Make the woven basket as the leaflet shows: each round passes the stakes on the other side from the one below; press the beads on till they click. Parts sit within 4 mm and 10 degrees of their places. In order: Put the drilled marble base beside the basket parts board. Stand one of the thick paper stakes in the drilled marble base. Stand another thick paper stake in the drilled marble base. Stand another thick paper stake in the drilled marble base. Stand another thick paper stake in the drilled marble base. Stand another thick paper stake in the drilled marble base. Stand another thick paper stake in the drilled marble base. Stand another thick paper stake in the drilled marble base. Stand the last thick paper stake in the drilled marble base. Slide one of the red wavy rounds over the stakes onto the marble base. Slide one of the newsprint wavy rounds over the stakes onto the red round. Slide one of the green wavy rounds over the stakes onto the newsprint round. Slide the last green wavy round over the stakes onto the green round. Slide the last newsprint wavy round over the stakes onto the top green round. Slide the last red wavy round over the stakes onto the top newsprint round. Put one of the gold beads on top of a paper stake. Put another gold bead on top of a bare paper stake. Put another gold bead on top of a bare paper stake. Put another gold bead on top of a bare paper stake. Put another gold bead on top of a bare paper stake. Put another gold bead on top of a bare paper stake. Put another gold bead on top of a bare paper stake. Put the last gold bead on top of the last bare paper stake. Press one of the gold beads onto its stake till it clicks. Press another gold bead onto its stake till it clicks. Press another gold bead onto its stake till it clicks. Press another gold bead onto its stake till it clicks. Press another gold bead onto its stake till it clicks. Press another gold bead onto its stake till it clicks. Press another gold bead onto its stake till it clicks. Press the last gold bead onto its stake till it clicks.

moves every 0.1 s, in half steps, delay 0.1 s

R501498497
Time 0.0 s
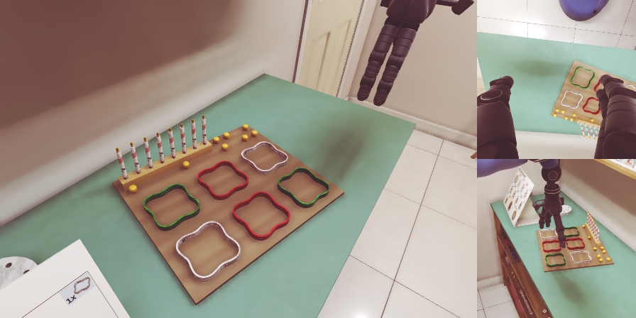C541 R578561389500600500443500418153t500408677i515590678m485590678e670440433

B500503499
B501512495
B501523491
B502534487
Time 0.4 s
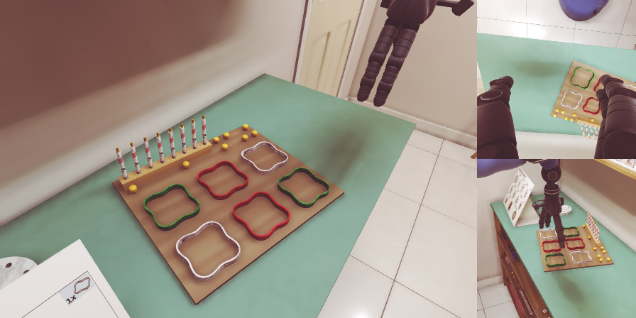C541 R578562388499600500442500419153t500408677i515590678m485590678e670440432

R497494490 B503544483
B503552479
B503558477
B504563476
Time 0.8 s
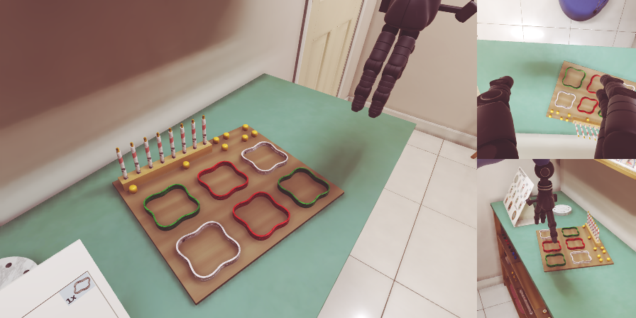C541 R572561374500600500437500422153t500408677i515590678m485590678e666440412

B505565475
B505565474
B504564475
B503559477
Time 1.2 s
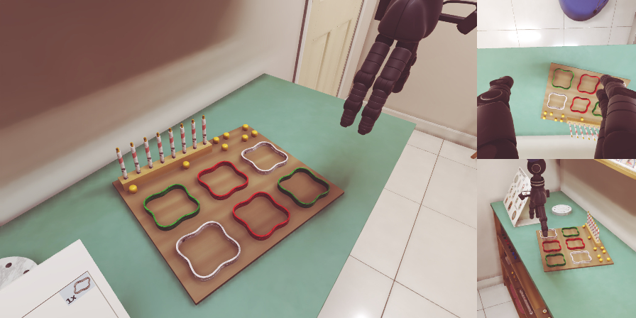C541 R564561361500600500431500427153t500408677i515590678m485590678e662440391

B503552480
B503544483
B502535487
B501523491
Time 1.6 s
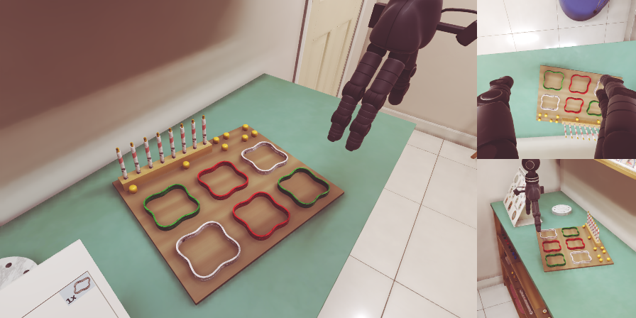C541 R558561351500600500428500431153t500408677i515590678m485590678e658440377

B501511495
hold
hold
hold
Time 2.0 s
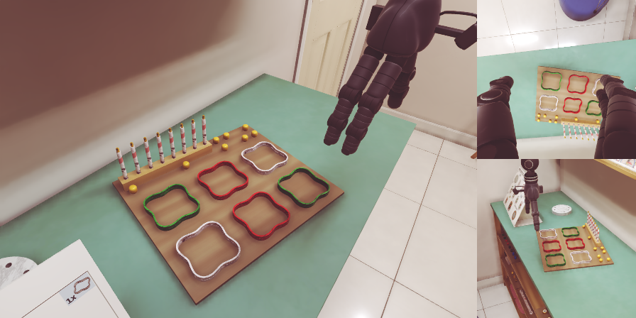C541 R558561350500600500427500432153t500408677i515590678m485590678e658440374

hold
hold
hold
hold
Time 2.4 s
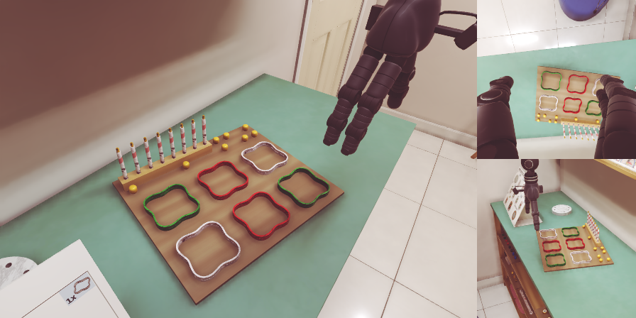C541 R558561350500600500427500432153t500408677i515590678m485590678e657440374

hold
hold
R499496496
Re503506500
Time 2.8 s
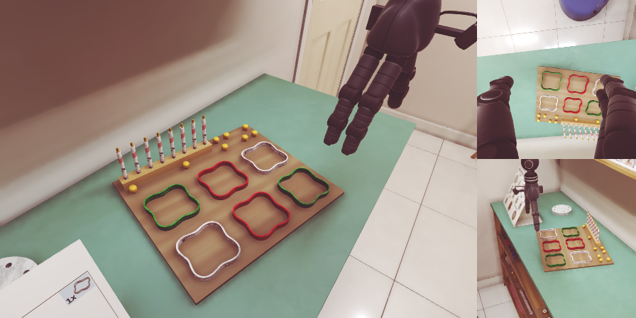C541 R558561350500600500427500432153t500408677i515590678m485590678e657440374

Re506510500
R500496497e507512499
Re509512498
Re507514496
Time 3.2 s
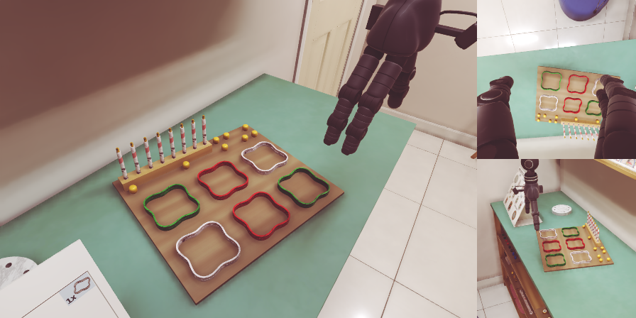C541 R558561350500600500427500432153t500408677i515590678m485590678e658441374

Re507516496
Re507518496
Re509520495
Re510522494
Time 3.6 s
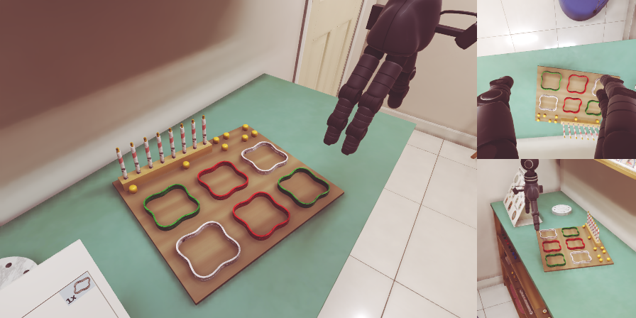C541 R558561350499600500427500432153t500408677i515590678m485590678e659444373

Re510524494
Re509524495
Re508522493
Re508524493
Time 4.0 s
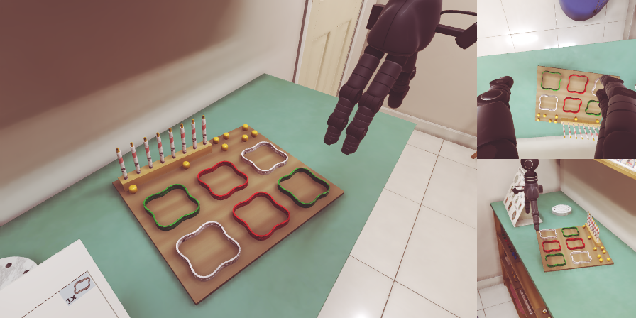C541 R558561350499600500427500432153t500408677i515590678m485590678e661447371

Re508526493
Re508524493
Re508524493
Re508524493
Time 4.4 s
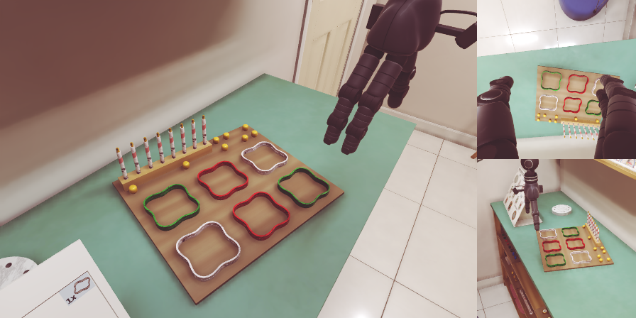C541 R558561350499600500427500432153t500408677i515590678m485590678e662453369

Re506524492
Re506526492
Re506528492
Re506526492
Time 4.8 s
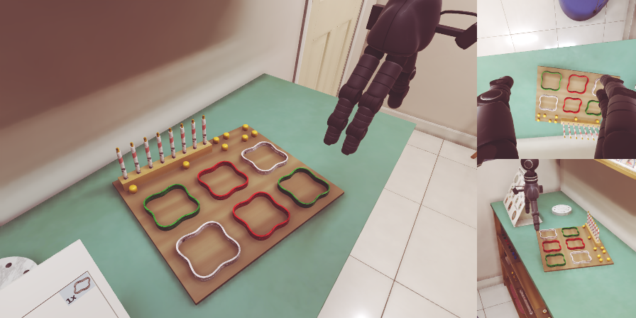C541 R558561350499600500427500432153t500408677i515590678m485590678e664458367

R500498497e505526493
Re505524493
Re503524492
Re503524492
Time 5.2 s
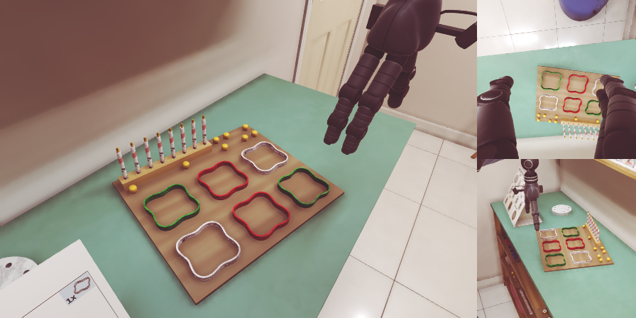C541 R558561350499600500427500432153t500408677i515590678m485590678e665462365

R500498497e503524492
Re503524492
Re503526492
Re503522492
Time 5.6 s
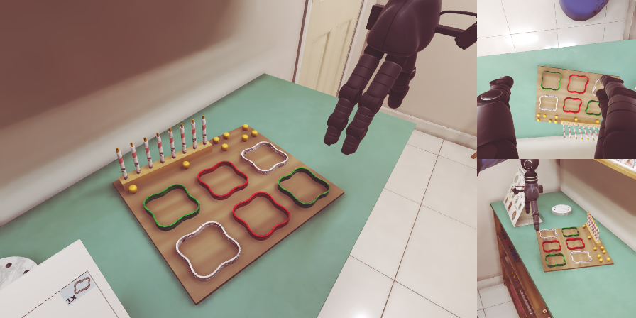C541 R558561350500600500427500432153t500408677i515590678m485590678e665465363

R499498498e502518493
Re500516497
hold
Re502510499
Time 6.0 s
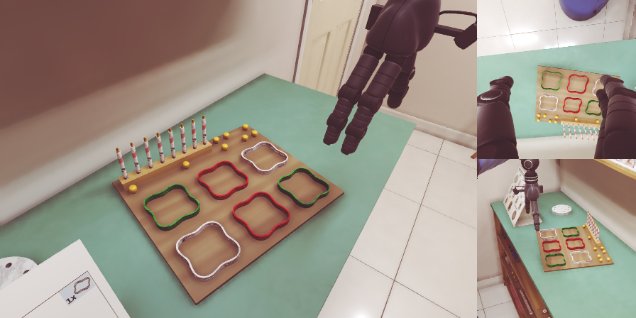C541 R558561350500600500427500432153t500408677i515590678m485590678e666469361

hold
hold
hold
hold
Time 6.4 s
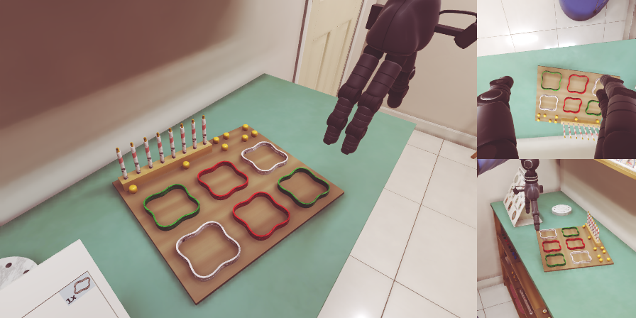C541 R558561350500600500427500432153t500408677i515590678m485590678e666469361

hold
hold
R475508495501496502500e484484490
R447518493503492503500e463460476
R421524491504488507500e444462477
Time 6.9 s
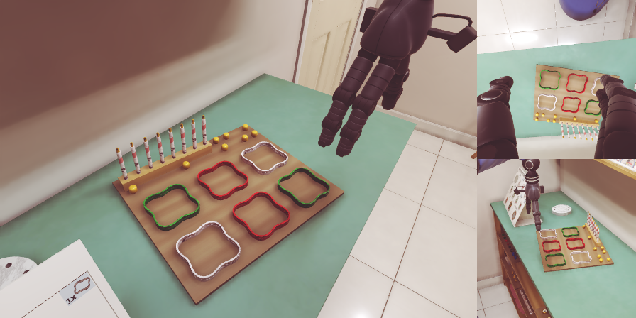C541 R552563350499600501429500430153t500408677i515590678m485590678e661465358

R407528490505486509500e435488492
R401534493504484510500e427510505
R400536494504484510500e428518509
R401534493505484512500e427520507
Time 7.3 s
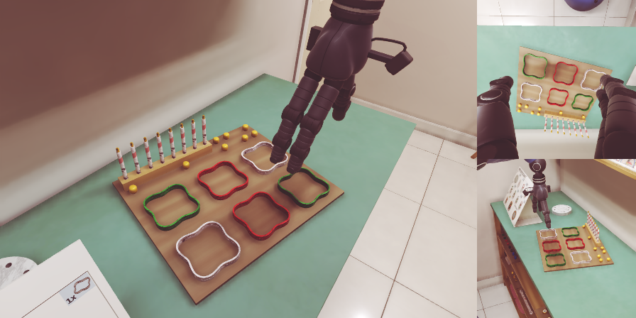C541 R534569349494600503436498423153t500408677i515590678m485590678e649463357

R402532487505484512500e428536515
R402532487504484510500
R400534489504484510500
R399536487505482512500
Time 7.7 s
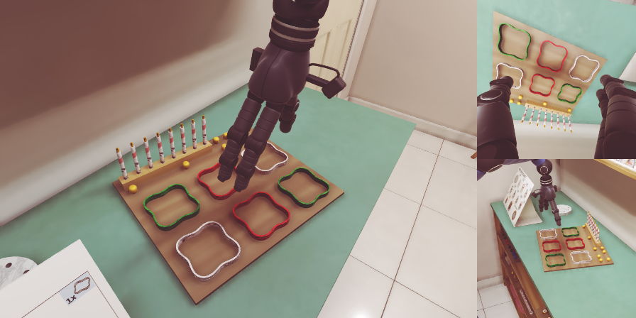C541 R510578347487599504447497415153t500408677i515590678m485590678e627469358

R399536484505482512500
R402534482505482509500e423528493
R402534479505482509500e424526489
R402536476505482512500e427530489
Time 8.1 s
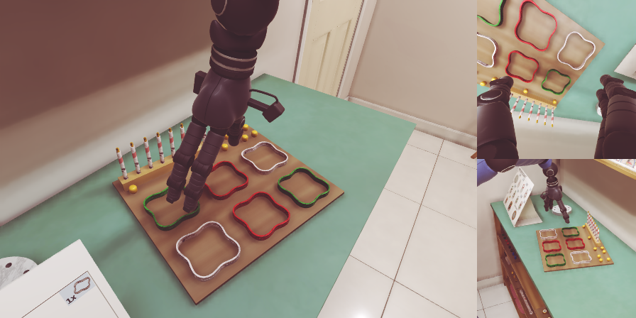C541 R491585345482598505458497409153t500408677i515590678m485590678e614473356

R404538475505482512500e430534489
R406538468505482512500e427536486
R406538462505482512500e429538485
R409538459506480510500e429538482
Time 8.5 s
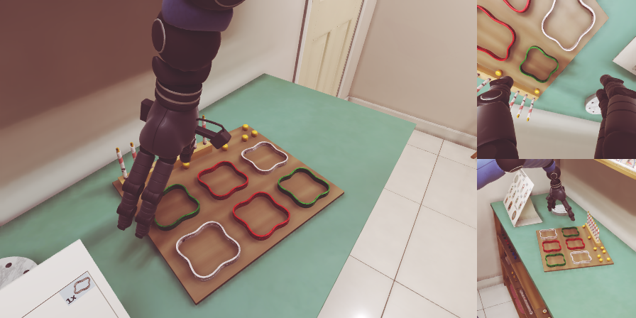C541 R467595338474596505472498404153t500408677i515590678m485590678e593480351

R411538458505480509500e429540479
R410536454504480510500e429540476
R410534451505480509500e428540472
R410530448504480507500e423538463
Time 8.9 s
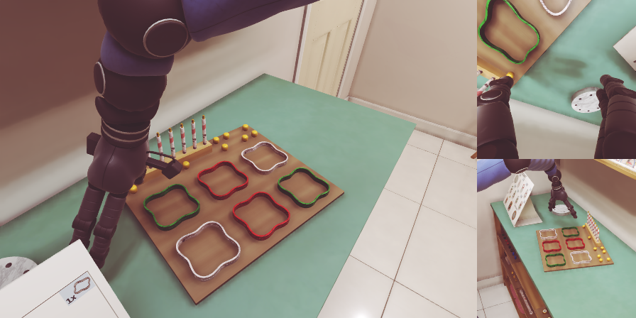C541 R447603329469595504487500401153t500408677i515590678m485590678e577487345

R412528444501480504500e421536455
R412524441501480502500
R412520438502482499500
R414516437502482499500
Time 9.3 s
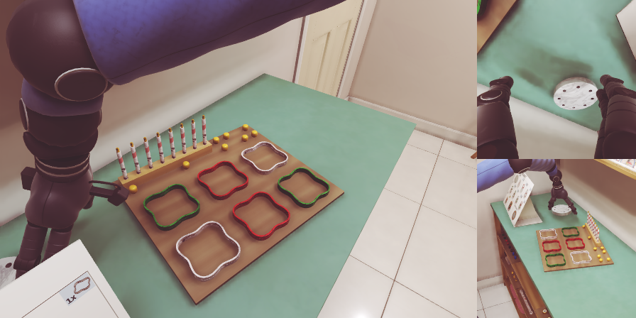C541 R428609317469595500502500400153t500408677i515590678m485590678e560493333

R418512439500482497500e419532425
R434510448500486497500
R452504460502490499500
R476500478
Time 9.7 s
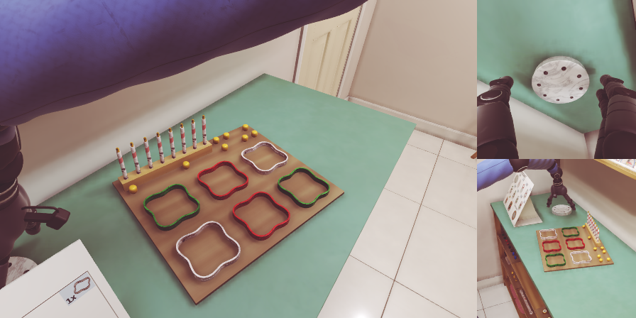C541 R413611307472596497513500401153t500408677i515590678m485590678e546498319

R493498492501498502500
hold
hold
hold
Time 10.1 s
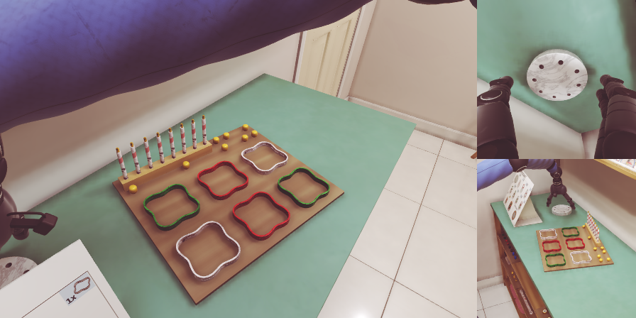C541 R412611306471596497514501401153t500408677i515590678m485590678e545499318

hold
R500496497
hold
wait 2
R485502495
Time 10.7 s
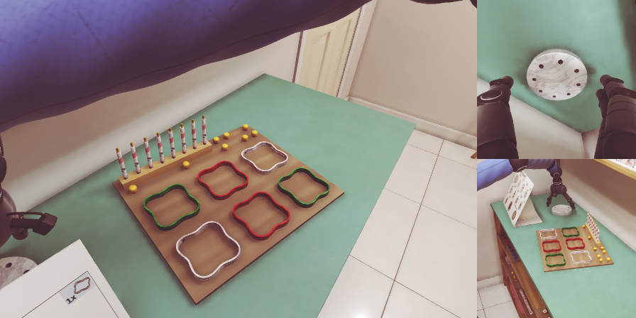C541 R412611306471596497514501401153t500408677i515590678m485590678e545498318

R471508491
R474518491
R486524496500500500500
R496524498
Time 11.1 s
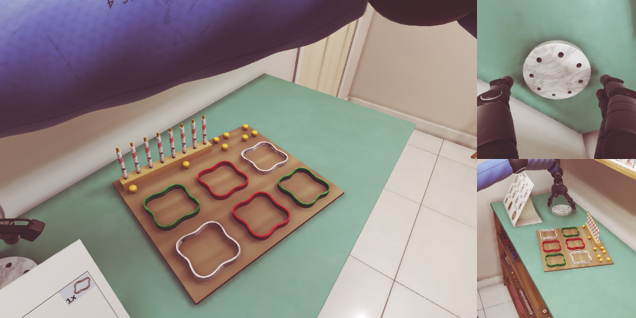C541 R407615305472596496514500401153t500408677i515590678m485590678e540503314

R500522497
R502520496
R502518499
R502510499
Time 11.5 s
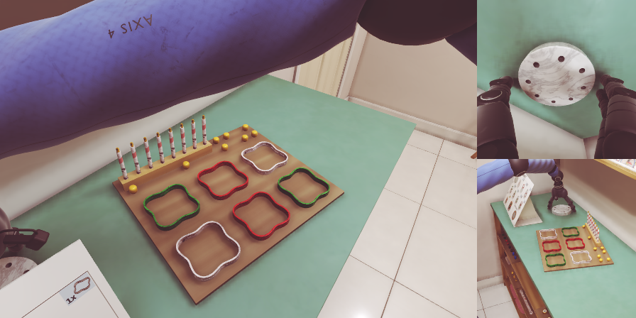C541 R407620305471596496514500401153t500408677i515590678m485590678e540506314

R502502499
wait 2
Rt500508500i500492500m500492500
Rt500512500i500488500m500488500
Rt500511500i500489500m500489500
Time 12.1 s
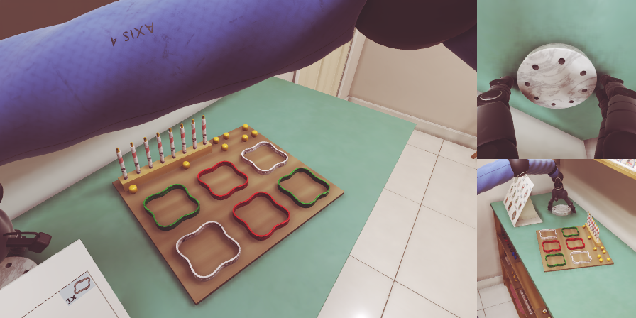C541 R407621305471596496514500401153t500410677i515588679m485588679e539507314

Rt500509500i500489500m500490500
Rt500503500i500499500m500501500
Rt500505503i500494502m500494502
Rt500516505i500486504m500485503
Rt500525505i500479504m500477504
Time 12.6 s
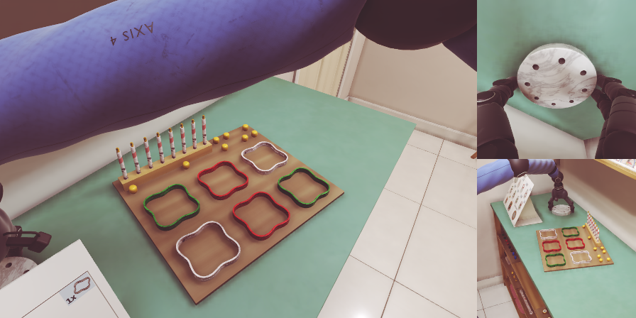C541 R407621305471596496514500401135t500421678i515578678m485578679e540507314

R500492497m500479503
R499478498t500527502i500478502m500477502
R499464498
R502454499
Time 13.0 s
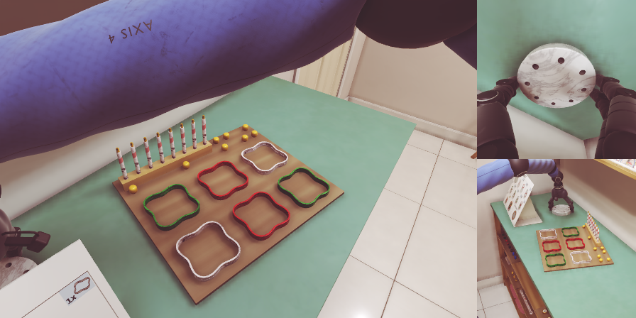C541 R407619305471596496514500401133t500421678i515576679m485576679e540505314

R504456499i500480502
Re496494493
hold
hold
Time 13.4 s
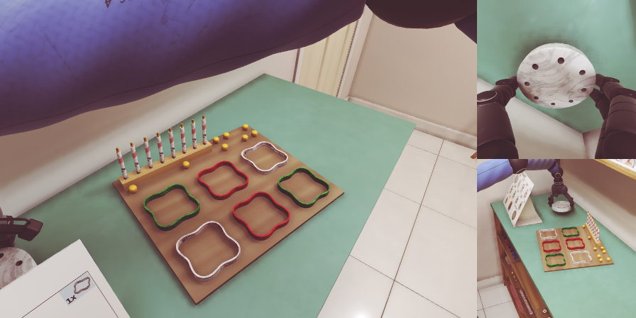C541 R407613305471596497514501401133t500421678i515576679m485576679e540502313

hold
R511468504
R525448513
R553454534500502500500
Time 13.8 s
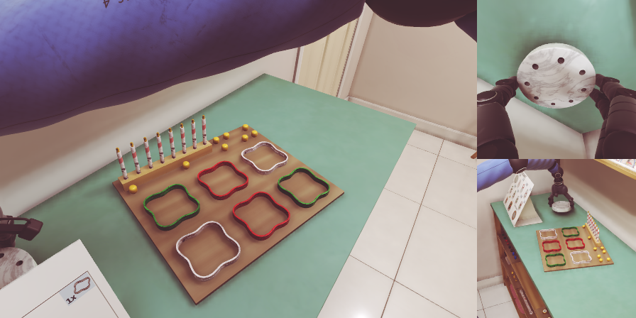C541 R408612305471596497514500401133t500421678i515576679m485576679e541501314

R580478553e559474565
R590490565500502500500e570476574
R592494563e571482573
R589494560500502500500e570486569
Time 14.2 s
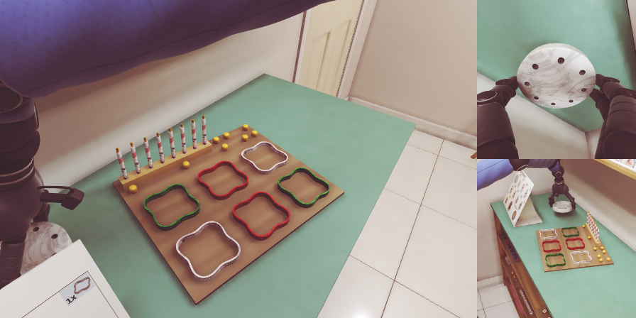C541 R425607317471596498512501401133t500421678i515576679m485576679e559492331

R589492560499504498500e572484562
R589492560e572488559
R589492560499502498500e571492555
R589492560500502500500e574492552
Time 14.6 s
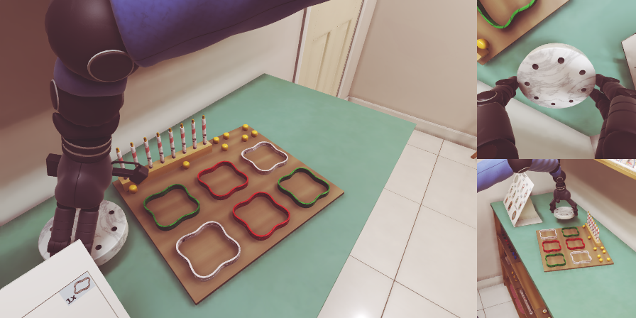C541 R444607331471596498510501401133t500421678i515576679m485576679e576488345

R588492559500502500500e576492548
R588492559499502498500e576496545
R588492559499502498500e576498542
R589492560500502500500e577496540
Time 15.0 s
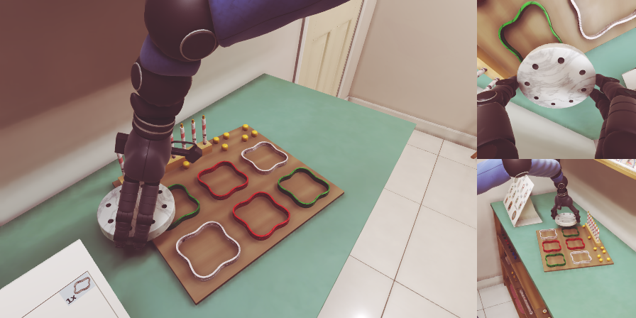C541 R463607344471596498508500400133t500421678i515576679m485576679e595486355

R588492559502504499500e578496535
R588492559e578500533
R588494559499502498500e579502530
R588492562e585518537
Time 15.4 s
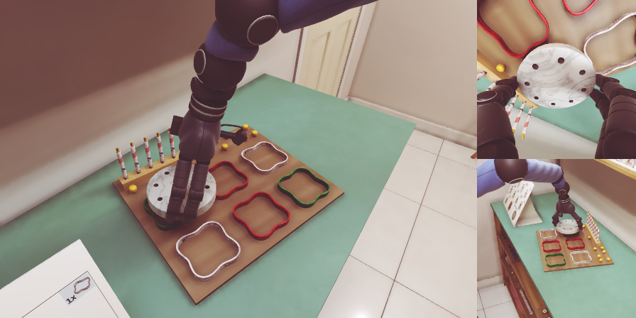C541 R483607358471596499506501400133t500421678i515576679m485576679e614485363

R588492559500502500500e589536542
R589494560500504500500e587528533
R588492559e582514522
R585488559502502499500e583526523
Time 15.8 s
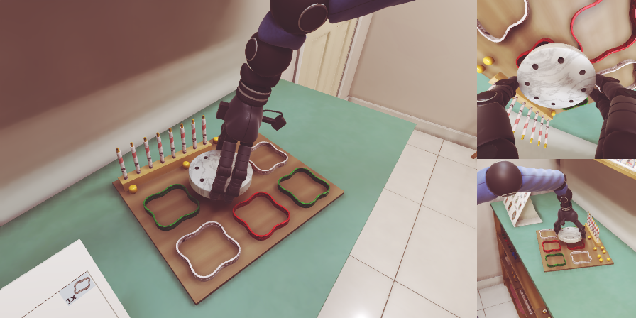C541 R502607372470596499504500400133t500421678i515576679m485576679e634489370

R588492559502502499500e588540525
R589494560500504500500e587530518
R588492562e582516509
R586490560500502500500e577518507
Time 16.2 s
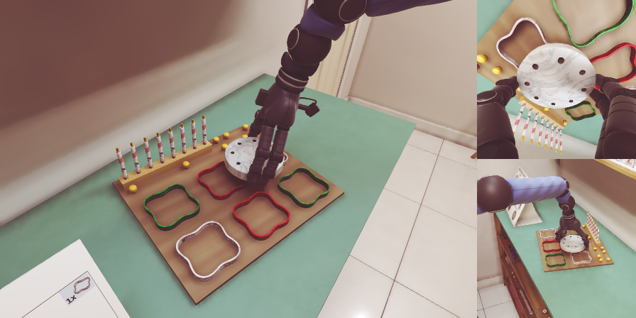C541 R521607386470596500502500400133t500421678i515576679m485576679e654495373

R587492557502504499500e579540511
R588492559
R589494560
R588492559500502500500
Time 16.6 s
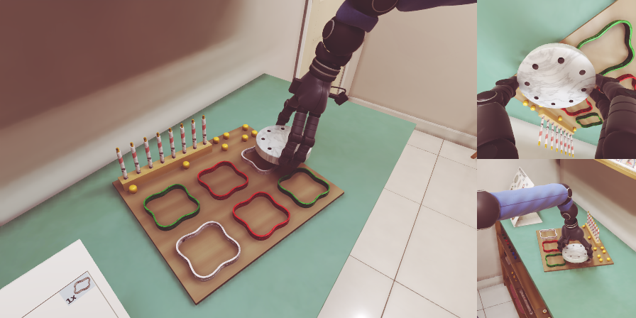C541 R541607399471596500501501400133t500421678i515576679m485576679e673501374

R585492559500504500500
R585494559e561536497
R578500554502502499500e554540498
R553520534e530532501
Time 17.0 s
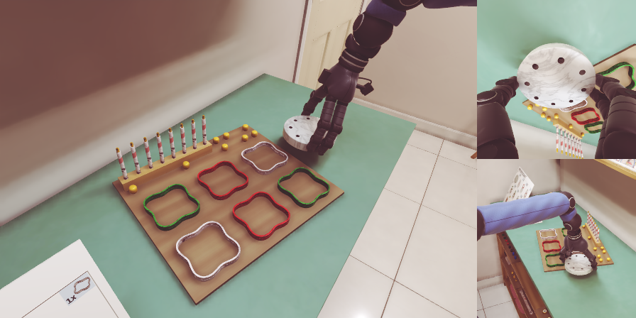C541 R559608412470596501499500400133t500421678i515576679m485576679e688508373

R523536514500502500500e508524503
R506540500e495524507
R500534497e492520507
R502520496e495512504
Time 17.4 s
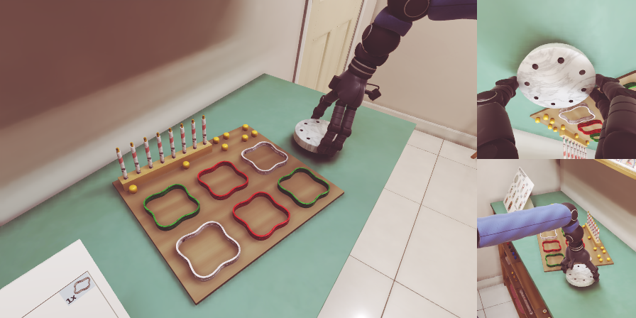C541 R565617416471596500498500400133t500421678i515576679m485576679e689512374

R502504496
R502498496
R500498497
R500498497
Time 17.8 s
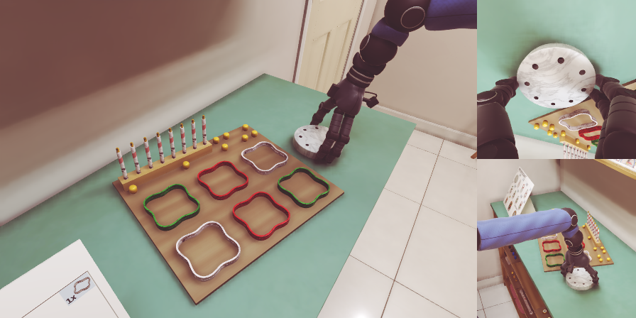C541 R565620416471596501498500400133t500421678i515576679m485576679e689513374

R500498497
hold
hold
R500498497t500513503i500490502m500489502
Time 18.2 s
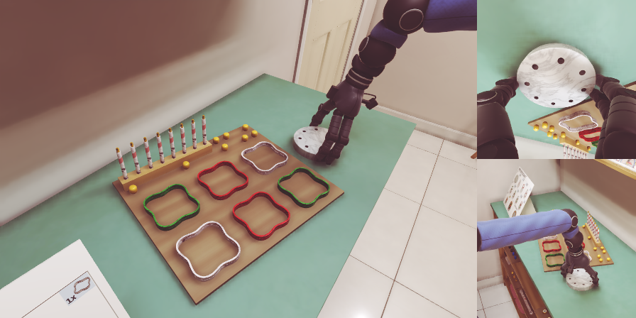C541 R565621416471596500498500400134t500420678i515576679m485576679e689513374

Rt500501500i500500501m500500501
R500498497t500499500i500502500m500501500
Rt500498500i500502500m500502500
Rt500497500i500503500m500503500
Rt500496501i500508500m500508500
R500498497502500499500t500492500i500509500m500509500
Rt500494499i500508499m500506499
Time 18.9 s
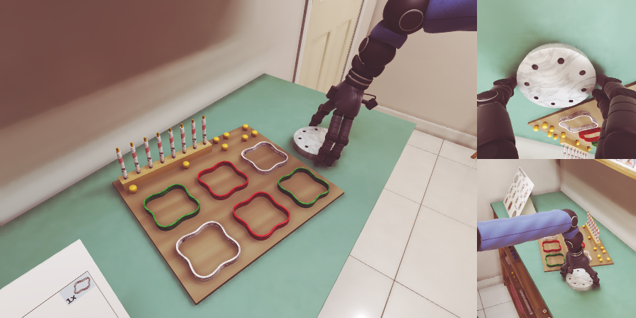C541 R565621416471596501498500400151t500413678i515586679m485586679e688514375

Ri500503500
hold
R500486497i500499500
R500470497
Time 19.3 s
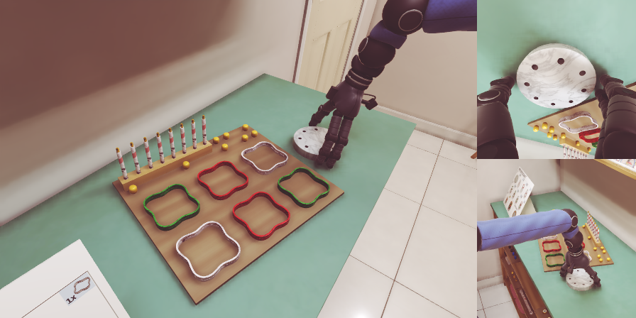C541 R565621416471596501498501400153t500410677i515589678m485588678e688513375

R500458497
R500458497
R499468498
R499484498
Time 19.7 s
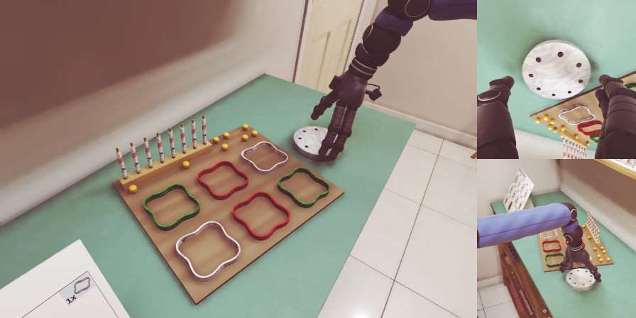C541 R565613416471596501498501400153t500410677i515588678m485588678e689511374

hold
hold
R475484493502494506500t500508500i500492500m500492500
R450472488506486513500t500512500i500489500m500488500e493496501
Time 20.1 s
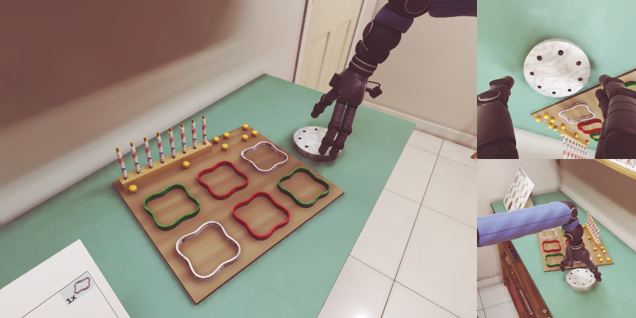C541 R563612416469595501500501400151t500412677i515586679m485586678e689511374

R427464483510480518500t500511500i500489500m500489500e489496502
R415458481514476522500t500508500i500490500m500489500e487502503
R406456480514474525500t500506500i500489500m500489500e485506505
R406456480512474526500t500506500i500490500m500489500e481506506
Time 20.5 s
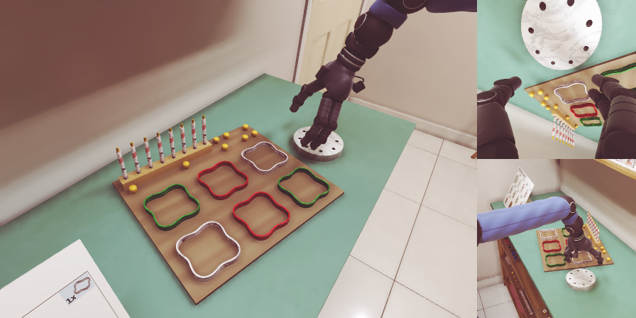C541 R547605413458591503514510401126t500424677i515572679m485572678e686509374

R406454480512474526500t500506500i500490500m500489500
R408454482512474526500t500507500i500489500m500489500
R408454482512474526500t500508500i500489500m500489500
R409456484512474524500t500509500i500489500m500488500
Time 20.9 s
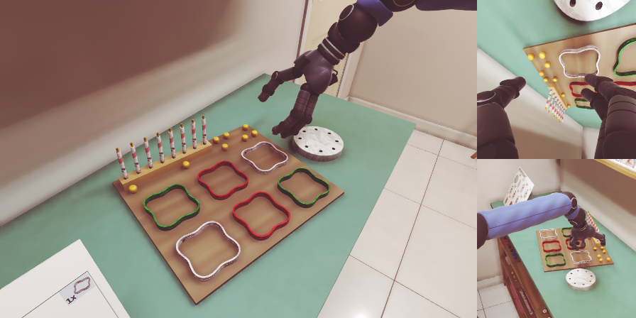C541 R524594409440580500532524408101t500434677i515557679m485556678e679510376

R426464485510478521500t500509500i500489500m500488500
R445472489507486518500t500509500i500489500m500488500e483508504
R472484492505492512500t500509500i500488500m500488500e494506502
Rt500509500i500488500m500488500
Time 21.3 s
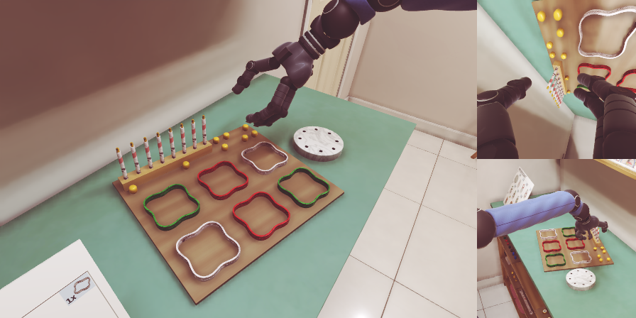C541 R511589407432573497540533414075t500445677i515544679m485541678e674510377

Rt500510500i500488500m500488500
Rt500511500i500487500m500487500
Rt500512499i500487499m500487499
Rt500513499i500487499m500489499
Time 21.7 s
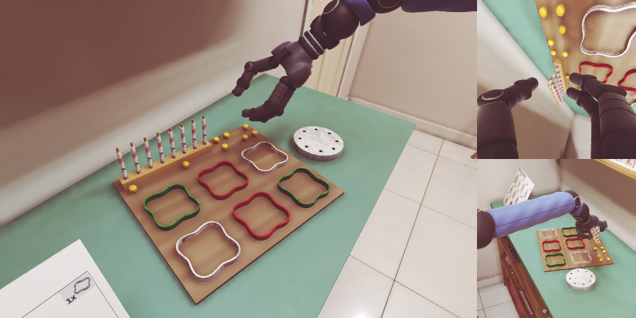C541 R511589407432573497540533414047t500458677i515528678m485526678e675511377

R499496496t500513500i500494500m500495500
Rt500512500i500495500m500496500
R499496496t500512500i500497500
Rt500502499i500496499m500497499
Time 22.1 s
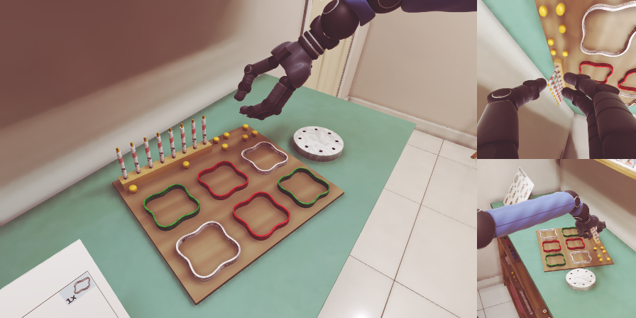C541 R511589407431573497540533414024t500474677i515520678m485519678e675511377

Rt500508497i500491498m500492498
Rt500501500i500499500m500499500
R492504497t500508498i500496499m500497499
R476518497t500499501i500504501m500504501
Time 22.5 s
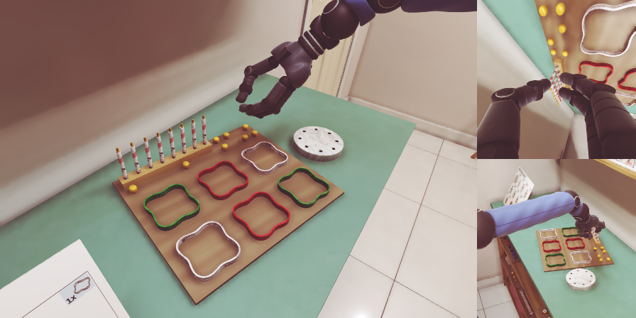C541 R510589407431573497540533414014t500479675i515516677m485516677e674511377

R456532495t500501500i500501500m500501500
R439540494502500499500t500499502i500504501m500503501
R438534493m500502501
R449522493
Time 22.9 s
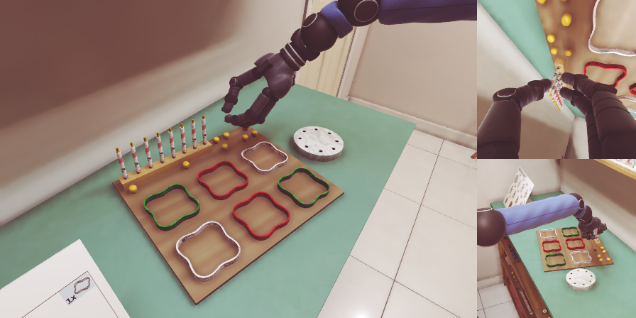C541 R499597406432573496540533415016t500480676i515518678m485518678e662514379

R469508495
hold
hold
R500498497
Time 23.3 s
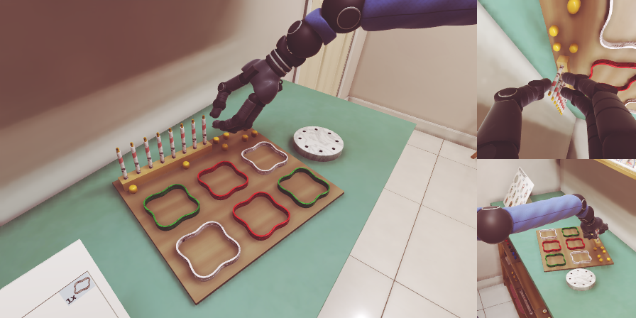C541 R495599406432573497540533415017t500480677i515519678m485519678e658515379

hold
hold
R487500498
R477506498
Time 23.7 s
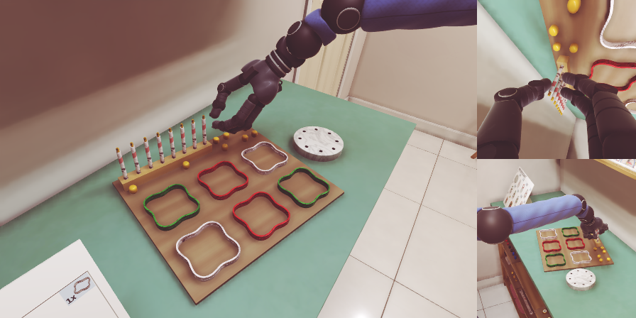C541 R494599406432573497540534415017t500480677i515519678m485519678e657515379

R473508497
R475504495
R479500497e476502500
R482500497e479502500
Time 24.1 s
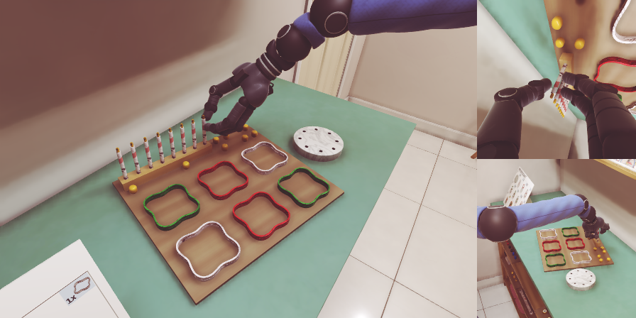C541 R488601406432573497540533415017t500480677i515519678m485519678e652515379

R489498496e484504500
hold
hold
R500496497
Rt500505500i500496500m500496500
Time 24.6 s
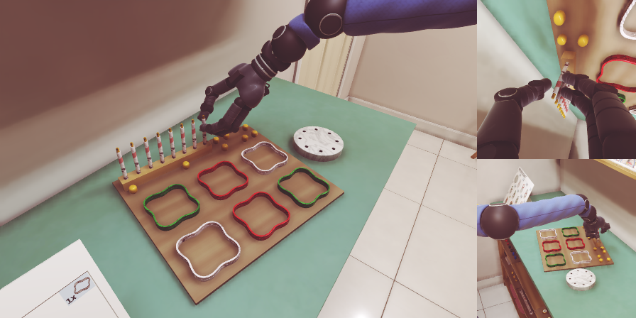C541 R487602406432573497540534415017t500480677i515519678m485519678e650515379

Ri500495500m500495500
Rt500506500i500495500m500495500
Rt500505500i500495500m500495500
Rt500505500i500495500m500495500
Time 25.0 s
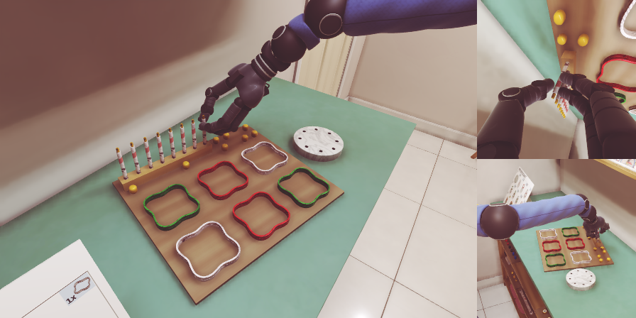C541 R487602406432573497540534415005t500486677i515514678m485513678e650515379

Rt500506500i500495500m500495500
Rt500501500i500499500m500499500
Rt500504498i500499499m500497498
R500494497t500504497i500499498m500496497
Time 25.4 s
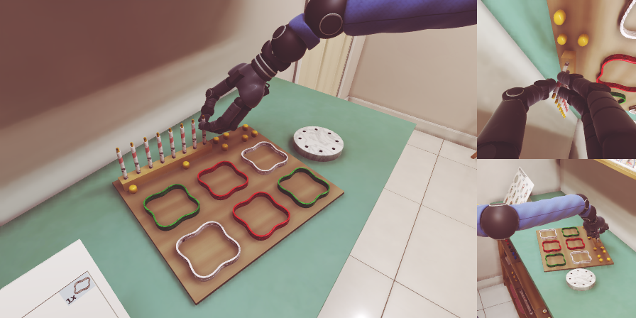C541 R487601406432573497540534415001t500488678i515510678m485512679e650515379

R500482497t500503498i500500499m500497498
R500464497
R500454497m500496499
R506452498
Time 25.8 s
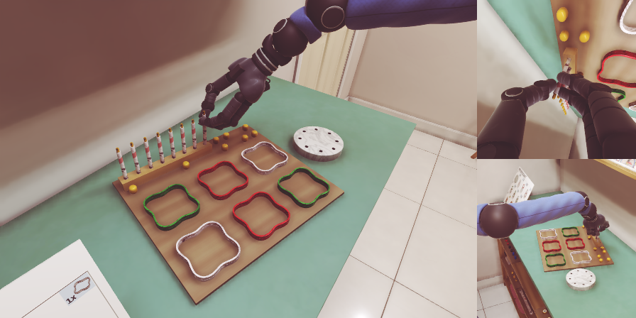C541 R487596406432573497540534415000t500489676i515510677m485512678e651513379

R534464500500502500500
R569474501500504500500e567492498
R591484501500508500500
R599490499500510500500
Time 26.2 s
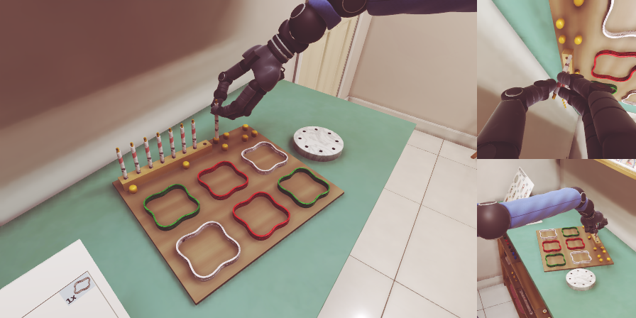C541 R500590407432573500537534413000t500489676i515510677m485512678e665510378

R599496499500514500500
R599498499500516500500
R598496497500516497500e592510484
R599496499500514497500e591510480
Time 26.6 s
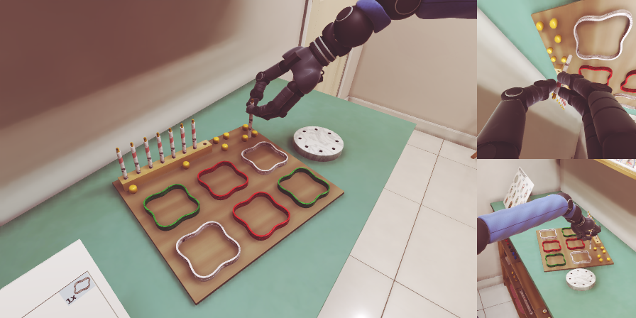C541 R519590407431573507527534410000t500489676i515510677m485512678e682513376

R599496499499514498500e594518477
R601498500499516498500i500499500e594524474
R599496499500516500500m500495498e591528471
R597496498500516500500t500503499e589528468
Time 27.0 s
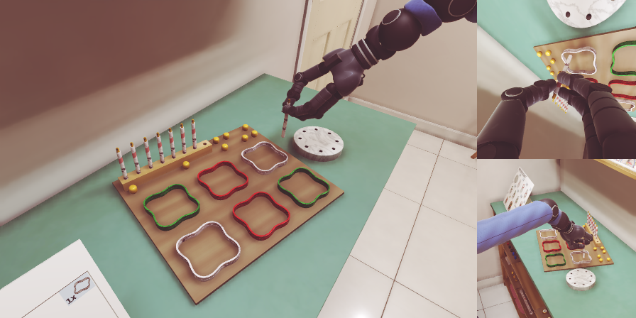C541 R544590407433573516515534407000t500489676i515509677m485512678e708518369

R599498499500516497500i500499500
R596498501500516497500m500495498
R583502507499516498500
R560506517499516498500
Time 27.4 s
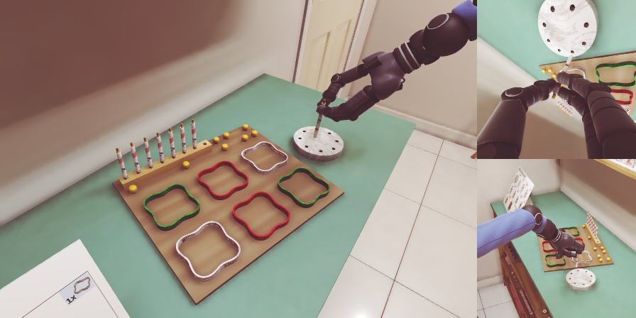C541 R565590409436573524504534406000t500489676i515509677m485512678e725525361

R499514527499510498500
R445518534502506499500e441478530
R430518529502502499500e431474533
R448508519t500504499e449486523
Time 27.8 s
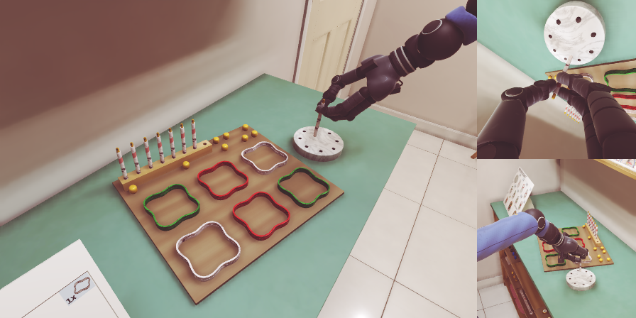C541 R559594416438573527499534406000t500489676i515509677m485512678e718522365

R475500508
Rt500503499
R500496497t500501499i500501500m500496498
hold
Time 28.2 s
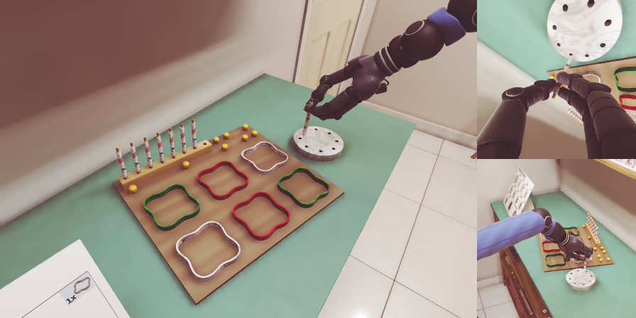C541 R556595417437573527499534406000t500489677i515509677m485512678e715521366

Rm500496499
hold
R496500498502500499500
R490508501503500497500
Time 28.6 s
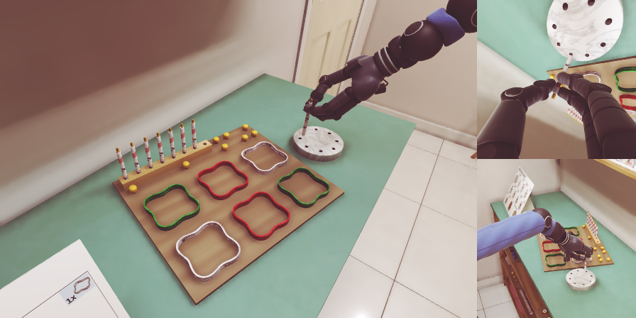C541 R555595417437573527499534406000t500488676i515509677m485512678e714521367

R487510500503500497500
hold
hold
hold
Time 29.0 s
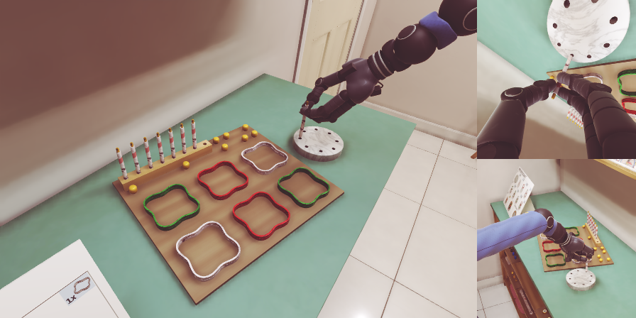C541 R554597417438574528499535406000t500488676i515509677m485512678e712521368

hold
R500500497498500501500
R502502499498500504500
R499504498
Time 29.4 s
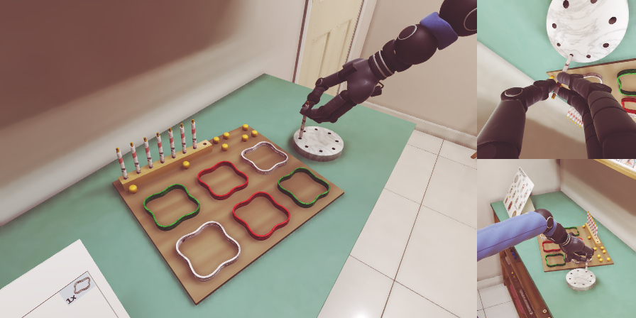C541 R554597417438573528499535406000t500488676i515509677m485512678e712521368

R496504498
R496508498
R499514496
R502516496
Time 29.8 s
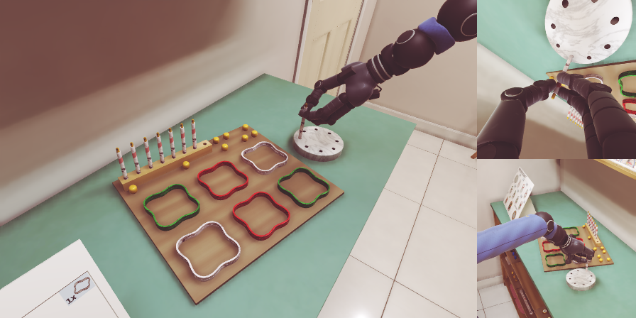C541 R553600418437573528499535406000t500488676i515509677m485512678e712522368

R502514496
R500506497
hold
hold
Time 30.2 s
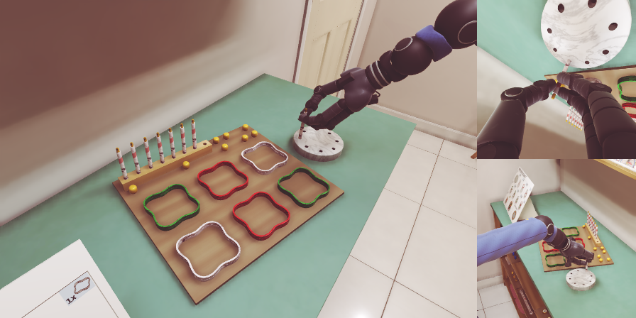C541 R553603418437573528499535406000t500488676i515509677m485512678e712524368

Rm500497499
Rt500501500m500499500
R500494497t500499500i500501500m500501500
Rt500498500i500503500m500502500
Rt500496500i500504500m500503500
Rt500495500i500505500m500504500
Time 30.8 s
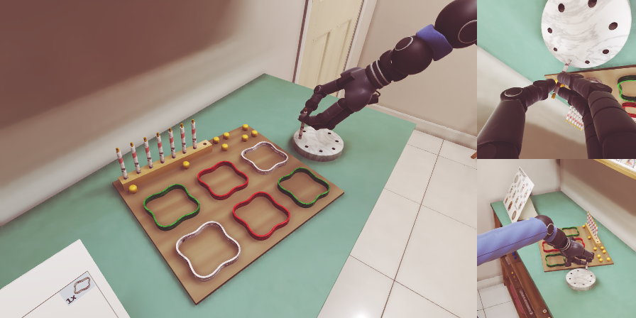C541 R554602418437573528499535406003t500487677i515510677m485513678e713524368

Rt500499500i500500501m500501500
Rt500495500i500505501m500504500
Rt500496500
R512490492
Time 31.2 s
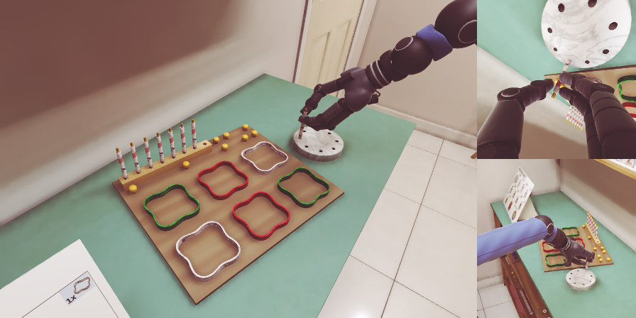C541 R553602418437573528499535406010t500483677i515514678m485516678e713524368

R531484484
R547468475e548506477
R551450467500498500500i500501501e555500471
R508448467499490498500e518492490
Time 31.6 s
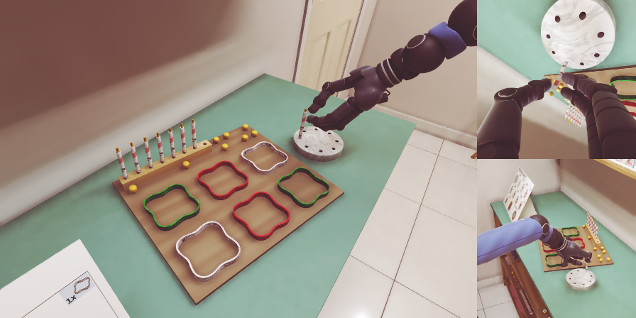C541 R561598414437572528499535406017t500479677i515518678m485519678e722524363

R445464471499484498500i500501500e458478518
R402484479499480498500e419468535
R391496481499480498500e408472537
R395500482500480500500e410478533
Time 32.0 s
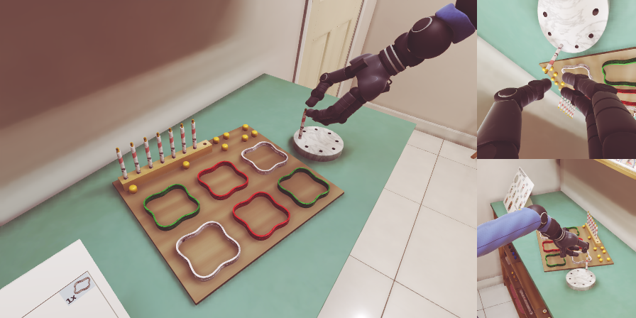C541 R551592409435573521508534406017t500480677i515519678m485519678e713520367

R395504482501480502500e410484530
R396504484501480502500e403488528
R395506483500480500500e400490525
R393506484500480500500e398494522
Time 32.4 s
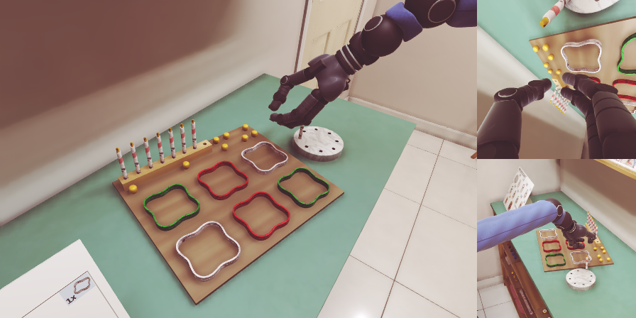C541 R525594405433574509524534409017t500480677i515519678m485519678e686514375

R393506484500482503500e399498518
R395508485500484503500e401498514
R398512486501486502500
R410512488501490502500
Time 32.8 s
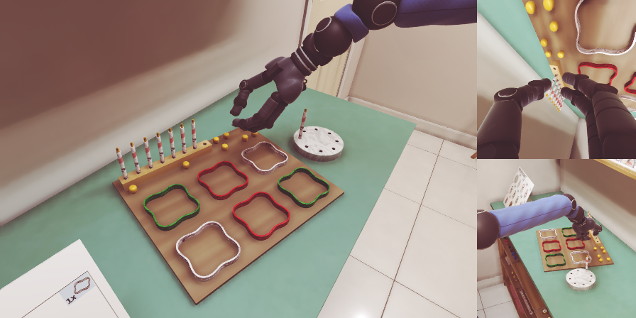C541 R502596402432573500536533413017t500480677i515519678m485519678e663512378

R431514491501494502500
R459508496
hold
hold
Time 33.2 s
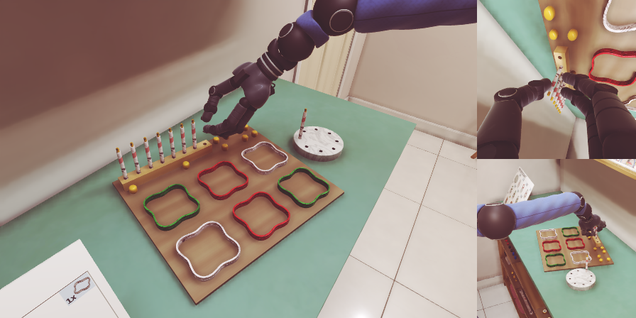C541 R489599401432573497540534415017t500480677i515519678m485519678e653513379

hold
R497498497
R487502498
R477506498
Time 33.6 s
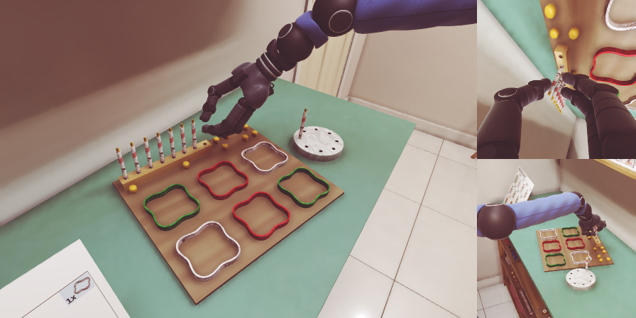C541 R488599401432573497540534415017t500480677i515519678m485519678e652514379

R472506498
R473504497
R479502497
R482500497
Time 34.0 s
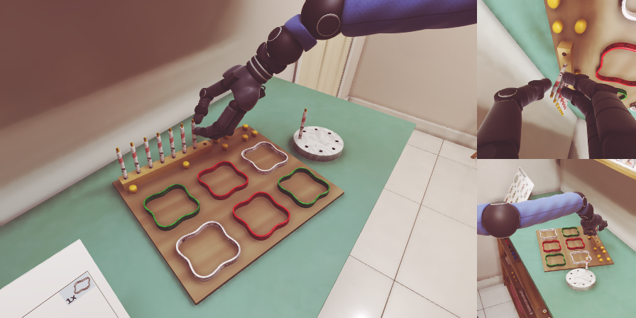C541 R483601401432573497540534415017t500480677i515519678m485519678e648515379

R489500496
hold
hold
hold
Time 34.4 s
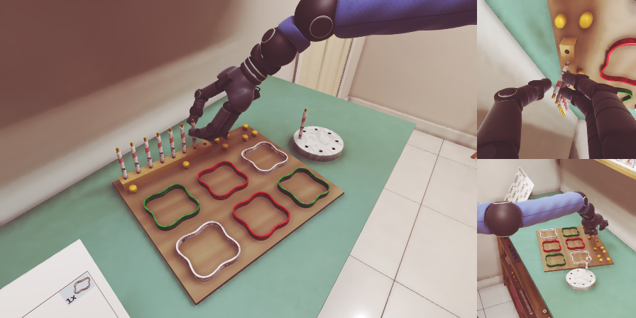C541 R481602401432573497540534415017t500480677i515519678m485519678e645515379

R500496497t500505500i500495500m500494500
hold
Rt500505500i500495500m500494500
Rt500505500i500495500m500494500
Rt500505500i500495500m500494500
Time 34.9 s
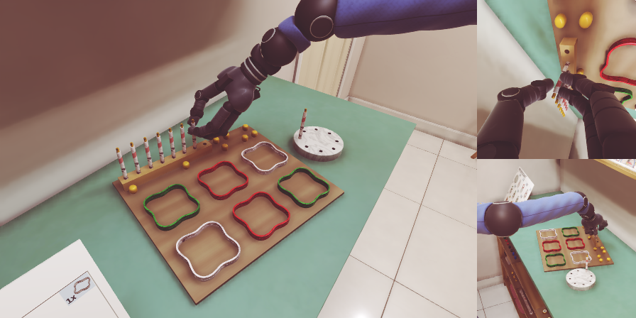C541 R481601401432573497540534415006t500485677i515514678m485513679e645515379

Rt500505500i500495500m500495500
R500488497t500502499i500499499m500497499
R500472497t500505497i500497498m500495497
R500460497i500497498e499482496
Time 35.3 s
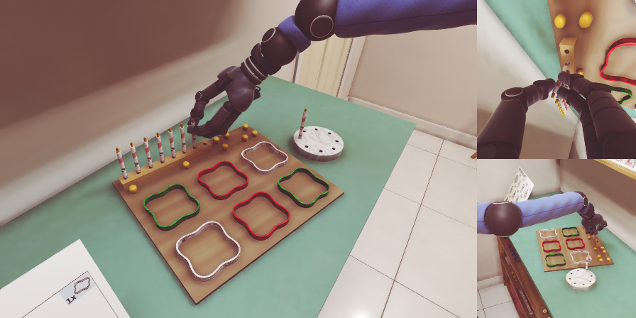C541 R481600401432573497540534415002t500487677i515512678m485510679e646514379

R500452497t500506498i500496499m500494498
R520454499i500498500m500494498
R558468503500502500500t500504499
R590480506500506500500t500502499i500501500m500494498
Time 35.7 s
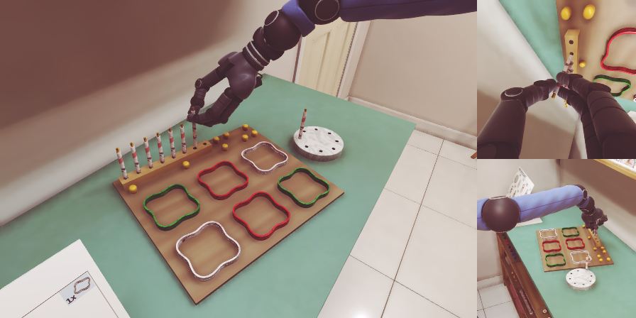C541 R484592401432573498539534415000t500489676i515508677m485511679e652510378

R604490507500510500500e599504499
R607496508499512498500e601506494
R606498509499514498500m500495498e601512492
R607500511499516498500e600514487
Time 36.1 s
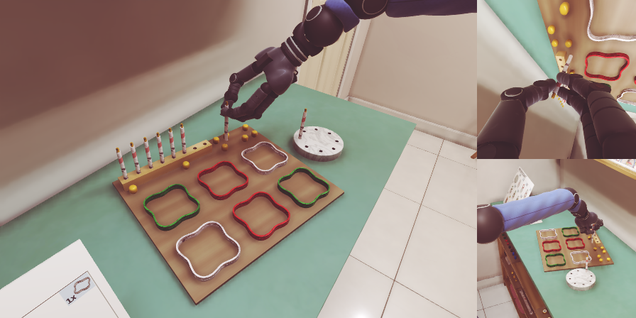C541 R507590404431573503532534412000t500488677i515509677m485510679e675511377

R608498512499516498500
R608498512499514498500t500503499i500499500m500494498
R607498513502514499500t500504499
R607498513502516499500t500504498m500494497e596524473
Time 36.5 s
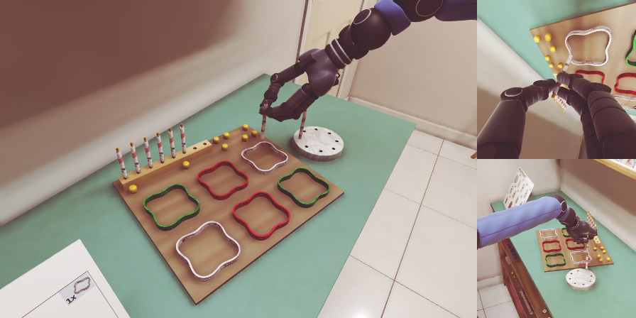C541 R528590407432573510522534409000t500488677i515509677m485510679e692514374

R607498513499516498500t500505498i500499500e594522469
R605496515499514498500m500493497
R605500518499514498500t500504499
R603502524500516500500
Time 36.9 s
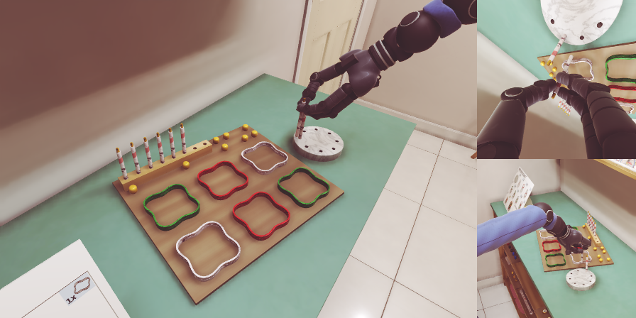C541 R554590411434573519510534407000t500489676i515508677m485511679e719522365

R600504530502518499500
R557510538500514497500
R482520547499508498500e468488517
R436524548500506497500e431470536
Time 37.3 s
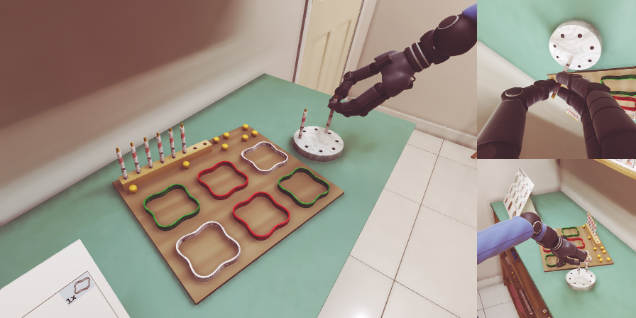C541 R570593419436573526500534406000t500489677i515508677m485511679e725526362

R432516535m500494498e434480533
R456506517t500504498m500493497e459490520
R481498503501500502500
Rt500503499
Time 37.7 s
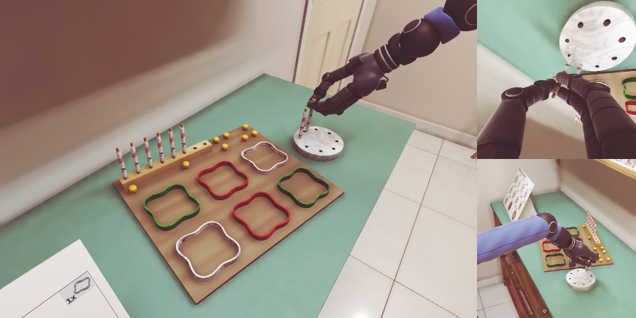C541 R559597426438574527499533406000t500489677i515508677m485511679e716522366

Rt500501499i500501500m500495498
hold
Rt500502499
hold
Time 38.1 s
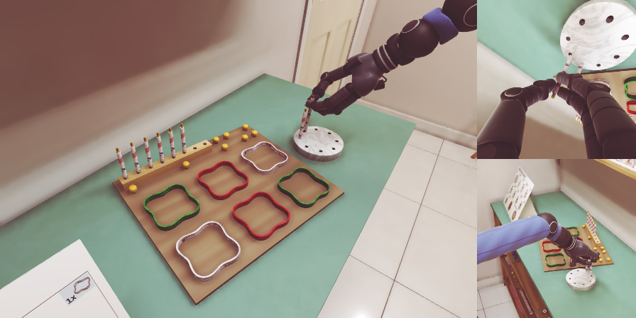C541 R558597426437573527499534406000t500488676i515508677m485510679e715522366

R500496500503500500500
R500496503
R498498501502500499500
hold
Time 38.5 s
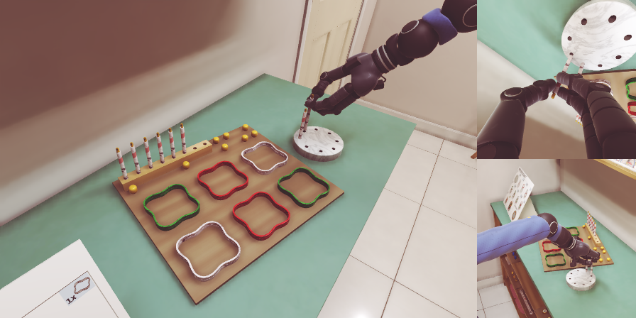C541 R558597426437573528499535406000t500488676i515509677m485510679e715522367

R499496496
hold
hold
hold
R500500497
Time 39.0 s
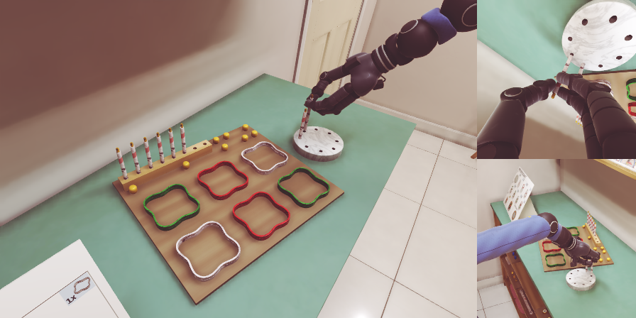C541 R558597426438573528499535406000t500488676i515509677m485510679e714522367

R502502499
R500504497501500502500
R497506497
R497510497
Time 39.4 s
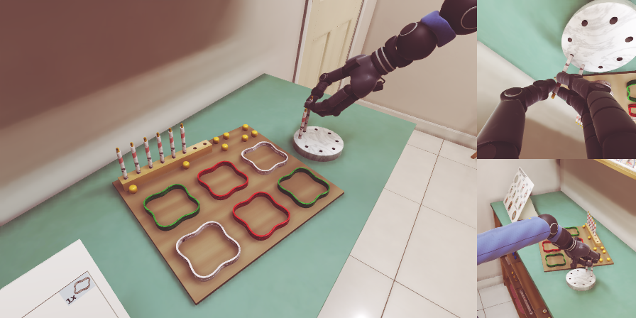C541 R558598426437573528499535406000t500488676i515509677m485510679e715523367

R499512498
R500514497
R500514497
R500508497
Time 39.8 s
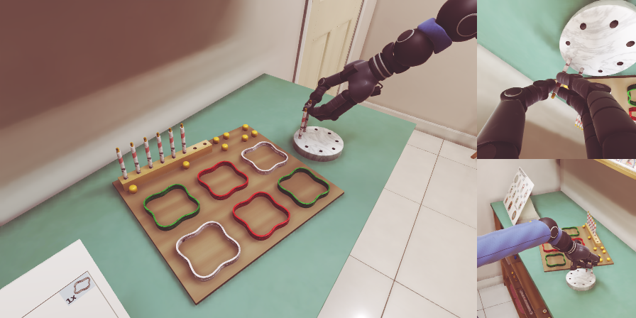C541 R558602426437573528499535407000t500488676i515508677m485510679e714524367

hold
hold
R500496497t500501500m500497499
R500494497t500499500m500499500
Rt500499500i500502500m500502500
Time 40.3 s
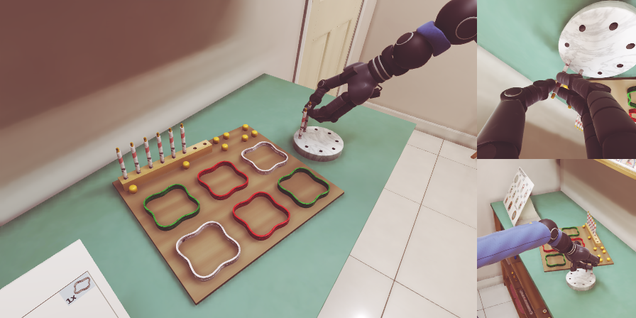C541 R558602426437573528499535406000t500487677i515508677m485510679e714524367

Rt500497500i500503500m500503500
Rt500496500i500505500m500504500
Rt500496500i500507501m500506500
Rt500499500i500505501m500503499
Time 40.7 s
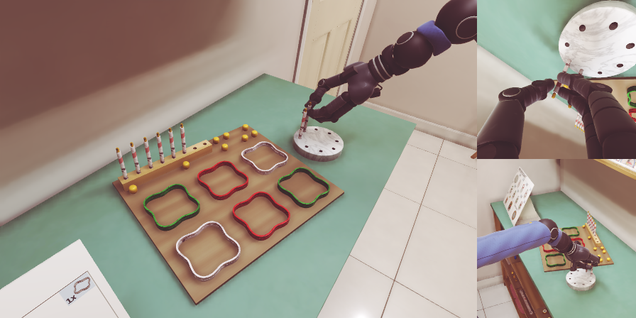C541 R558602426437573528499535406006t500484677i515511677m485513679e714524367

Rt500497500i500508501m500506499
R500494497i500505501m500503500
R513490491i500503501m500502500
R535482483
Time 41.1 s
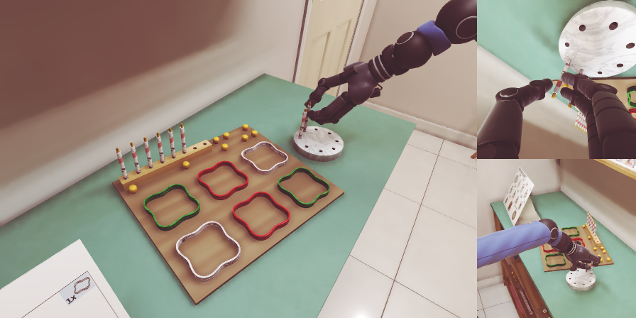C541 R558602426437573528499535406017t500480677i515519678m485519678e716524366

R549466471500498500500
R548448461e550502472
R503450455499492498500
R444466451499484498500
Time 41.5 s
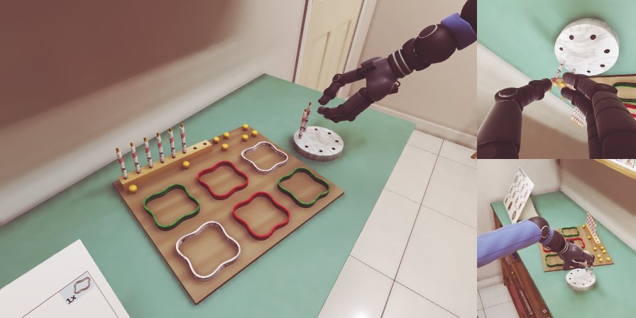C541 R568594420437572528500536407017t500480677i515519679m485519678e724525362

R404486456499480498500
R393496465499482498500e415468536
R394500470498484501500e412470533
R396500471500484500500
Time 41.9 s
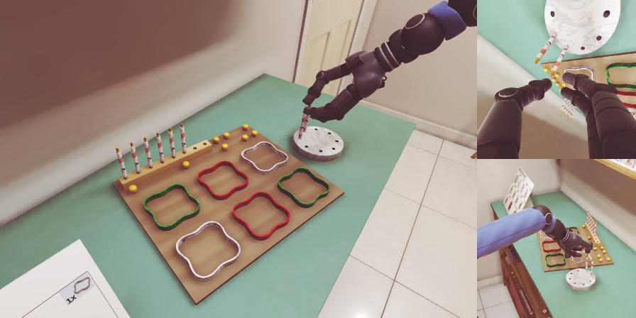C541 R550592412435573519511535407017t500480677i515519679m485519678e711519368

R397504473500482500500
R396506471500484503500
R396506471500484503500e406490523
R396504471501484502500e401486520
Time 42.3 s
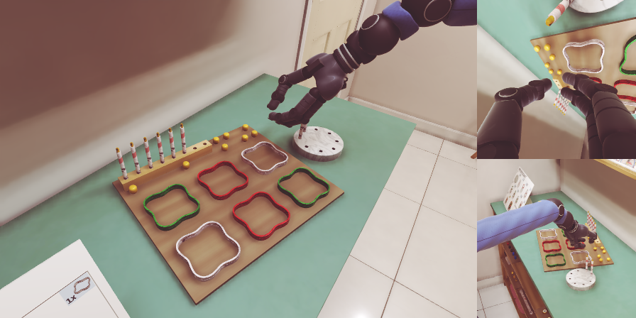C541 R525594406433573510524534409017t500480677i515519679m485519678e686514375

R396504468500484500500e401492517
R396504468500484500500e401500514
R396506471501486502500e399506511
R396510474500488503500e397506507
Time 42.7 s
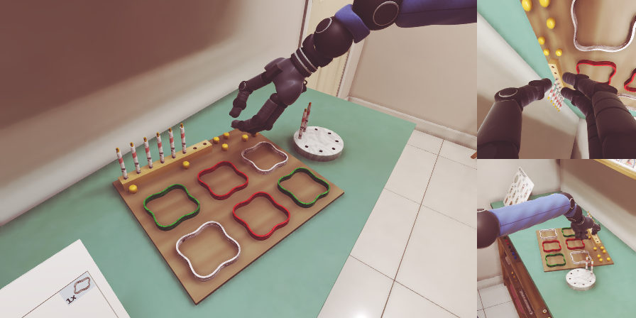C541 R501595399432574501535534413017t500480677i515519679m485519678e663512378

R411512479500492503500
R433512487
R462506493501500502500
R487500498
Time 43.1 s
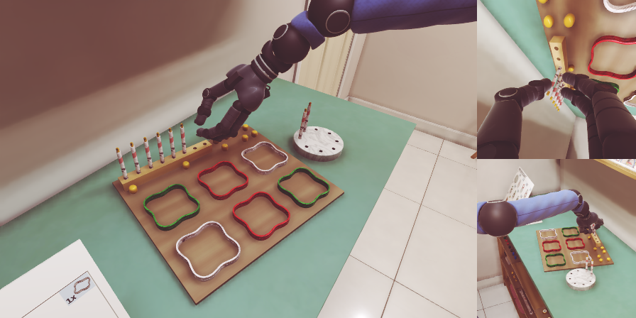C541 R483599396432573497540534415017t500480677i515519679m485519678e648513378

hold
R500496497500500500500
hold
hold
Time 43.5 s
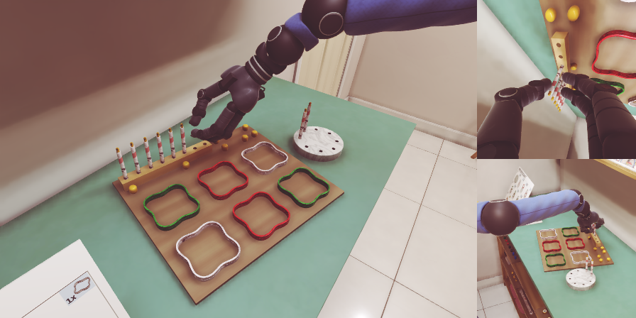C541 R483599396432573497540534415017t500480677i515519679m485519678e648513378

R493500498
R483506499
R475508498
R473506499
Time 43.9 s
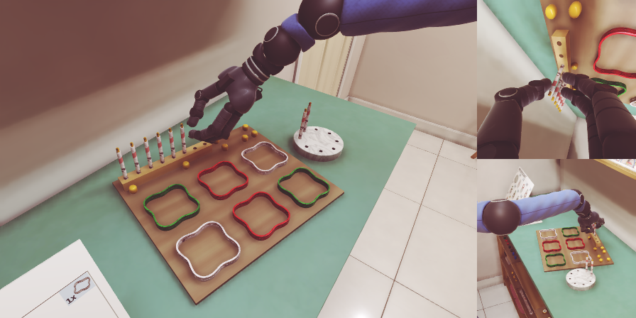C541 R481600396432573497540534415017t500480677i515519679m485519678e646513378

R476502497
R479500497
R487500498
hold
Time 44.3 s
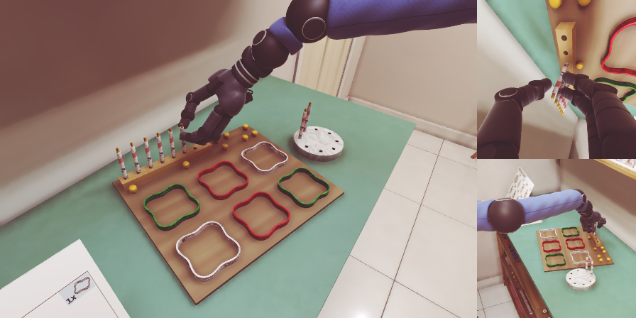C541 R475601396432573497540534415017t500480677i515519679m485519678e640514378

hold
R499496496t500502500i500497500m500498500
R499496496t500506500i500494500m500495500
Ri500494500m500495500
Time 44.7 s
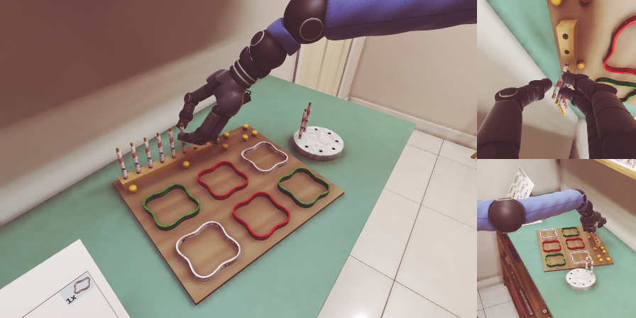C541 R475601396432573497539534415013t500482677i515517679m485517678e640514378

Rt500506500i500494500m500495500
Rt500506500i500494500m500495500
Rt500506500i500494500m500495500
Rt500501499i500498499m500499499
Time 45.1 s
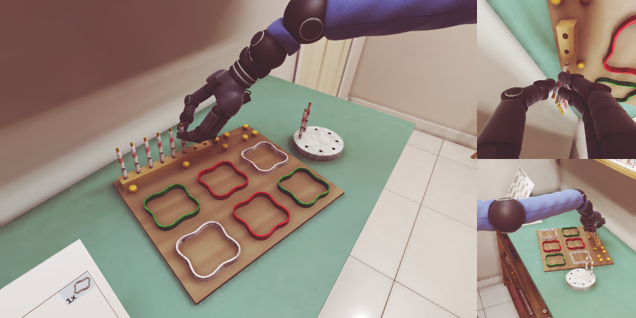C541 R475601396432573497539534415000t500489677i515510679m485513679e640514378

Rt500503498i500498498m500497498
Rt500504497i500498498m500495498
R500486497
R500470497i500498500
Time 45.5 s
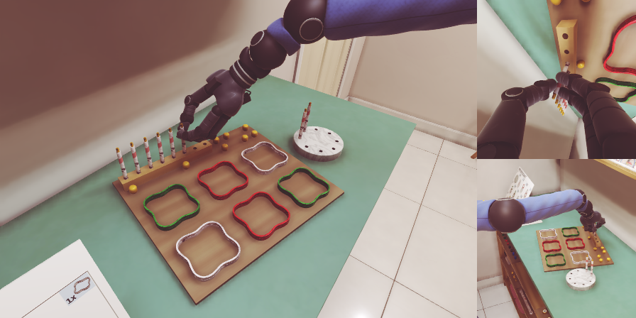C541 R475601396432573497539534415000t500490676i515507677m485513678e640514378

R500456497m500495498
R500452497e499480496
R526458499e524480497
R561470500e559488501
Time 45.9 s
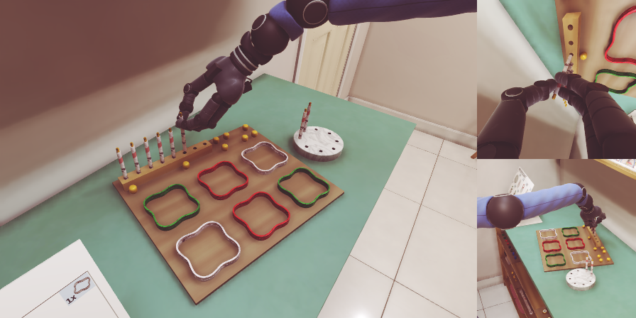C541 R477592396432573498539534415000t500490676i515506677m485512678e643509377

R590482504500506500500e586502505
R599490504500510500500e595506503
R600496503500512500500e597508498
R599498501500514500500e597510496
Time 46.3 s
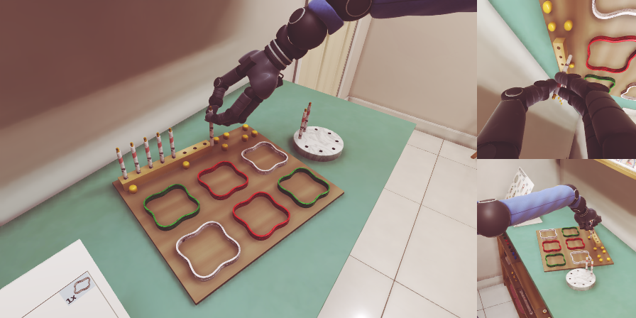C541 R498590398431573502533534412000t500490676i515506677m485512678e664509377

R601500500499514498500
R602500502499514498500
R600500503500514497500
R600498503502516499500e592516481
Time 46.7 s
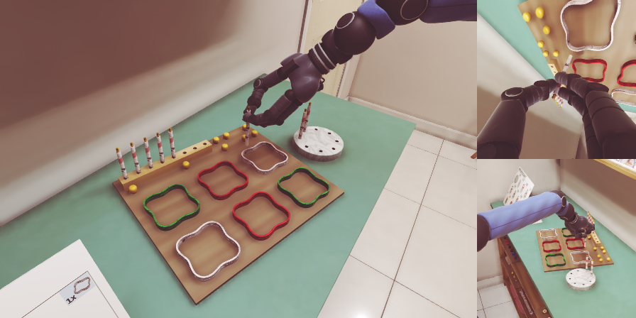C541 R520591399432573510523534409000t500490676i515506677m485512678e685512375

R599498502500516500500e594518477
R600498503499514498500e593526475
R600500503499514498500e590528472
R600500503499514498500e592530468
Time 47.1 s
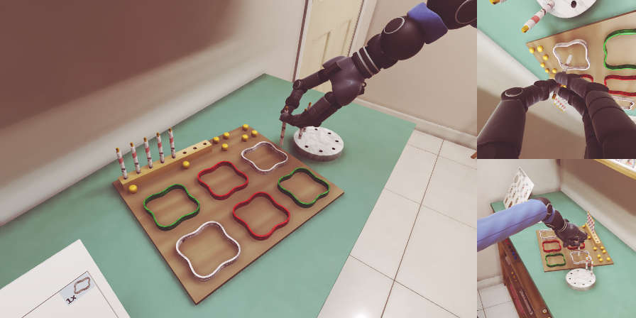C541 R542591400434573518512534407000t500490676i515506677m485512678e707517369

R600498503500514497500e589532465
R599498504502514499500e588534461
R567508513500514500500e554526474
R522520529499514498500e509516498
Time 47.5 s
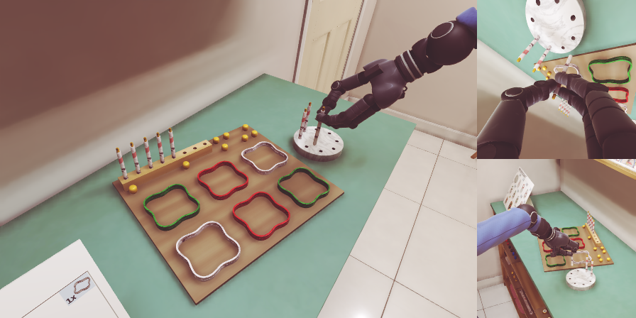C541 R562592402436572525502534406000t500490676i515506677m485512678e724523362

R482524531e475498514
R463520524
R471508512
R489498502
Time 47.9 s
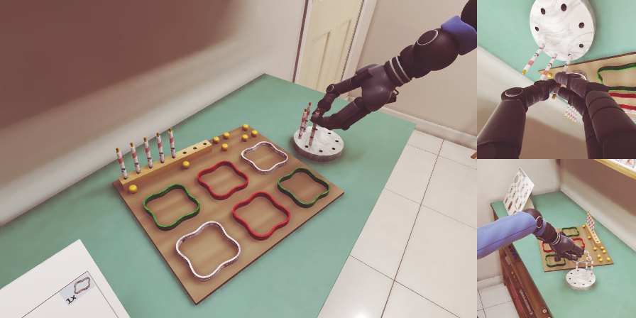C541 R557597408437573526500533406000t500490676i515506677m485512678e719522365

R500494497501502502500
hold
hold
R497500497
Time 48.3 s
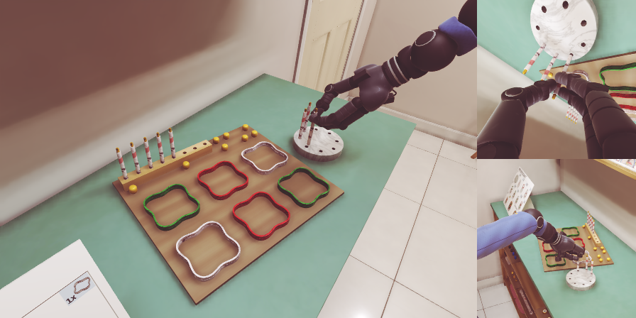C541 R557597408437573527498534406000t500490676i515506677m485512678e717522365

R499504498498500501500
R499506498
R497506500498500501500
R496508498
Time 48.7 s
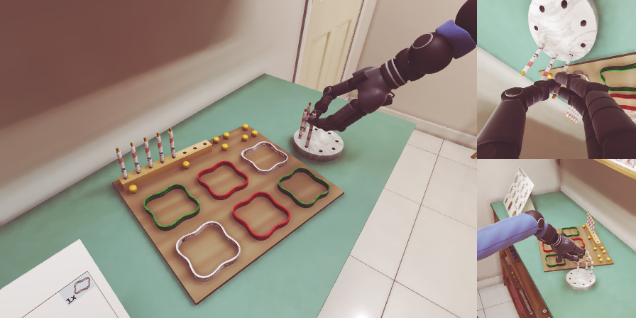C541 R557598408437573526498533406000t500490676i515506677m485512678e717523365

R497510497
R500514497t500503500m500494498
R502516496
R502510496
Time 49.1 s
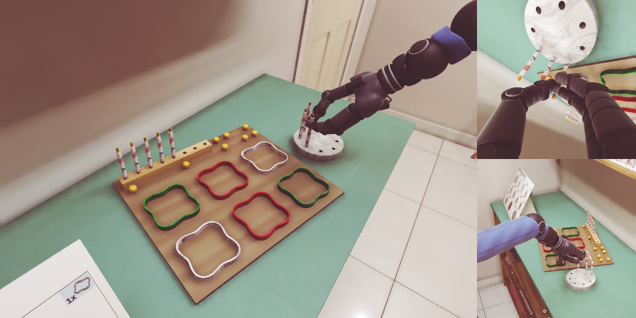C541 R556602408437573526498533405000t500489676i515506677m485512678e717524366

hold
R500498497
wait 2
Rt500502499m500498499
R500496497t500499500m500501500
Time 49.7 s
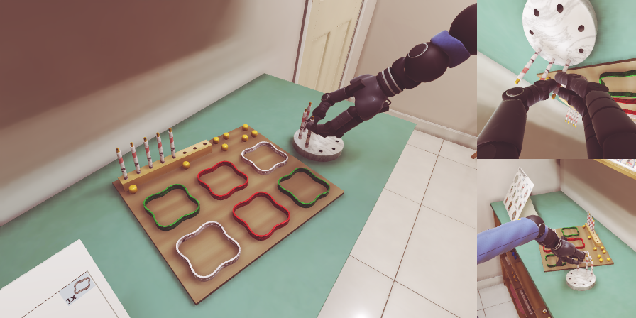C541 R557603408437573526498533405000t500489677i515506677m485512678e717524366

Rt500498500i500502500m500502500
Rt500497500i500504500m500503500
Rt500496500i500505500m500504500
Rt500494500i500508501m500505500
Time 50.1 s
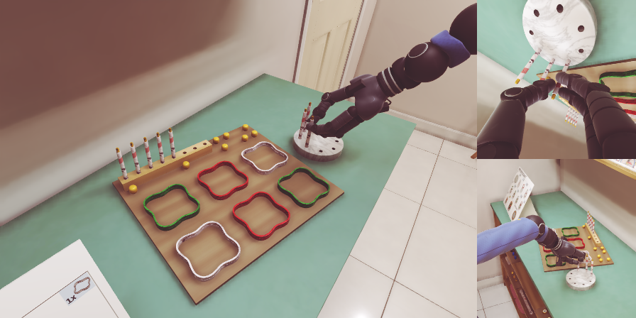C541 R557603408437573526498533405004t500486677i515509677m485515678e717524366

Ri500507501m500502500
R499494498t500495500i500507501m500502500
hold
R509492492i500503500
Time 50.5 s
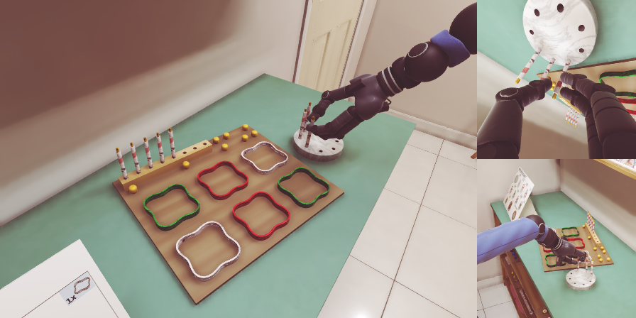C541 R556602408437573526498533405016t500480677i515517678m485518678e717524366

R528484484
R543470476
R545450469501496502500
R514446467500492500500
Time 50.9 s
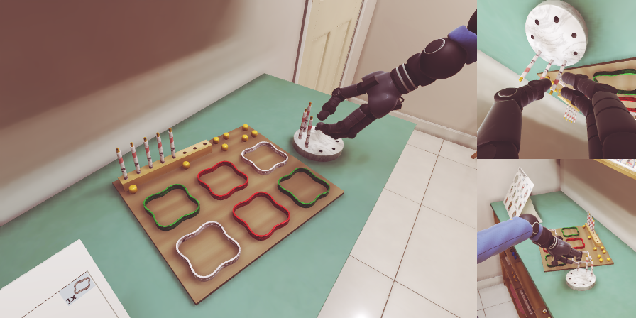C541 R564596404436572526499533406017t500479677i515519678m485519678e726527361

R451458474500488500500e463468516
R404478480500484497500
R388490483500484497500
R391498483500484500500
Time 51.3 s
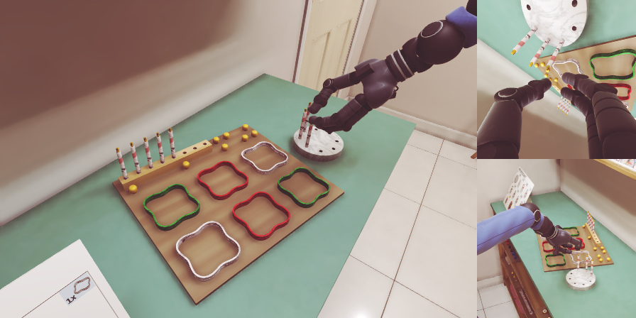C541 R548591399434573519509533406017t500479677i515519678m485519678e711518367

R393502484501484502500e407476533
R393502484501482502500e401478530
R393504484501482502500e399484527
R392506485501484502500
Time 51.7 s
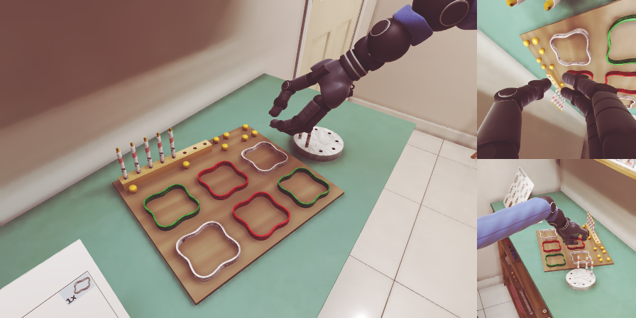C541 R524593396433573511522533408017t500479677i515519678m485519678e689513374

R392506485501484502500
R392506485501484502500
R392506485501484502500e394496512
R392508485501486502500e390496508
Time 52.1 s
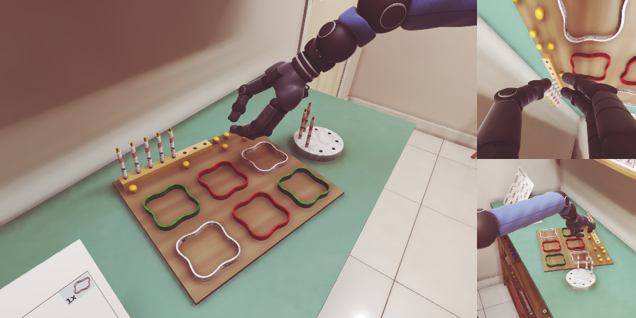C541 R500595394432573502533533412017t500479677i515519678m485519678e666511378

R393510487501488502500
R403514489501490502500
R424514492501494502500
R451508495
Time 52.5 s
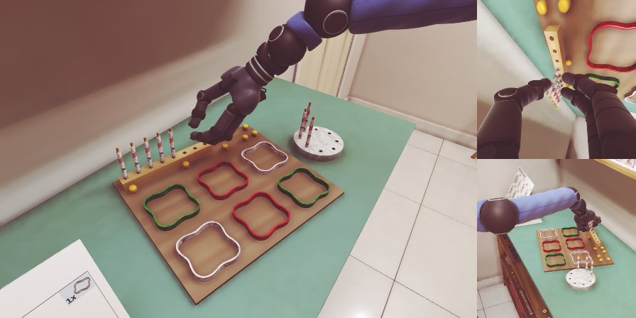C541 R479598391432573497540533415017t500479677i515519678m485519678e645512378

R480500499
hold
R502496499
hold
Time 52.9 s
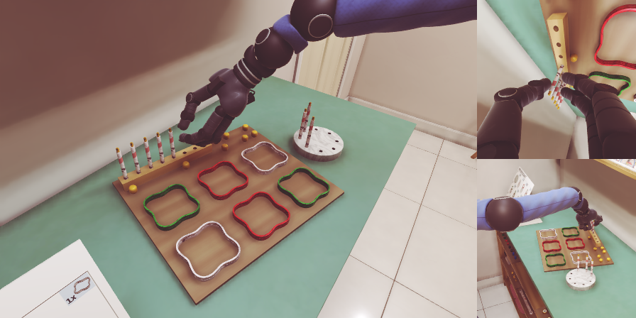C541 R477599391432573497539534415017t500479677i515519678m485519678e642512378

hold
R489502499
R477506498
R473508497
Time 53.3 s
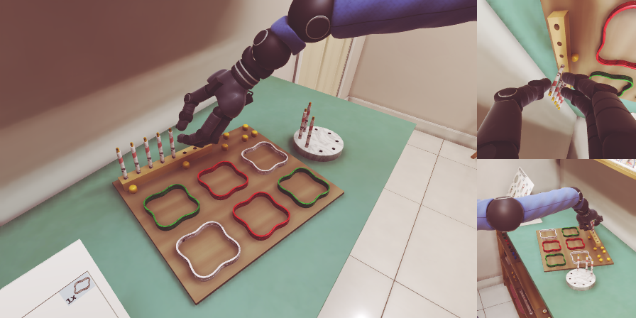C541 R474600391432573497539534415017t500479677i515519678m485519678e640513378

R475506495
R479504497
R482500497
R489498496
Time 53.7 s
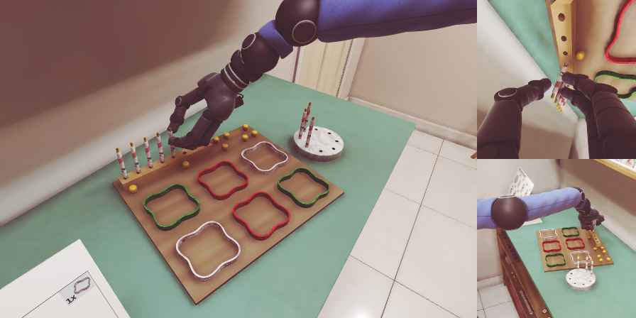C541 R469601391432573497539534415017t500479677i515519678m485519678e635514378

hold
hold
Rt500506499i500496500m500495500
Ri500495500
Rt500506500i500495500m500495500
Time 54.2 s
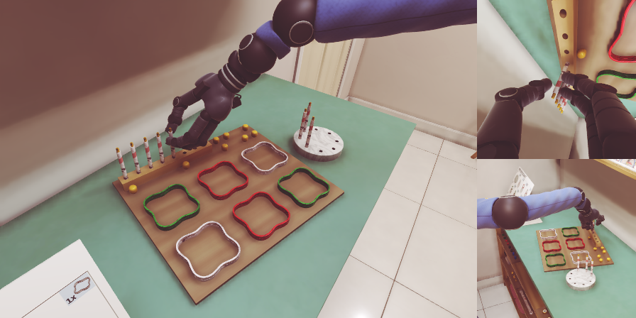C541 R469601391431573497539534415010t500483676i515516678m485516678e635514378

Rt500505500i500495500m500494500
Rt500505500i500495500m500495500
Rt500505500i500495500m500494500
Rt500500499i500498500m500499499
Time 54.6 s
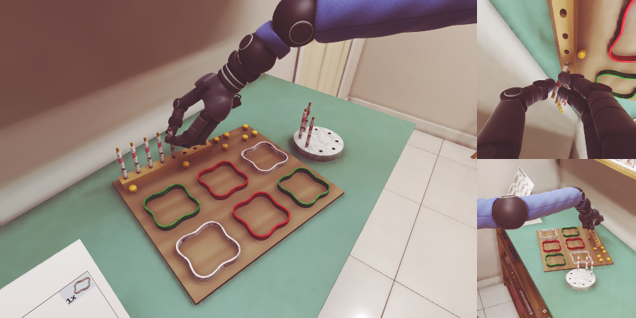C541 R469601391431573497539534415001t500488677i515510678m485512679e635514378

Rt500503498i500499499m500496498
R499496498t500505497i500498498m500495497e493496498
R499482498
R500464497
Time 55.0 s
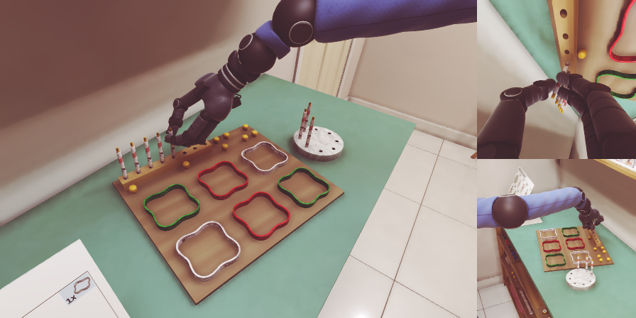C541 R469601391432573497539534415000t500488676i515508677m485511678e634513377

R500454497t500504499
R506452498
R538462499
R574476500499502498500
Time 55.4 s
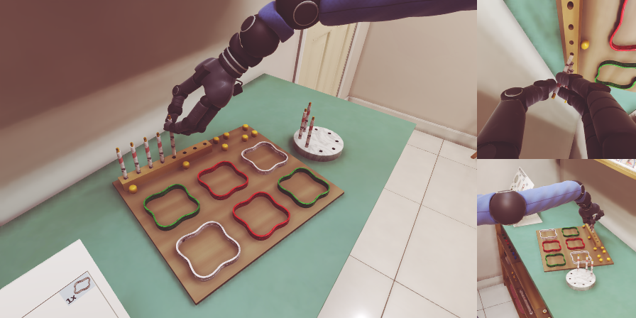C541 R472592391432573498539534415000t500489676i515507676m485512678e639509377

R596486501499506498500e589494505
R601494500500510500500
R602500499500512500500
R602502502499512498500
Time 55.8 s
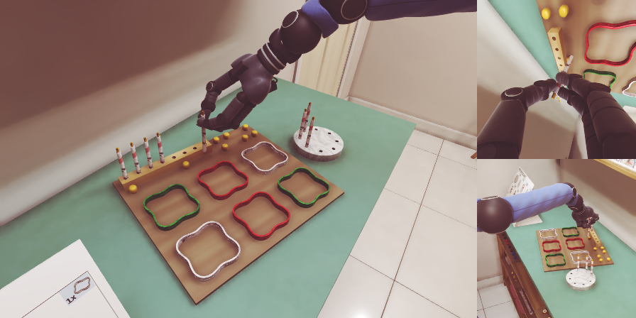C541 R494590392431573502533534412000t500489676i515507676m485512678e660509378

R602502505500510497500e594514495
R603502506500510497500e597510490
R602500507500512500500e597516487
R603500509499512498500e598520484
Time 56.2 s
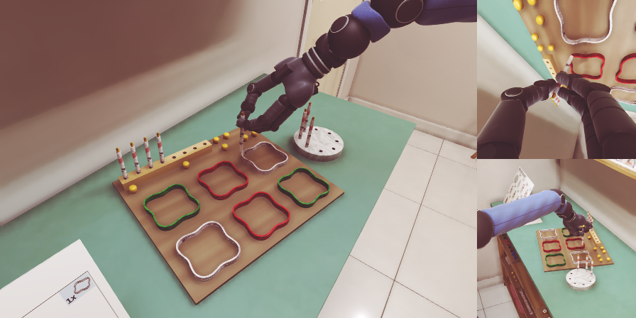C541 R516591394432573509525534409000t500489676i515507676m485512678e682511375

R601498513499512498500e596520480
R601498516499512498500e594524477
R601498519499512498500e594528474
R599496520502512499500e591530471
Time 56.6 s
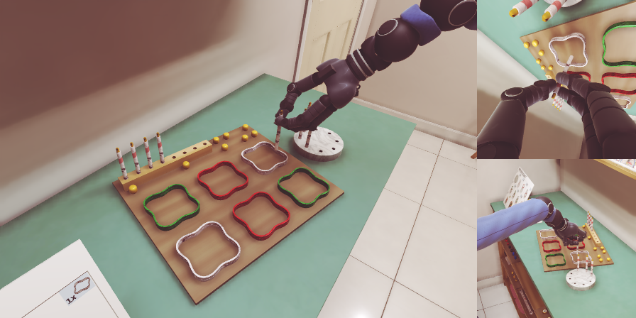C541 R539592398433573514516533407000t500489676i515507676m485512678e704516370

R598496524502512499500e589532468
R597496530499512498500e582532466
R594496538499512498500e576532466
R589496548502512499500e569534467
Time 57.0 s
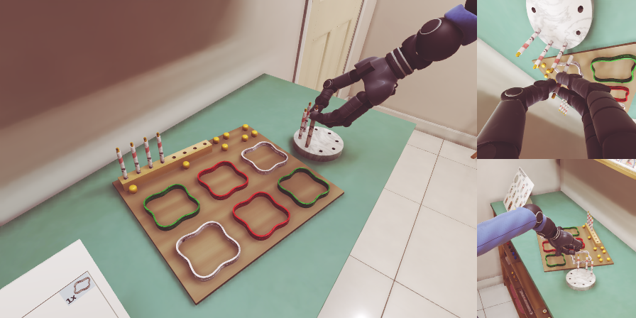C541 R560591405435573520508533406000t500489676i515507676m485512678e722523363

R581496560502510499500e555528471
R567500569500510500500
R534510576500510500500
R500520577502508499500
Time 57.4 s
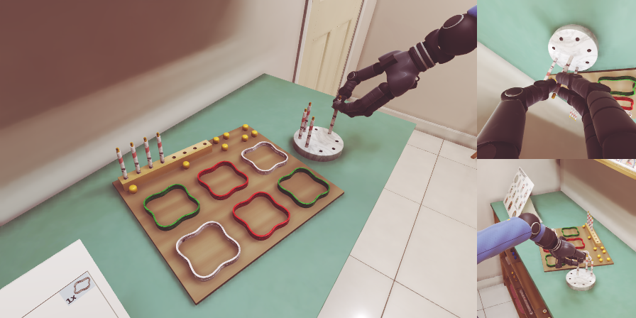C541 R574593420436573525501533406000t500489676i515507676m485512678e730528359

R470520557502506499500
R461514531
R474506509
hold
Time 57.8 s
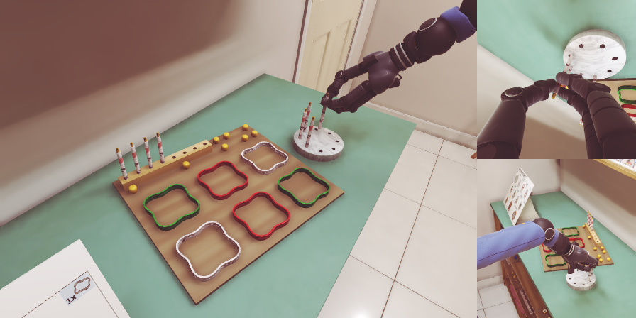C541 R569597429437573527499533406000t500489676i515507676m485512678e723525363

hold
R500496497
hold
hold
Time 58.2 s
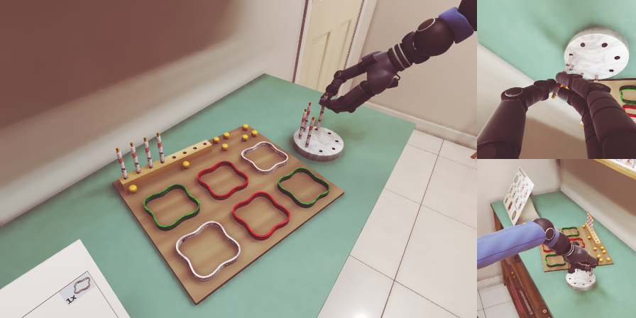C541 R568597429437573527499534406000t500489676i515507676m485512678e723526363

R497496497
hold
hold
hold
R500500497502500499500
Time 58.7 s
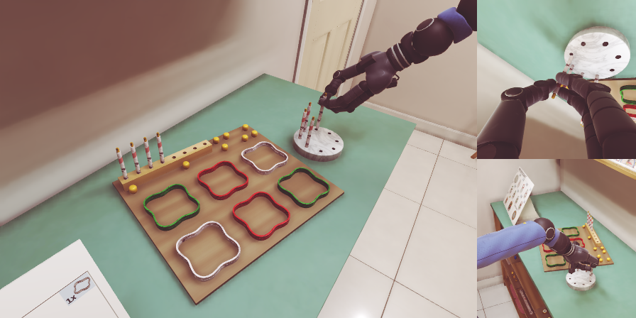C541 R568597429437573527499534406000t500489676i515507676m485512678e722525363

R499504498504500499500
R497506497
R497506497
R497508497
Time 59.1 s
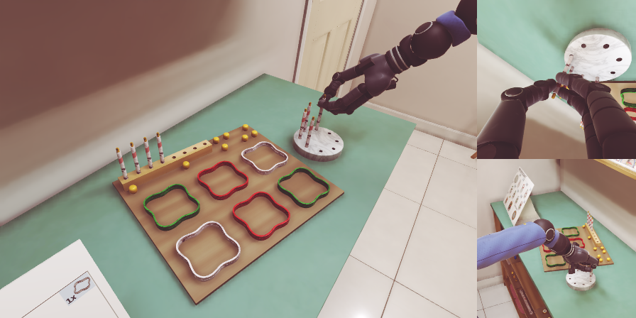C541 R568598429438573528499535407000t500489676i515507676m485512678e722526363

R499512498e494498502
R499514498
R500512497
R502508496
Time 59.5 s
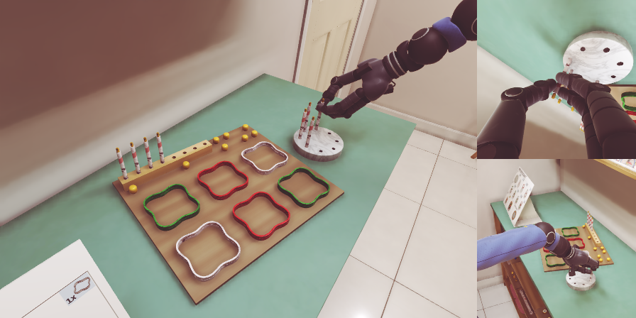C541 R568602429438573528499536407000t500489676i515507676m485512678e722525364

hold
hold
hold
hold
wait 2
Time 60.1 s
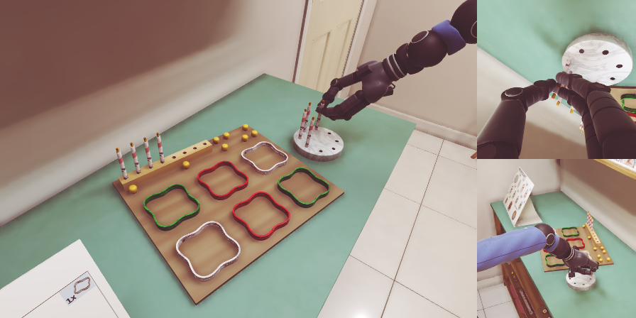C541 R568602429437573528499536407000t500489676i515507676m485512678e722526363

R502496499
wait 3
Rt500501499m500497499
R499494496t500499500m500499500
Rt500499500i500502500m500502500
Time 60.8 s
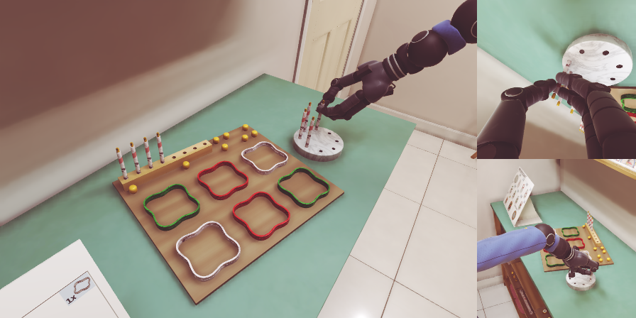C541 R568602429438573528499536407000t500488676i515507676m485512678e722526363

R500496497t500498500i500503500m500503500
Rt500496500i500505500m500504500
Rt500495500i500505501m500504500
Rt500498500m500501500
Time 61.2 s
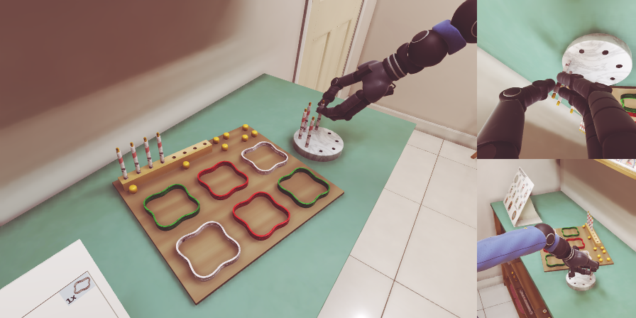C541 R568602429438573528499536407004t500486676i515510676m485515678e722526363

R515488490t500496500i500506501m500503499
R537478481i500506501m500503500
R548460469t500497500
R540444460500496500500m500501500
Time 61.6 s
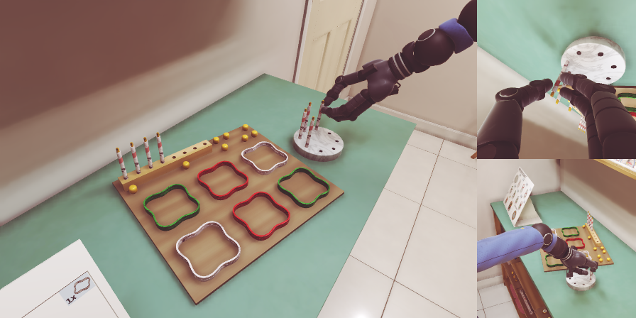C541 R573600427438573529499536407015t500481676i515517678m485518678e729528359

R498440454499492498500
R444446453499490498500e463468519
R407460453499488498500e435450532
R398472456499488498500e425456536
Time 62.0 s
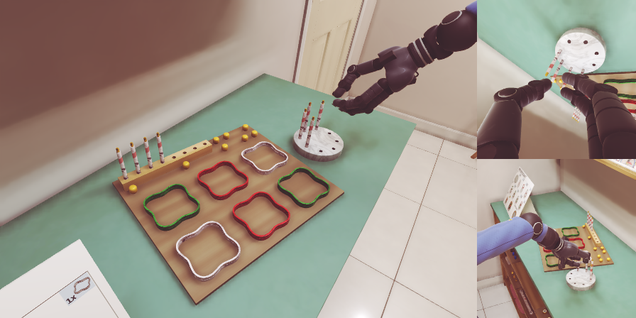C541 R568588418436573525504536407017t500480676i515519678m485519678e724522362

R400480457499486498500e422468535
R400488457500486500500e420468532
R398496459498486501500e416472531
R397500460498488501500e414478529
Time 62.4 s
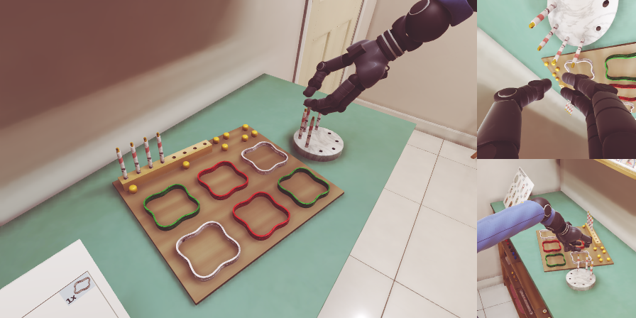C541 R546586409435574518514535407017t500480676i515519678m485519678e706514369

R395504461501488502500e413484528
R396508463501486502500e410488525
R396510463500486503500e408490522
R399514463498488501500
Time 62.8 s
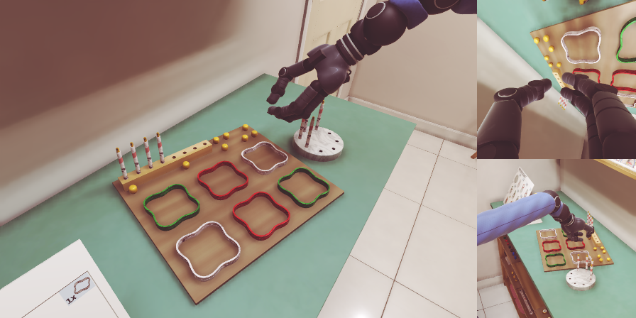C541 R523588401433574511523534409017t500480676i515519678m485519678e685510374

R398512464500488500500
R396516466501486502500
R396518466500486503500e401506511
R399520466500488503500e403504507
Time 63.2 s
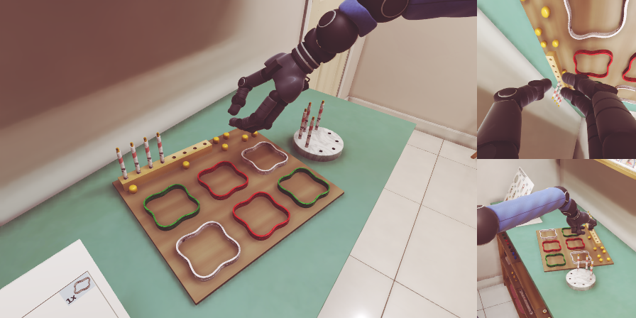C541 R500592393433574504532534411017t500480676i515519678m485519678e663509378

R399520469501488502500
R399522471501490502500
R412520478501494502500
R433516487
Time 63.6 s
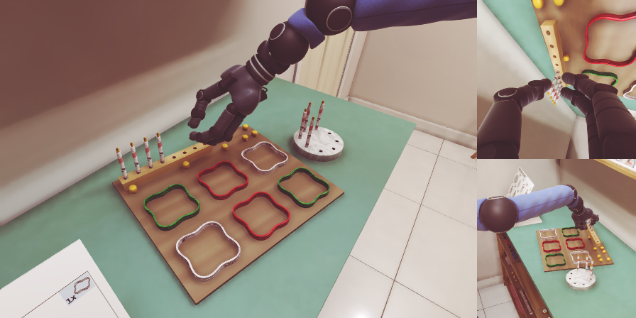C541 R480596388432573498539534414017t500480676i515519678m485519678e646510378

R461508494
R486498496500500503500
hold
R502496499500500500500
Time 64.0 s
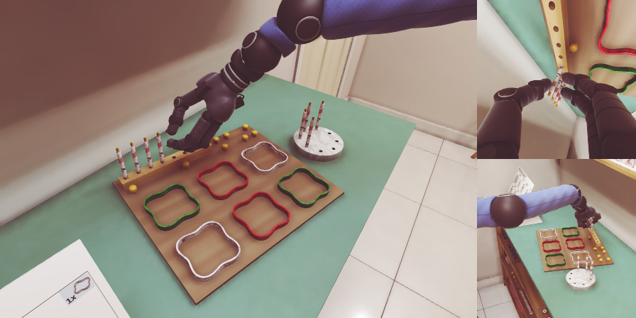C541 R471599386432573497539534415017t500480676i515519678m485519678e637512377

hold
hold
R493502498
R482506497e476504497
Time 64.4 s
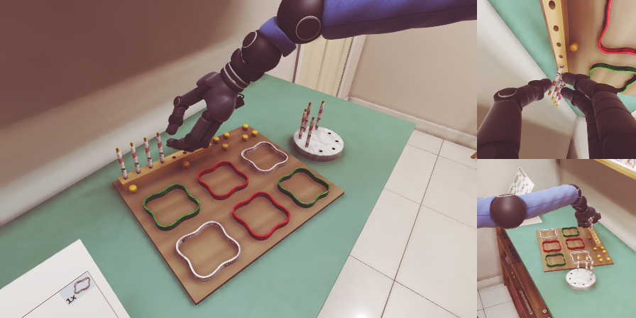C541 R470599386432573497540534415017t500480676i515519678m485519678e636513377

R475508498
R473506497
R477504498
R480502496
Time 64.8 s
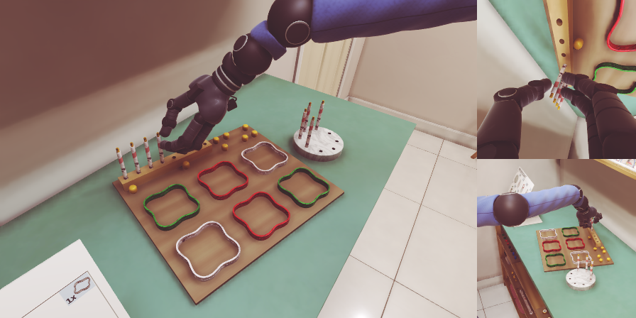C541 R466601387432573497540534415017t500480676i515519678m485519678e631513377

R486500496
hold
hold
Rt500501500i500499500m500499500
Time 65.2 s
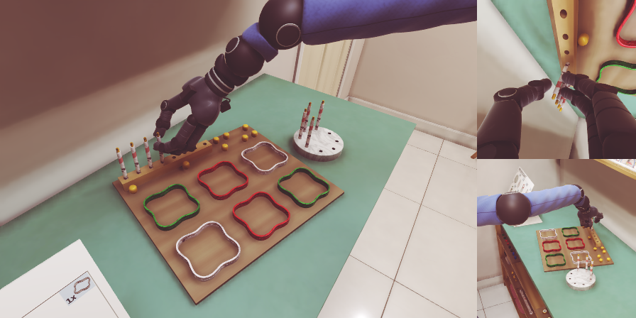C541 R463602387432573497540534415017t500480676i515519678m485519678e628514376

R500496497t500504500i500496500m500495500
hold
Rt500504500i500496500m500495500
Rt500504500i500496500m500495500
Rt500504500i500496500m500495500
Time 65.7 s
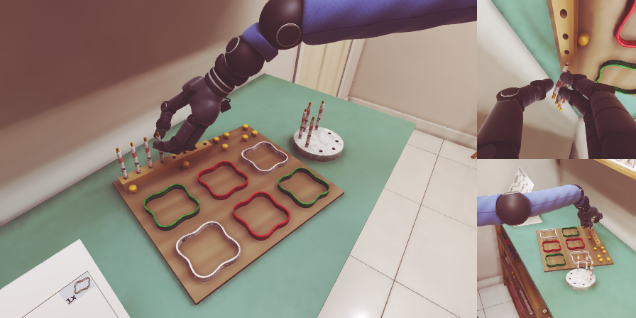C541 R463602386432573497540534415007t500484676i515514678m485513678e628514376

Rt500504500i500496500m500495500
Rt500499500i500496500m500499500
Rt500499500i500496500
Rt500503499i500500499m500497499
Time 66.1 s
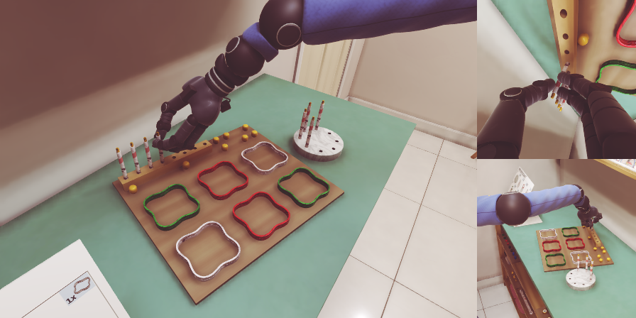C541 R463602386432573497540534415002t500486677i515510678m485511679e628513376

Rt500507498i500499499m500495498
R500486497i500499499
R500470497m500495498
R500456497m500494498
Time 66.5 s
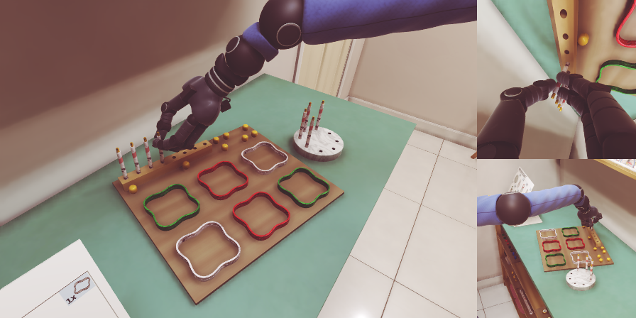C541 R463600387432573497540534415000t500488676i515508677m485511679e629512376

R502452496t500503499
R528458499
R566468503500502500500e566482506
R597482506500506500500
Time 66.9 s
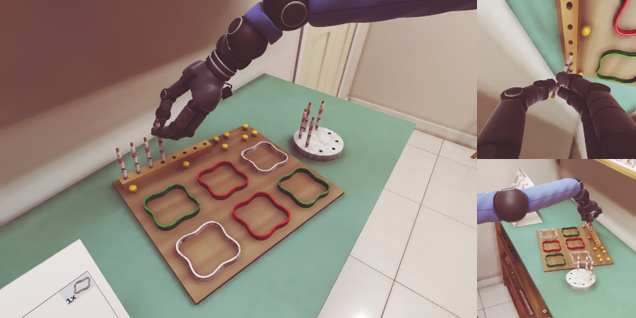C541 R467591387432573498539534414000t500488676i515508677m485511679e637508376

R607490508500510500500
R611500509499512498500
R609500509499512498500e605510502
R609498509502512499500e602506496
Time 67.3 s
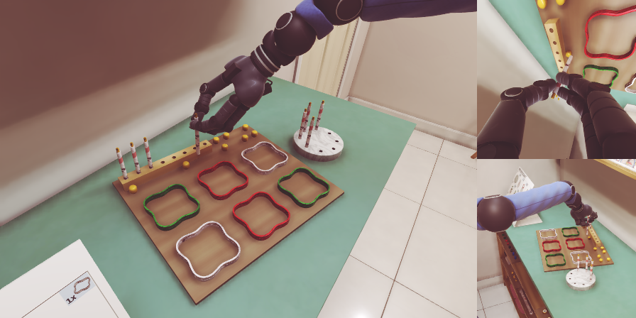C541 R488590389431573502533534412000t500488676i515508677m485511679e654508378

R610498511502514499500e603510493
R610498511499514498500e603518490
R610498511499514498500e602520486
R610500511499514498500e605518481
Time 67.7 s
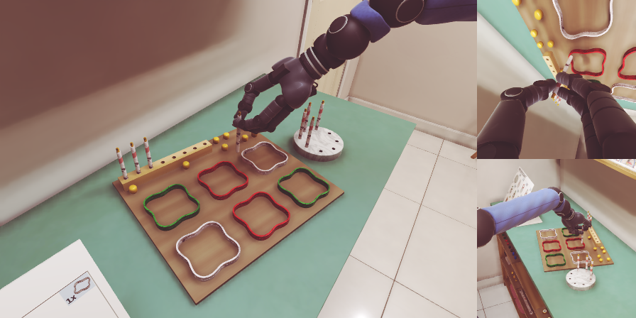C541 R512590392432573510524534409000t500488676i515508677m485511679e678510376

R607498511499512498500
R610500511500512497500
R608498512502514499500
R608498512502514499500
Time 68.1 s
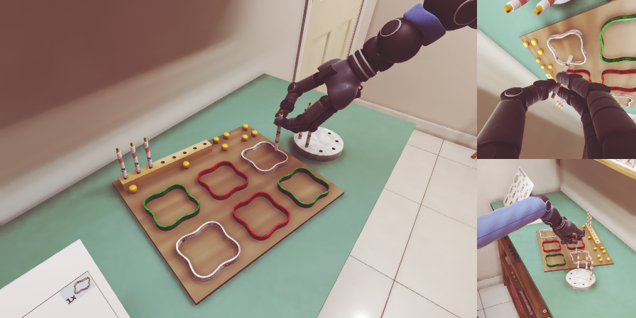C541 R539591395434573517513534407000t500488676i515508677m485511679e707517369

R610500511499514498500e598534460
R607504513499514498500e595536457
R602510517499514498500e585544458
R562520523500512497500
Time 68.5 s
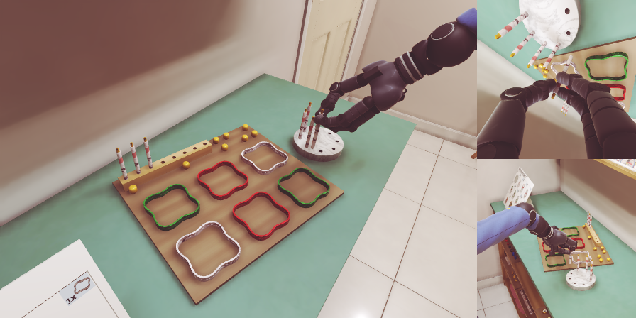C541 R563591399436573524503534406000t500488676i515508677m485511679e727525360

R505528524
R479522518502502499500
R487508506500502500500
hold
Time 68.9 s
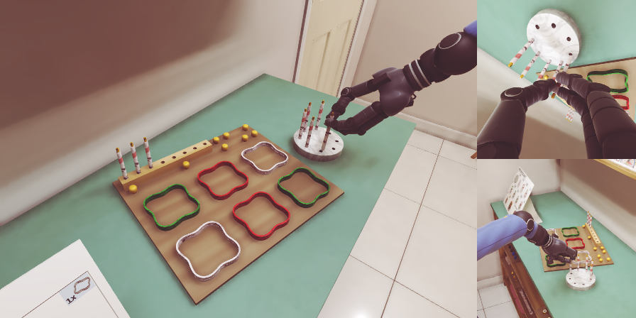C541 R566597403437573527500534406000t500488676i515508677m485511679e726526361

hold
hold
hold
hold
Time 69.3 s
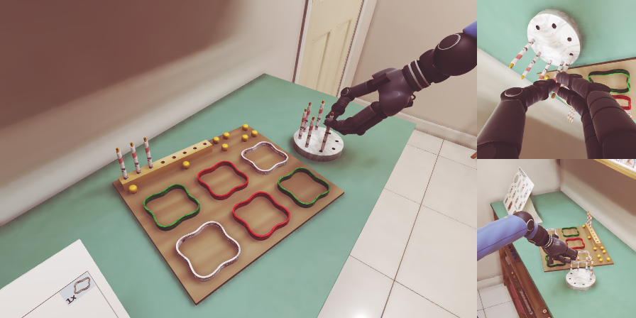C541 R566597403437573527499534406000t500488676i515508677m485511679e726526361

R497498497
hold
hold
R500500497502500499500
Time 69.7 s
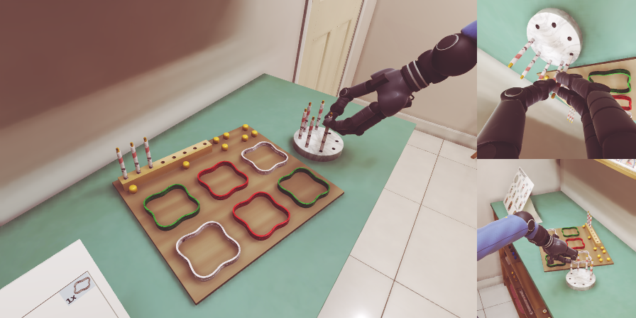C541 R565597403437573527499534406000t500488676i515508677m485511679e726526361

R500502497503500497500
R497504497
R495506497
R496510498
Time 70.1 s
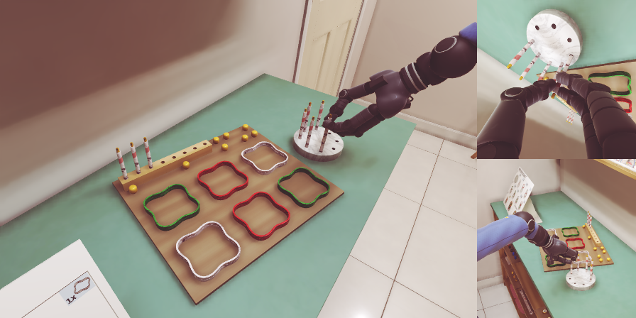C541 R565598403438573528499535406000t500488676i515508677m485511679e725526362

R499512498
R500514497
R502514496
hold
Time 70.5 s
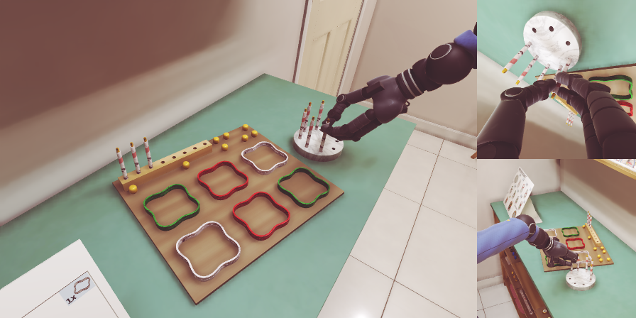C541 R565602403438573528499535406000t500488676i515508677m485511679e725527362

R500500497
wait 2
Rt500502499m500495498
R500496497t500501500m500498500
Rt500499500i500501500m500501500
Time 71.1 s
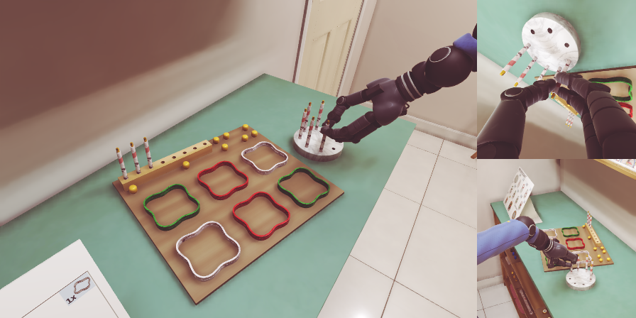C541 R565603403438573528499535406000t500488676i515508677m485511679e725527362

Rt500498500i500503500m500502500
R499496498t500497500i500504500m500503500
Rt500496500i500505500m500504500
Rt500496500i500505501m500505500
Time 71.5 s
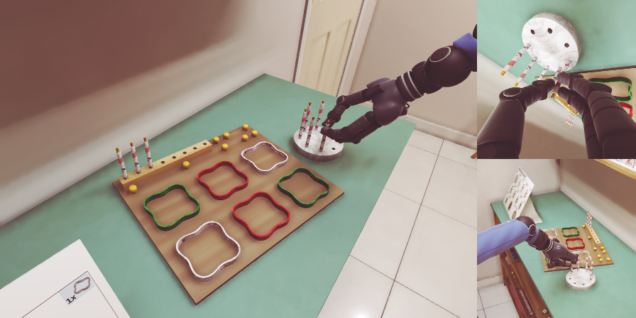C541 R565602404438573528499535406005t500485677i515511677m485513679e725527362

R499496496i500505501m500503499
R500494494
hold
hold
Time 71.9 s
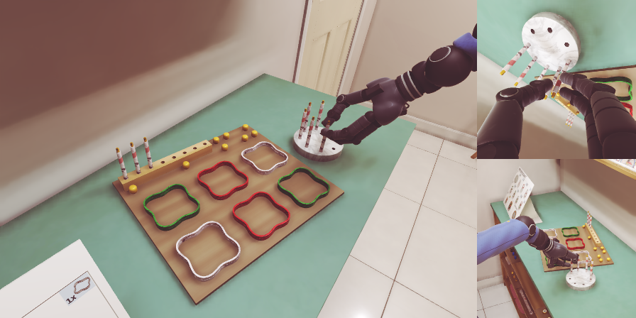C541 R565602403438573528499535406012t500482677i515516678m485517678e725527362

hold
R522488489t500498500i500503500m500502500
R541476477
R545458469500498500500
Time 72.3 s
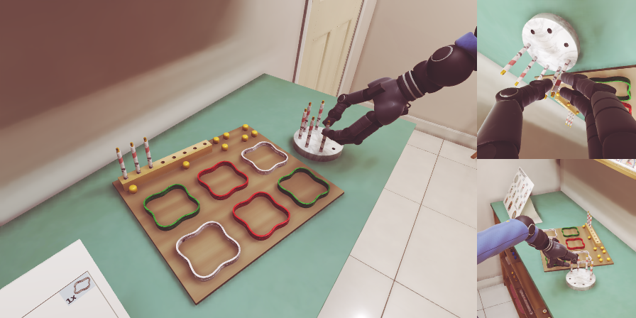C541 R568601402438573528499535406015t500481677i515518678m485518678e730529359

R528446465502496499500
R475454471502492499500e487476506
R421470479500488500500e441456533
R392482482499486498500e414448545
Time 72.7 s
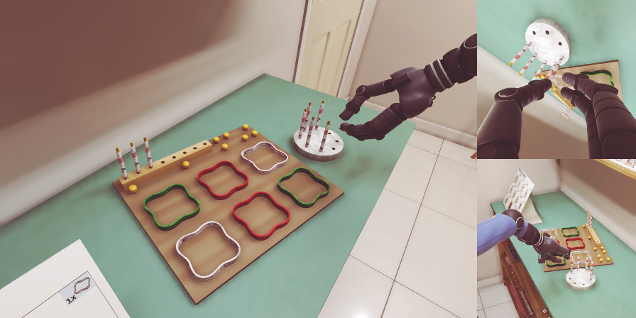C541 R568592396437573526503536407017t500480677i515519678m485519678e727525360

R394492481499486498500
R396496481500486500500
R396500481500486503500
R395502483500488503500e408476532
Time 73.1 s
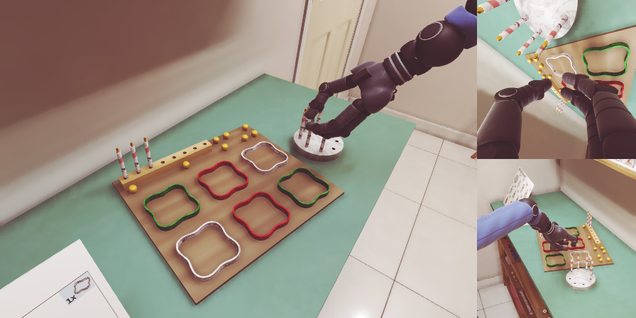C541 R548591393435574519512535407017t500480677i515519678m485519678e711517367

R395504483498488501500e403476529
R394502481500486500500e402486527
R395504483501486502500e403492523
R395504483500488503500e405492519
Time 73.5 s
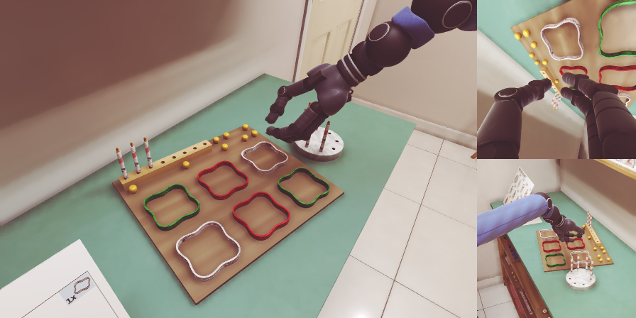C541 R521592389434574512522534409017t500480677i515519678m485519678e683511375

R396504481500488503500e402496516
R395504480501488502500e400498513
R396506481501488502500e399502508
R395504482500488503500e399506505
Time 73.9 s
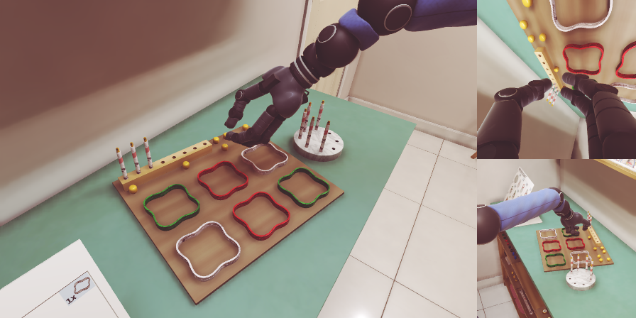C541 R498594385433574505531534411017t500480677i515519678m485519678e661509378

R395506482498488501500e399510503
R395508482500488503500e398510498
R400512486501490502500e401516496
R420512490e419520496
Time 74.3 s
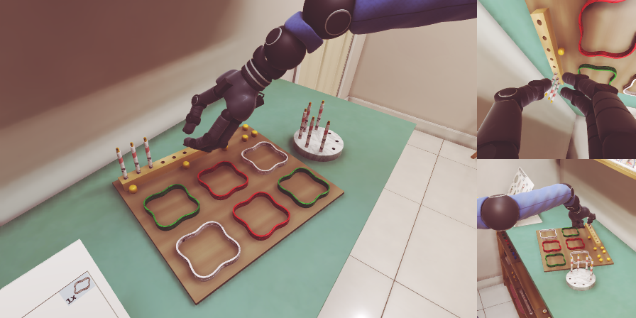C541 R475597382432573498539533414017t500480677i515519678m485519678e638510377

R441510493e439514494
R469504495
hold
hold
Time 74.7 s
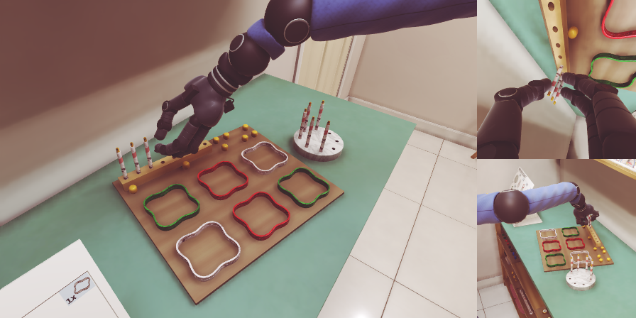C541 R464599381432573498540534415017t500480677i515519678m485519678e630511376

hold
hold
hold
R502498499
hold
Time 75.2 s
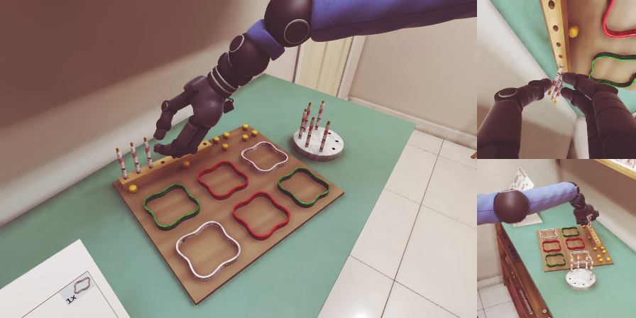C541 R465599381432573498539534415017t500480677i515519678m485519678e630511376

hold
hold
R487502498
R476508500
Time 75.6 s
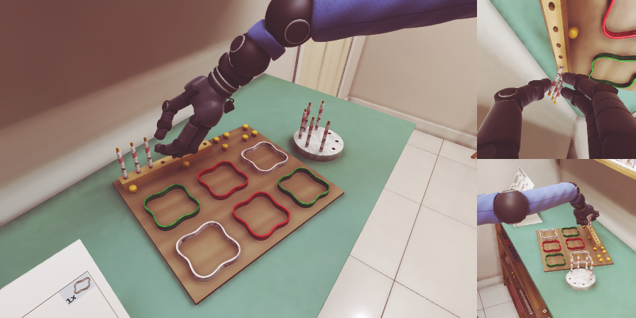C541 R464599382432573498539534415017t500480677i515519678m485519678e630511376

R472510498
R475506498
R479502497
R482498497
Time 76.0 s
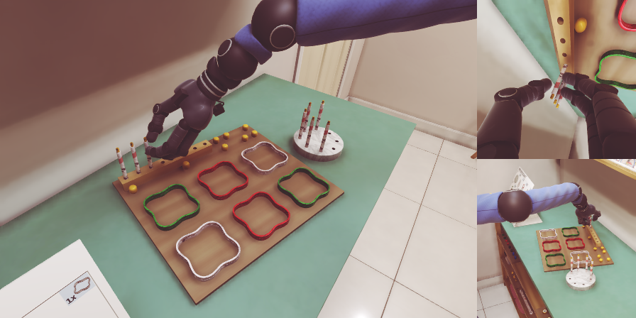C541 R458602382432573498539534415017t500480677i515519678m485519678e624513375

R490496498
hold
hold
hold
R499498496t500505500i500497500m500496500
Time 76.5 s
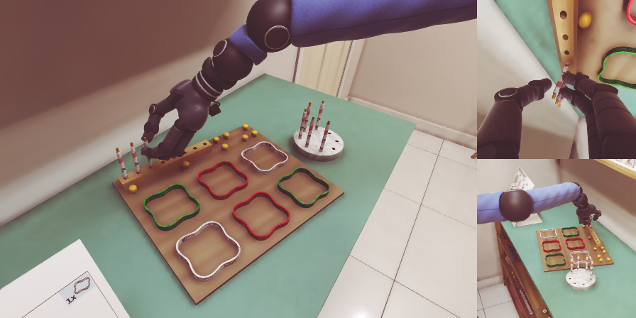C541 R457601382432573498539534415017t500480677i515519678m485519678e623513375

Ri500496500m500495500
Rt500505500m500495500
Rt500505500i500496500m500495500
Rt500505500i500496500m500495500
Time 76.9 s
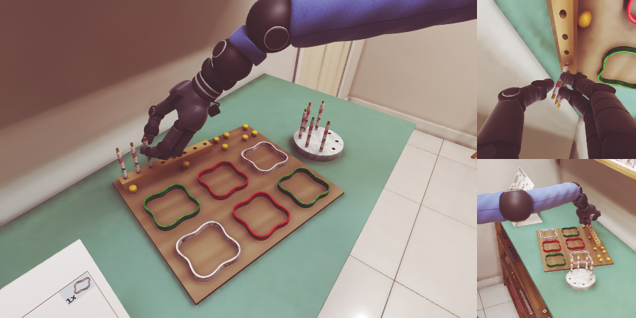C541 R457602381432573498539534415006t500486677i515515678m485513678e623513375

Rt500505500i500496500m500495500
Rt500500499i500496501m500499500
Rt500500499i500496500m500500499
Ri500495500
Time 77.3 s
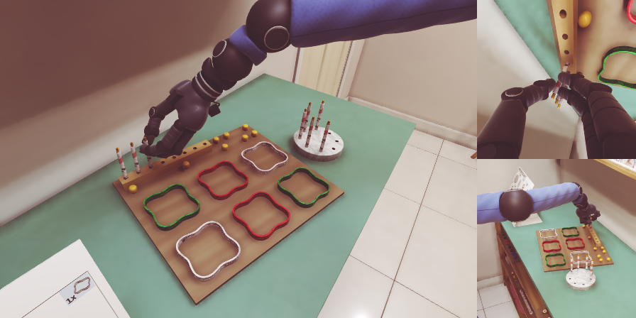C541 R457602382432573498539534415002t500487677i515510678m485512679e623513375

Rt500504499i500499499m500496499
Rt500507498i500499498m500494498
hold
R500494497t500505498m500494498
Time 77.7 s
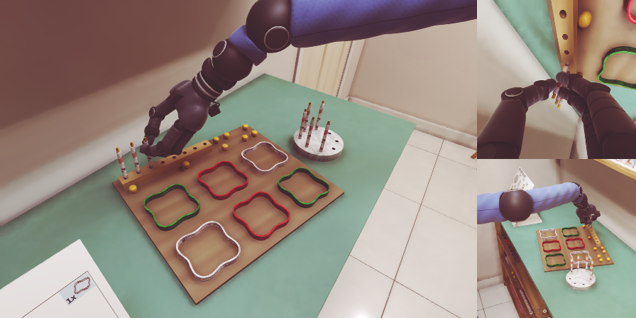C541 R457602382432573498539534415000t500490676i515508676m485512679e623513375

R500480497m500493498
R499464498
R500454497
R506454498
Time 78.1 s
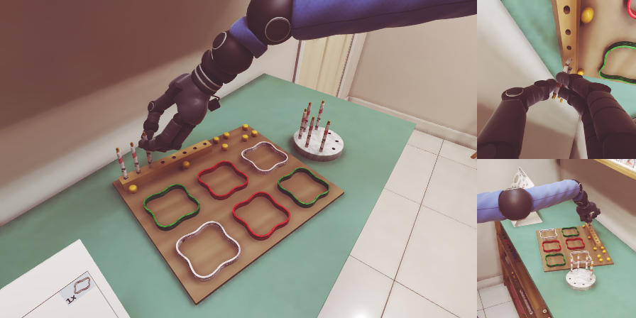C541 R457597382432573498539534415000t500490676i515508676m485512679e623511375

R538464501e538484504
R575476504e573486511
R599488507500504500500e594496514
R606496509500508500500e598506513
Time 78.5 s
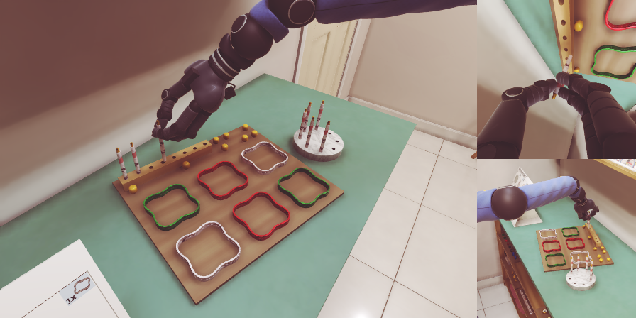C541 R471590383431573499538534414000t500490676i515508676m485512679e638507376

R605502512500510500500e599510510
R604504513499510498500e600508506
R604502513499510498500
R605502512500510497500
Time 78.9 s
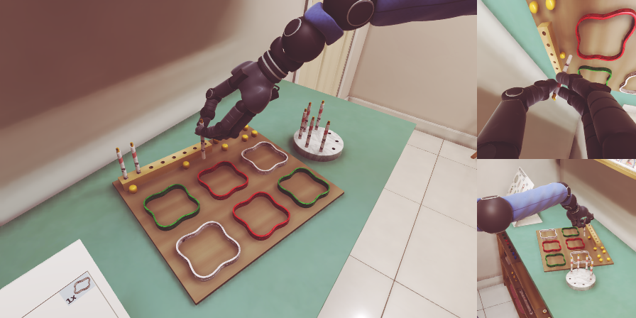C541 R494591386431573504531534411000t500490676i515508676m485512679e660508377

R607502513502510499500
R605500515500510500500e600516490
R604498516499510498500e599514486
R602498514499510498500e596518483
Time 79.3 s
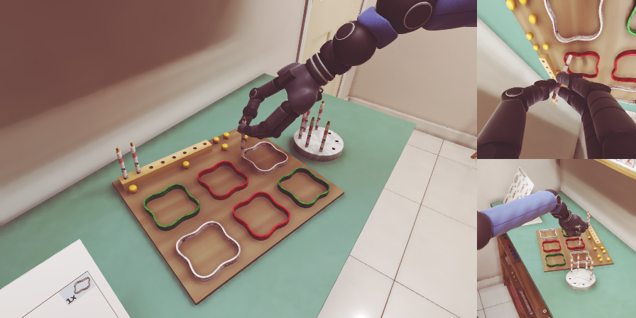C541 R517592390432573510523534409000t500490676i515508676m485512679e683511375

R604498513500510497500e601522479
R605496515500510497500e598528476
R605496515499510498500e601530470
R604494513500510500500e597530466
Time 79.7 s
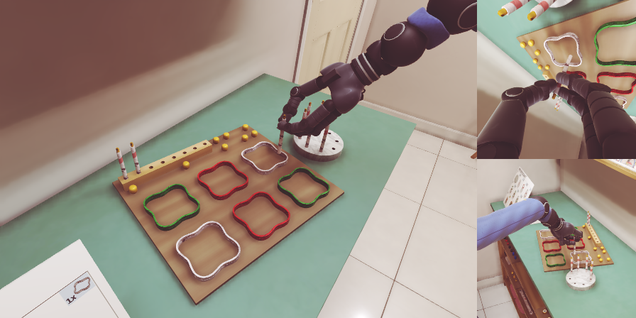C541 R540592394433573515516534407000t500490676i515508676m485512679e705516370

R604494513502510499500e599532462
R604494519500510497500
R600496530499510498500
R593496541499510498500t500503499
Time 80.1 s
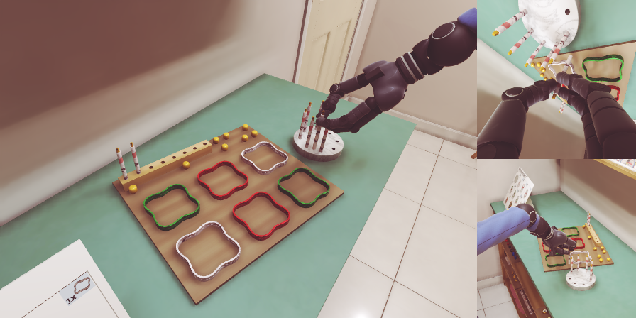C541 R563591399435573520509534406000t500490676i515508676m485512679e726525361

R587496557499510498500
R574498571500512500500
R552506582502510499500e522514486
R528516584502510499500e500498500
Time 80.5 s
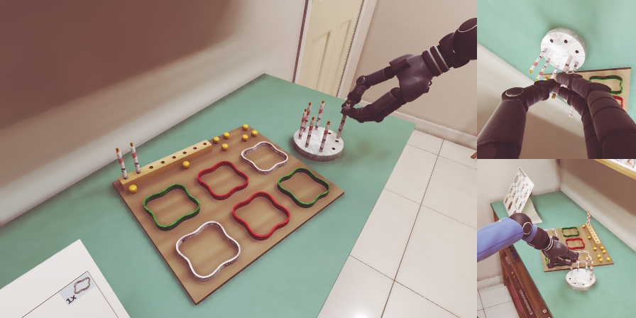C541 R579592414436573525502534406000t500489676i515508676m485512679e736531355

R497520566
R479520540500504500500
R481512514
R491502502
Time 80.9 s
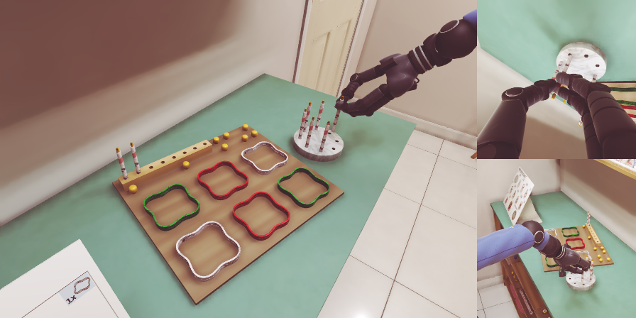C541 R578597425437573527499533406000t500489677i515508676m485512679e732529358

hold
hold
hold
hold
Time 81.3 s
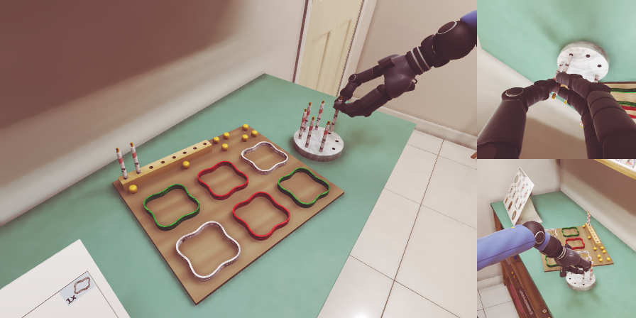C541 R577597425437573527499534406000t500489677i515508676m485512679e731529358

R499496496
R499494496
hold
hold
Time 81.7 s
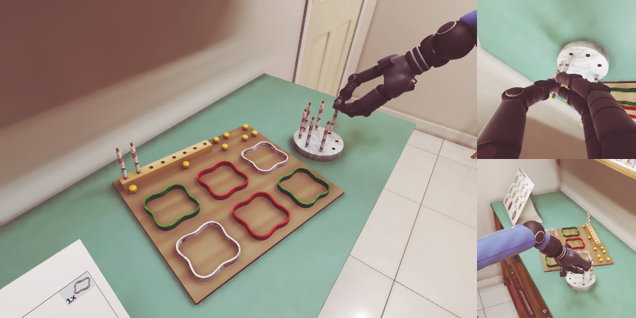C541 R577596424437573527499534406000t500489677i515508676m485512679e731529358

hold
R499500498
R499504498
R497506500
R497506500
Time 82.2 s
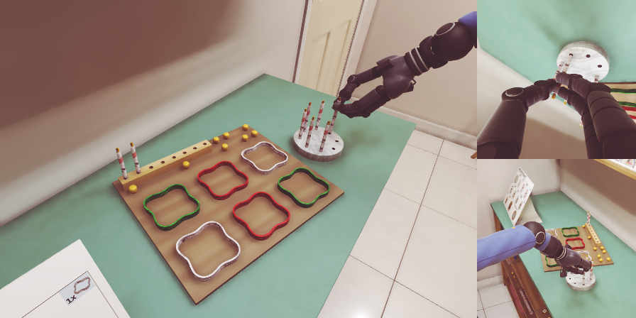C541 R577598425437573527499534406000t500489677i515508676m485512679e731529358

R497510497
R499512496m500492497
R500514497
R502514499
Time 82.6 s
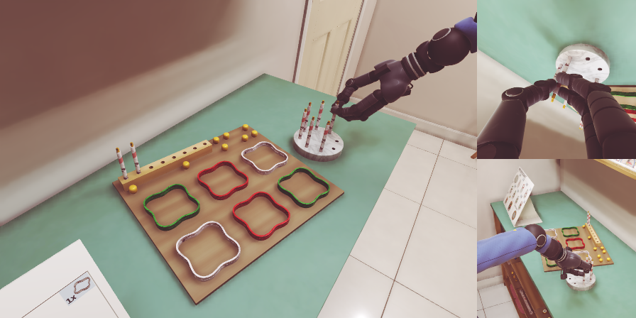C541 R576600425437573527499534406000t500489677i515508676m485512679e731529359

R500508497
R500500497
hold
hold
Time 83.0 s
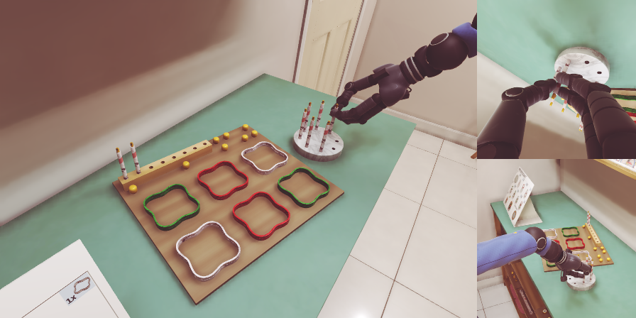C541 R577603425437573527499534406000t500489677i515508676m485512679e731530359

hold
hold
R500496497
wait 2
R500496497t500502499m500496498
R500494497t500500499m500499500
Rt500499500i500502500m500502500
Rt500497500i500503500m500503500
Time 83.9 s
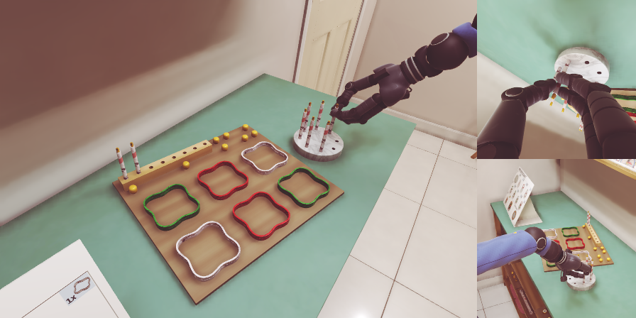C541 R577602425437573527499534406000t500488677i515508676m485512679e731530359

Rt500496500i500505500m500504500
Rt500494500i500506501m500505500
Rm500503499
R500496497t500496500i500506501m500503499
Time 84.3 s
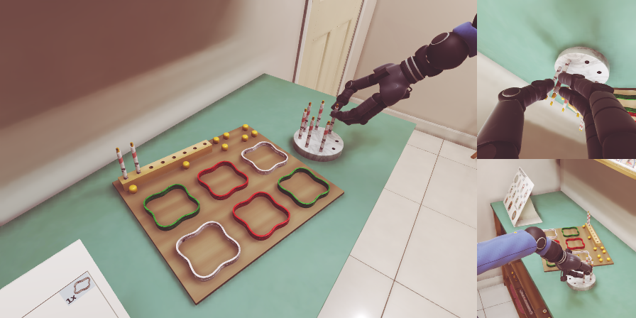C541 R577602425437573527499534406010t500483677i515513677m485517679e731530359

R500494497
R512490492t500498500i500503501
R531484484
R544470475
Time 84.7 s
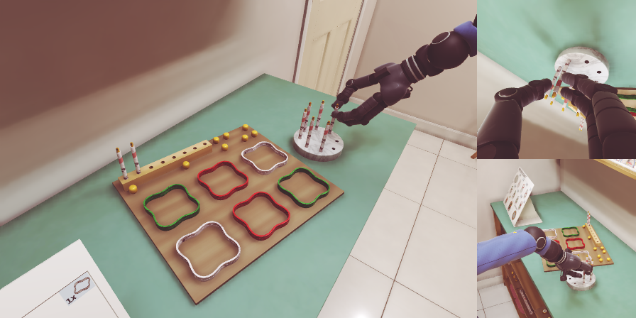C541 R579601424437573527499534406017t500480677i515518678m485519678e734531357

R545450466500498500500
R512442458499494498500
R458446454499492498500
R415458454499490498500e445454534
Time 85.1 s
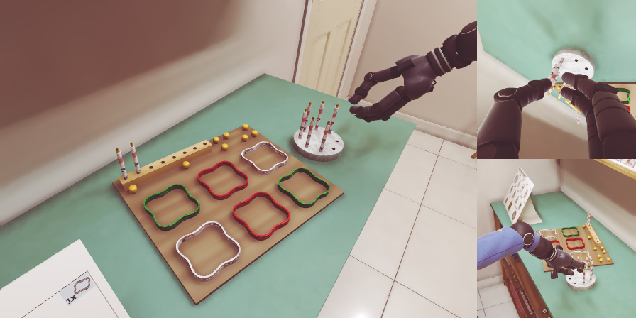C541 R584591417436573525501534406017t500479677i515519678m485519678e737532355

R400468457499488498500e432448540
R399474460500488500500e428454539
R402486460500488500500e428460536
R401492462500488500500
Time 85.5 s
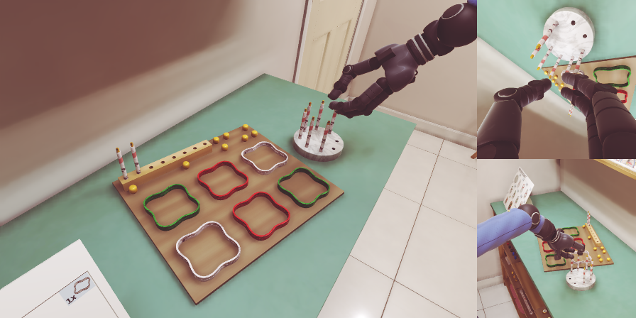C541 R562586408435574520509533406017t500479677i515519678m485519678e721520363

R398496461500490500500
R396500463501490502500
R398502464501490502500e417478530
R398506464501490502500e410480528
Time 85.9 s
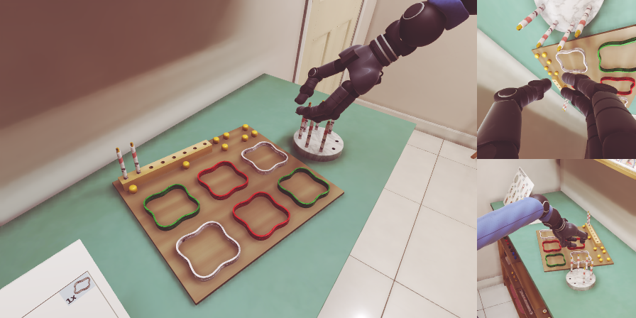C541 R540586400434574515516533407017t500479677i515519678m485519678e701513371

R396506463501488502500e410482525
R398506464500488503500e408488522
R400508464498490501500e408492519
R399510466501490502500e405494516
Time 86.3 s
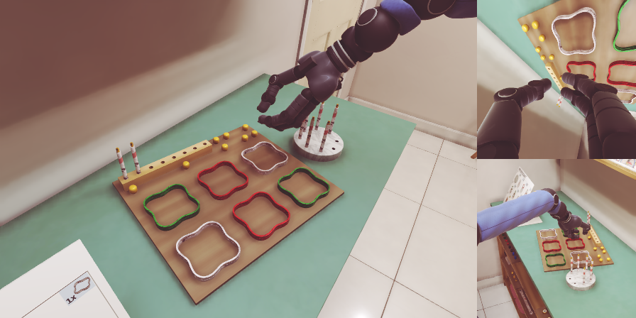C541 R517588393433574509524533409017t500479677i515519678m485519678e680509375

R399512466501490502500
R399510466501490502500
R399510466501490502500
R398510464501490502500e400508504
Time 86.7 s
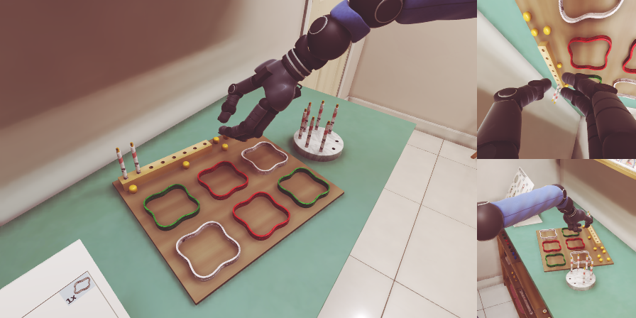C541 R495592386432574504531533411017t500479677i515519678m485519678e658509378

R399514466501490502500e399508500
R399516469501490502500e401508496
R399518471501492502500e398514493
R409516478501494502500e410516491
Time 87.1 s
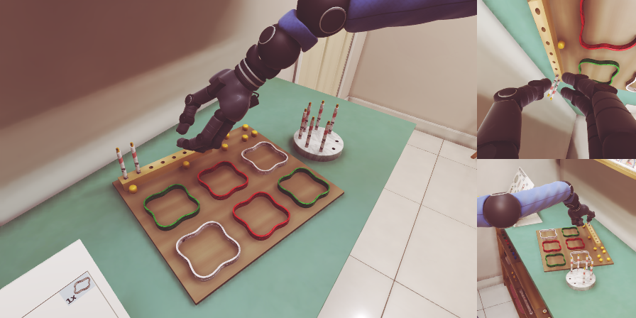C541 R472596379432574499538533414017t500479677i515519678m485519678e635509376

R429514485
R457508493
R482500497
hold
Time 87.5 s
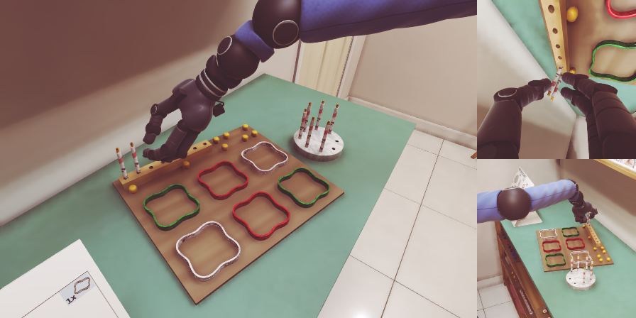C541 R459599377432574497540534415017t500479677i515519678m485519678e625511375

hold
hold
R483504499
R467510499
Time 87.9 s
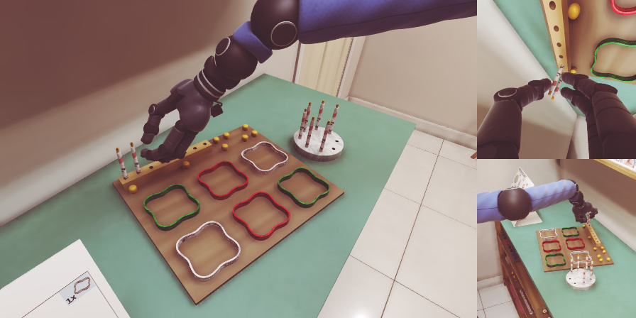C541 R458599377432573498539534415017t500479677i515519678m485519678e623512375

R463512497500500500500
R469506495
R483498496
hold
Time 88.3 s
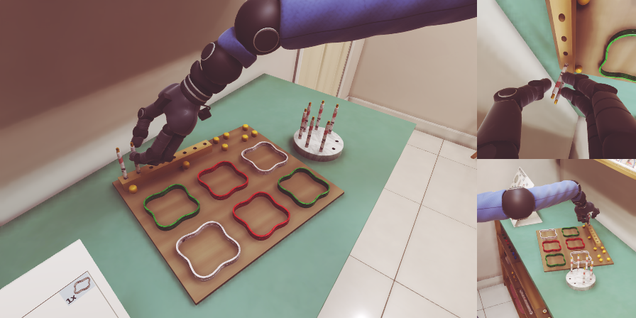C541 R451601377432573497540534415017t500479677i515519678m485519678e617513374

hold
hold
R499498498t500504500i500496500m500496500
Rt500505500i500495500m500495500
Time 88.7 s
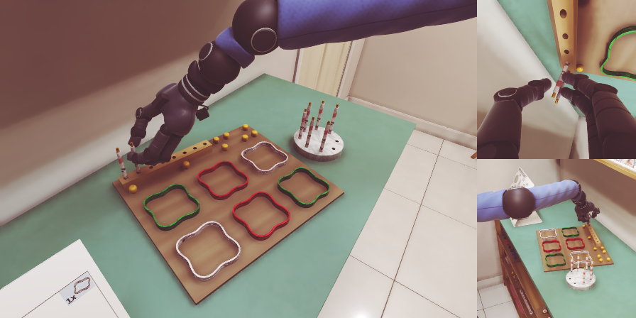C541 R451601377432573498539534415016t500480677i515518678m485518678e617513374

Rt500505500i500495500m500495500
Rt500505500i500495500m500495500
Rt500505500i500495500m500495500
Rt500505500i500495500m500495500
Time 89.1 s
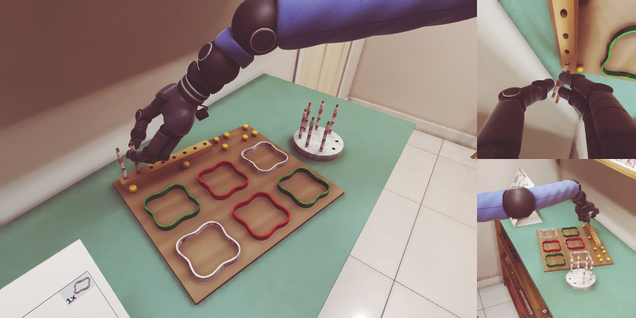C541 R451601377432573498539534415004t500486677i515512678m485513678e617513374

R500494497t500501500i500498500m500499500
R500482497t500503498i500499499m500497498
R500466497t500504497i500498498m500496497
R500454497m500496498e502480496
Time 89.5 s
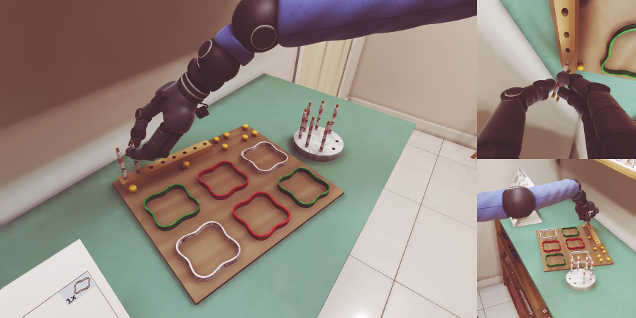C541 R451598377432573498539534415000t500488676i515508677m485512678e617512373

R506452498t500504499i500498500m500495499e505476496
R536462498i500499500e535480504
R571476502500502500500m500494498
R596486507500504500500
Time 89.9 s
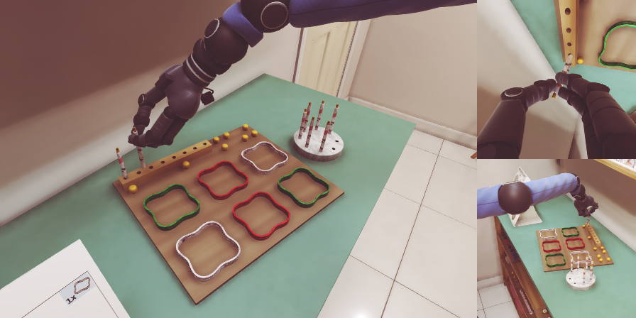C541 R456591377432573498539534415000t500489676i515507677m485512679e621507373

R602492507499508498500
R602496507499510498500e596502513
R600498506500508500500e596506510
R602500507500508500500e599510507
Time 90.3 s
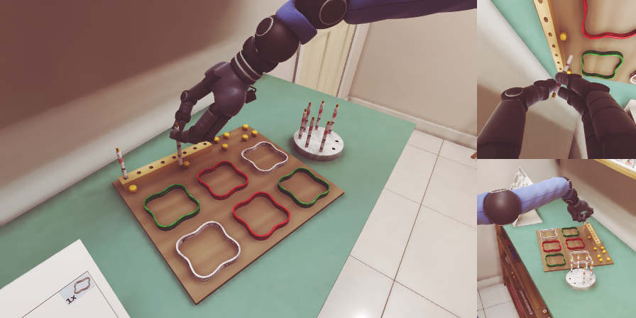C541 R481590379431573503533534412000t500489676i515507677m485512678e648507377

R601498510499510498500e598508503
R603498512499510498500e597510498
R601500513499510498500e597512496
R600500511500510497500
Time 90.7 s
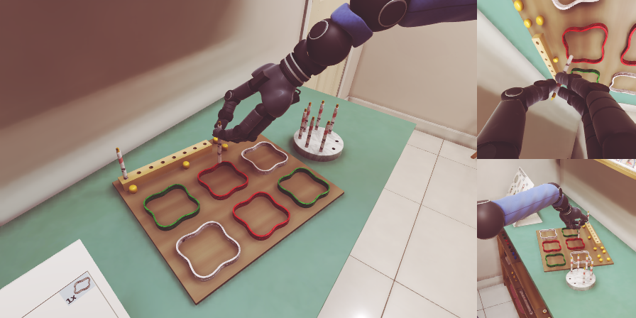C541 R501590382432573507527534410000t500489676i515507677m485512678e664508377

R601498510500510497500
R601498510499510498500
R601498513500510500500e599522480
R600498511500510500500e598520476
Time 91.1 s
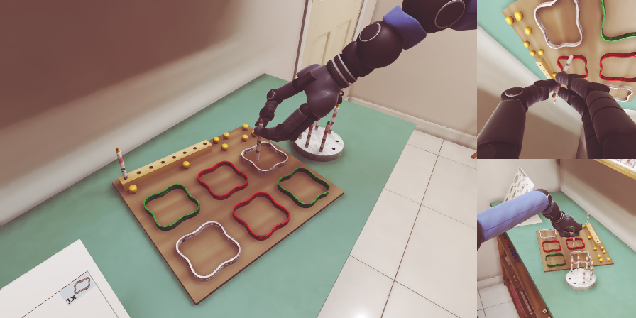C541 R526591386433573513518534408000t500489676i515507677m485512678e692512373

R601498510499510498500
R601498513500510497500
R600498514502510499500
R599498517500510500500
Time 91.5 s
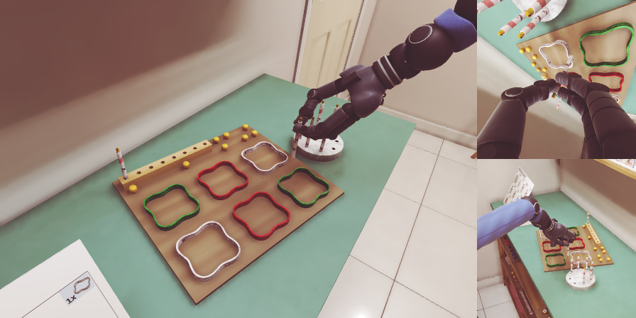C541 R548591389434573519511534407000t500489676i515507677m485512678e713519367

R599500523499510498500e594538459
R597500530500510497500e582534458
R591498535500510497500
R582506546500512500500
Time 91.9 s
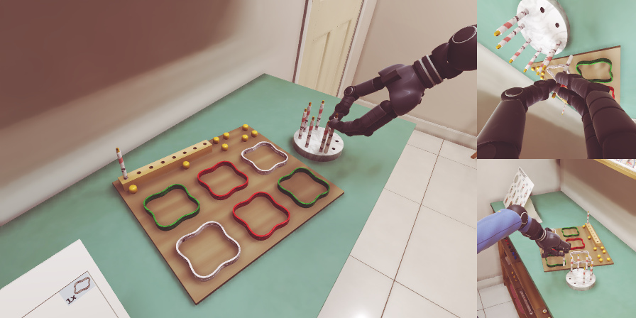C541 R570591395436573523504534406000t500489676i515507677m485512678e732528358

R564514556500512500500
R525520547
R488520532502504499500
R481514514
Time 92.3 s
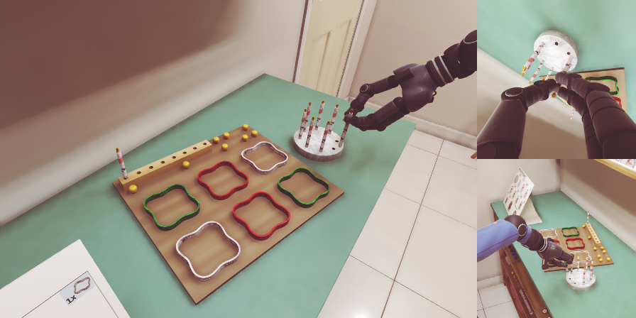C541 R576596406437573526499534406000t500489676i515507677m485512678e735531356

hold
hold
hold
R497500497502500499500
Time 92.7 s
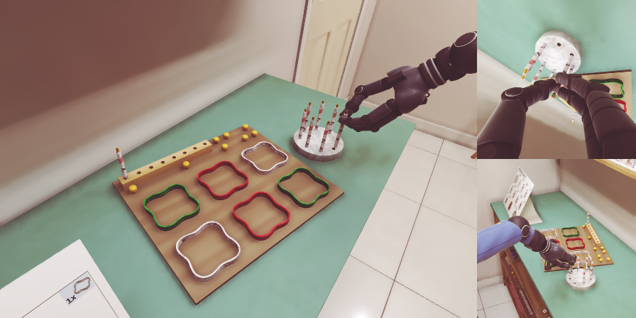C541 R576596406437573527499534406000t500489676i515507677m485512678e735531356

R496504495
R496506495502500499500
R496506498
R496508498
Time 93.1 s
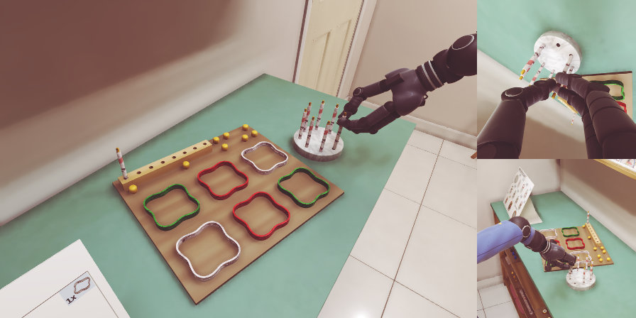C541 R575598406438573528499535406000t500489676i515507677m485512678e734531357

R499512496
R502514496
R502514499
R500508497
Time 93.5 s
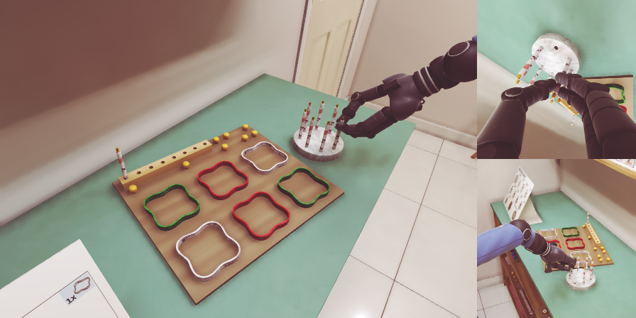C541 R575602406438573528499535406000t500489676i515507677m485512678e734532357

hold
hold
hold
Rt500502500m500497499
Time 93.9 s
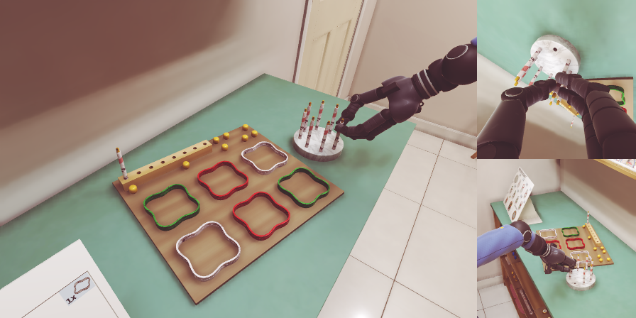C541 R575602406438573528499535406000t500489676i515507677m485512678e734532357

R500494497t500499500m500499500
Rt500499500i500502500m500502500
Rt500497500i500503500m500503500
Rt500496499i500505500m500504499
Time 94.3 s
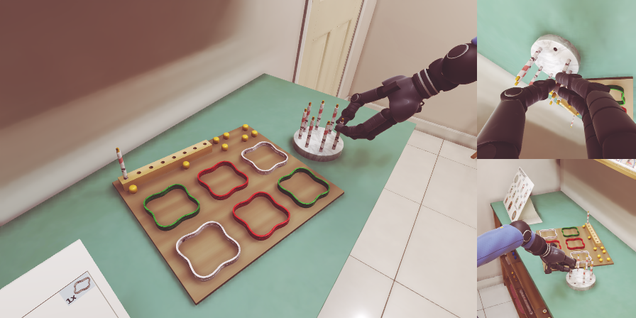C541 R575602406438573528499535406000t500487677i515507676m485513679e734532357

Rt500495500i500507501m500505500
Ri500506501m500503500
Rt500496500i500507501m500503500
R499494498
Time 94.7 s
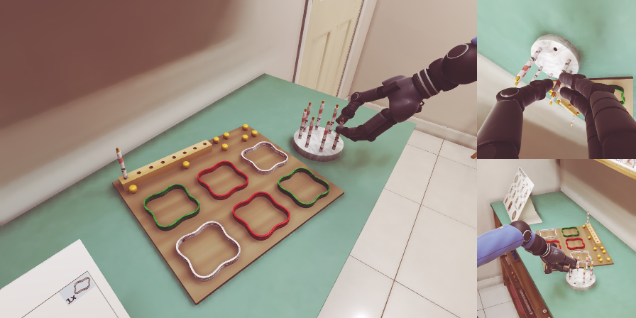C541 R575602406438573528499535406013t500482677i515515677m485518678e734532357

R510490494
R529484485
R542472475
R544454465500498500500
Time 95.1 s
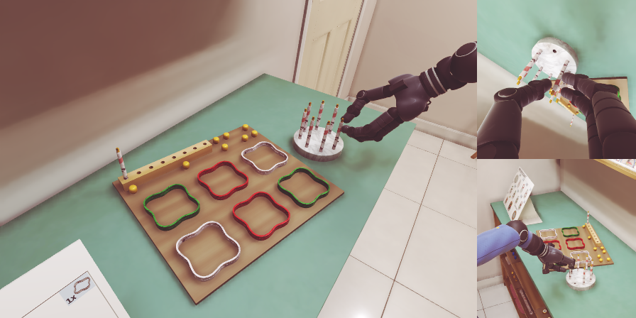C541 R580599404438573528499535406016t500480676i515518678m485519678e739534353

R507452462500494500500
R449464465499490498500e467466523
R406480470499490498500e427446547
R393488474502490499500e418446549
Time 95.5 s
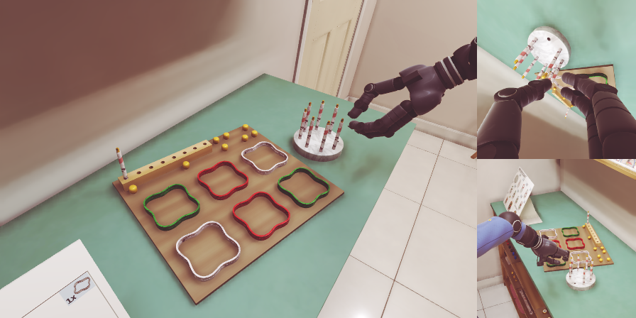C541 R575592397436573525504535406017t500480676i515518678m485519678e738532354

R397496473500488500500
R400498473500488500500
R398502474500490500500
R396504474500490503500e410468536
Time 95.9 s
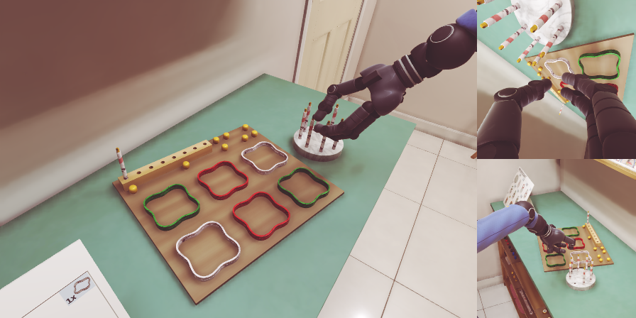C541 R550592391435574519512534407017t500480676i515518678m485519678e713519367

R394506475500490503500
R394504475501490502500
R397504476501490502500
R397502476500488503500e403486523
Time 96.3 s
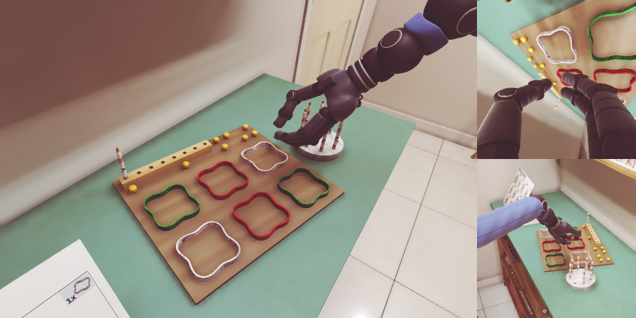C541 R526594387434574514519534408017t500480676i515518678m485519678e691513374

R397502476498488501500
R397502476500490500500
R397502476501490502500
R397500476500490503500e402498508
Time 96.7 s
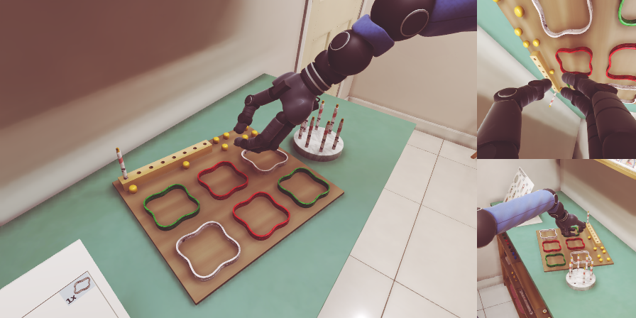C541 R503595381433574508527534410017t500480676i515518678m485519678e668510377

R397498476500490503500e400496504
R396498474501490502500e401500501
R396500474501490502500e398504498
R397500476501490502500e400506494
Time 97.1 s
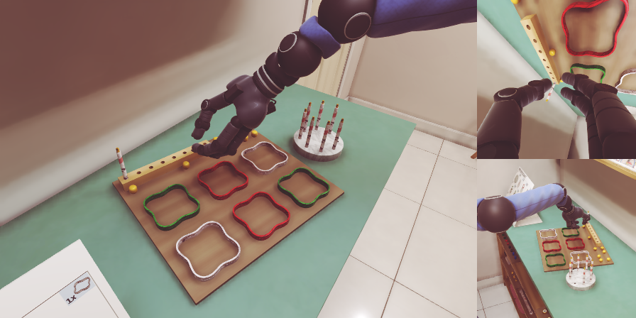C541 R480596376432574502534534412017t500480676i515518678m485519678e645508377

R397502478501490502500e400510491
R398504480501492502500e400516489
R408506482498496501500e409516486
R429510488498498501500e429516488
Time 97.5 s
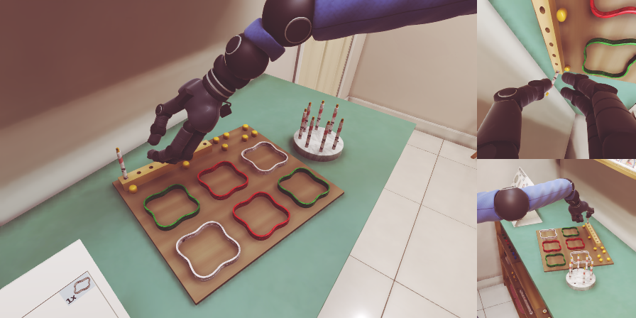C541 R458598372432574497539533414017t500480676i515518678m485519678e624510375

R457506493
R483500496
hold
R502496499501500502500
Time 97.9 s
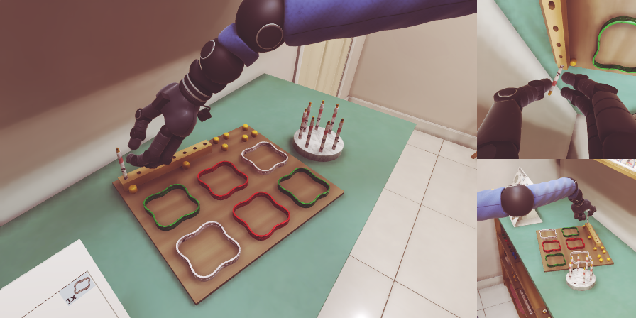C541 R453599372432573497540533414017t500480676i515518678m485519678e619511373

R500498497
R493502498
R483506499
R476508497
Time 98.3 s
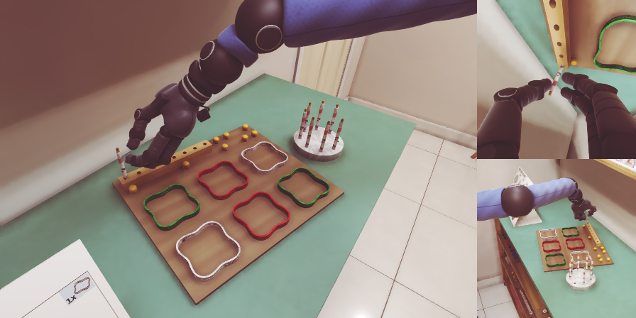C541 R451600372432573497540534415017t500480676i515518678m485519678e617512373

R473506497
R477504498
R479502497
R485500497
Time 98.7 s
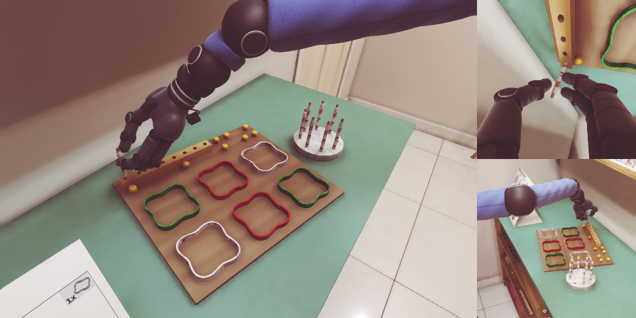C541 R446601372432573497540533415017t500480676i515518678m485519678e613513372

hold
hold
hold
hold
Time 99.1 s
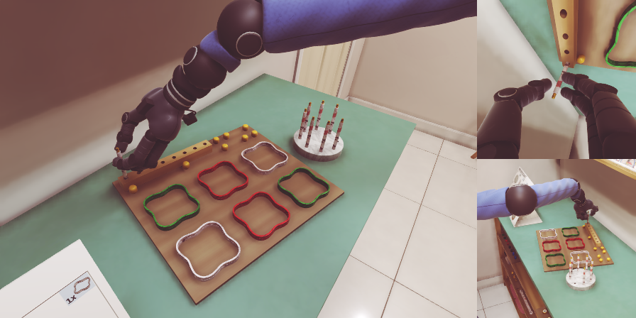C541 R445601372432573497540534415017t500480676i515518678m485519678e611513372

Rt500504500i500497500m500496500
Ri500496500m500495500
Rt500504500i500496500m500495500
Rt500504500i500496500m500495500
Rt500504500i500496500m500495500
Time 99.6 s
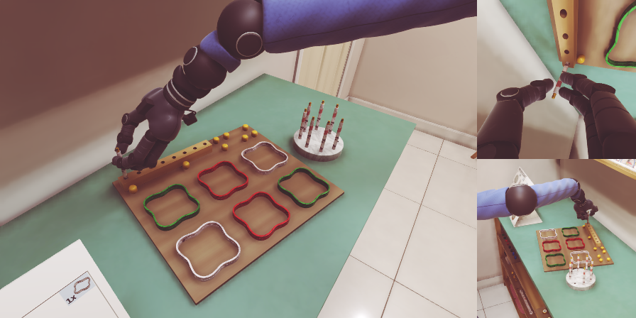C541 R445601372432573497540534415008t500484676i515515678m485514678e611513372

Rt500504500i500496500m500495500
Rt500502500i500496500m500498500
Rt500499500i500496500m500500499
Rt500501499i500500499m500497499
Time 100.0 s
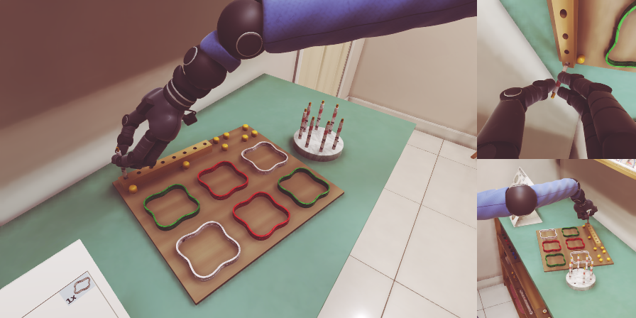C541 R445601372432573497540534415002t500487677i515510678m485511679e611513372

Rt500505498i500499499m500495498
R500494497t500506498i500499499m500494498
R500480497
R500466497
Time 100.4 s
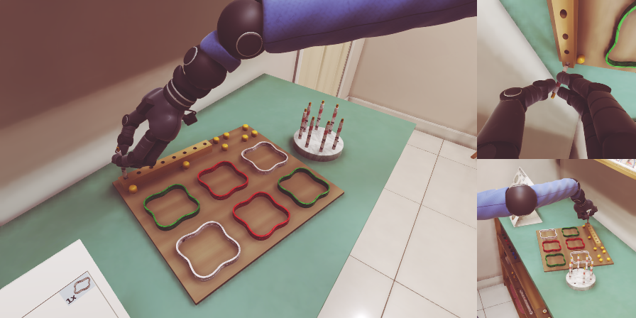C541 R445601372432573497540534415000t500488676i515509677m485511678e611513372

R500456497
R506452498
R537460500e535474504
R575474501502502499500e568482515
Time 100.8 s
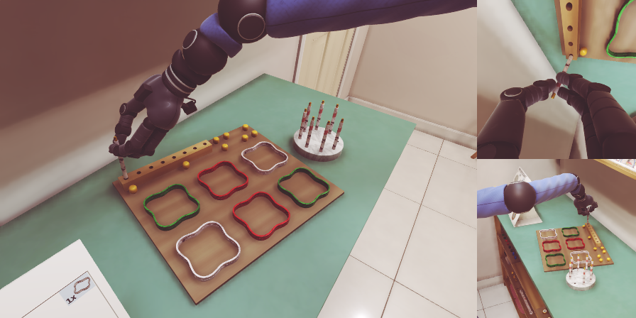C541 R445593372432573497539534414000t500488676i515508677m485511678e613509371

R599484507500504500500e593496522
R607496510499506498500e598502521
R607502511499508498500e599504517
R607502511500508500500e600508514
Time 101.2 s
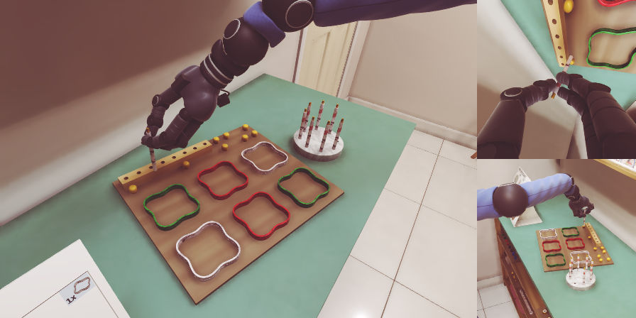C541 R468590374432573500536534413000t500488676i515508677m485511678e637506376

R607502511499508498500e601508510
R607498513499508498500e600508506
R605498515500508497500e600510503
R607500516500508497500e602514499
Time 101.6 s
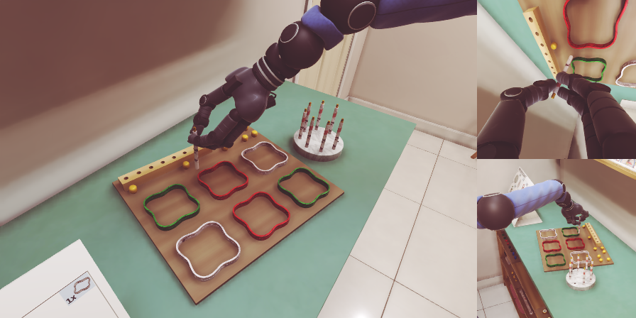C541 R491591377432573505530534411000t500488676i515508677m485511678e660507377

R607502516499510498500e604516495
R607502516499510498500e606518491
R607500513500508497500e603522488
R605498515502508499500e606524482
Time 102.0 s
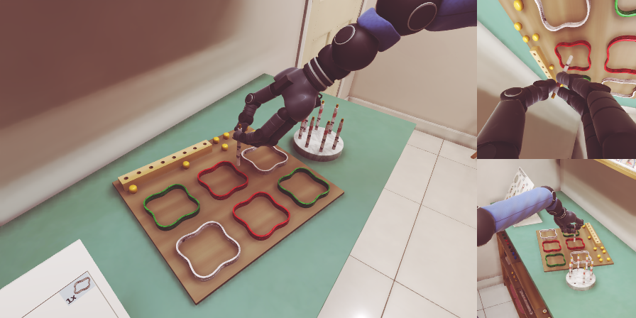C541 R515591381432573509523533409000t500488676i515508677m485511678e683511375

R607498516500508500500e607524477
R607498516499508498500
R607498516500510497500
R607498516500510497500
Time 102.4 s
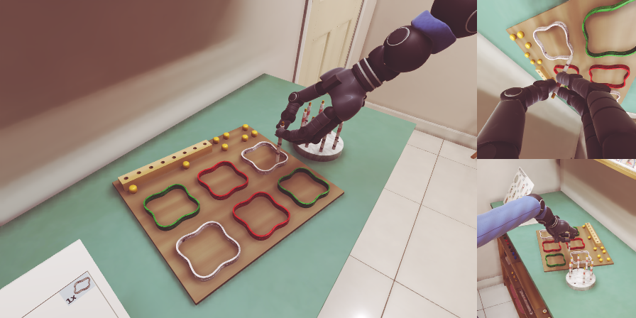C541 R538591385433573514517534407000t500488676i515508677m485511678e706517369

R604498516499508498500
R604496519499508498500e600540456
R604498526502510499500e596540452
R600496533502510499500
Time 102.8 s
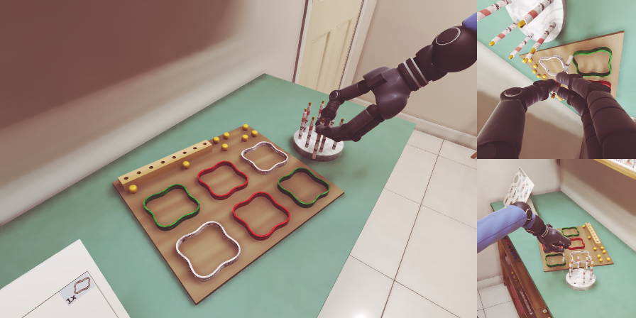C541 R562591390434573518511533406000t500488676i515508677m485511678e728525360

R593498549499512498500
R582498564499512498500
R560504578502512499500
R535512583502510499500
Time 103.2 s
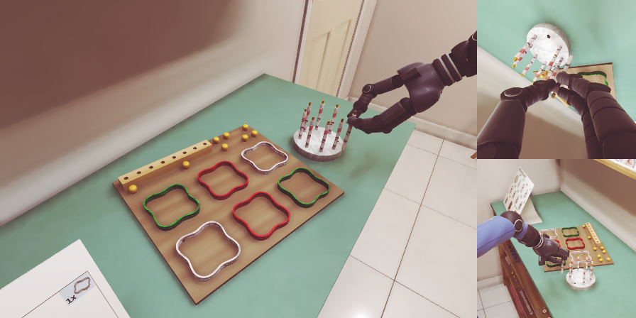C541 R581592402436573524503533406000t500488676i515508677m485511678e740534352

R502518567500508500500
R479520540
R479512515
Re494490502
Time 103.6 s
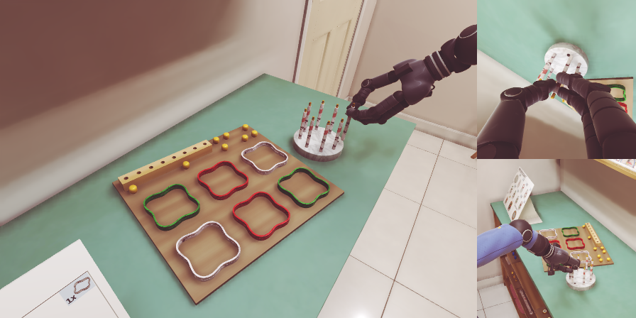C541 R581596415437573526499533406000t500488676i515508677m485511678e737533355

hold
hold
hold
hold
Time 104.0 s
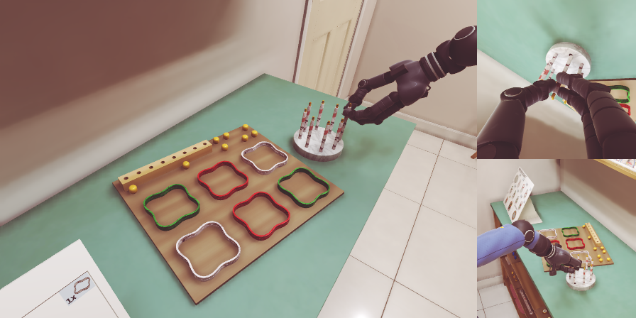C541 R581596415437573527499533406000t500488676i515508677m485511678e737531355

hold
R497500497504500499500
R496502498
R495504497504500499500
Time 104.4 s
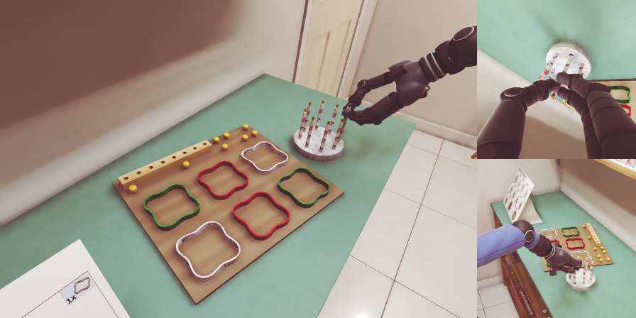C541 R580597415437573527499534406000t500488676i515508677m485511678e736531355

R496506498
R497510497
R499512498
R500514497
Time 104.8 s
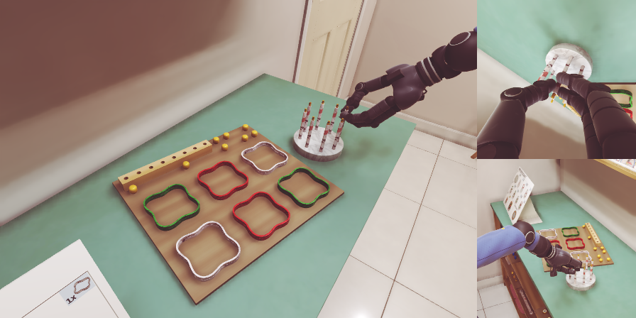C541 R580600415438573529499536407000t500488676i515508677m485511678e736532355

R500514497
R500508497
hold
hold
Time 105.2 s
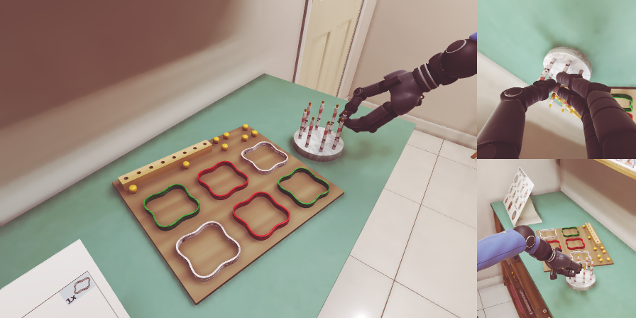C541 R580602415438573529499536407000t500488676i515508677m485511678e736532355

Rt500502499m500496498
R500494497t500501500m500498500
Rt500499500i500501500m500501500
Rt500498500i500503500m500502500
Rt500497499i500504500m500503499
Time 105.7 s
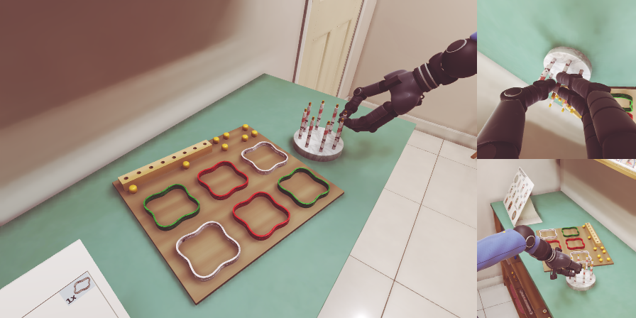C541 R580602415438573529499536407000t500488676i515508677m485512679e736532355

Rt500496500i500505500m500504500
Rm500504500
Ri500504501
Rt500498500i500503501
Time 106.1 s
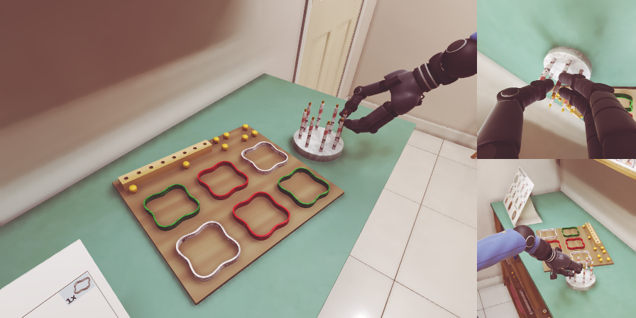C541 R580602415438573529499536407010t500483676i515514677m485517678e736532355

R509492492i500503501
R527486485
R543476479
R551466477
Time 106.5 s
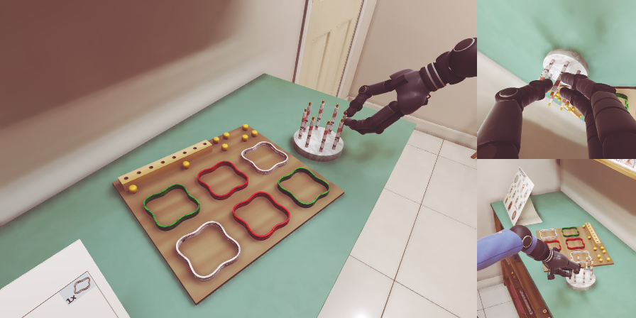C541 R584601413438573529499536407013t500482676i515516678m485517678e739534353

R547464478
R537466481
R522478486
R509488495
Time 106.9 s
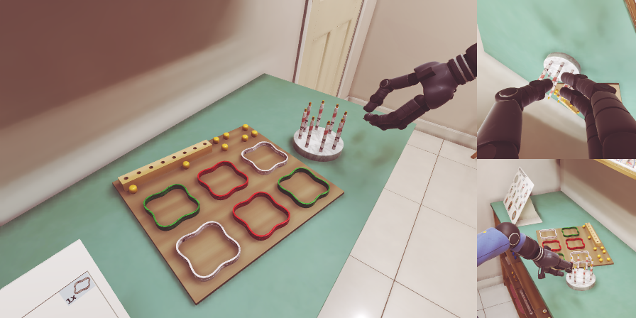C541 R593594409438573529499536407013t500482676i515517678m485517678e748539346

hold
hold
R496496495t500499501i500502501m500501500
R475494490497502497500t500490501i500510501m500510500
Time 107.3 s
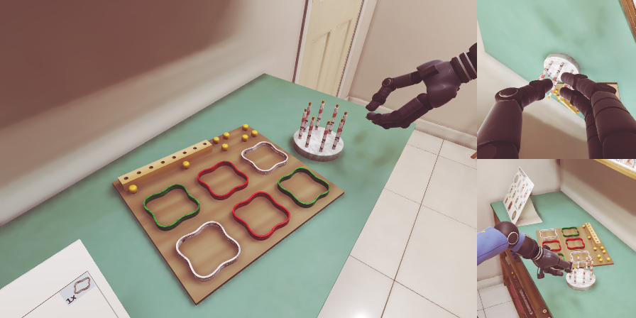C541 R593593409438573529499536407014t500481676i515517678m485517678e748539346

R449490484495504491500t500482500i500518500m500518500
R422490477493504485500t500476500i500524500m500524500
R409492471491506484500t500474500i500526500m500526500e393420566
R404492469491506481500t500474500i500527500m500527500e382420565
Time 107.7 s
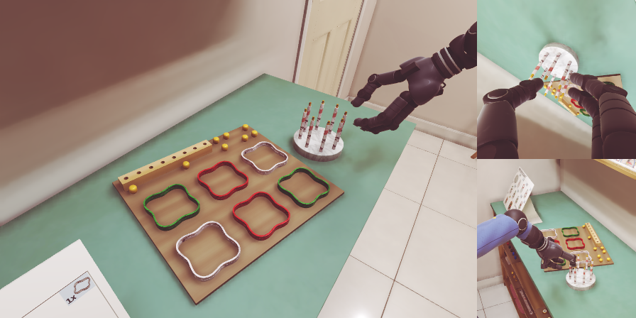C541 R578593405445579526499531405063t500456677i515542679m485542679e730526358

R409492468491506481500t500474499i500527499m500527499
R406496468490506482500t500476499i500527499m500527499
R404498469490506482500t500484500i500519499
R403502468491506481500t500489500
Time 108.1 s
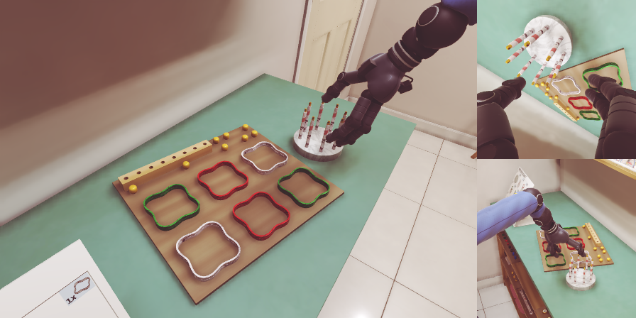C541 R558592399458588522498524403126t500426677i515574678m485574678e701511370

R405508466491506481500t500493500e358448528
R405512463490506482500t500496500e353452519
R406516462489506481500t500500499m500501500
R405522461489506481500t500502500
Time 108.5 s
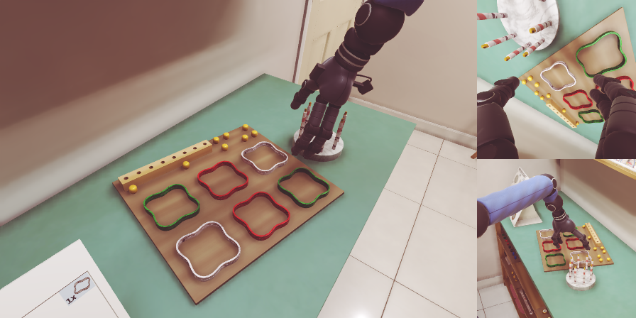C541 R540595392470594517497517402135t500419677i515577678m485577678e677502374

R406528462489506481500t500501500
R406532462489506481500e346492493
R408532461489506481500e347496485
R409534459490508482500e350508479
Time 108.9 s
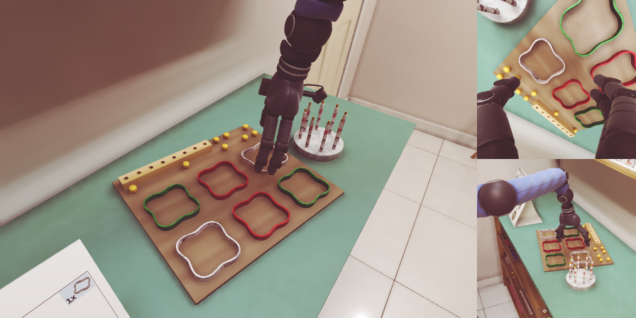C541 R519602385485598509494509401134t500421677i515577678m485578678e643498374

R411536461490508482500
R422534465491506484500e366514468
R438526471494504487500e392498464
R462512480496502493500e430490471
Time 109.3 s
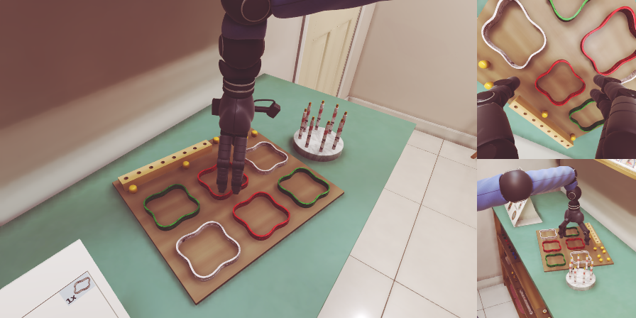C541 R502611377498600502490502401135t500421677i515577678m485578678e612500368

hold
hold
R502498499
R497500497500500500500
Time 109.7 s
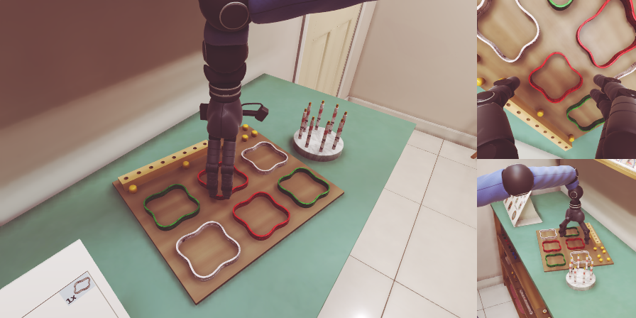C541 R498612375500600501489501401135t500421677i515577678m485578678e604498365

R499498496
R499506498
R494520502
R493532504
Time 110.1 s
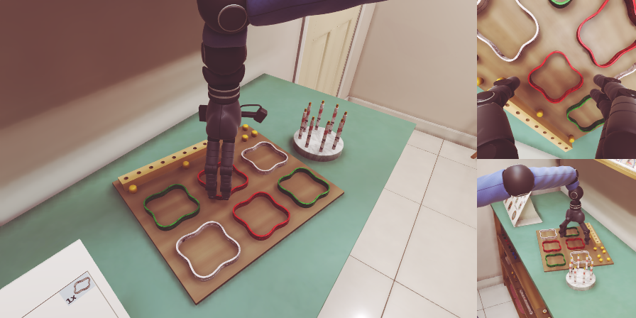C541 R498614376500600500489500401135t500421677i515577678m485578678e603499365

R496530501
R499520498
R500508497
hold
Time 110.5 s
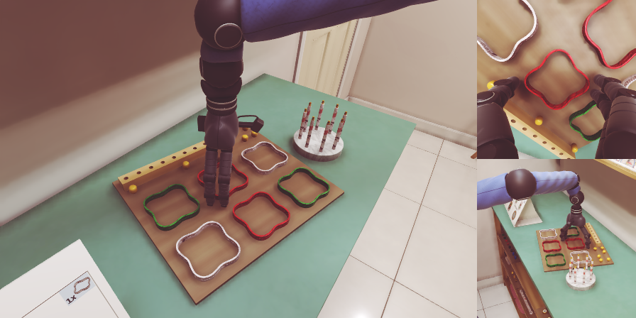C541 R497620376500600500489500401135t500421677i515577678m485578678e601502365

hold
Rt500504500i500495500m500496500
Rt500512500i500487500m500488500
Ri500487500m500488500
Rt500508500i500494500m500495500
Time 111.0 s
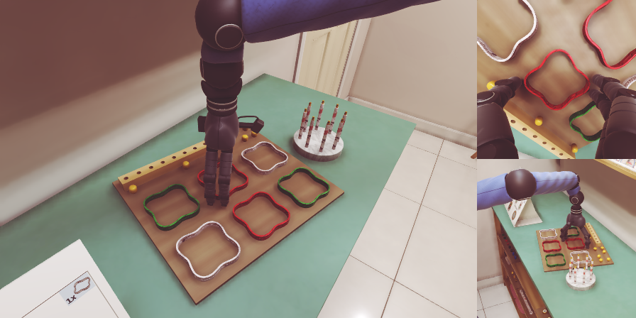C541 R497620376500600501489501401119t500428677i515569678m485570678e602503365

Rt500495500i500499500
Rt500498501i500497501m500497501
Rt500503502i500495501m500495501
Rt500510501i500491501m500491501
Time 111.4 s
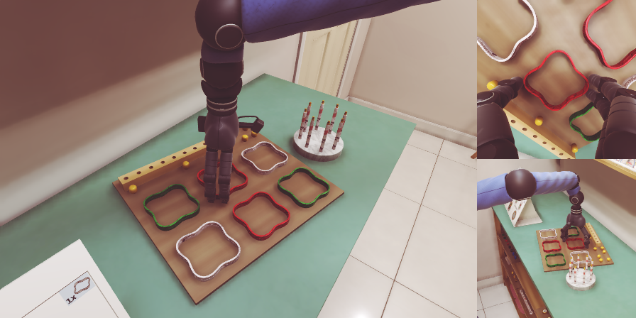C541 R497619376500600501489501401118t500427677i515566678m485568678e602503365

R500492497i500491500
R502474499m500492500
R506454500500496500500m500492500
R523446509500486500500
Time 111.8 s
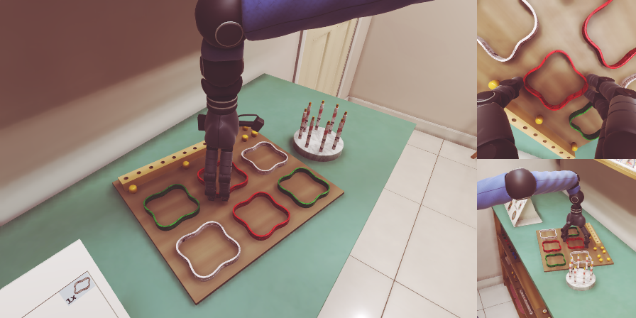C541 R497617376500600501489501401113t500429677i515563678m485565678e602502365

R544446520500474500500i500494500e538462501
R557450530500466500500
R561452534500464500500
R560456533499464498500
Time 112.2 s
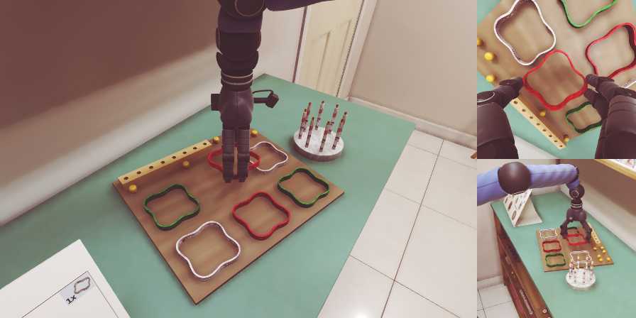C541 R507605382500600501510501401113t500428677i515562678m485564678e615491366

R560456533500464497500
R560454533502464499500
R562454531500464500500e552468500
R564458534500464500500
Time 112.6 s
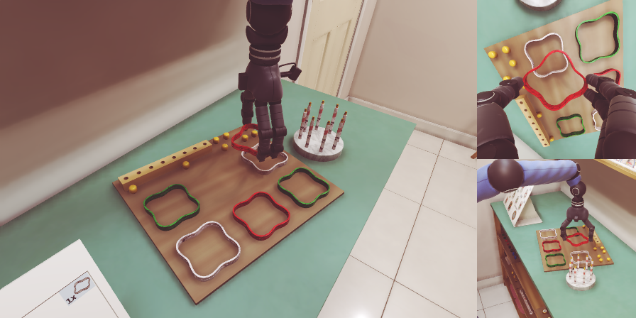C541 R519597389500600501534501406113t500428677i515562678m485564678e624486366

R564460537500466500500
R571470542499468498500
R579480548502472499500
R584488551502482499500e562498504
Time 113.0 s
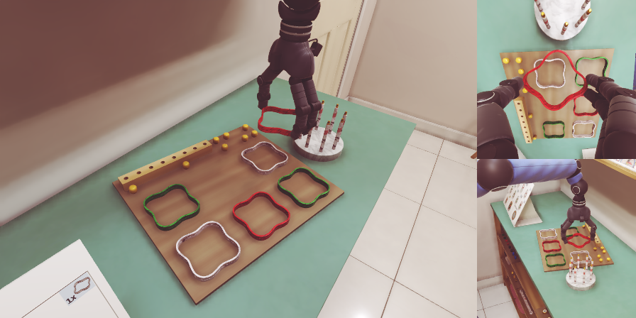C541 R533590397499600500557501418113t500428677i515562678m485564678e637481366

R588492553500492500500e562500504
R588496553e562504504
R587498549
R571498539
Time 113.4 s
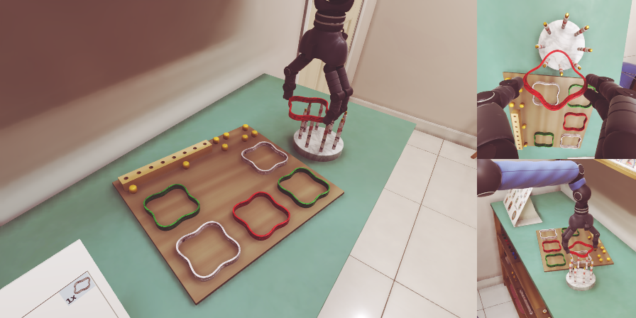C541 R555589411499600500564501424113t500428677i515562678m485564678e657480367

R550496528
R526498512
R507498502
hold
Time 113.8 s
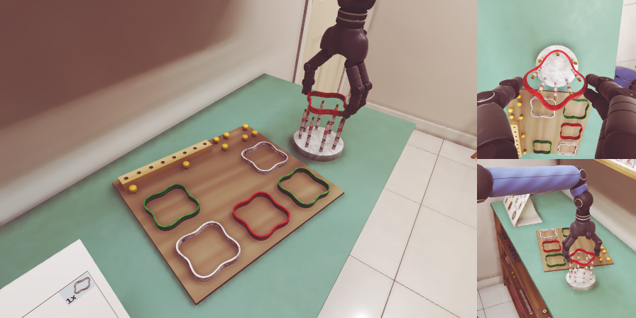C541 R564589416499600500564501423113t500428677i515562678m485564678e662481368

hold
R500502494502498499500
R501508492502494499500
R500512494
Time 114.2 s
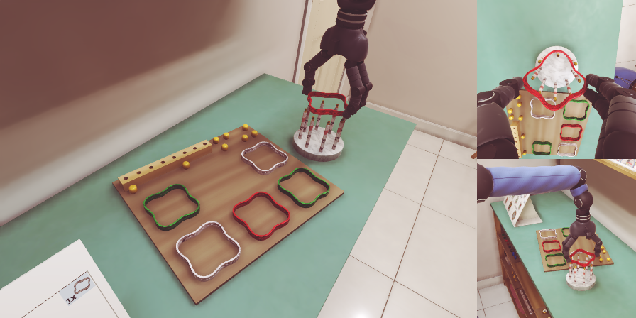C541 R564589416500600501565501424113t500428677i515562678m485564678e661481368

R500512497
R500512497
R500512497
R500510497
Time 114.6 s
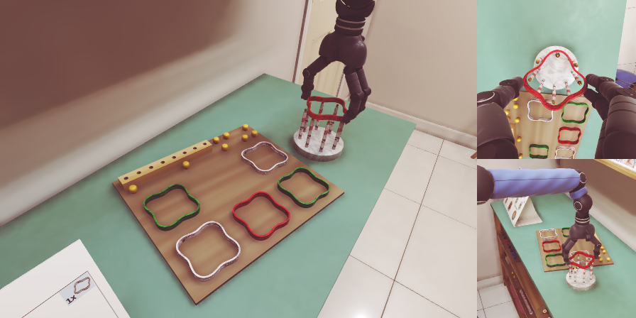C541 R564593416500600501566501425113t500428677i515562678m485564678e661483369

R499512496
R499524496
R500536497
R500542497e491522511
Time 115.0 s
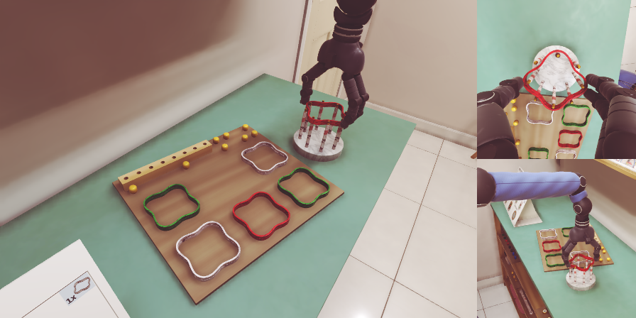C541 R564598416500600501566501425113t500428677i515562678m485564678e661486370

R500542497
R500540497
R502540496
R500532497500500500500
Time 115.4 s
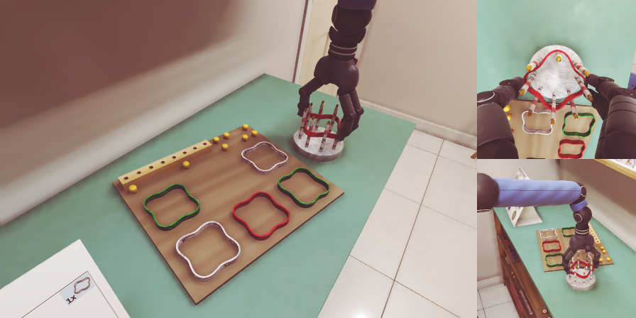C541 R564608416500600501566500425113t500428677i515562678m485564678e660491372

R499520498499500498500
R499512498497500497500
R499508498497500497500
hold
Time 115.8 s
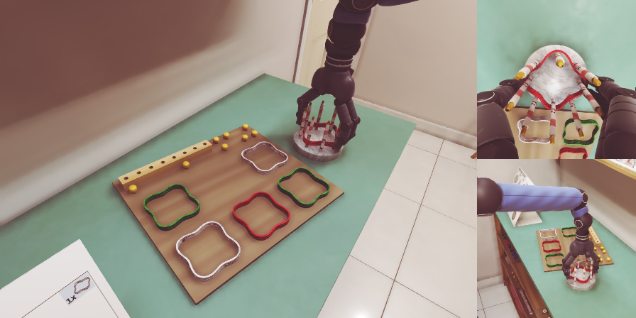C541 R564613416502600499566498425113t500428677i515562678m485564678e657493373

R500498497
R500496497500500500500
hold
Rt500507500i500496500m500495500
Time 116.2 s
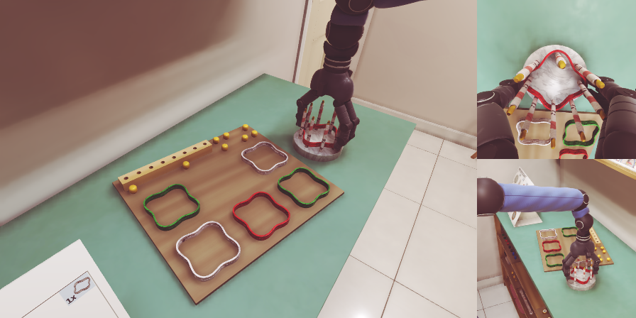C541 R564614416502600499566498425113t500428677i515562678m485564678e657493373

Rt500502500i500499500m500498500
Rt500499500i500501500m500501500
Rt500498500i500502500m500502500
Rt500497500i500503500m500503500
Rt500496500i500504500m500504500
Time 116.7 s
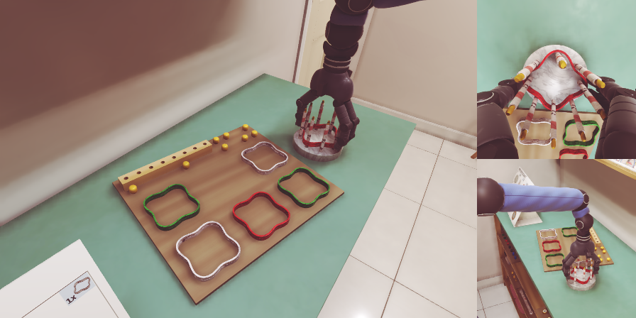C541 R564614416502600499566498425117t500426676i515564678m485566678e657493373

Ri500508500m500506500
Rt500501500
hold
hold
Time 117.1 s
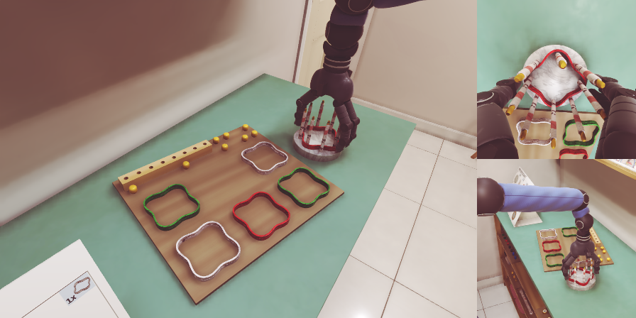C541 R564614416502600499566498425125t500424676i515572678m485572678e657493373

R500492497t500501500
R500472497t500501500
R500444497e496476490
R500416497e497462484
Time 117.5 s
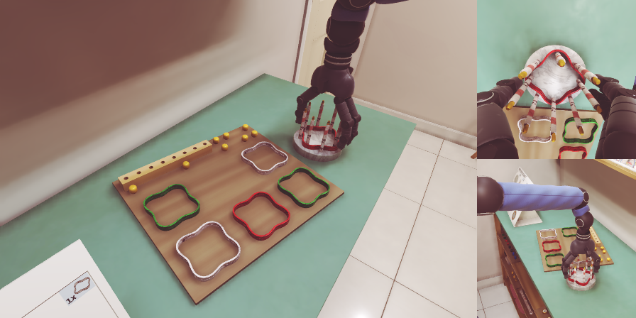C541 R564610416502600499566498425124t500426676i515572678m485572678e657492372

R499404496e496460483
R499416496
R500438497
R500468500
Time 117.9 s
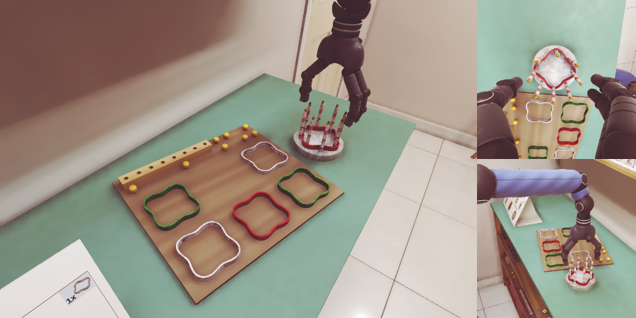C541 R564592416502600499566498425124t500426676i515572678m485572678e659483368

R499488498
hold
hold
R484496485500508500500t500496500i500504500m500504500
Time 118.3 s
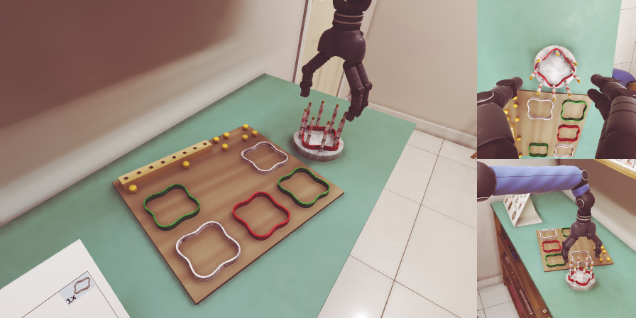C541 R564590416502600499566498425124t500426676i515572678m485572678e658481368

R465494475500518500500t500495500i500505500m500505500
R449500465502528499500
R440508462502534499500e451510505
R439520463500536500500m500501500e448518508
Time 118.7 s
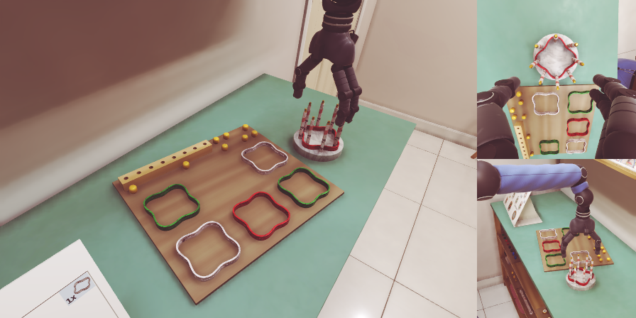C541 R554591410502600499551498414134t500421676i515577678m485577678e651482368

R443530470501536502500
R445536473501536502500
R445538473501536502500
R444540472501534502500
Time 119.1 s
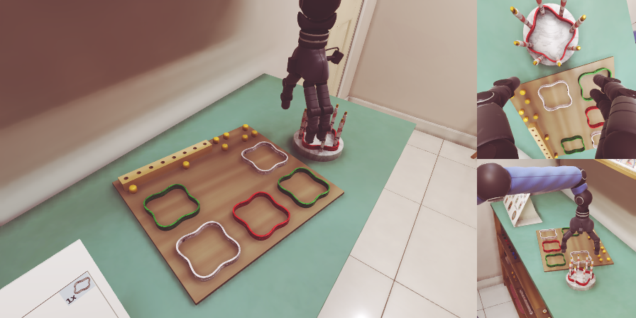C541 R543598405502600499528498404134t500421676i515577678m485577678e643486369

R444540472503534503500
R445540473504536502500
R447538475503534500500e450532503
R458532479501528502500e459524501
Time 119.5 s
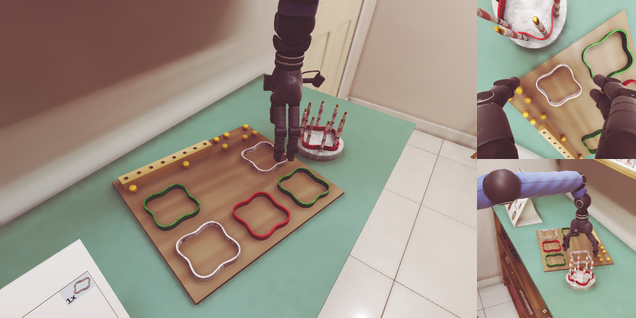C541 R529608399501600500498500400134t500421676i515577678m485577678e630494371

R468522485501520502500e473522502
R487510491501510502500
hold
R500496497
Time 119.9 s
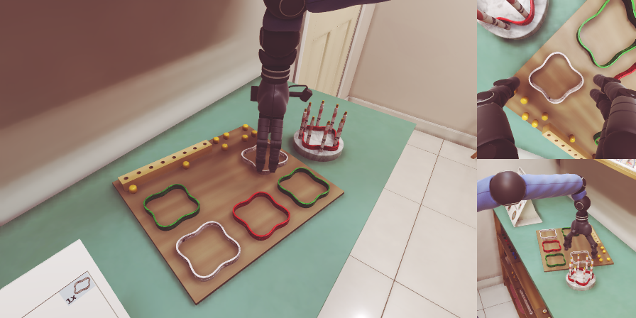C541 R525612397501600501489501401134t500421676i515577678m485577678e627496371

hold
R499500498
R496512501
R493526501
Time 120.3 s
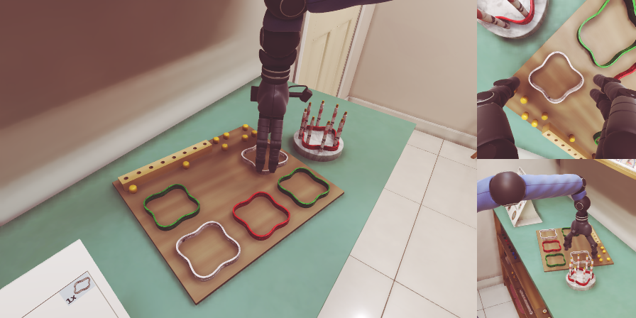C541 R525613398501600501489501401134t500421676i515577678m485577678e627497372

R494530500
R499526498
R500512497
hold
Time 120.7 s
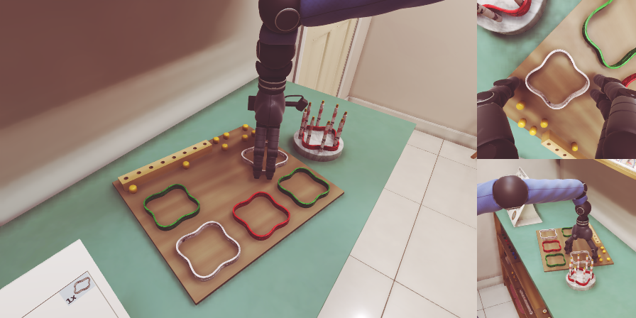C541 R524619398501600501489501401134t500421676i515577678m485577678e625501372

hold
hold
R500498497t500505500i500496500m500496500
Rt500513500i500488500m500489500
Ri500488500m500489500
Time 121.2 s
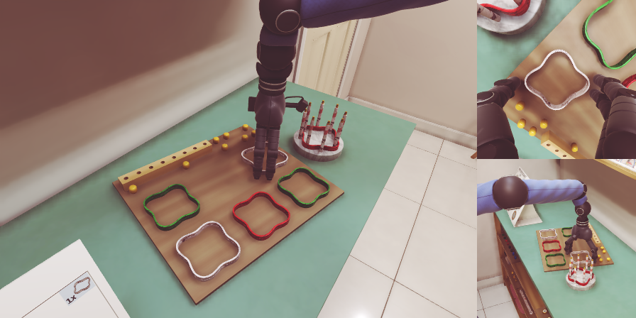C541 R524619398500600501489501401124t500426676i515572678m485573678e625501372

Rt500508500i500495500m500490500
Rt500495500m500500501
Rt500498502i500497501m500499501
Rt500503502i500495501m500496501
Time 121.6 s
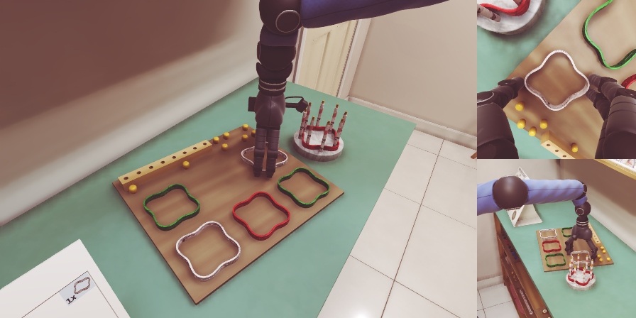C541 R524619398500600501489501401118t500427677i515567678m485568679e626501372

Rt500509501i500492501m500492500
R500492497i500492500m500492500
R500474497
R500450497t500508500i500493500m500493500
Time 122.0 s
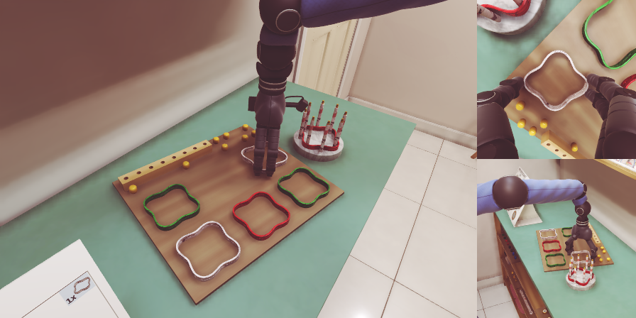C541 R524617398501600501489501401114t500429677i515564678m485566678e626500372

R506424495i500494500e509464489
R515406493e517452486
R524398497500498500500e520446483
R532402507e520430475
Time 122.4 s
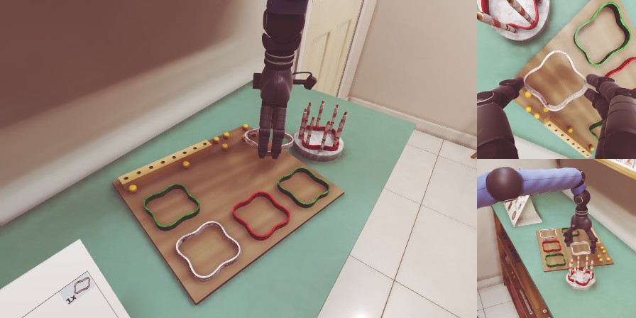C541 R527599397500600501490501401113t500429677i515563678m485565678e631489369

R551426525e531444481
R568450542499498498500
R583478550
R592492548
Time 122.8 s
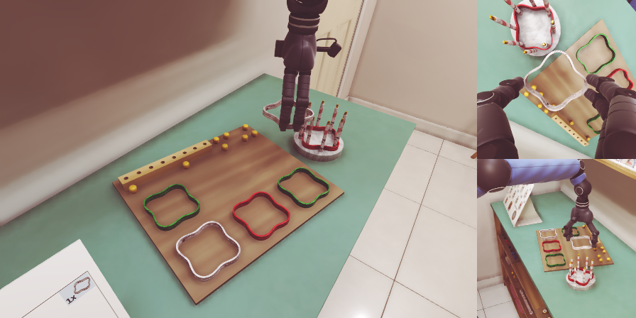C541 R541588406500600500491500400113t500429677i515563678m485565678e642481367

R595498542e570506508
R591496538e566504503
R574496531
R554500522
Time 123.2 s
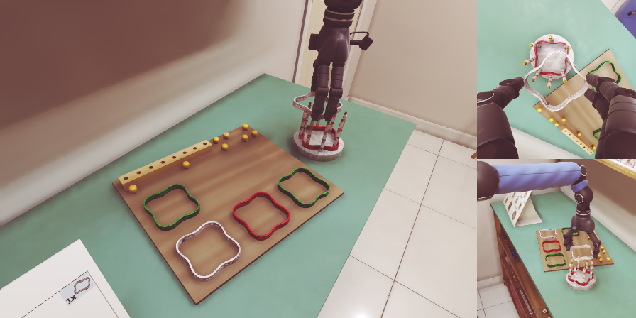C541 R560588414500600500491500400113t500429677i515563678m485565678e658482368

R528498511
hold
hold
hold
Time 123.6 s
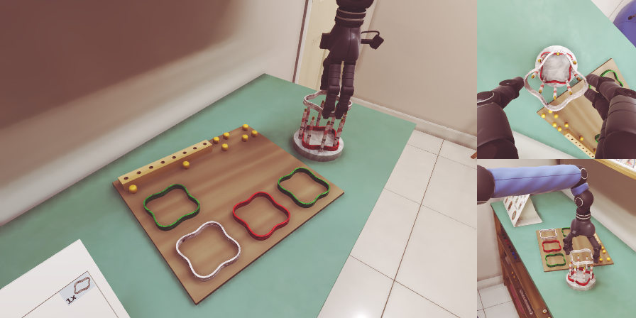C541 R564588416500600500491500400113t500429677i515563678m485565678e661482368

R502506499502498499500
R503514497500496500500
R502516496
R500512497
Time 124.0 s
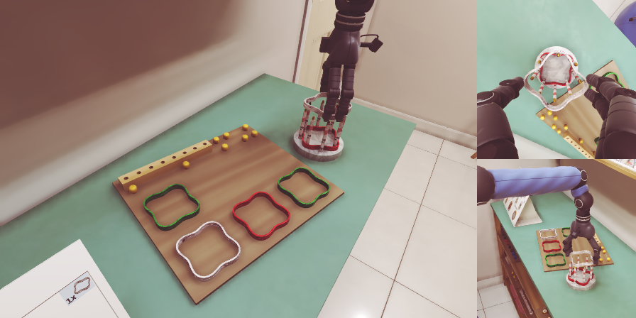C541 R564591416501600500493500400113t500429677i515563678m485565678e661484369

R500512497
R500514497
R500514497
R500518497
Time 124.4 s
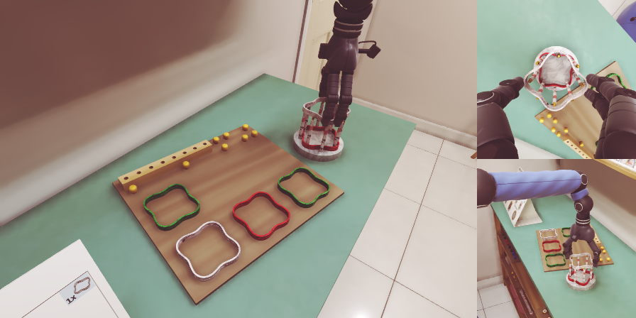C541 R564595416501600500493500400113t500429677i515563678m485565678e661486370

R500528497e492514507
R500540497
R499544496
R500546497
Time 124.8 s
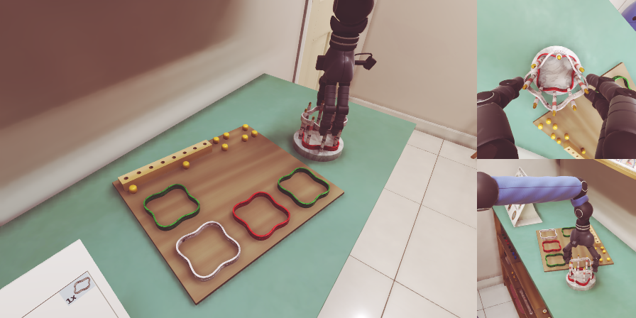C541 R564602416501600500493500400113t500429677i515563678m485565678e660488371

R500538497
R500530497
R500522497
R500514497
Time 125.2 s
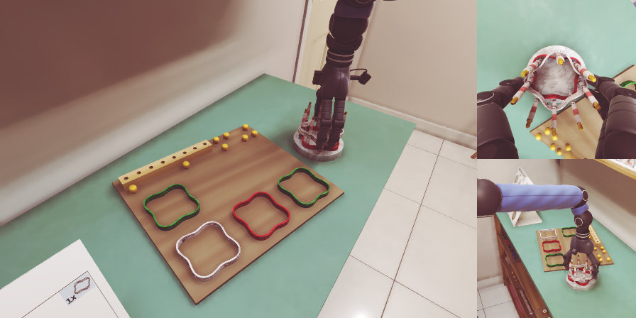C541 R564611416501600500493500400113t500429677i515563678m485565678e660493373

R499504496
hold
hold
hold
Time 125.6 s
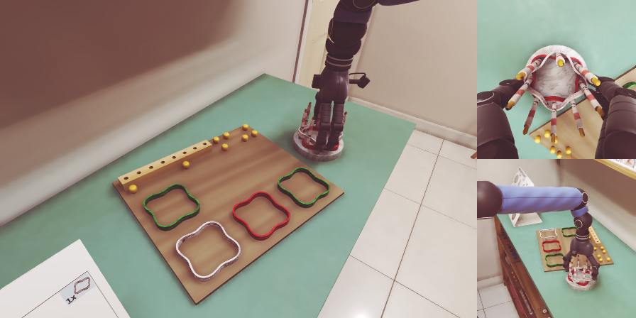C541 R564612416500600500493500400113t500429677i515563678m485565678e660494373

Rt500507501i500496500m500495500
Rt500503500i500498500m500498500
Rt500499500i500501500m500501500
Rt500498500i500502500m500502500
Rt500497500i500503500m500503500
Rt500496500i500504500m500504500
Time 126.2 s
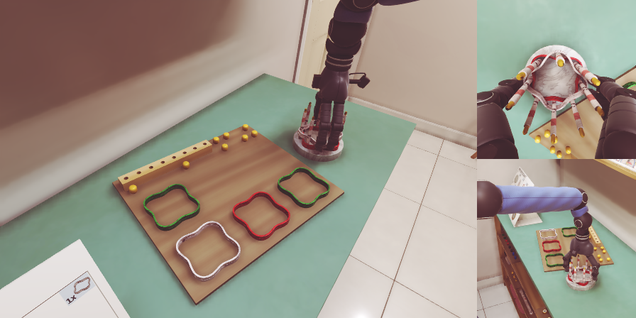C541 R564612416500600500493500400117t500427676i515565678m485567678e660494373

Ri500507500m500505500
Rt500500501
Rt500502500
hold
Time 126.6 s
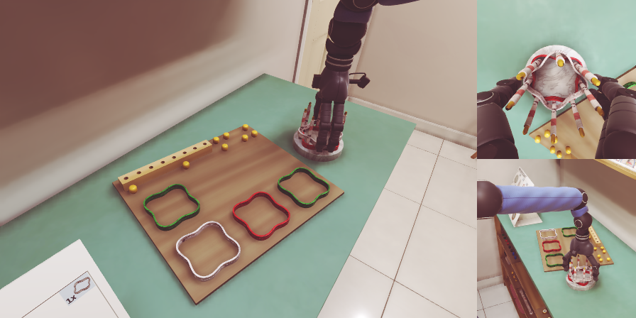C541 R564612416500600500493500400125t500425677i515572678m485572678e660494373

R500494497
R500476497
R500450497e498478491
R500424497e497464487
R499408498
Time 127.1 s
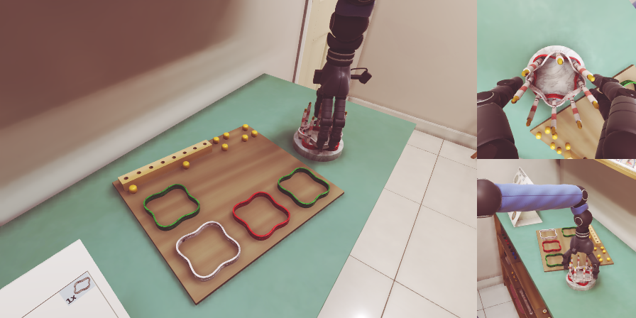C541 R564608416500600500493500400124t500426676i515572678m485572678e660491372

R499418498
R500440497
R500468497
R499488498
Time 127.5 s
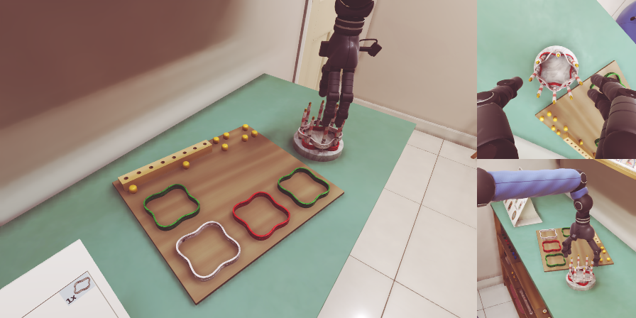C541 R564590416500600500493500400124t500426676i515572678m485572678e661484369

hold
hold
R492492470502500499500t500497500i500503500m500503500
R480488440t500495500i500505500m500505500e496492495
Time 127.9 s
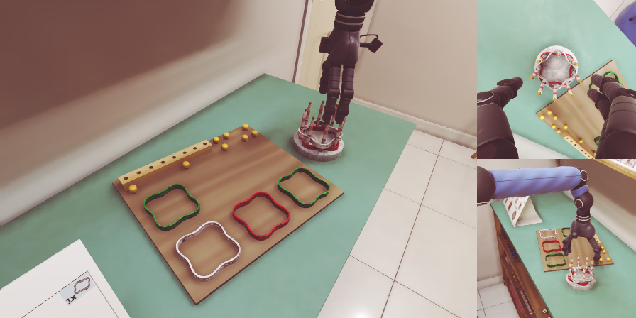C541 R564590416500600500493500400124t500426676i515572678m485572678e661483369

R469486416503500500500e495488494
R462490401503502500500e489490496
R460498392e483496499
R459506395i500501500e477500501
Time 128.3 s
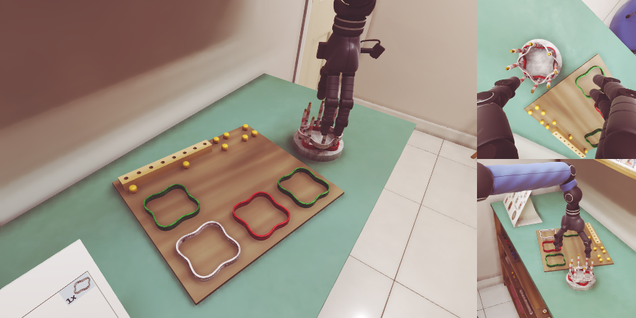C541 R557588397501600503492503400134t500421676i515577678m485577678e659480367

R463524400e473510505
R467546407497502500500e469520511
R473570423e469536516
R480582440496502501500e473546521
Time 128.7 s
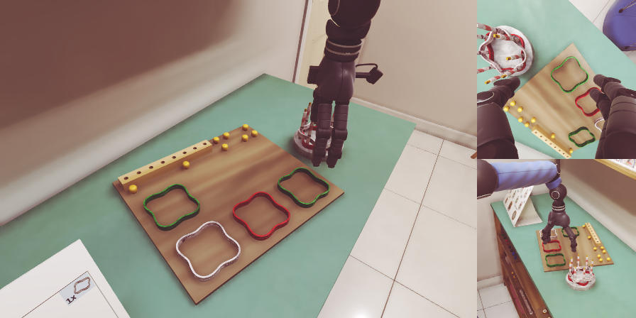C541 R550594379501600503491503400134t500421676i515578678m485577678e654481368

R490578461e483546520
R496560477497502503500e490538516
R499530490
R499506496
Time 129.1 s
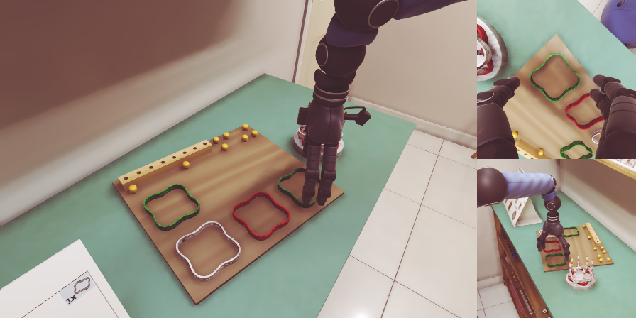C541 R547612370501600501489501401134t500421676i515578678m485577678e649489371

hold
hold
R495514507
R489530512
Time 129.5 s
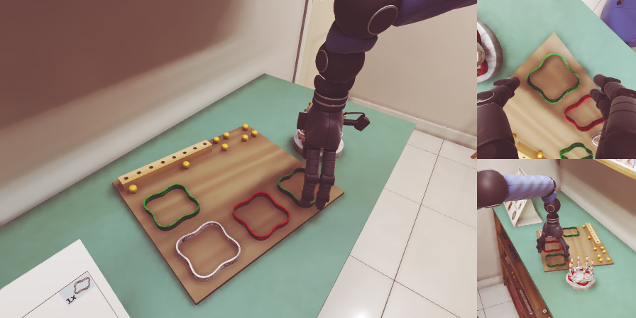C541 R546612370500600501489501401134t500421676i515578678m485577678e648490372

R492534509
R496526501
R500514497
hold
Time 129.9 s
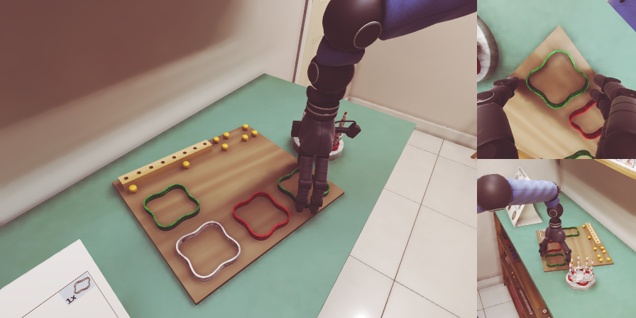C541 R545619372500600500489500401134t500421676i515578678m485577678e646494373

hold
hold
Rt500505500i500496500m500496500
Rt500513500i500488500m500488500
Ri500488500m500488500
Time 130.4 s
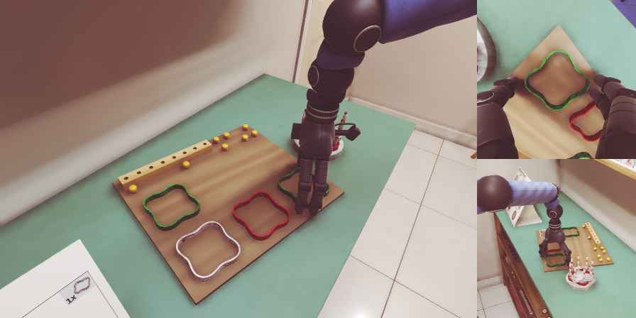C541 R545619372500600501489501401129t500424676i515575678m485575678e647494373

Rt500508500i500495500m500495500
Rt500495500m500500501
Rt500498501i500497500m500498500
Rt500502502i500495501m500495501
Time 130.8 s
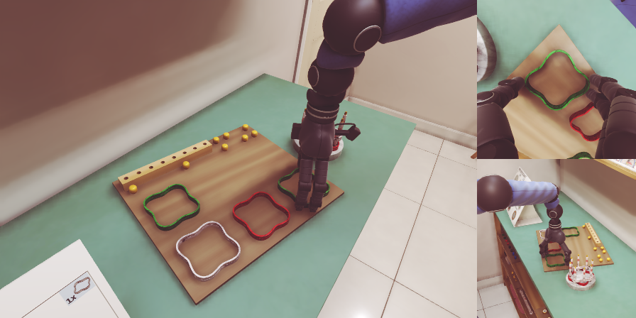C541 R545619372500600501489501401118t500428677i515569678m485568678e647494373

Rt500509501i500491501m500491500
R500494497m500492500
R500476497t500508500i500492500
R500454500500498500500
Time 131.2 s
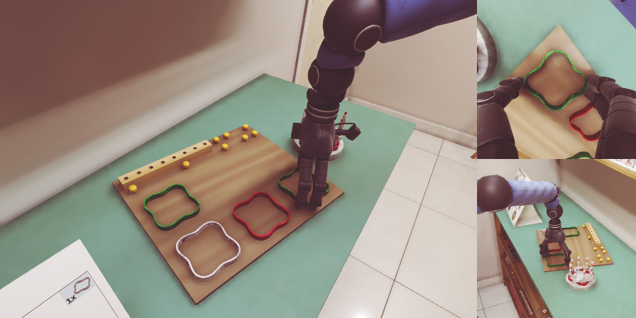C541 R545618372500600501489501401114t500429677i515565678m485564678e647493373

R502446506500486500500t500509501e509472489
R508448512500474500500e509468487
R507450518500468500500e511472488
R509454519500466500500e511480491
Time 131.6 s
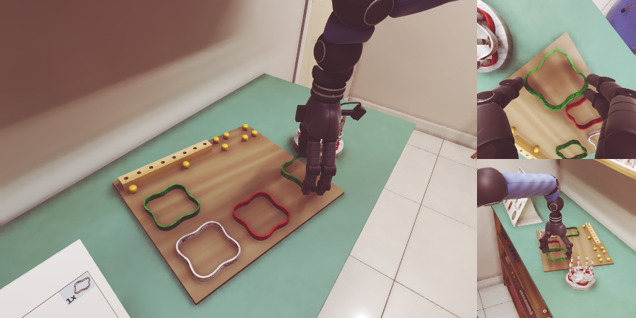C541 R546608374500600501503501400113t500429677i515565678m485564678e649488371

R510458521502466499500
R510458521502464499500
R509456519500464500500
R509456519500466500500
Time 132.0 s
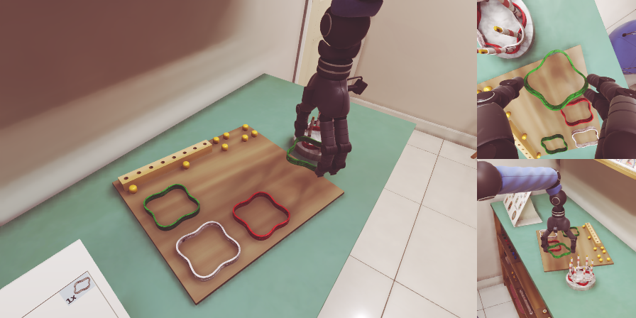C541 R548598379500600501533501405113t500429677i515565678m485564678e653481368

R510460521500466500500
R511462525502464499500e505480490
R516466537502466499500e506478489
R520470551500472500500
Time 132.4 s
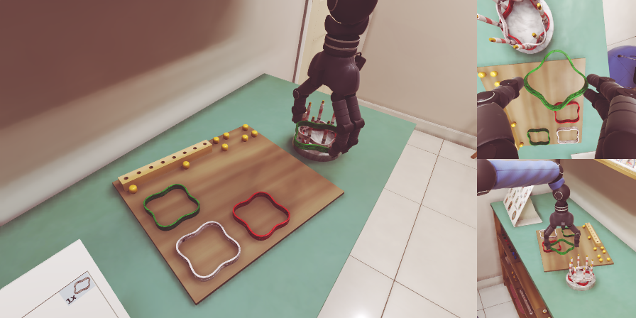C541 R551590386500600501556501417113t500429677i515565678m485564678e656476365

R530482572500482500500
R538492586500490500500
R539498591e510510505
R536498588
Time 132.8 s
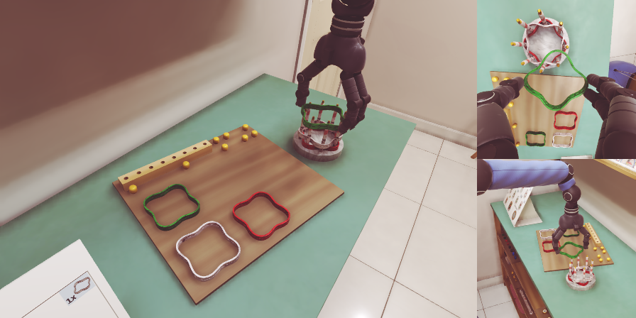C541 R559588404499600499564500423113t500429677i515565678m485564678e659477366

R529496570
R522496550
R512496524
R505498506
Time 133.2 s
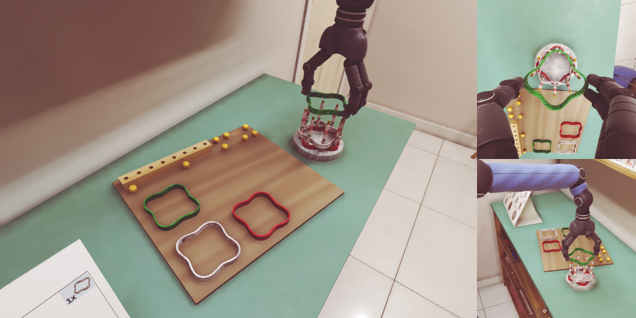C541 R564588416499600500564500423113t500429677i515565678m485564678e660478366

hold
hold
R499504496504500499500
R500512494504502499500
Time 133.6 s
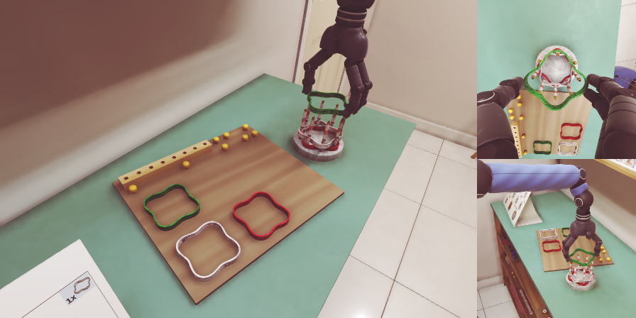C541 R564589416500600501564501423113t500429677i515565678m485564678e660478366

R500514494
R500512497
R500512497
R500510497
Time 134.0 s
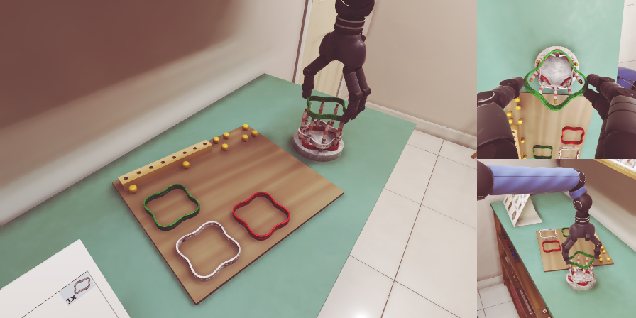C541 R564593416500600502563501422113t500429677i515565678m485564678e660480367

R499510496
R499512496
R500522497e490512506
R500530497e489518509
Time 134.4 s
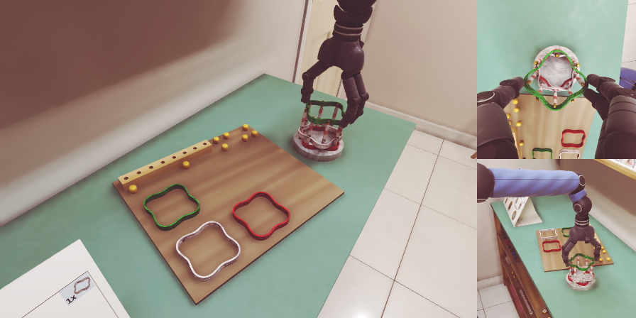C541 R564597416500600502563501422113t500429677i515565678m485564678e660482368

R500538497e494538518
R500540497e501552523
R502534499e502540517
R500524497e496526511
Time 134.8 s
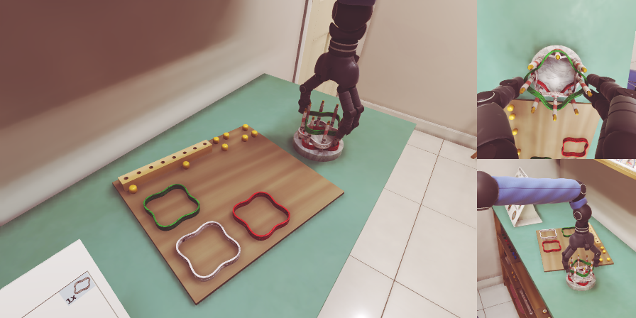C541 R564606416500600502563501422113t500429677i515565678m485564678e660489371

R499514496
R500510497
R500504497
R500500497
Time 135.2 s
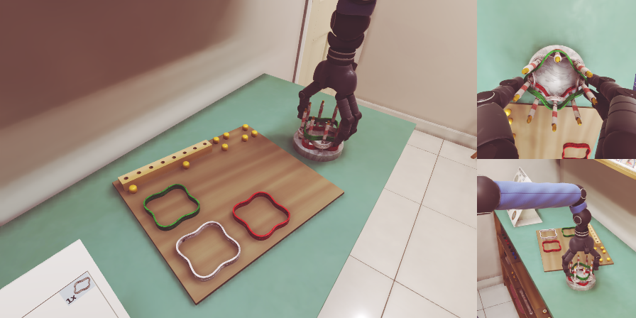C541 R564609416500600502563501422113t500429677i515565678m485564678e660491372

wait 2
Rt500504500i500497500m500497500
Rt500499500i500500501m500500501
Rt500498500i500501500m500501500
Rt500498500i500503500m500503500
Rt500497500i500504500m500504500
Rt500496500i500506500m500507500
Rt500499500
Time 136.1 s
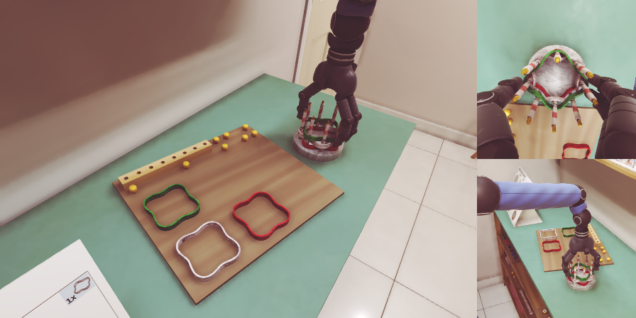C541 R564609416500600502563501422121t500425677i515569678m485568678e660491372

Rt500501500
Rt500502500
hold
R500486497t500501500
R500466497
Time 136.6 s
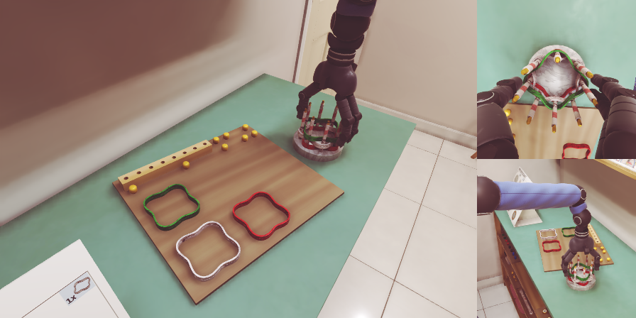C541 R564609416500600502563501422125t500425677i515572678m485572678e660491372

R500444497
R500426497
R500426497
R500440497
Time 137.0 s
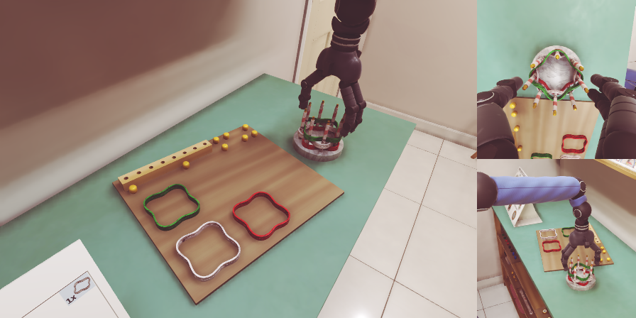C541 R564598416500600502563502422124t500426677i515572678m485572678e662487370

R499462498e486482493
R499482498
hold
hold
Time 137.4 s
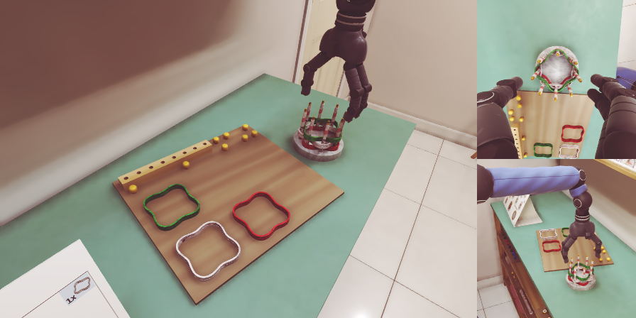C541 R564590416500600502563502422124t500426677i515572678m485572678e661482368

hold
hold
R479494481500504500500t500496500i500505500m500505500
R456492464499510498500t500495500
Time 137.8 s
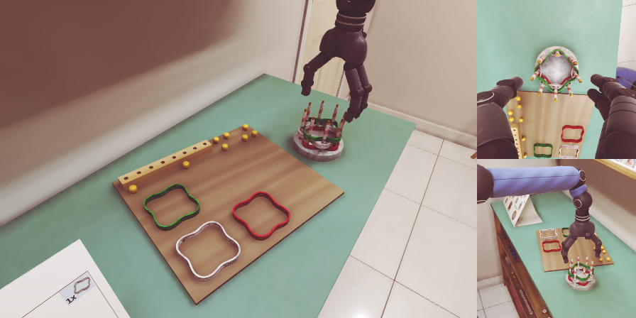C541 R564590416500600502563501422125t500426677i515573678m485573678e661482368

R434494448499516498500
R421496442500520500500
R417502437500522500500e433504499
R417508437500522500500e429504498
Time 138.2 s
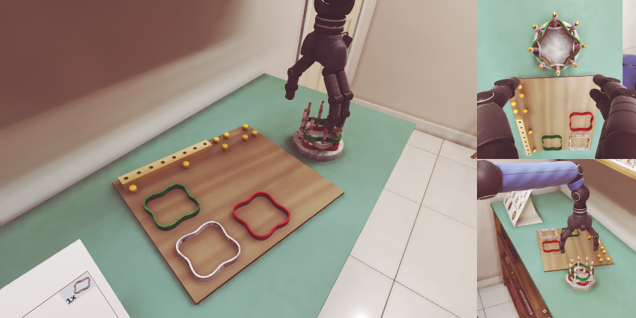C541 R549590405501600501552501415134t500421677i515577678m485577678e651482368

R417512437500520500500e431512499
R418518439498520501500e432520501
R419524440500520503500e431522499
R419526440501520502500
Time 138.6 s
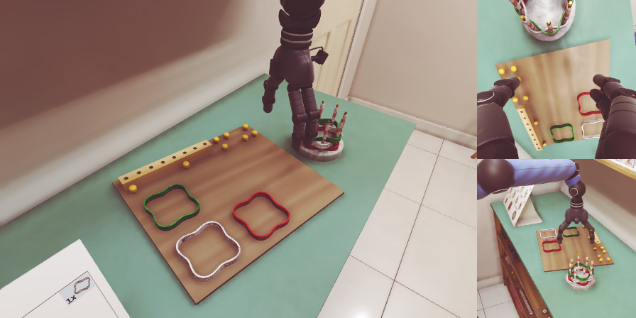C541 R530594392501600501538500407134t500421677i515577678m485577678e636483367

R419526440501520502500
R418526439500520503500
R419526440500520503500e426526490
R419526440500520503500e422524486
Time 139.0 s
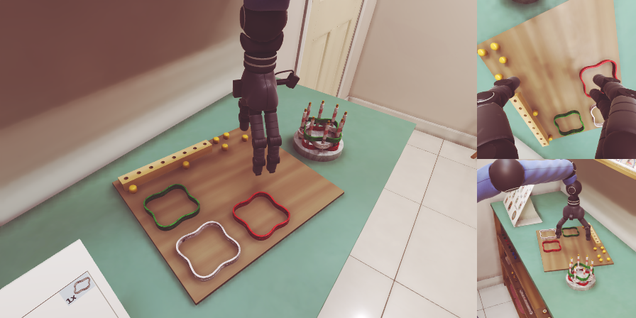C541 R510601378500600501521501402134t500421677i515577678m485577678e615488365

R418526442500520500500
R416524443500520500500
R416524443500520503500
R416522446500520503500e420526472
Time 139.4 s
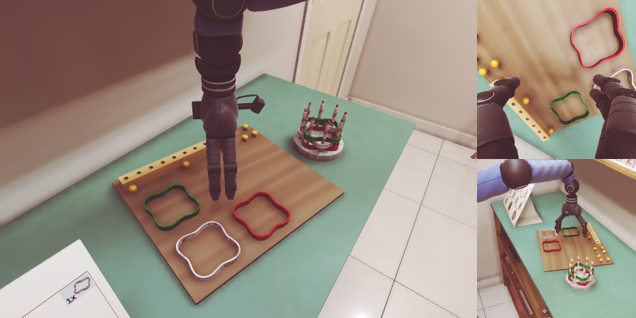C541 R492607366501600501505501400134t500421677i515577678m485577678e598494360

R416518446500520500500e410506454
R417516447500518500500e411504450
R429512458501514502500
R451508471501510502500
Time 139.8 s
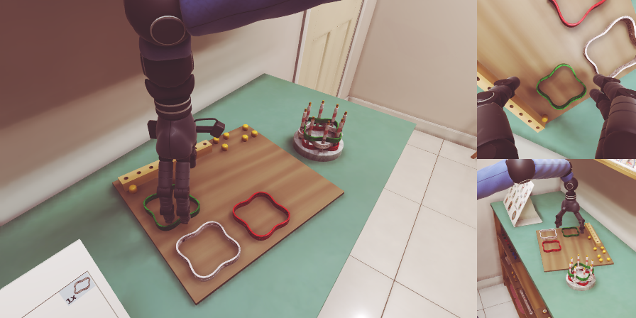C541 R474611356501600501492501400134t500421677i515577678m485577678e580495350

R476502484500506503500
hold
R500496497
hold
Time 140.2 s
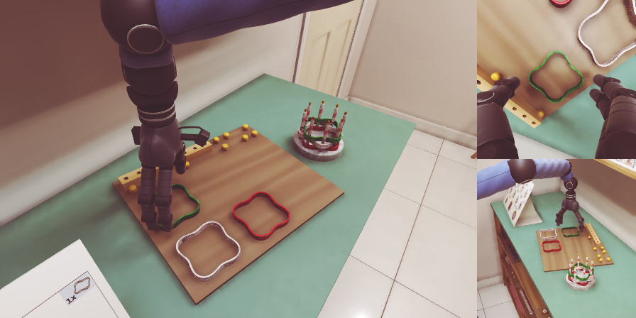C541 R471612354500600500489500401134t500421677i515577678m485577678e577497350

hold
hold
R498514501
R498530504
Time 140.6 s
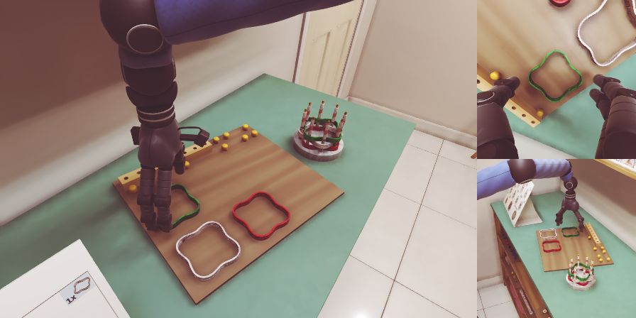C541 R470613354500600501489500401134t500421677i515577678m485577678e577498350

R497534503
R499528498
R500514497
hold
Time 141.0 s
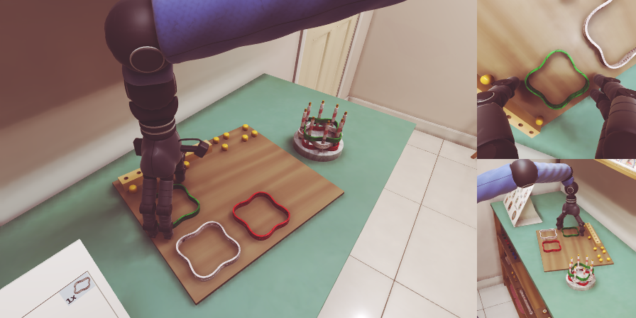C541 R470619355500600500489500401134t500421677i515577678m485577678e576501350

hold
hold
Rt500506500i500497500m500497500
Rt500513500i500489500m500489500
Rt500512500i500489500
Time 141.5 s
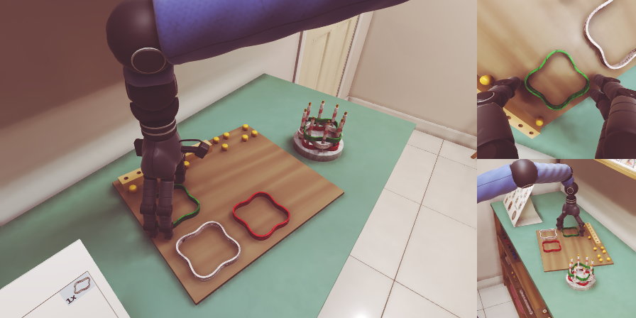C541 R470619355500600500489500401124t500427677i515573678m485573678e576502351

Rt500508500i500490500m500490500
Rt500495500i500501500m500501500
Rt500498501i500499500m500499500
Rt500503502i500497501m500497501
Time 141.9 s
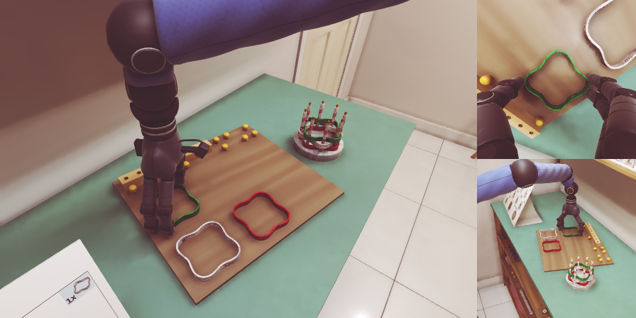C541 R470619355500600500489500401119t500427677i515568678m485568678e576502351

Rt500509501i500491500m500492500
R500494497m500492500
R502474499t500508500
R508452503t500509500
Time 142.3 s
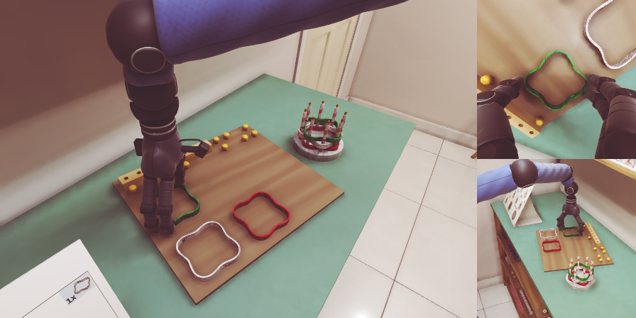C541 R470619355500600500489500401114t500429677i515565678m485566678e576501351

R538452520e530470511
R572464538i500494501
R588468553500500500500
R589468557
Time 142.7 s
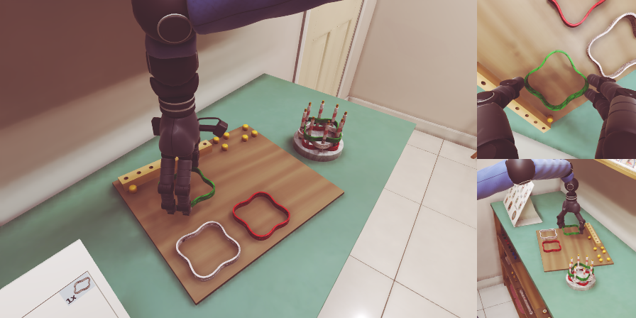C541 R483609363499600501489501401113t500430677i515565678m485566678e590494356

R587464557e575478528
R585462556e573476524
R587460555e572480522
R588460556e574482521
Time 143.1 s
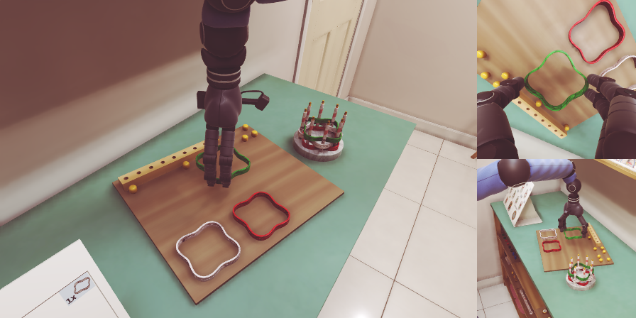C541 R502602376500600501489501401113t500430677i515565678m485566678e609488363

R587460557500498497500e573484517
R585462556e570486514
R587464554e571488512
R588464556e573488511
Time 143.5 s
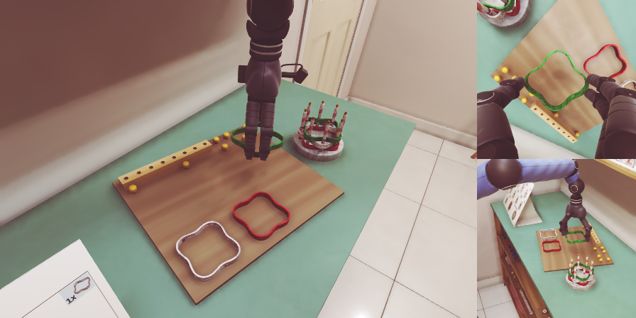C541 R522594389500600501490501400113t500430677i515565678m485566678e627484366

R588466556500500500500e573490508
R589472557
R591480556
R592486558
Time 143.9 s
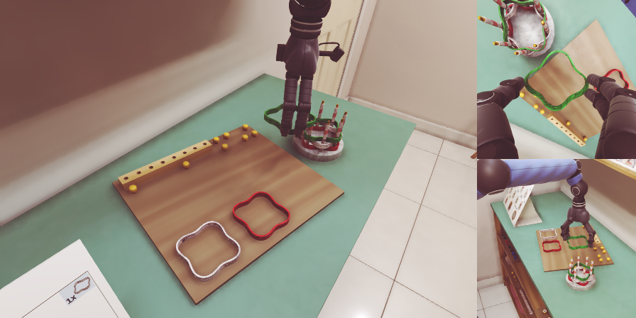C541 R539589400499600501490500400113t500430677i515565678m485566678e640482367

R591494559e561506506
R588498556e556506504
R573496545e545508503
R554498532e530508504
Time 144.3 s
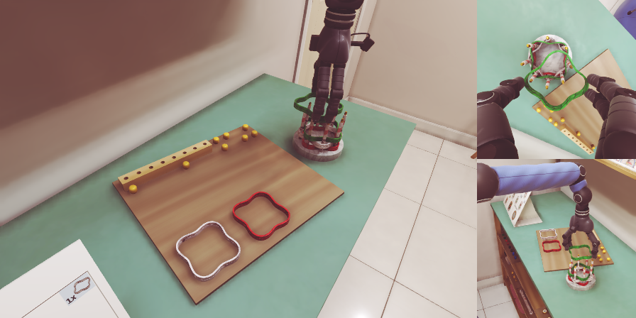C541 R560588414500600500490500400113t500430677i515565678m485566678e659483368

R527498516e511506504
R507496502
hold
hold
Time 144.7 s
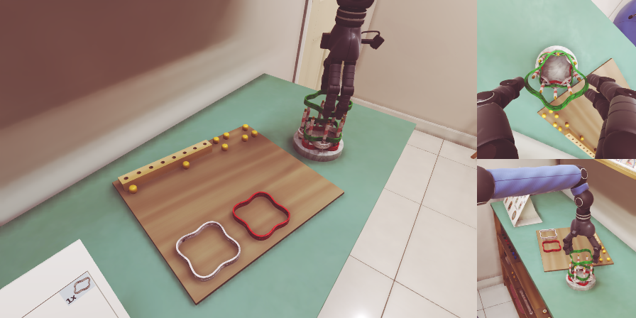C541 R564588416500600500490500400113t500430677i515565678m485566678e661483369

R500504497500498497500
R502514499499496496500
R499516498
R499514498
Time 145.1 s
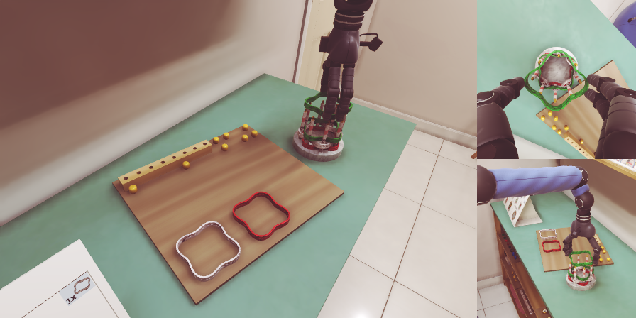C541 R564591417502600500492500400113t500430677i515565678m485566678e659484369

R500512497
R502510496
R499510496
R499514496
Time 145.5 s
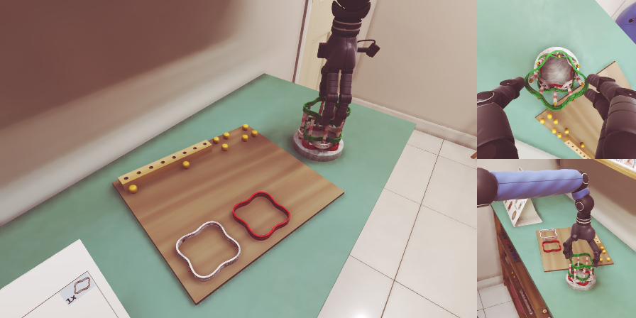C541 R564594417502600500492500400113t500430677i515565678m485566678e659485370

R500526497
R500534497
R500534497
R500528497
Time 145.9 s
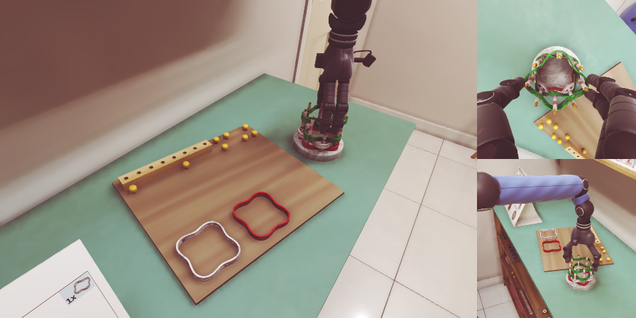C541 R564601417502600500492500400113t500430677i515565678m485566678e659489371

R500520497
R502514496
hold
R500498497
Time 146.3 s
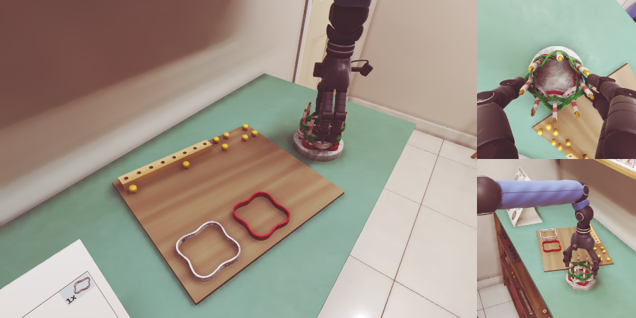C541 R564605416502600500492500400113t500430677i515565678m485566678e659491372

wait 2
Rt500504500i500497500m500496500
Rt500499500i500500501m500500501
Rt500499500i500502500m500502500
Rt500498500i500503500m500503500
Rt500497500i500504500m500504500
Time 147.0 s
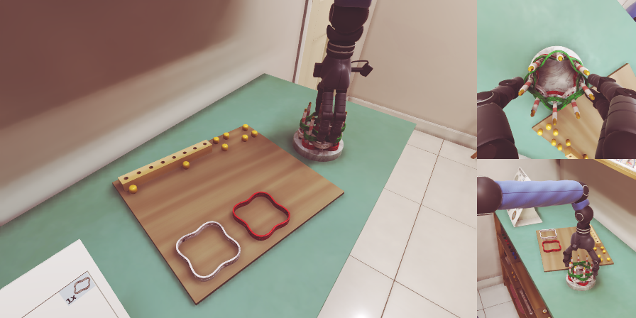C541 R564605417502600500492500400118t500428676i515567678m485568678e659491372

Rt500496500i500505500m500505500
Rt500498500
Rm500502500
Rt500501500
hold
R500488497e493496498
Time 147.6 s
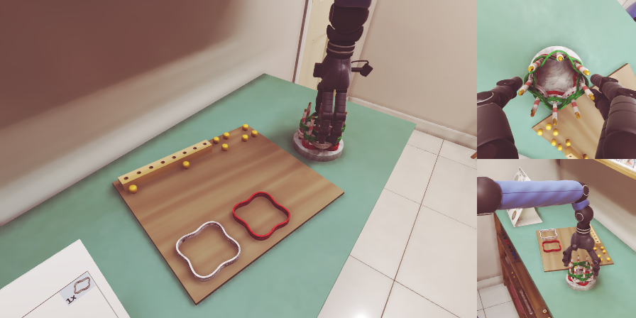C541 R564605417502600500492500400125t500426676i515572678m485573678e659491372

R500472497e495486494
R500452497
R500438497
R500440497
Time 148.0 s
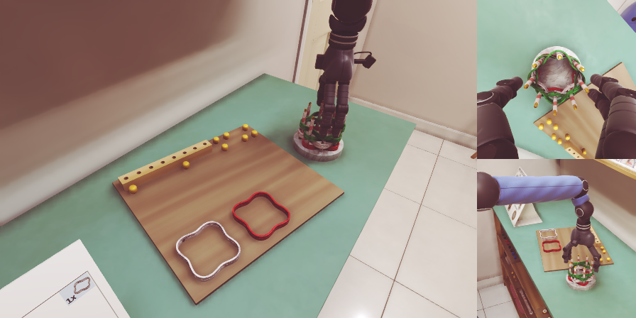C541 R564596417502600500492500400124t500426676i515572678m485573678e659487370

R497452497
R499468498
hold
R500496497
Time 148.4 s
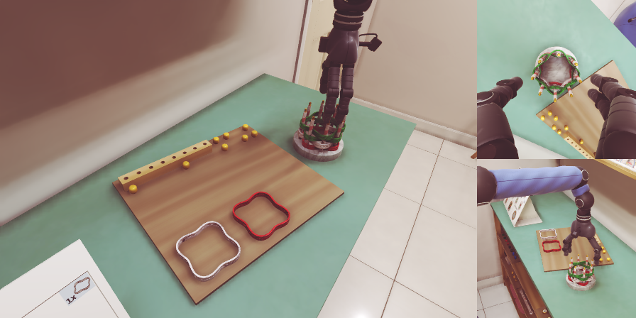C541 R564590417502600500492500400124t500426676i515572678m485573678e659484369

hold
hold
R480492477t500495500i500506500m500505500
R461490457e472494498
R441488438e459490496
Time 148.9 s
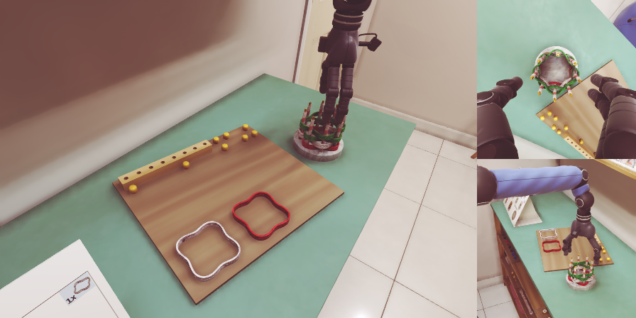C541 R561589414502600500492500400130t500423676i515575679m485576678e656483369

R430490425503500500500e455492497
R428494420e451496498
R429500418e451500498
R431508417e448504498
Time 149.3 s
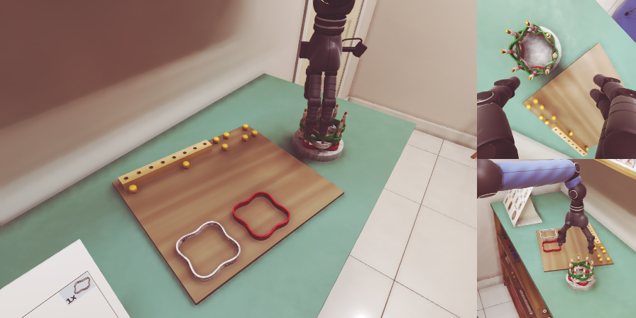C541 R548588400502600502492502400134t500421676i515578679m485577678e649481368

R434512417498502501500e448508498
R435516416e446510499
R435520416e443512499
R435522416e442514497
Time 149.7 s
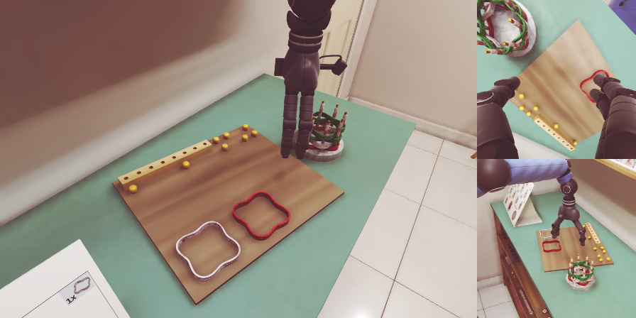C541 R533591383502600502491502400135t500421676i515578679m485577678e637481366

R438524416e441516496
R440524415500500503500e439516494
R440524415500502503500e438518493
R441526416e434520491
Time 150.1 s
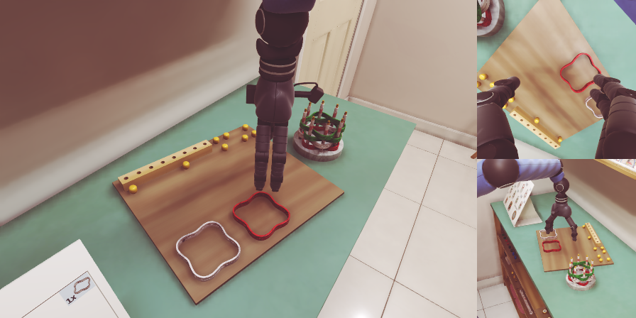C541 R518598363501600502491502400135t500421676i515578679m485577678e620483364

R440528415e431522488
R440530415e430524486
R442530415e430524484
R442528415498502501500e432524482
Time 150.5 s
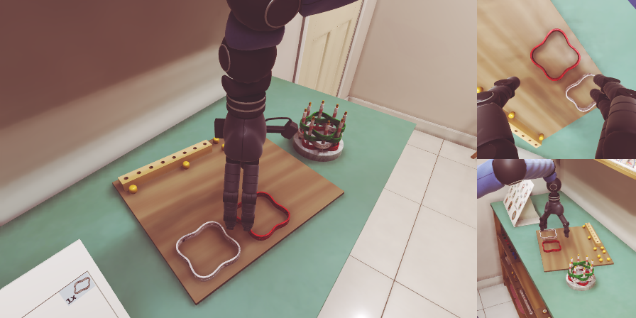C541 R506604347501600501490502401135t500421676i515578679m485577678e608486361

R445528418e433526481
R455522433e446522483
R468518451e461518489
R482508473
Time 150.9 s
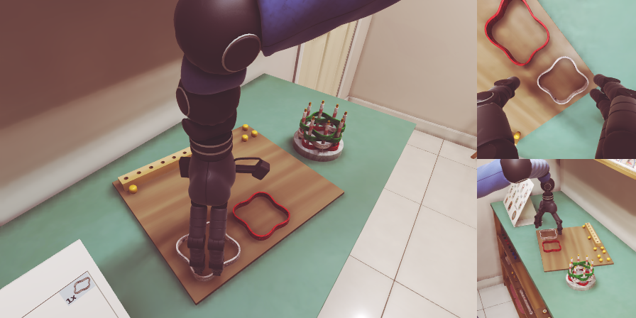C541 R494611329501600501489501401135t500421676i515578679m485577678e591490356

hold
hold
hold
R498514501
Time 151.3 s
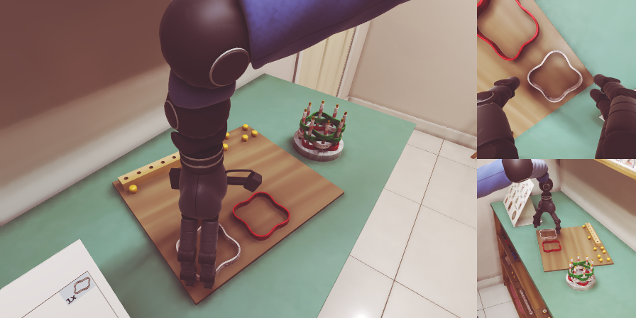C541 R492612327501600501489501401135t500421676i515578679m485577678e591491355

R497530505
R498534504
R501526502
R502514499
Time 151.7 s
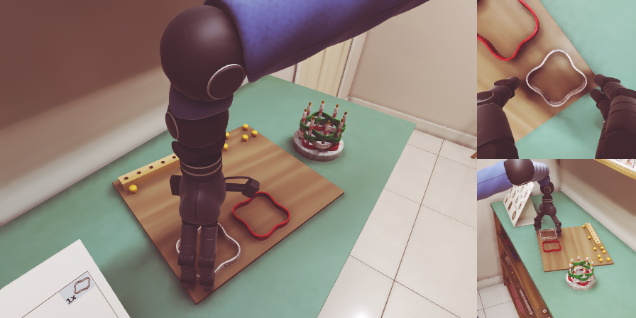C541 R492618328501600500489501401135t500421676i515578679m485577678e589495357

hold
hold
Rt500507501i500497500m500497500
Rt500515501i500489500m500489500
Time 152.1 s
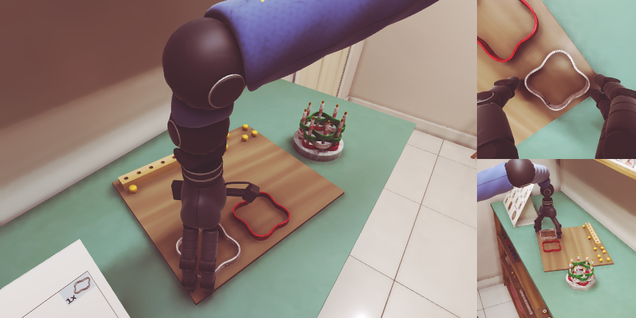C541 R492619328501600501489501401132t500422677i515577679m485577678e589495357

Rt500513500m500489500
Ri500490500m500490500
Rt500493500i500501500m500501500
Rt500497501i500499500m500500501
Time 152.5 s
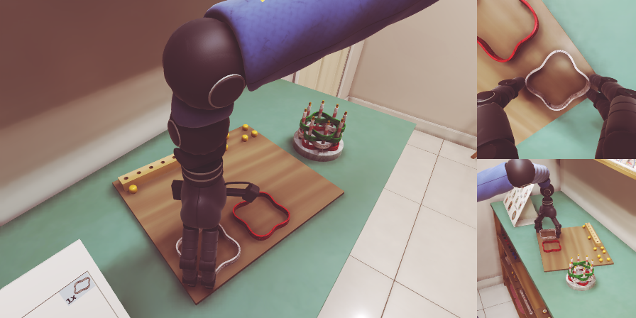C541 R492619328501600501489501401115t500431676i515569678m485568678e589496357

Rt500503502i500498501m500498501
Rt500509501i500492501m500492501
Rm500492500
Ri500493500
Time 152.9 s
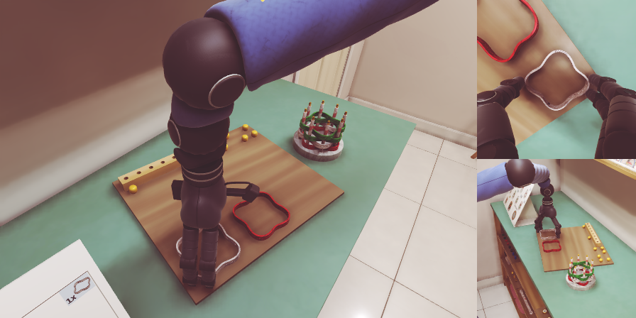C541 R492619328501600501489501401115t500430678i515567679m485567679e589495357

R500494497t500507500
R500476497t500508500
R504456502500498500500
R522450526500490500500e536468505
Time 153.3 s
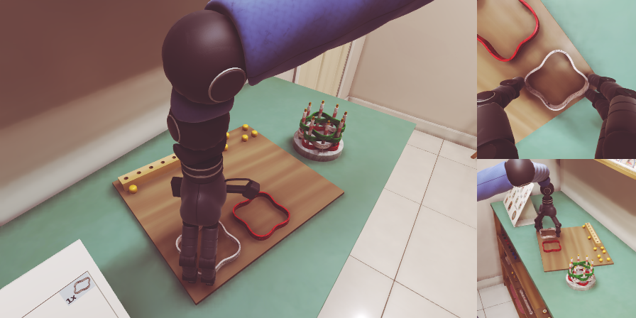C541 R492615329501600501490501401114t500430677i515566678m485566678e591493357

R545456551500482500500e558468516
R559464568500476500500e569474522
R561466574500472500500e572478522
R561468574500472500500e572480519
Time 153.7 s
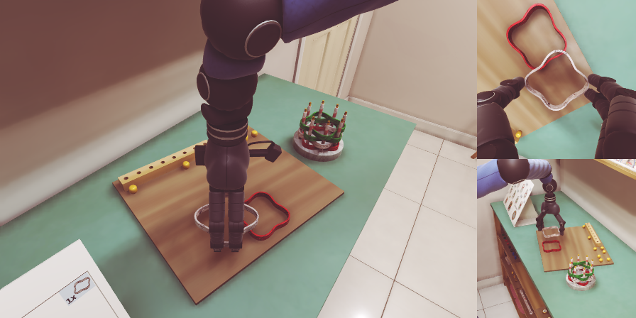C541 R504607343500600501507501400113t500430677i515566678m485566678e606486360

R561468574500472500500e570482516
R563468573502472499500e567482513
R563466573502474499500e566484512
R561468574502474499500e564486510
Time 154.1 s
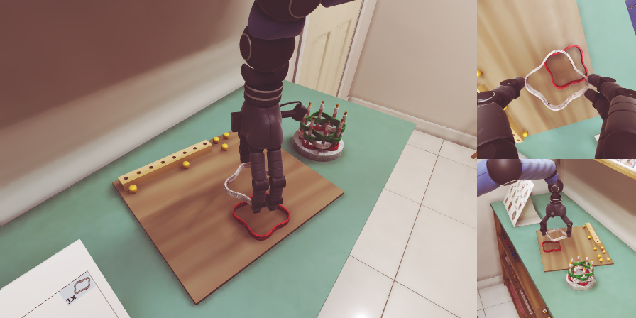C541 R517600359500600501528501404113t500430677i515566678m485566678e622481364

R561468574500472500500e562486507
R561468574500472500500e559484504
R561468574502474499500
R561466574502474499500
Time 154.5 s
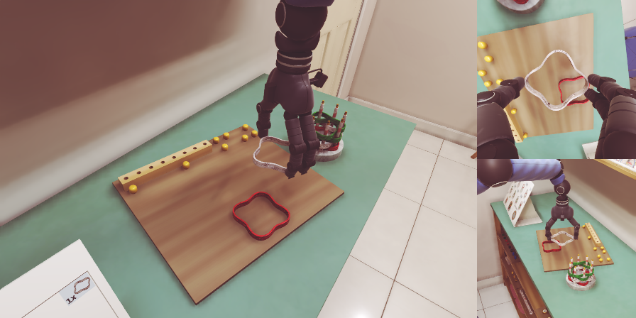C541 R531594376499600500548500412113t500430677i515566678m485566678e637477365

R563468573502474499500
R561472574502478499500e550492499
R564480574502482499500e544494499
R564486577502488499500e544500502
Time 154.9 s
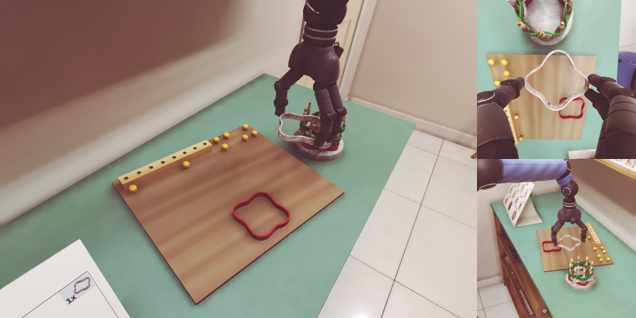C541 R545589393499600500562500422113t500430677i515566678m485566678e649475365

R564492577e539508506
R563496575e535512507
R562498571502500499500e529512506
R551498559e522510504
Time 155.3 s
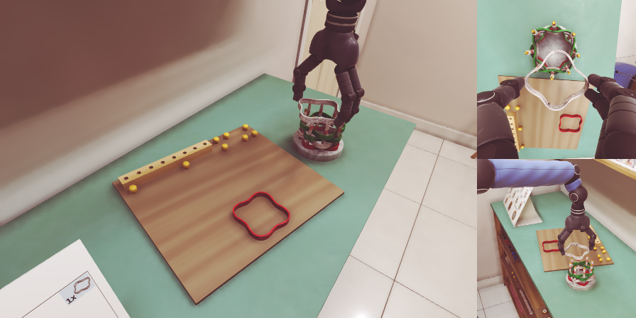C541 R559588410500600500564500423113t500430677i515566678m485566678e657477366

R537498542
R517496520
hold
R500496497
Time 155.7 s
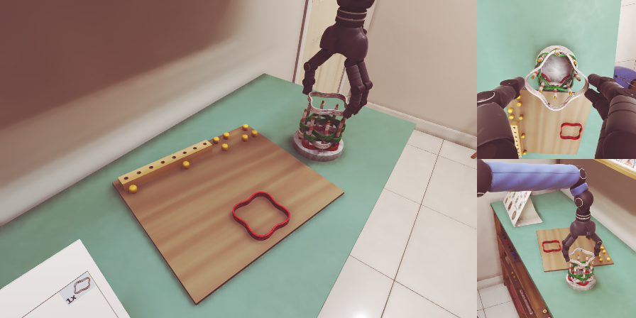C541 R564588416500600500564500423113t500430677i515566678m485566678e660477366

hold
R500498497
R499504498
R497510500
R499512498
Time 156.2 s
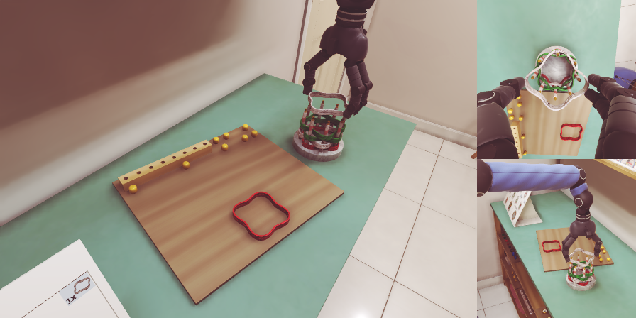C541 R564589416500600501564501423113t500430677i515566678m485566678e659478366

R499510496
R500510497
R500510497
R500510497
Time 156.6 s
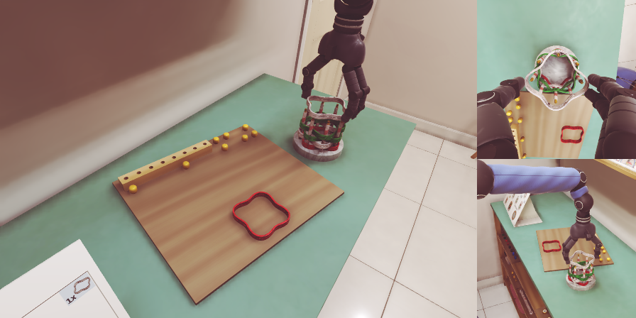C541 R564592417500600501564500423113t500430677i515566678m485566678e659480367

R500510497
R500516497
R500522497
R500522497
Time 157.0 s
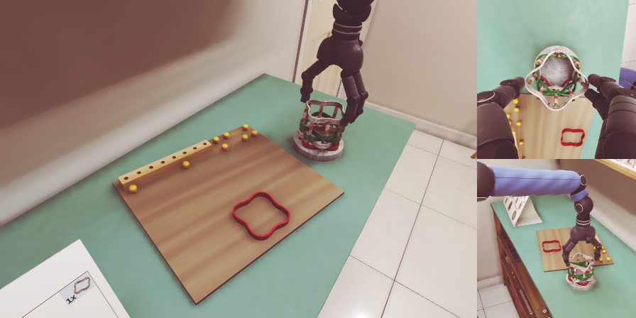C541 R564596417500600501564501423113t500430677i515566678m485566678e659482368

R500518497e500528513
R500514497e503530513
R500510497e502528511
R499504496
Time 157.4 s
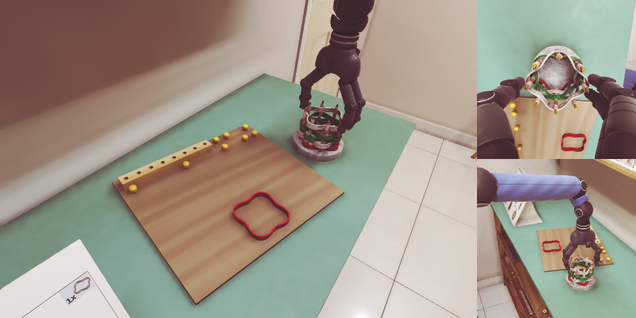C541 R564601417500600501564501423113t500430677i515566678m485566678e660487370

hold
hold
R500496497
Rt500506501i500496500m500496500
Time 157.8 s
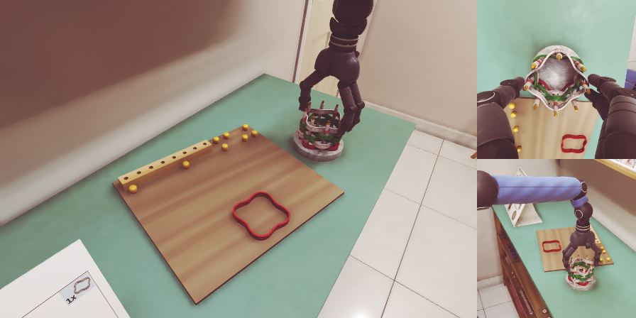C541 R564601417500600501564500423113t500430677i515566678m485566678e660487370

Rt500502500i500499500m500498500
Rt500499500i500501500m500501500
Rt500498500i500502500m500502500
Rt500497500i500503500m500503500
Rt500496500i500504500m500504500
Rt500497500i500503500
Rt500499500m500503500
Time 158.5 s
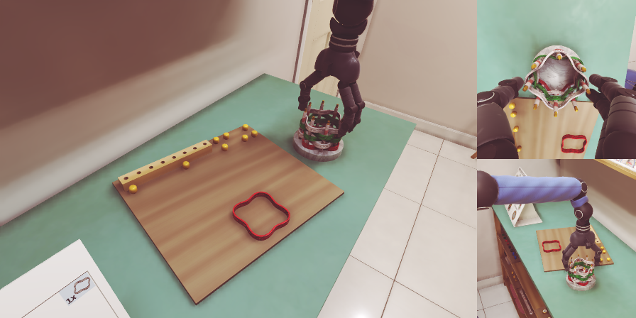C541 R564601417500600501564500423121t500427677i515570678m485569678e660487370

Ri500501500
hold
R500492497
R500472497
R500450497
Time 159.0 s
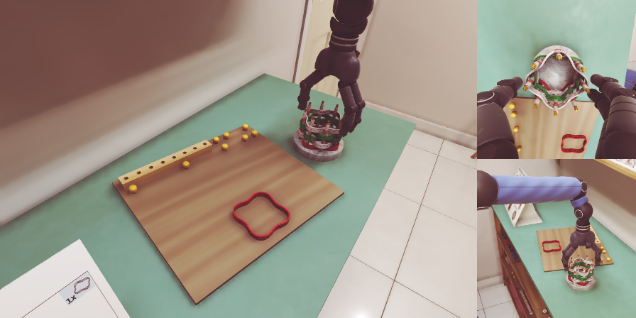C541 R564601417500600501564500423124t500426677i515572678m485572678e660487370

R500442497
R500448497
R499468498
hold
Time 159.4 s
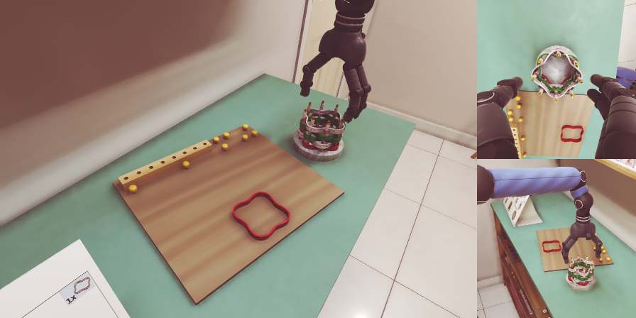C541 R564589417500600501564501423124t500426677i515572678m485572678e661482368

hold
hold
hold
R484494472500506500500t500495500i500506500m500506500
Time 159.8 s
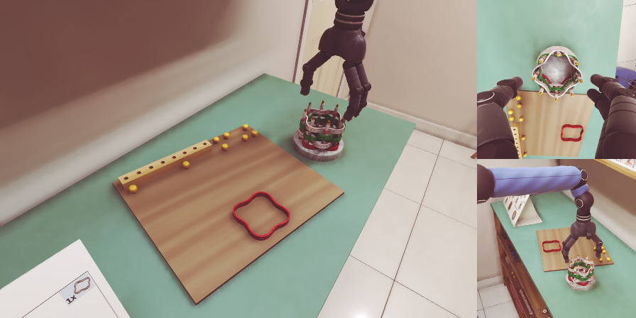C541 R564590417500600501564500423124t500426677i515572678m485572678e660482368

R465492448500514500500
R448496428500522500500e469498501
R441502416500528500500e462498501
R438510410500530500500e459508504
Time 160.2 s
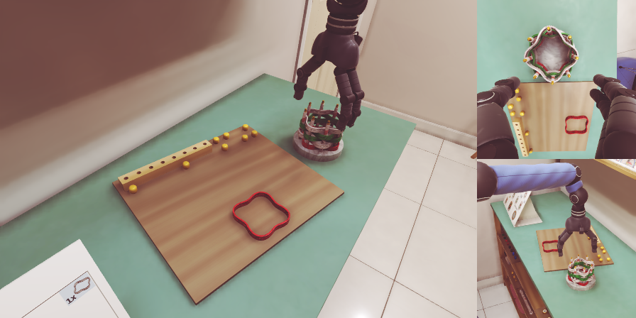C541 R553590403500600501551501414135t500421677i515577678m485577678e655481368

R438518410500530500500e453516507
R440528412500528500500e453520507
R443532412498528501500e451522508
R446534410498530501500e451524508
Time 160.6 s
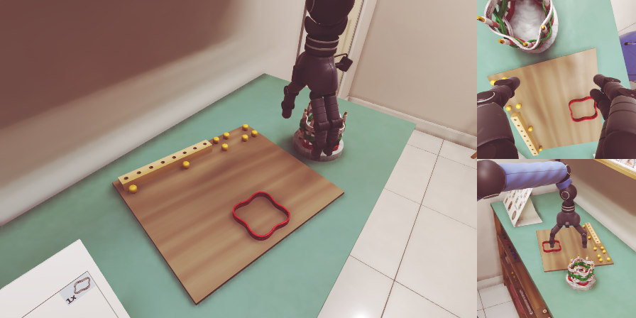C541 R540596384501600501531501405135t500420677i515577678m485578678e645483368

R446532410498530501500e450524506
R448534410498528501500e446526505
R450536408498528501500e444526503
R451538410500530500500e440528501
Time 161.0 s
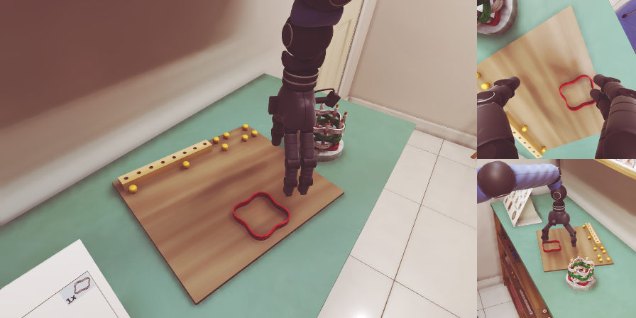C541 R529604365501600501508501400135t500420677i515577678m485578678e633487369

R454536413500528500500e439530500
R461530428498524501500e452526499
R471522445498518501500
R485508471
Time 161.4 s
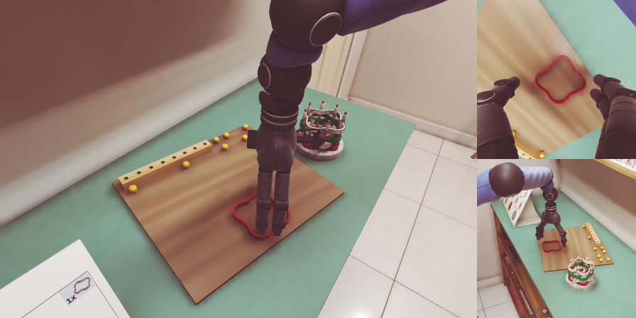C541 R520611349501600501490501401135t500420677i515577678m485578678e621492368

R496500490
hold
hold
R497514505
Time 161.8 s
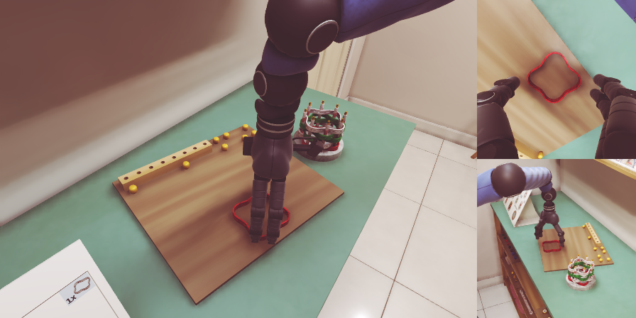C541 R519612348501600501489501401135t500421677i515578678m485578678e620492368

R492530509
R495534507
R498526501
R500514497
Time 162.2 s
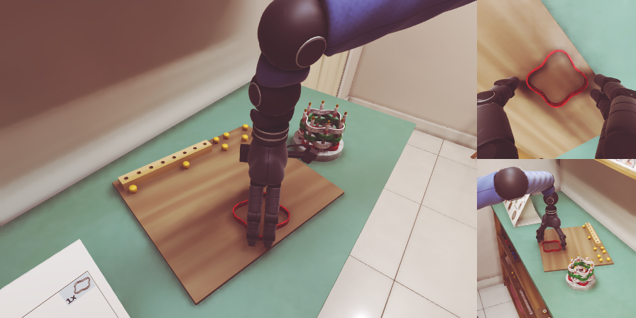C541 R518619350501600500489500401135t500421677i515578678m485578678e619496369

hold
hold
Rt500505500i500497500m500497500
R500498497t500513500i500489500m500489500
Ri500489500m500489500
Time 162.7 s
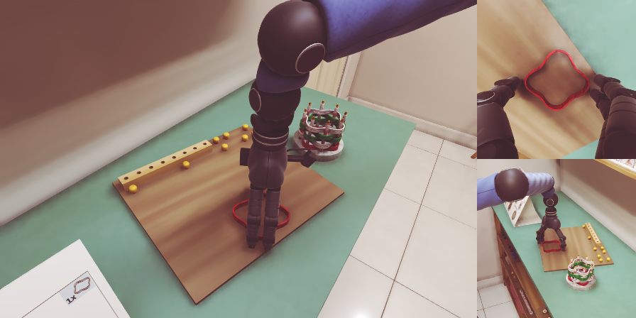C541 R518619350501600500489501401125t500426677i515573678m485573678e618497369

Rt500508500i500490500m500490500
Rt500494500i500501500m500501500
Rt500497501i500499500m500499500
Rt500503501i500498500m500498500
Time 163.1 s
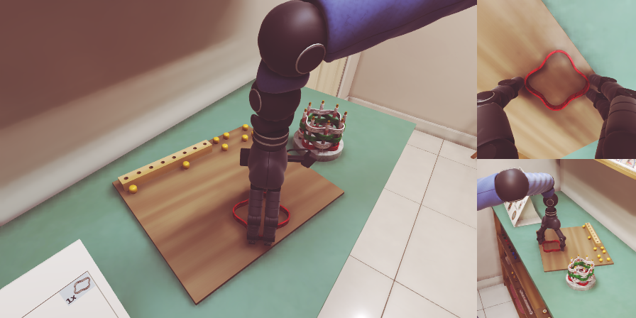C541 R518620350501600501489501401120t500427677i515569678m485569678e619497369

Rt500509501i500492501m500492501
Rt500509500i500492500m500492500
Ri500492500m500492500
R500494497m500492500
R502474499t500508501
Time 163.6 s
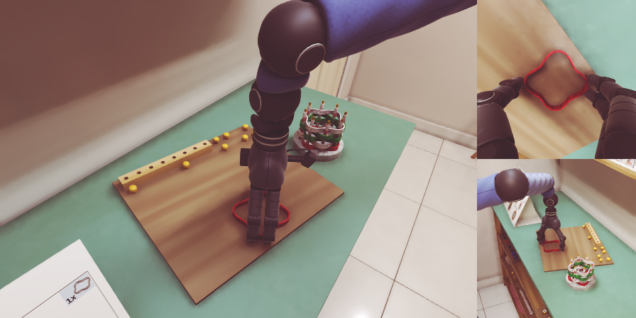C541 R518619350501600500489501401113t500429677i515565678m485565678e619497369

R504452505m500494501
R519440526t500509501e533470498
R538438549e551468501
R548440567e564474503
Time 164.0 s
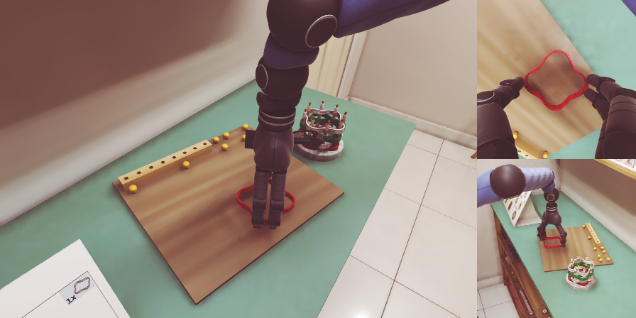C541 R521610354500600501489501401113t500429677i515565678m485565678e623492369

R550442573e564474500
R550442573e555452487
R552442572502498499500e551450485
R552444572e552470492
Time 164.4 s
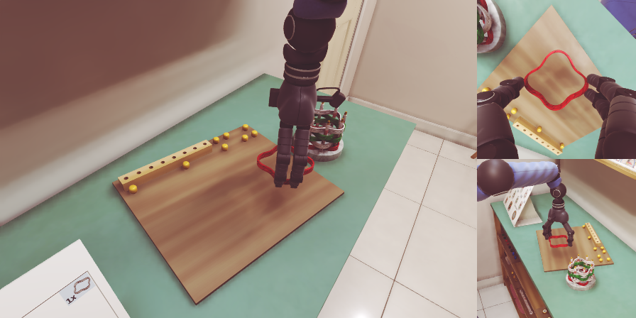C541 R534596372500600500490500400113t500429677i515565678m485565678e640481367

R553450576e548486498
R555464582e545494500
R556476583e541500502
R558488585e538508504
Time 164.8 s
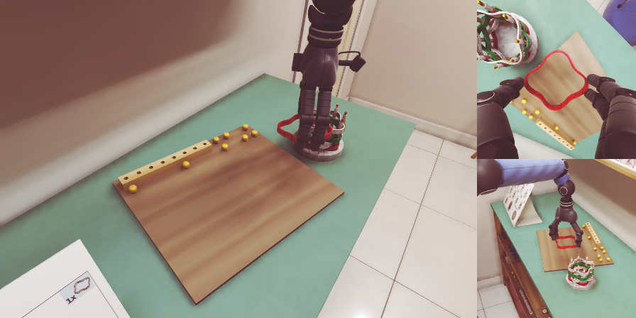C541 R546588390500600500490500400113t500430677i515565678m485565678e651479367

R559492586e534512505
R560496585e531512505
R557498581e526512506
R546498566e517512507
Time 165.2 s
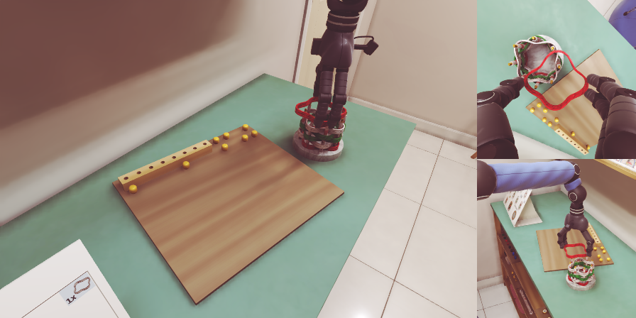C541 R558588407500600500490500400113t500430677i515565678m485565678e657480367

R533498548e510510505
R517498522e501506502
R504496505
hold
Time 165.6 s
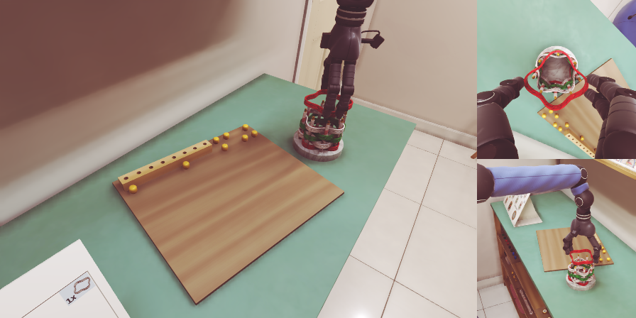C541 R564588417500600500490500400113t500430677i515565678m485565678e660481368

hold
R502506496500498500500
R502514496500496500500
R500516497
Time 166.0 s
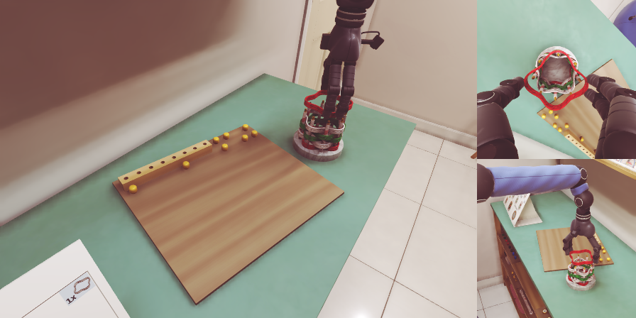C541 R564590416501600500492501400113t500430677i515565678m485565678e661482368

R499512496
R499510496
R500508497
R500508497
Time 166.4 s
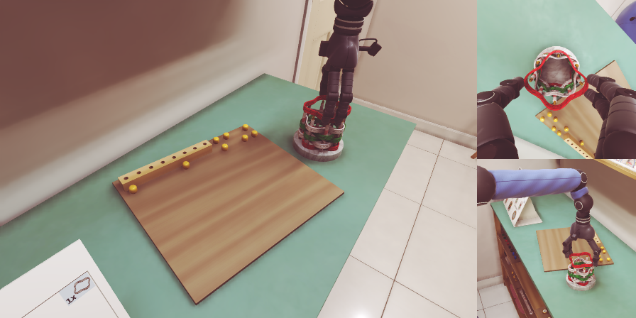C541 R564593416501600500492501400113t500430677i515565678m485565678e660484369

R500510497
R500512497
R500514497
R500514497
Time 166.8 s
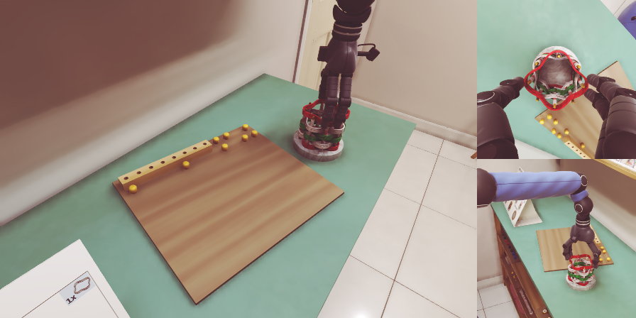C541 R564596416501600501492501400113t500430677i515565678m485565678e660485369

R500510497
hold
R500498497
hold
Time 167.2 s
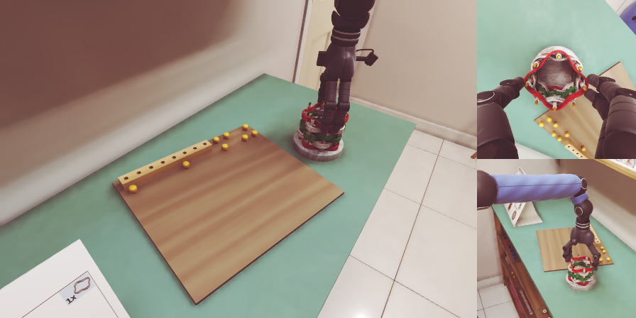C541 R564598416501600501492501400113t500430677i515565678m485565678e660487370

hold
Rt500506501i500496501m500495500
Rt500502500i500499500m500498500
Rt500499500i500501500m500501500
Rt500498500i500502500m500502500
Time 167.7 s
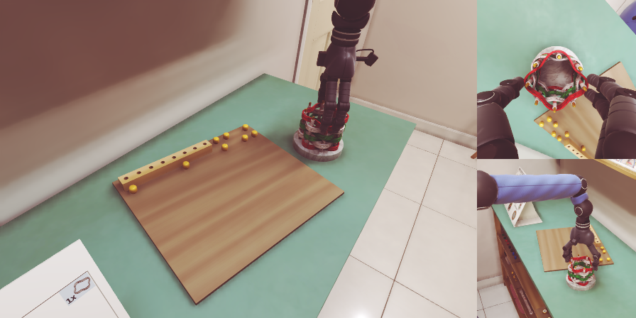C541 R564598416501600501492501400114t500429677i515565678m485566678e660487370

Rt500497500i500503500m500503500
Rt500496500i500504500m500504500
Ri500506500m500505500
Rt500499500
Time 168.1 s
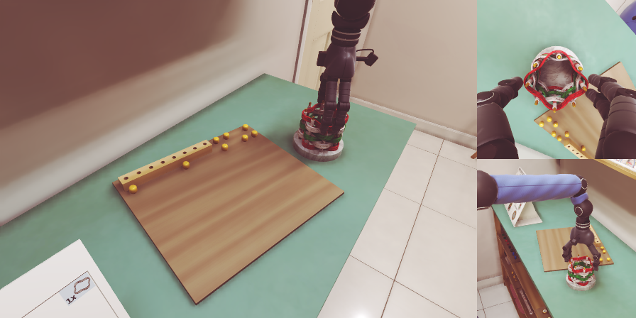C541 R564598416501600501492501400122t500425677i515569678m485570678e660487370

Rt500501500
Rt500502500
R500494497
R500478497
R500462497
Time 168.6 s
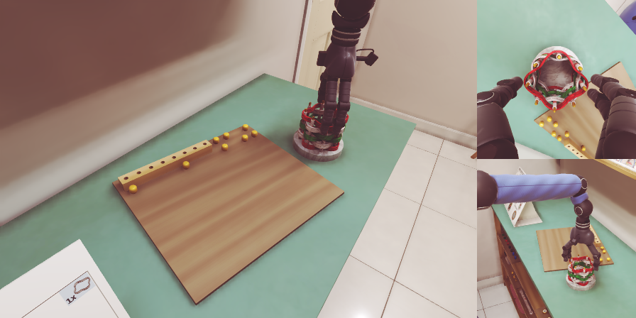C541 R564598416501600501492501400124t500426677i515573678m485572678e660487370

R499458496e496482493
R499464496e493484492
R499478498
hold
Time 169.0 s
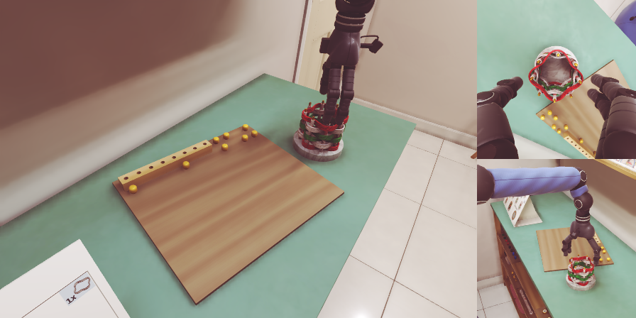C541 R564590416500600501492501400124t500426677i515573678m485572678e661482368

R500498497
hold
hold
hold
R473496497501498502500t500508500i500492500m500492500
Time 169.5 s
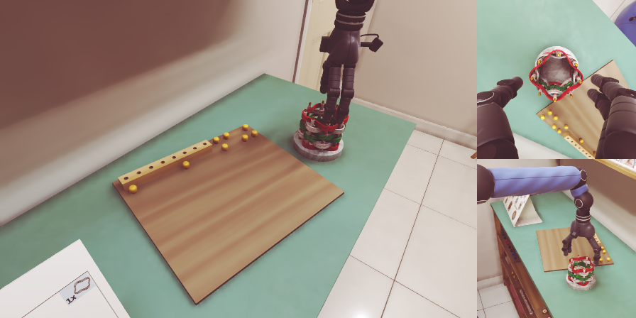C541 R564590416501600501492501400124t500426677i515573678m485572678e660482368

R443498499t500512500i500488500m500489500
R419510498503496500500i500488500m500488500
R406522499503494500500t500506500i500488500m500488500
R408540498501494502500t500504500i500488500m500488500
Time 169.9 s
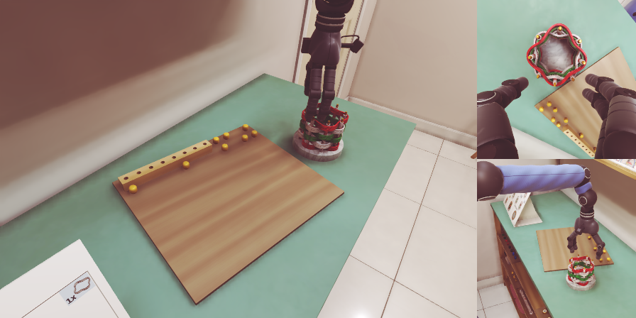C541 R551592417500600502495502400101t500437677i515561678m485561678e650483368

R414552495501494502500t500505500i500488500m500488500e415532505
R418560497t500507500i500488500m500488500e415536502
R417558495501496502500t500509500i500488500m500488500
R412550499501494502500t500509500i500488500m500488500
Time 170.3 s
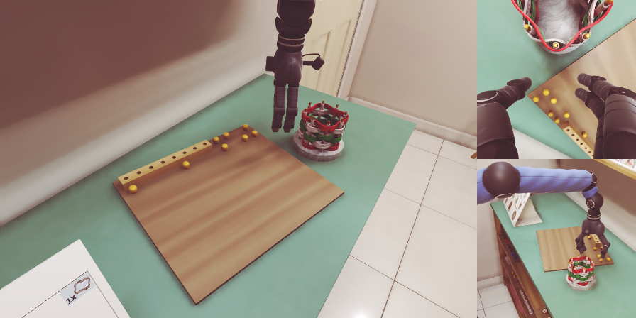C541 R532604417500600501498501400080t500444677i515546678m485546678e631488369

R409538505501494502500t500511500i500488500m500488500
R423522506500496500500t500512500i500488500m500488500
R444510506500498500500t500512500i500488500m500488500
R471500504t500512500i500488500m500488500
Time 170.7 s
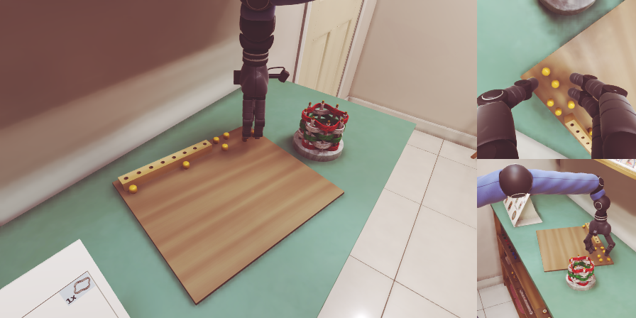C541 R513612418501600500502500400048t500459677i515529678m485529678e607497365

Rt500512500i500490500m500494500
Rt500512500i500495500m500494500
Rt500513500i500497500m500496500
Rt500502499i500497499m500496499
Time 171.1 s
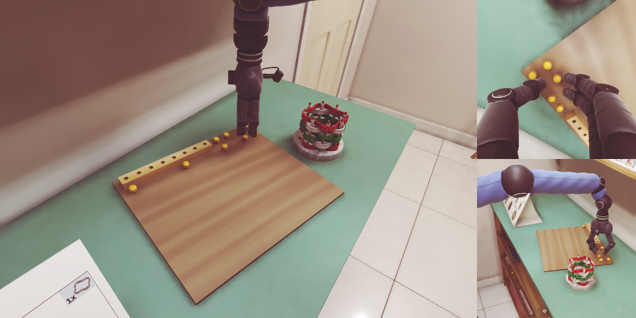C541 R512612418500600501502501400026t500473677i515521678m485522678e606498365

Rt500504500i500499500m500498500
Rt500503499i500498499m500498499
Rt500501500i500500501m500500501
Rt500501500i500499500m500499500
Rt500503499i500498499m500497499
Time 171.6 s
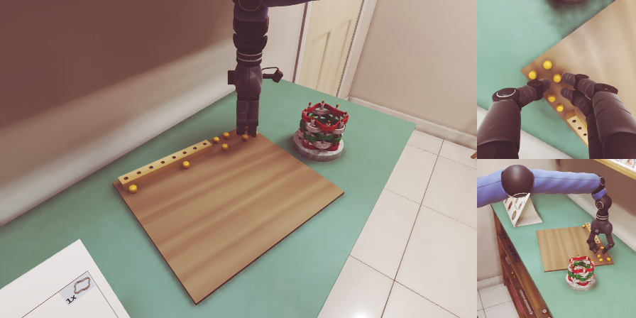C541 R512612418500600501502501400017t500479676i515518678m485518678e606498365

Rt500502500i500501500m500501500
R500498497i500501500m500501500
R499502498
R500510500
R500514500
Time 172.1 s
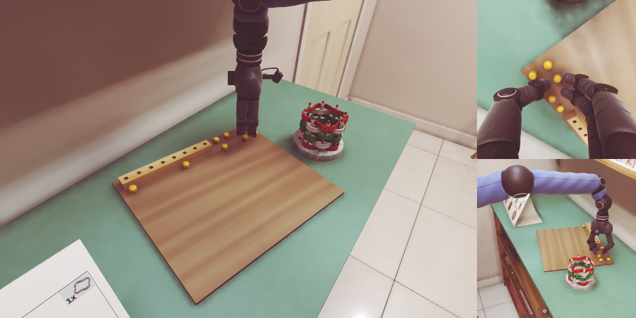C541 R511613419500600501502501400017t500480676i515519678m485519678e606498366

R502516499
R500516497
R500516497
R500516497
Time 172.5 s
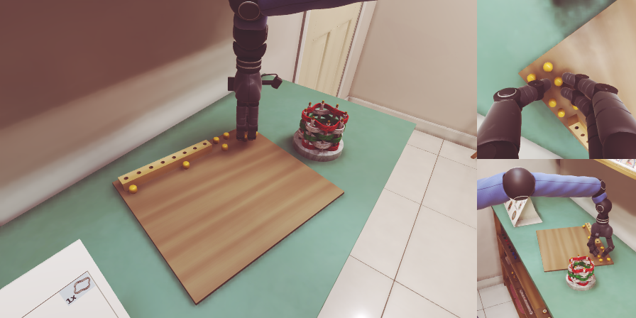C541 R512617419500600501502501400017t500480676i515519678m485519678e605500366

R500516497
R500510497
hold
hold
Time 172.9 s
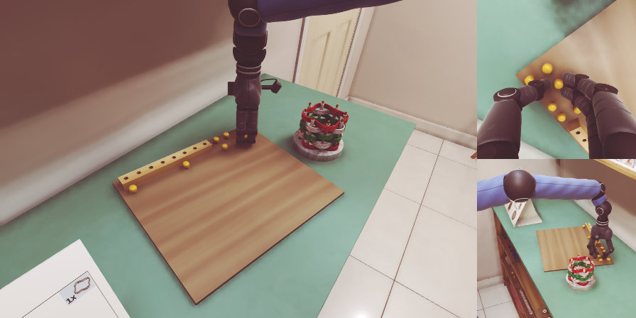C541 R512619419500600501502501400017t500480676i515519678m485519678e605502367

Rt500504500i500496500m500496500
R500500497
Ri500496500m500495500
Rt500505500i500496500m500495500
Ri500496500m500495500
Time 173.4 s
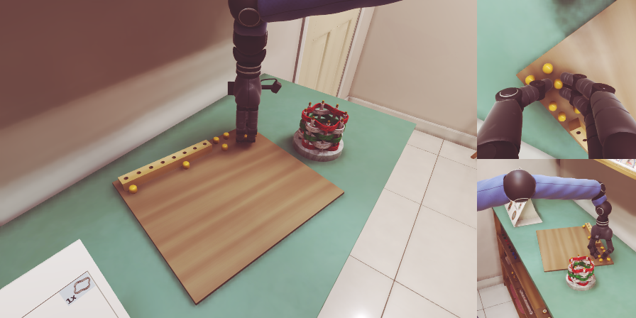C541 R511619419500600501502501400010t500482677i515514678m485514678e605502367

Rt500505500i500496500m500495500
Rt500501499i500501500m500498500
Rt500504498i500499499m500499499
Rt500507497i500497498m500498498
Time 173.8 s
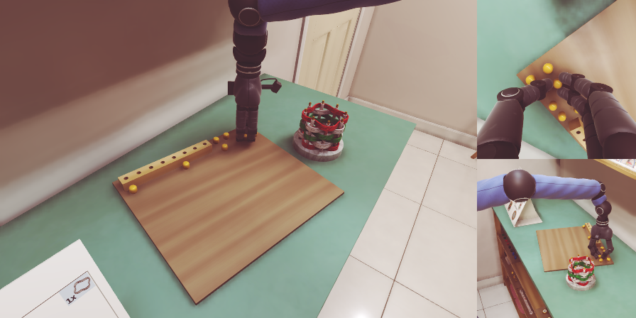C541 R511619419500600501502501400008t500482677i515513678m485512678e605502367

Rt500507498m500498499
R500494494i500497499
R502474496e491488492
R513454497t500504498e506478495
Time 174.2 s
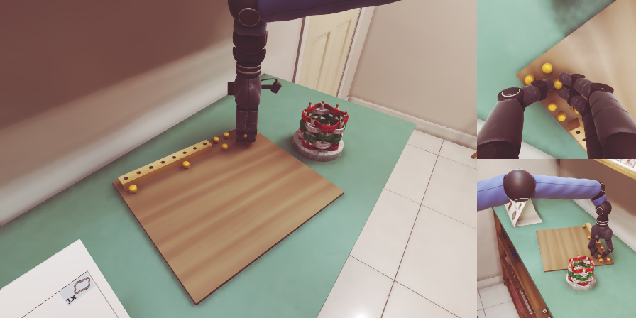C541 R512618419500600501502501400005t500485676i515513678m485512678e605501366

R543444495501502502500t500502499i500498499e549472508
R572446491501506504500e587470518
R583438492502512506500t500503499i500497499e605466517
R580430492502516506500t500504499e601468513
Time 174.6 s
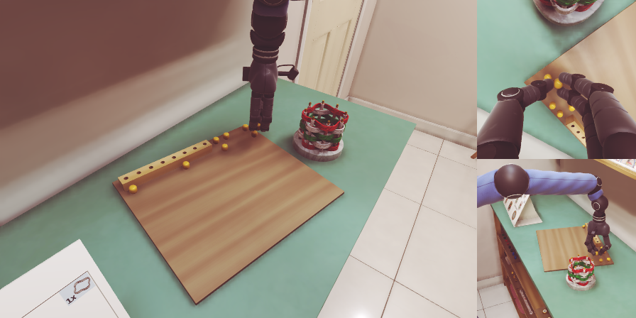C541 R525606418497600503497503400006t500484676i515513677m485511678e624492369

R571422502501516502500i500496499e576468503
R567422516499516498500m500497499e551472495
R569432528496514495500e532476494
R580450534493512492500t500504498
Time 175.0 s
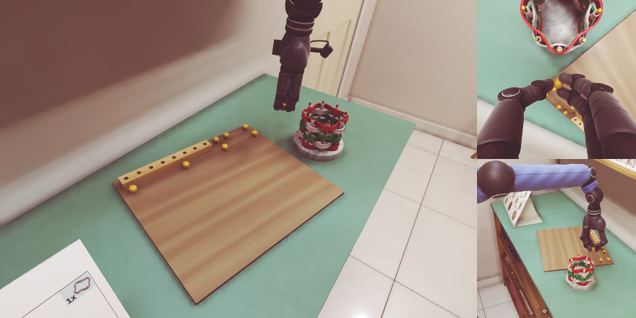C541 R540591421497600503486503401005t500484677i515513678m485511678e639484368

R591476532496508493500t500505498
R593500525498504494500
R578508517
R552506508
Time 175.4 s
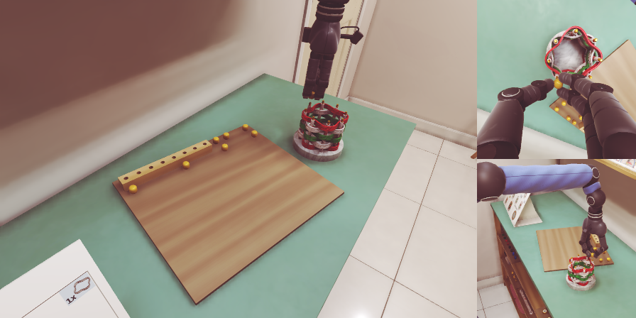C541 R559589427500600501482501402005t500485676i515513678m485511678e652484369

R524500500
hold
hold
hold
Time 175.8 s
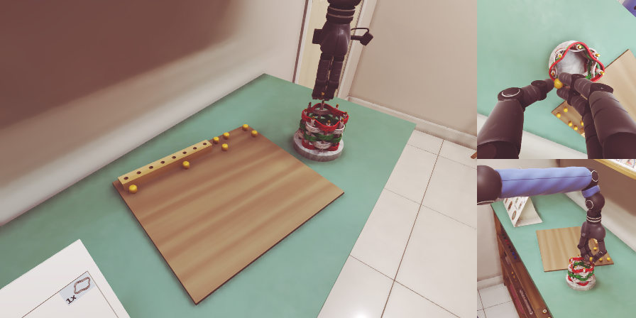C541 R562589428500600501482501402005t500485676i515513678m485511678e654485369

R514498507500502500500e501504502
R525500513e507504502
R518504508
R506506500
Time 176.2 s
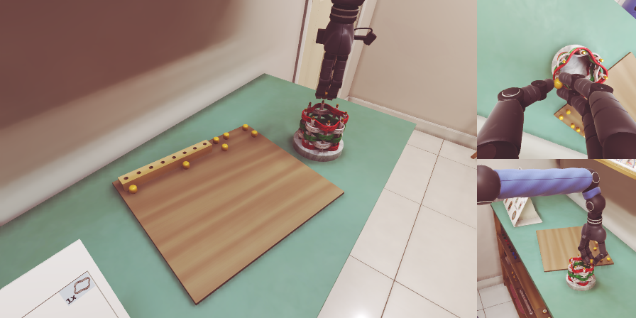C541 R565590430500600501481501402005t500485676i515513678m485511678e655484369

R499508496
R499508496
R500508497
R502506499
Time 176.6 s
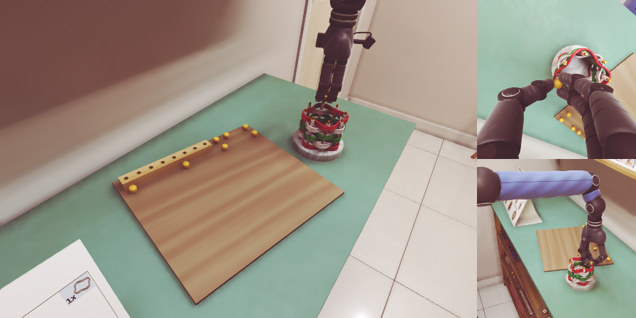C541 R565593430501600501481501402005t500485676i515513678m485511678e656486370

R500502497
hold
hold
hold
Rt500502499i500498499m500499499
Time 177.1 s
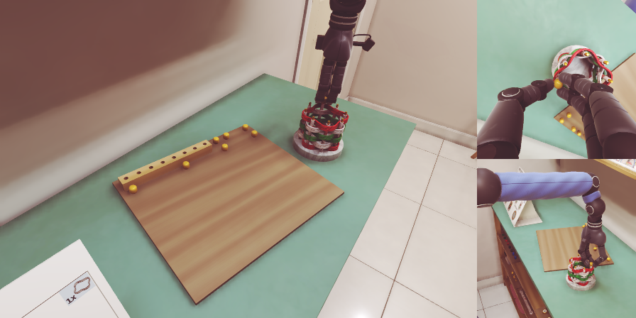C541 R565594430500600501481501402005t500485676i515513678m485511678e656486370

R500494497t500499500i500499500m500499500
Rt500498500i500502500m500502500
Rt500498500i500503500m500503500
Rt500497500i500504500m500505500
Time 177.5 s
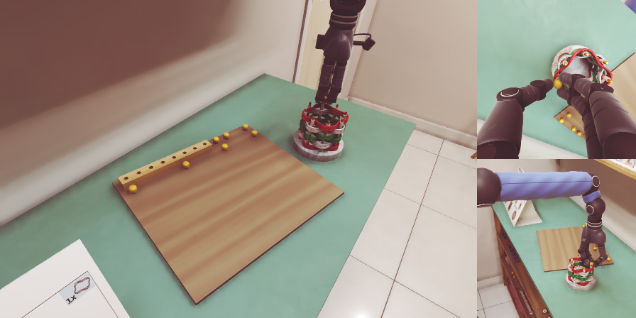C541 R565593430500600501481501402008t500483677i515514678m485512678e656486370

Rt500497500i500504500
Rt500498500m500504500
R500484497i500502500m500503500
R497464497
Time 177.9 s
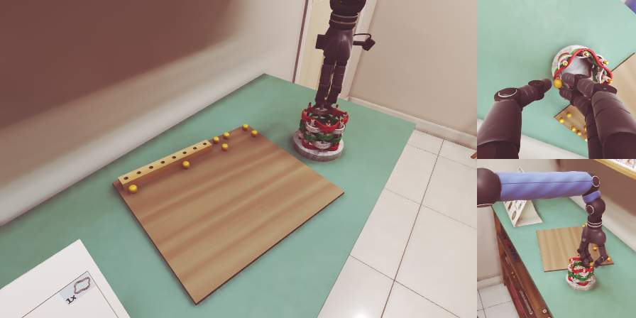C541 R565592430500600501481501402016t500480677i515518678m485517678e656486370

R475462487501502502500
R445474471501506502500
R421486457501510502500e442498497
R408490452501512502500m500501500e435498495
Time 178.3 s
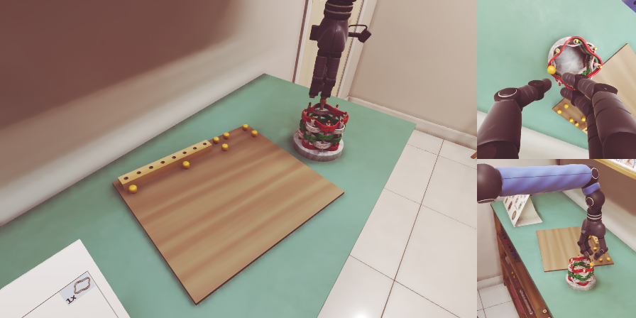C541 R555587425499600502477501403017t500480677i515519678m485518678e649483369

R410502448500512503500e438506498
R415514444500512503500
R421526442500512503500
R423536442501514504500
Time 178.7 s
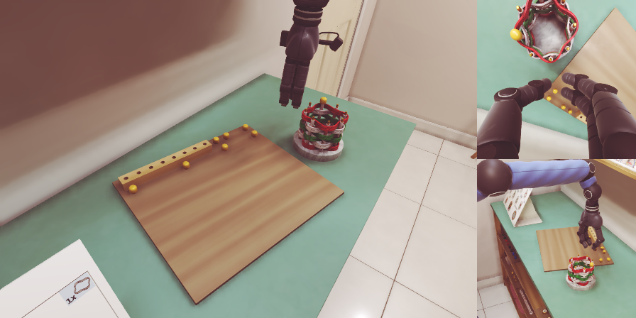C541 R538589415498600502469501405017t500480677i515519678m485519678e639484368

R426542442501514504500
R426544439500514503500e444530503
R425542441500514503500e439528500
R423540442501514502500e436530497
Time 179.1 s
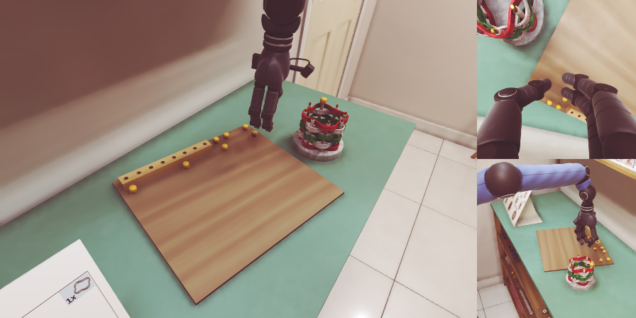C541 R519600402497600502458501409017t500480677i515519678m485519678e625490368

R420538445501514502500e431534494
R417534447500514503500e426534490
R413528454498514501500e413532482
R406520462499514498500
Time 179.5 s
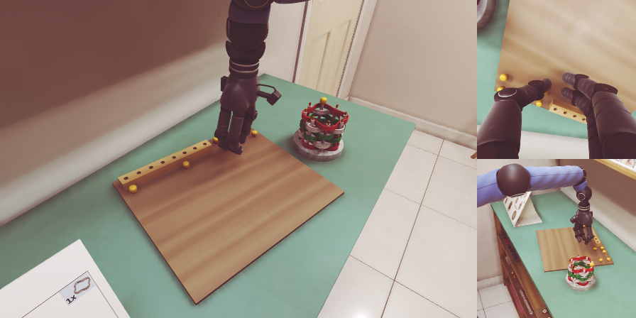C541 R504608392497600503449501414017t500480677i515519678m485519678e613495367

R401516472497512497500
R399510479497512497500
R413506485499510496500
R436502490500508497500
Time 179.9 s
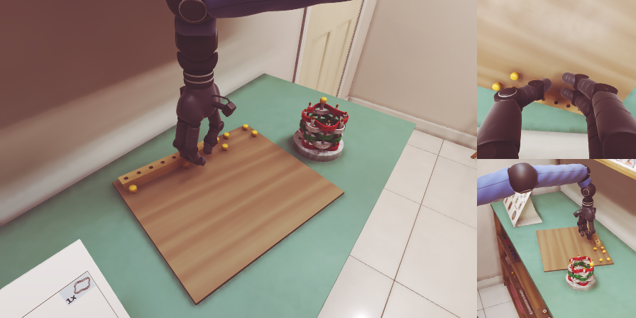C541 R480612386500600500441500419017t500480677i515519678m485519678e584502356

R464498495
R487496498500502500500
hold
hold
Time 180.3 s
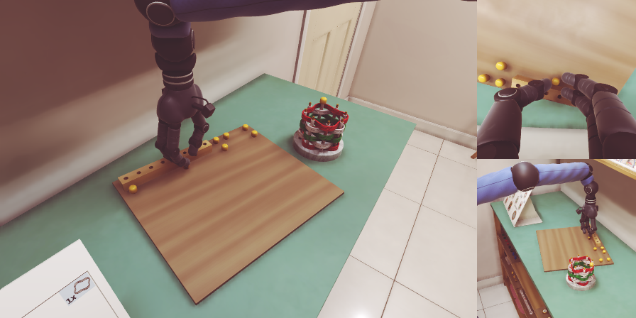C541 R475612386501600500439500421017t500480677i515519678m485519678e578504353

R503504497t500498500i500502500m500501500
R506512498
R504516499t500499500
R502516499
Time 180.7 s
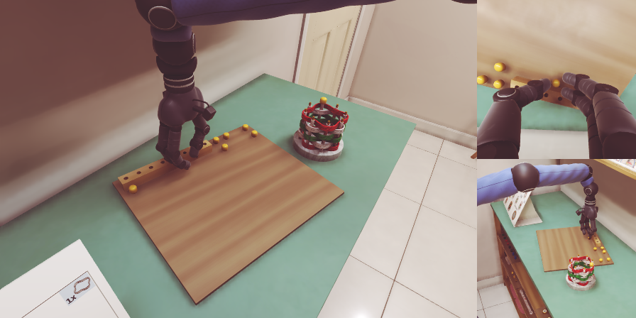C541 R476614386501600500439501421020t500478677i515520678m485520678e578505353

R500516497
R500516497
R500516497e490514498
R500514497e492510497
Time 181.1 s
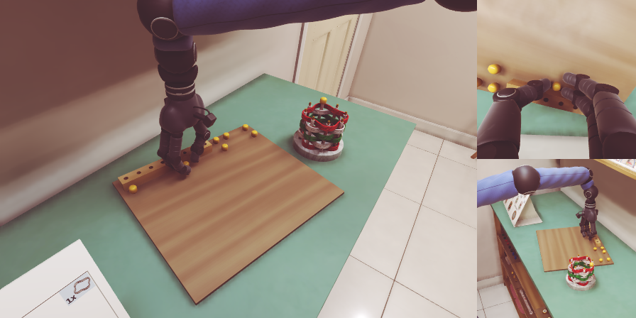C541 R476619386501600500439501421020t500478677i515520678m485520678e578507354

R499506496
R502500496
hold
hold
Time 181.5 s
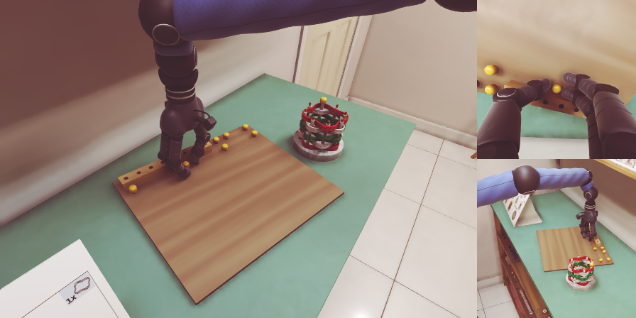C541 R476619386501600500439501421020t500478677i515520678m485520678e578507354

Rt500504500i500496500m500496500
Rt500505500
Ri500495500m500495500
R499500496t500506500i500495500m500495500
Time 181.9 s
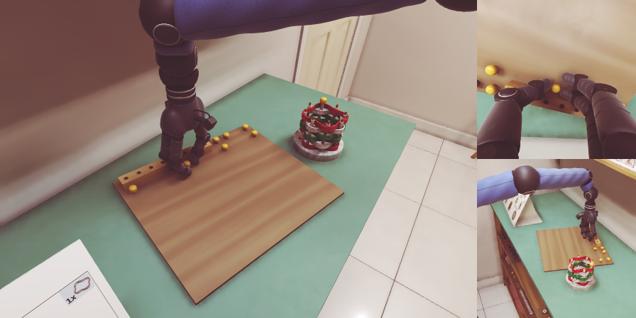C541 R476619387501600500439501421014t500480677i515517678m485517678e578507354

Rt500506499i500495500m500495500
Rt500501499i500495500m500500499
Ri500495500m500500499
Ri500495500
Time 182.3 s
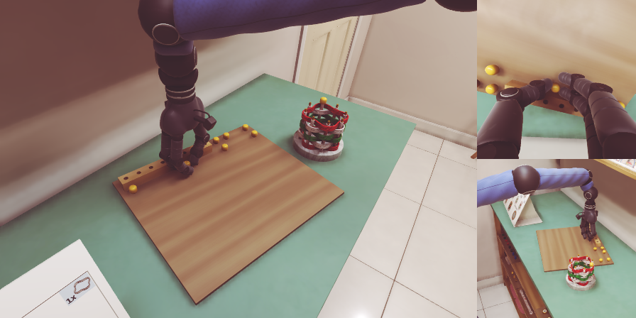C541 R476619386501600500439501421010t500481677i515511678m485516678e578507354

Rt500502500i500500499m500499500
Rt500505499i500499499m500497499
R502496496t500506498i500499499m500496499
R502478496
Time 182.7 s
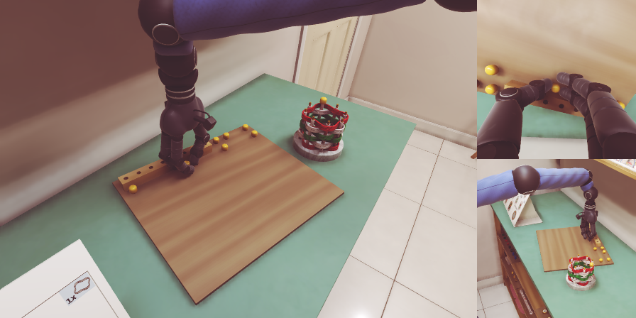C541 R476619386501600500439501421008t500483676i515509677m485516678e578507354

R507458496m500495498
R537450503501496502500
R570458508501492502500m500494498
R594474508501486502500
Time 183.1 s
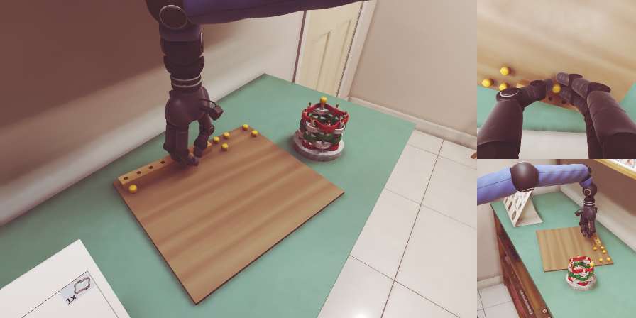C541 R484611387500600501441501419007t500483676i515508677m485516678e588501358

R602484504501480502500
R602480507501478502500e601472534
R598466513501476502500e596466525
R594454520500476500500e587468518
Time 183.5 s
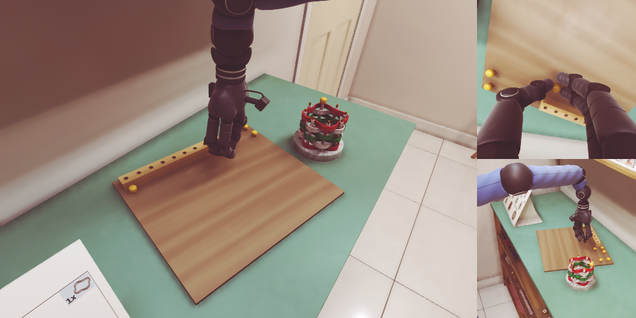C541 R505607390498600503455502411007t500483676i515508677m485516678e612493366

R592448524499476498500e579468511
R589446526499476496500
R585444527499476496500
R583444529499474498500
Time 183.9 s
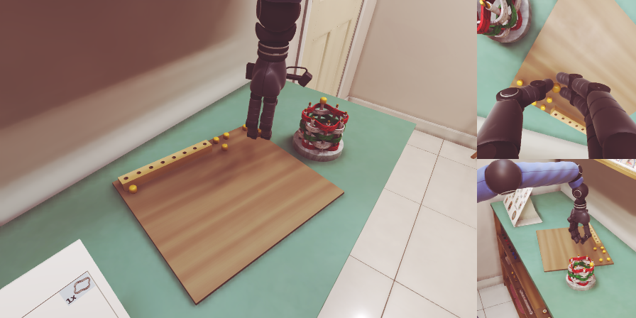C541 R525596396498600503472502404007t500483676i515508677m485516678e630485368

R586446532499474498500
R590456533499474496500e565476496
R593470534499474496500e561482497
R595486534499480496500e568496502
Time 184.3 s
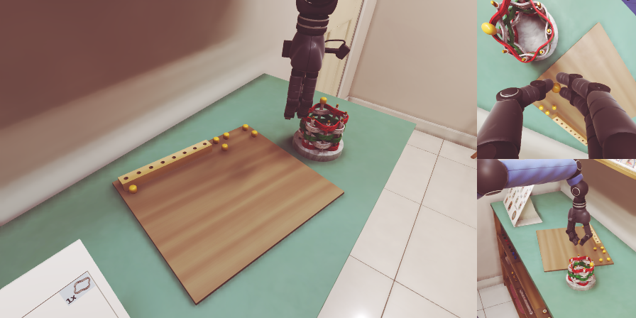C541 R545587403499600502492501400007t500483676i515508677m485516678e648480367

R598498531500488497500e572506504
R599506528500492497500e575512504
R596508525e575516504
R578506520e561516503
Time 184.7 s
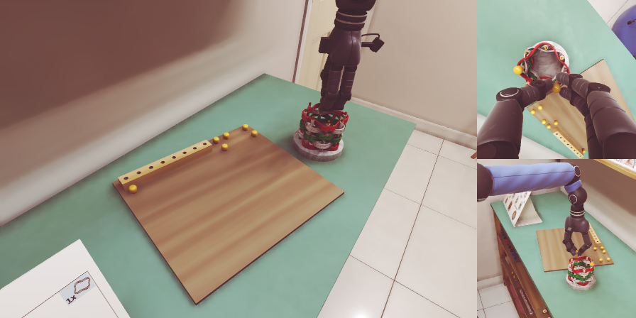C541 R566588410500600501499501400007t500483676i515508677m485516678e666482368

R556504513e541514502
R530500504e520510501
Re504504502
hold
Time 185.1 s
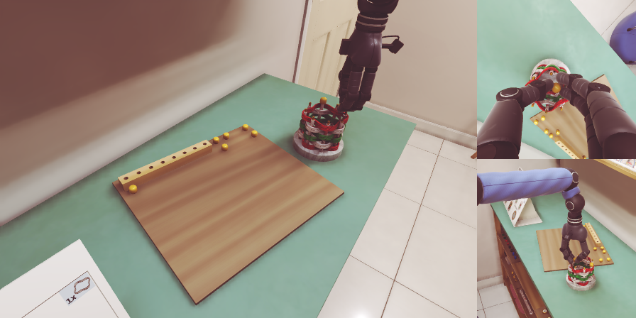C541 R574589412500600501499501400007t500483676i515508677m485516678e672483367

hold
R511498504
R521500509
R525500510
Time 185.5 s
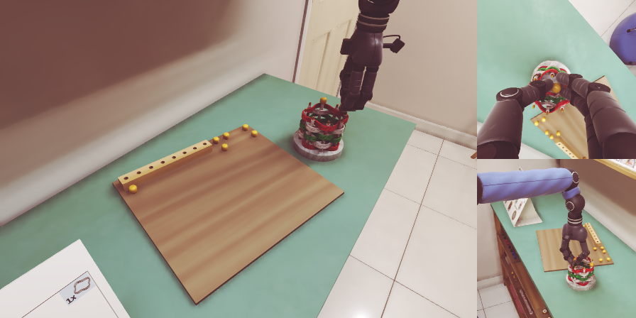C541 R576590413501600501499501400007t500483676i515508677m485516678e674483367

R521500509
R511502504
R504506499
R500508497
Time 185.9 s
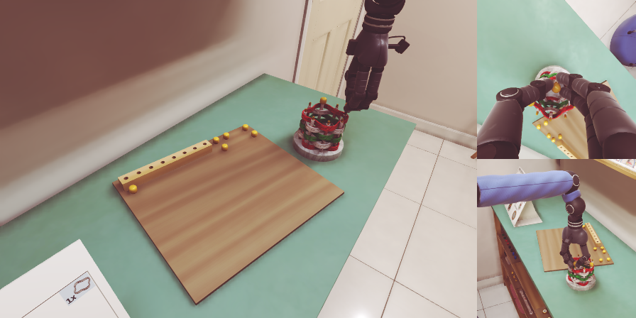C541 R579591415501600501499501400007t500483676i515508677m485516678e676484368

R499508496
R499506496
R500506497
hold
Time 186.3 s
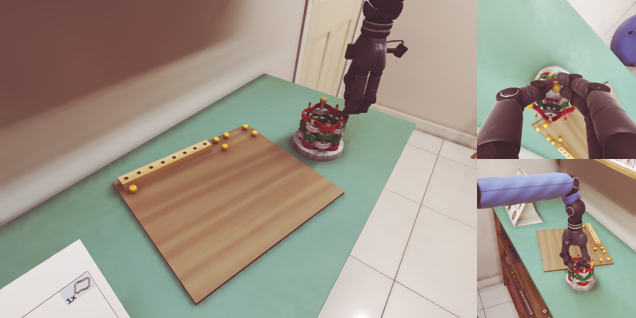C541 R579593415501600501499501400007t500483676i515508677m485516678e676486368

hold
hold
Rt500501500m500497499
Rt500499500m500499500
R500496497t500499500i500502500m500502500
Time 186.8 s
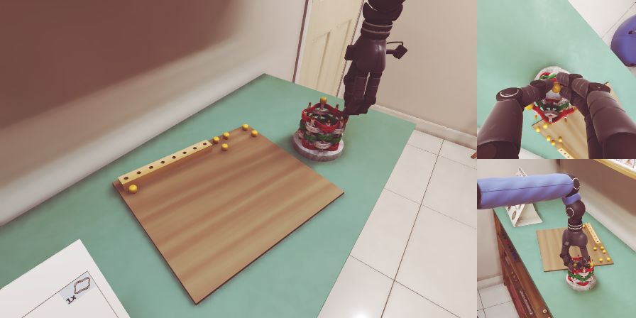C541 R579593415501600501499501400007t500483676i515508677m485516678e676486368

Rt500498500i500503500m500503500
Rt500497500i500505500m500504500
Rt500496500m500504500
Rt500500499i500507501m500499500
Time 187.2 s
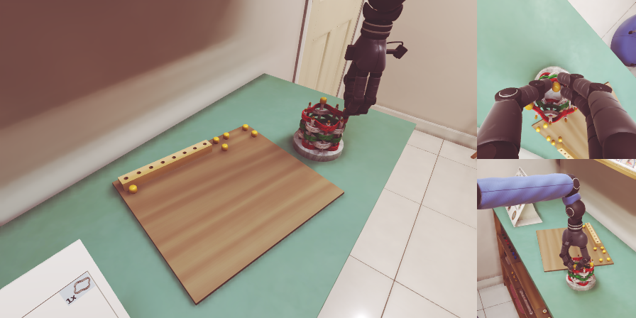C541 R579593415501600501499501400012t500480676i515511677m485519678e676486368

R500482497t500501500i500506501m500498500
R499464496i500505501m500498500e499486493
R476462481501504502500e482482494
R446472462501510502500e460488500
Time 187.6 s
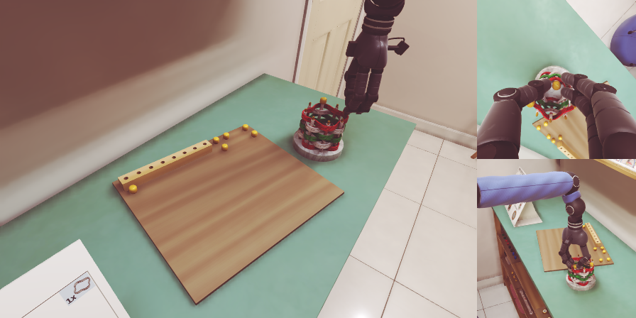C541 R579589415500600501498501400016t500480676i515518678m485519678e675483367

R421482449500512500500e443492504
R412488444498514501500e437494504
R408494442500516503500e432496504
R409504444500516503500e430504505
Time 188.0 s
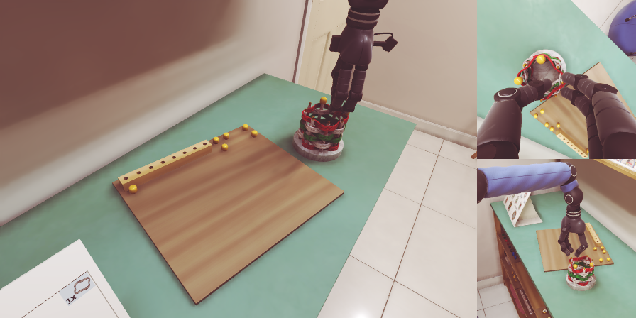C541 R561586404500600501489501401017t500480676i515518678m485519678e661480367

R408512445500514503500e426510506
R407520448500514503500e423514506
R407526451500514503500e422518504
R410530451500514503500e419522504
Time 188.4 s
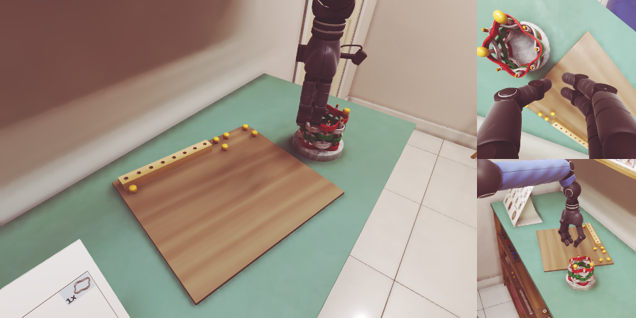C541 R541590393499600502477501403017t500480676i515518678m485519678e644481367

R410532451500514503500e419524501
R408530452500514503500e416524498
R408532452501514502500e415528497
R407530454501514502500e414528492
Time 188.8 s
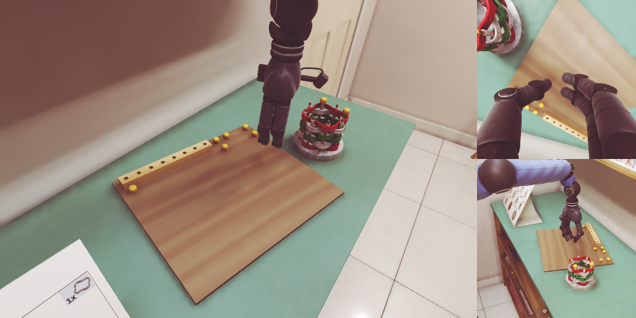C541 R521597383498600502467501406017t500480676i515518678m485519678e625486366

R410532454500514503500e414530490
R408530455500514503500
R407528456501514502500
R405528458501512502500
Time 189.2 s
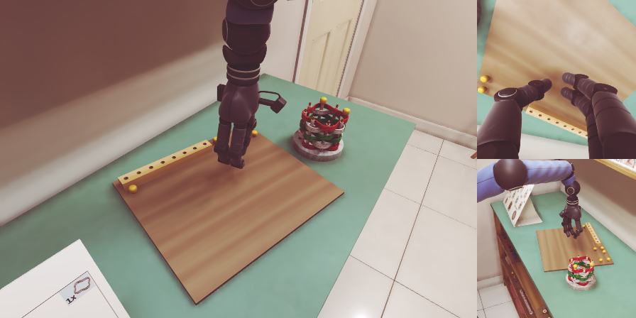C541 R503604375498600502458501409017t500480676i515518678m485519678e611490364

R402524463501512502500e404532469
R400520470501514502500e399530460
R397514476500514500500e394532451
R394508481499512498500
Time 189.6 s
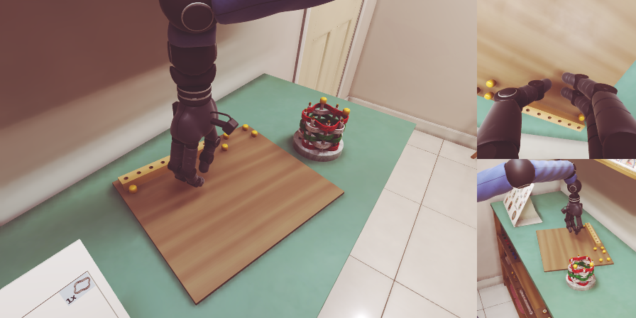C541 R479610367498600502448501414017t500480676i515518678m485519678e583497354

R395504488499510498500
R397502491500510500500
R411498495502510499500
R429498495502508499500
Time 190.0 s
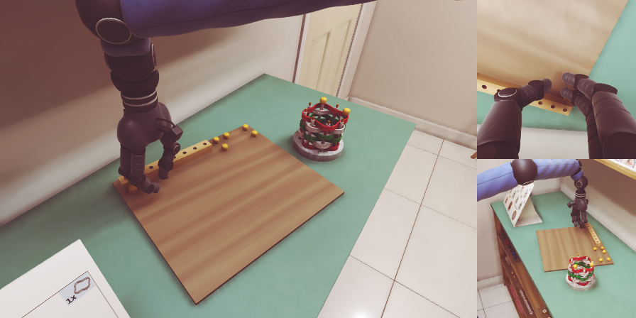C541 R456612365500600500441500419017t500480676i515518678m485519678e559505338

R456496495
R485496497
R500496500
hold
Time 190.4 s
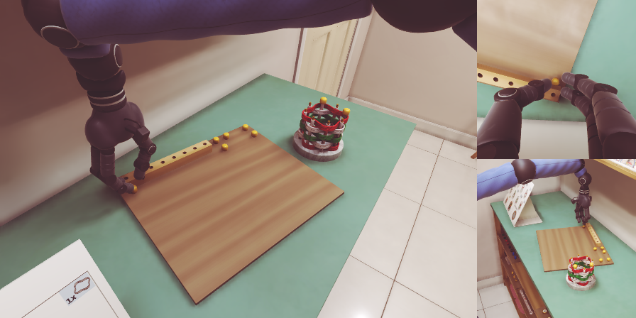C541 R448612364501600500439501421017t500480676i515518678m485519678e553508332

hold
hold
hold
R502500496
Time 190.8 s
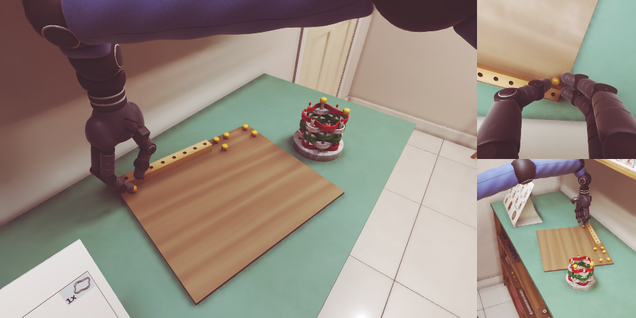C541 R448612364501600500439501421017t500480676i515518678m485519678e553508332

hold
hold
hold
R503504497t500498500i500502500m500502500
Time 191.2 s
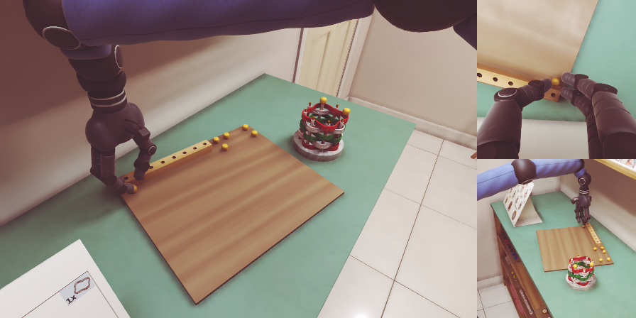C541 R448612364501600500439501421017t500480676i515518678m485519678e553508332

R504512499
R504516499
R502516499
R502516499
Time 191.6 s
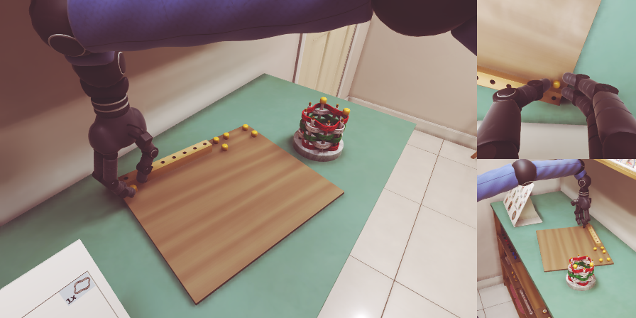C541 R448616364501600500439501420020t500478676i515520678m485521678e553510333

R502516499
R502516496
R502514496
R500508497
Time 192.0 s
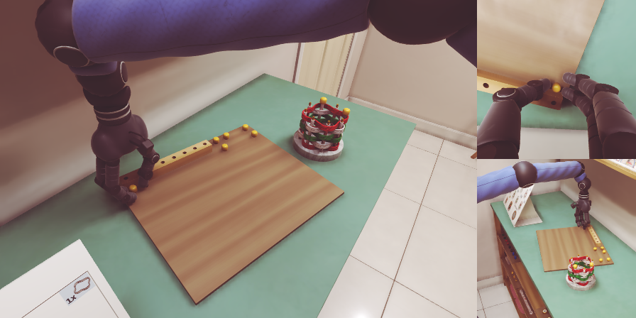C541 R448619364501600500439501421020t500478676i515520678m485521678e553512334

R502502499
hold
hold
Rt500504500i500496500m500496500
Ri500495500m500495500
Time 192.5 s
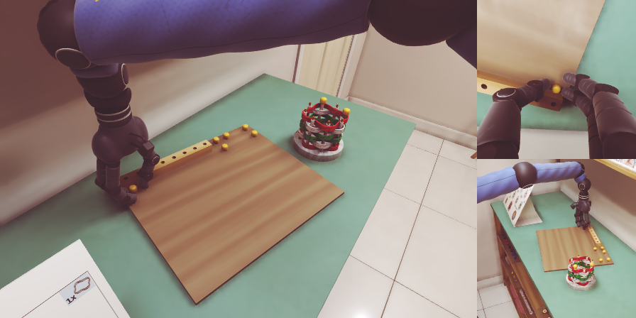C541 R449619364500600500439501420020t500478676i515520678m485521678e553513334

Rt500505500i500495500
Rt500505500i500495500m500495500
Rt500504500i500495500m500494500
Rt500505500i500495500
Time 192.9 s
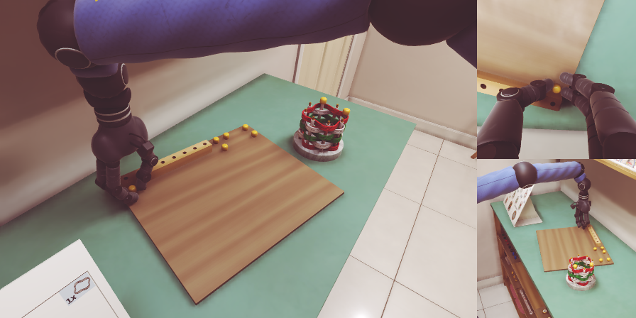C541 R448619364500600500440500420010t500484677i515513678m485519679e553513334

R503502500t500499500i500495500m500499499
Ri500495500
Rt500503498i500499499m500495498
Rt500506498i500499498m500492498
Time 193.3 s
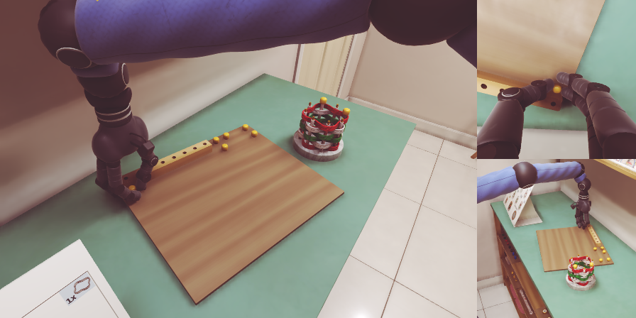C541 R448619364500600500440500420007t500485676i515508678m485520678e553513334

R502498499
R503486497
R502472496
R502460496e493484485
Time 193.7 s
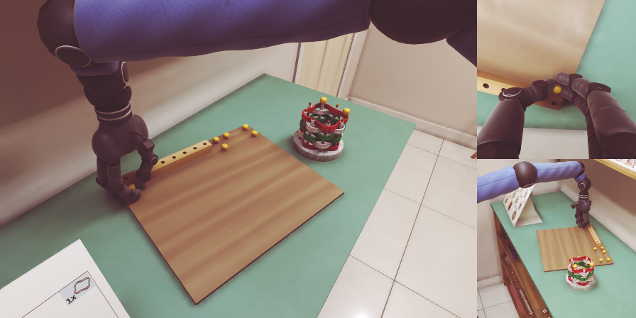C541 R449617365500600500439501421005t500486676i515508676m485519678e554511334

R503460495e493482485
R510468499
R522480504
R549490508501496502500
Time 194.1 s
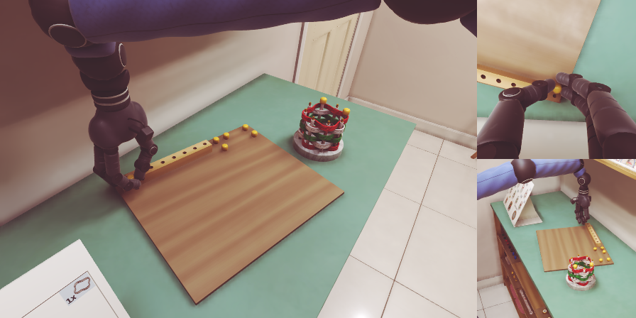C541 R451611365501600501439501421005t500486676i515508676m485519678e556506335

R576496508503490503500
R597496511504486505500
R607496513504484505500e612472575
R606488522504484505500e612472565
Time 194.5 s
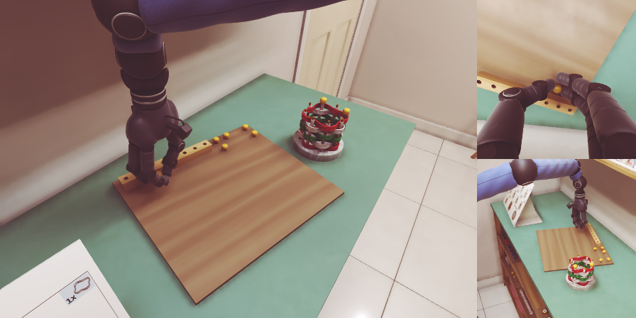C541 R467611368498600504446502416005t500486676i515508676m485519678e572501348

R603484530503484503500e605478554
R598478540500482500500e595480542
R596474547499482498500e587480533
R591466553499482498500e583478526
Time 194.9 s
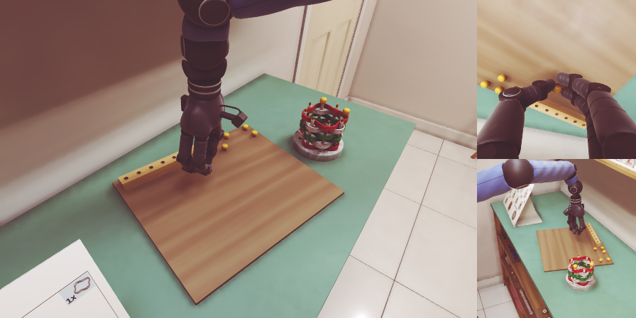C541 R492607377495600505459503409005t500486676i515508676m485519678e602492362

R588464556499480498500e576480521
R581458560499480498500e568478515
R578456562499482496500
R576452564499484496500
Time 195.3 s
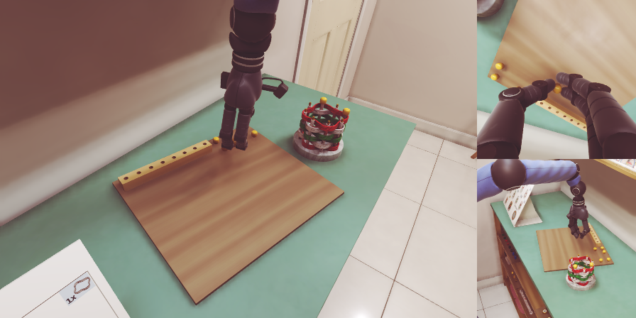C541 R510599390495600504472502404005t500486676i515508676m485519678e619486365

R572450565499482496500
R573454566499482496500e538478499
R575458565499482496500e536478498
R580468565500482494500e537486500
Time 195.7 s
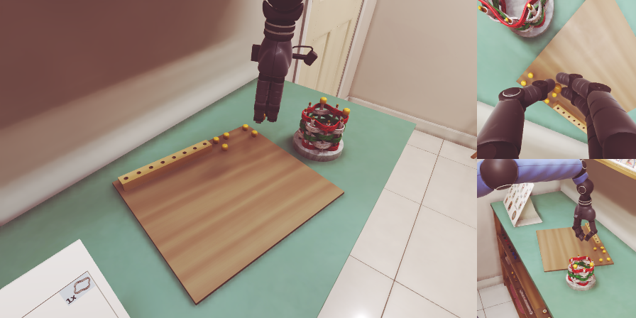C541 R527589405497600502486501401005t500486676i515508676m485519678e631481365

R585480564500482494500e537494503
R586492563499486496500e539502506
R584500557500488497500e542506509
R571508542500492497500e535510510
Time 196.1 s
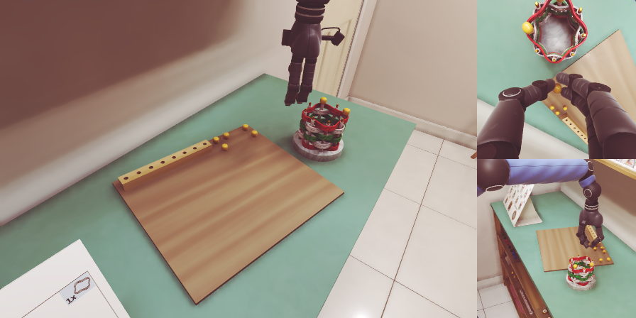C541 R546587419499600501498501400005t500486676i515508676m485519678e642480366

R552508529
R527504513
hold
hold
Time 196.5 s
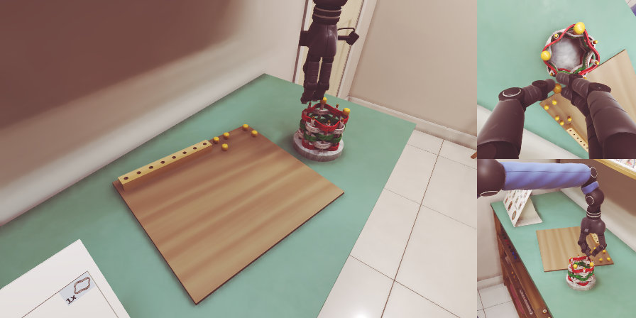C541 R553589424500600501499501400005t500486676i515508676m485519678e646480367

hold
hold
hold
R511498504
R521500509
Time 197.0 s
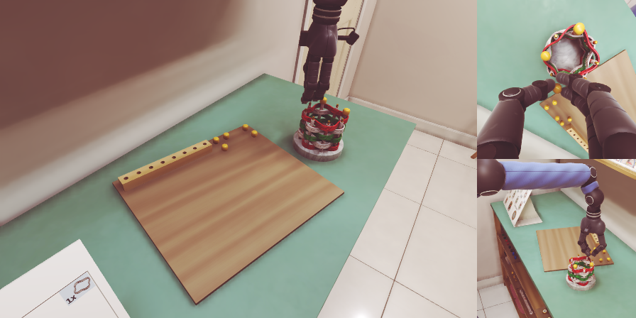C541 R553589423500600501499501400005t500486676i515508676m485519678e646480367

R526500512
R523500509
R514504504
R504506499
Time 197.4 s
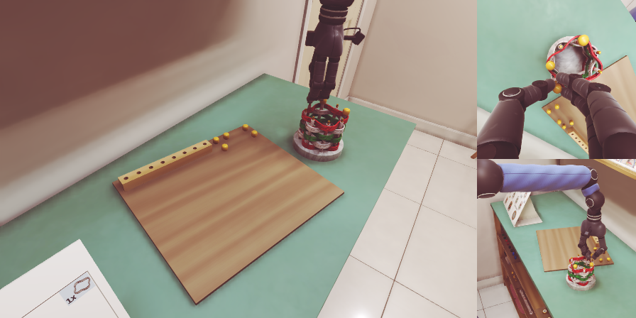C541 R558590426500600501499501400005t500486676i515508676m485519678e650482368

R499508498
R499508498
R500506497
R502506496
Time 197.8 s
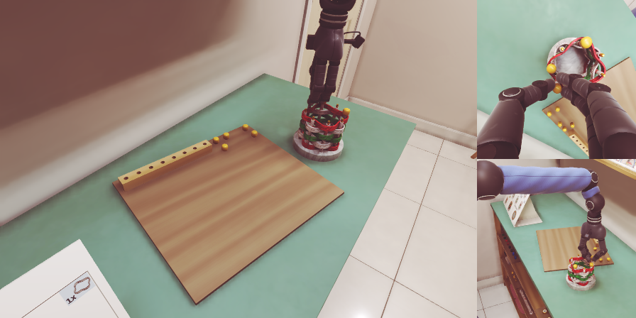C541 R558592427500600501499501400005t500486676i515508676m485519678e650483369

hold
hold
hold
hold
hold
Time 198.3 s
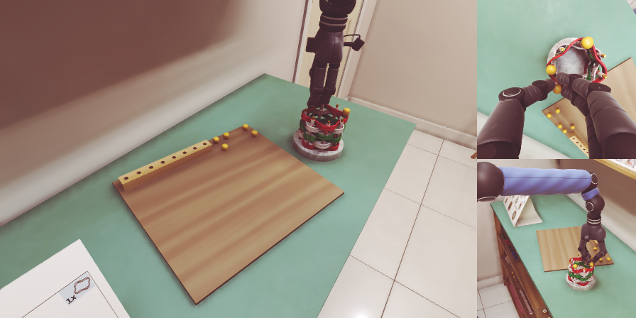C541 R558593426500600501499501400005t500486676i515508676m485519678e650483369

R499496498
hold
R499496496
hold
hold
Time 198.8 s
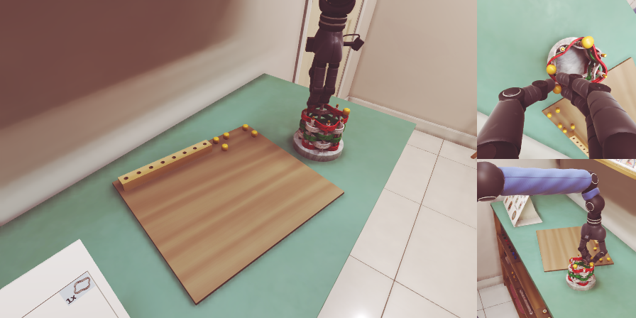C541 R558593427500600501499501400005t500486676i515508676m485519678e650483369

R500494497t500502499m500494498
Rt500501500m500498499
Rt500499500i500501500m500501500
R500496497t500498500i500503500m500502500
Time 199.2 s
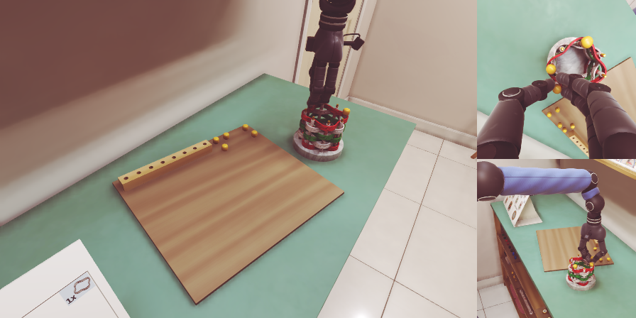C541 R558593426500600501499501400006t500486676i515508676m485519678e650483369

Rt500497500i500504500m500503500
Rt500496500i500505500m500504500
Rt500498500i500505501m500501500
R500482497t500497500i500506501m500498499
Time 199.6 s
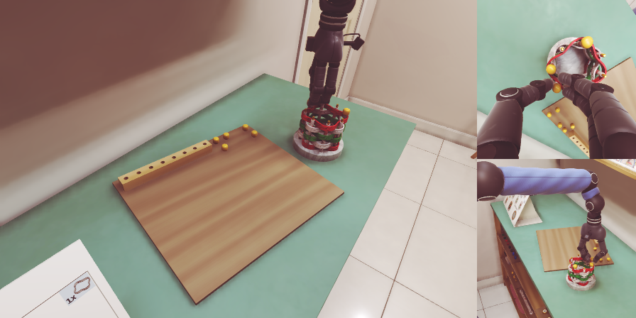C541 R558593427500600501499501400014t500482676i515513676m485523679e650483369

R500464497i500505501m500496499
R473462497501502502500i500504501m500497500e474488491
R435478495504506505500e446498496
R411502489504512505500e436516502
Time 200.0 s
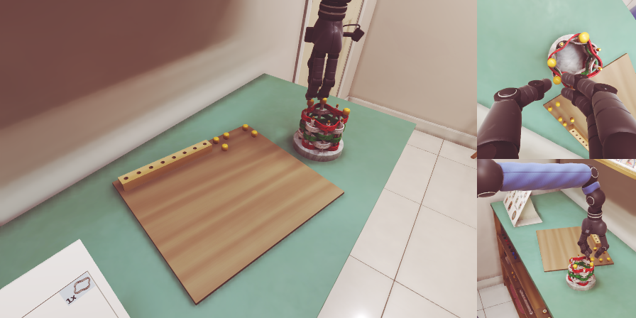C541 R552587426498600502497502400017t500480676i515518678m485520678e645480367

R409526481504516507500e444530509
R421550476504518507500e455540512
R435568471502518506500
R436576478500518500500
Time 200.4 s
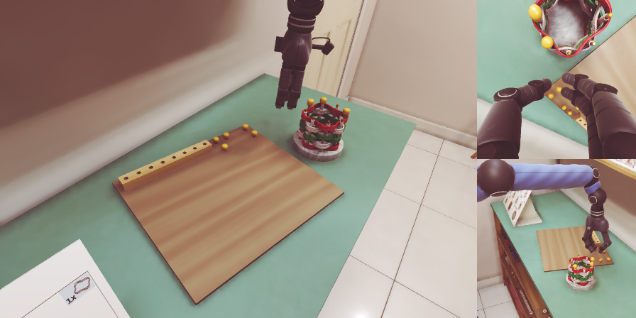C541 R534597422495600504484503401017t500480676i515518678m485519678e634487369

R432576492496518495500
R435558504495516494500
R447536512496512495500
R468514509497506497500
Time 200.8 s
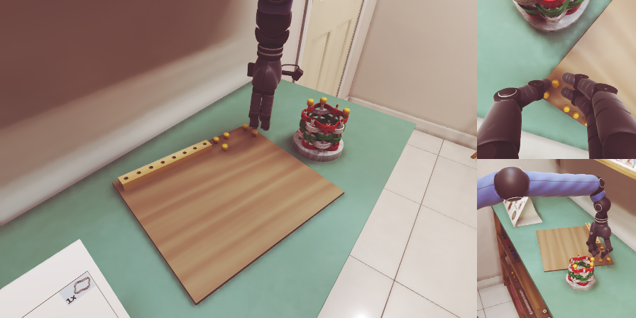C541 R520611423500600501472501404017t500480676i515518678m485519678e614497368

hold
R500496497
hold
hold
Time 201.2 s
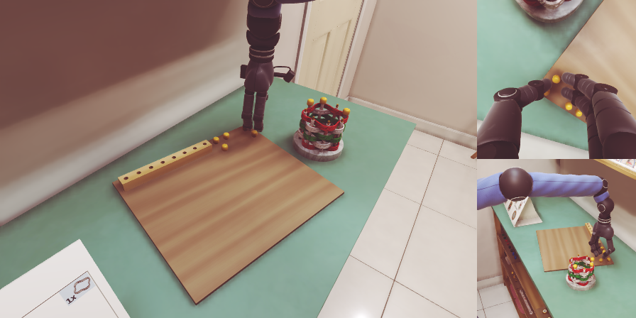C541 R519612423500600500472500404017t500480676i515518678m485519678e612498368

hold
R500512503
R500526506
R498528504
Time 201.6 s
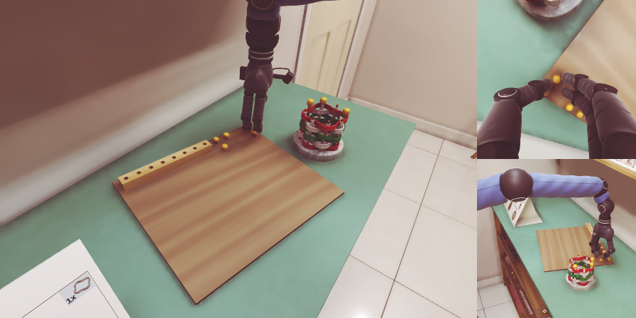C541 R519615424501600500472500404017t500480676i515518678m485519678e611501368

R499520498
R500514497e490512501
R502512496
R500506497
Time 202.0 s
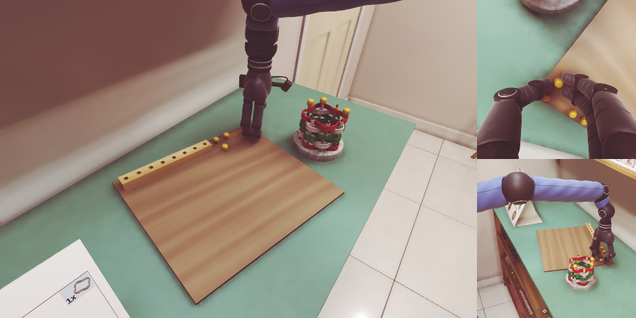C541 R519619425501600500472500404017t500480676i515518678m485519678e610502369

hold
hold
Rt500504500i500496500m500495500
hold
R500498497t500504500i500496500m500494499
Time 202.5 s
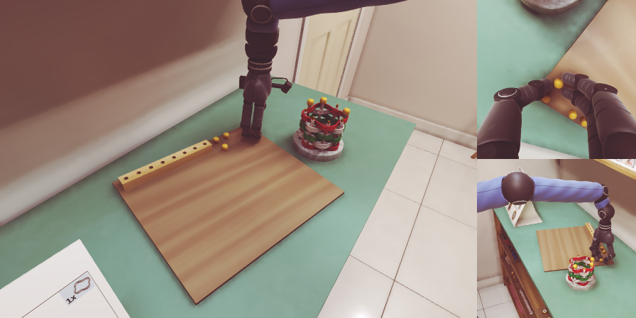C541 R519619425500600500472500404014t500482676i515517678m485519679e610503369

Rt500504500i500495500m500493499
Rt500504500m500494499
Rt500499500i500500501m500499500
Rt500502499i500499499m500498499
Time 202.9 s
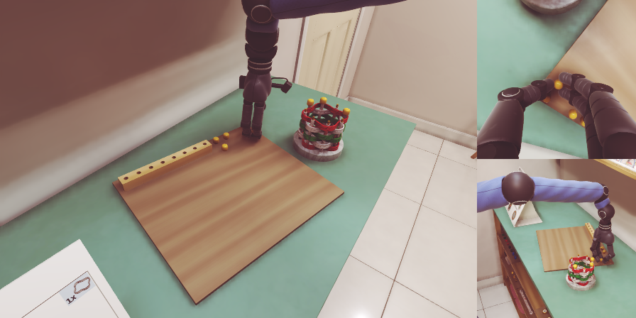C541 R519619425500600500472500404007t500485677i515513678m485514678e610502369

Rt500504498i500498498m500497498
R500494497t500505498
R503476497i500498499m500496499
R506456495t500504499i500499500m500497499
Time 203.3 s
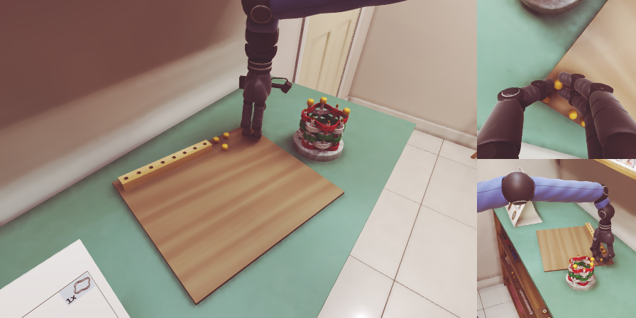C541 R519619425500600500472500404006t500485676i515512677m485514678e610502368

R527444476t500503499
R551444458501500502500m500498499
R559436449
R556428449i500498499m500497499e572454498
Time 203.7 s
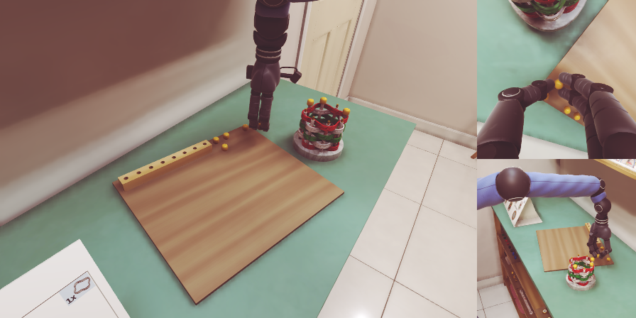C541 R526608419499600501472501404005t500486676i515513678m485514678e626493370

R546418455499498498500t500504499i500497499e553454491
R542414466e542456487
R558430476e553464491
R577456479497500497500m500496499
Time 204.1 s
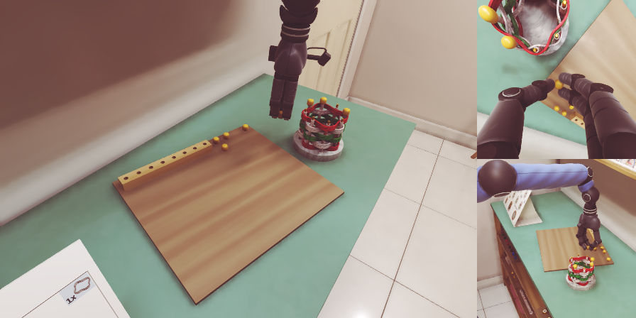C541 R537591411499600502473502404005t500486676i515512677m485514678e640482367

R572484480
R553502478
R525506483
hold
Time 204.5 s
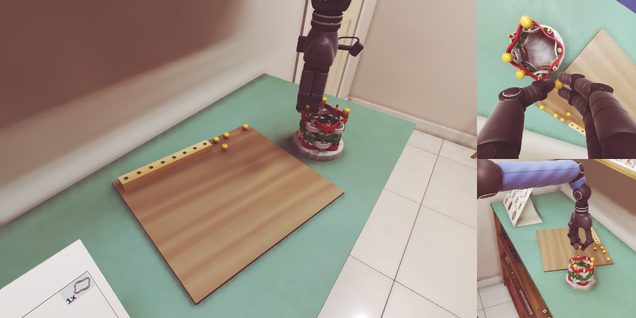C541 R550589407500600501473501404005t500486676i515512677m485513678e652482368

hold
hold
R502496499
hold
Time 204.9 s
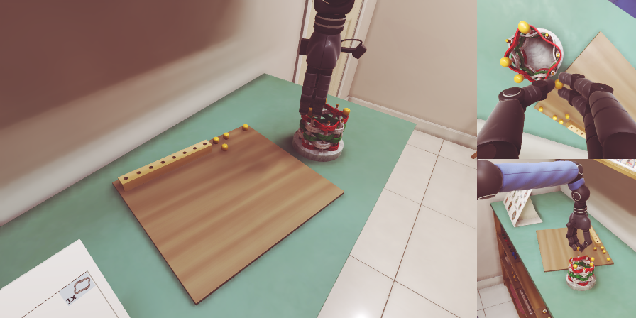C541 R550589407500600501473501404005t500486676i515512677m485513678e651482368

R502496499
hold
hold
hold
R515500505
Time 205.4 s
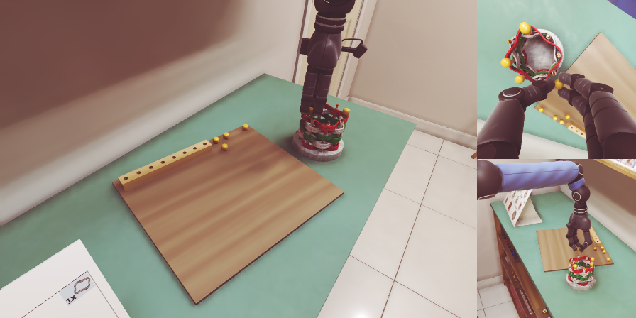C541 R551589407500600501473501404005t500486676i515512677m485513678e651482368

R526502512
R521506509
R506508500
R499508496
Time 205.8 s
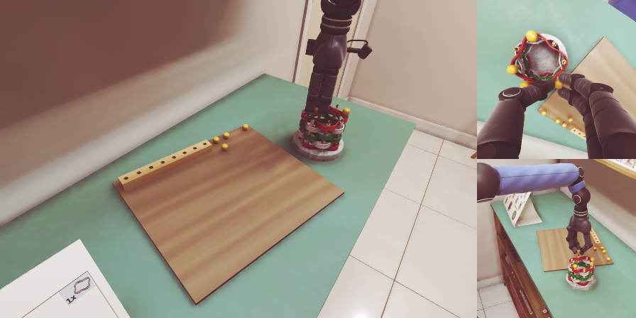C541 R555591409500600500473500404005t500486676i515512677m485513678e654483369

R499506496
R500506497
R500506497
R500504497
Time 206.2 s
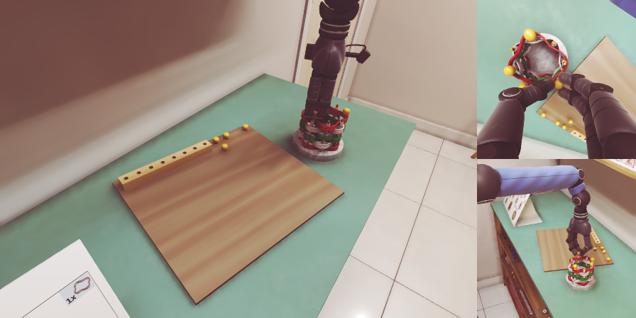C541 R554593409500600501473501404005t500486676i515512677m485513678e654484369

hold
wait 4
R499496496
hold
hold
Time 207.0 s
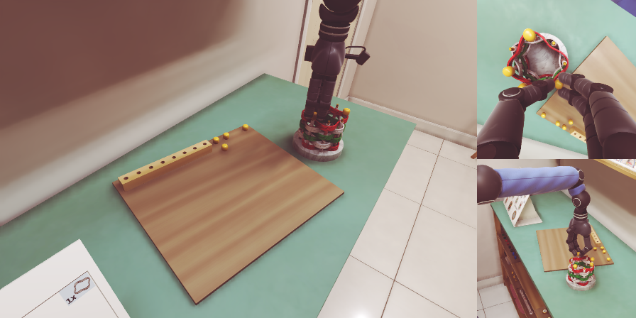C541 R554593409500600501473501404005t500486676i515512677m485513678e654484369

hold
Rt500502499i500499500m500498499
Rt500501500i500499500m500499500
Rt500498500i500501500m500502500
Rt500497500i500503500m500503500
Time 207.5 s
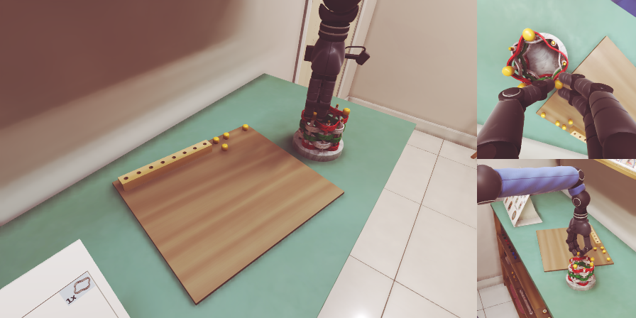C541 R554593409500600501473501404006t500485677i515513678m485514678e654484369

Rt500496500i500505500m500504500
hold
R500494497t500497500
R500480497i500502500m500501500
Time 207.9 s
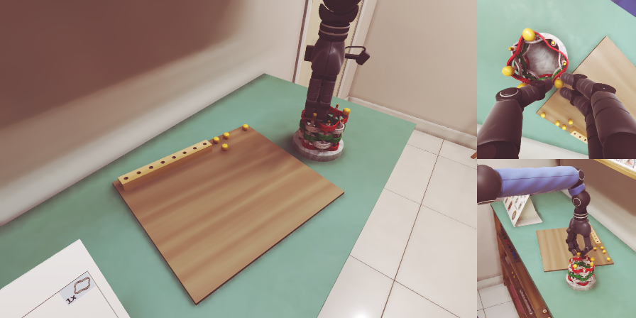C541 R554593409500600501473501404014t500481677i515517678m485518678e654484369

R497462497500498500500m500501500e493484492
R468466493500494500500e468482491
R431484491503490500500e431492494
R409514486503488500500e412510499
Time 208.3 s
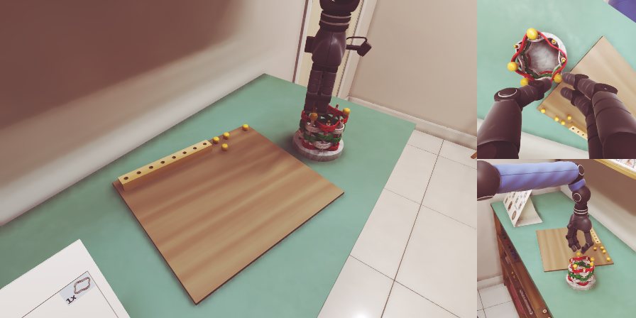C541 R550588408500600501476501403017t500480677i515519678m485519678e647481367

R406538486501486502500e409522502
R412554487501484502500
R416560485503484503500
R416562485503486503500
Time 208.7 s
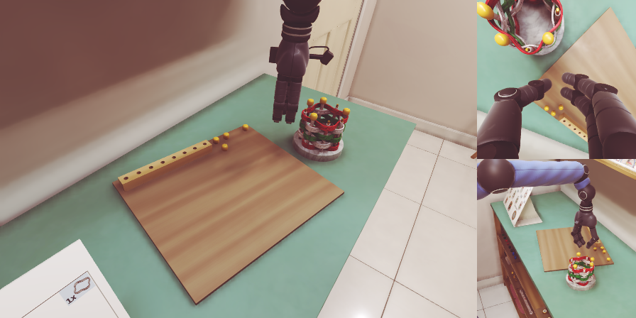C541 R530597406500600501486501401017t500480677i515519678m485519678e628486367

R414560487503486503500
R407550493501486502500
R402536503500486500500
R413520509499488498500e392532469
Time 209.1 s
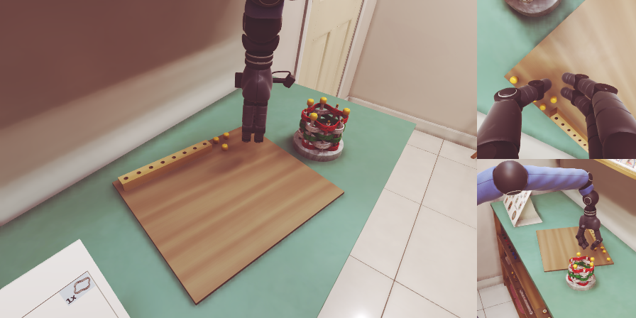C541 R510609405500600501497501400017t500480677i515519678m485519678e607494364

R434506509500492500500
R463498506501496502500
R487496501501498502500
hold
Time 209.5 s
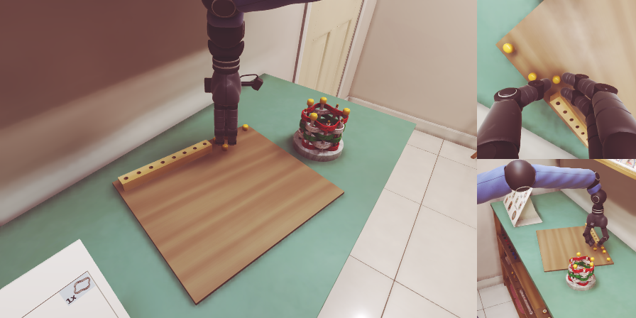C541 R498612407501600500502500400017t500480677i515519678m485519678e595497360

hold
R498504501
R498512504
R500516503
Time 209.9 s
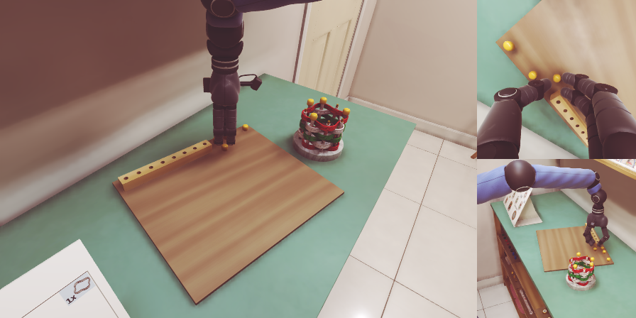C541 R497613407500600501503501400017t500480677i515519678m485519678e595498360

R502516499
R502516496
R500516497
R500516497
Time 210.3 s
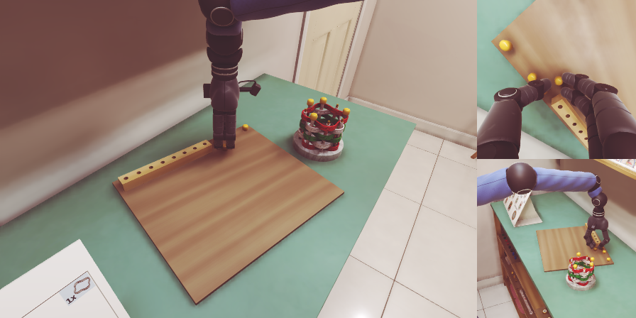C541 R497617408500600501503501400017t500480677i515519678m485519678e595500361

R500514497
hold
R500500497
hold
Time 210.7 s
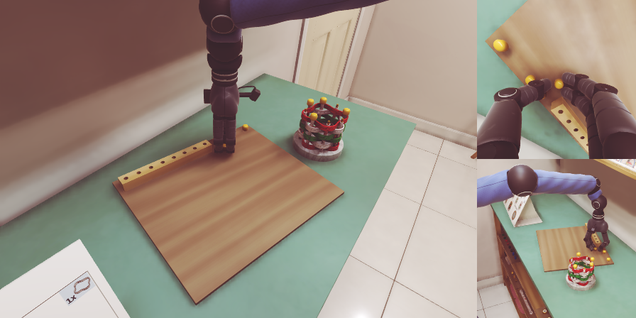C541 R497619408500600501503501400017t500480676i515519678m485519678e595501362

hold
Rt500505500i500496500m500495500
hold
Rt500505500i500496500m500494500
R500500497t500505500i500496500m500494499
Rt500505500i500496500m500494499
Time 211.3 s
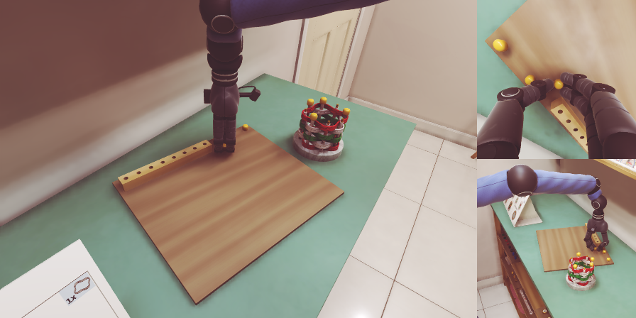C541 R497619408500600501503501400009t500484677i515515678m485517679e595501362

Rt500501500i500499500m500498499
Rt500503499i500498499m500498499
Rt500504498i500496498m500497499
R502488496
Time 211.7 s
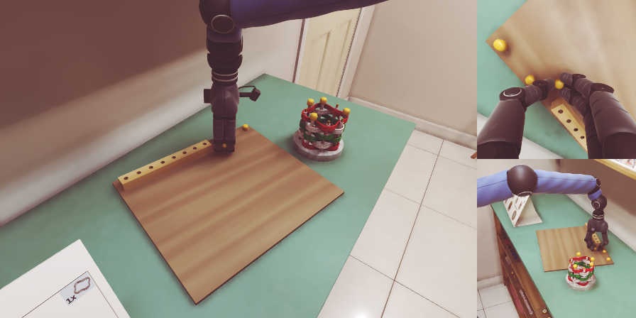C541 R497619408500600501502501400006t500486677i515514678m485514678e595501362

R502468496t500505498i500495499m500496499
R517452498500504500500i500496499
R547452499500512500500
R565468499501520502500e569480522
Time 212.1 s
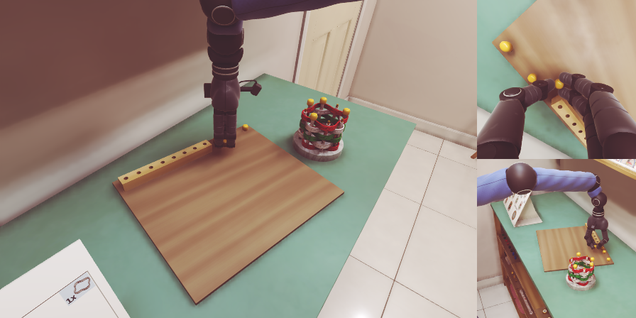C541 R500613408500600501500501400005t500486677i515514678m485514678e601497363

R566484493501530504500
R556490491501534504500
R547488493500536503500
R541480496498536501500
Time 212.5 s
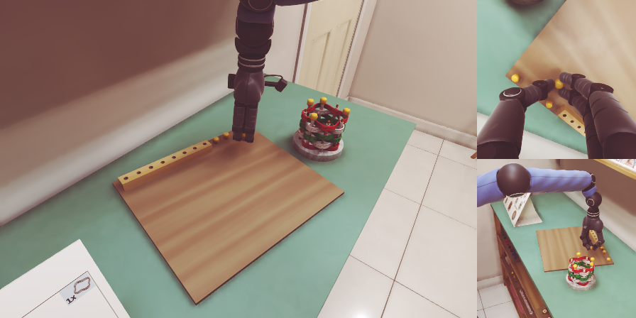C541 R514610407497600503478502403005t500486677i515514678m485514678e618495368

R541474499500536500500
R538472504500536500500
R535470504498538501500
R533468508497538500500e527496503
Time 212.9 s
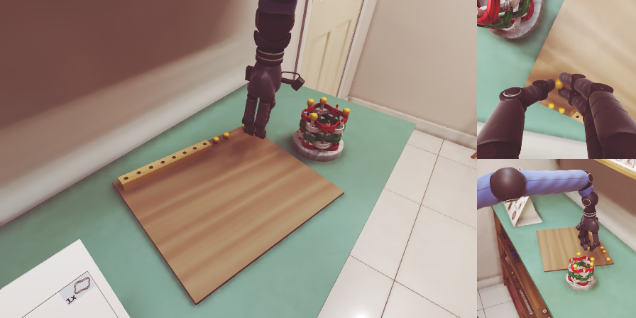C541 R522605408497600503452501412005t500486677i515514678m485514678e628494371

R531466508499536498500
R531464508499536498500
R529462509500536500500
R530462511499536498500e514488498
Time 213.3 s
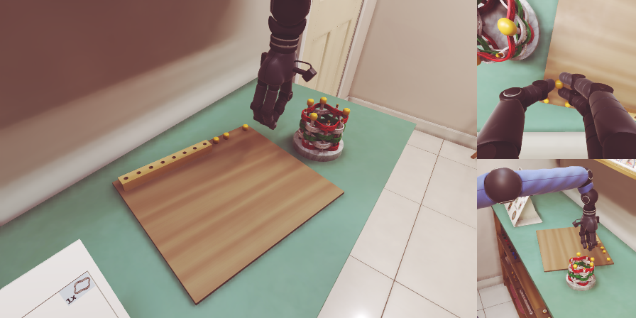C541 R528599410497600503432500427005t500486677i515514678m485514678e633492371

R529464512499536498500e506476492
R527464513499536498500e505476490
R526468515497536497500e501482492
R533472519496536495500e498478489
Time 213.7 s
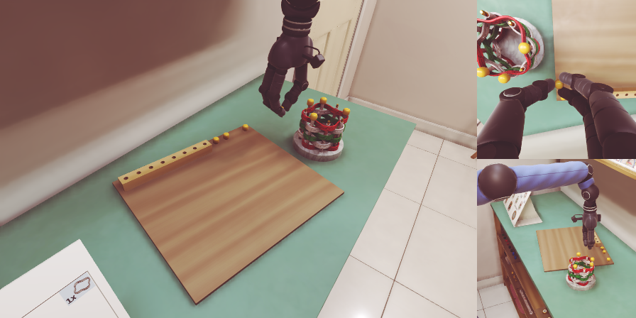C541 R535591414498600503413500451005t500486677i515514678m485514678e637486369

R541478523498536494500e503482492
R548488522499530496500e517498501
R550502518499518498500e526510509
R539508511
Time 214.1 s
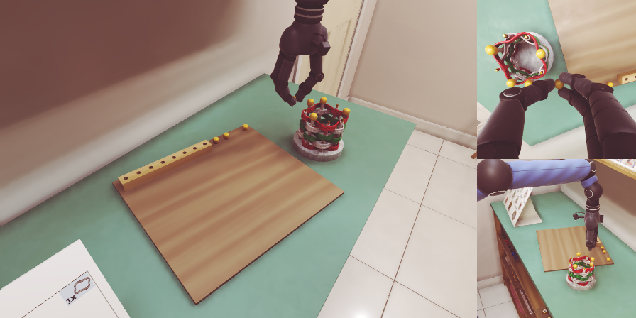C541 R545588419501600501404501474005t500486677i515514678m485514678e642484368

R518504503
R503498497500500497500
Ri500495498m500497499
hold
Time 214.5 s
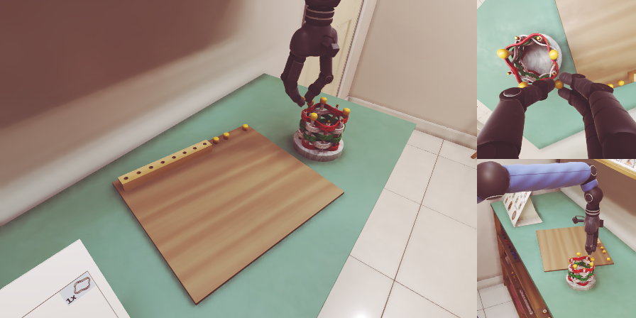C541 R548589420502600500403502475005t500486677i515514678m485514678e643484369

R509500492
R521502484
R521504484501500502500
R511504491
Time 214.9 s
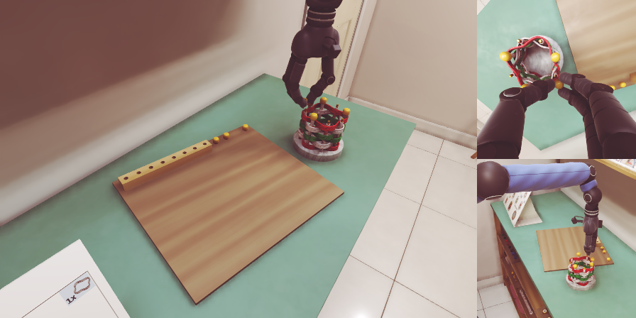C541 R551590419502600500403502475005t500486677i515513678m485514678e646484369

R502506496
R497508497
R499508496
R502508496
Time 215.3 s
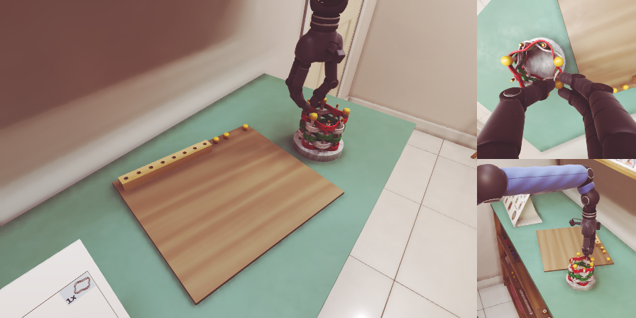C541 R552592418501600501403501475005t500486677i515513678m485514678e648486370

R502504496
R500500497
hold
hold
Rt500504498i500496498m500498499
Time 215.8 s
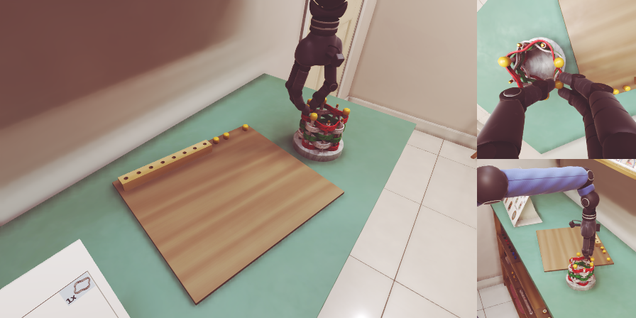C541 R552593418501600501403501475005t500486677i515513678m485514678e648487370

R500494497t500501500i500499500m500499500
Rt500499500i500501500m500501500
Rt500498500i500502500m500502500
Rt500497500i500503500m500504500
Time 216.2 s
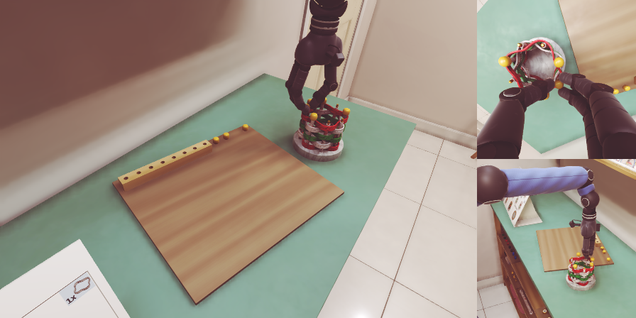C541 R552593418501600501403501475006t500485677i515514678m485514679e648486370

Rt500496500i500505500m500505500
Rt500496500
R500484497i500502500m500502500
R499464496
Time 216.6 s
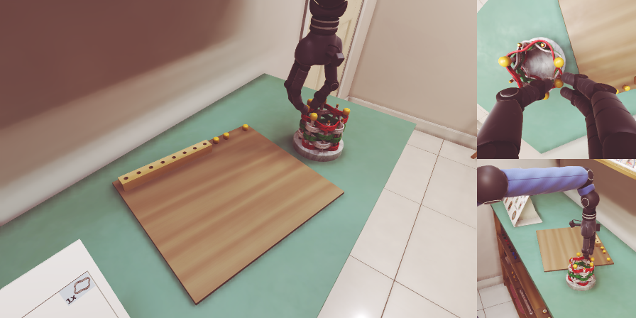C541 R552593418501600501403501475016t500481677i515519678m485519678e648486370

R474464488501506502500e478488493
R442478479501514504500e455496494
R419500470501520504500
R413516467504522505500
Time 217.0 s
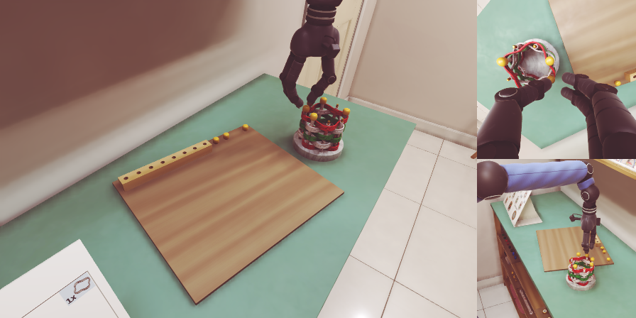C541 R543588415499600501402499482017t500480677i515519678m485519678e641484368

R417536466505524506500
R426552466504526507500
R430562471501528507500e451546511
R427564476501530504500e441546506
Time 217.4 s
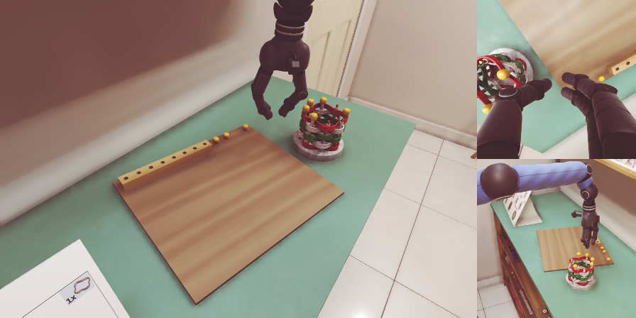C541 R526597409496600504400496501017t500480677i515519678m485519678e629492370

R420556487500532503500e421548500
R415548502497532500500
R412532518496530498500
R413520528496526495500
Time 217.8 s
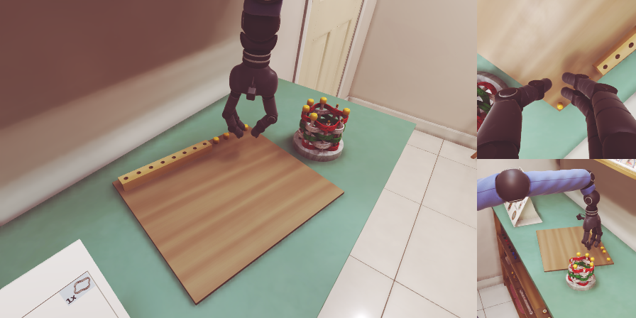C541 R508609408497600503403496524017t500480677i515519678m485519678e608501368

R424508529496520495500
R440502523496514495500
R465498514499510498500
hold
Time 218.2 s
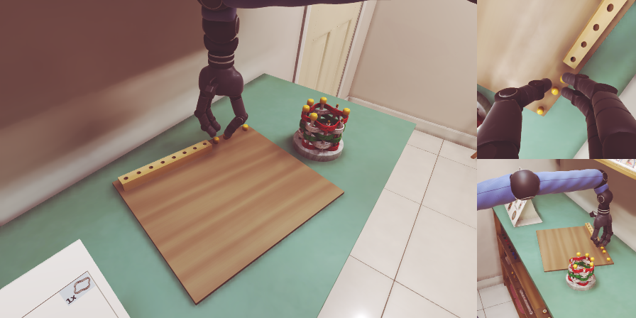C541 R493612414501600498407501538017t500480677i515519678m485519678e586509360

R500496500503500500500
hold
hold
R500502497
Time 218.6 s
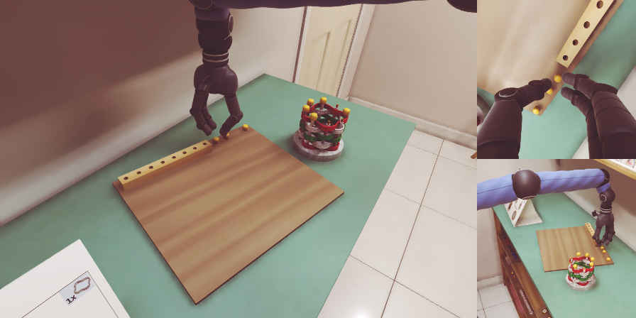C541 R492612414501600499408501538017t500480677i515519678m485519678e586509359

R502508496
R503514497
R500516497e489514496
R500516497
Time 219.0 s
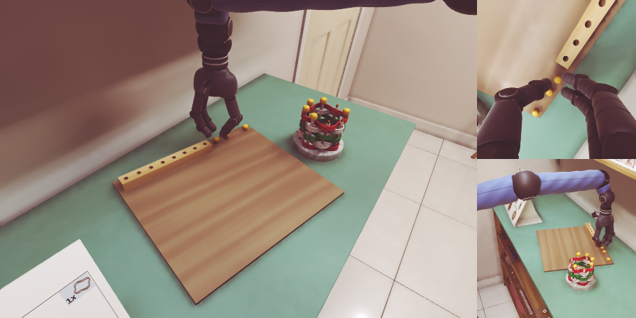C541 R492614414501600499408501538017t500480677i515519678m485519678e586510360

R502514496
R502516496
R500516497
R500510497
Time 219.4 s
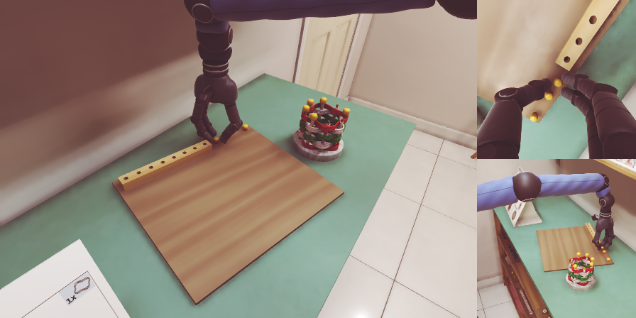C541 R492618414501600499408501538017t500480677i515519678m485519678e586511360

hold
hold
Rt500506500i500495500m500495500
hold
Rt500506500i500495500m500494500
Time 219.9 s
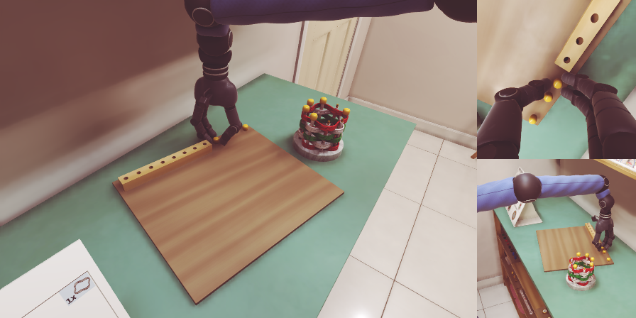C541 R492619414500600500408501538013t500482677i515517678m485518678e586512360

Rt500506500i500495500m500494500
Rt500501500i500495500m500493500
Rt500503498i500499499m500497498
Rt500505497i500498498m500494497
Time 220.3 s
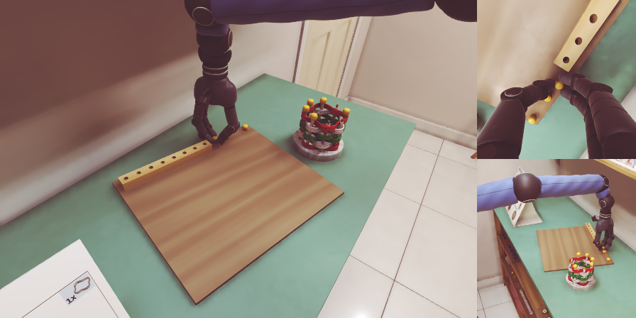C541 R492619414500600500408500538007t500486678i515512679m485517680e586512360

Rt500506497
R503496497t500505498
R503476497
R512456495m500494498
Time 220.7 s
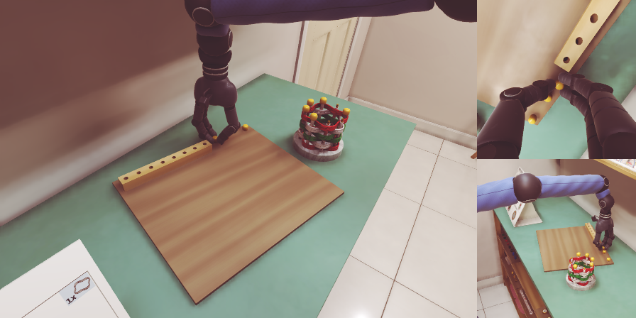C541 R492619414501600500408501538005t500487676i515512677m485517678e586511360

R542450485501496502500
R574460473503488503500
R593470464504480505500e620458541
R597472459503472503500
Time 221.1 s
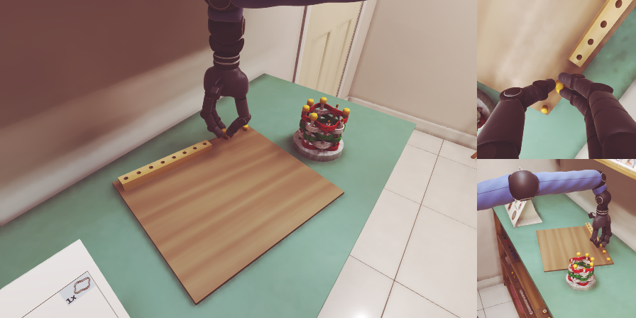C541 R503610411499600502406498533005t500487676i515512677m485517678e607501367

R593458464501468502500
R587440475500466500500
R580426489499466498500e577452500
R579422500499464496500
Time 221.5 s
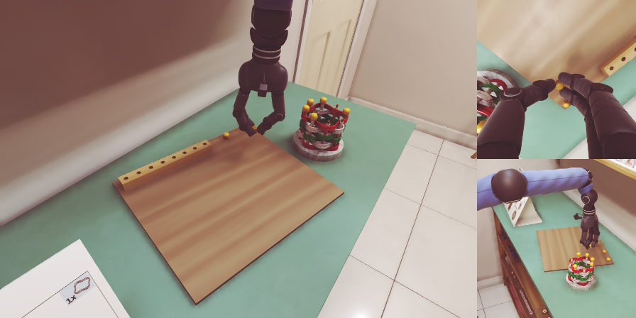C541 R522601405497600503400496509005t500487676i515512677m485517678e630491370

R583426510498464494500
R588440516495466494500e549450484
R595466518495472494500e554454483
R604488513498478494500e569478494
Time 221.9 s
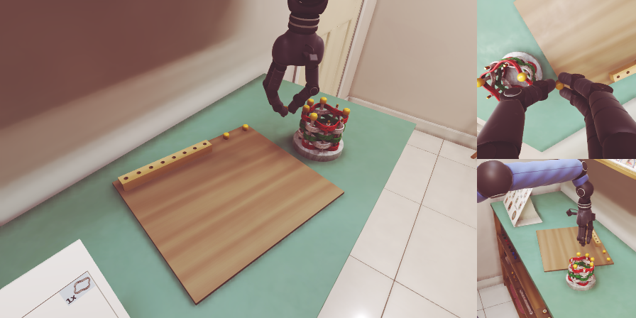C541 R541587408499600501401499483005t500487676i515512677m485517678e645480367

R610504505499488496500e583502505
R604508498499494498500e586510505
R584508493499498498500
R559504491
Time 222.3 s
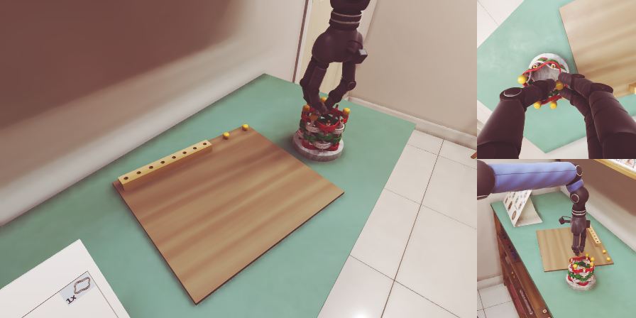C541 R562588409500600500403500475005t500487676i515512677m485517678e661480367

R527500495
hold
R500498497
hold
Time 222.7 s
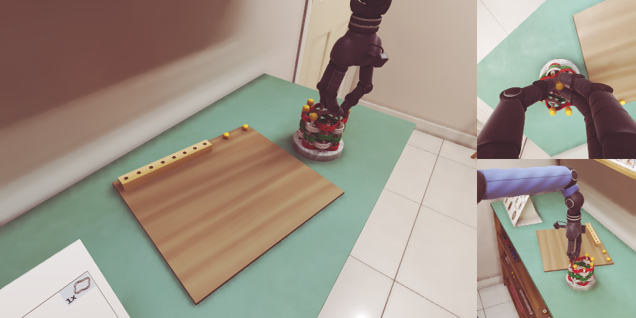C541 R569589408501600500403501475005t500487676i515512677m485517678e668481367

hold
hold
R508498493
R515498490
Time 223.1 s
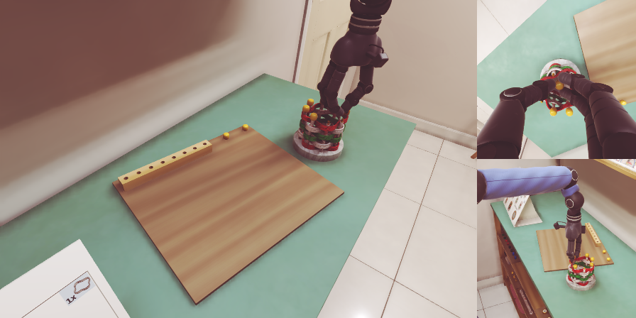C541 R570589408501600500403501475005t500487676i515512677m485517678e669482367

R519498486
R517500486
R511502491
R505506496
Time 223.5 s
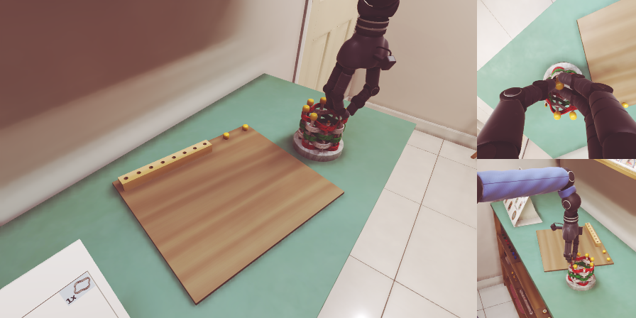C541 R573590406501600500403501475005t500487676i515512677m485517678e673482367

R500508497
R499508498
R500508497
R500506497
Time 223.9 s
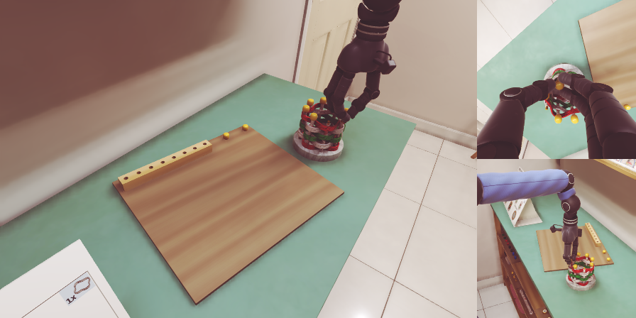C541 R574592406501600500403501475005t500487676i515512677m485517678e673484368

R500502497
hold
R499498496
hold
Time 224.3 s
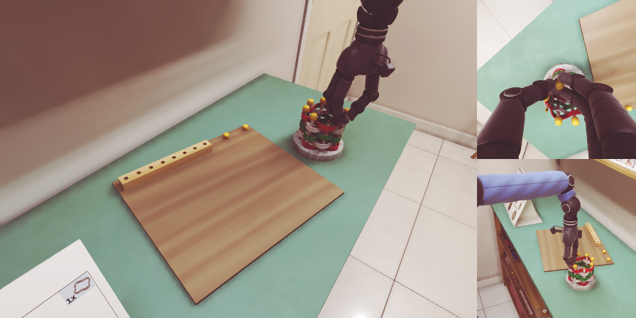C541 R574593406501600500403501475005t500487676i515512677m485517678e673484368

hold
R500496497
Rt500502499i500499500m500497499
R500494497t500501500i500499500m500499500
Rt500498500i500502500m500502500
Rt500497500i500503500m500503500
Rt500496500i500505500m500504500
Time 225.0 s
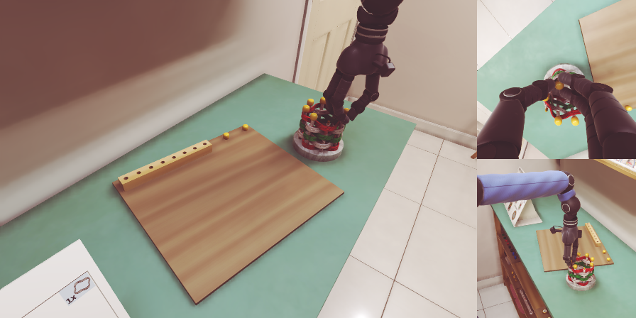C541 R574593406501600500403501475007t500486677i515512677m485518679e673484368

hold
Rt500496500i500503500m500500499
R500492497
R500476497i500502501m500498500e496488495
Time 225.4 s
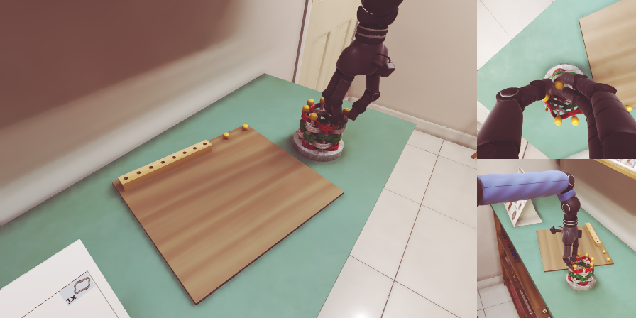C541 R574593406501600500403501475015t500481677i515517677m485520678e673484368

R492460499
R459458504503506503500
R425466512504512505500
R405478519505516506500e422496504
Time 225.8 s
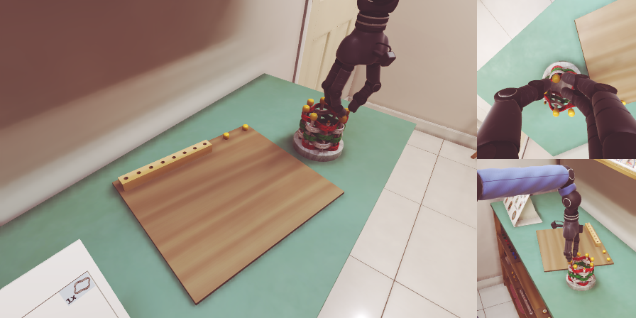C541 R568586407500600501402500478017t500480677i515519678m485519678e666480367

R396488521504518507500e415502505
R395504522504518507500e414514508
R399522524504520507500e414526511
R406542523504520507500e418538513
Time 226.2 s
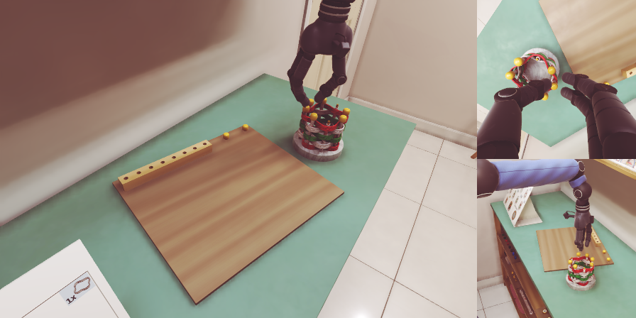C541 R545586413496600503400496491017t500480677i515519678m485519678e646481368

R415558524505520506500e421548513
R426574524504518505500e425558514
R434580528501518502500e421564513
R436574539496522498500e398566504
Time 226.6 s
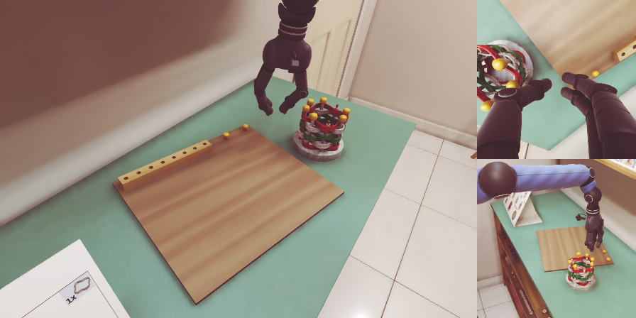C541 R527600419494600505400494506017t500480677i515519678m485519678e628492370

R437562549495524494500e376566491
R447538551493520492500e371560479
R462516541493514492500
R483500523499508496500
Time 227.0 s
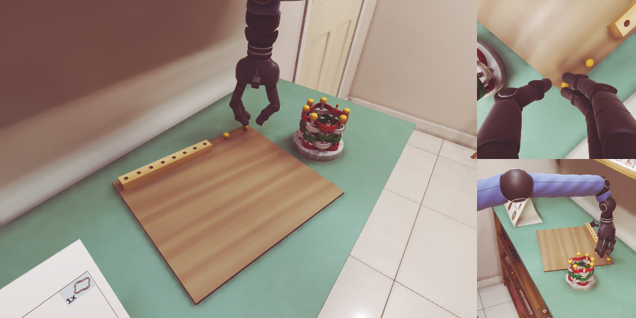C541 R516611428499600500402499520017t500480677i515519678m485519678e608501367

hold
hold
hold
R497514500
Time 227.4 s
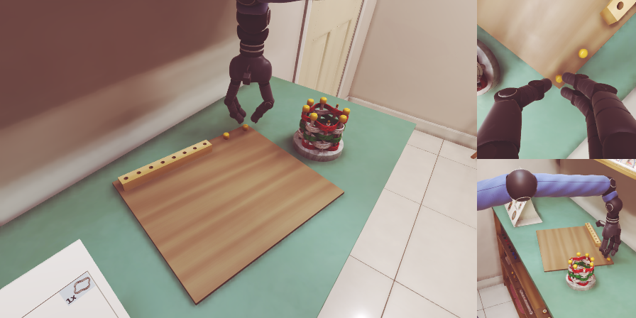C541 R514611431501600499403501523017t500480677i515519678m485519678e601503365

R497530500
R499530498
R500518497
R500514497
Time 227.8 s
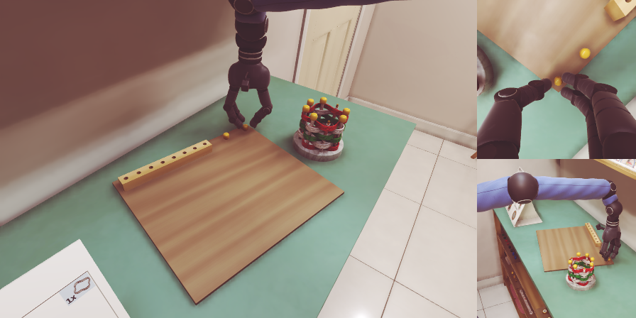C541 R513617431501600499403501523017t500480677i515519678m485519678e600507366

R500512497
R500506497
hold
R502500496i500501500m500501500
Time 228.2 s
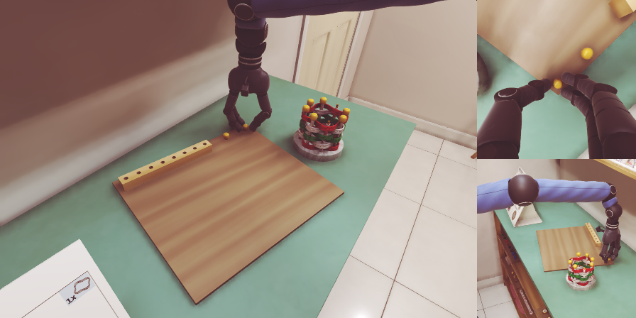C541 R513619431501600500403501523016t500480677i515518678m485518678e600508366

hold
Rt500504500i500496500m500496500
Rt500505500i500495500
Rm500495500
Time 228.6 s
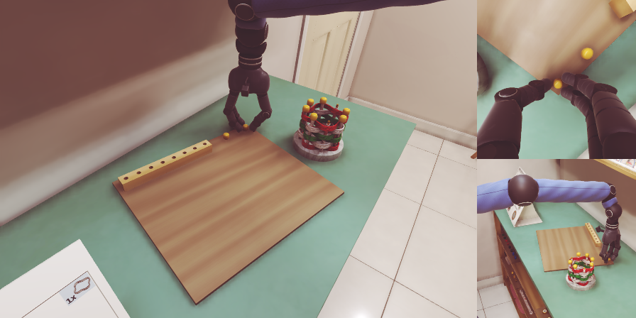C541 R513619431500600500403500523012t500483677i515517678m485517678e600508366

Rt500505500i500494500m500495500
Rt500505500i500495500m500495500
Rt500499500i500494500m500499500
Ri500493499
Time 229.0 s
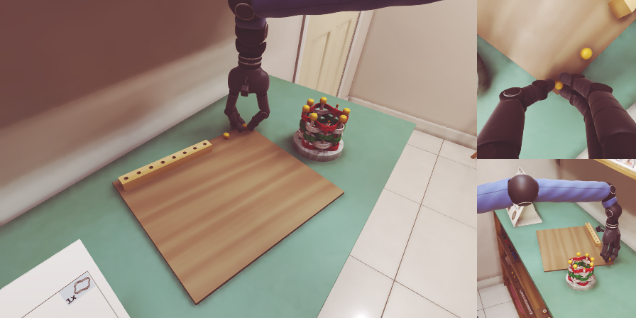C541 R513619431500600500403500523006t500486677i515513679m485516679e600508366

Rt500504498i500497498m500496498
R503498497t500508497i500497498m500495498
R503486497
R503470497m500495499
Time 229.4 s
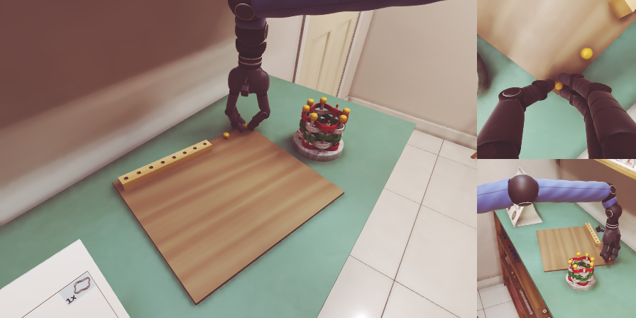C541 R513619432501600500403501523005t500487676i515512678m485515678e600508366

R503458497i500496499
R503460497
R510468494i500496498
R515478487500498500500
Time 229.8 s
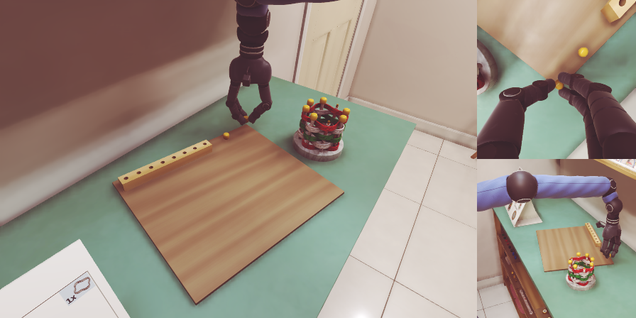C541 R514612432500600500403501523004t500487676i515512679m485514678e601505366

R524488476501488502500e535484510
R529498467503478503500e553478512
R533496458504470505500
R531494457505466503500
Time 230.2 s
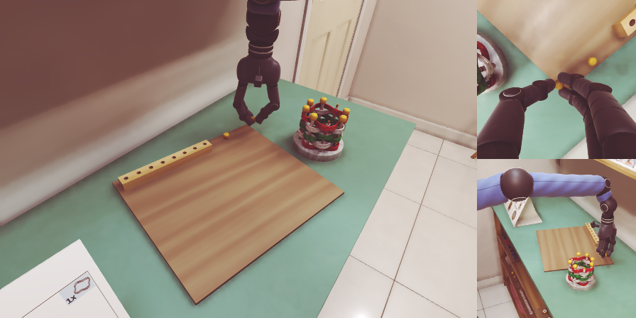C541 R519611426499600502401499512004t500487676i515511678m485515678e610499368

R528486462505464503500
R525480468503462503500e545492509
R520472475500462500500e536502508
R517468477499464498500
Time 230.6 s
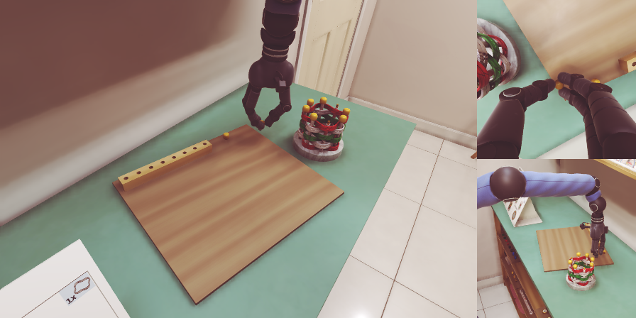C541 R525608419496600504401497484004t500487676i515511678m485515678e624494370

R514462480499464498500
R516460481499464498500
R520458483500464497500
R521456484500464497500
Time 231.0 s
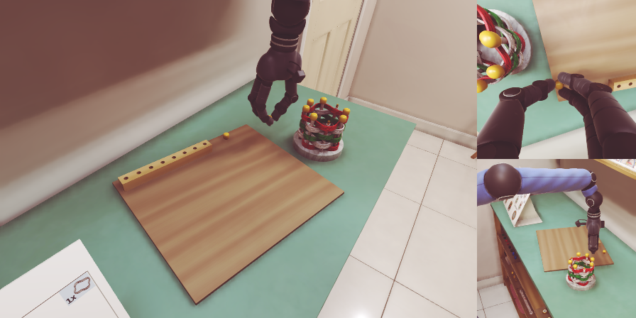C541 R529599415496600503411498454004t500487676i515511678m485515678e631488369

R522456486497464497500
R524456488497464497500e507468486
R528460489499462496500
R533464490499462496500
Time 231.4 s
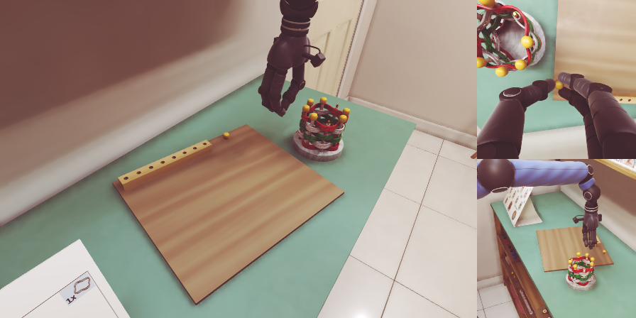C541 R535591413498600502427499431004t500487676i515511678m485515678e635480366

R547474491499464496500
R560484487499466496500
R577494473500474497500e565488499
R585502458499484498500e584494502
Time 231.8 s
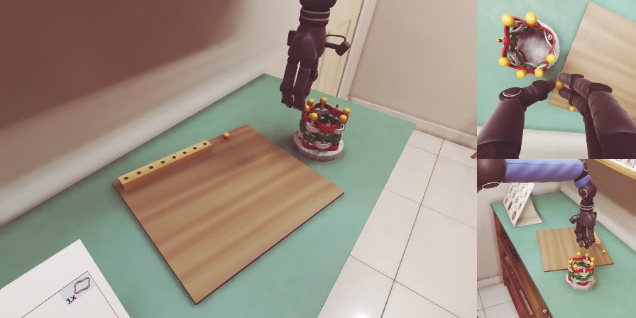C541 R548588410500600501446501416004t500487676i515511678m485515678e646475364

R574506457e572502504
R552506468499498498500
R526502481
R506498492
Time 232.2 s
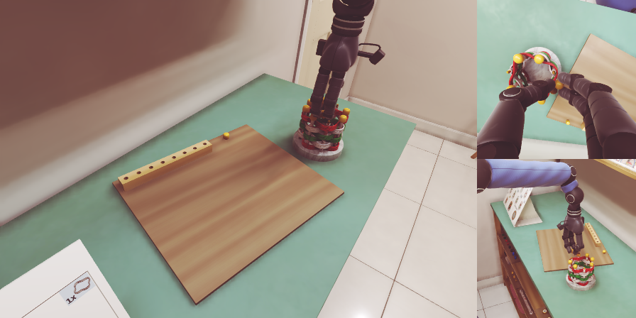C541 R559589403500600501449501414004t500487676i515511678m485515678e658475365

hold
hold
R517500501
R530502504
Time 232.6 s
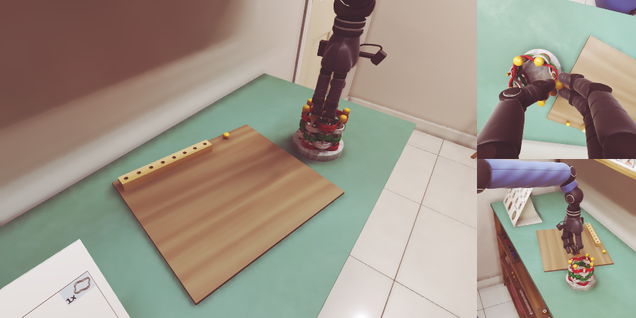C541 R561589403501600500449501414004t500487676i515511678m485515678e660476365

R524504503
R507506499
R497508497
R497508497
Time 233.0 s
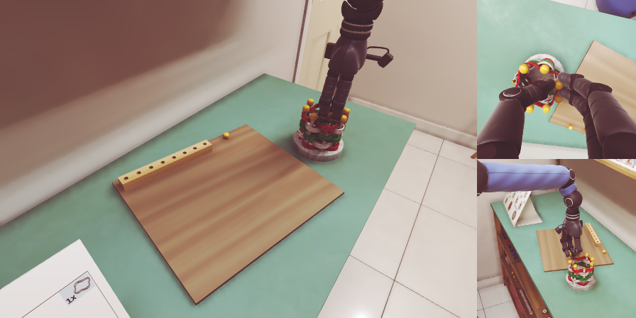C541 R564591404500600500449500414004t500487676i515511678m485515678e663477365

R500508497
R503506497
R500502497
hold
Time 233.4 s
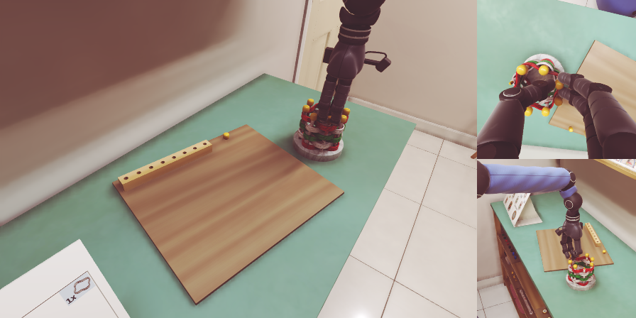C541 R564594404501600500449500414004t500487676i515511678m485515678e663478366

hold
R500496497
Rt500504499i500498499
Rt500501500i500499500m500499500
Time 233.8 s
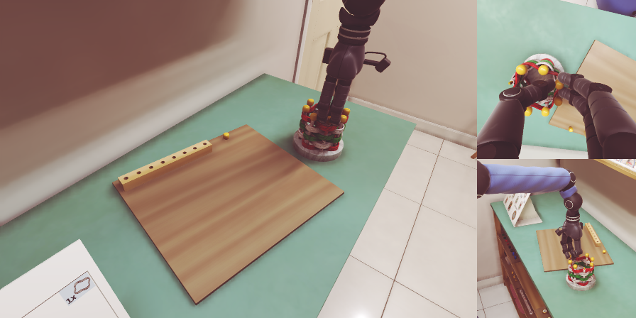C541 R564593404501600500449500414004t500487676i515511678m485515678e663478366

R500494497t500499500i500501500m500501500
Rt500498500i500502500m500502500
Rt500497500i500504500m500503500
Rt500496500i500505500m500504500
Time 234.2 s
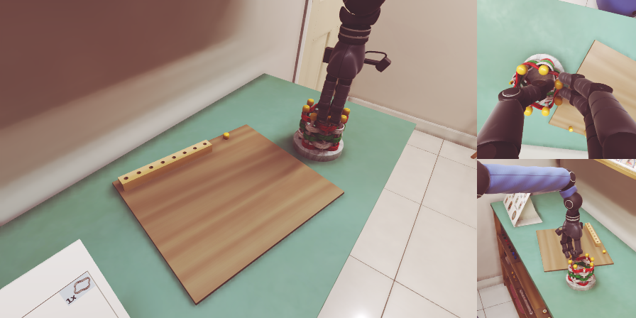C541 R564593404500600500449500414009t500484677i515514678m485517679e663478366

Rt500496500i500506500m500504500
R500496497i500504500m500501500
R500482497m500500499
R497464497
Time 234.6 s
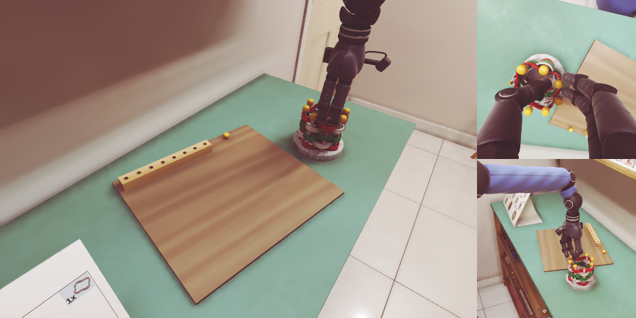C541 R564592404501600500449500414017t500480677i515519678m485520679e663477366

R470462502501506502500e471484494
R433474511503514503500
R407488514503520503500
R398498514503522503500
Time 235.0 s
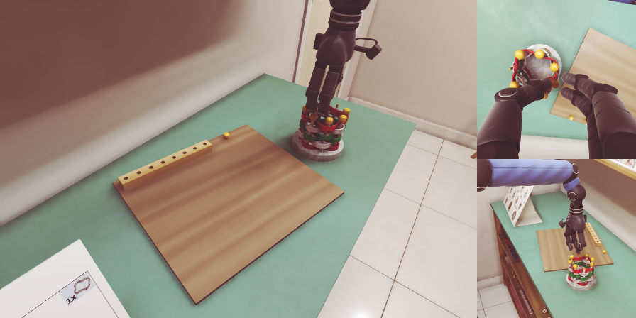C541 R554587406499600501443500418017t500480677i515519678m485519678e657475365

R401520511504528505500
R410542506502532506500e423540511
R417560505502536506500e427550513
R420568506502536506500e427558516
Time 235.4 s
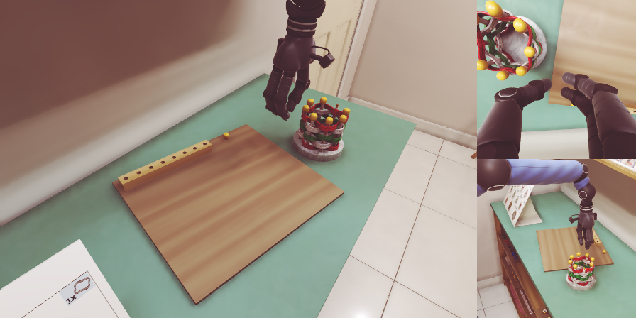C541 R531595409497600503424499435017t500480677i515519678m485519678e633482366

R420568511503536503500
R417562517500536500500
R412550526499536498500
R409534536497534497500
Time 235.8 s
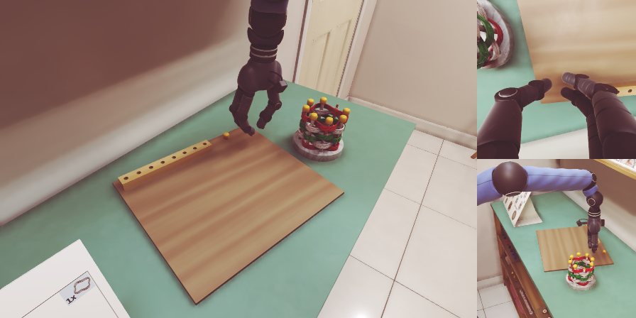C541 R512609413498600502409499458017t500480677i515519678m485519678e612495367

R422516535496526495500
R440506528497518497500e389544464
R465498514500512500500
R490496504503504500500
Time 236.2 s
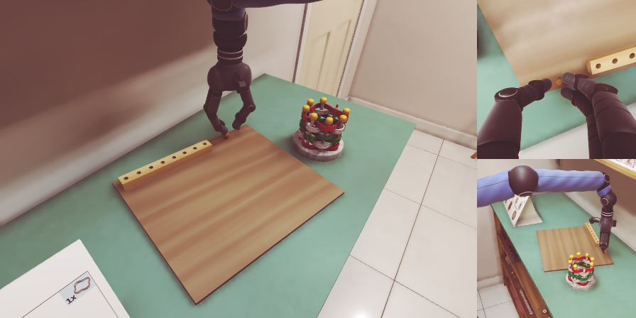C541 R499612420501600499404501472017t500480677i515519678m485519678e590503360

hold
hold
R500512500
R500528500
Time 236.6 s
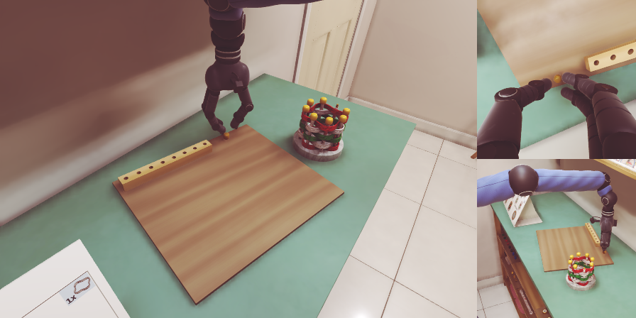C541 R499613420501600500404501472017t500480677i515519678m485519678e590503360

R502528499
R502518499
R502514496
R502514496
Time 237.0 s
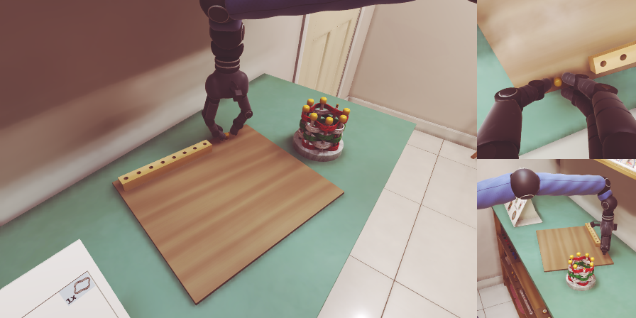C541 R499618420501600500404501472017t500480677i515519678m485519678e590507361

R500508497
hold
Rt500499500
hold
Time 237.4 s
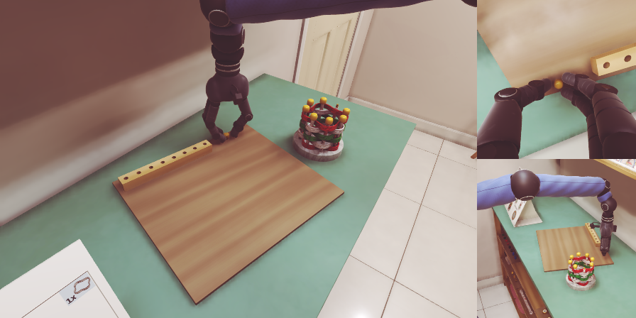C541 R499619420501600500404501472017t500480676i515519678m485519678e590508361

Rt500504500i500496500m500497500
Ri500495500m500496500
Rt500505500
Rt500506500i500495500m500496500
Ri500495500m500496500
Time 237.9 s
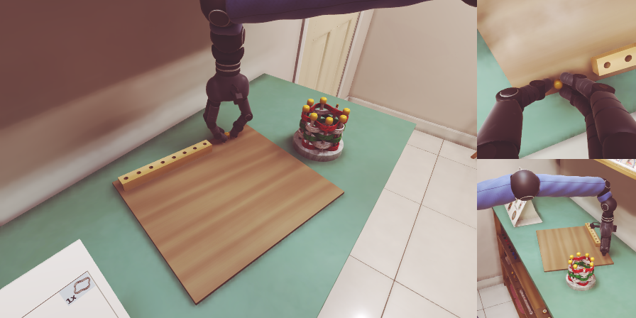C541 R500619421501600500404501472011t500482677i515514678m485516678e590508361

R497500497t500507499i500495500m500496500
Rt500502499i500500499m500496500
Rt500505498i500498499m500499500
Rt500508497i500496498m500498499
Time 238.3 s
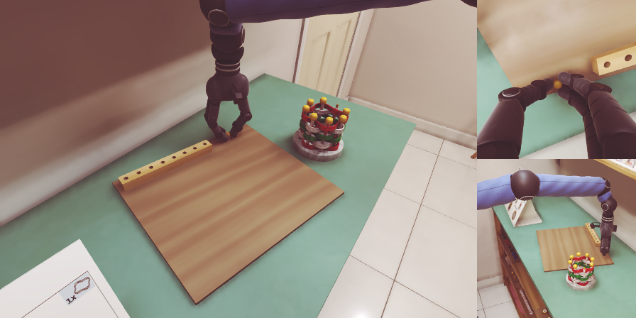C541 R499619421501600500404501472007t500483678i515512678m485512678e590508361

Rt500508497
R499496496
R500478497i500496499m500497499
R507456496
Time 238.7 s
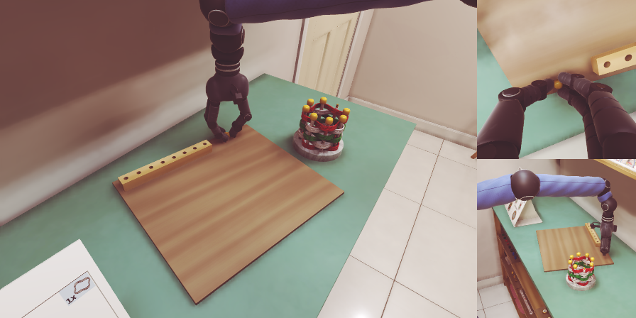C541 R499619421501600500404501472005t500485677i515512678m485513678e590507361

R536450493501498502500
R569460488501494502500
R592472487504488505500e611462533
R598476481504482505500e621462530
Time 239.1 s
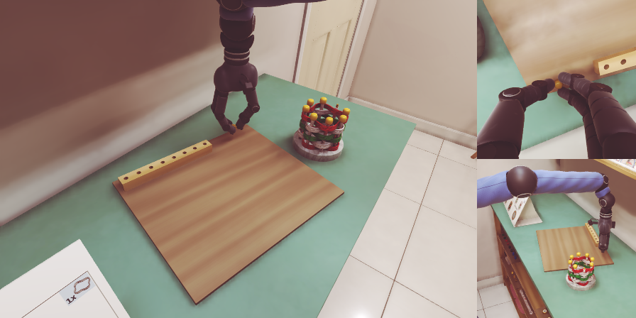C541 R507611420500600501405501470005t500486677i515512678m485513678e601500364

R593464483503478503500e611464521
R586448492503478503500e597464511
R575434504500478500500e571462500
R570426514497478497500e549462492
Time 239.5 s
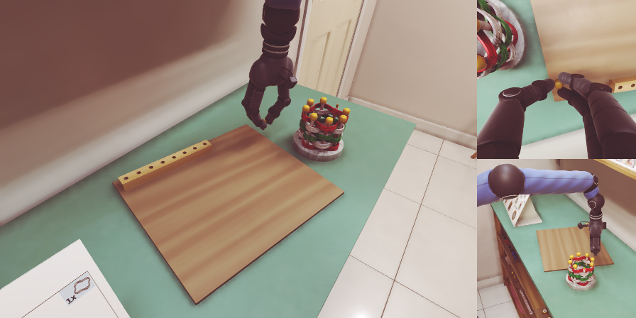C541 R529602417496600505411499454005t500486677i515512678m485513678e632488369

R565426520496476495500t500504499i500495498m500496498e535462488
R572434525496478493500
R583456523496484493500
R594480517498490494500
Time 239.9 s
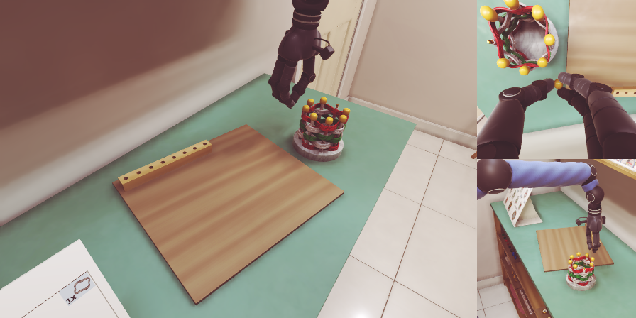C541 R544588422498600502420500440005t500485677i515511678m485512677e643480367

R600498511499494496500
R597504508e566502503
R578504504499498498500
R554502501
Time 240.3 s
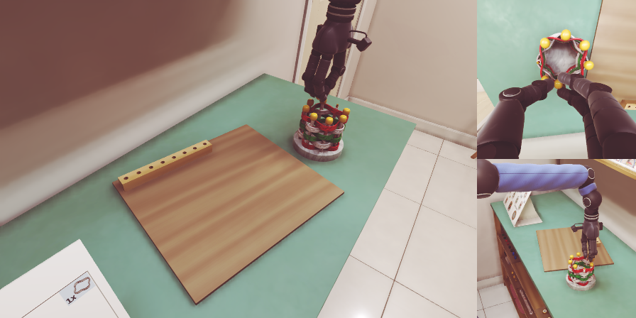C541 R565588425500600501423501437004t500485677i515511678m485512677e659480367

R528500499
hold
hold
hold
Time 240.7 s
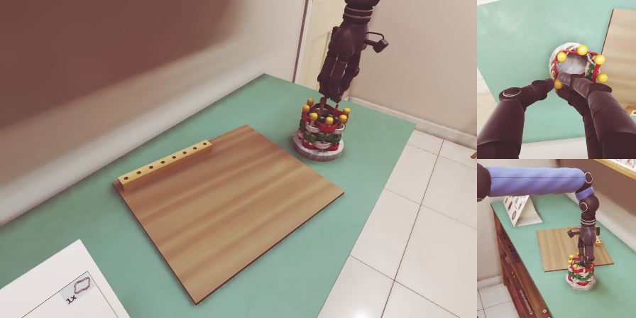C541 R571589425500600501423501436004t500485677i515511678m485512677e662480367

R515500495
R527504495
R522506494
R507508496
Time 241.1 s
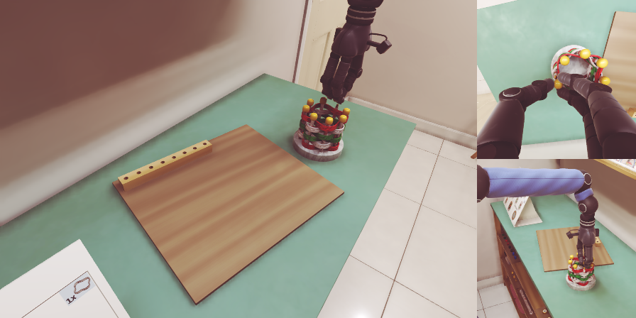C541 R574590425500600501423501436004t500485677i515511678m485512677e665481367

R499508496
R497508497
R500508497
R502508496
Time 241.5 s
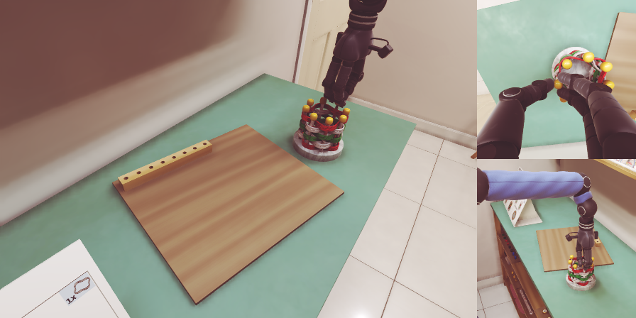C541 R574592425500600501423501436004t500485677i515511678m485512677e666482368

Rt500506498i500497499m500499500
hold
R499496498
hold
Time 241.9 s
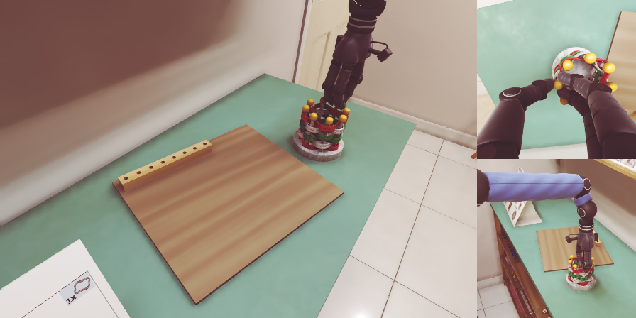C541 R575594425500600501423501436004t500485677i515511678m485512678e666483368

Rt500504498i500497499
Rt500501500i500499500m500499500
Rt500499500i500501500m500501500
Rt500498500i500502500m500502500
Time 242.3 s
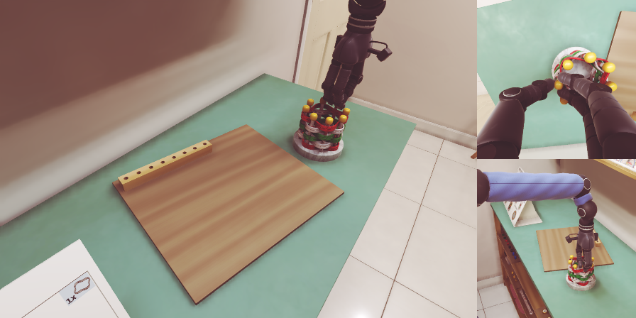C541 R574594425500600501423501436005t500485677i515512678m485513678e666483368

Rt500497500i500504500m500504500
Rt500496500i500504500m500504500
Rt500496499i500506500m500506500
Ri500504500m500503500
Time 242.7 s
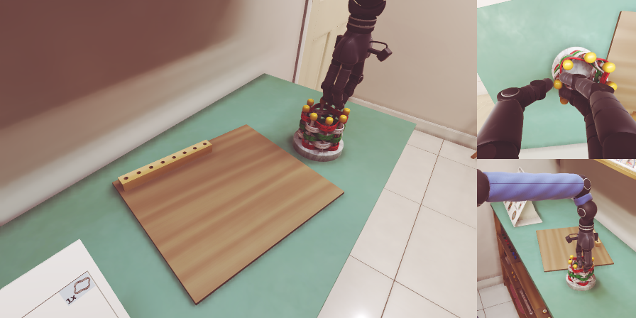C541 R574594425500600501423501436012t500481677i515515678m485516678e666483368

Rt500499499
hold
R500494497
R500486497
R500476497
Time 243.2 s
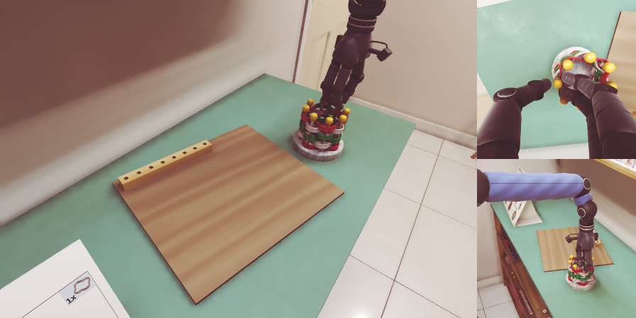C541 R575593425500600501423501436018t500479676i515519678m485519678e666482368

R500472497
R499474496
R500484497
hold
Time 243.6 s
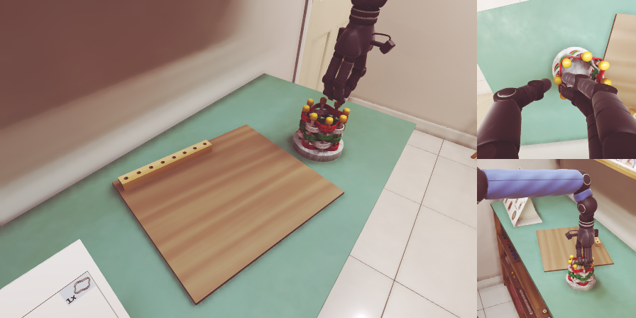C541 R574588425500600501423501436018t500479676i515519678m485519678e666481367

hold
hold
R480492496497506503500t500495500i500505500m500505500e480500501
R459486493495512507500t500487500i500513500m500513500
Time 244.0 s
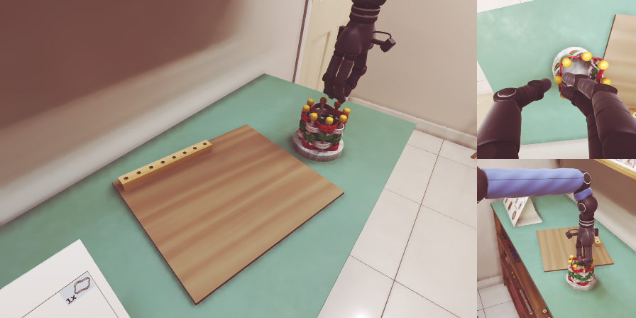C541 R573588425499600500422499438020t500478676i515520678m485520678e665480367

R441482493494516511500t500480500i500521500m500520500
R434482494491518513500t500476500i500525500m500525500
R441484496491516511500t500474500i500527500m500527500
R456486495494512508500m500519500
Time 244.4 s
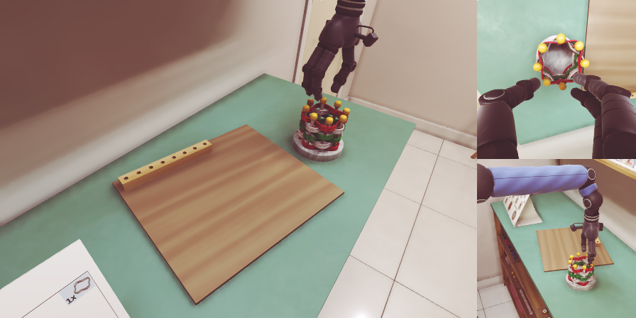C541 R560585424492599494415490448075t500451677i515547679m485547678e659482368

R478490496497506505500
R496494495
hold
R500496497501500502500
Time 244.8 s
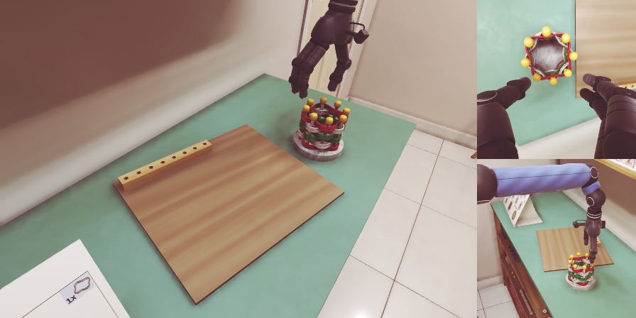C541 R557584424489599493414487451094t500441677i515557678m485557678e658483369

hold
hold
R492502494
R485510489
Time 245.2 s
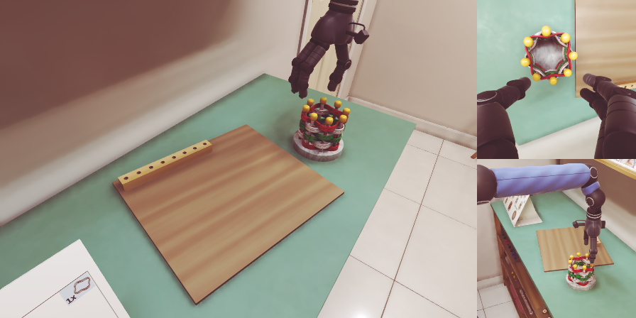C541 R557584424489599493414487451094t500441677i515557678m485557678e658483369

R482516489
R484518490
R492518494
R499518496
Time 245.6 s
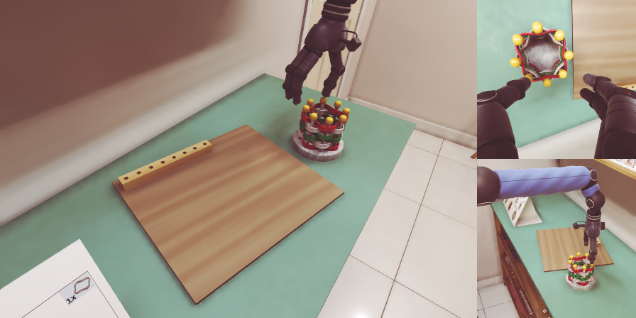C541 R553589422489599493414487451094t500441676i515557678m485557678e656486370

R503518497e497512505
R503522497e497514505
R500522497e500516506
hold
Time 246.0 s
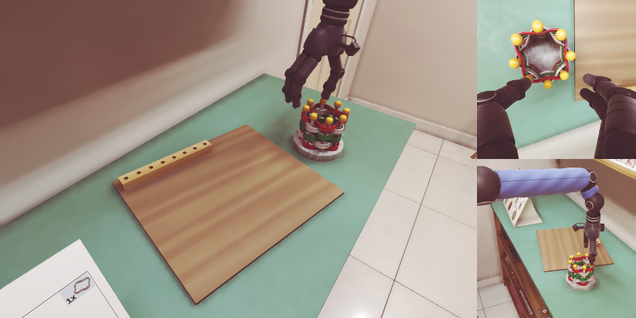C541 R553590422490599495414489450093t500442676i515557678m485557678e655485370

R500518497
Rt500498502
hold
R502512496t500498502
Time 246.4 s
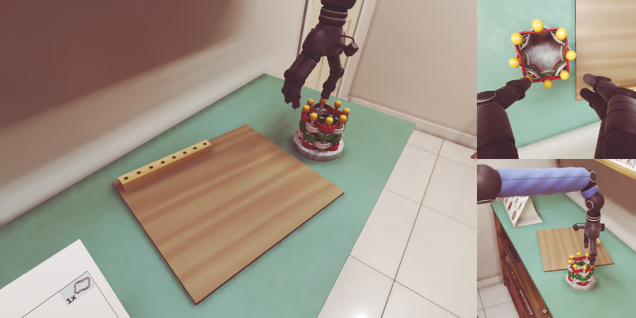C541 R553590423492600496414491450094t500441676i515557678m485557678e653485369

R502502496
R500492494
R500482494
R508478491
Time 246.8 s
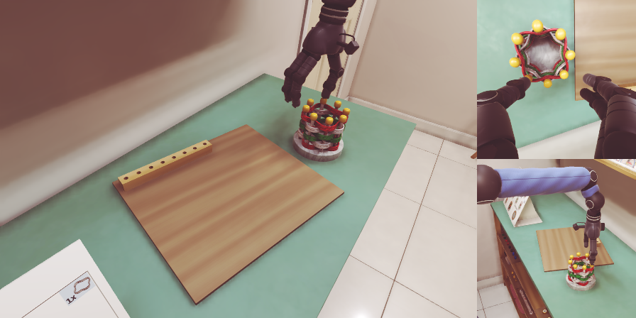C541 R553589423490599494414489451095t500440677i515557678m485557678e655484369

R524482482
R537490476t500501499
R542500475
R531510481
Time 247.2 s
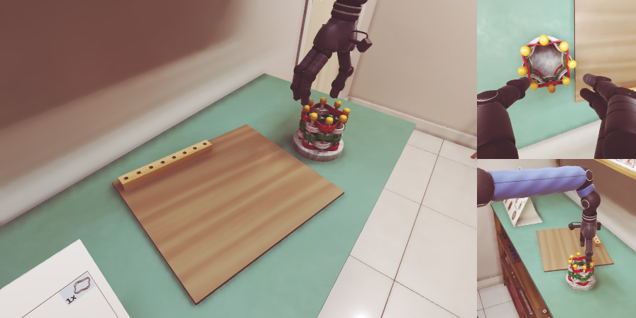C541 R559587419489599494414487451095t500440677i515558678m485557678e662484369

R515516490
R505520496
R500520497e494510505
R500522497
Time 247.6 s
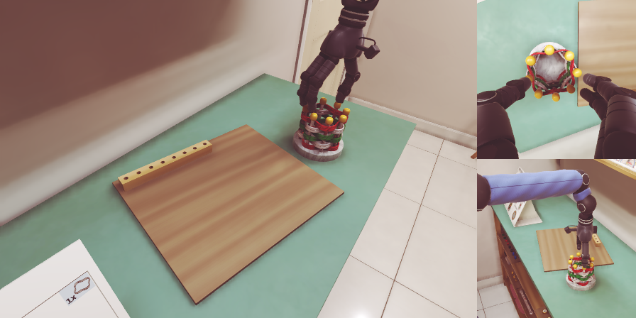C541 R562590418490599494414488451093t500442676i515558678m485557678e666486369

hold
hold
hold
R502518499t500498502
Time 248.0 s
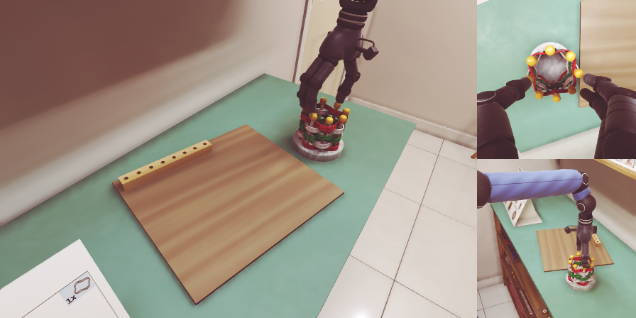C541 R562590418491600495414490450093t500442676i515558678m485557678e665485369

hold
R500516497t500497502
hold
R500514497
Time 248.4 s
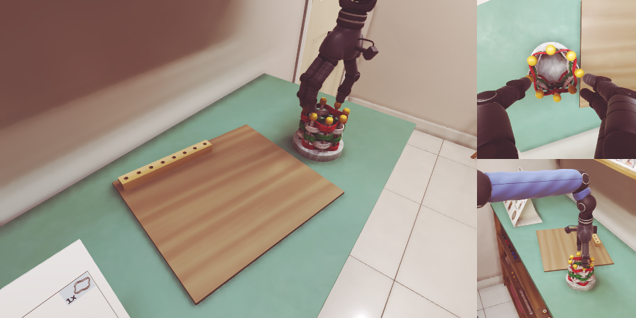C541 R562590418492600496414491450094t500441676i515558678m485557678e664485369

R499504496
R499494496
R499484496
R502478490
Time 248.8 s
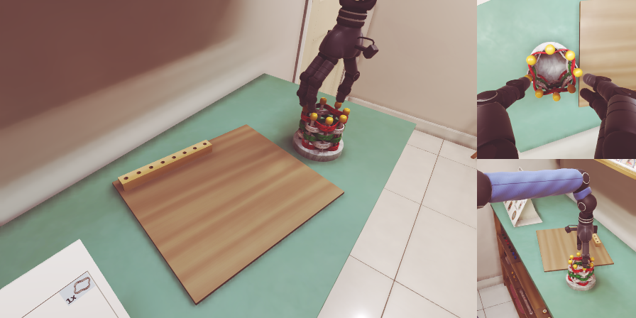C541 R562589418491599495414489450096t500439677i515558678m485557678e665485369

R508480472t500501500
R512488455
R513500451t500502499e528504499
R511510461
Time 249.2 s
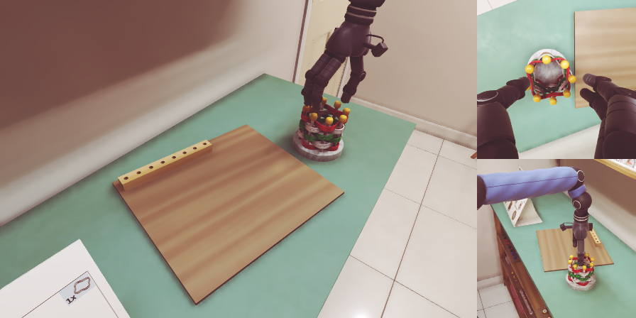C541 R564587411489599494414487451095t500440677i515558678m485557678e672485368

R506516479
R502520493
R500520497
R500522497
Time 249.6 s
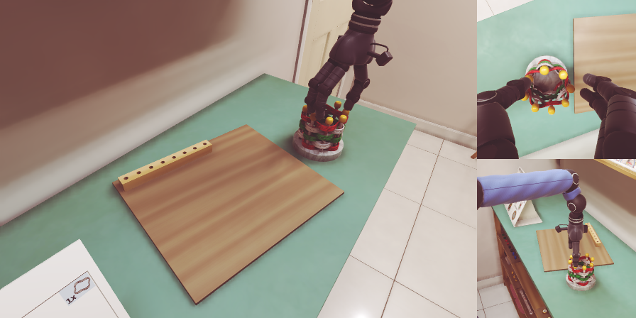C541 R565590408489599494414488451093t500443676i515558678m485557678e673486369

R502520499t500498501
Rt500497501
hold
Rt500496502
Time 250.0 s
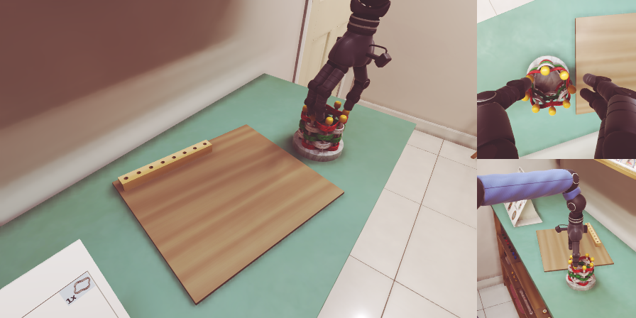C541 R565590408491600495414490450093t500442676i515558678m485557678e671485369

hold
R502508496
R500498494
R499488496
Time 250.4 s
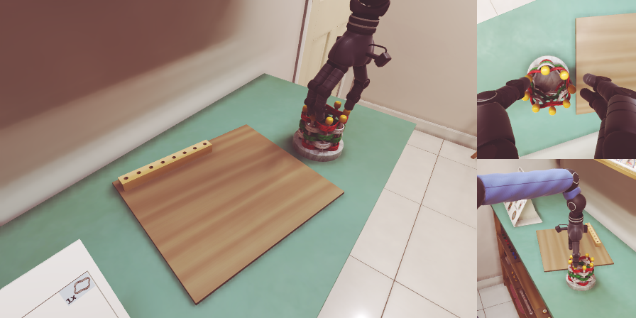C541 R565590408491600495414490450095t500440677i515558678m485557678e671485369

R499480496
R494478484e504498499
R484484466t500501500e499494498
R478494456t500502499
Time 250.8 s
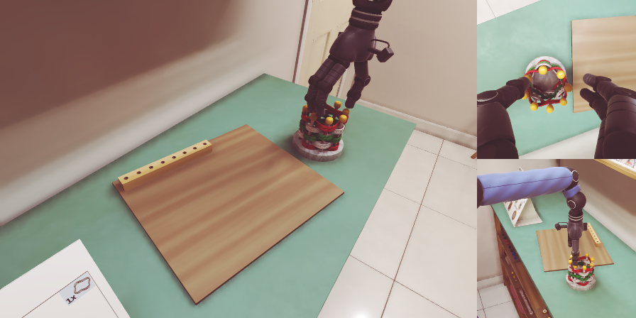C541 R564587406489599494414487451096t500439678i515558678m485557678e673485368

R477504459
R486514472
R495518488
R502518496
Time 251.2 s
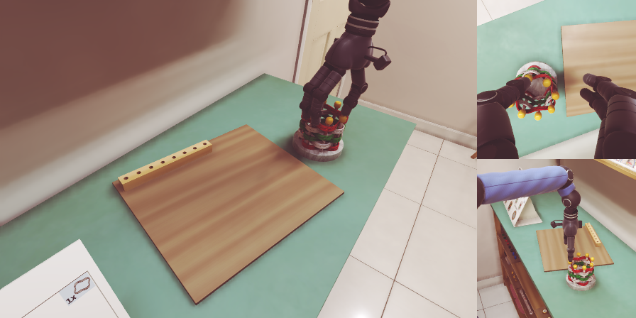C541 R560589400489599494414487451094t500441676i515558678m485557678e672485368

R503522497
R502522499
hold
hold
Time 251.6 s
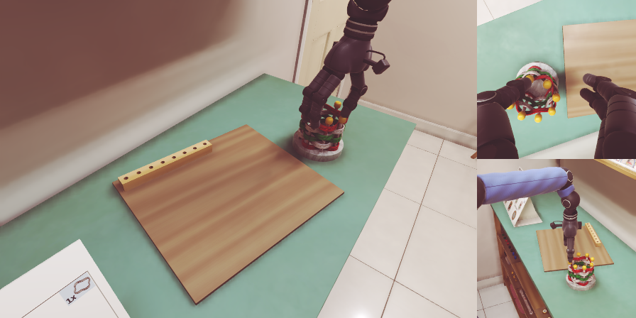C541 R560590400491599495414490450093t500443676i515558678m485557678e670485369

Rt500497502
hold
R502514496t500497502
R500506497
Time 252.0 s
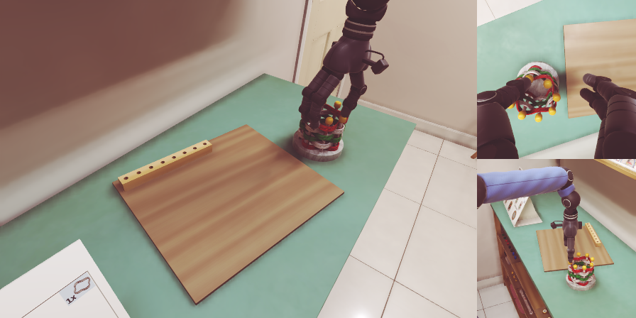C541 R560590400492600495414490450094t500441676i515558678m485557678e670485369

R499494496
R499484496e517504498
R496478493e510496496
R480480489
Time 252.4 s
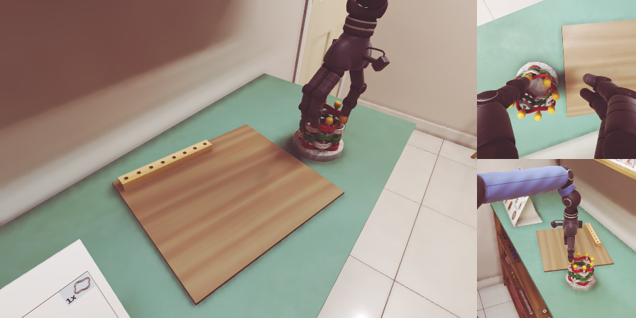C541 R560588399490599494414488451096t500439678i515558678m485557678e671484368

R463488485t500501499
R457502484
R461508486t500501499
R479514491
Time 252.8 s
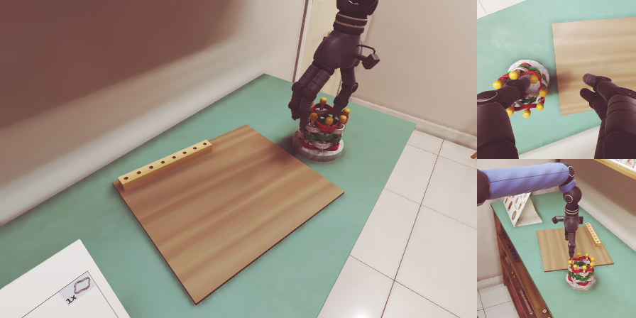C541 R551588397489599493414487451095t500440677i515558678m485557678e664483368

R496518495
R503518497
R502522499
R499522498
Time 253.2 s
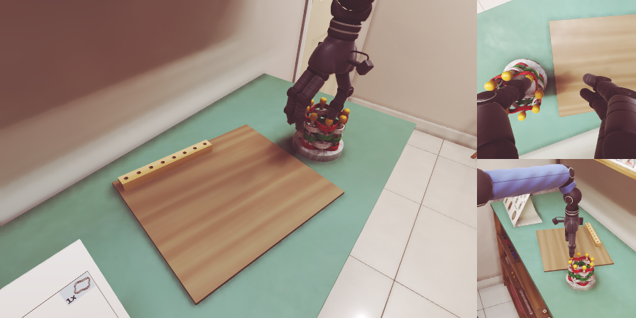C541 R551590397490599494414488451093t500442676i515558678m485557678e663484369

Rt500498501
hold
Rt500498502
R503514497t500497502
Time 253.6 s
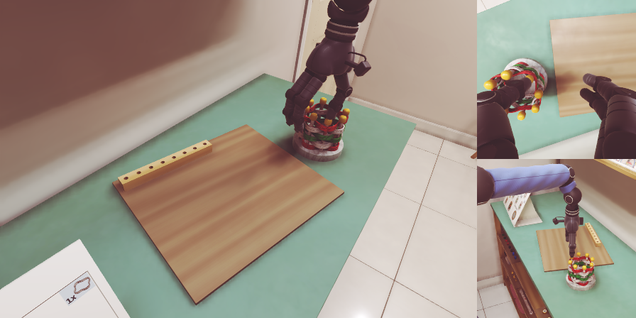C541 R551590397491600495414490450093t500442676i515558678m485557678e661484369

R502504496
R502494496
R502484496e518502500
R496478498
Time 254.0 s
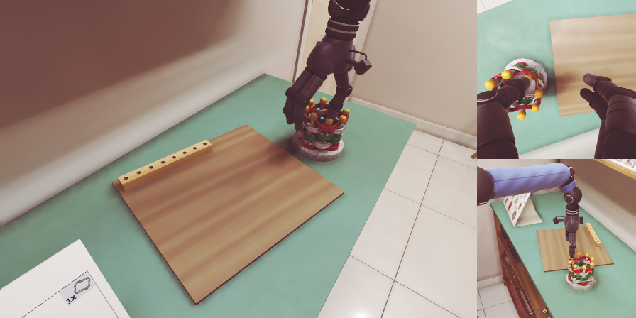C541 R551589397490599494414489451096t500439677i515558678m485557678e662483368

R481480506
R465490514t500501500
R459502517t500502499
R463508516
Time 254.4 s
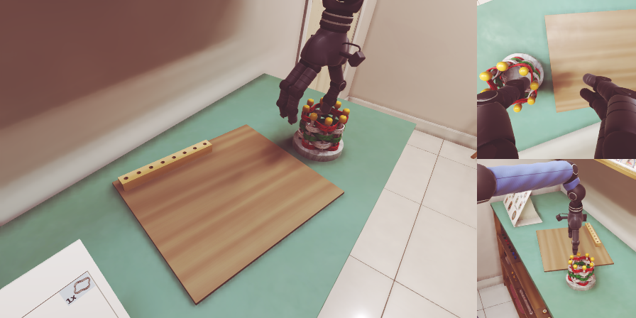C541 R544587400489599493414487451095t500440677i515558678m485557678e656483369

R481514509
R496516501
R503518497
R502522496e500514506
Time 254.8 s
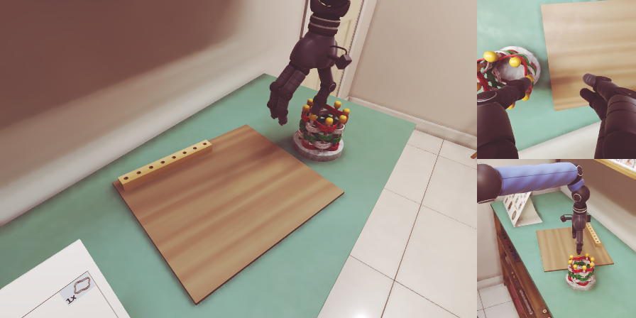C541 R542590401489599494414487451093t500442676i515558678m485557678e654484369

R500522497t500498501e500512506
hold
hold
Rt500497502
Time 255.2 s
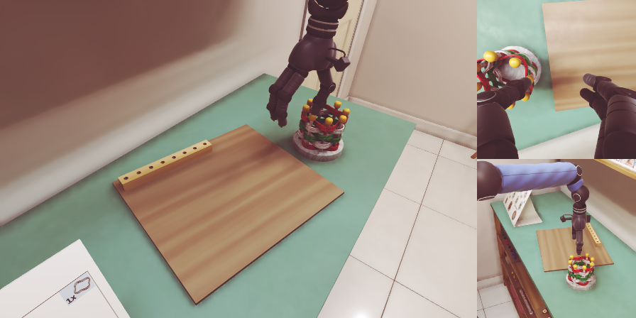C541 R542590401491600495414490450093t500442676i515558678m485557678e651483369

hold
R502510496
R500500494
R499490496t500498501
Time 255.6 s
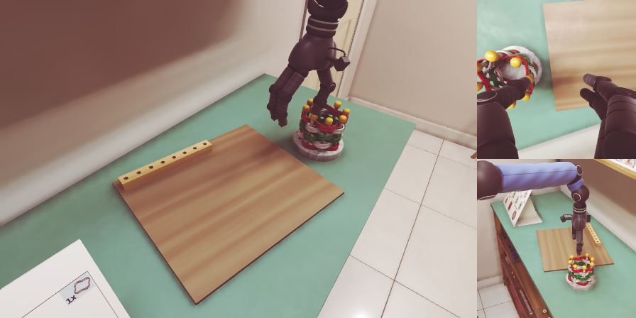C541 R542590402491600495414490450095t500440677i515558678m485557678e651483368

R499480496
R497478505
R493484525t500501500
R487494537t500502499
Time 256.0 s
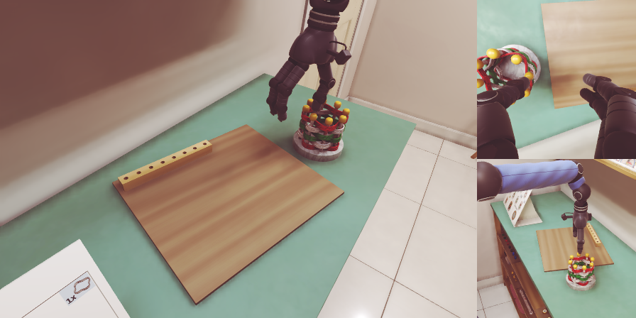C541 R541587404489599494414487450096t500439678i515558678m485557678e652483369

R484506540
R488512529
R496516511e487510503
R502516499
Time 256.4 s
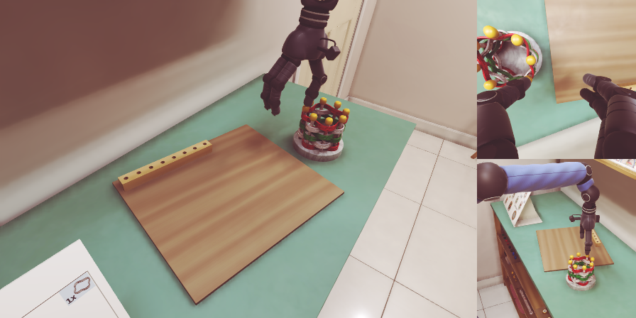C541 R539589411489599493414487451094t500441676i515558678m485557678e647484369

R503522495
R503524497
hold
hold
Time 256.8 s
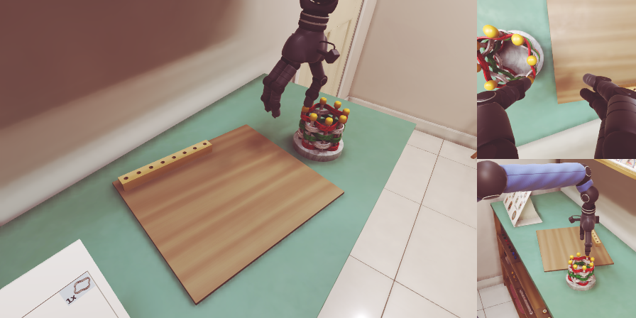C541 R539590411491599495414489450093t500442676i515558678m485557678e645484369

R500518497t500498502
hold
R499510496
R499500496
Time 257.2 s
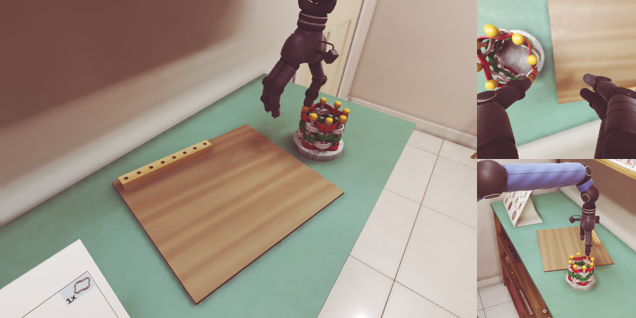C541 R539590411492600495414490451093t500442676i515558678m485557678e645484369

R499490496t500498501
R500480494t500498501
R507478505
R515484521t500500499
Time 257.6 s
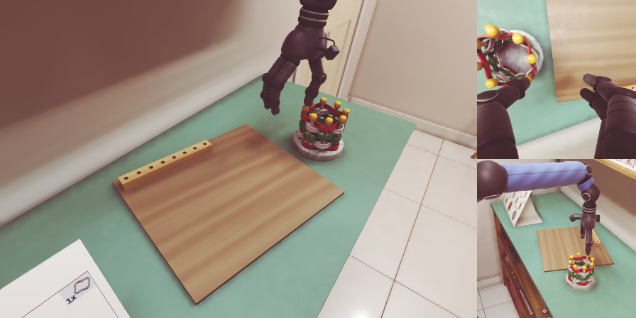C541 R539587412489599494414488450096t500439678i515558678m485557678e647483368

R520496533t500501499
R521506537e498508504
R515512527t500501500
R508514509
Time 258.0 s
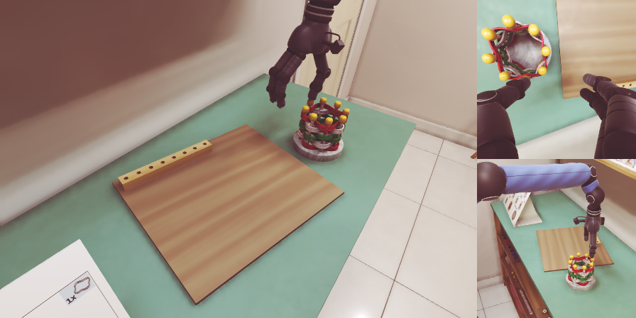C541 R543588419489599493414487451095t500440677i515558678m485557678e648484369

R504518499
R502522496
R500522497
hold
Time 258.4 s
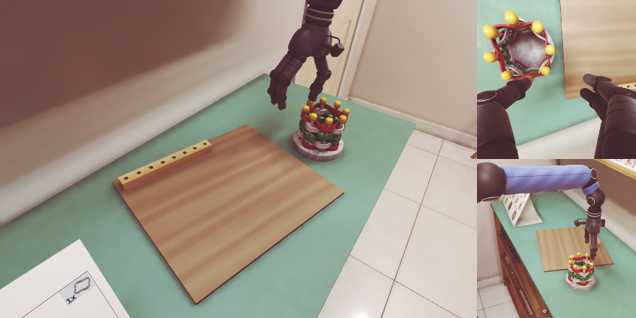C541 R544590419490599495414489450093t500442676i515558678m485557678e647485369

R500520497t500498501
hold
hold
R499506496t500497501
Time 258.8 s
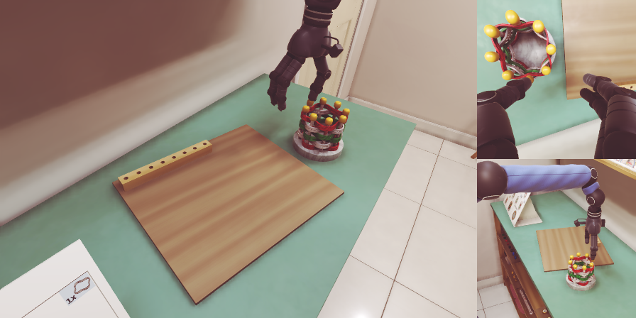C541 R544590420492600496414490450093t500442676i515558678m485557678e646484369

R499496496
R499486496
R502474493
R512460492
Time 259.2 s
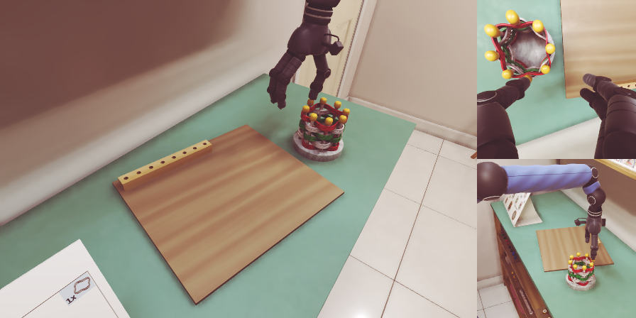C541 R544588420490599494414488451096t500439677i515558678m485557678e647484369

R528448492t500501500
R555450490e549480492
R575456488e566482491
R572468488t500501500e560492493
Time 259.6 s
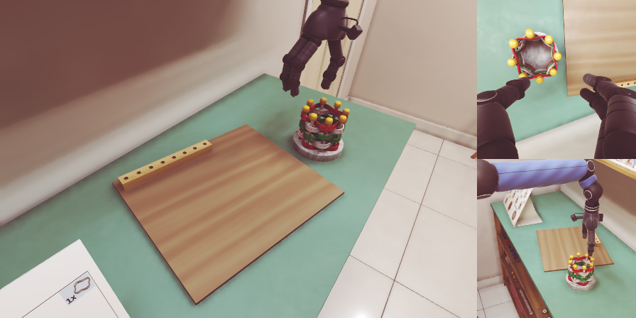C541 R555578418488599494414487451095t500440677i515558678m485557678e660479367

R552478490
R523488493
hold
hold
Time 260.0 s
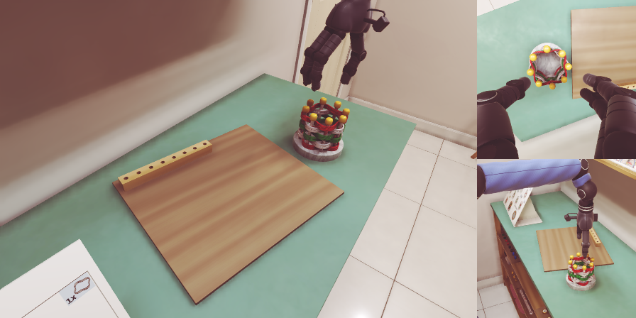C541 R561576417488599493414487451095t500440677i515558678m485557678e666478366

hold
R503496497
hold
hold
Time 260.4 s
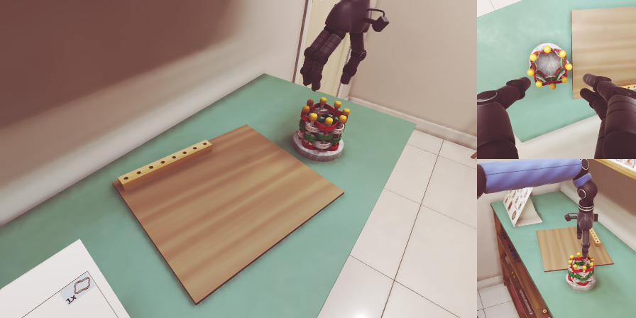C541 R562575417489599493414487451095t500440677i515558678m485557678e666478366

R502496496
hold
hold
hold
R514476488
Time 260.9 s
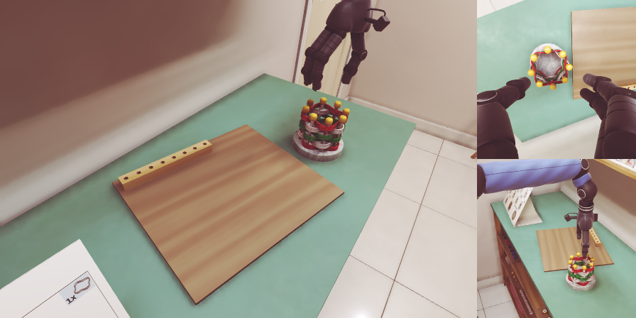C541 R562575417489599493414487451095t500440677i515558678m485557678e666478366

R529454478
R542432469
R548424464e544472478
R541432467
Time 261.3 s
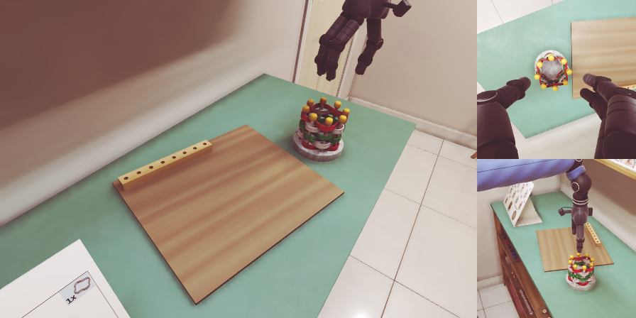C541 R570563412488599494414486451095t500441677i515558678m485557678e676474362

R530450477
R515474487
hold
hold
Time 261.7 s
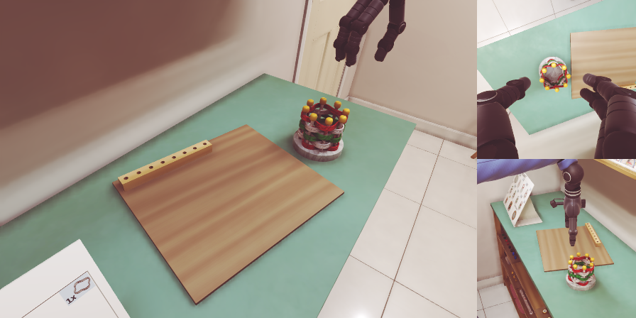C541 R574557409488599494414487451095t500441677i515558678m485557678e680471360

hold
hold
hold
R499496496
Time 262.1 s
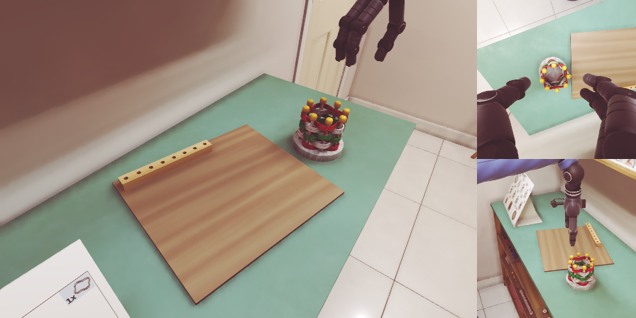C541 R574557409489599493414487451095t500441677i515558678m485557678e680471360

hold
hold
hold
hold
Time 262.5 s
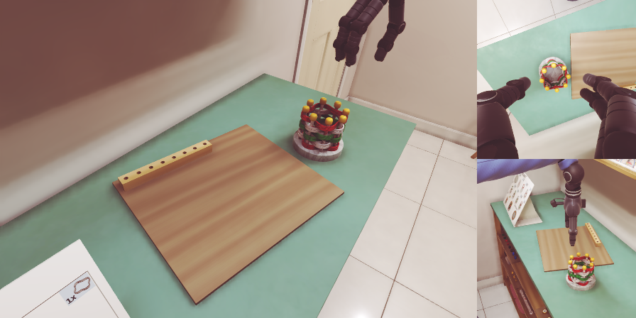C541 R574557409489599493414487451095t500441677i515558678m485557678e680471360

done
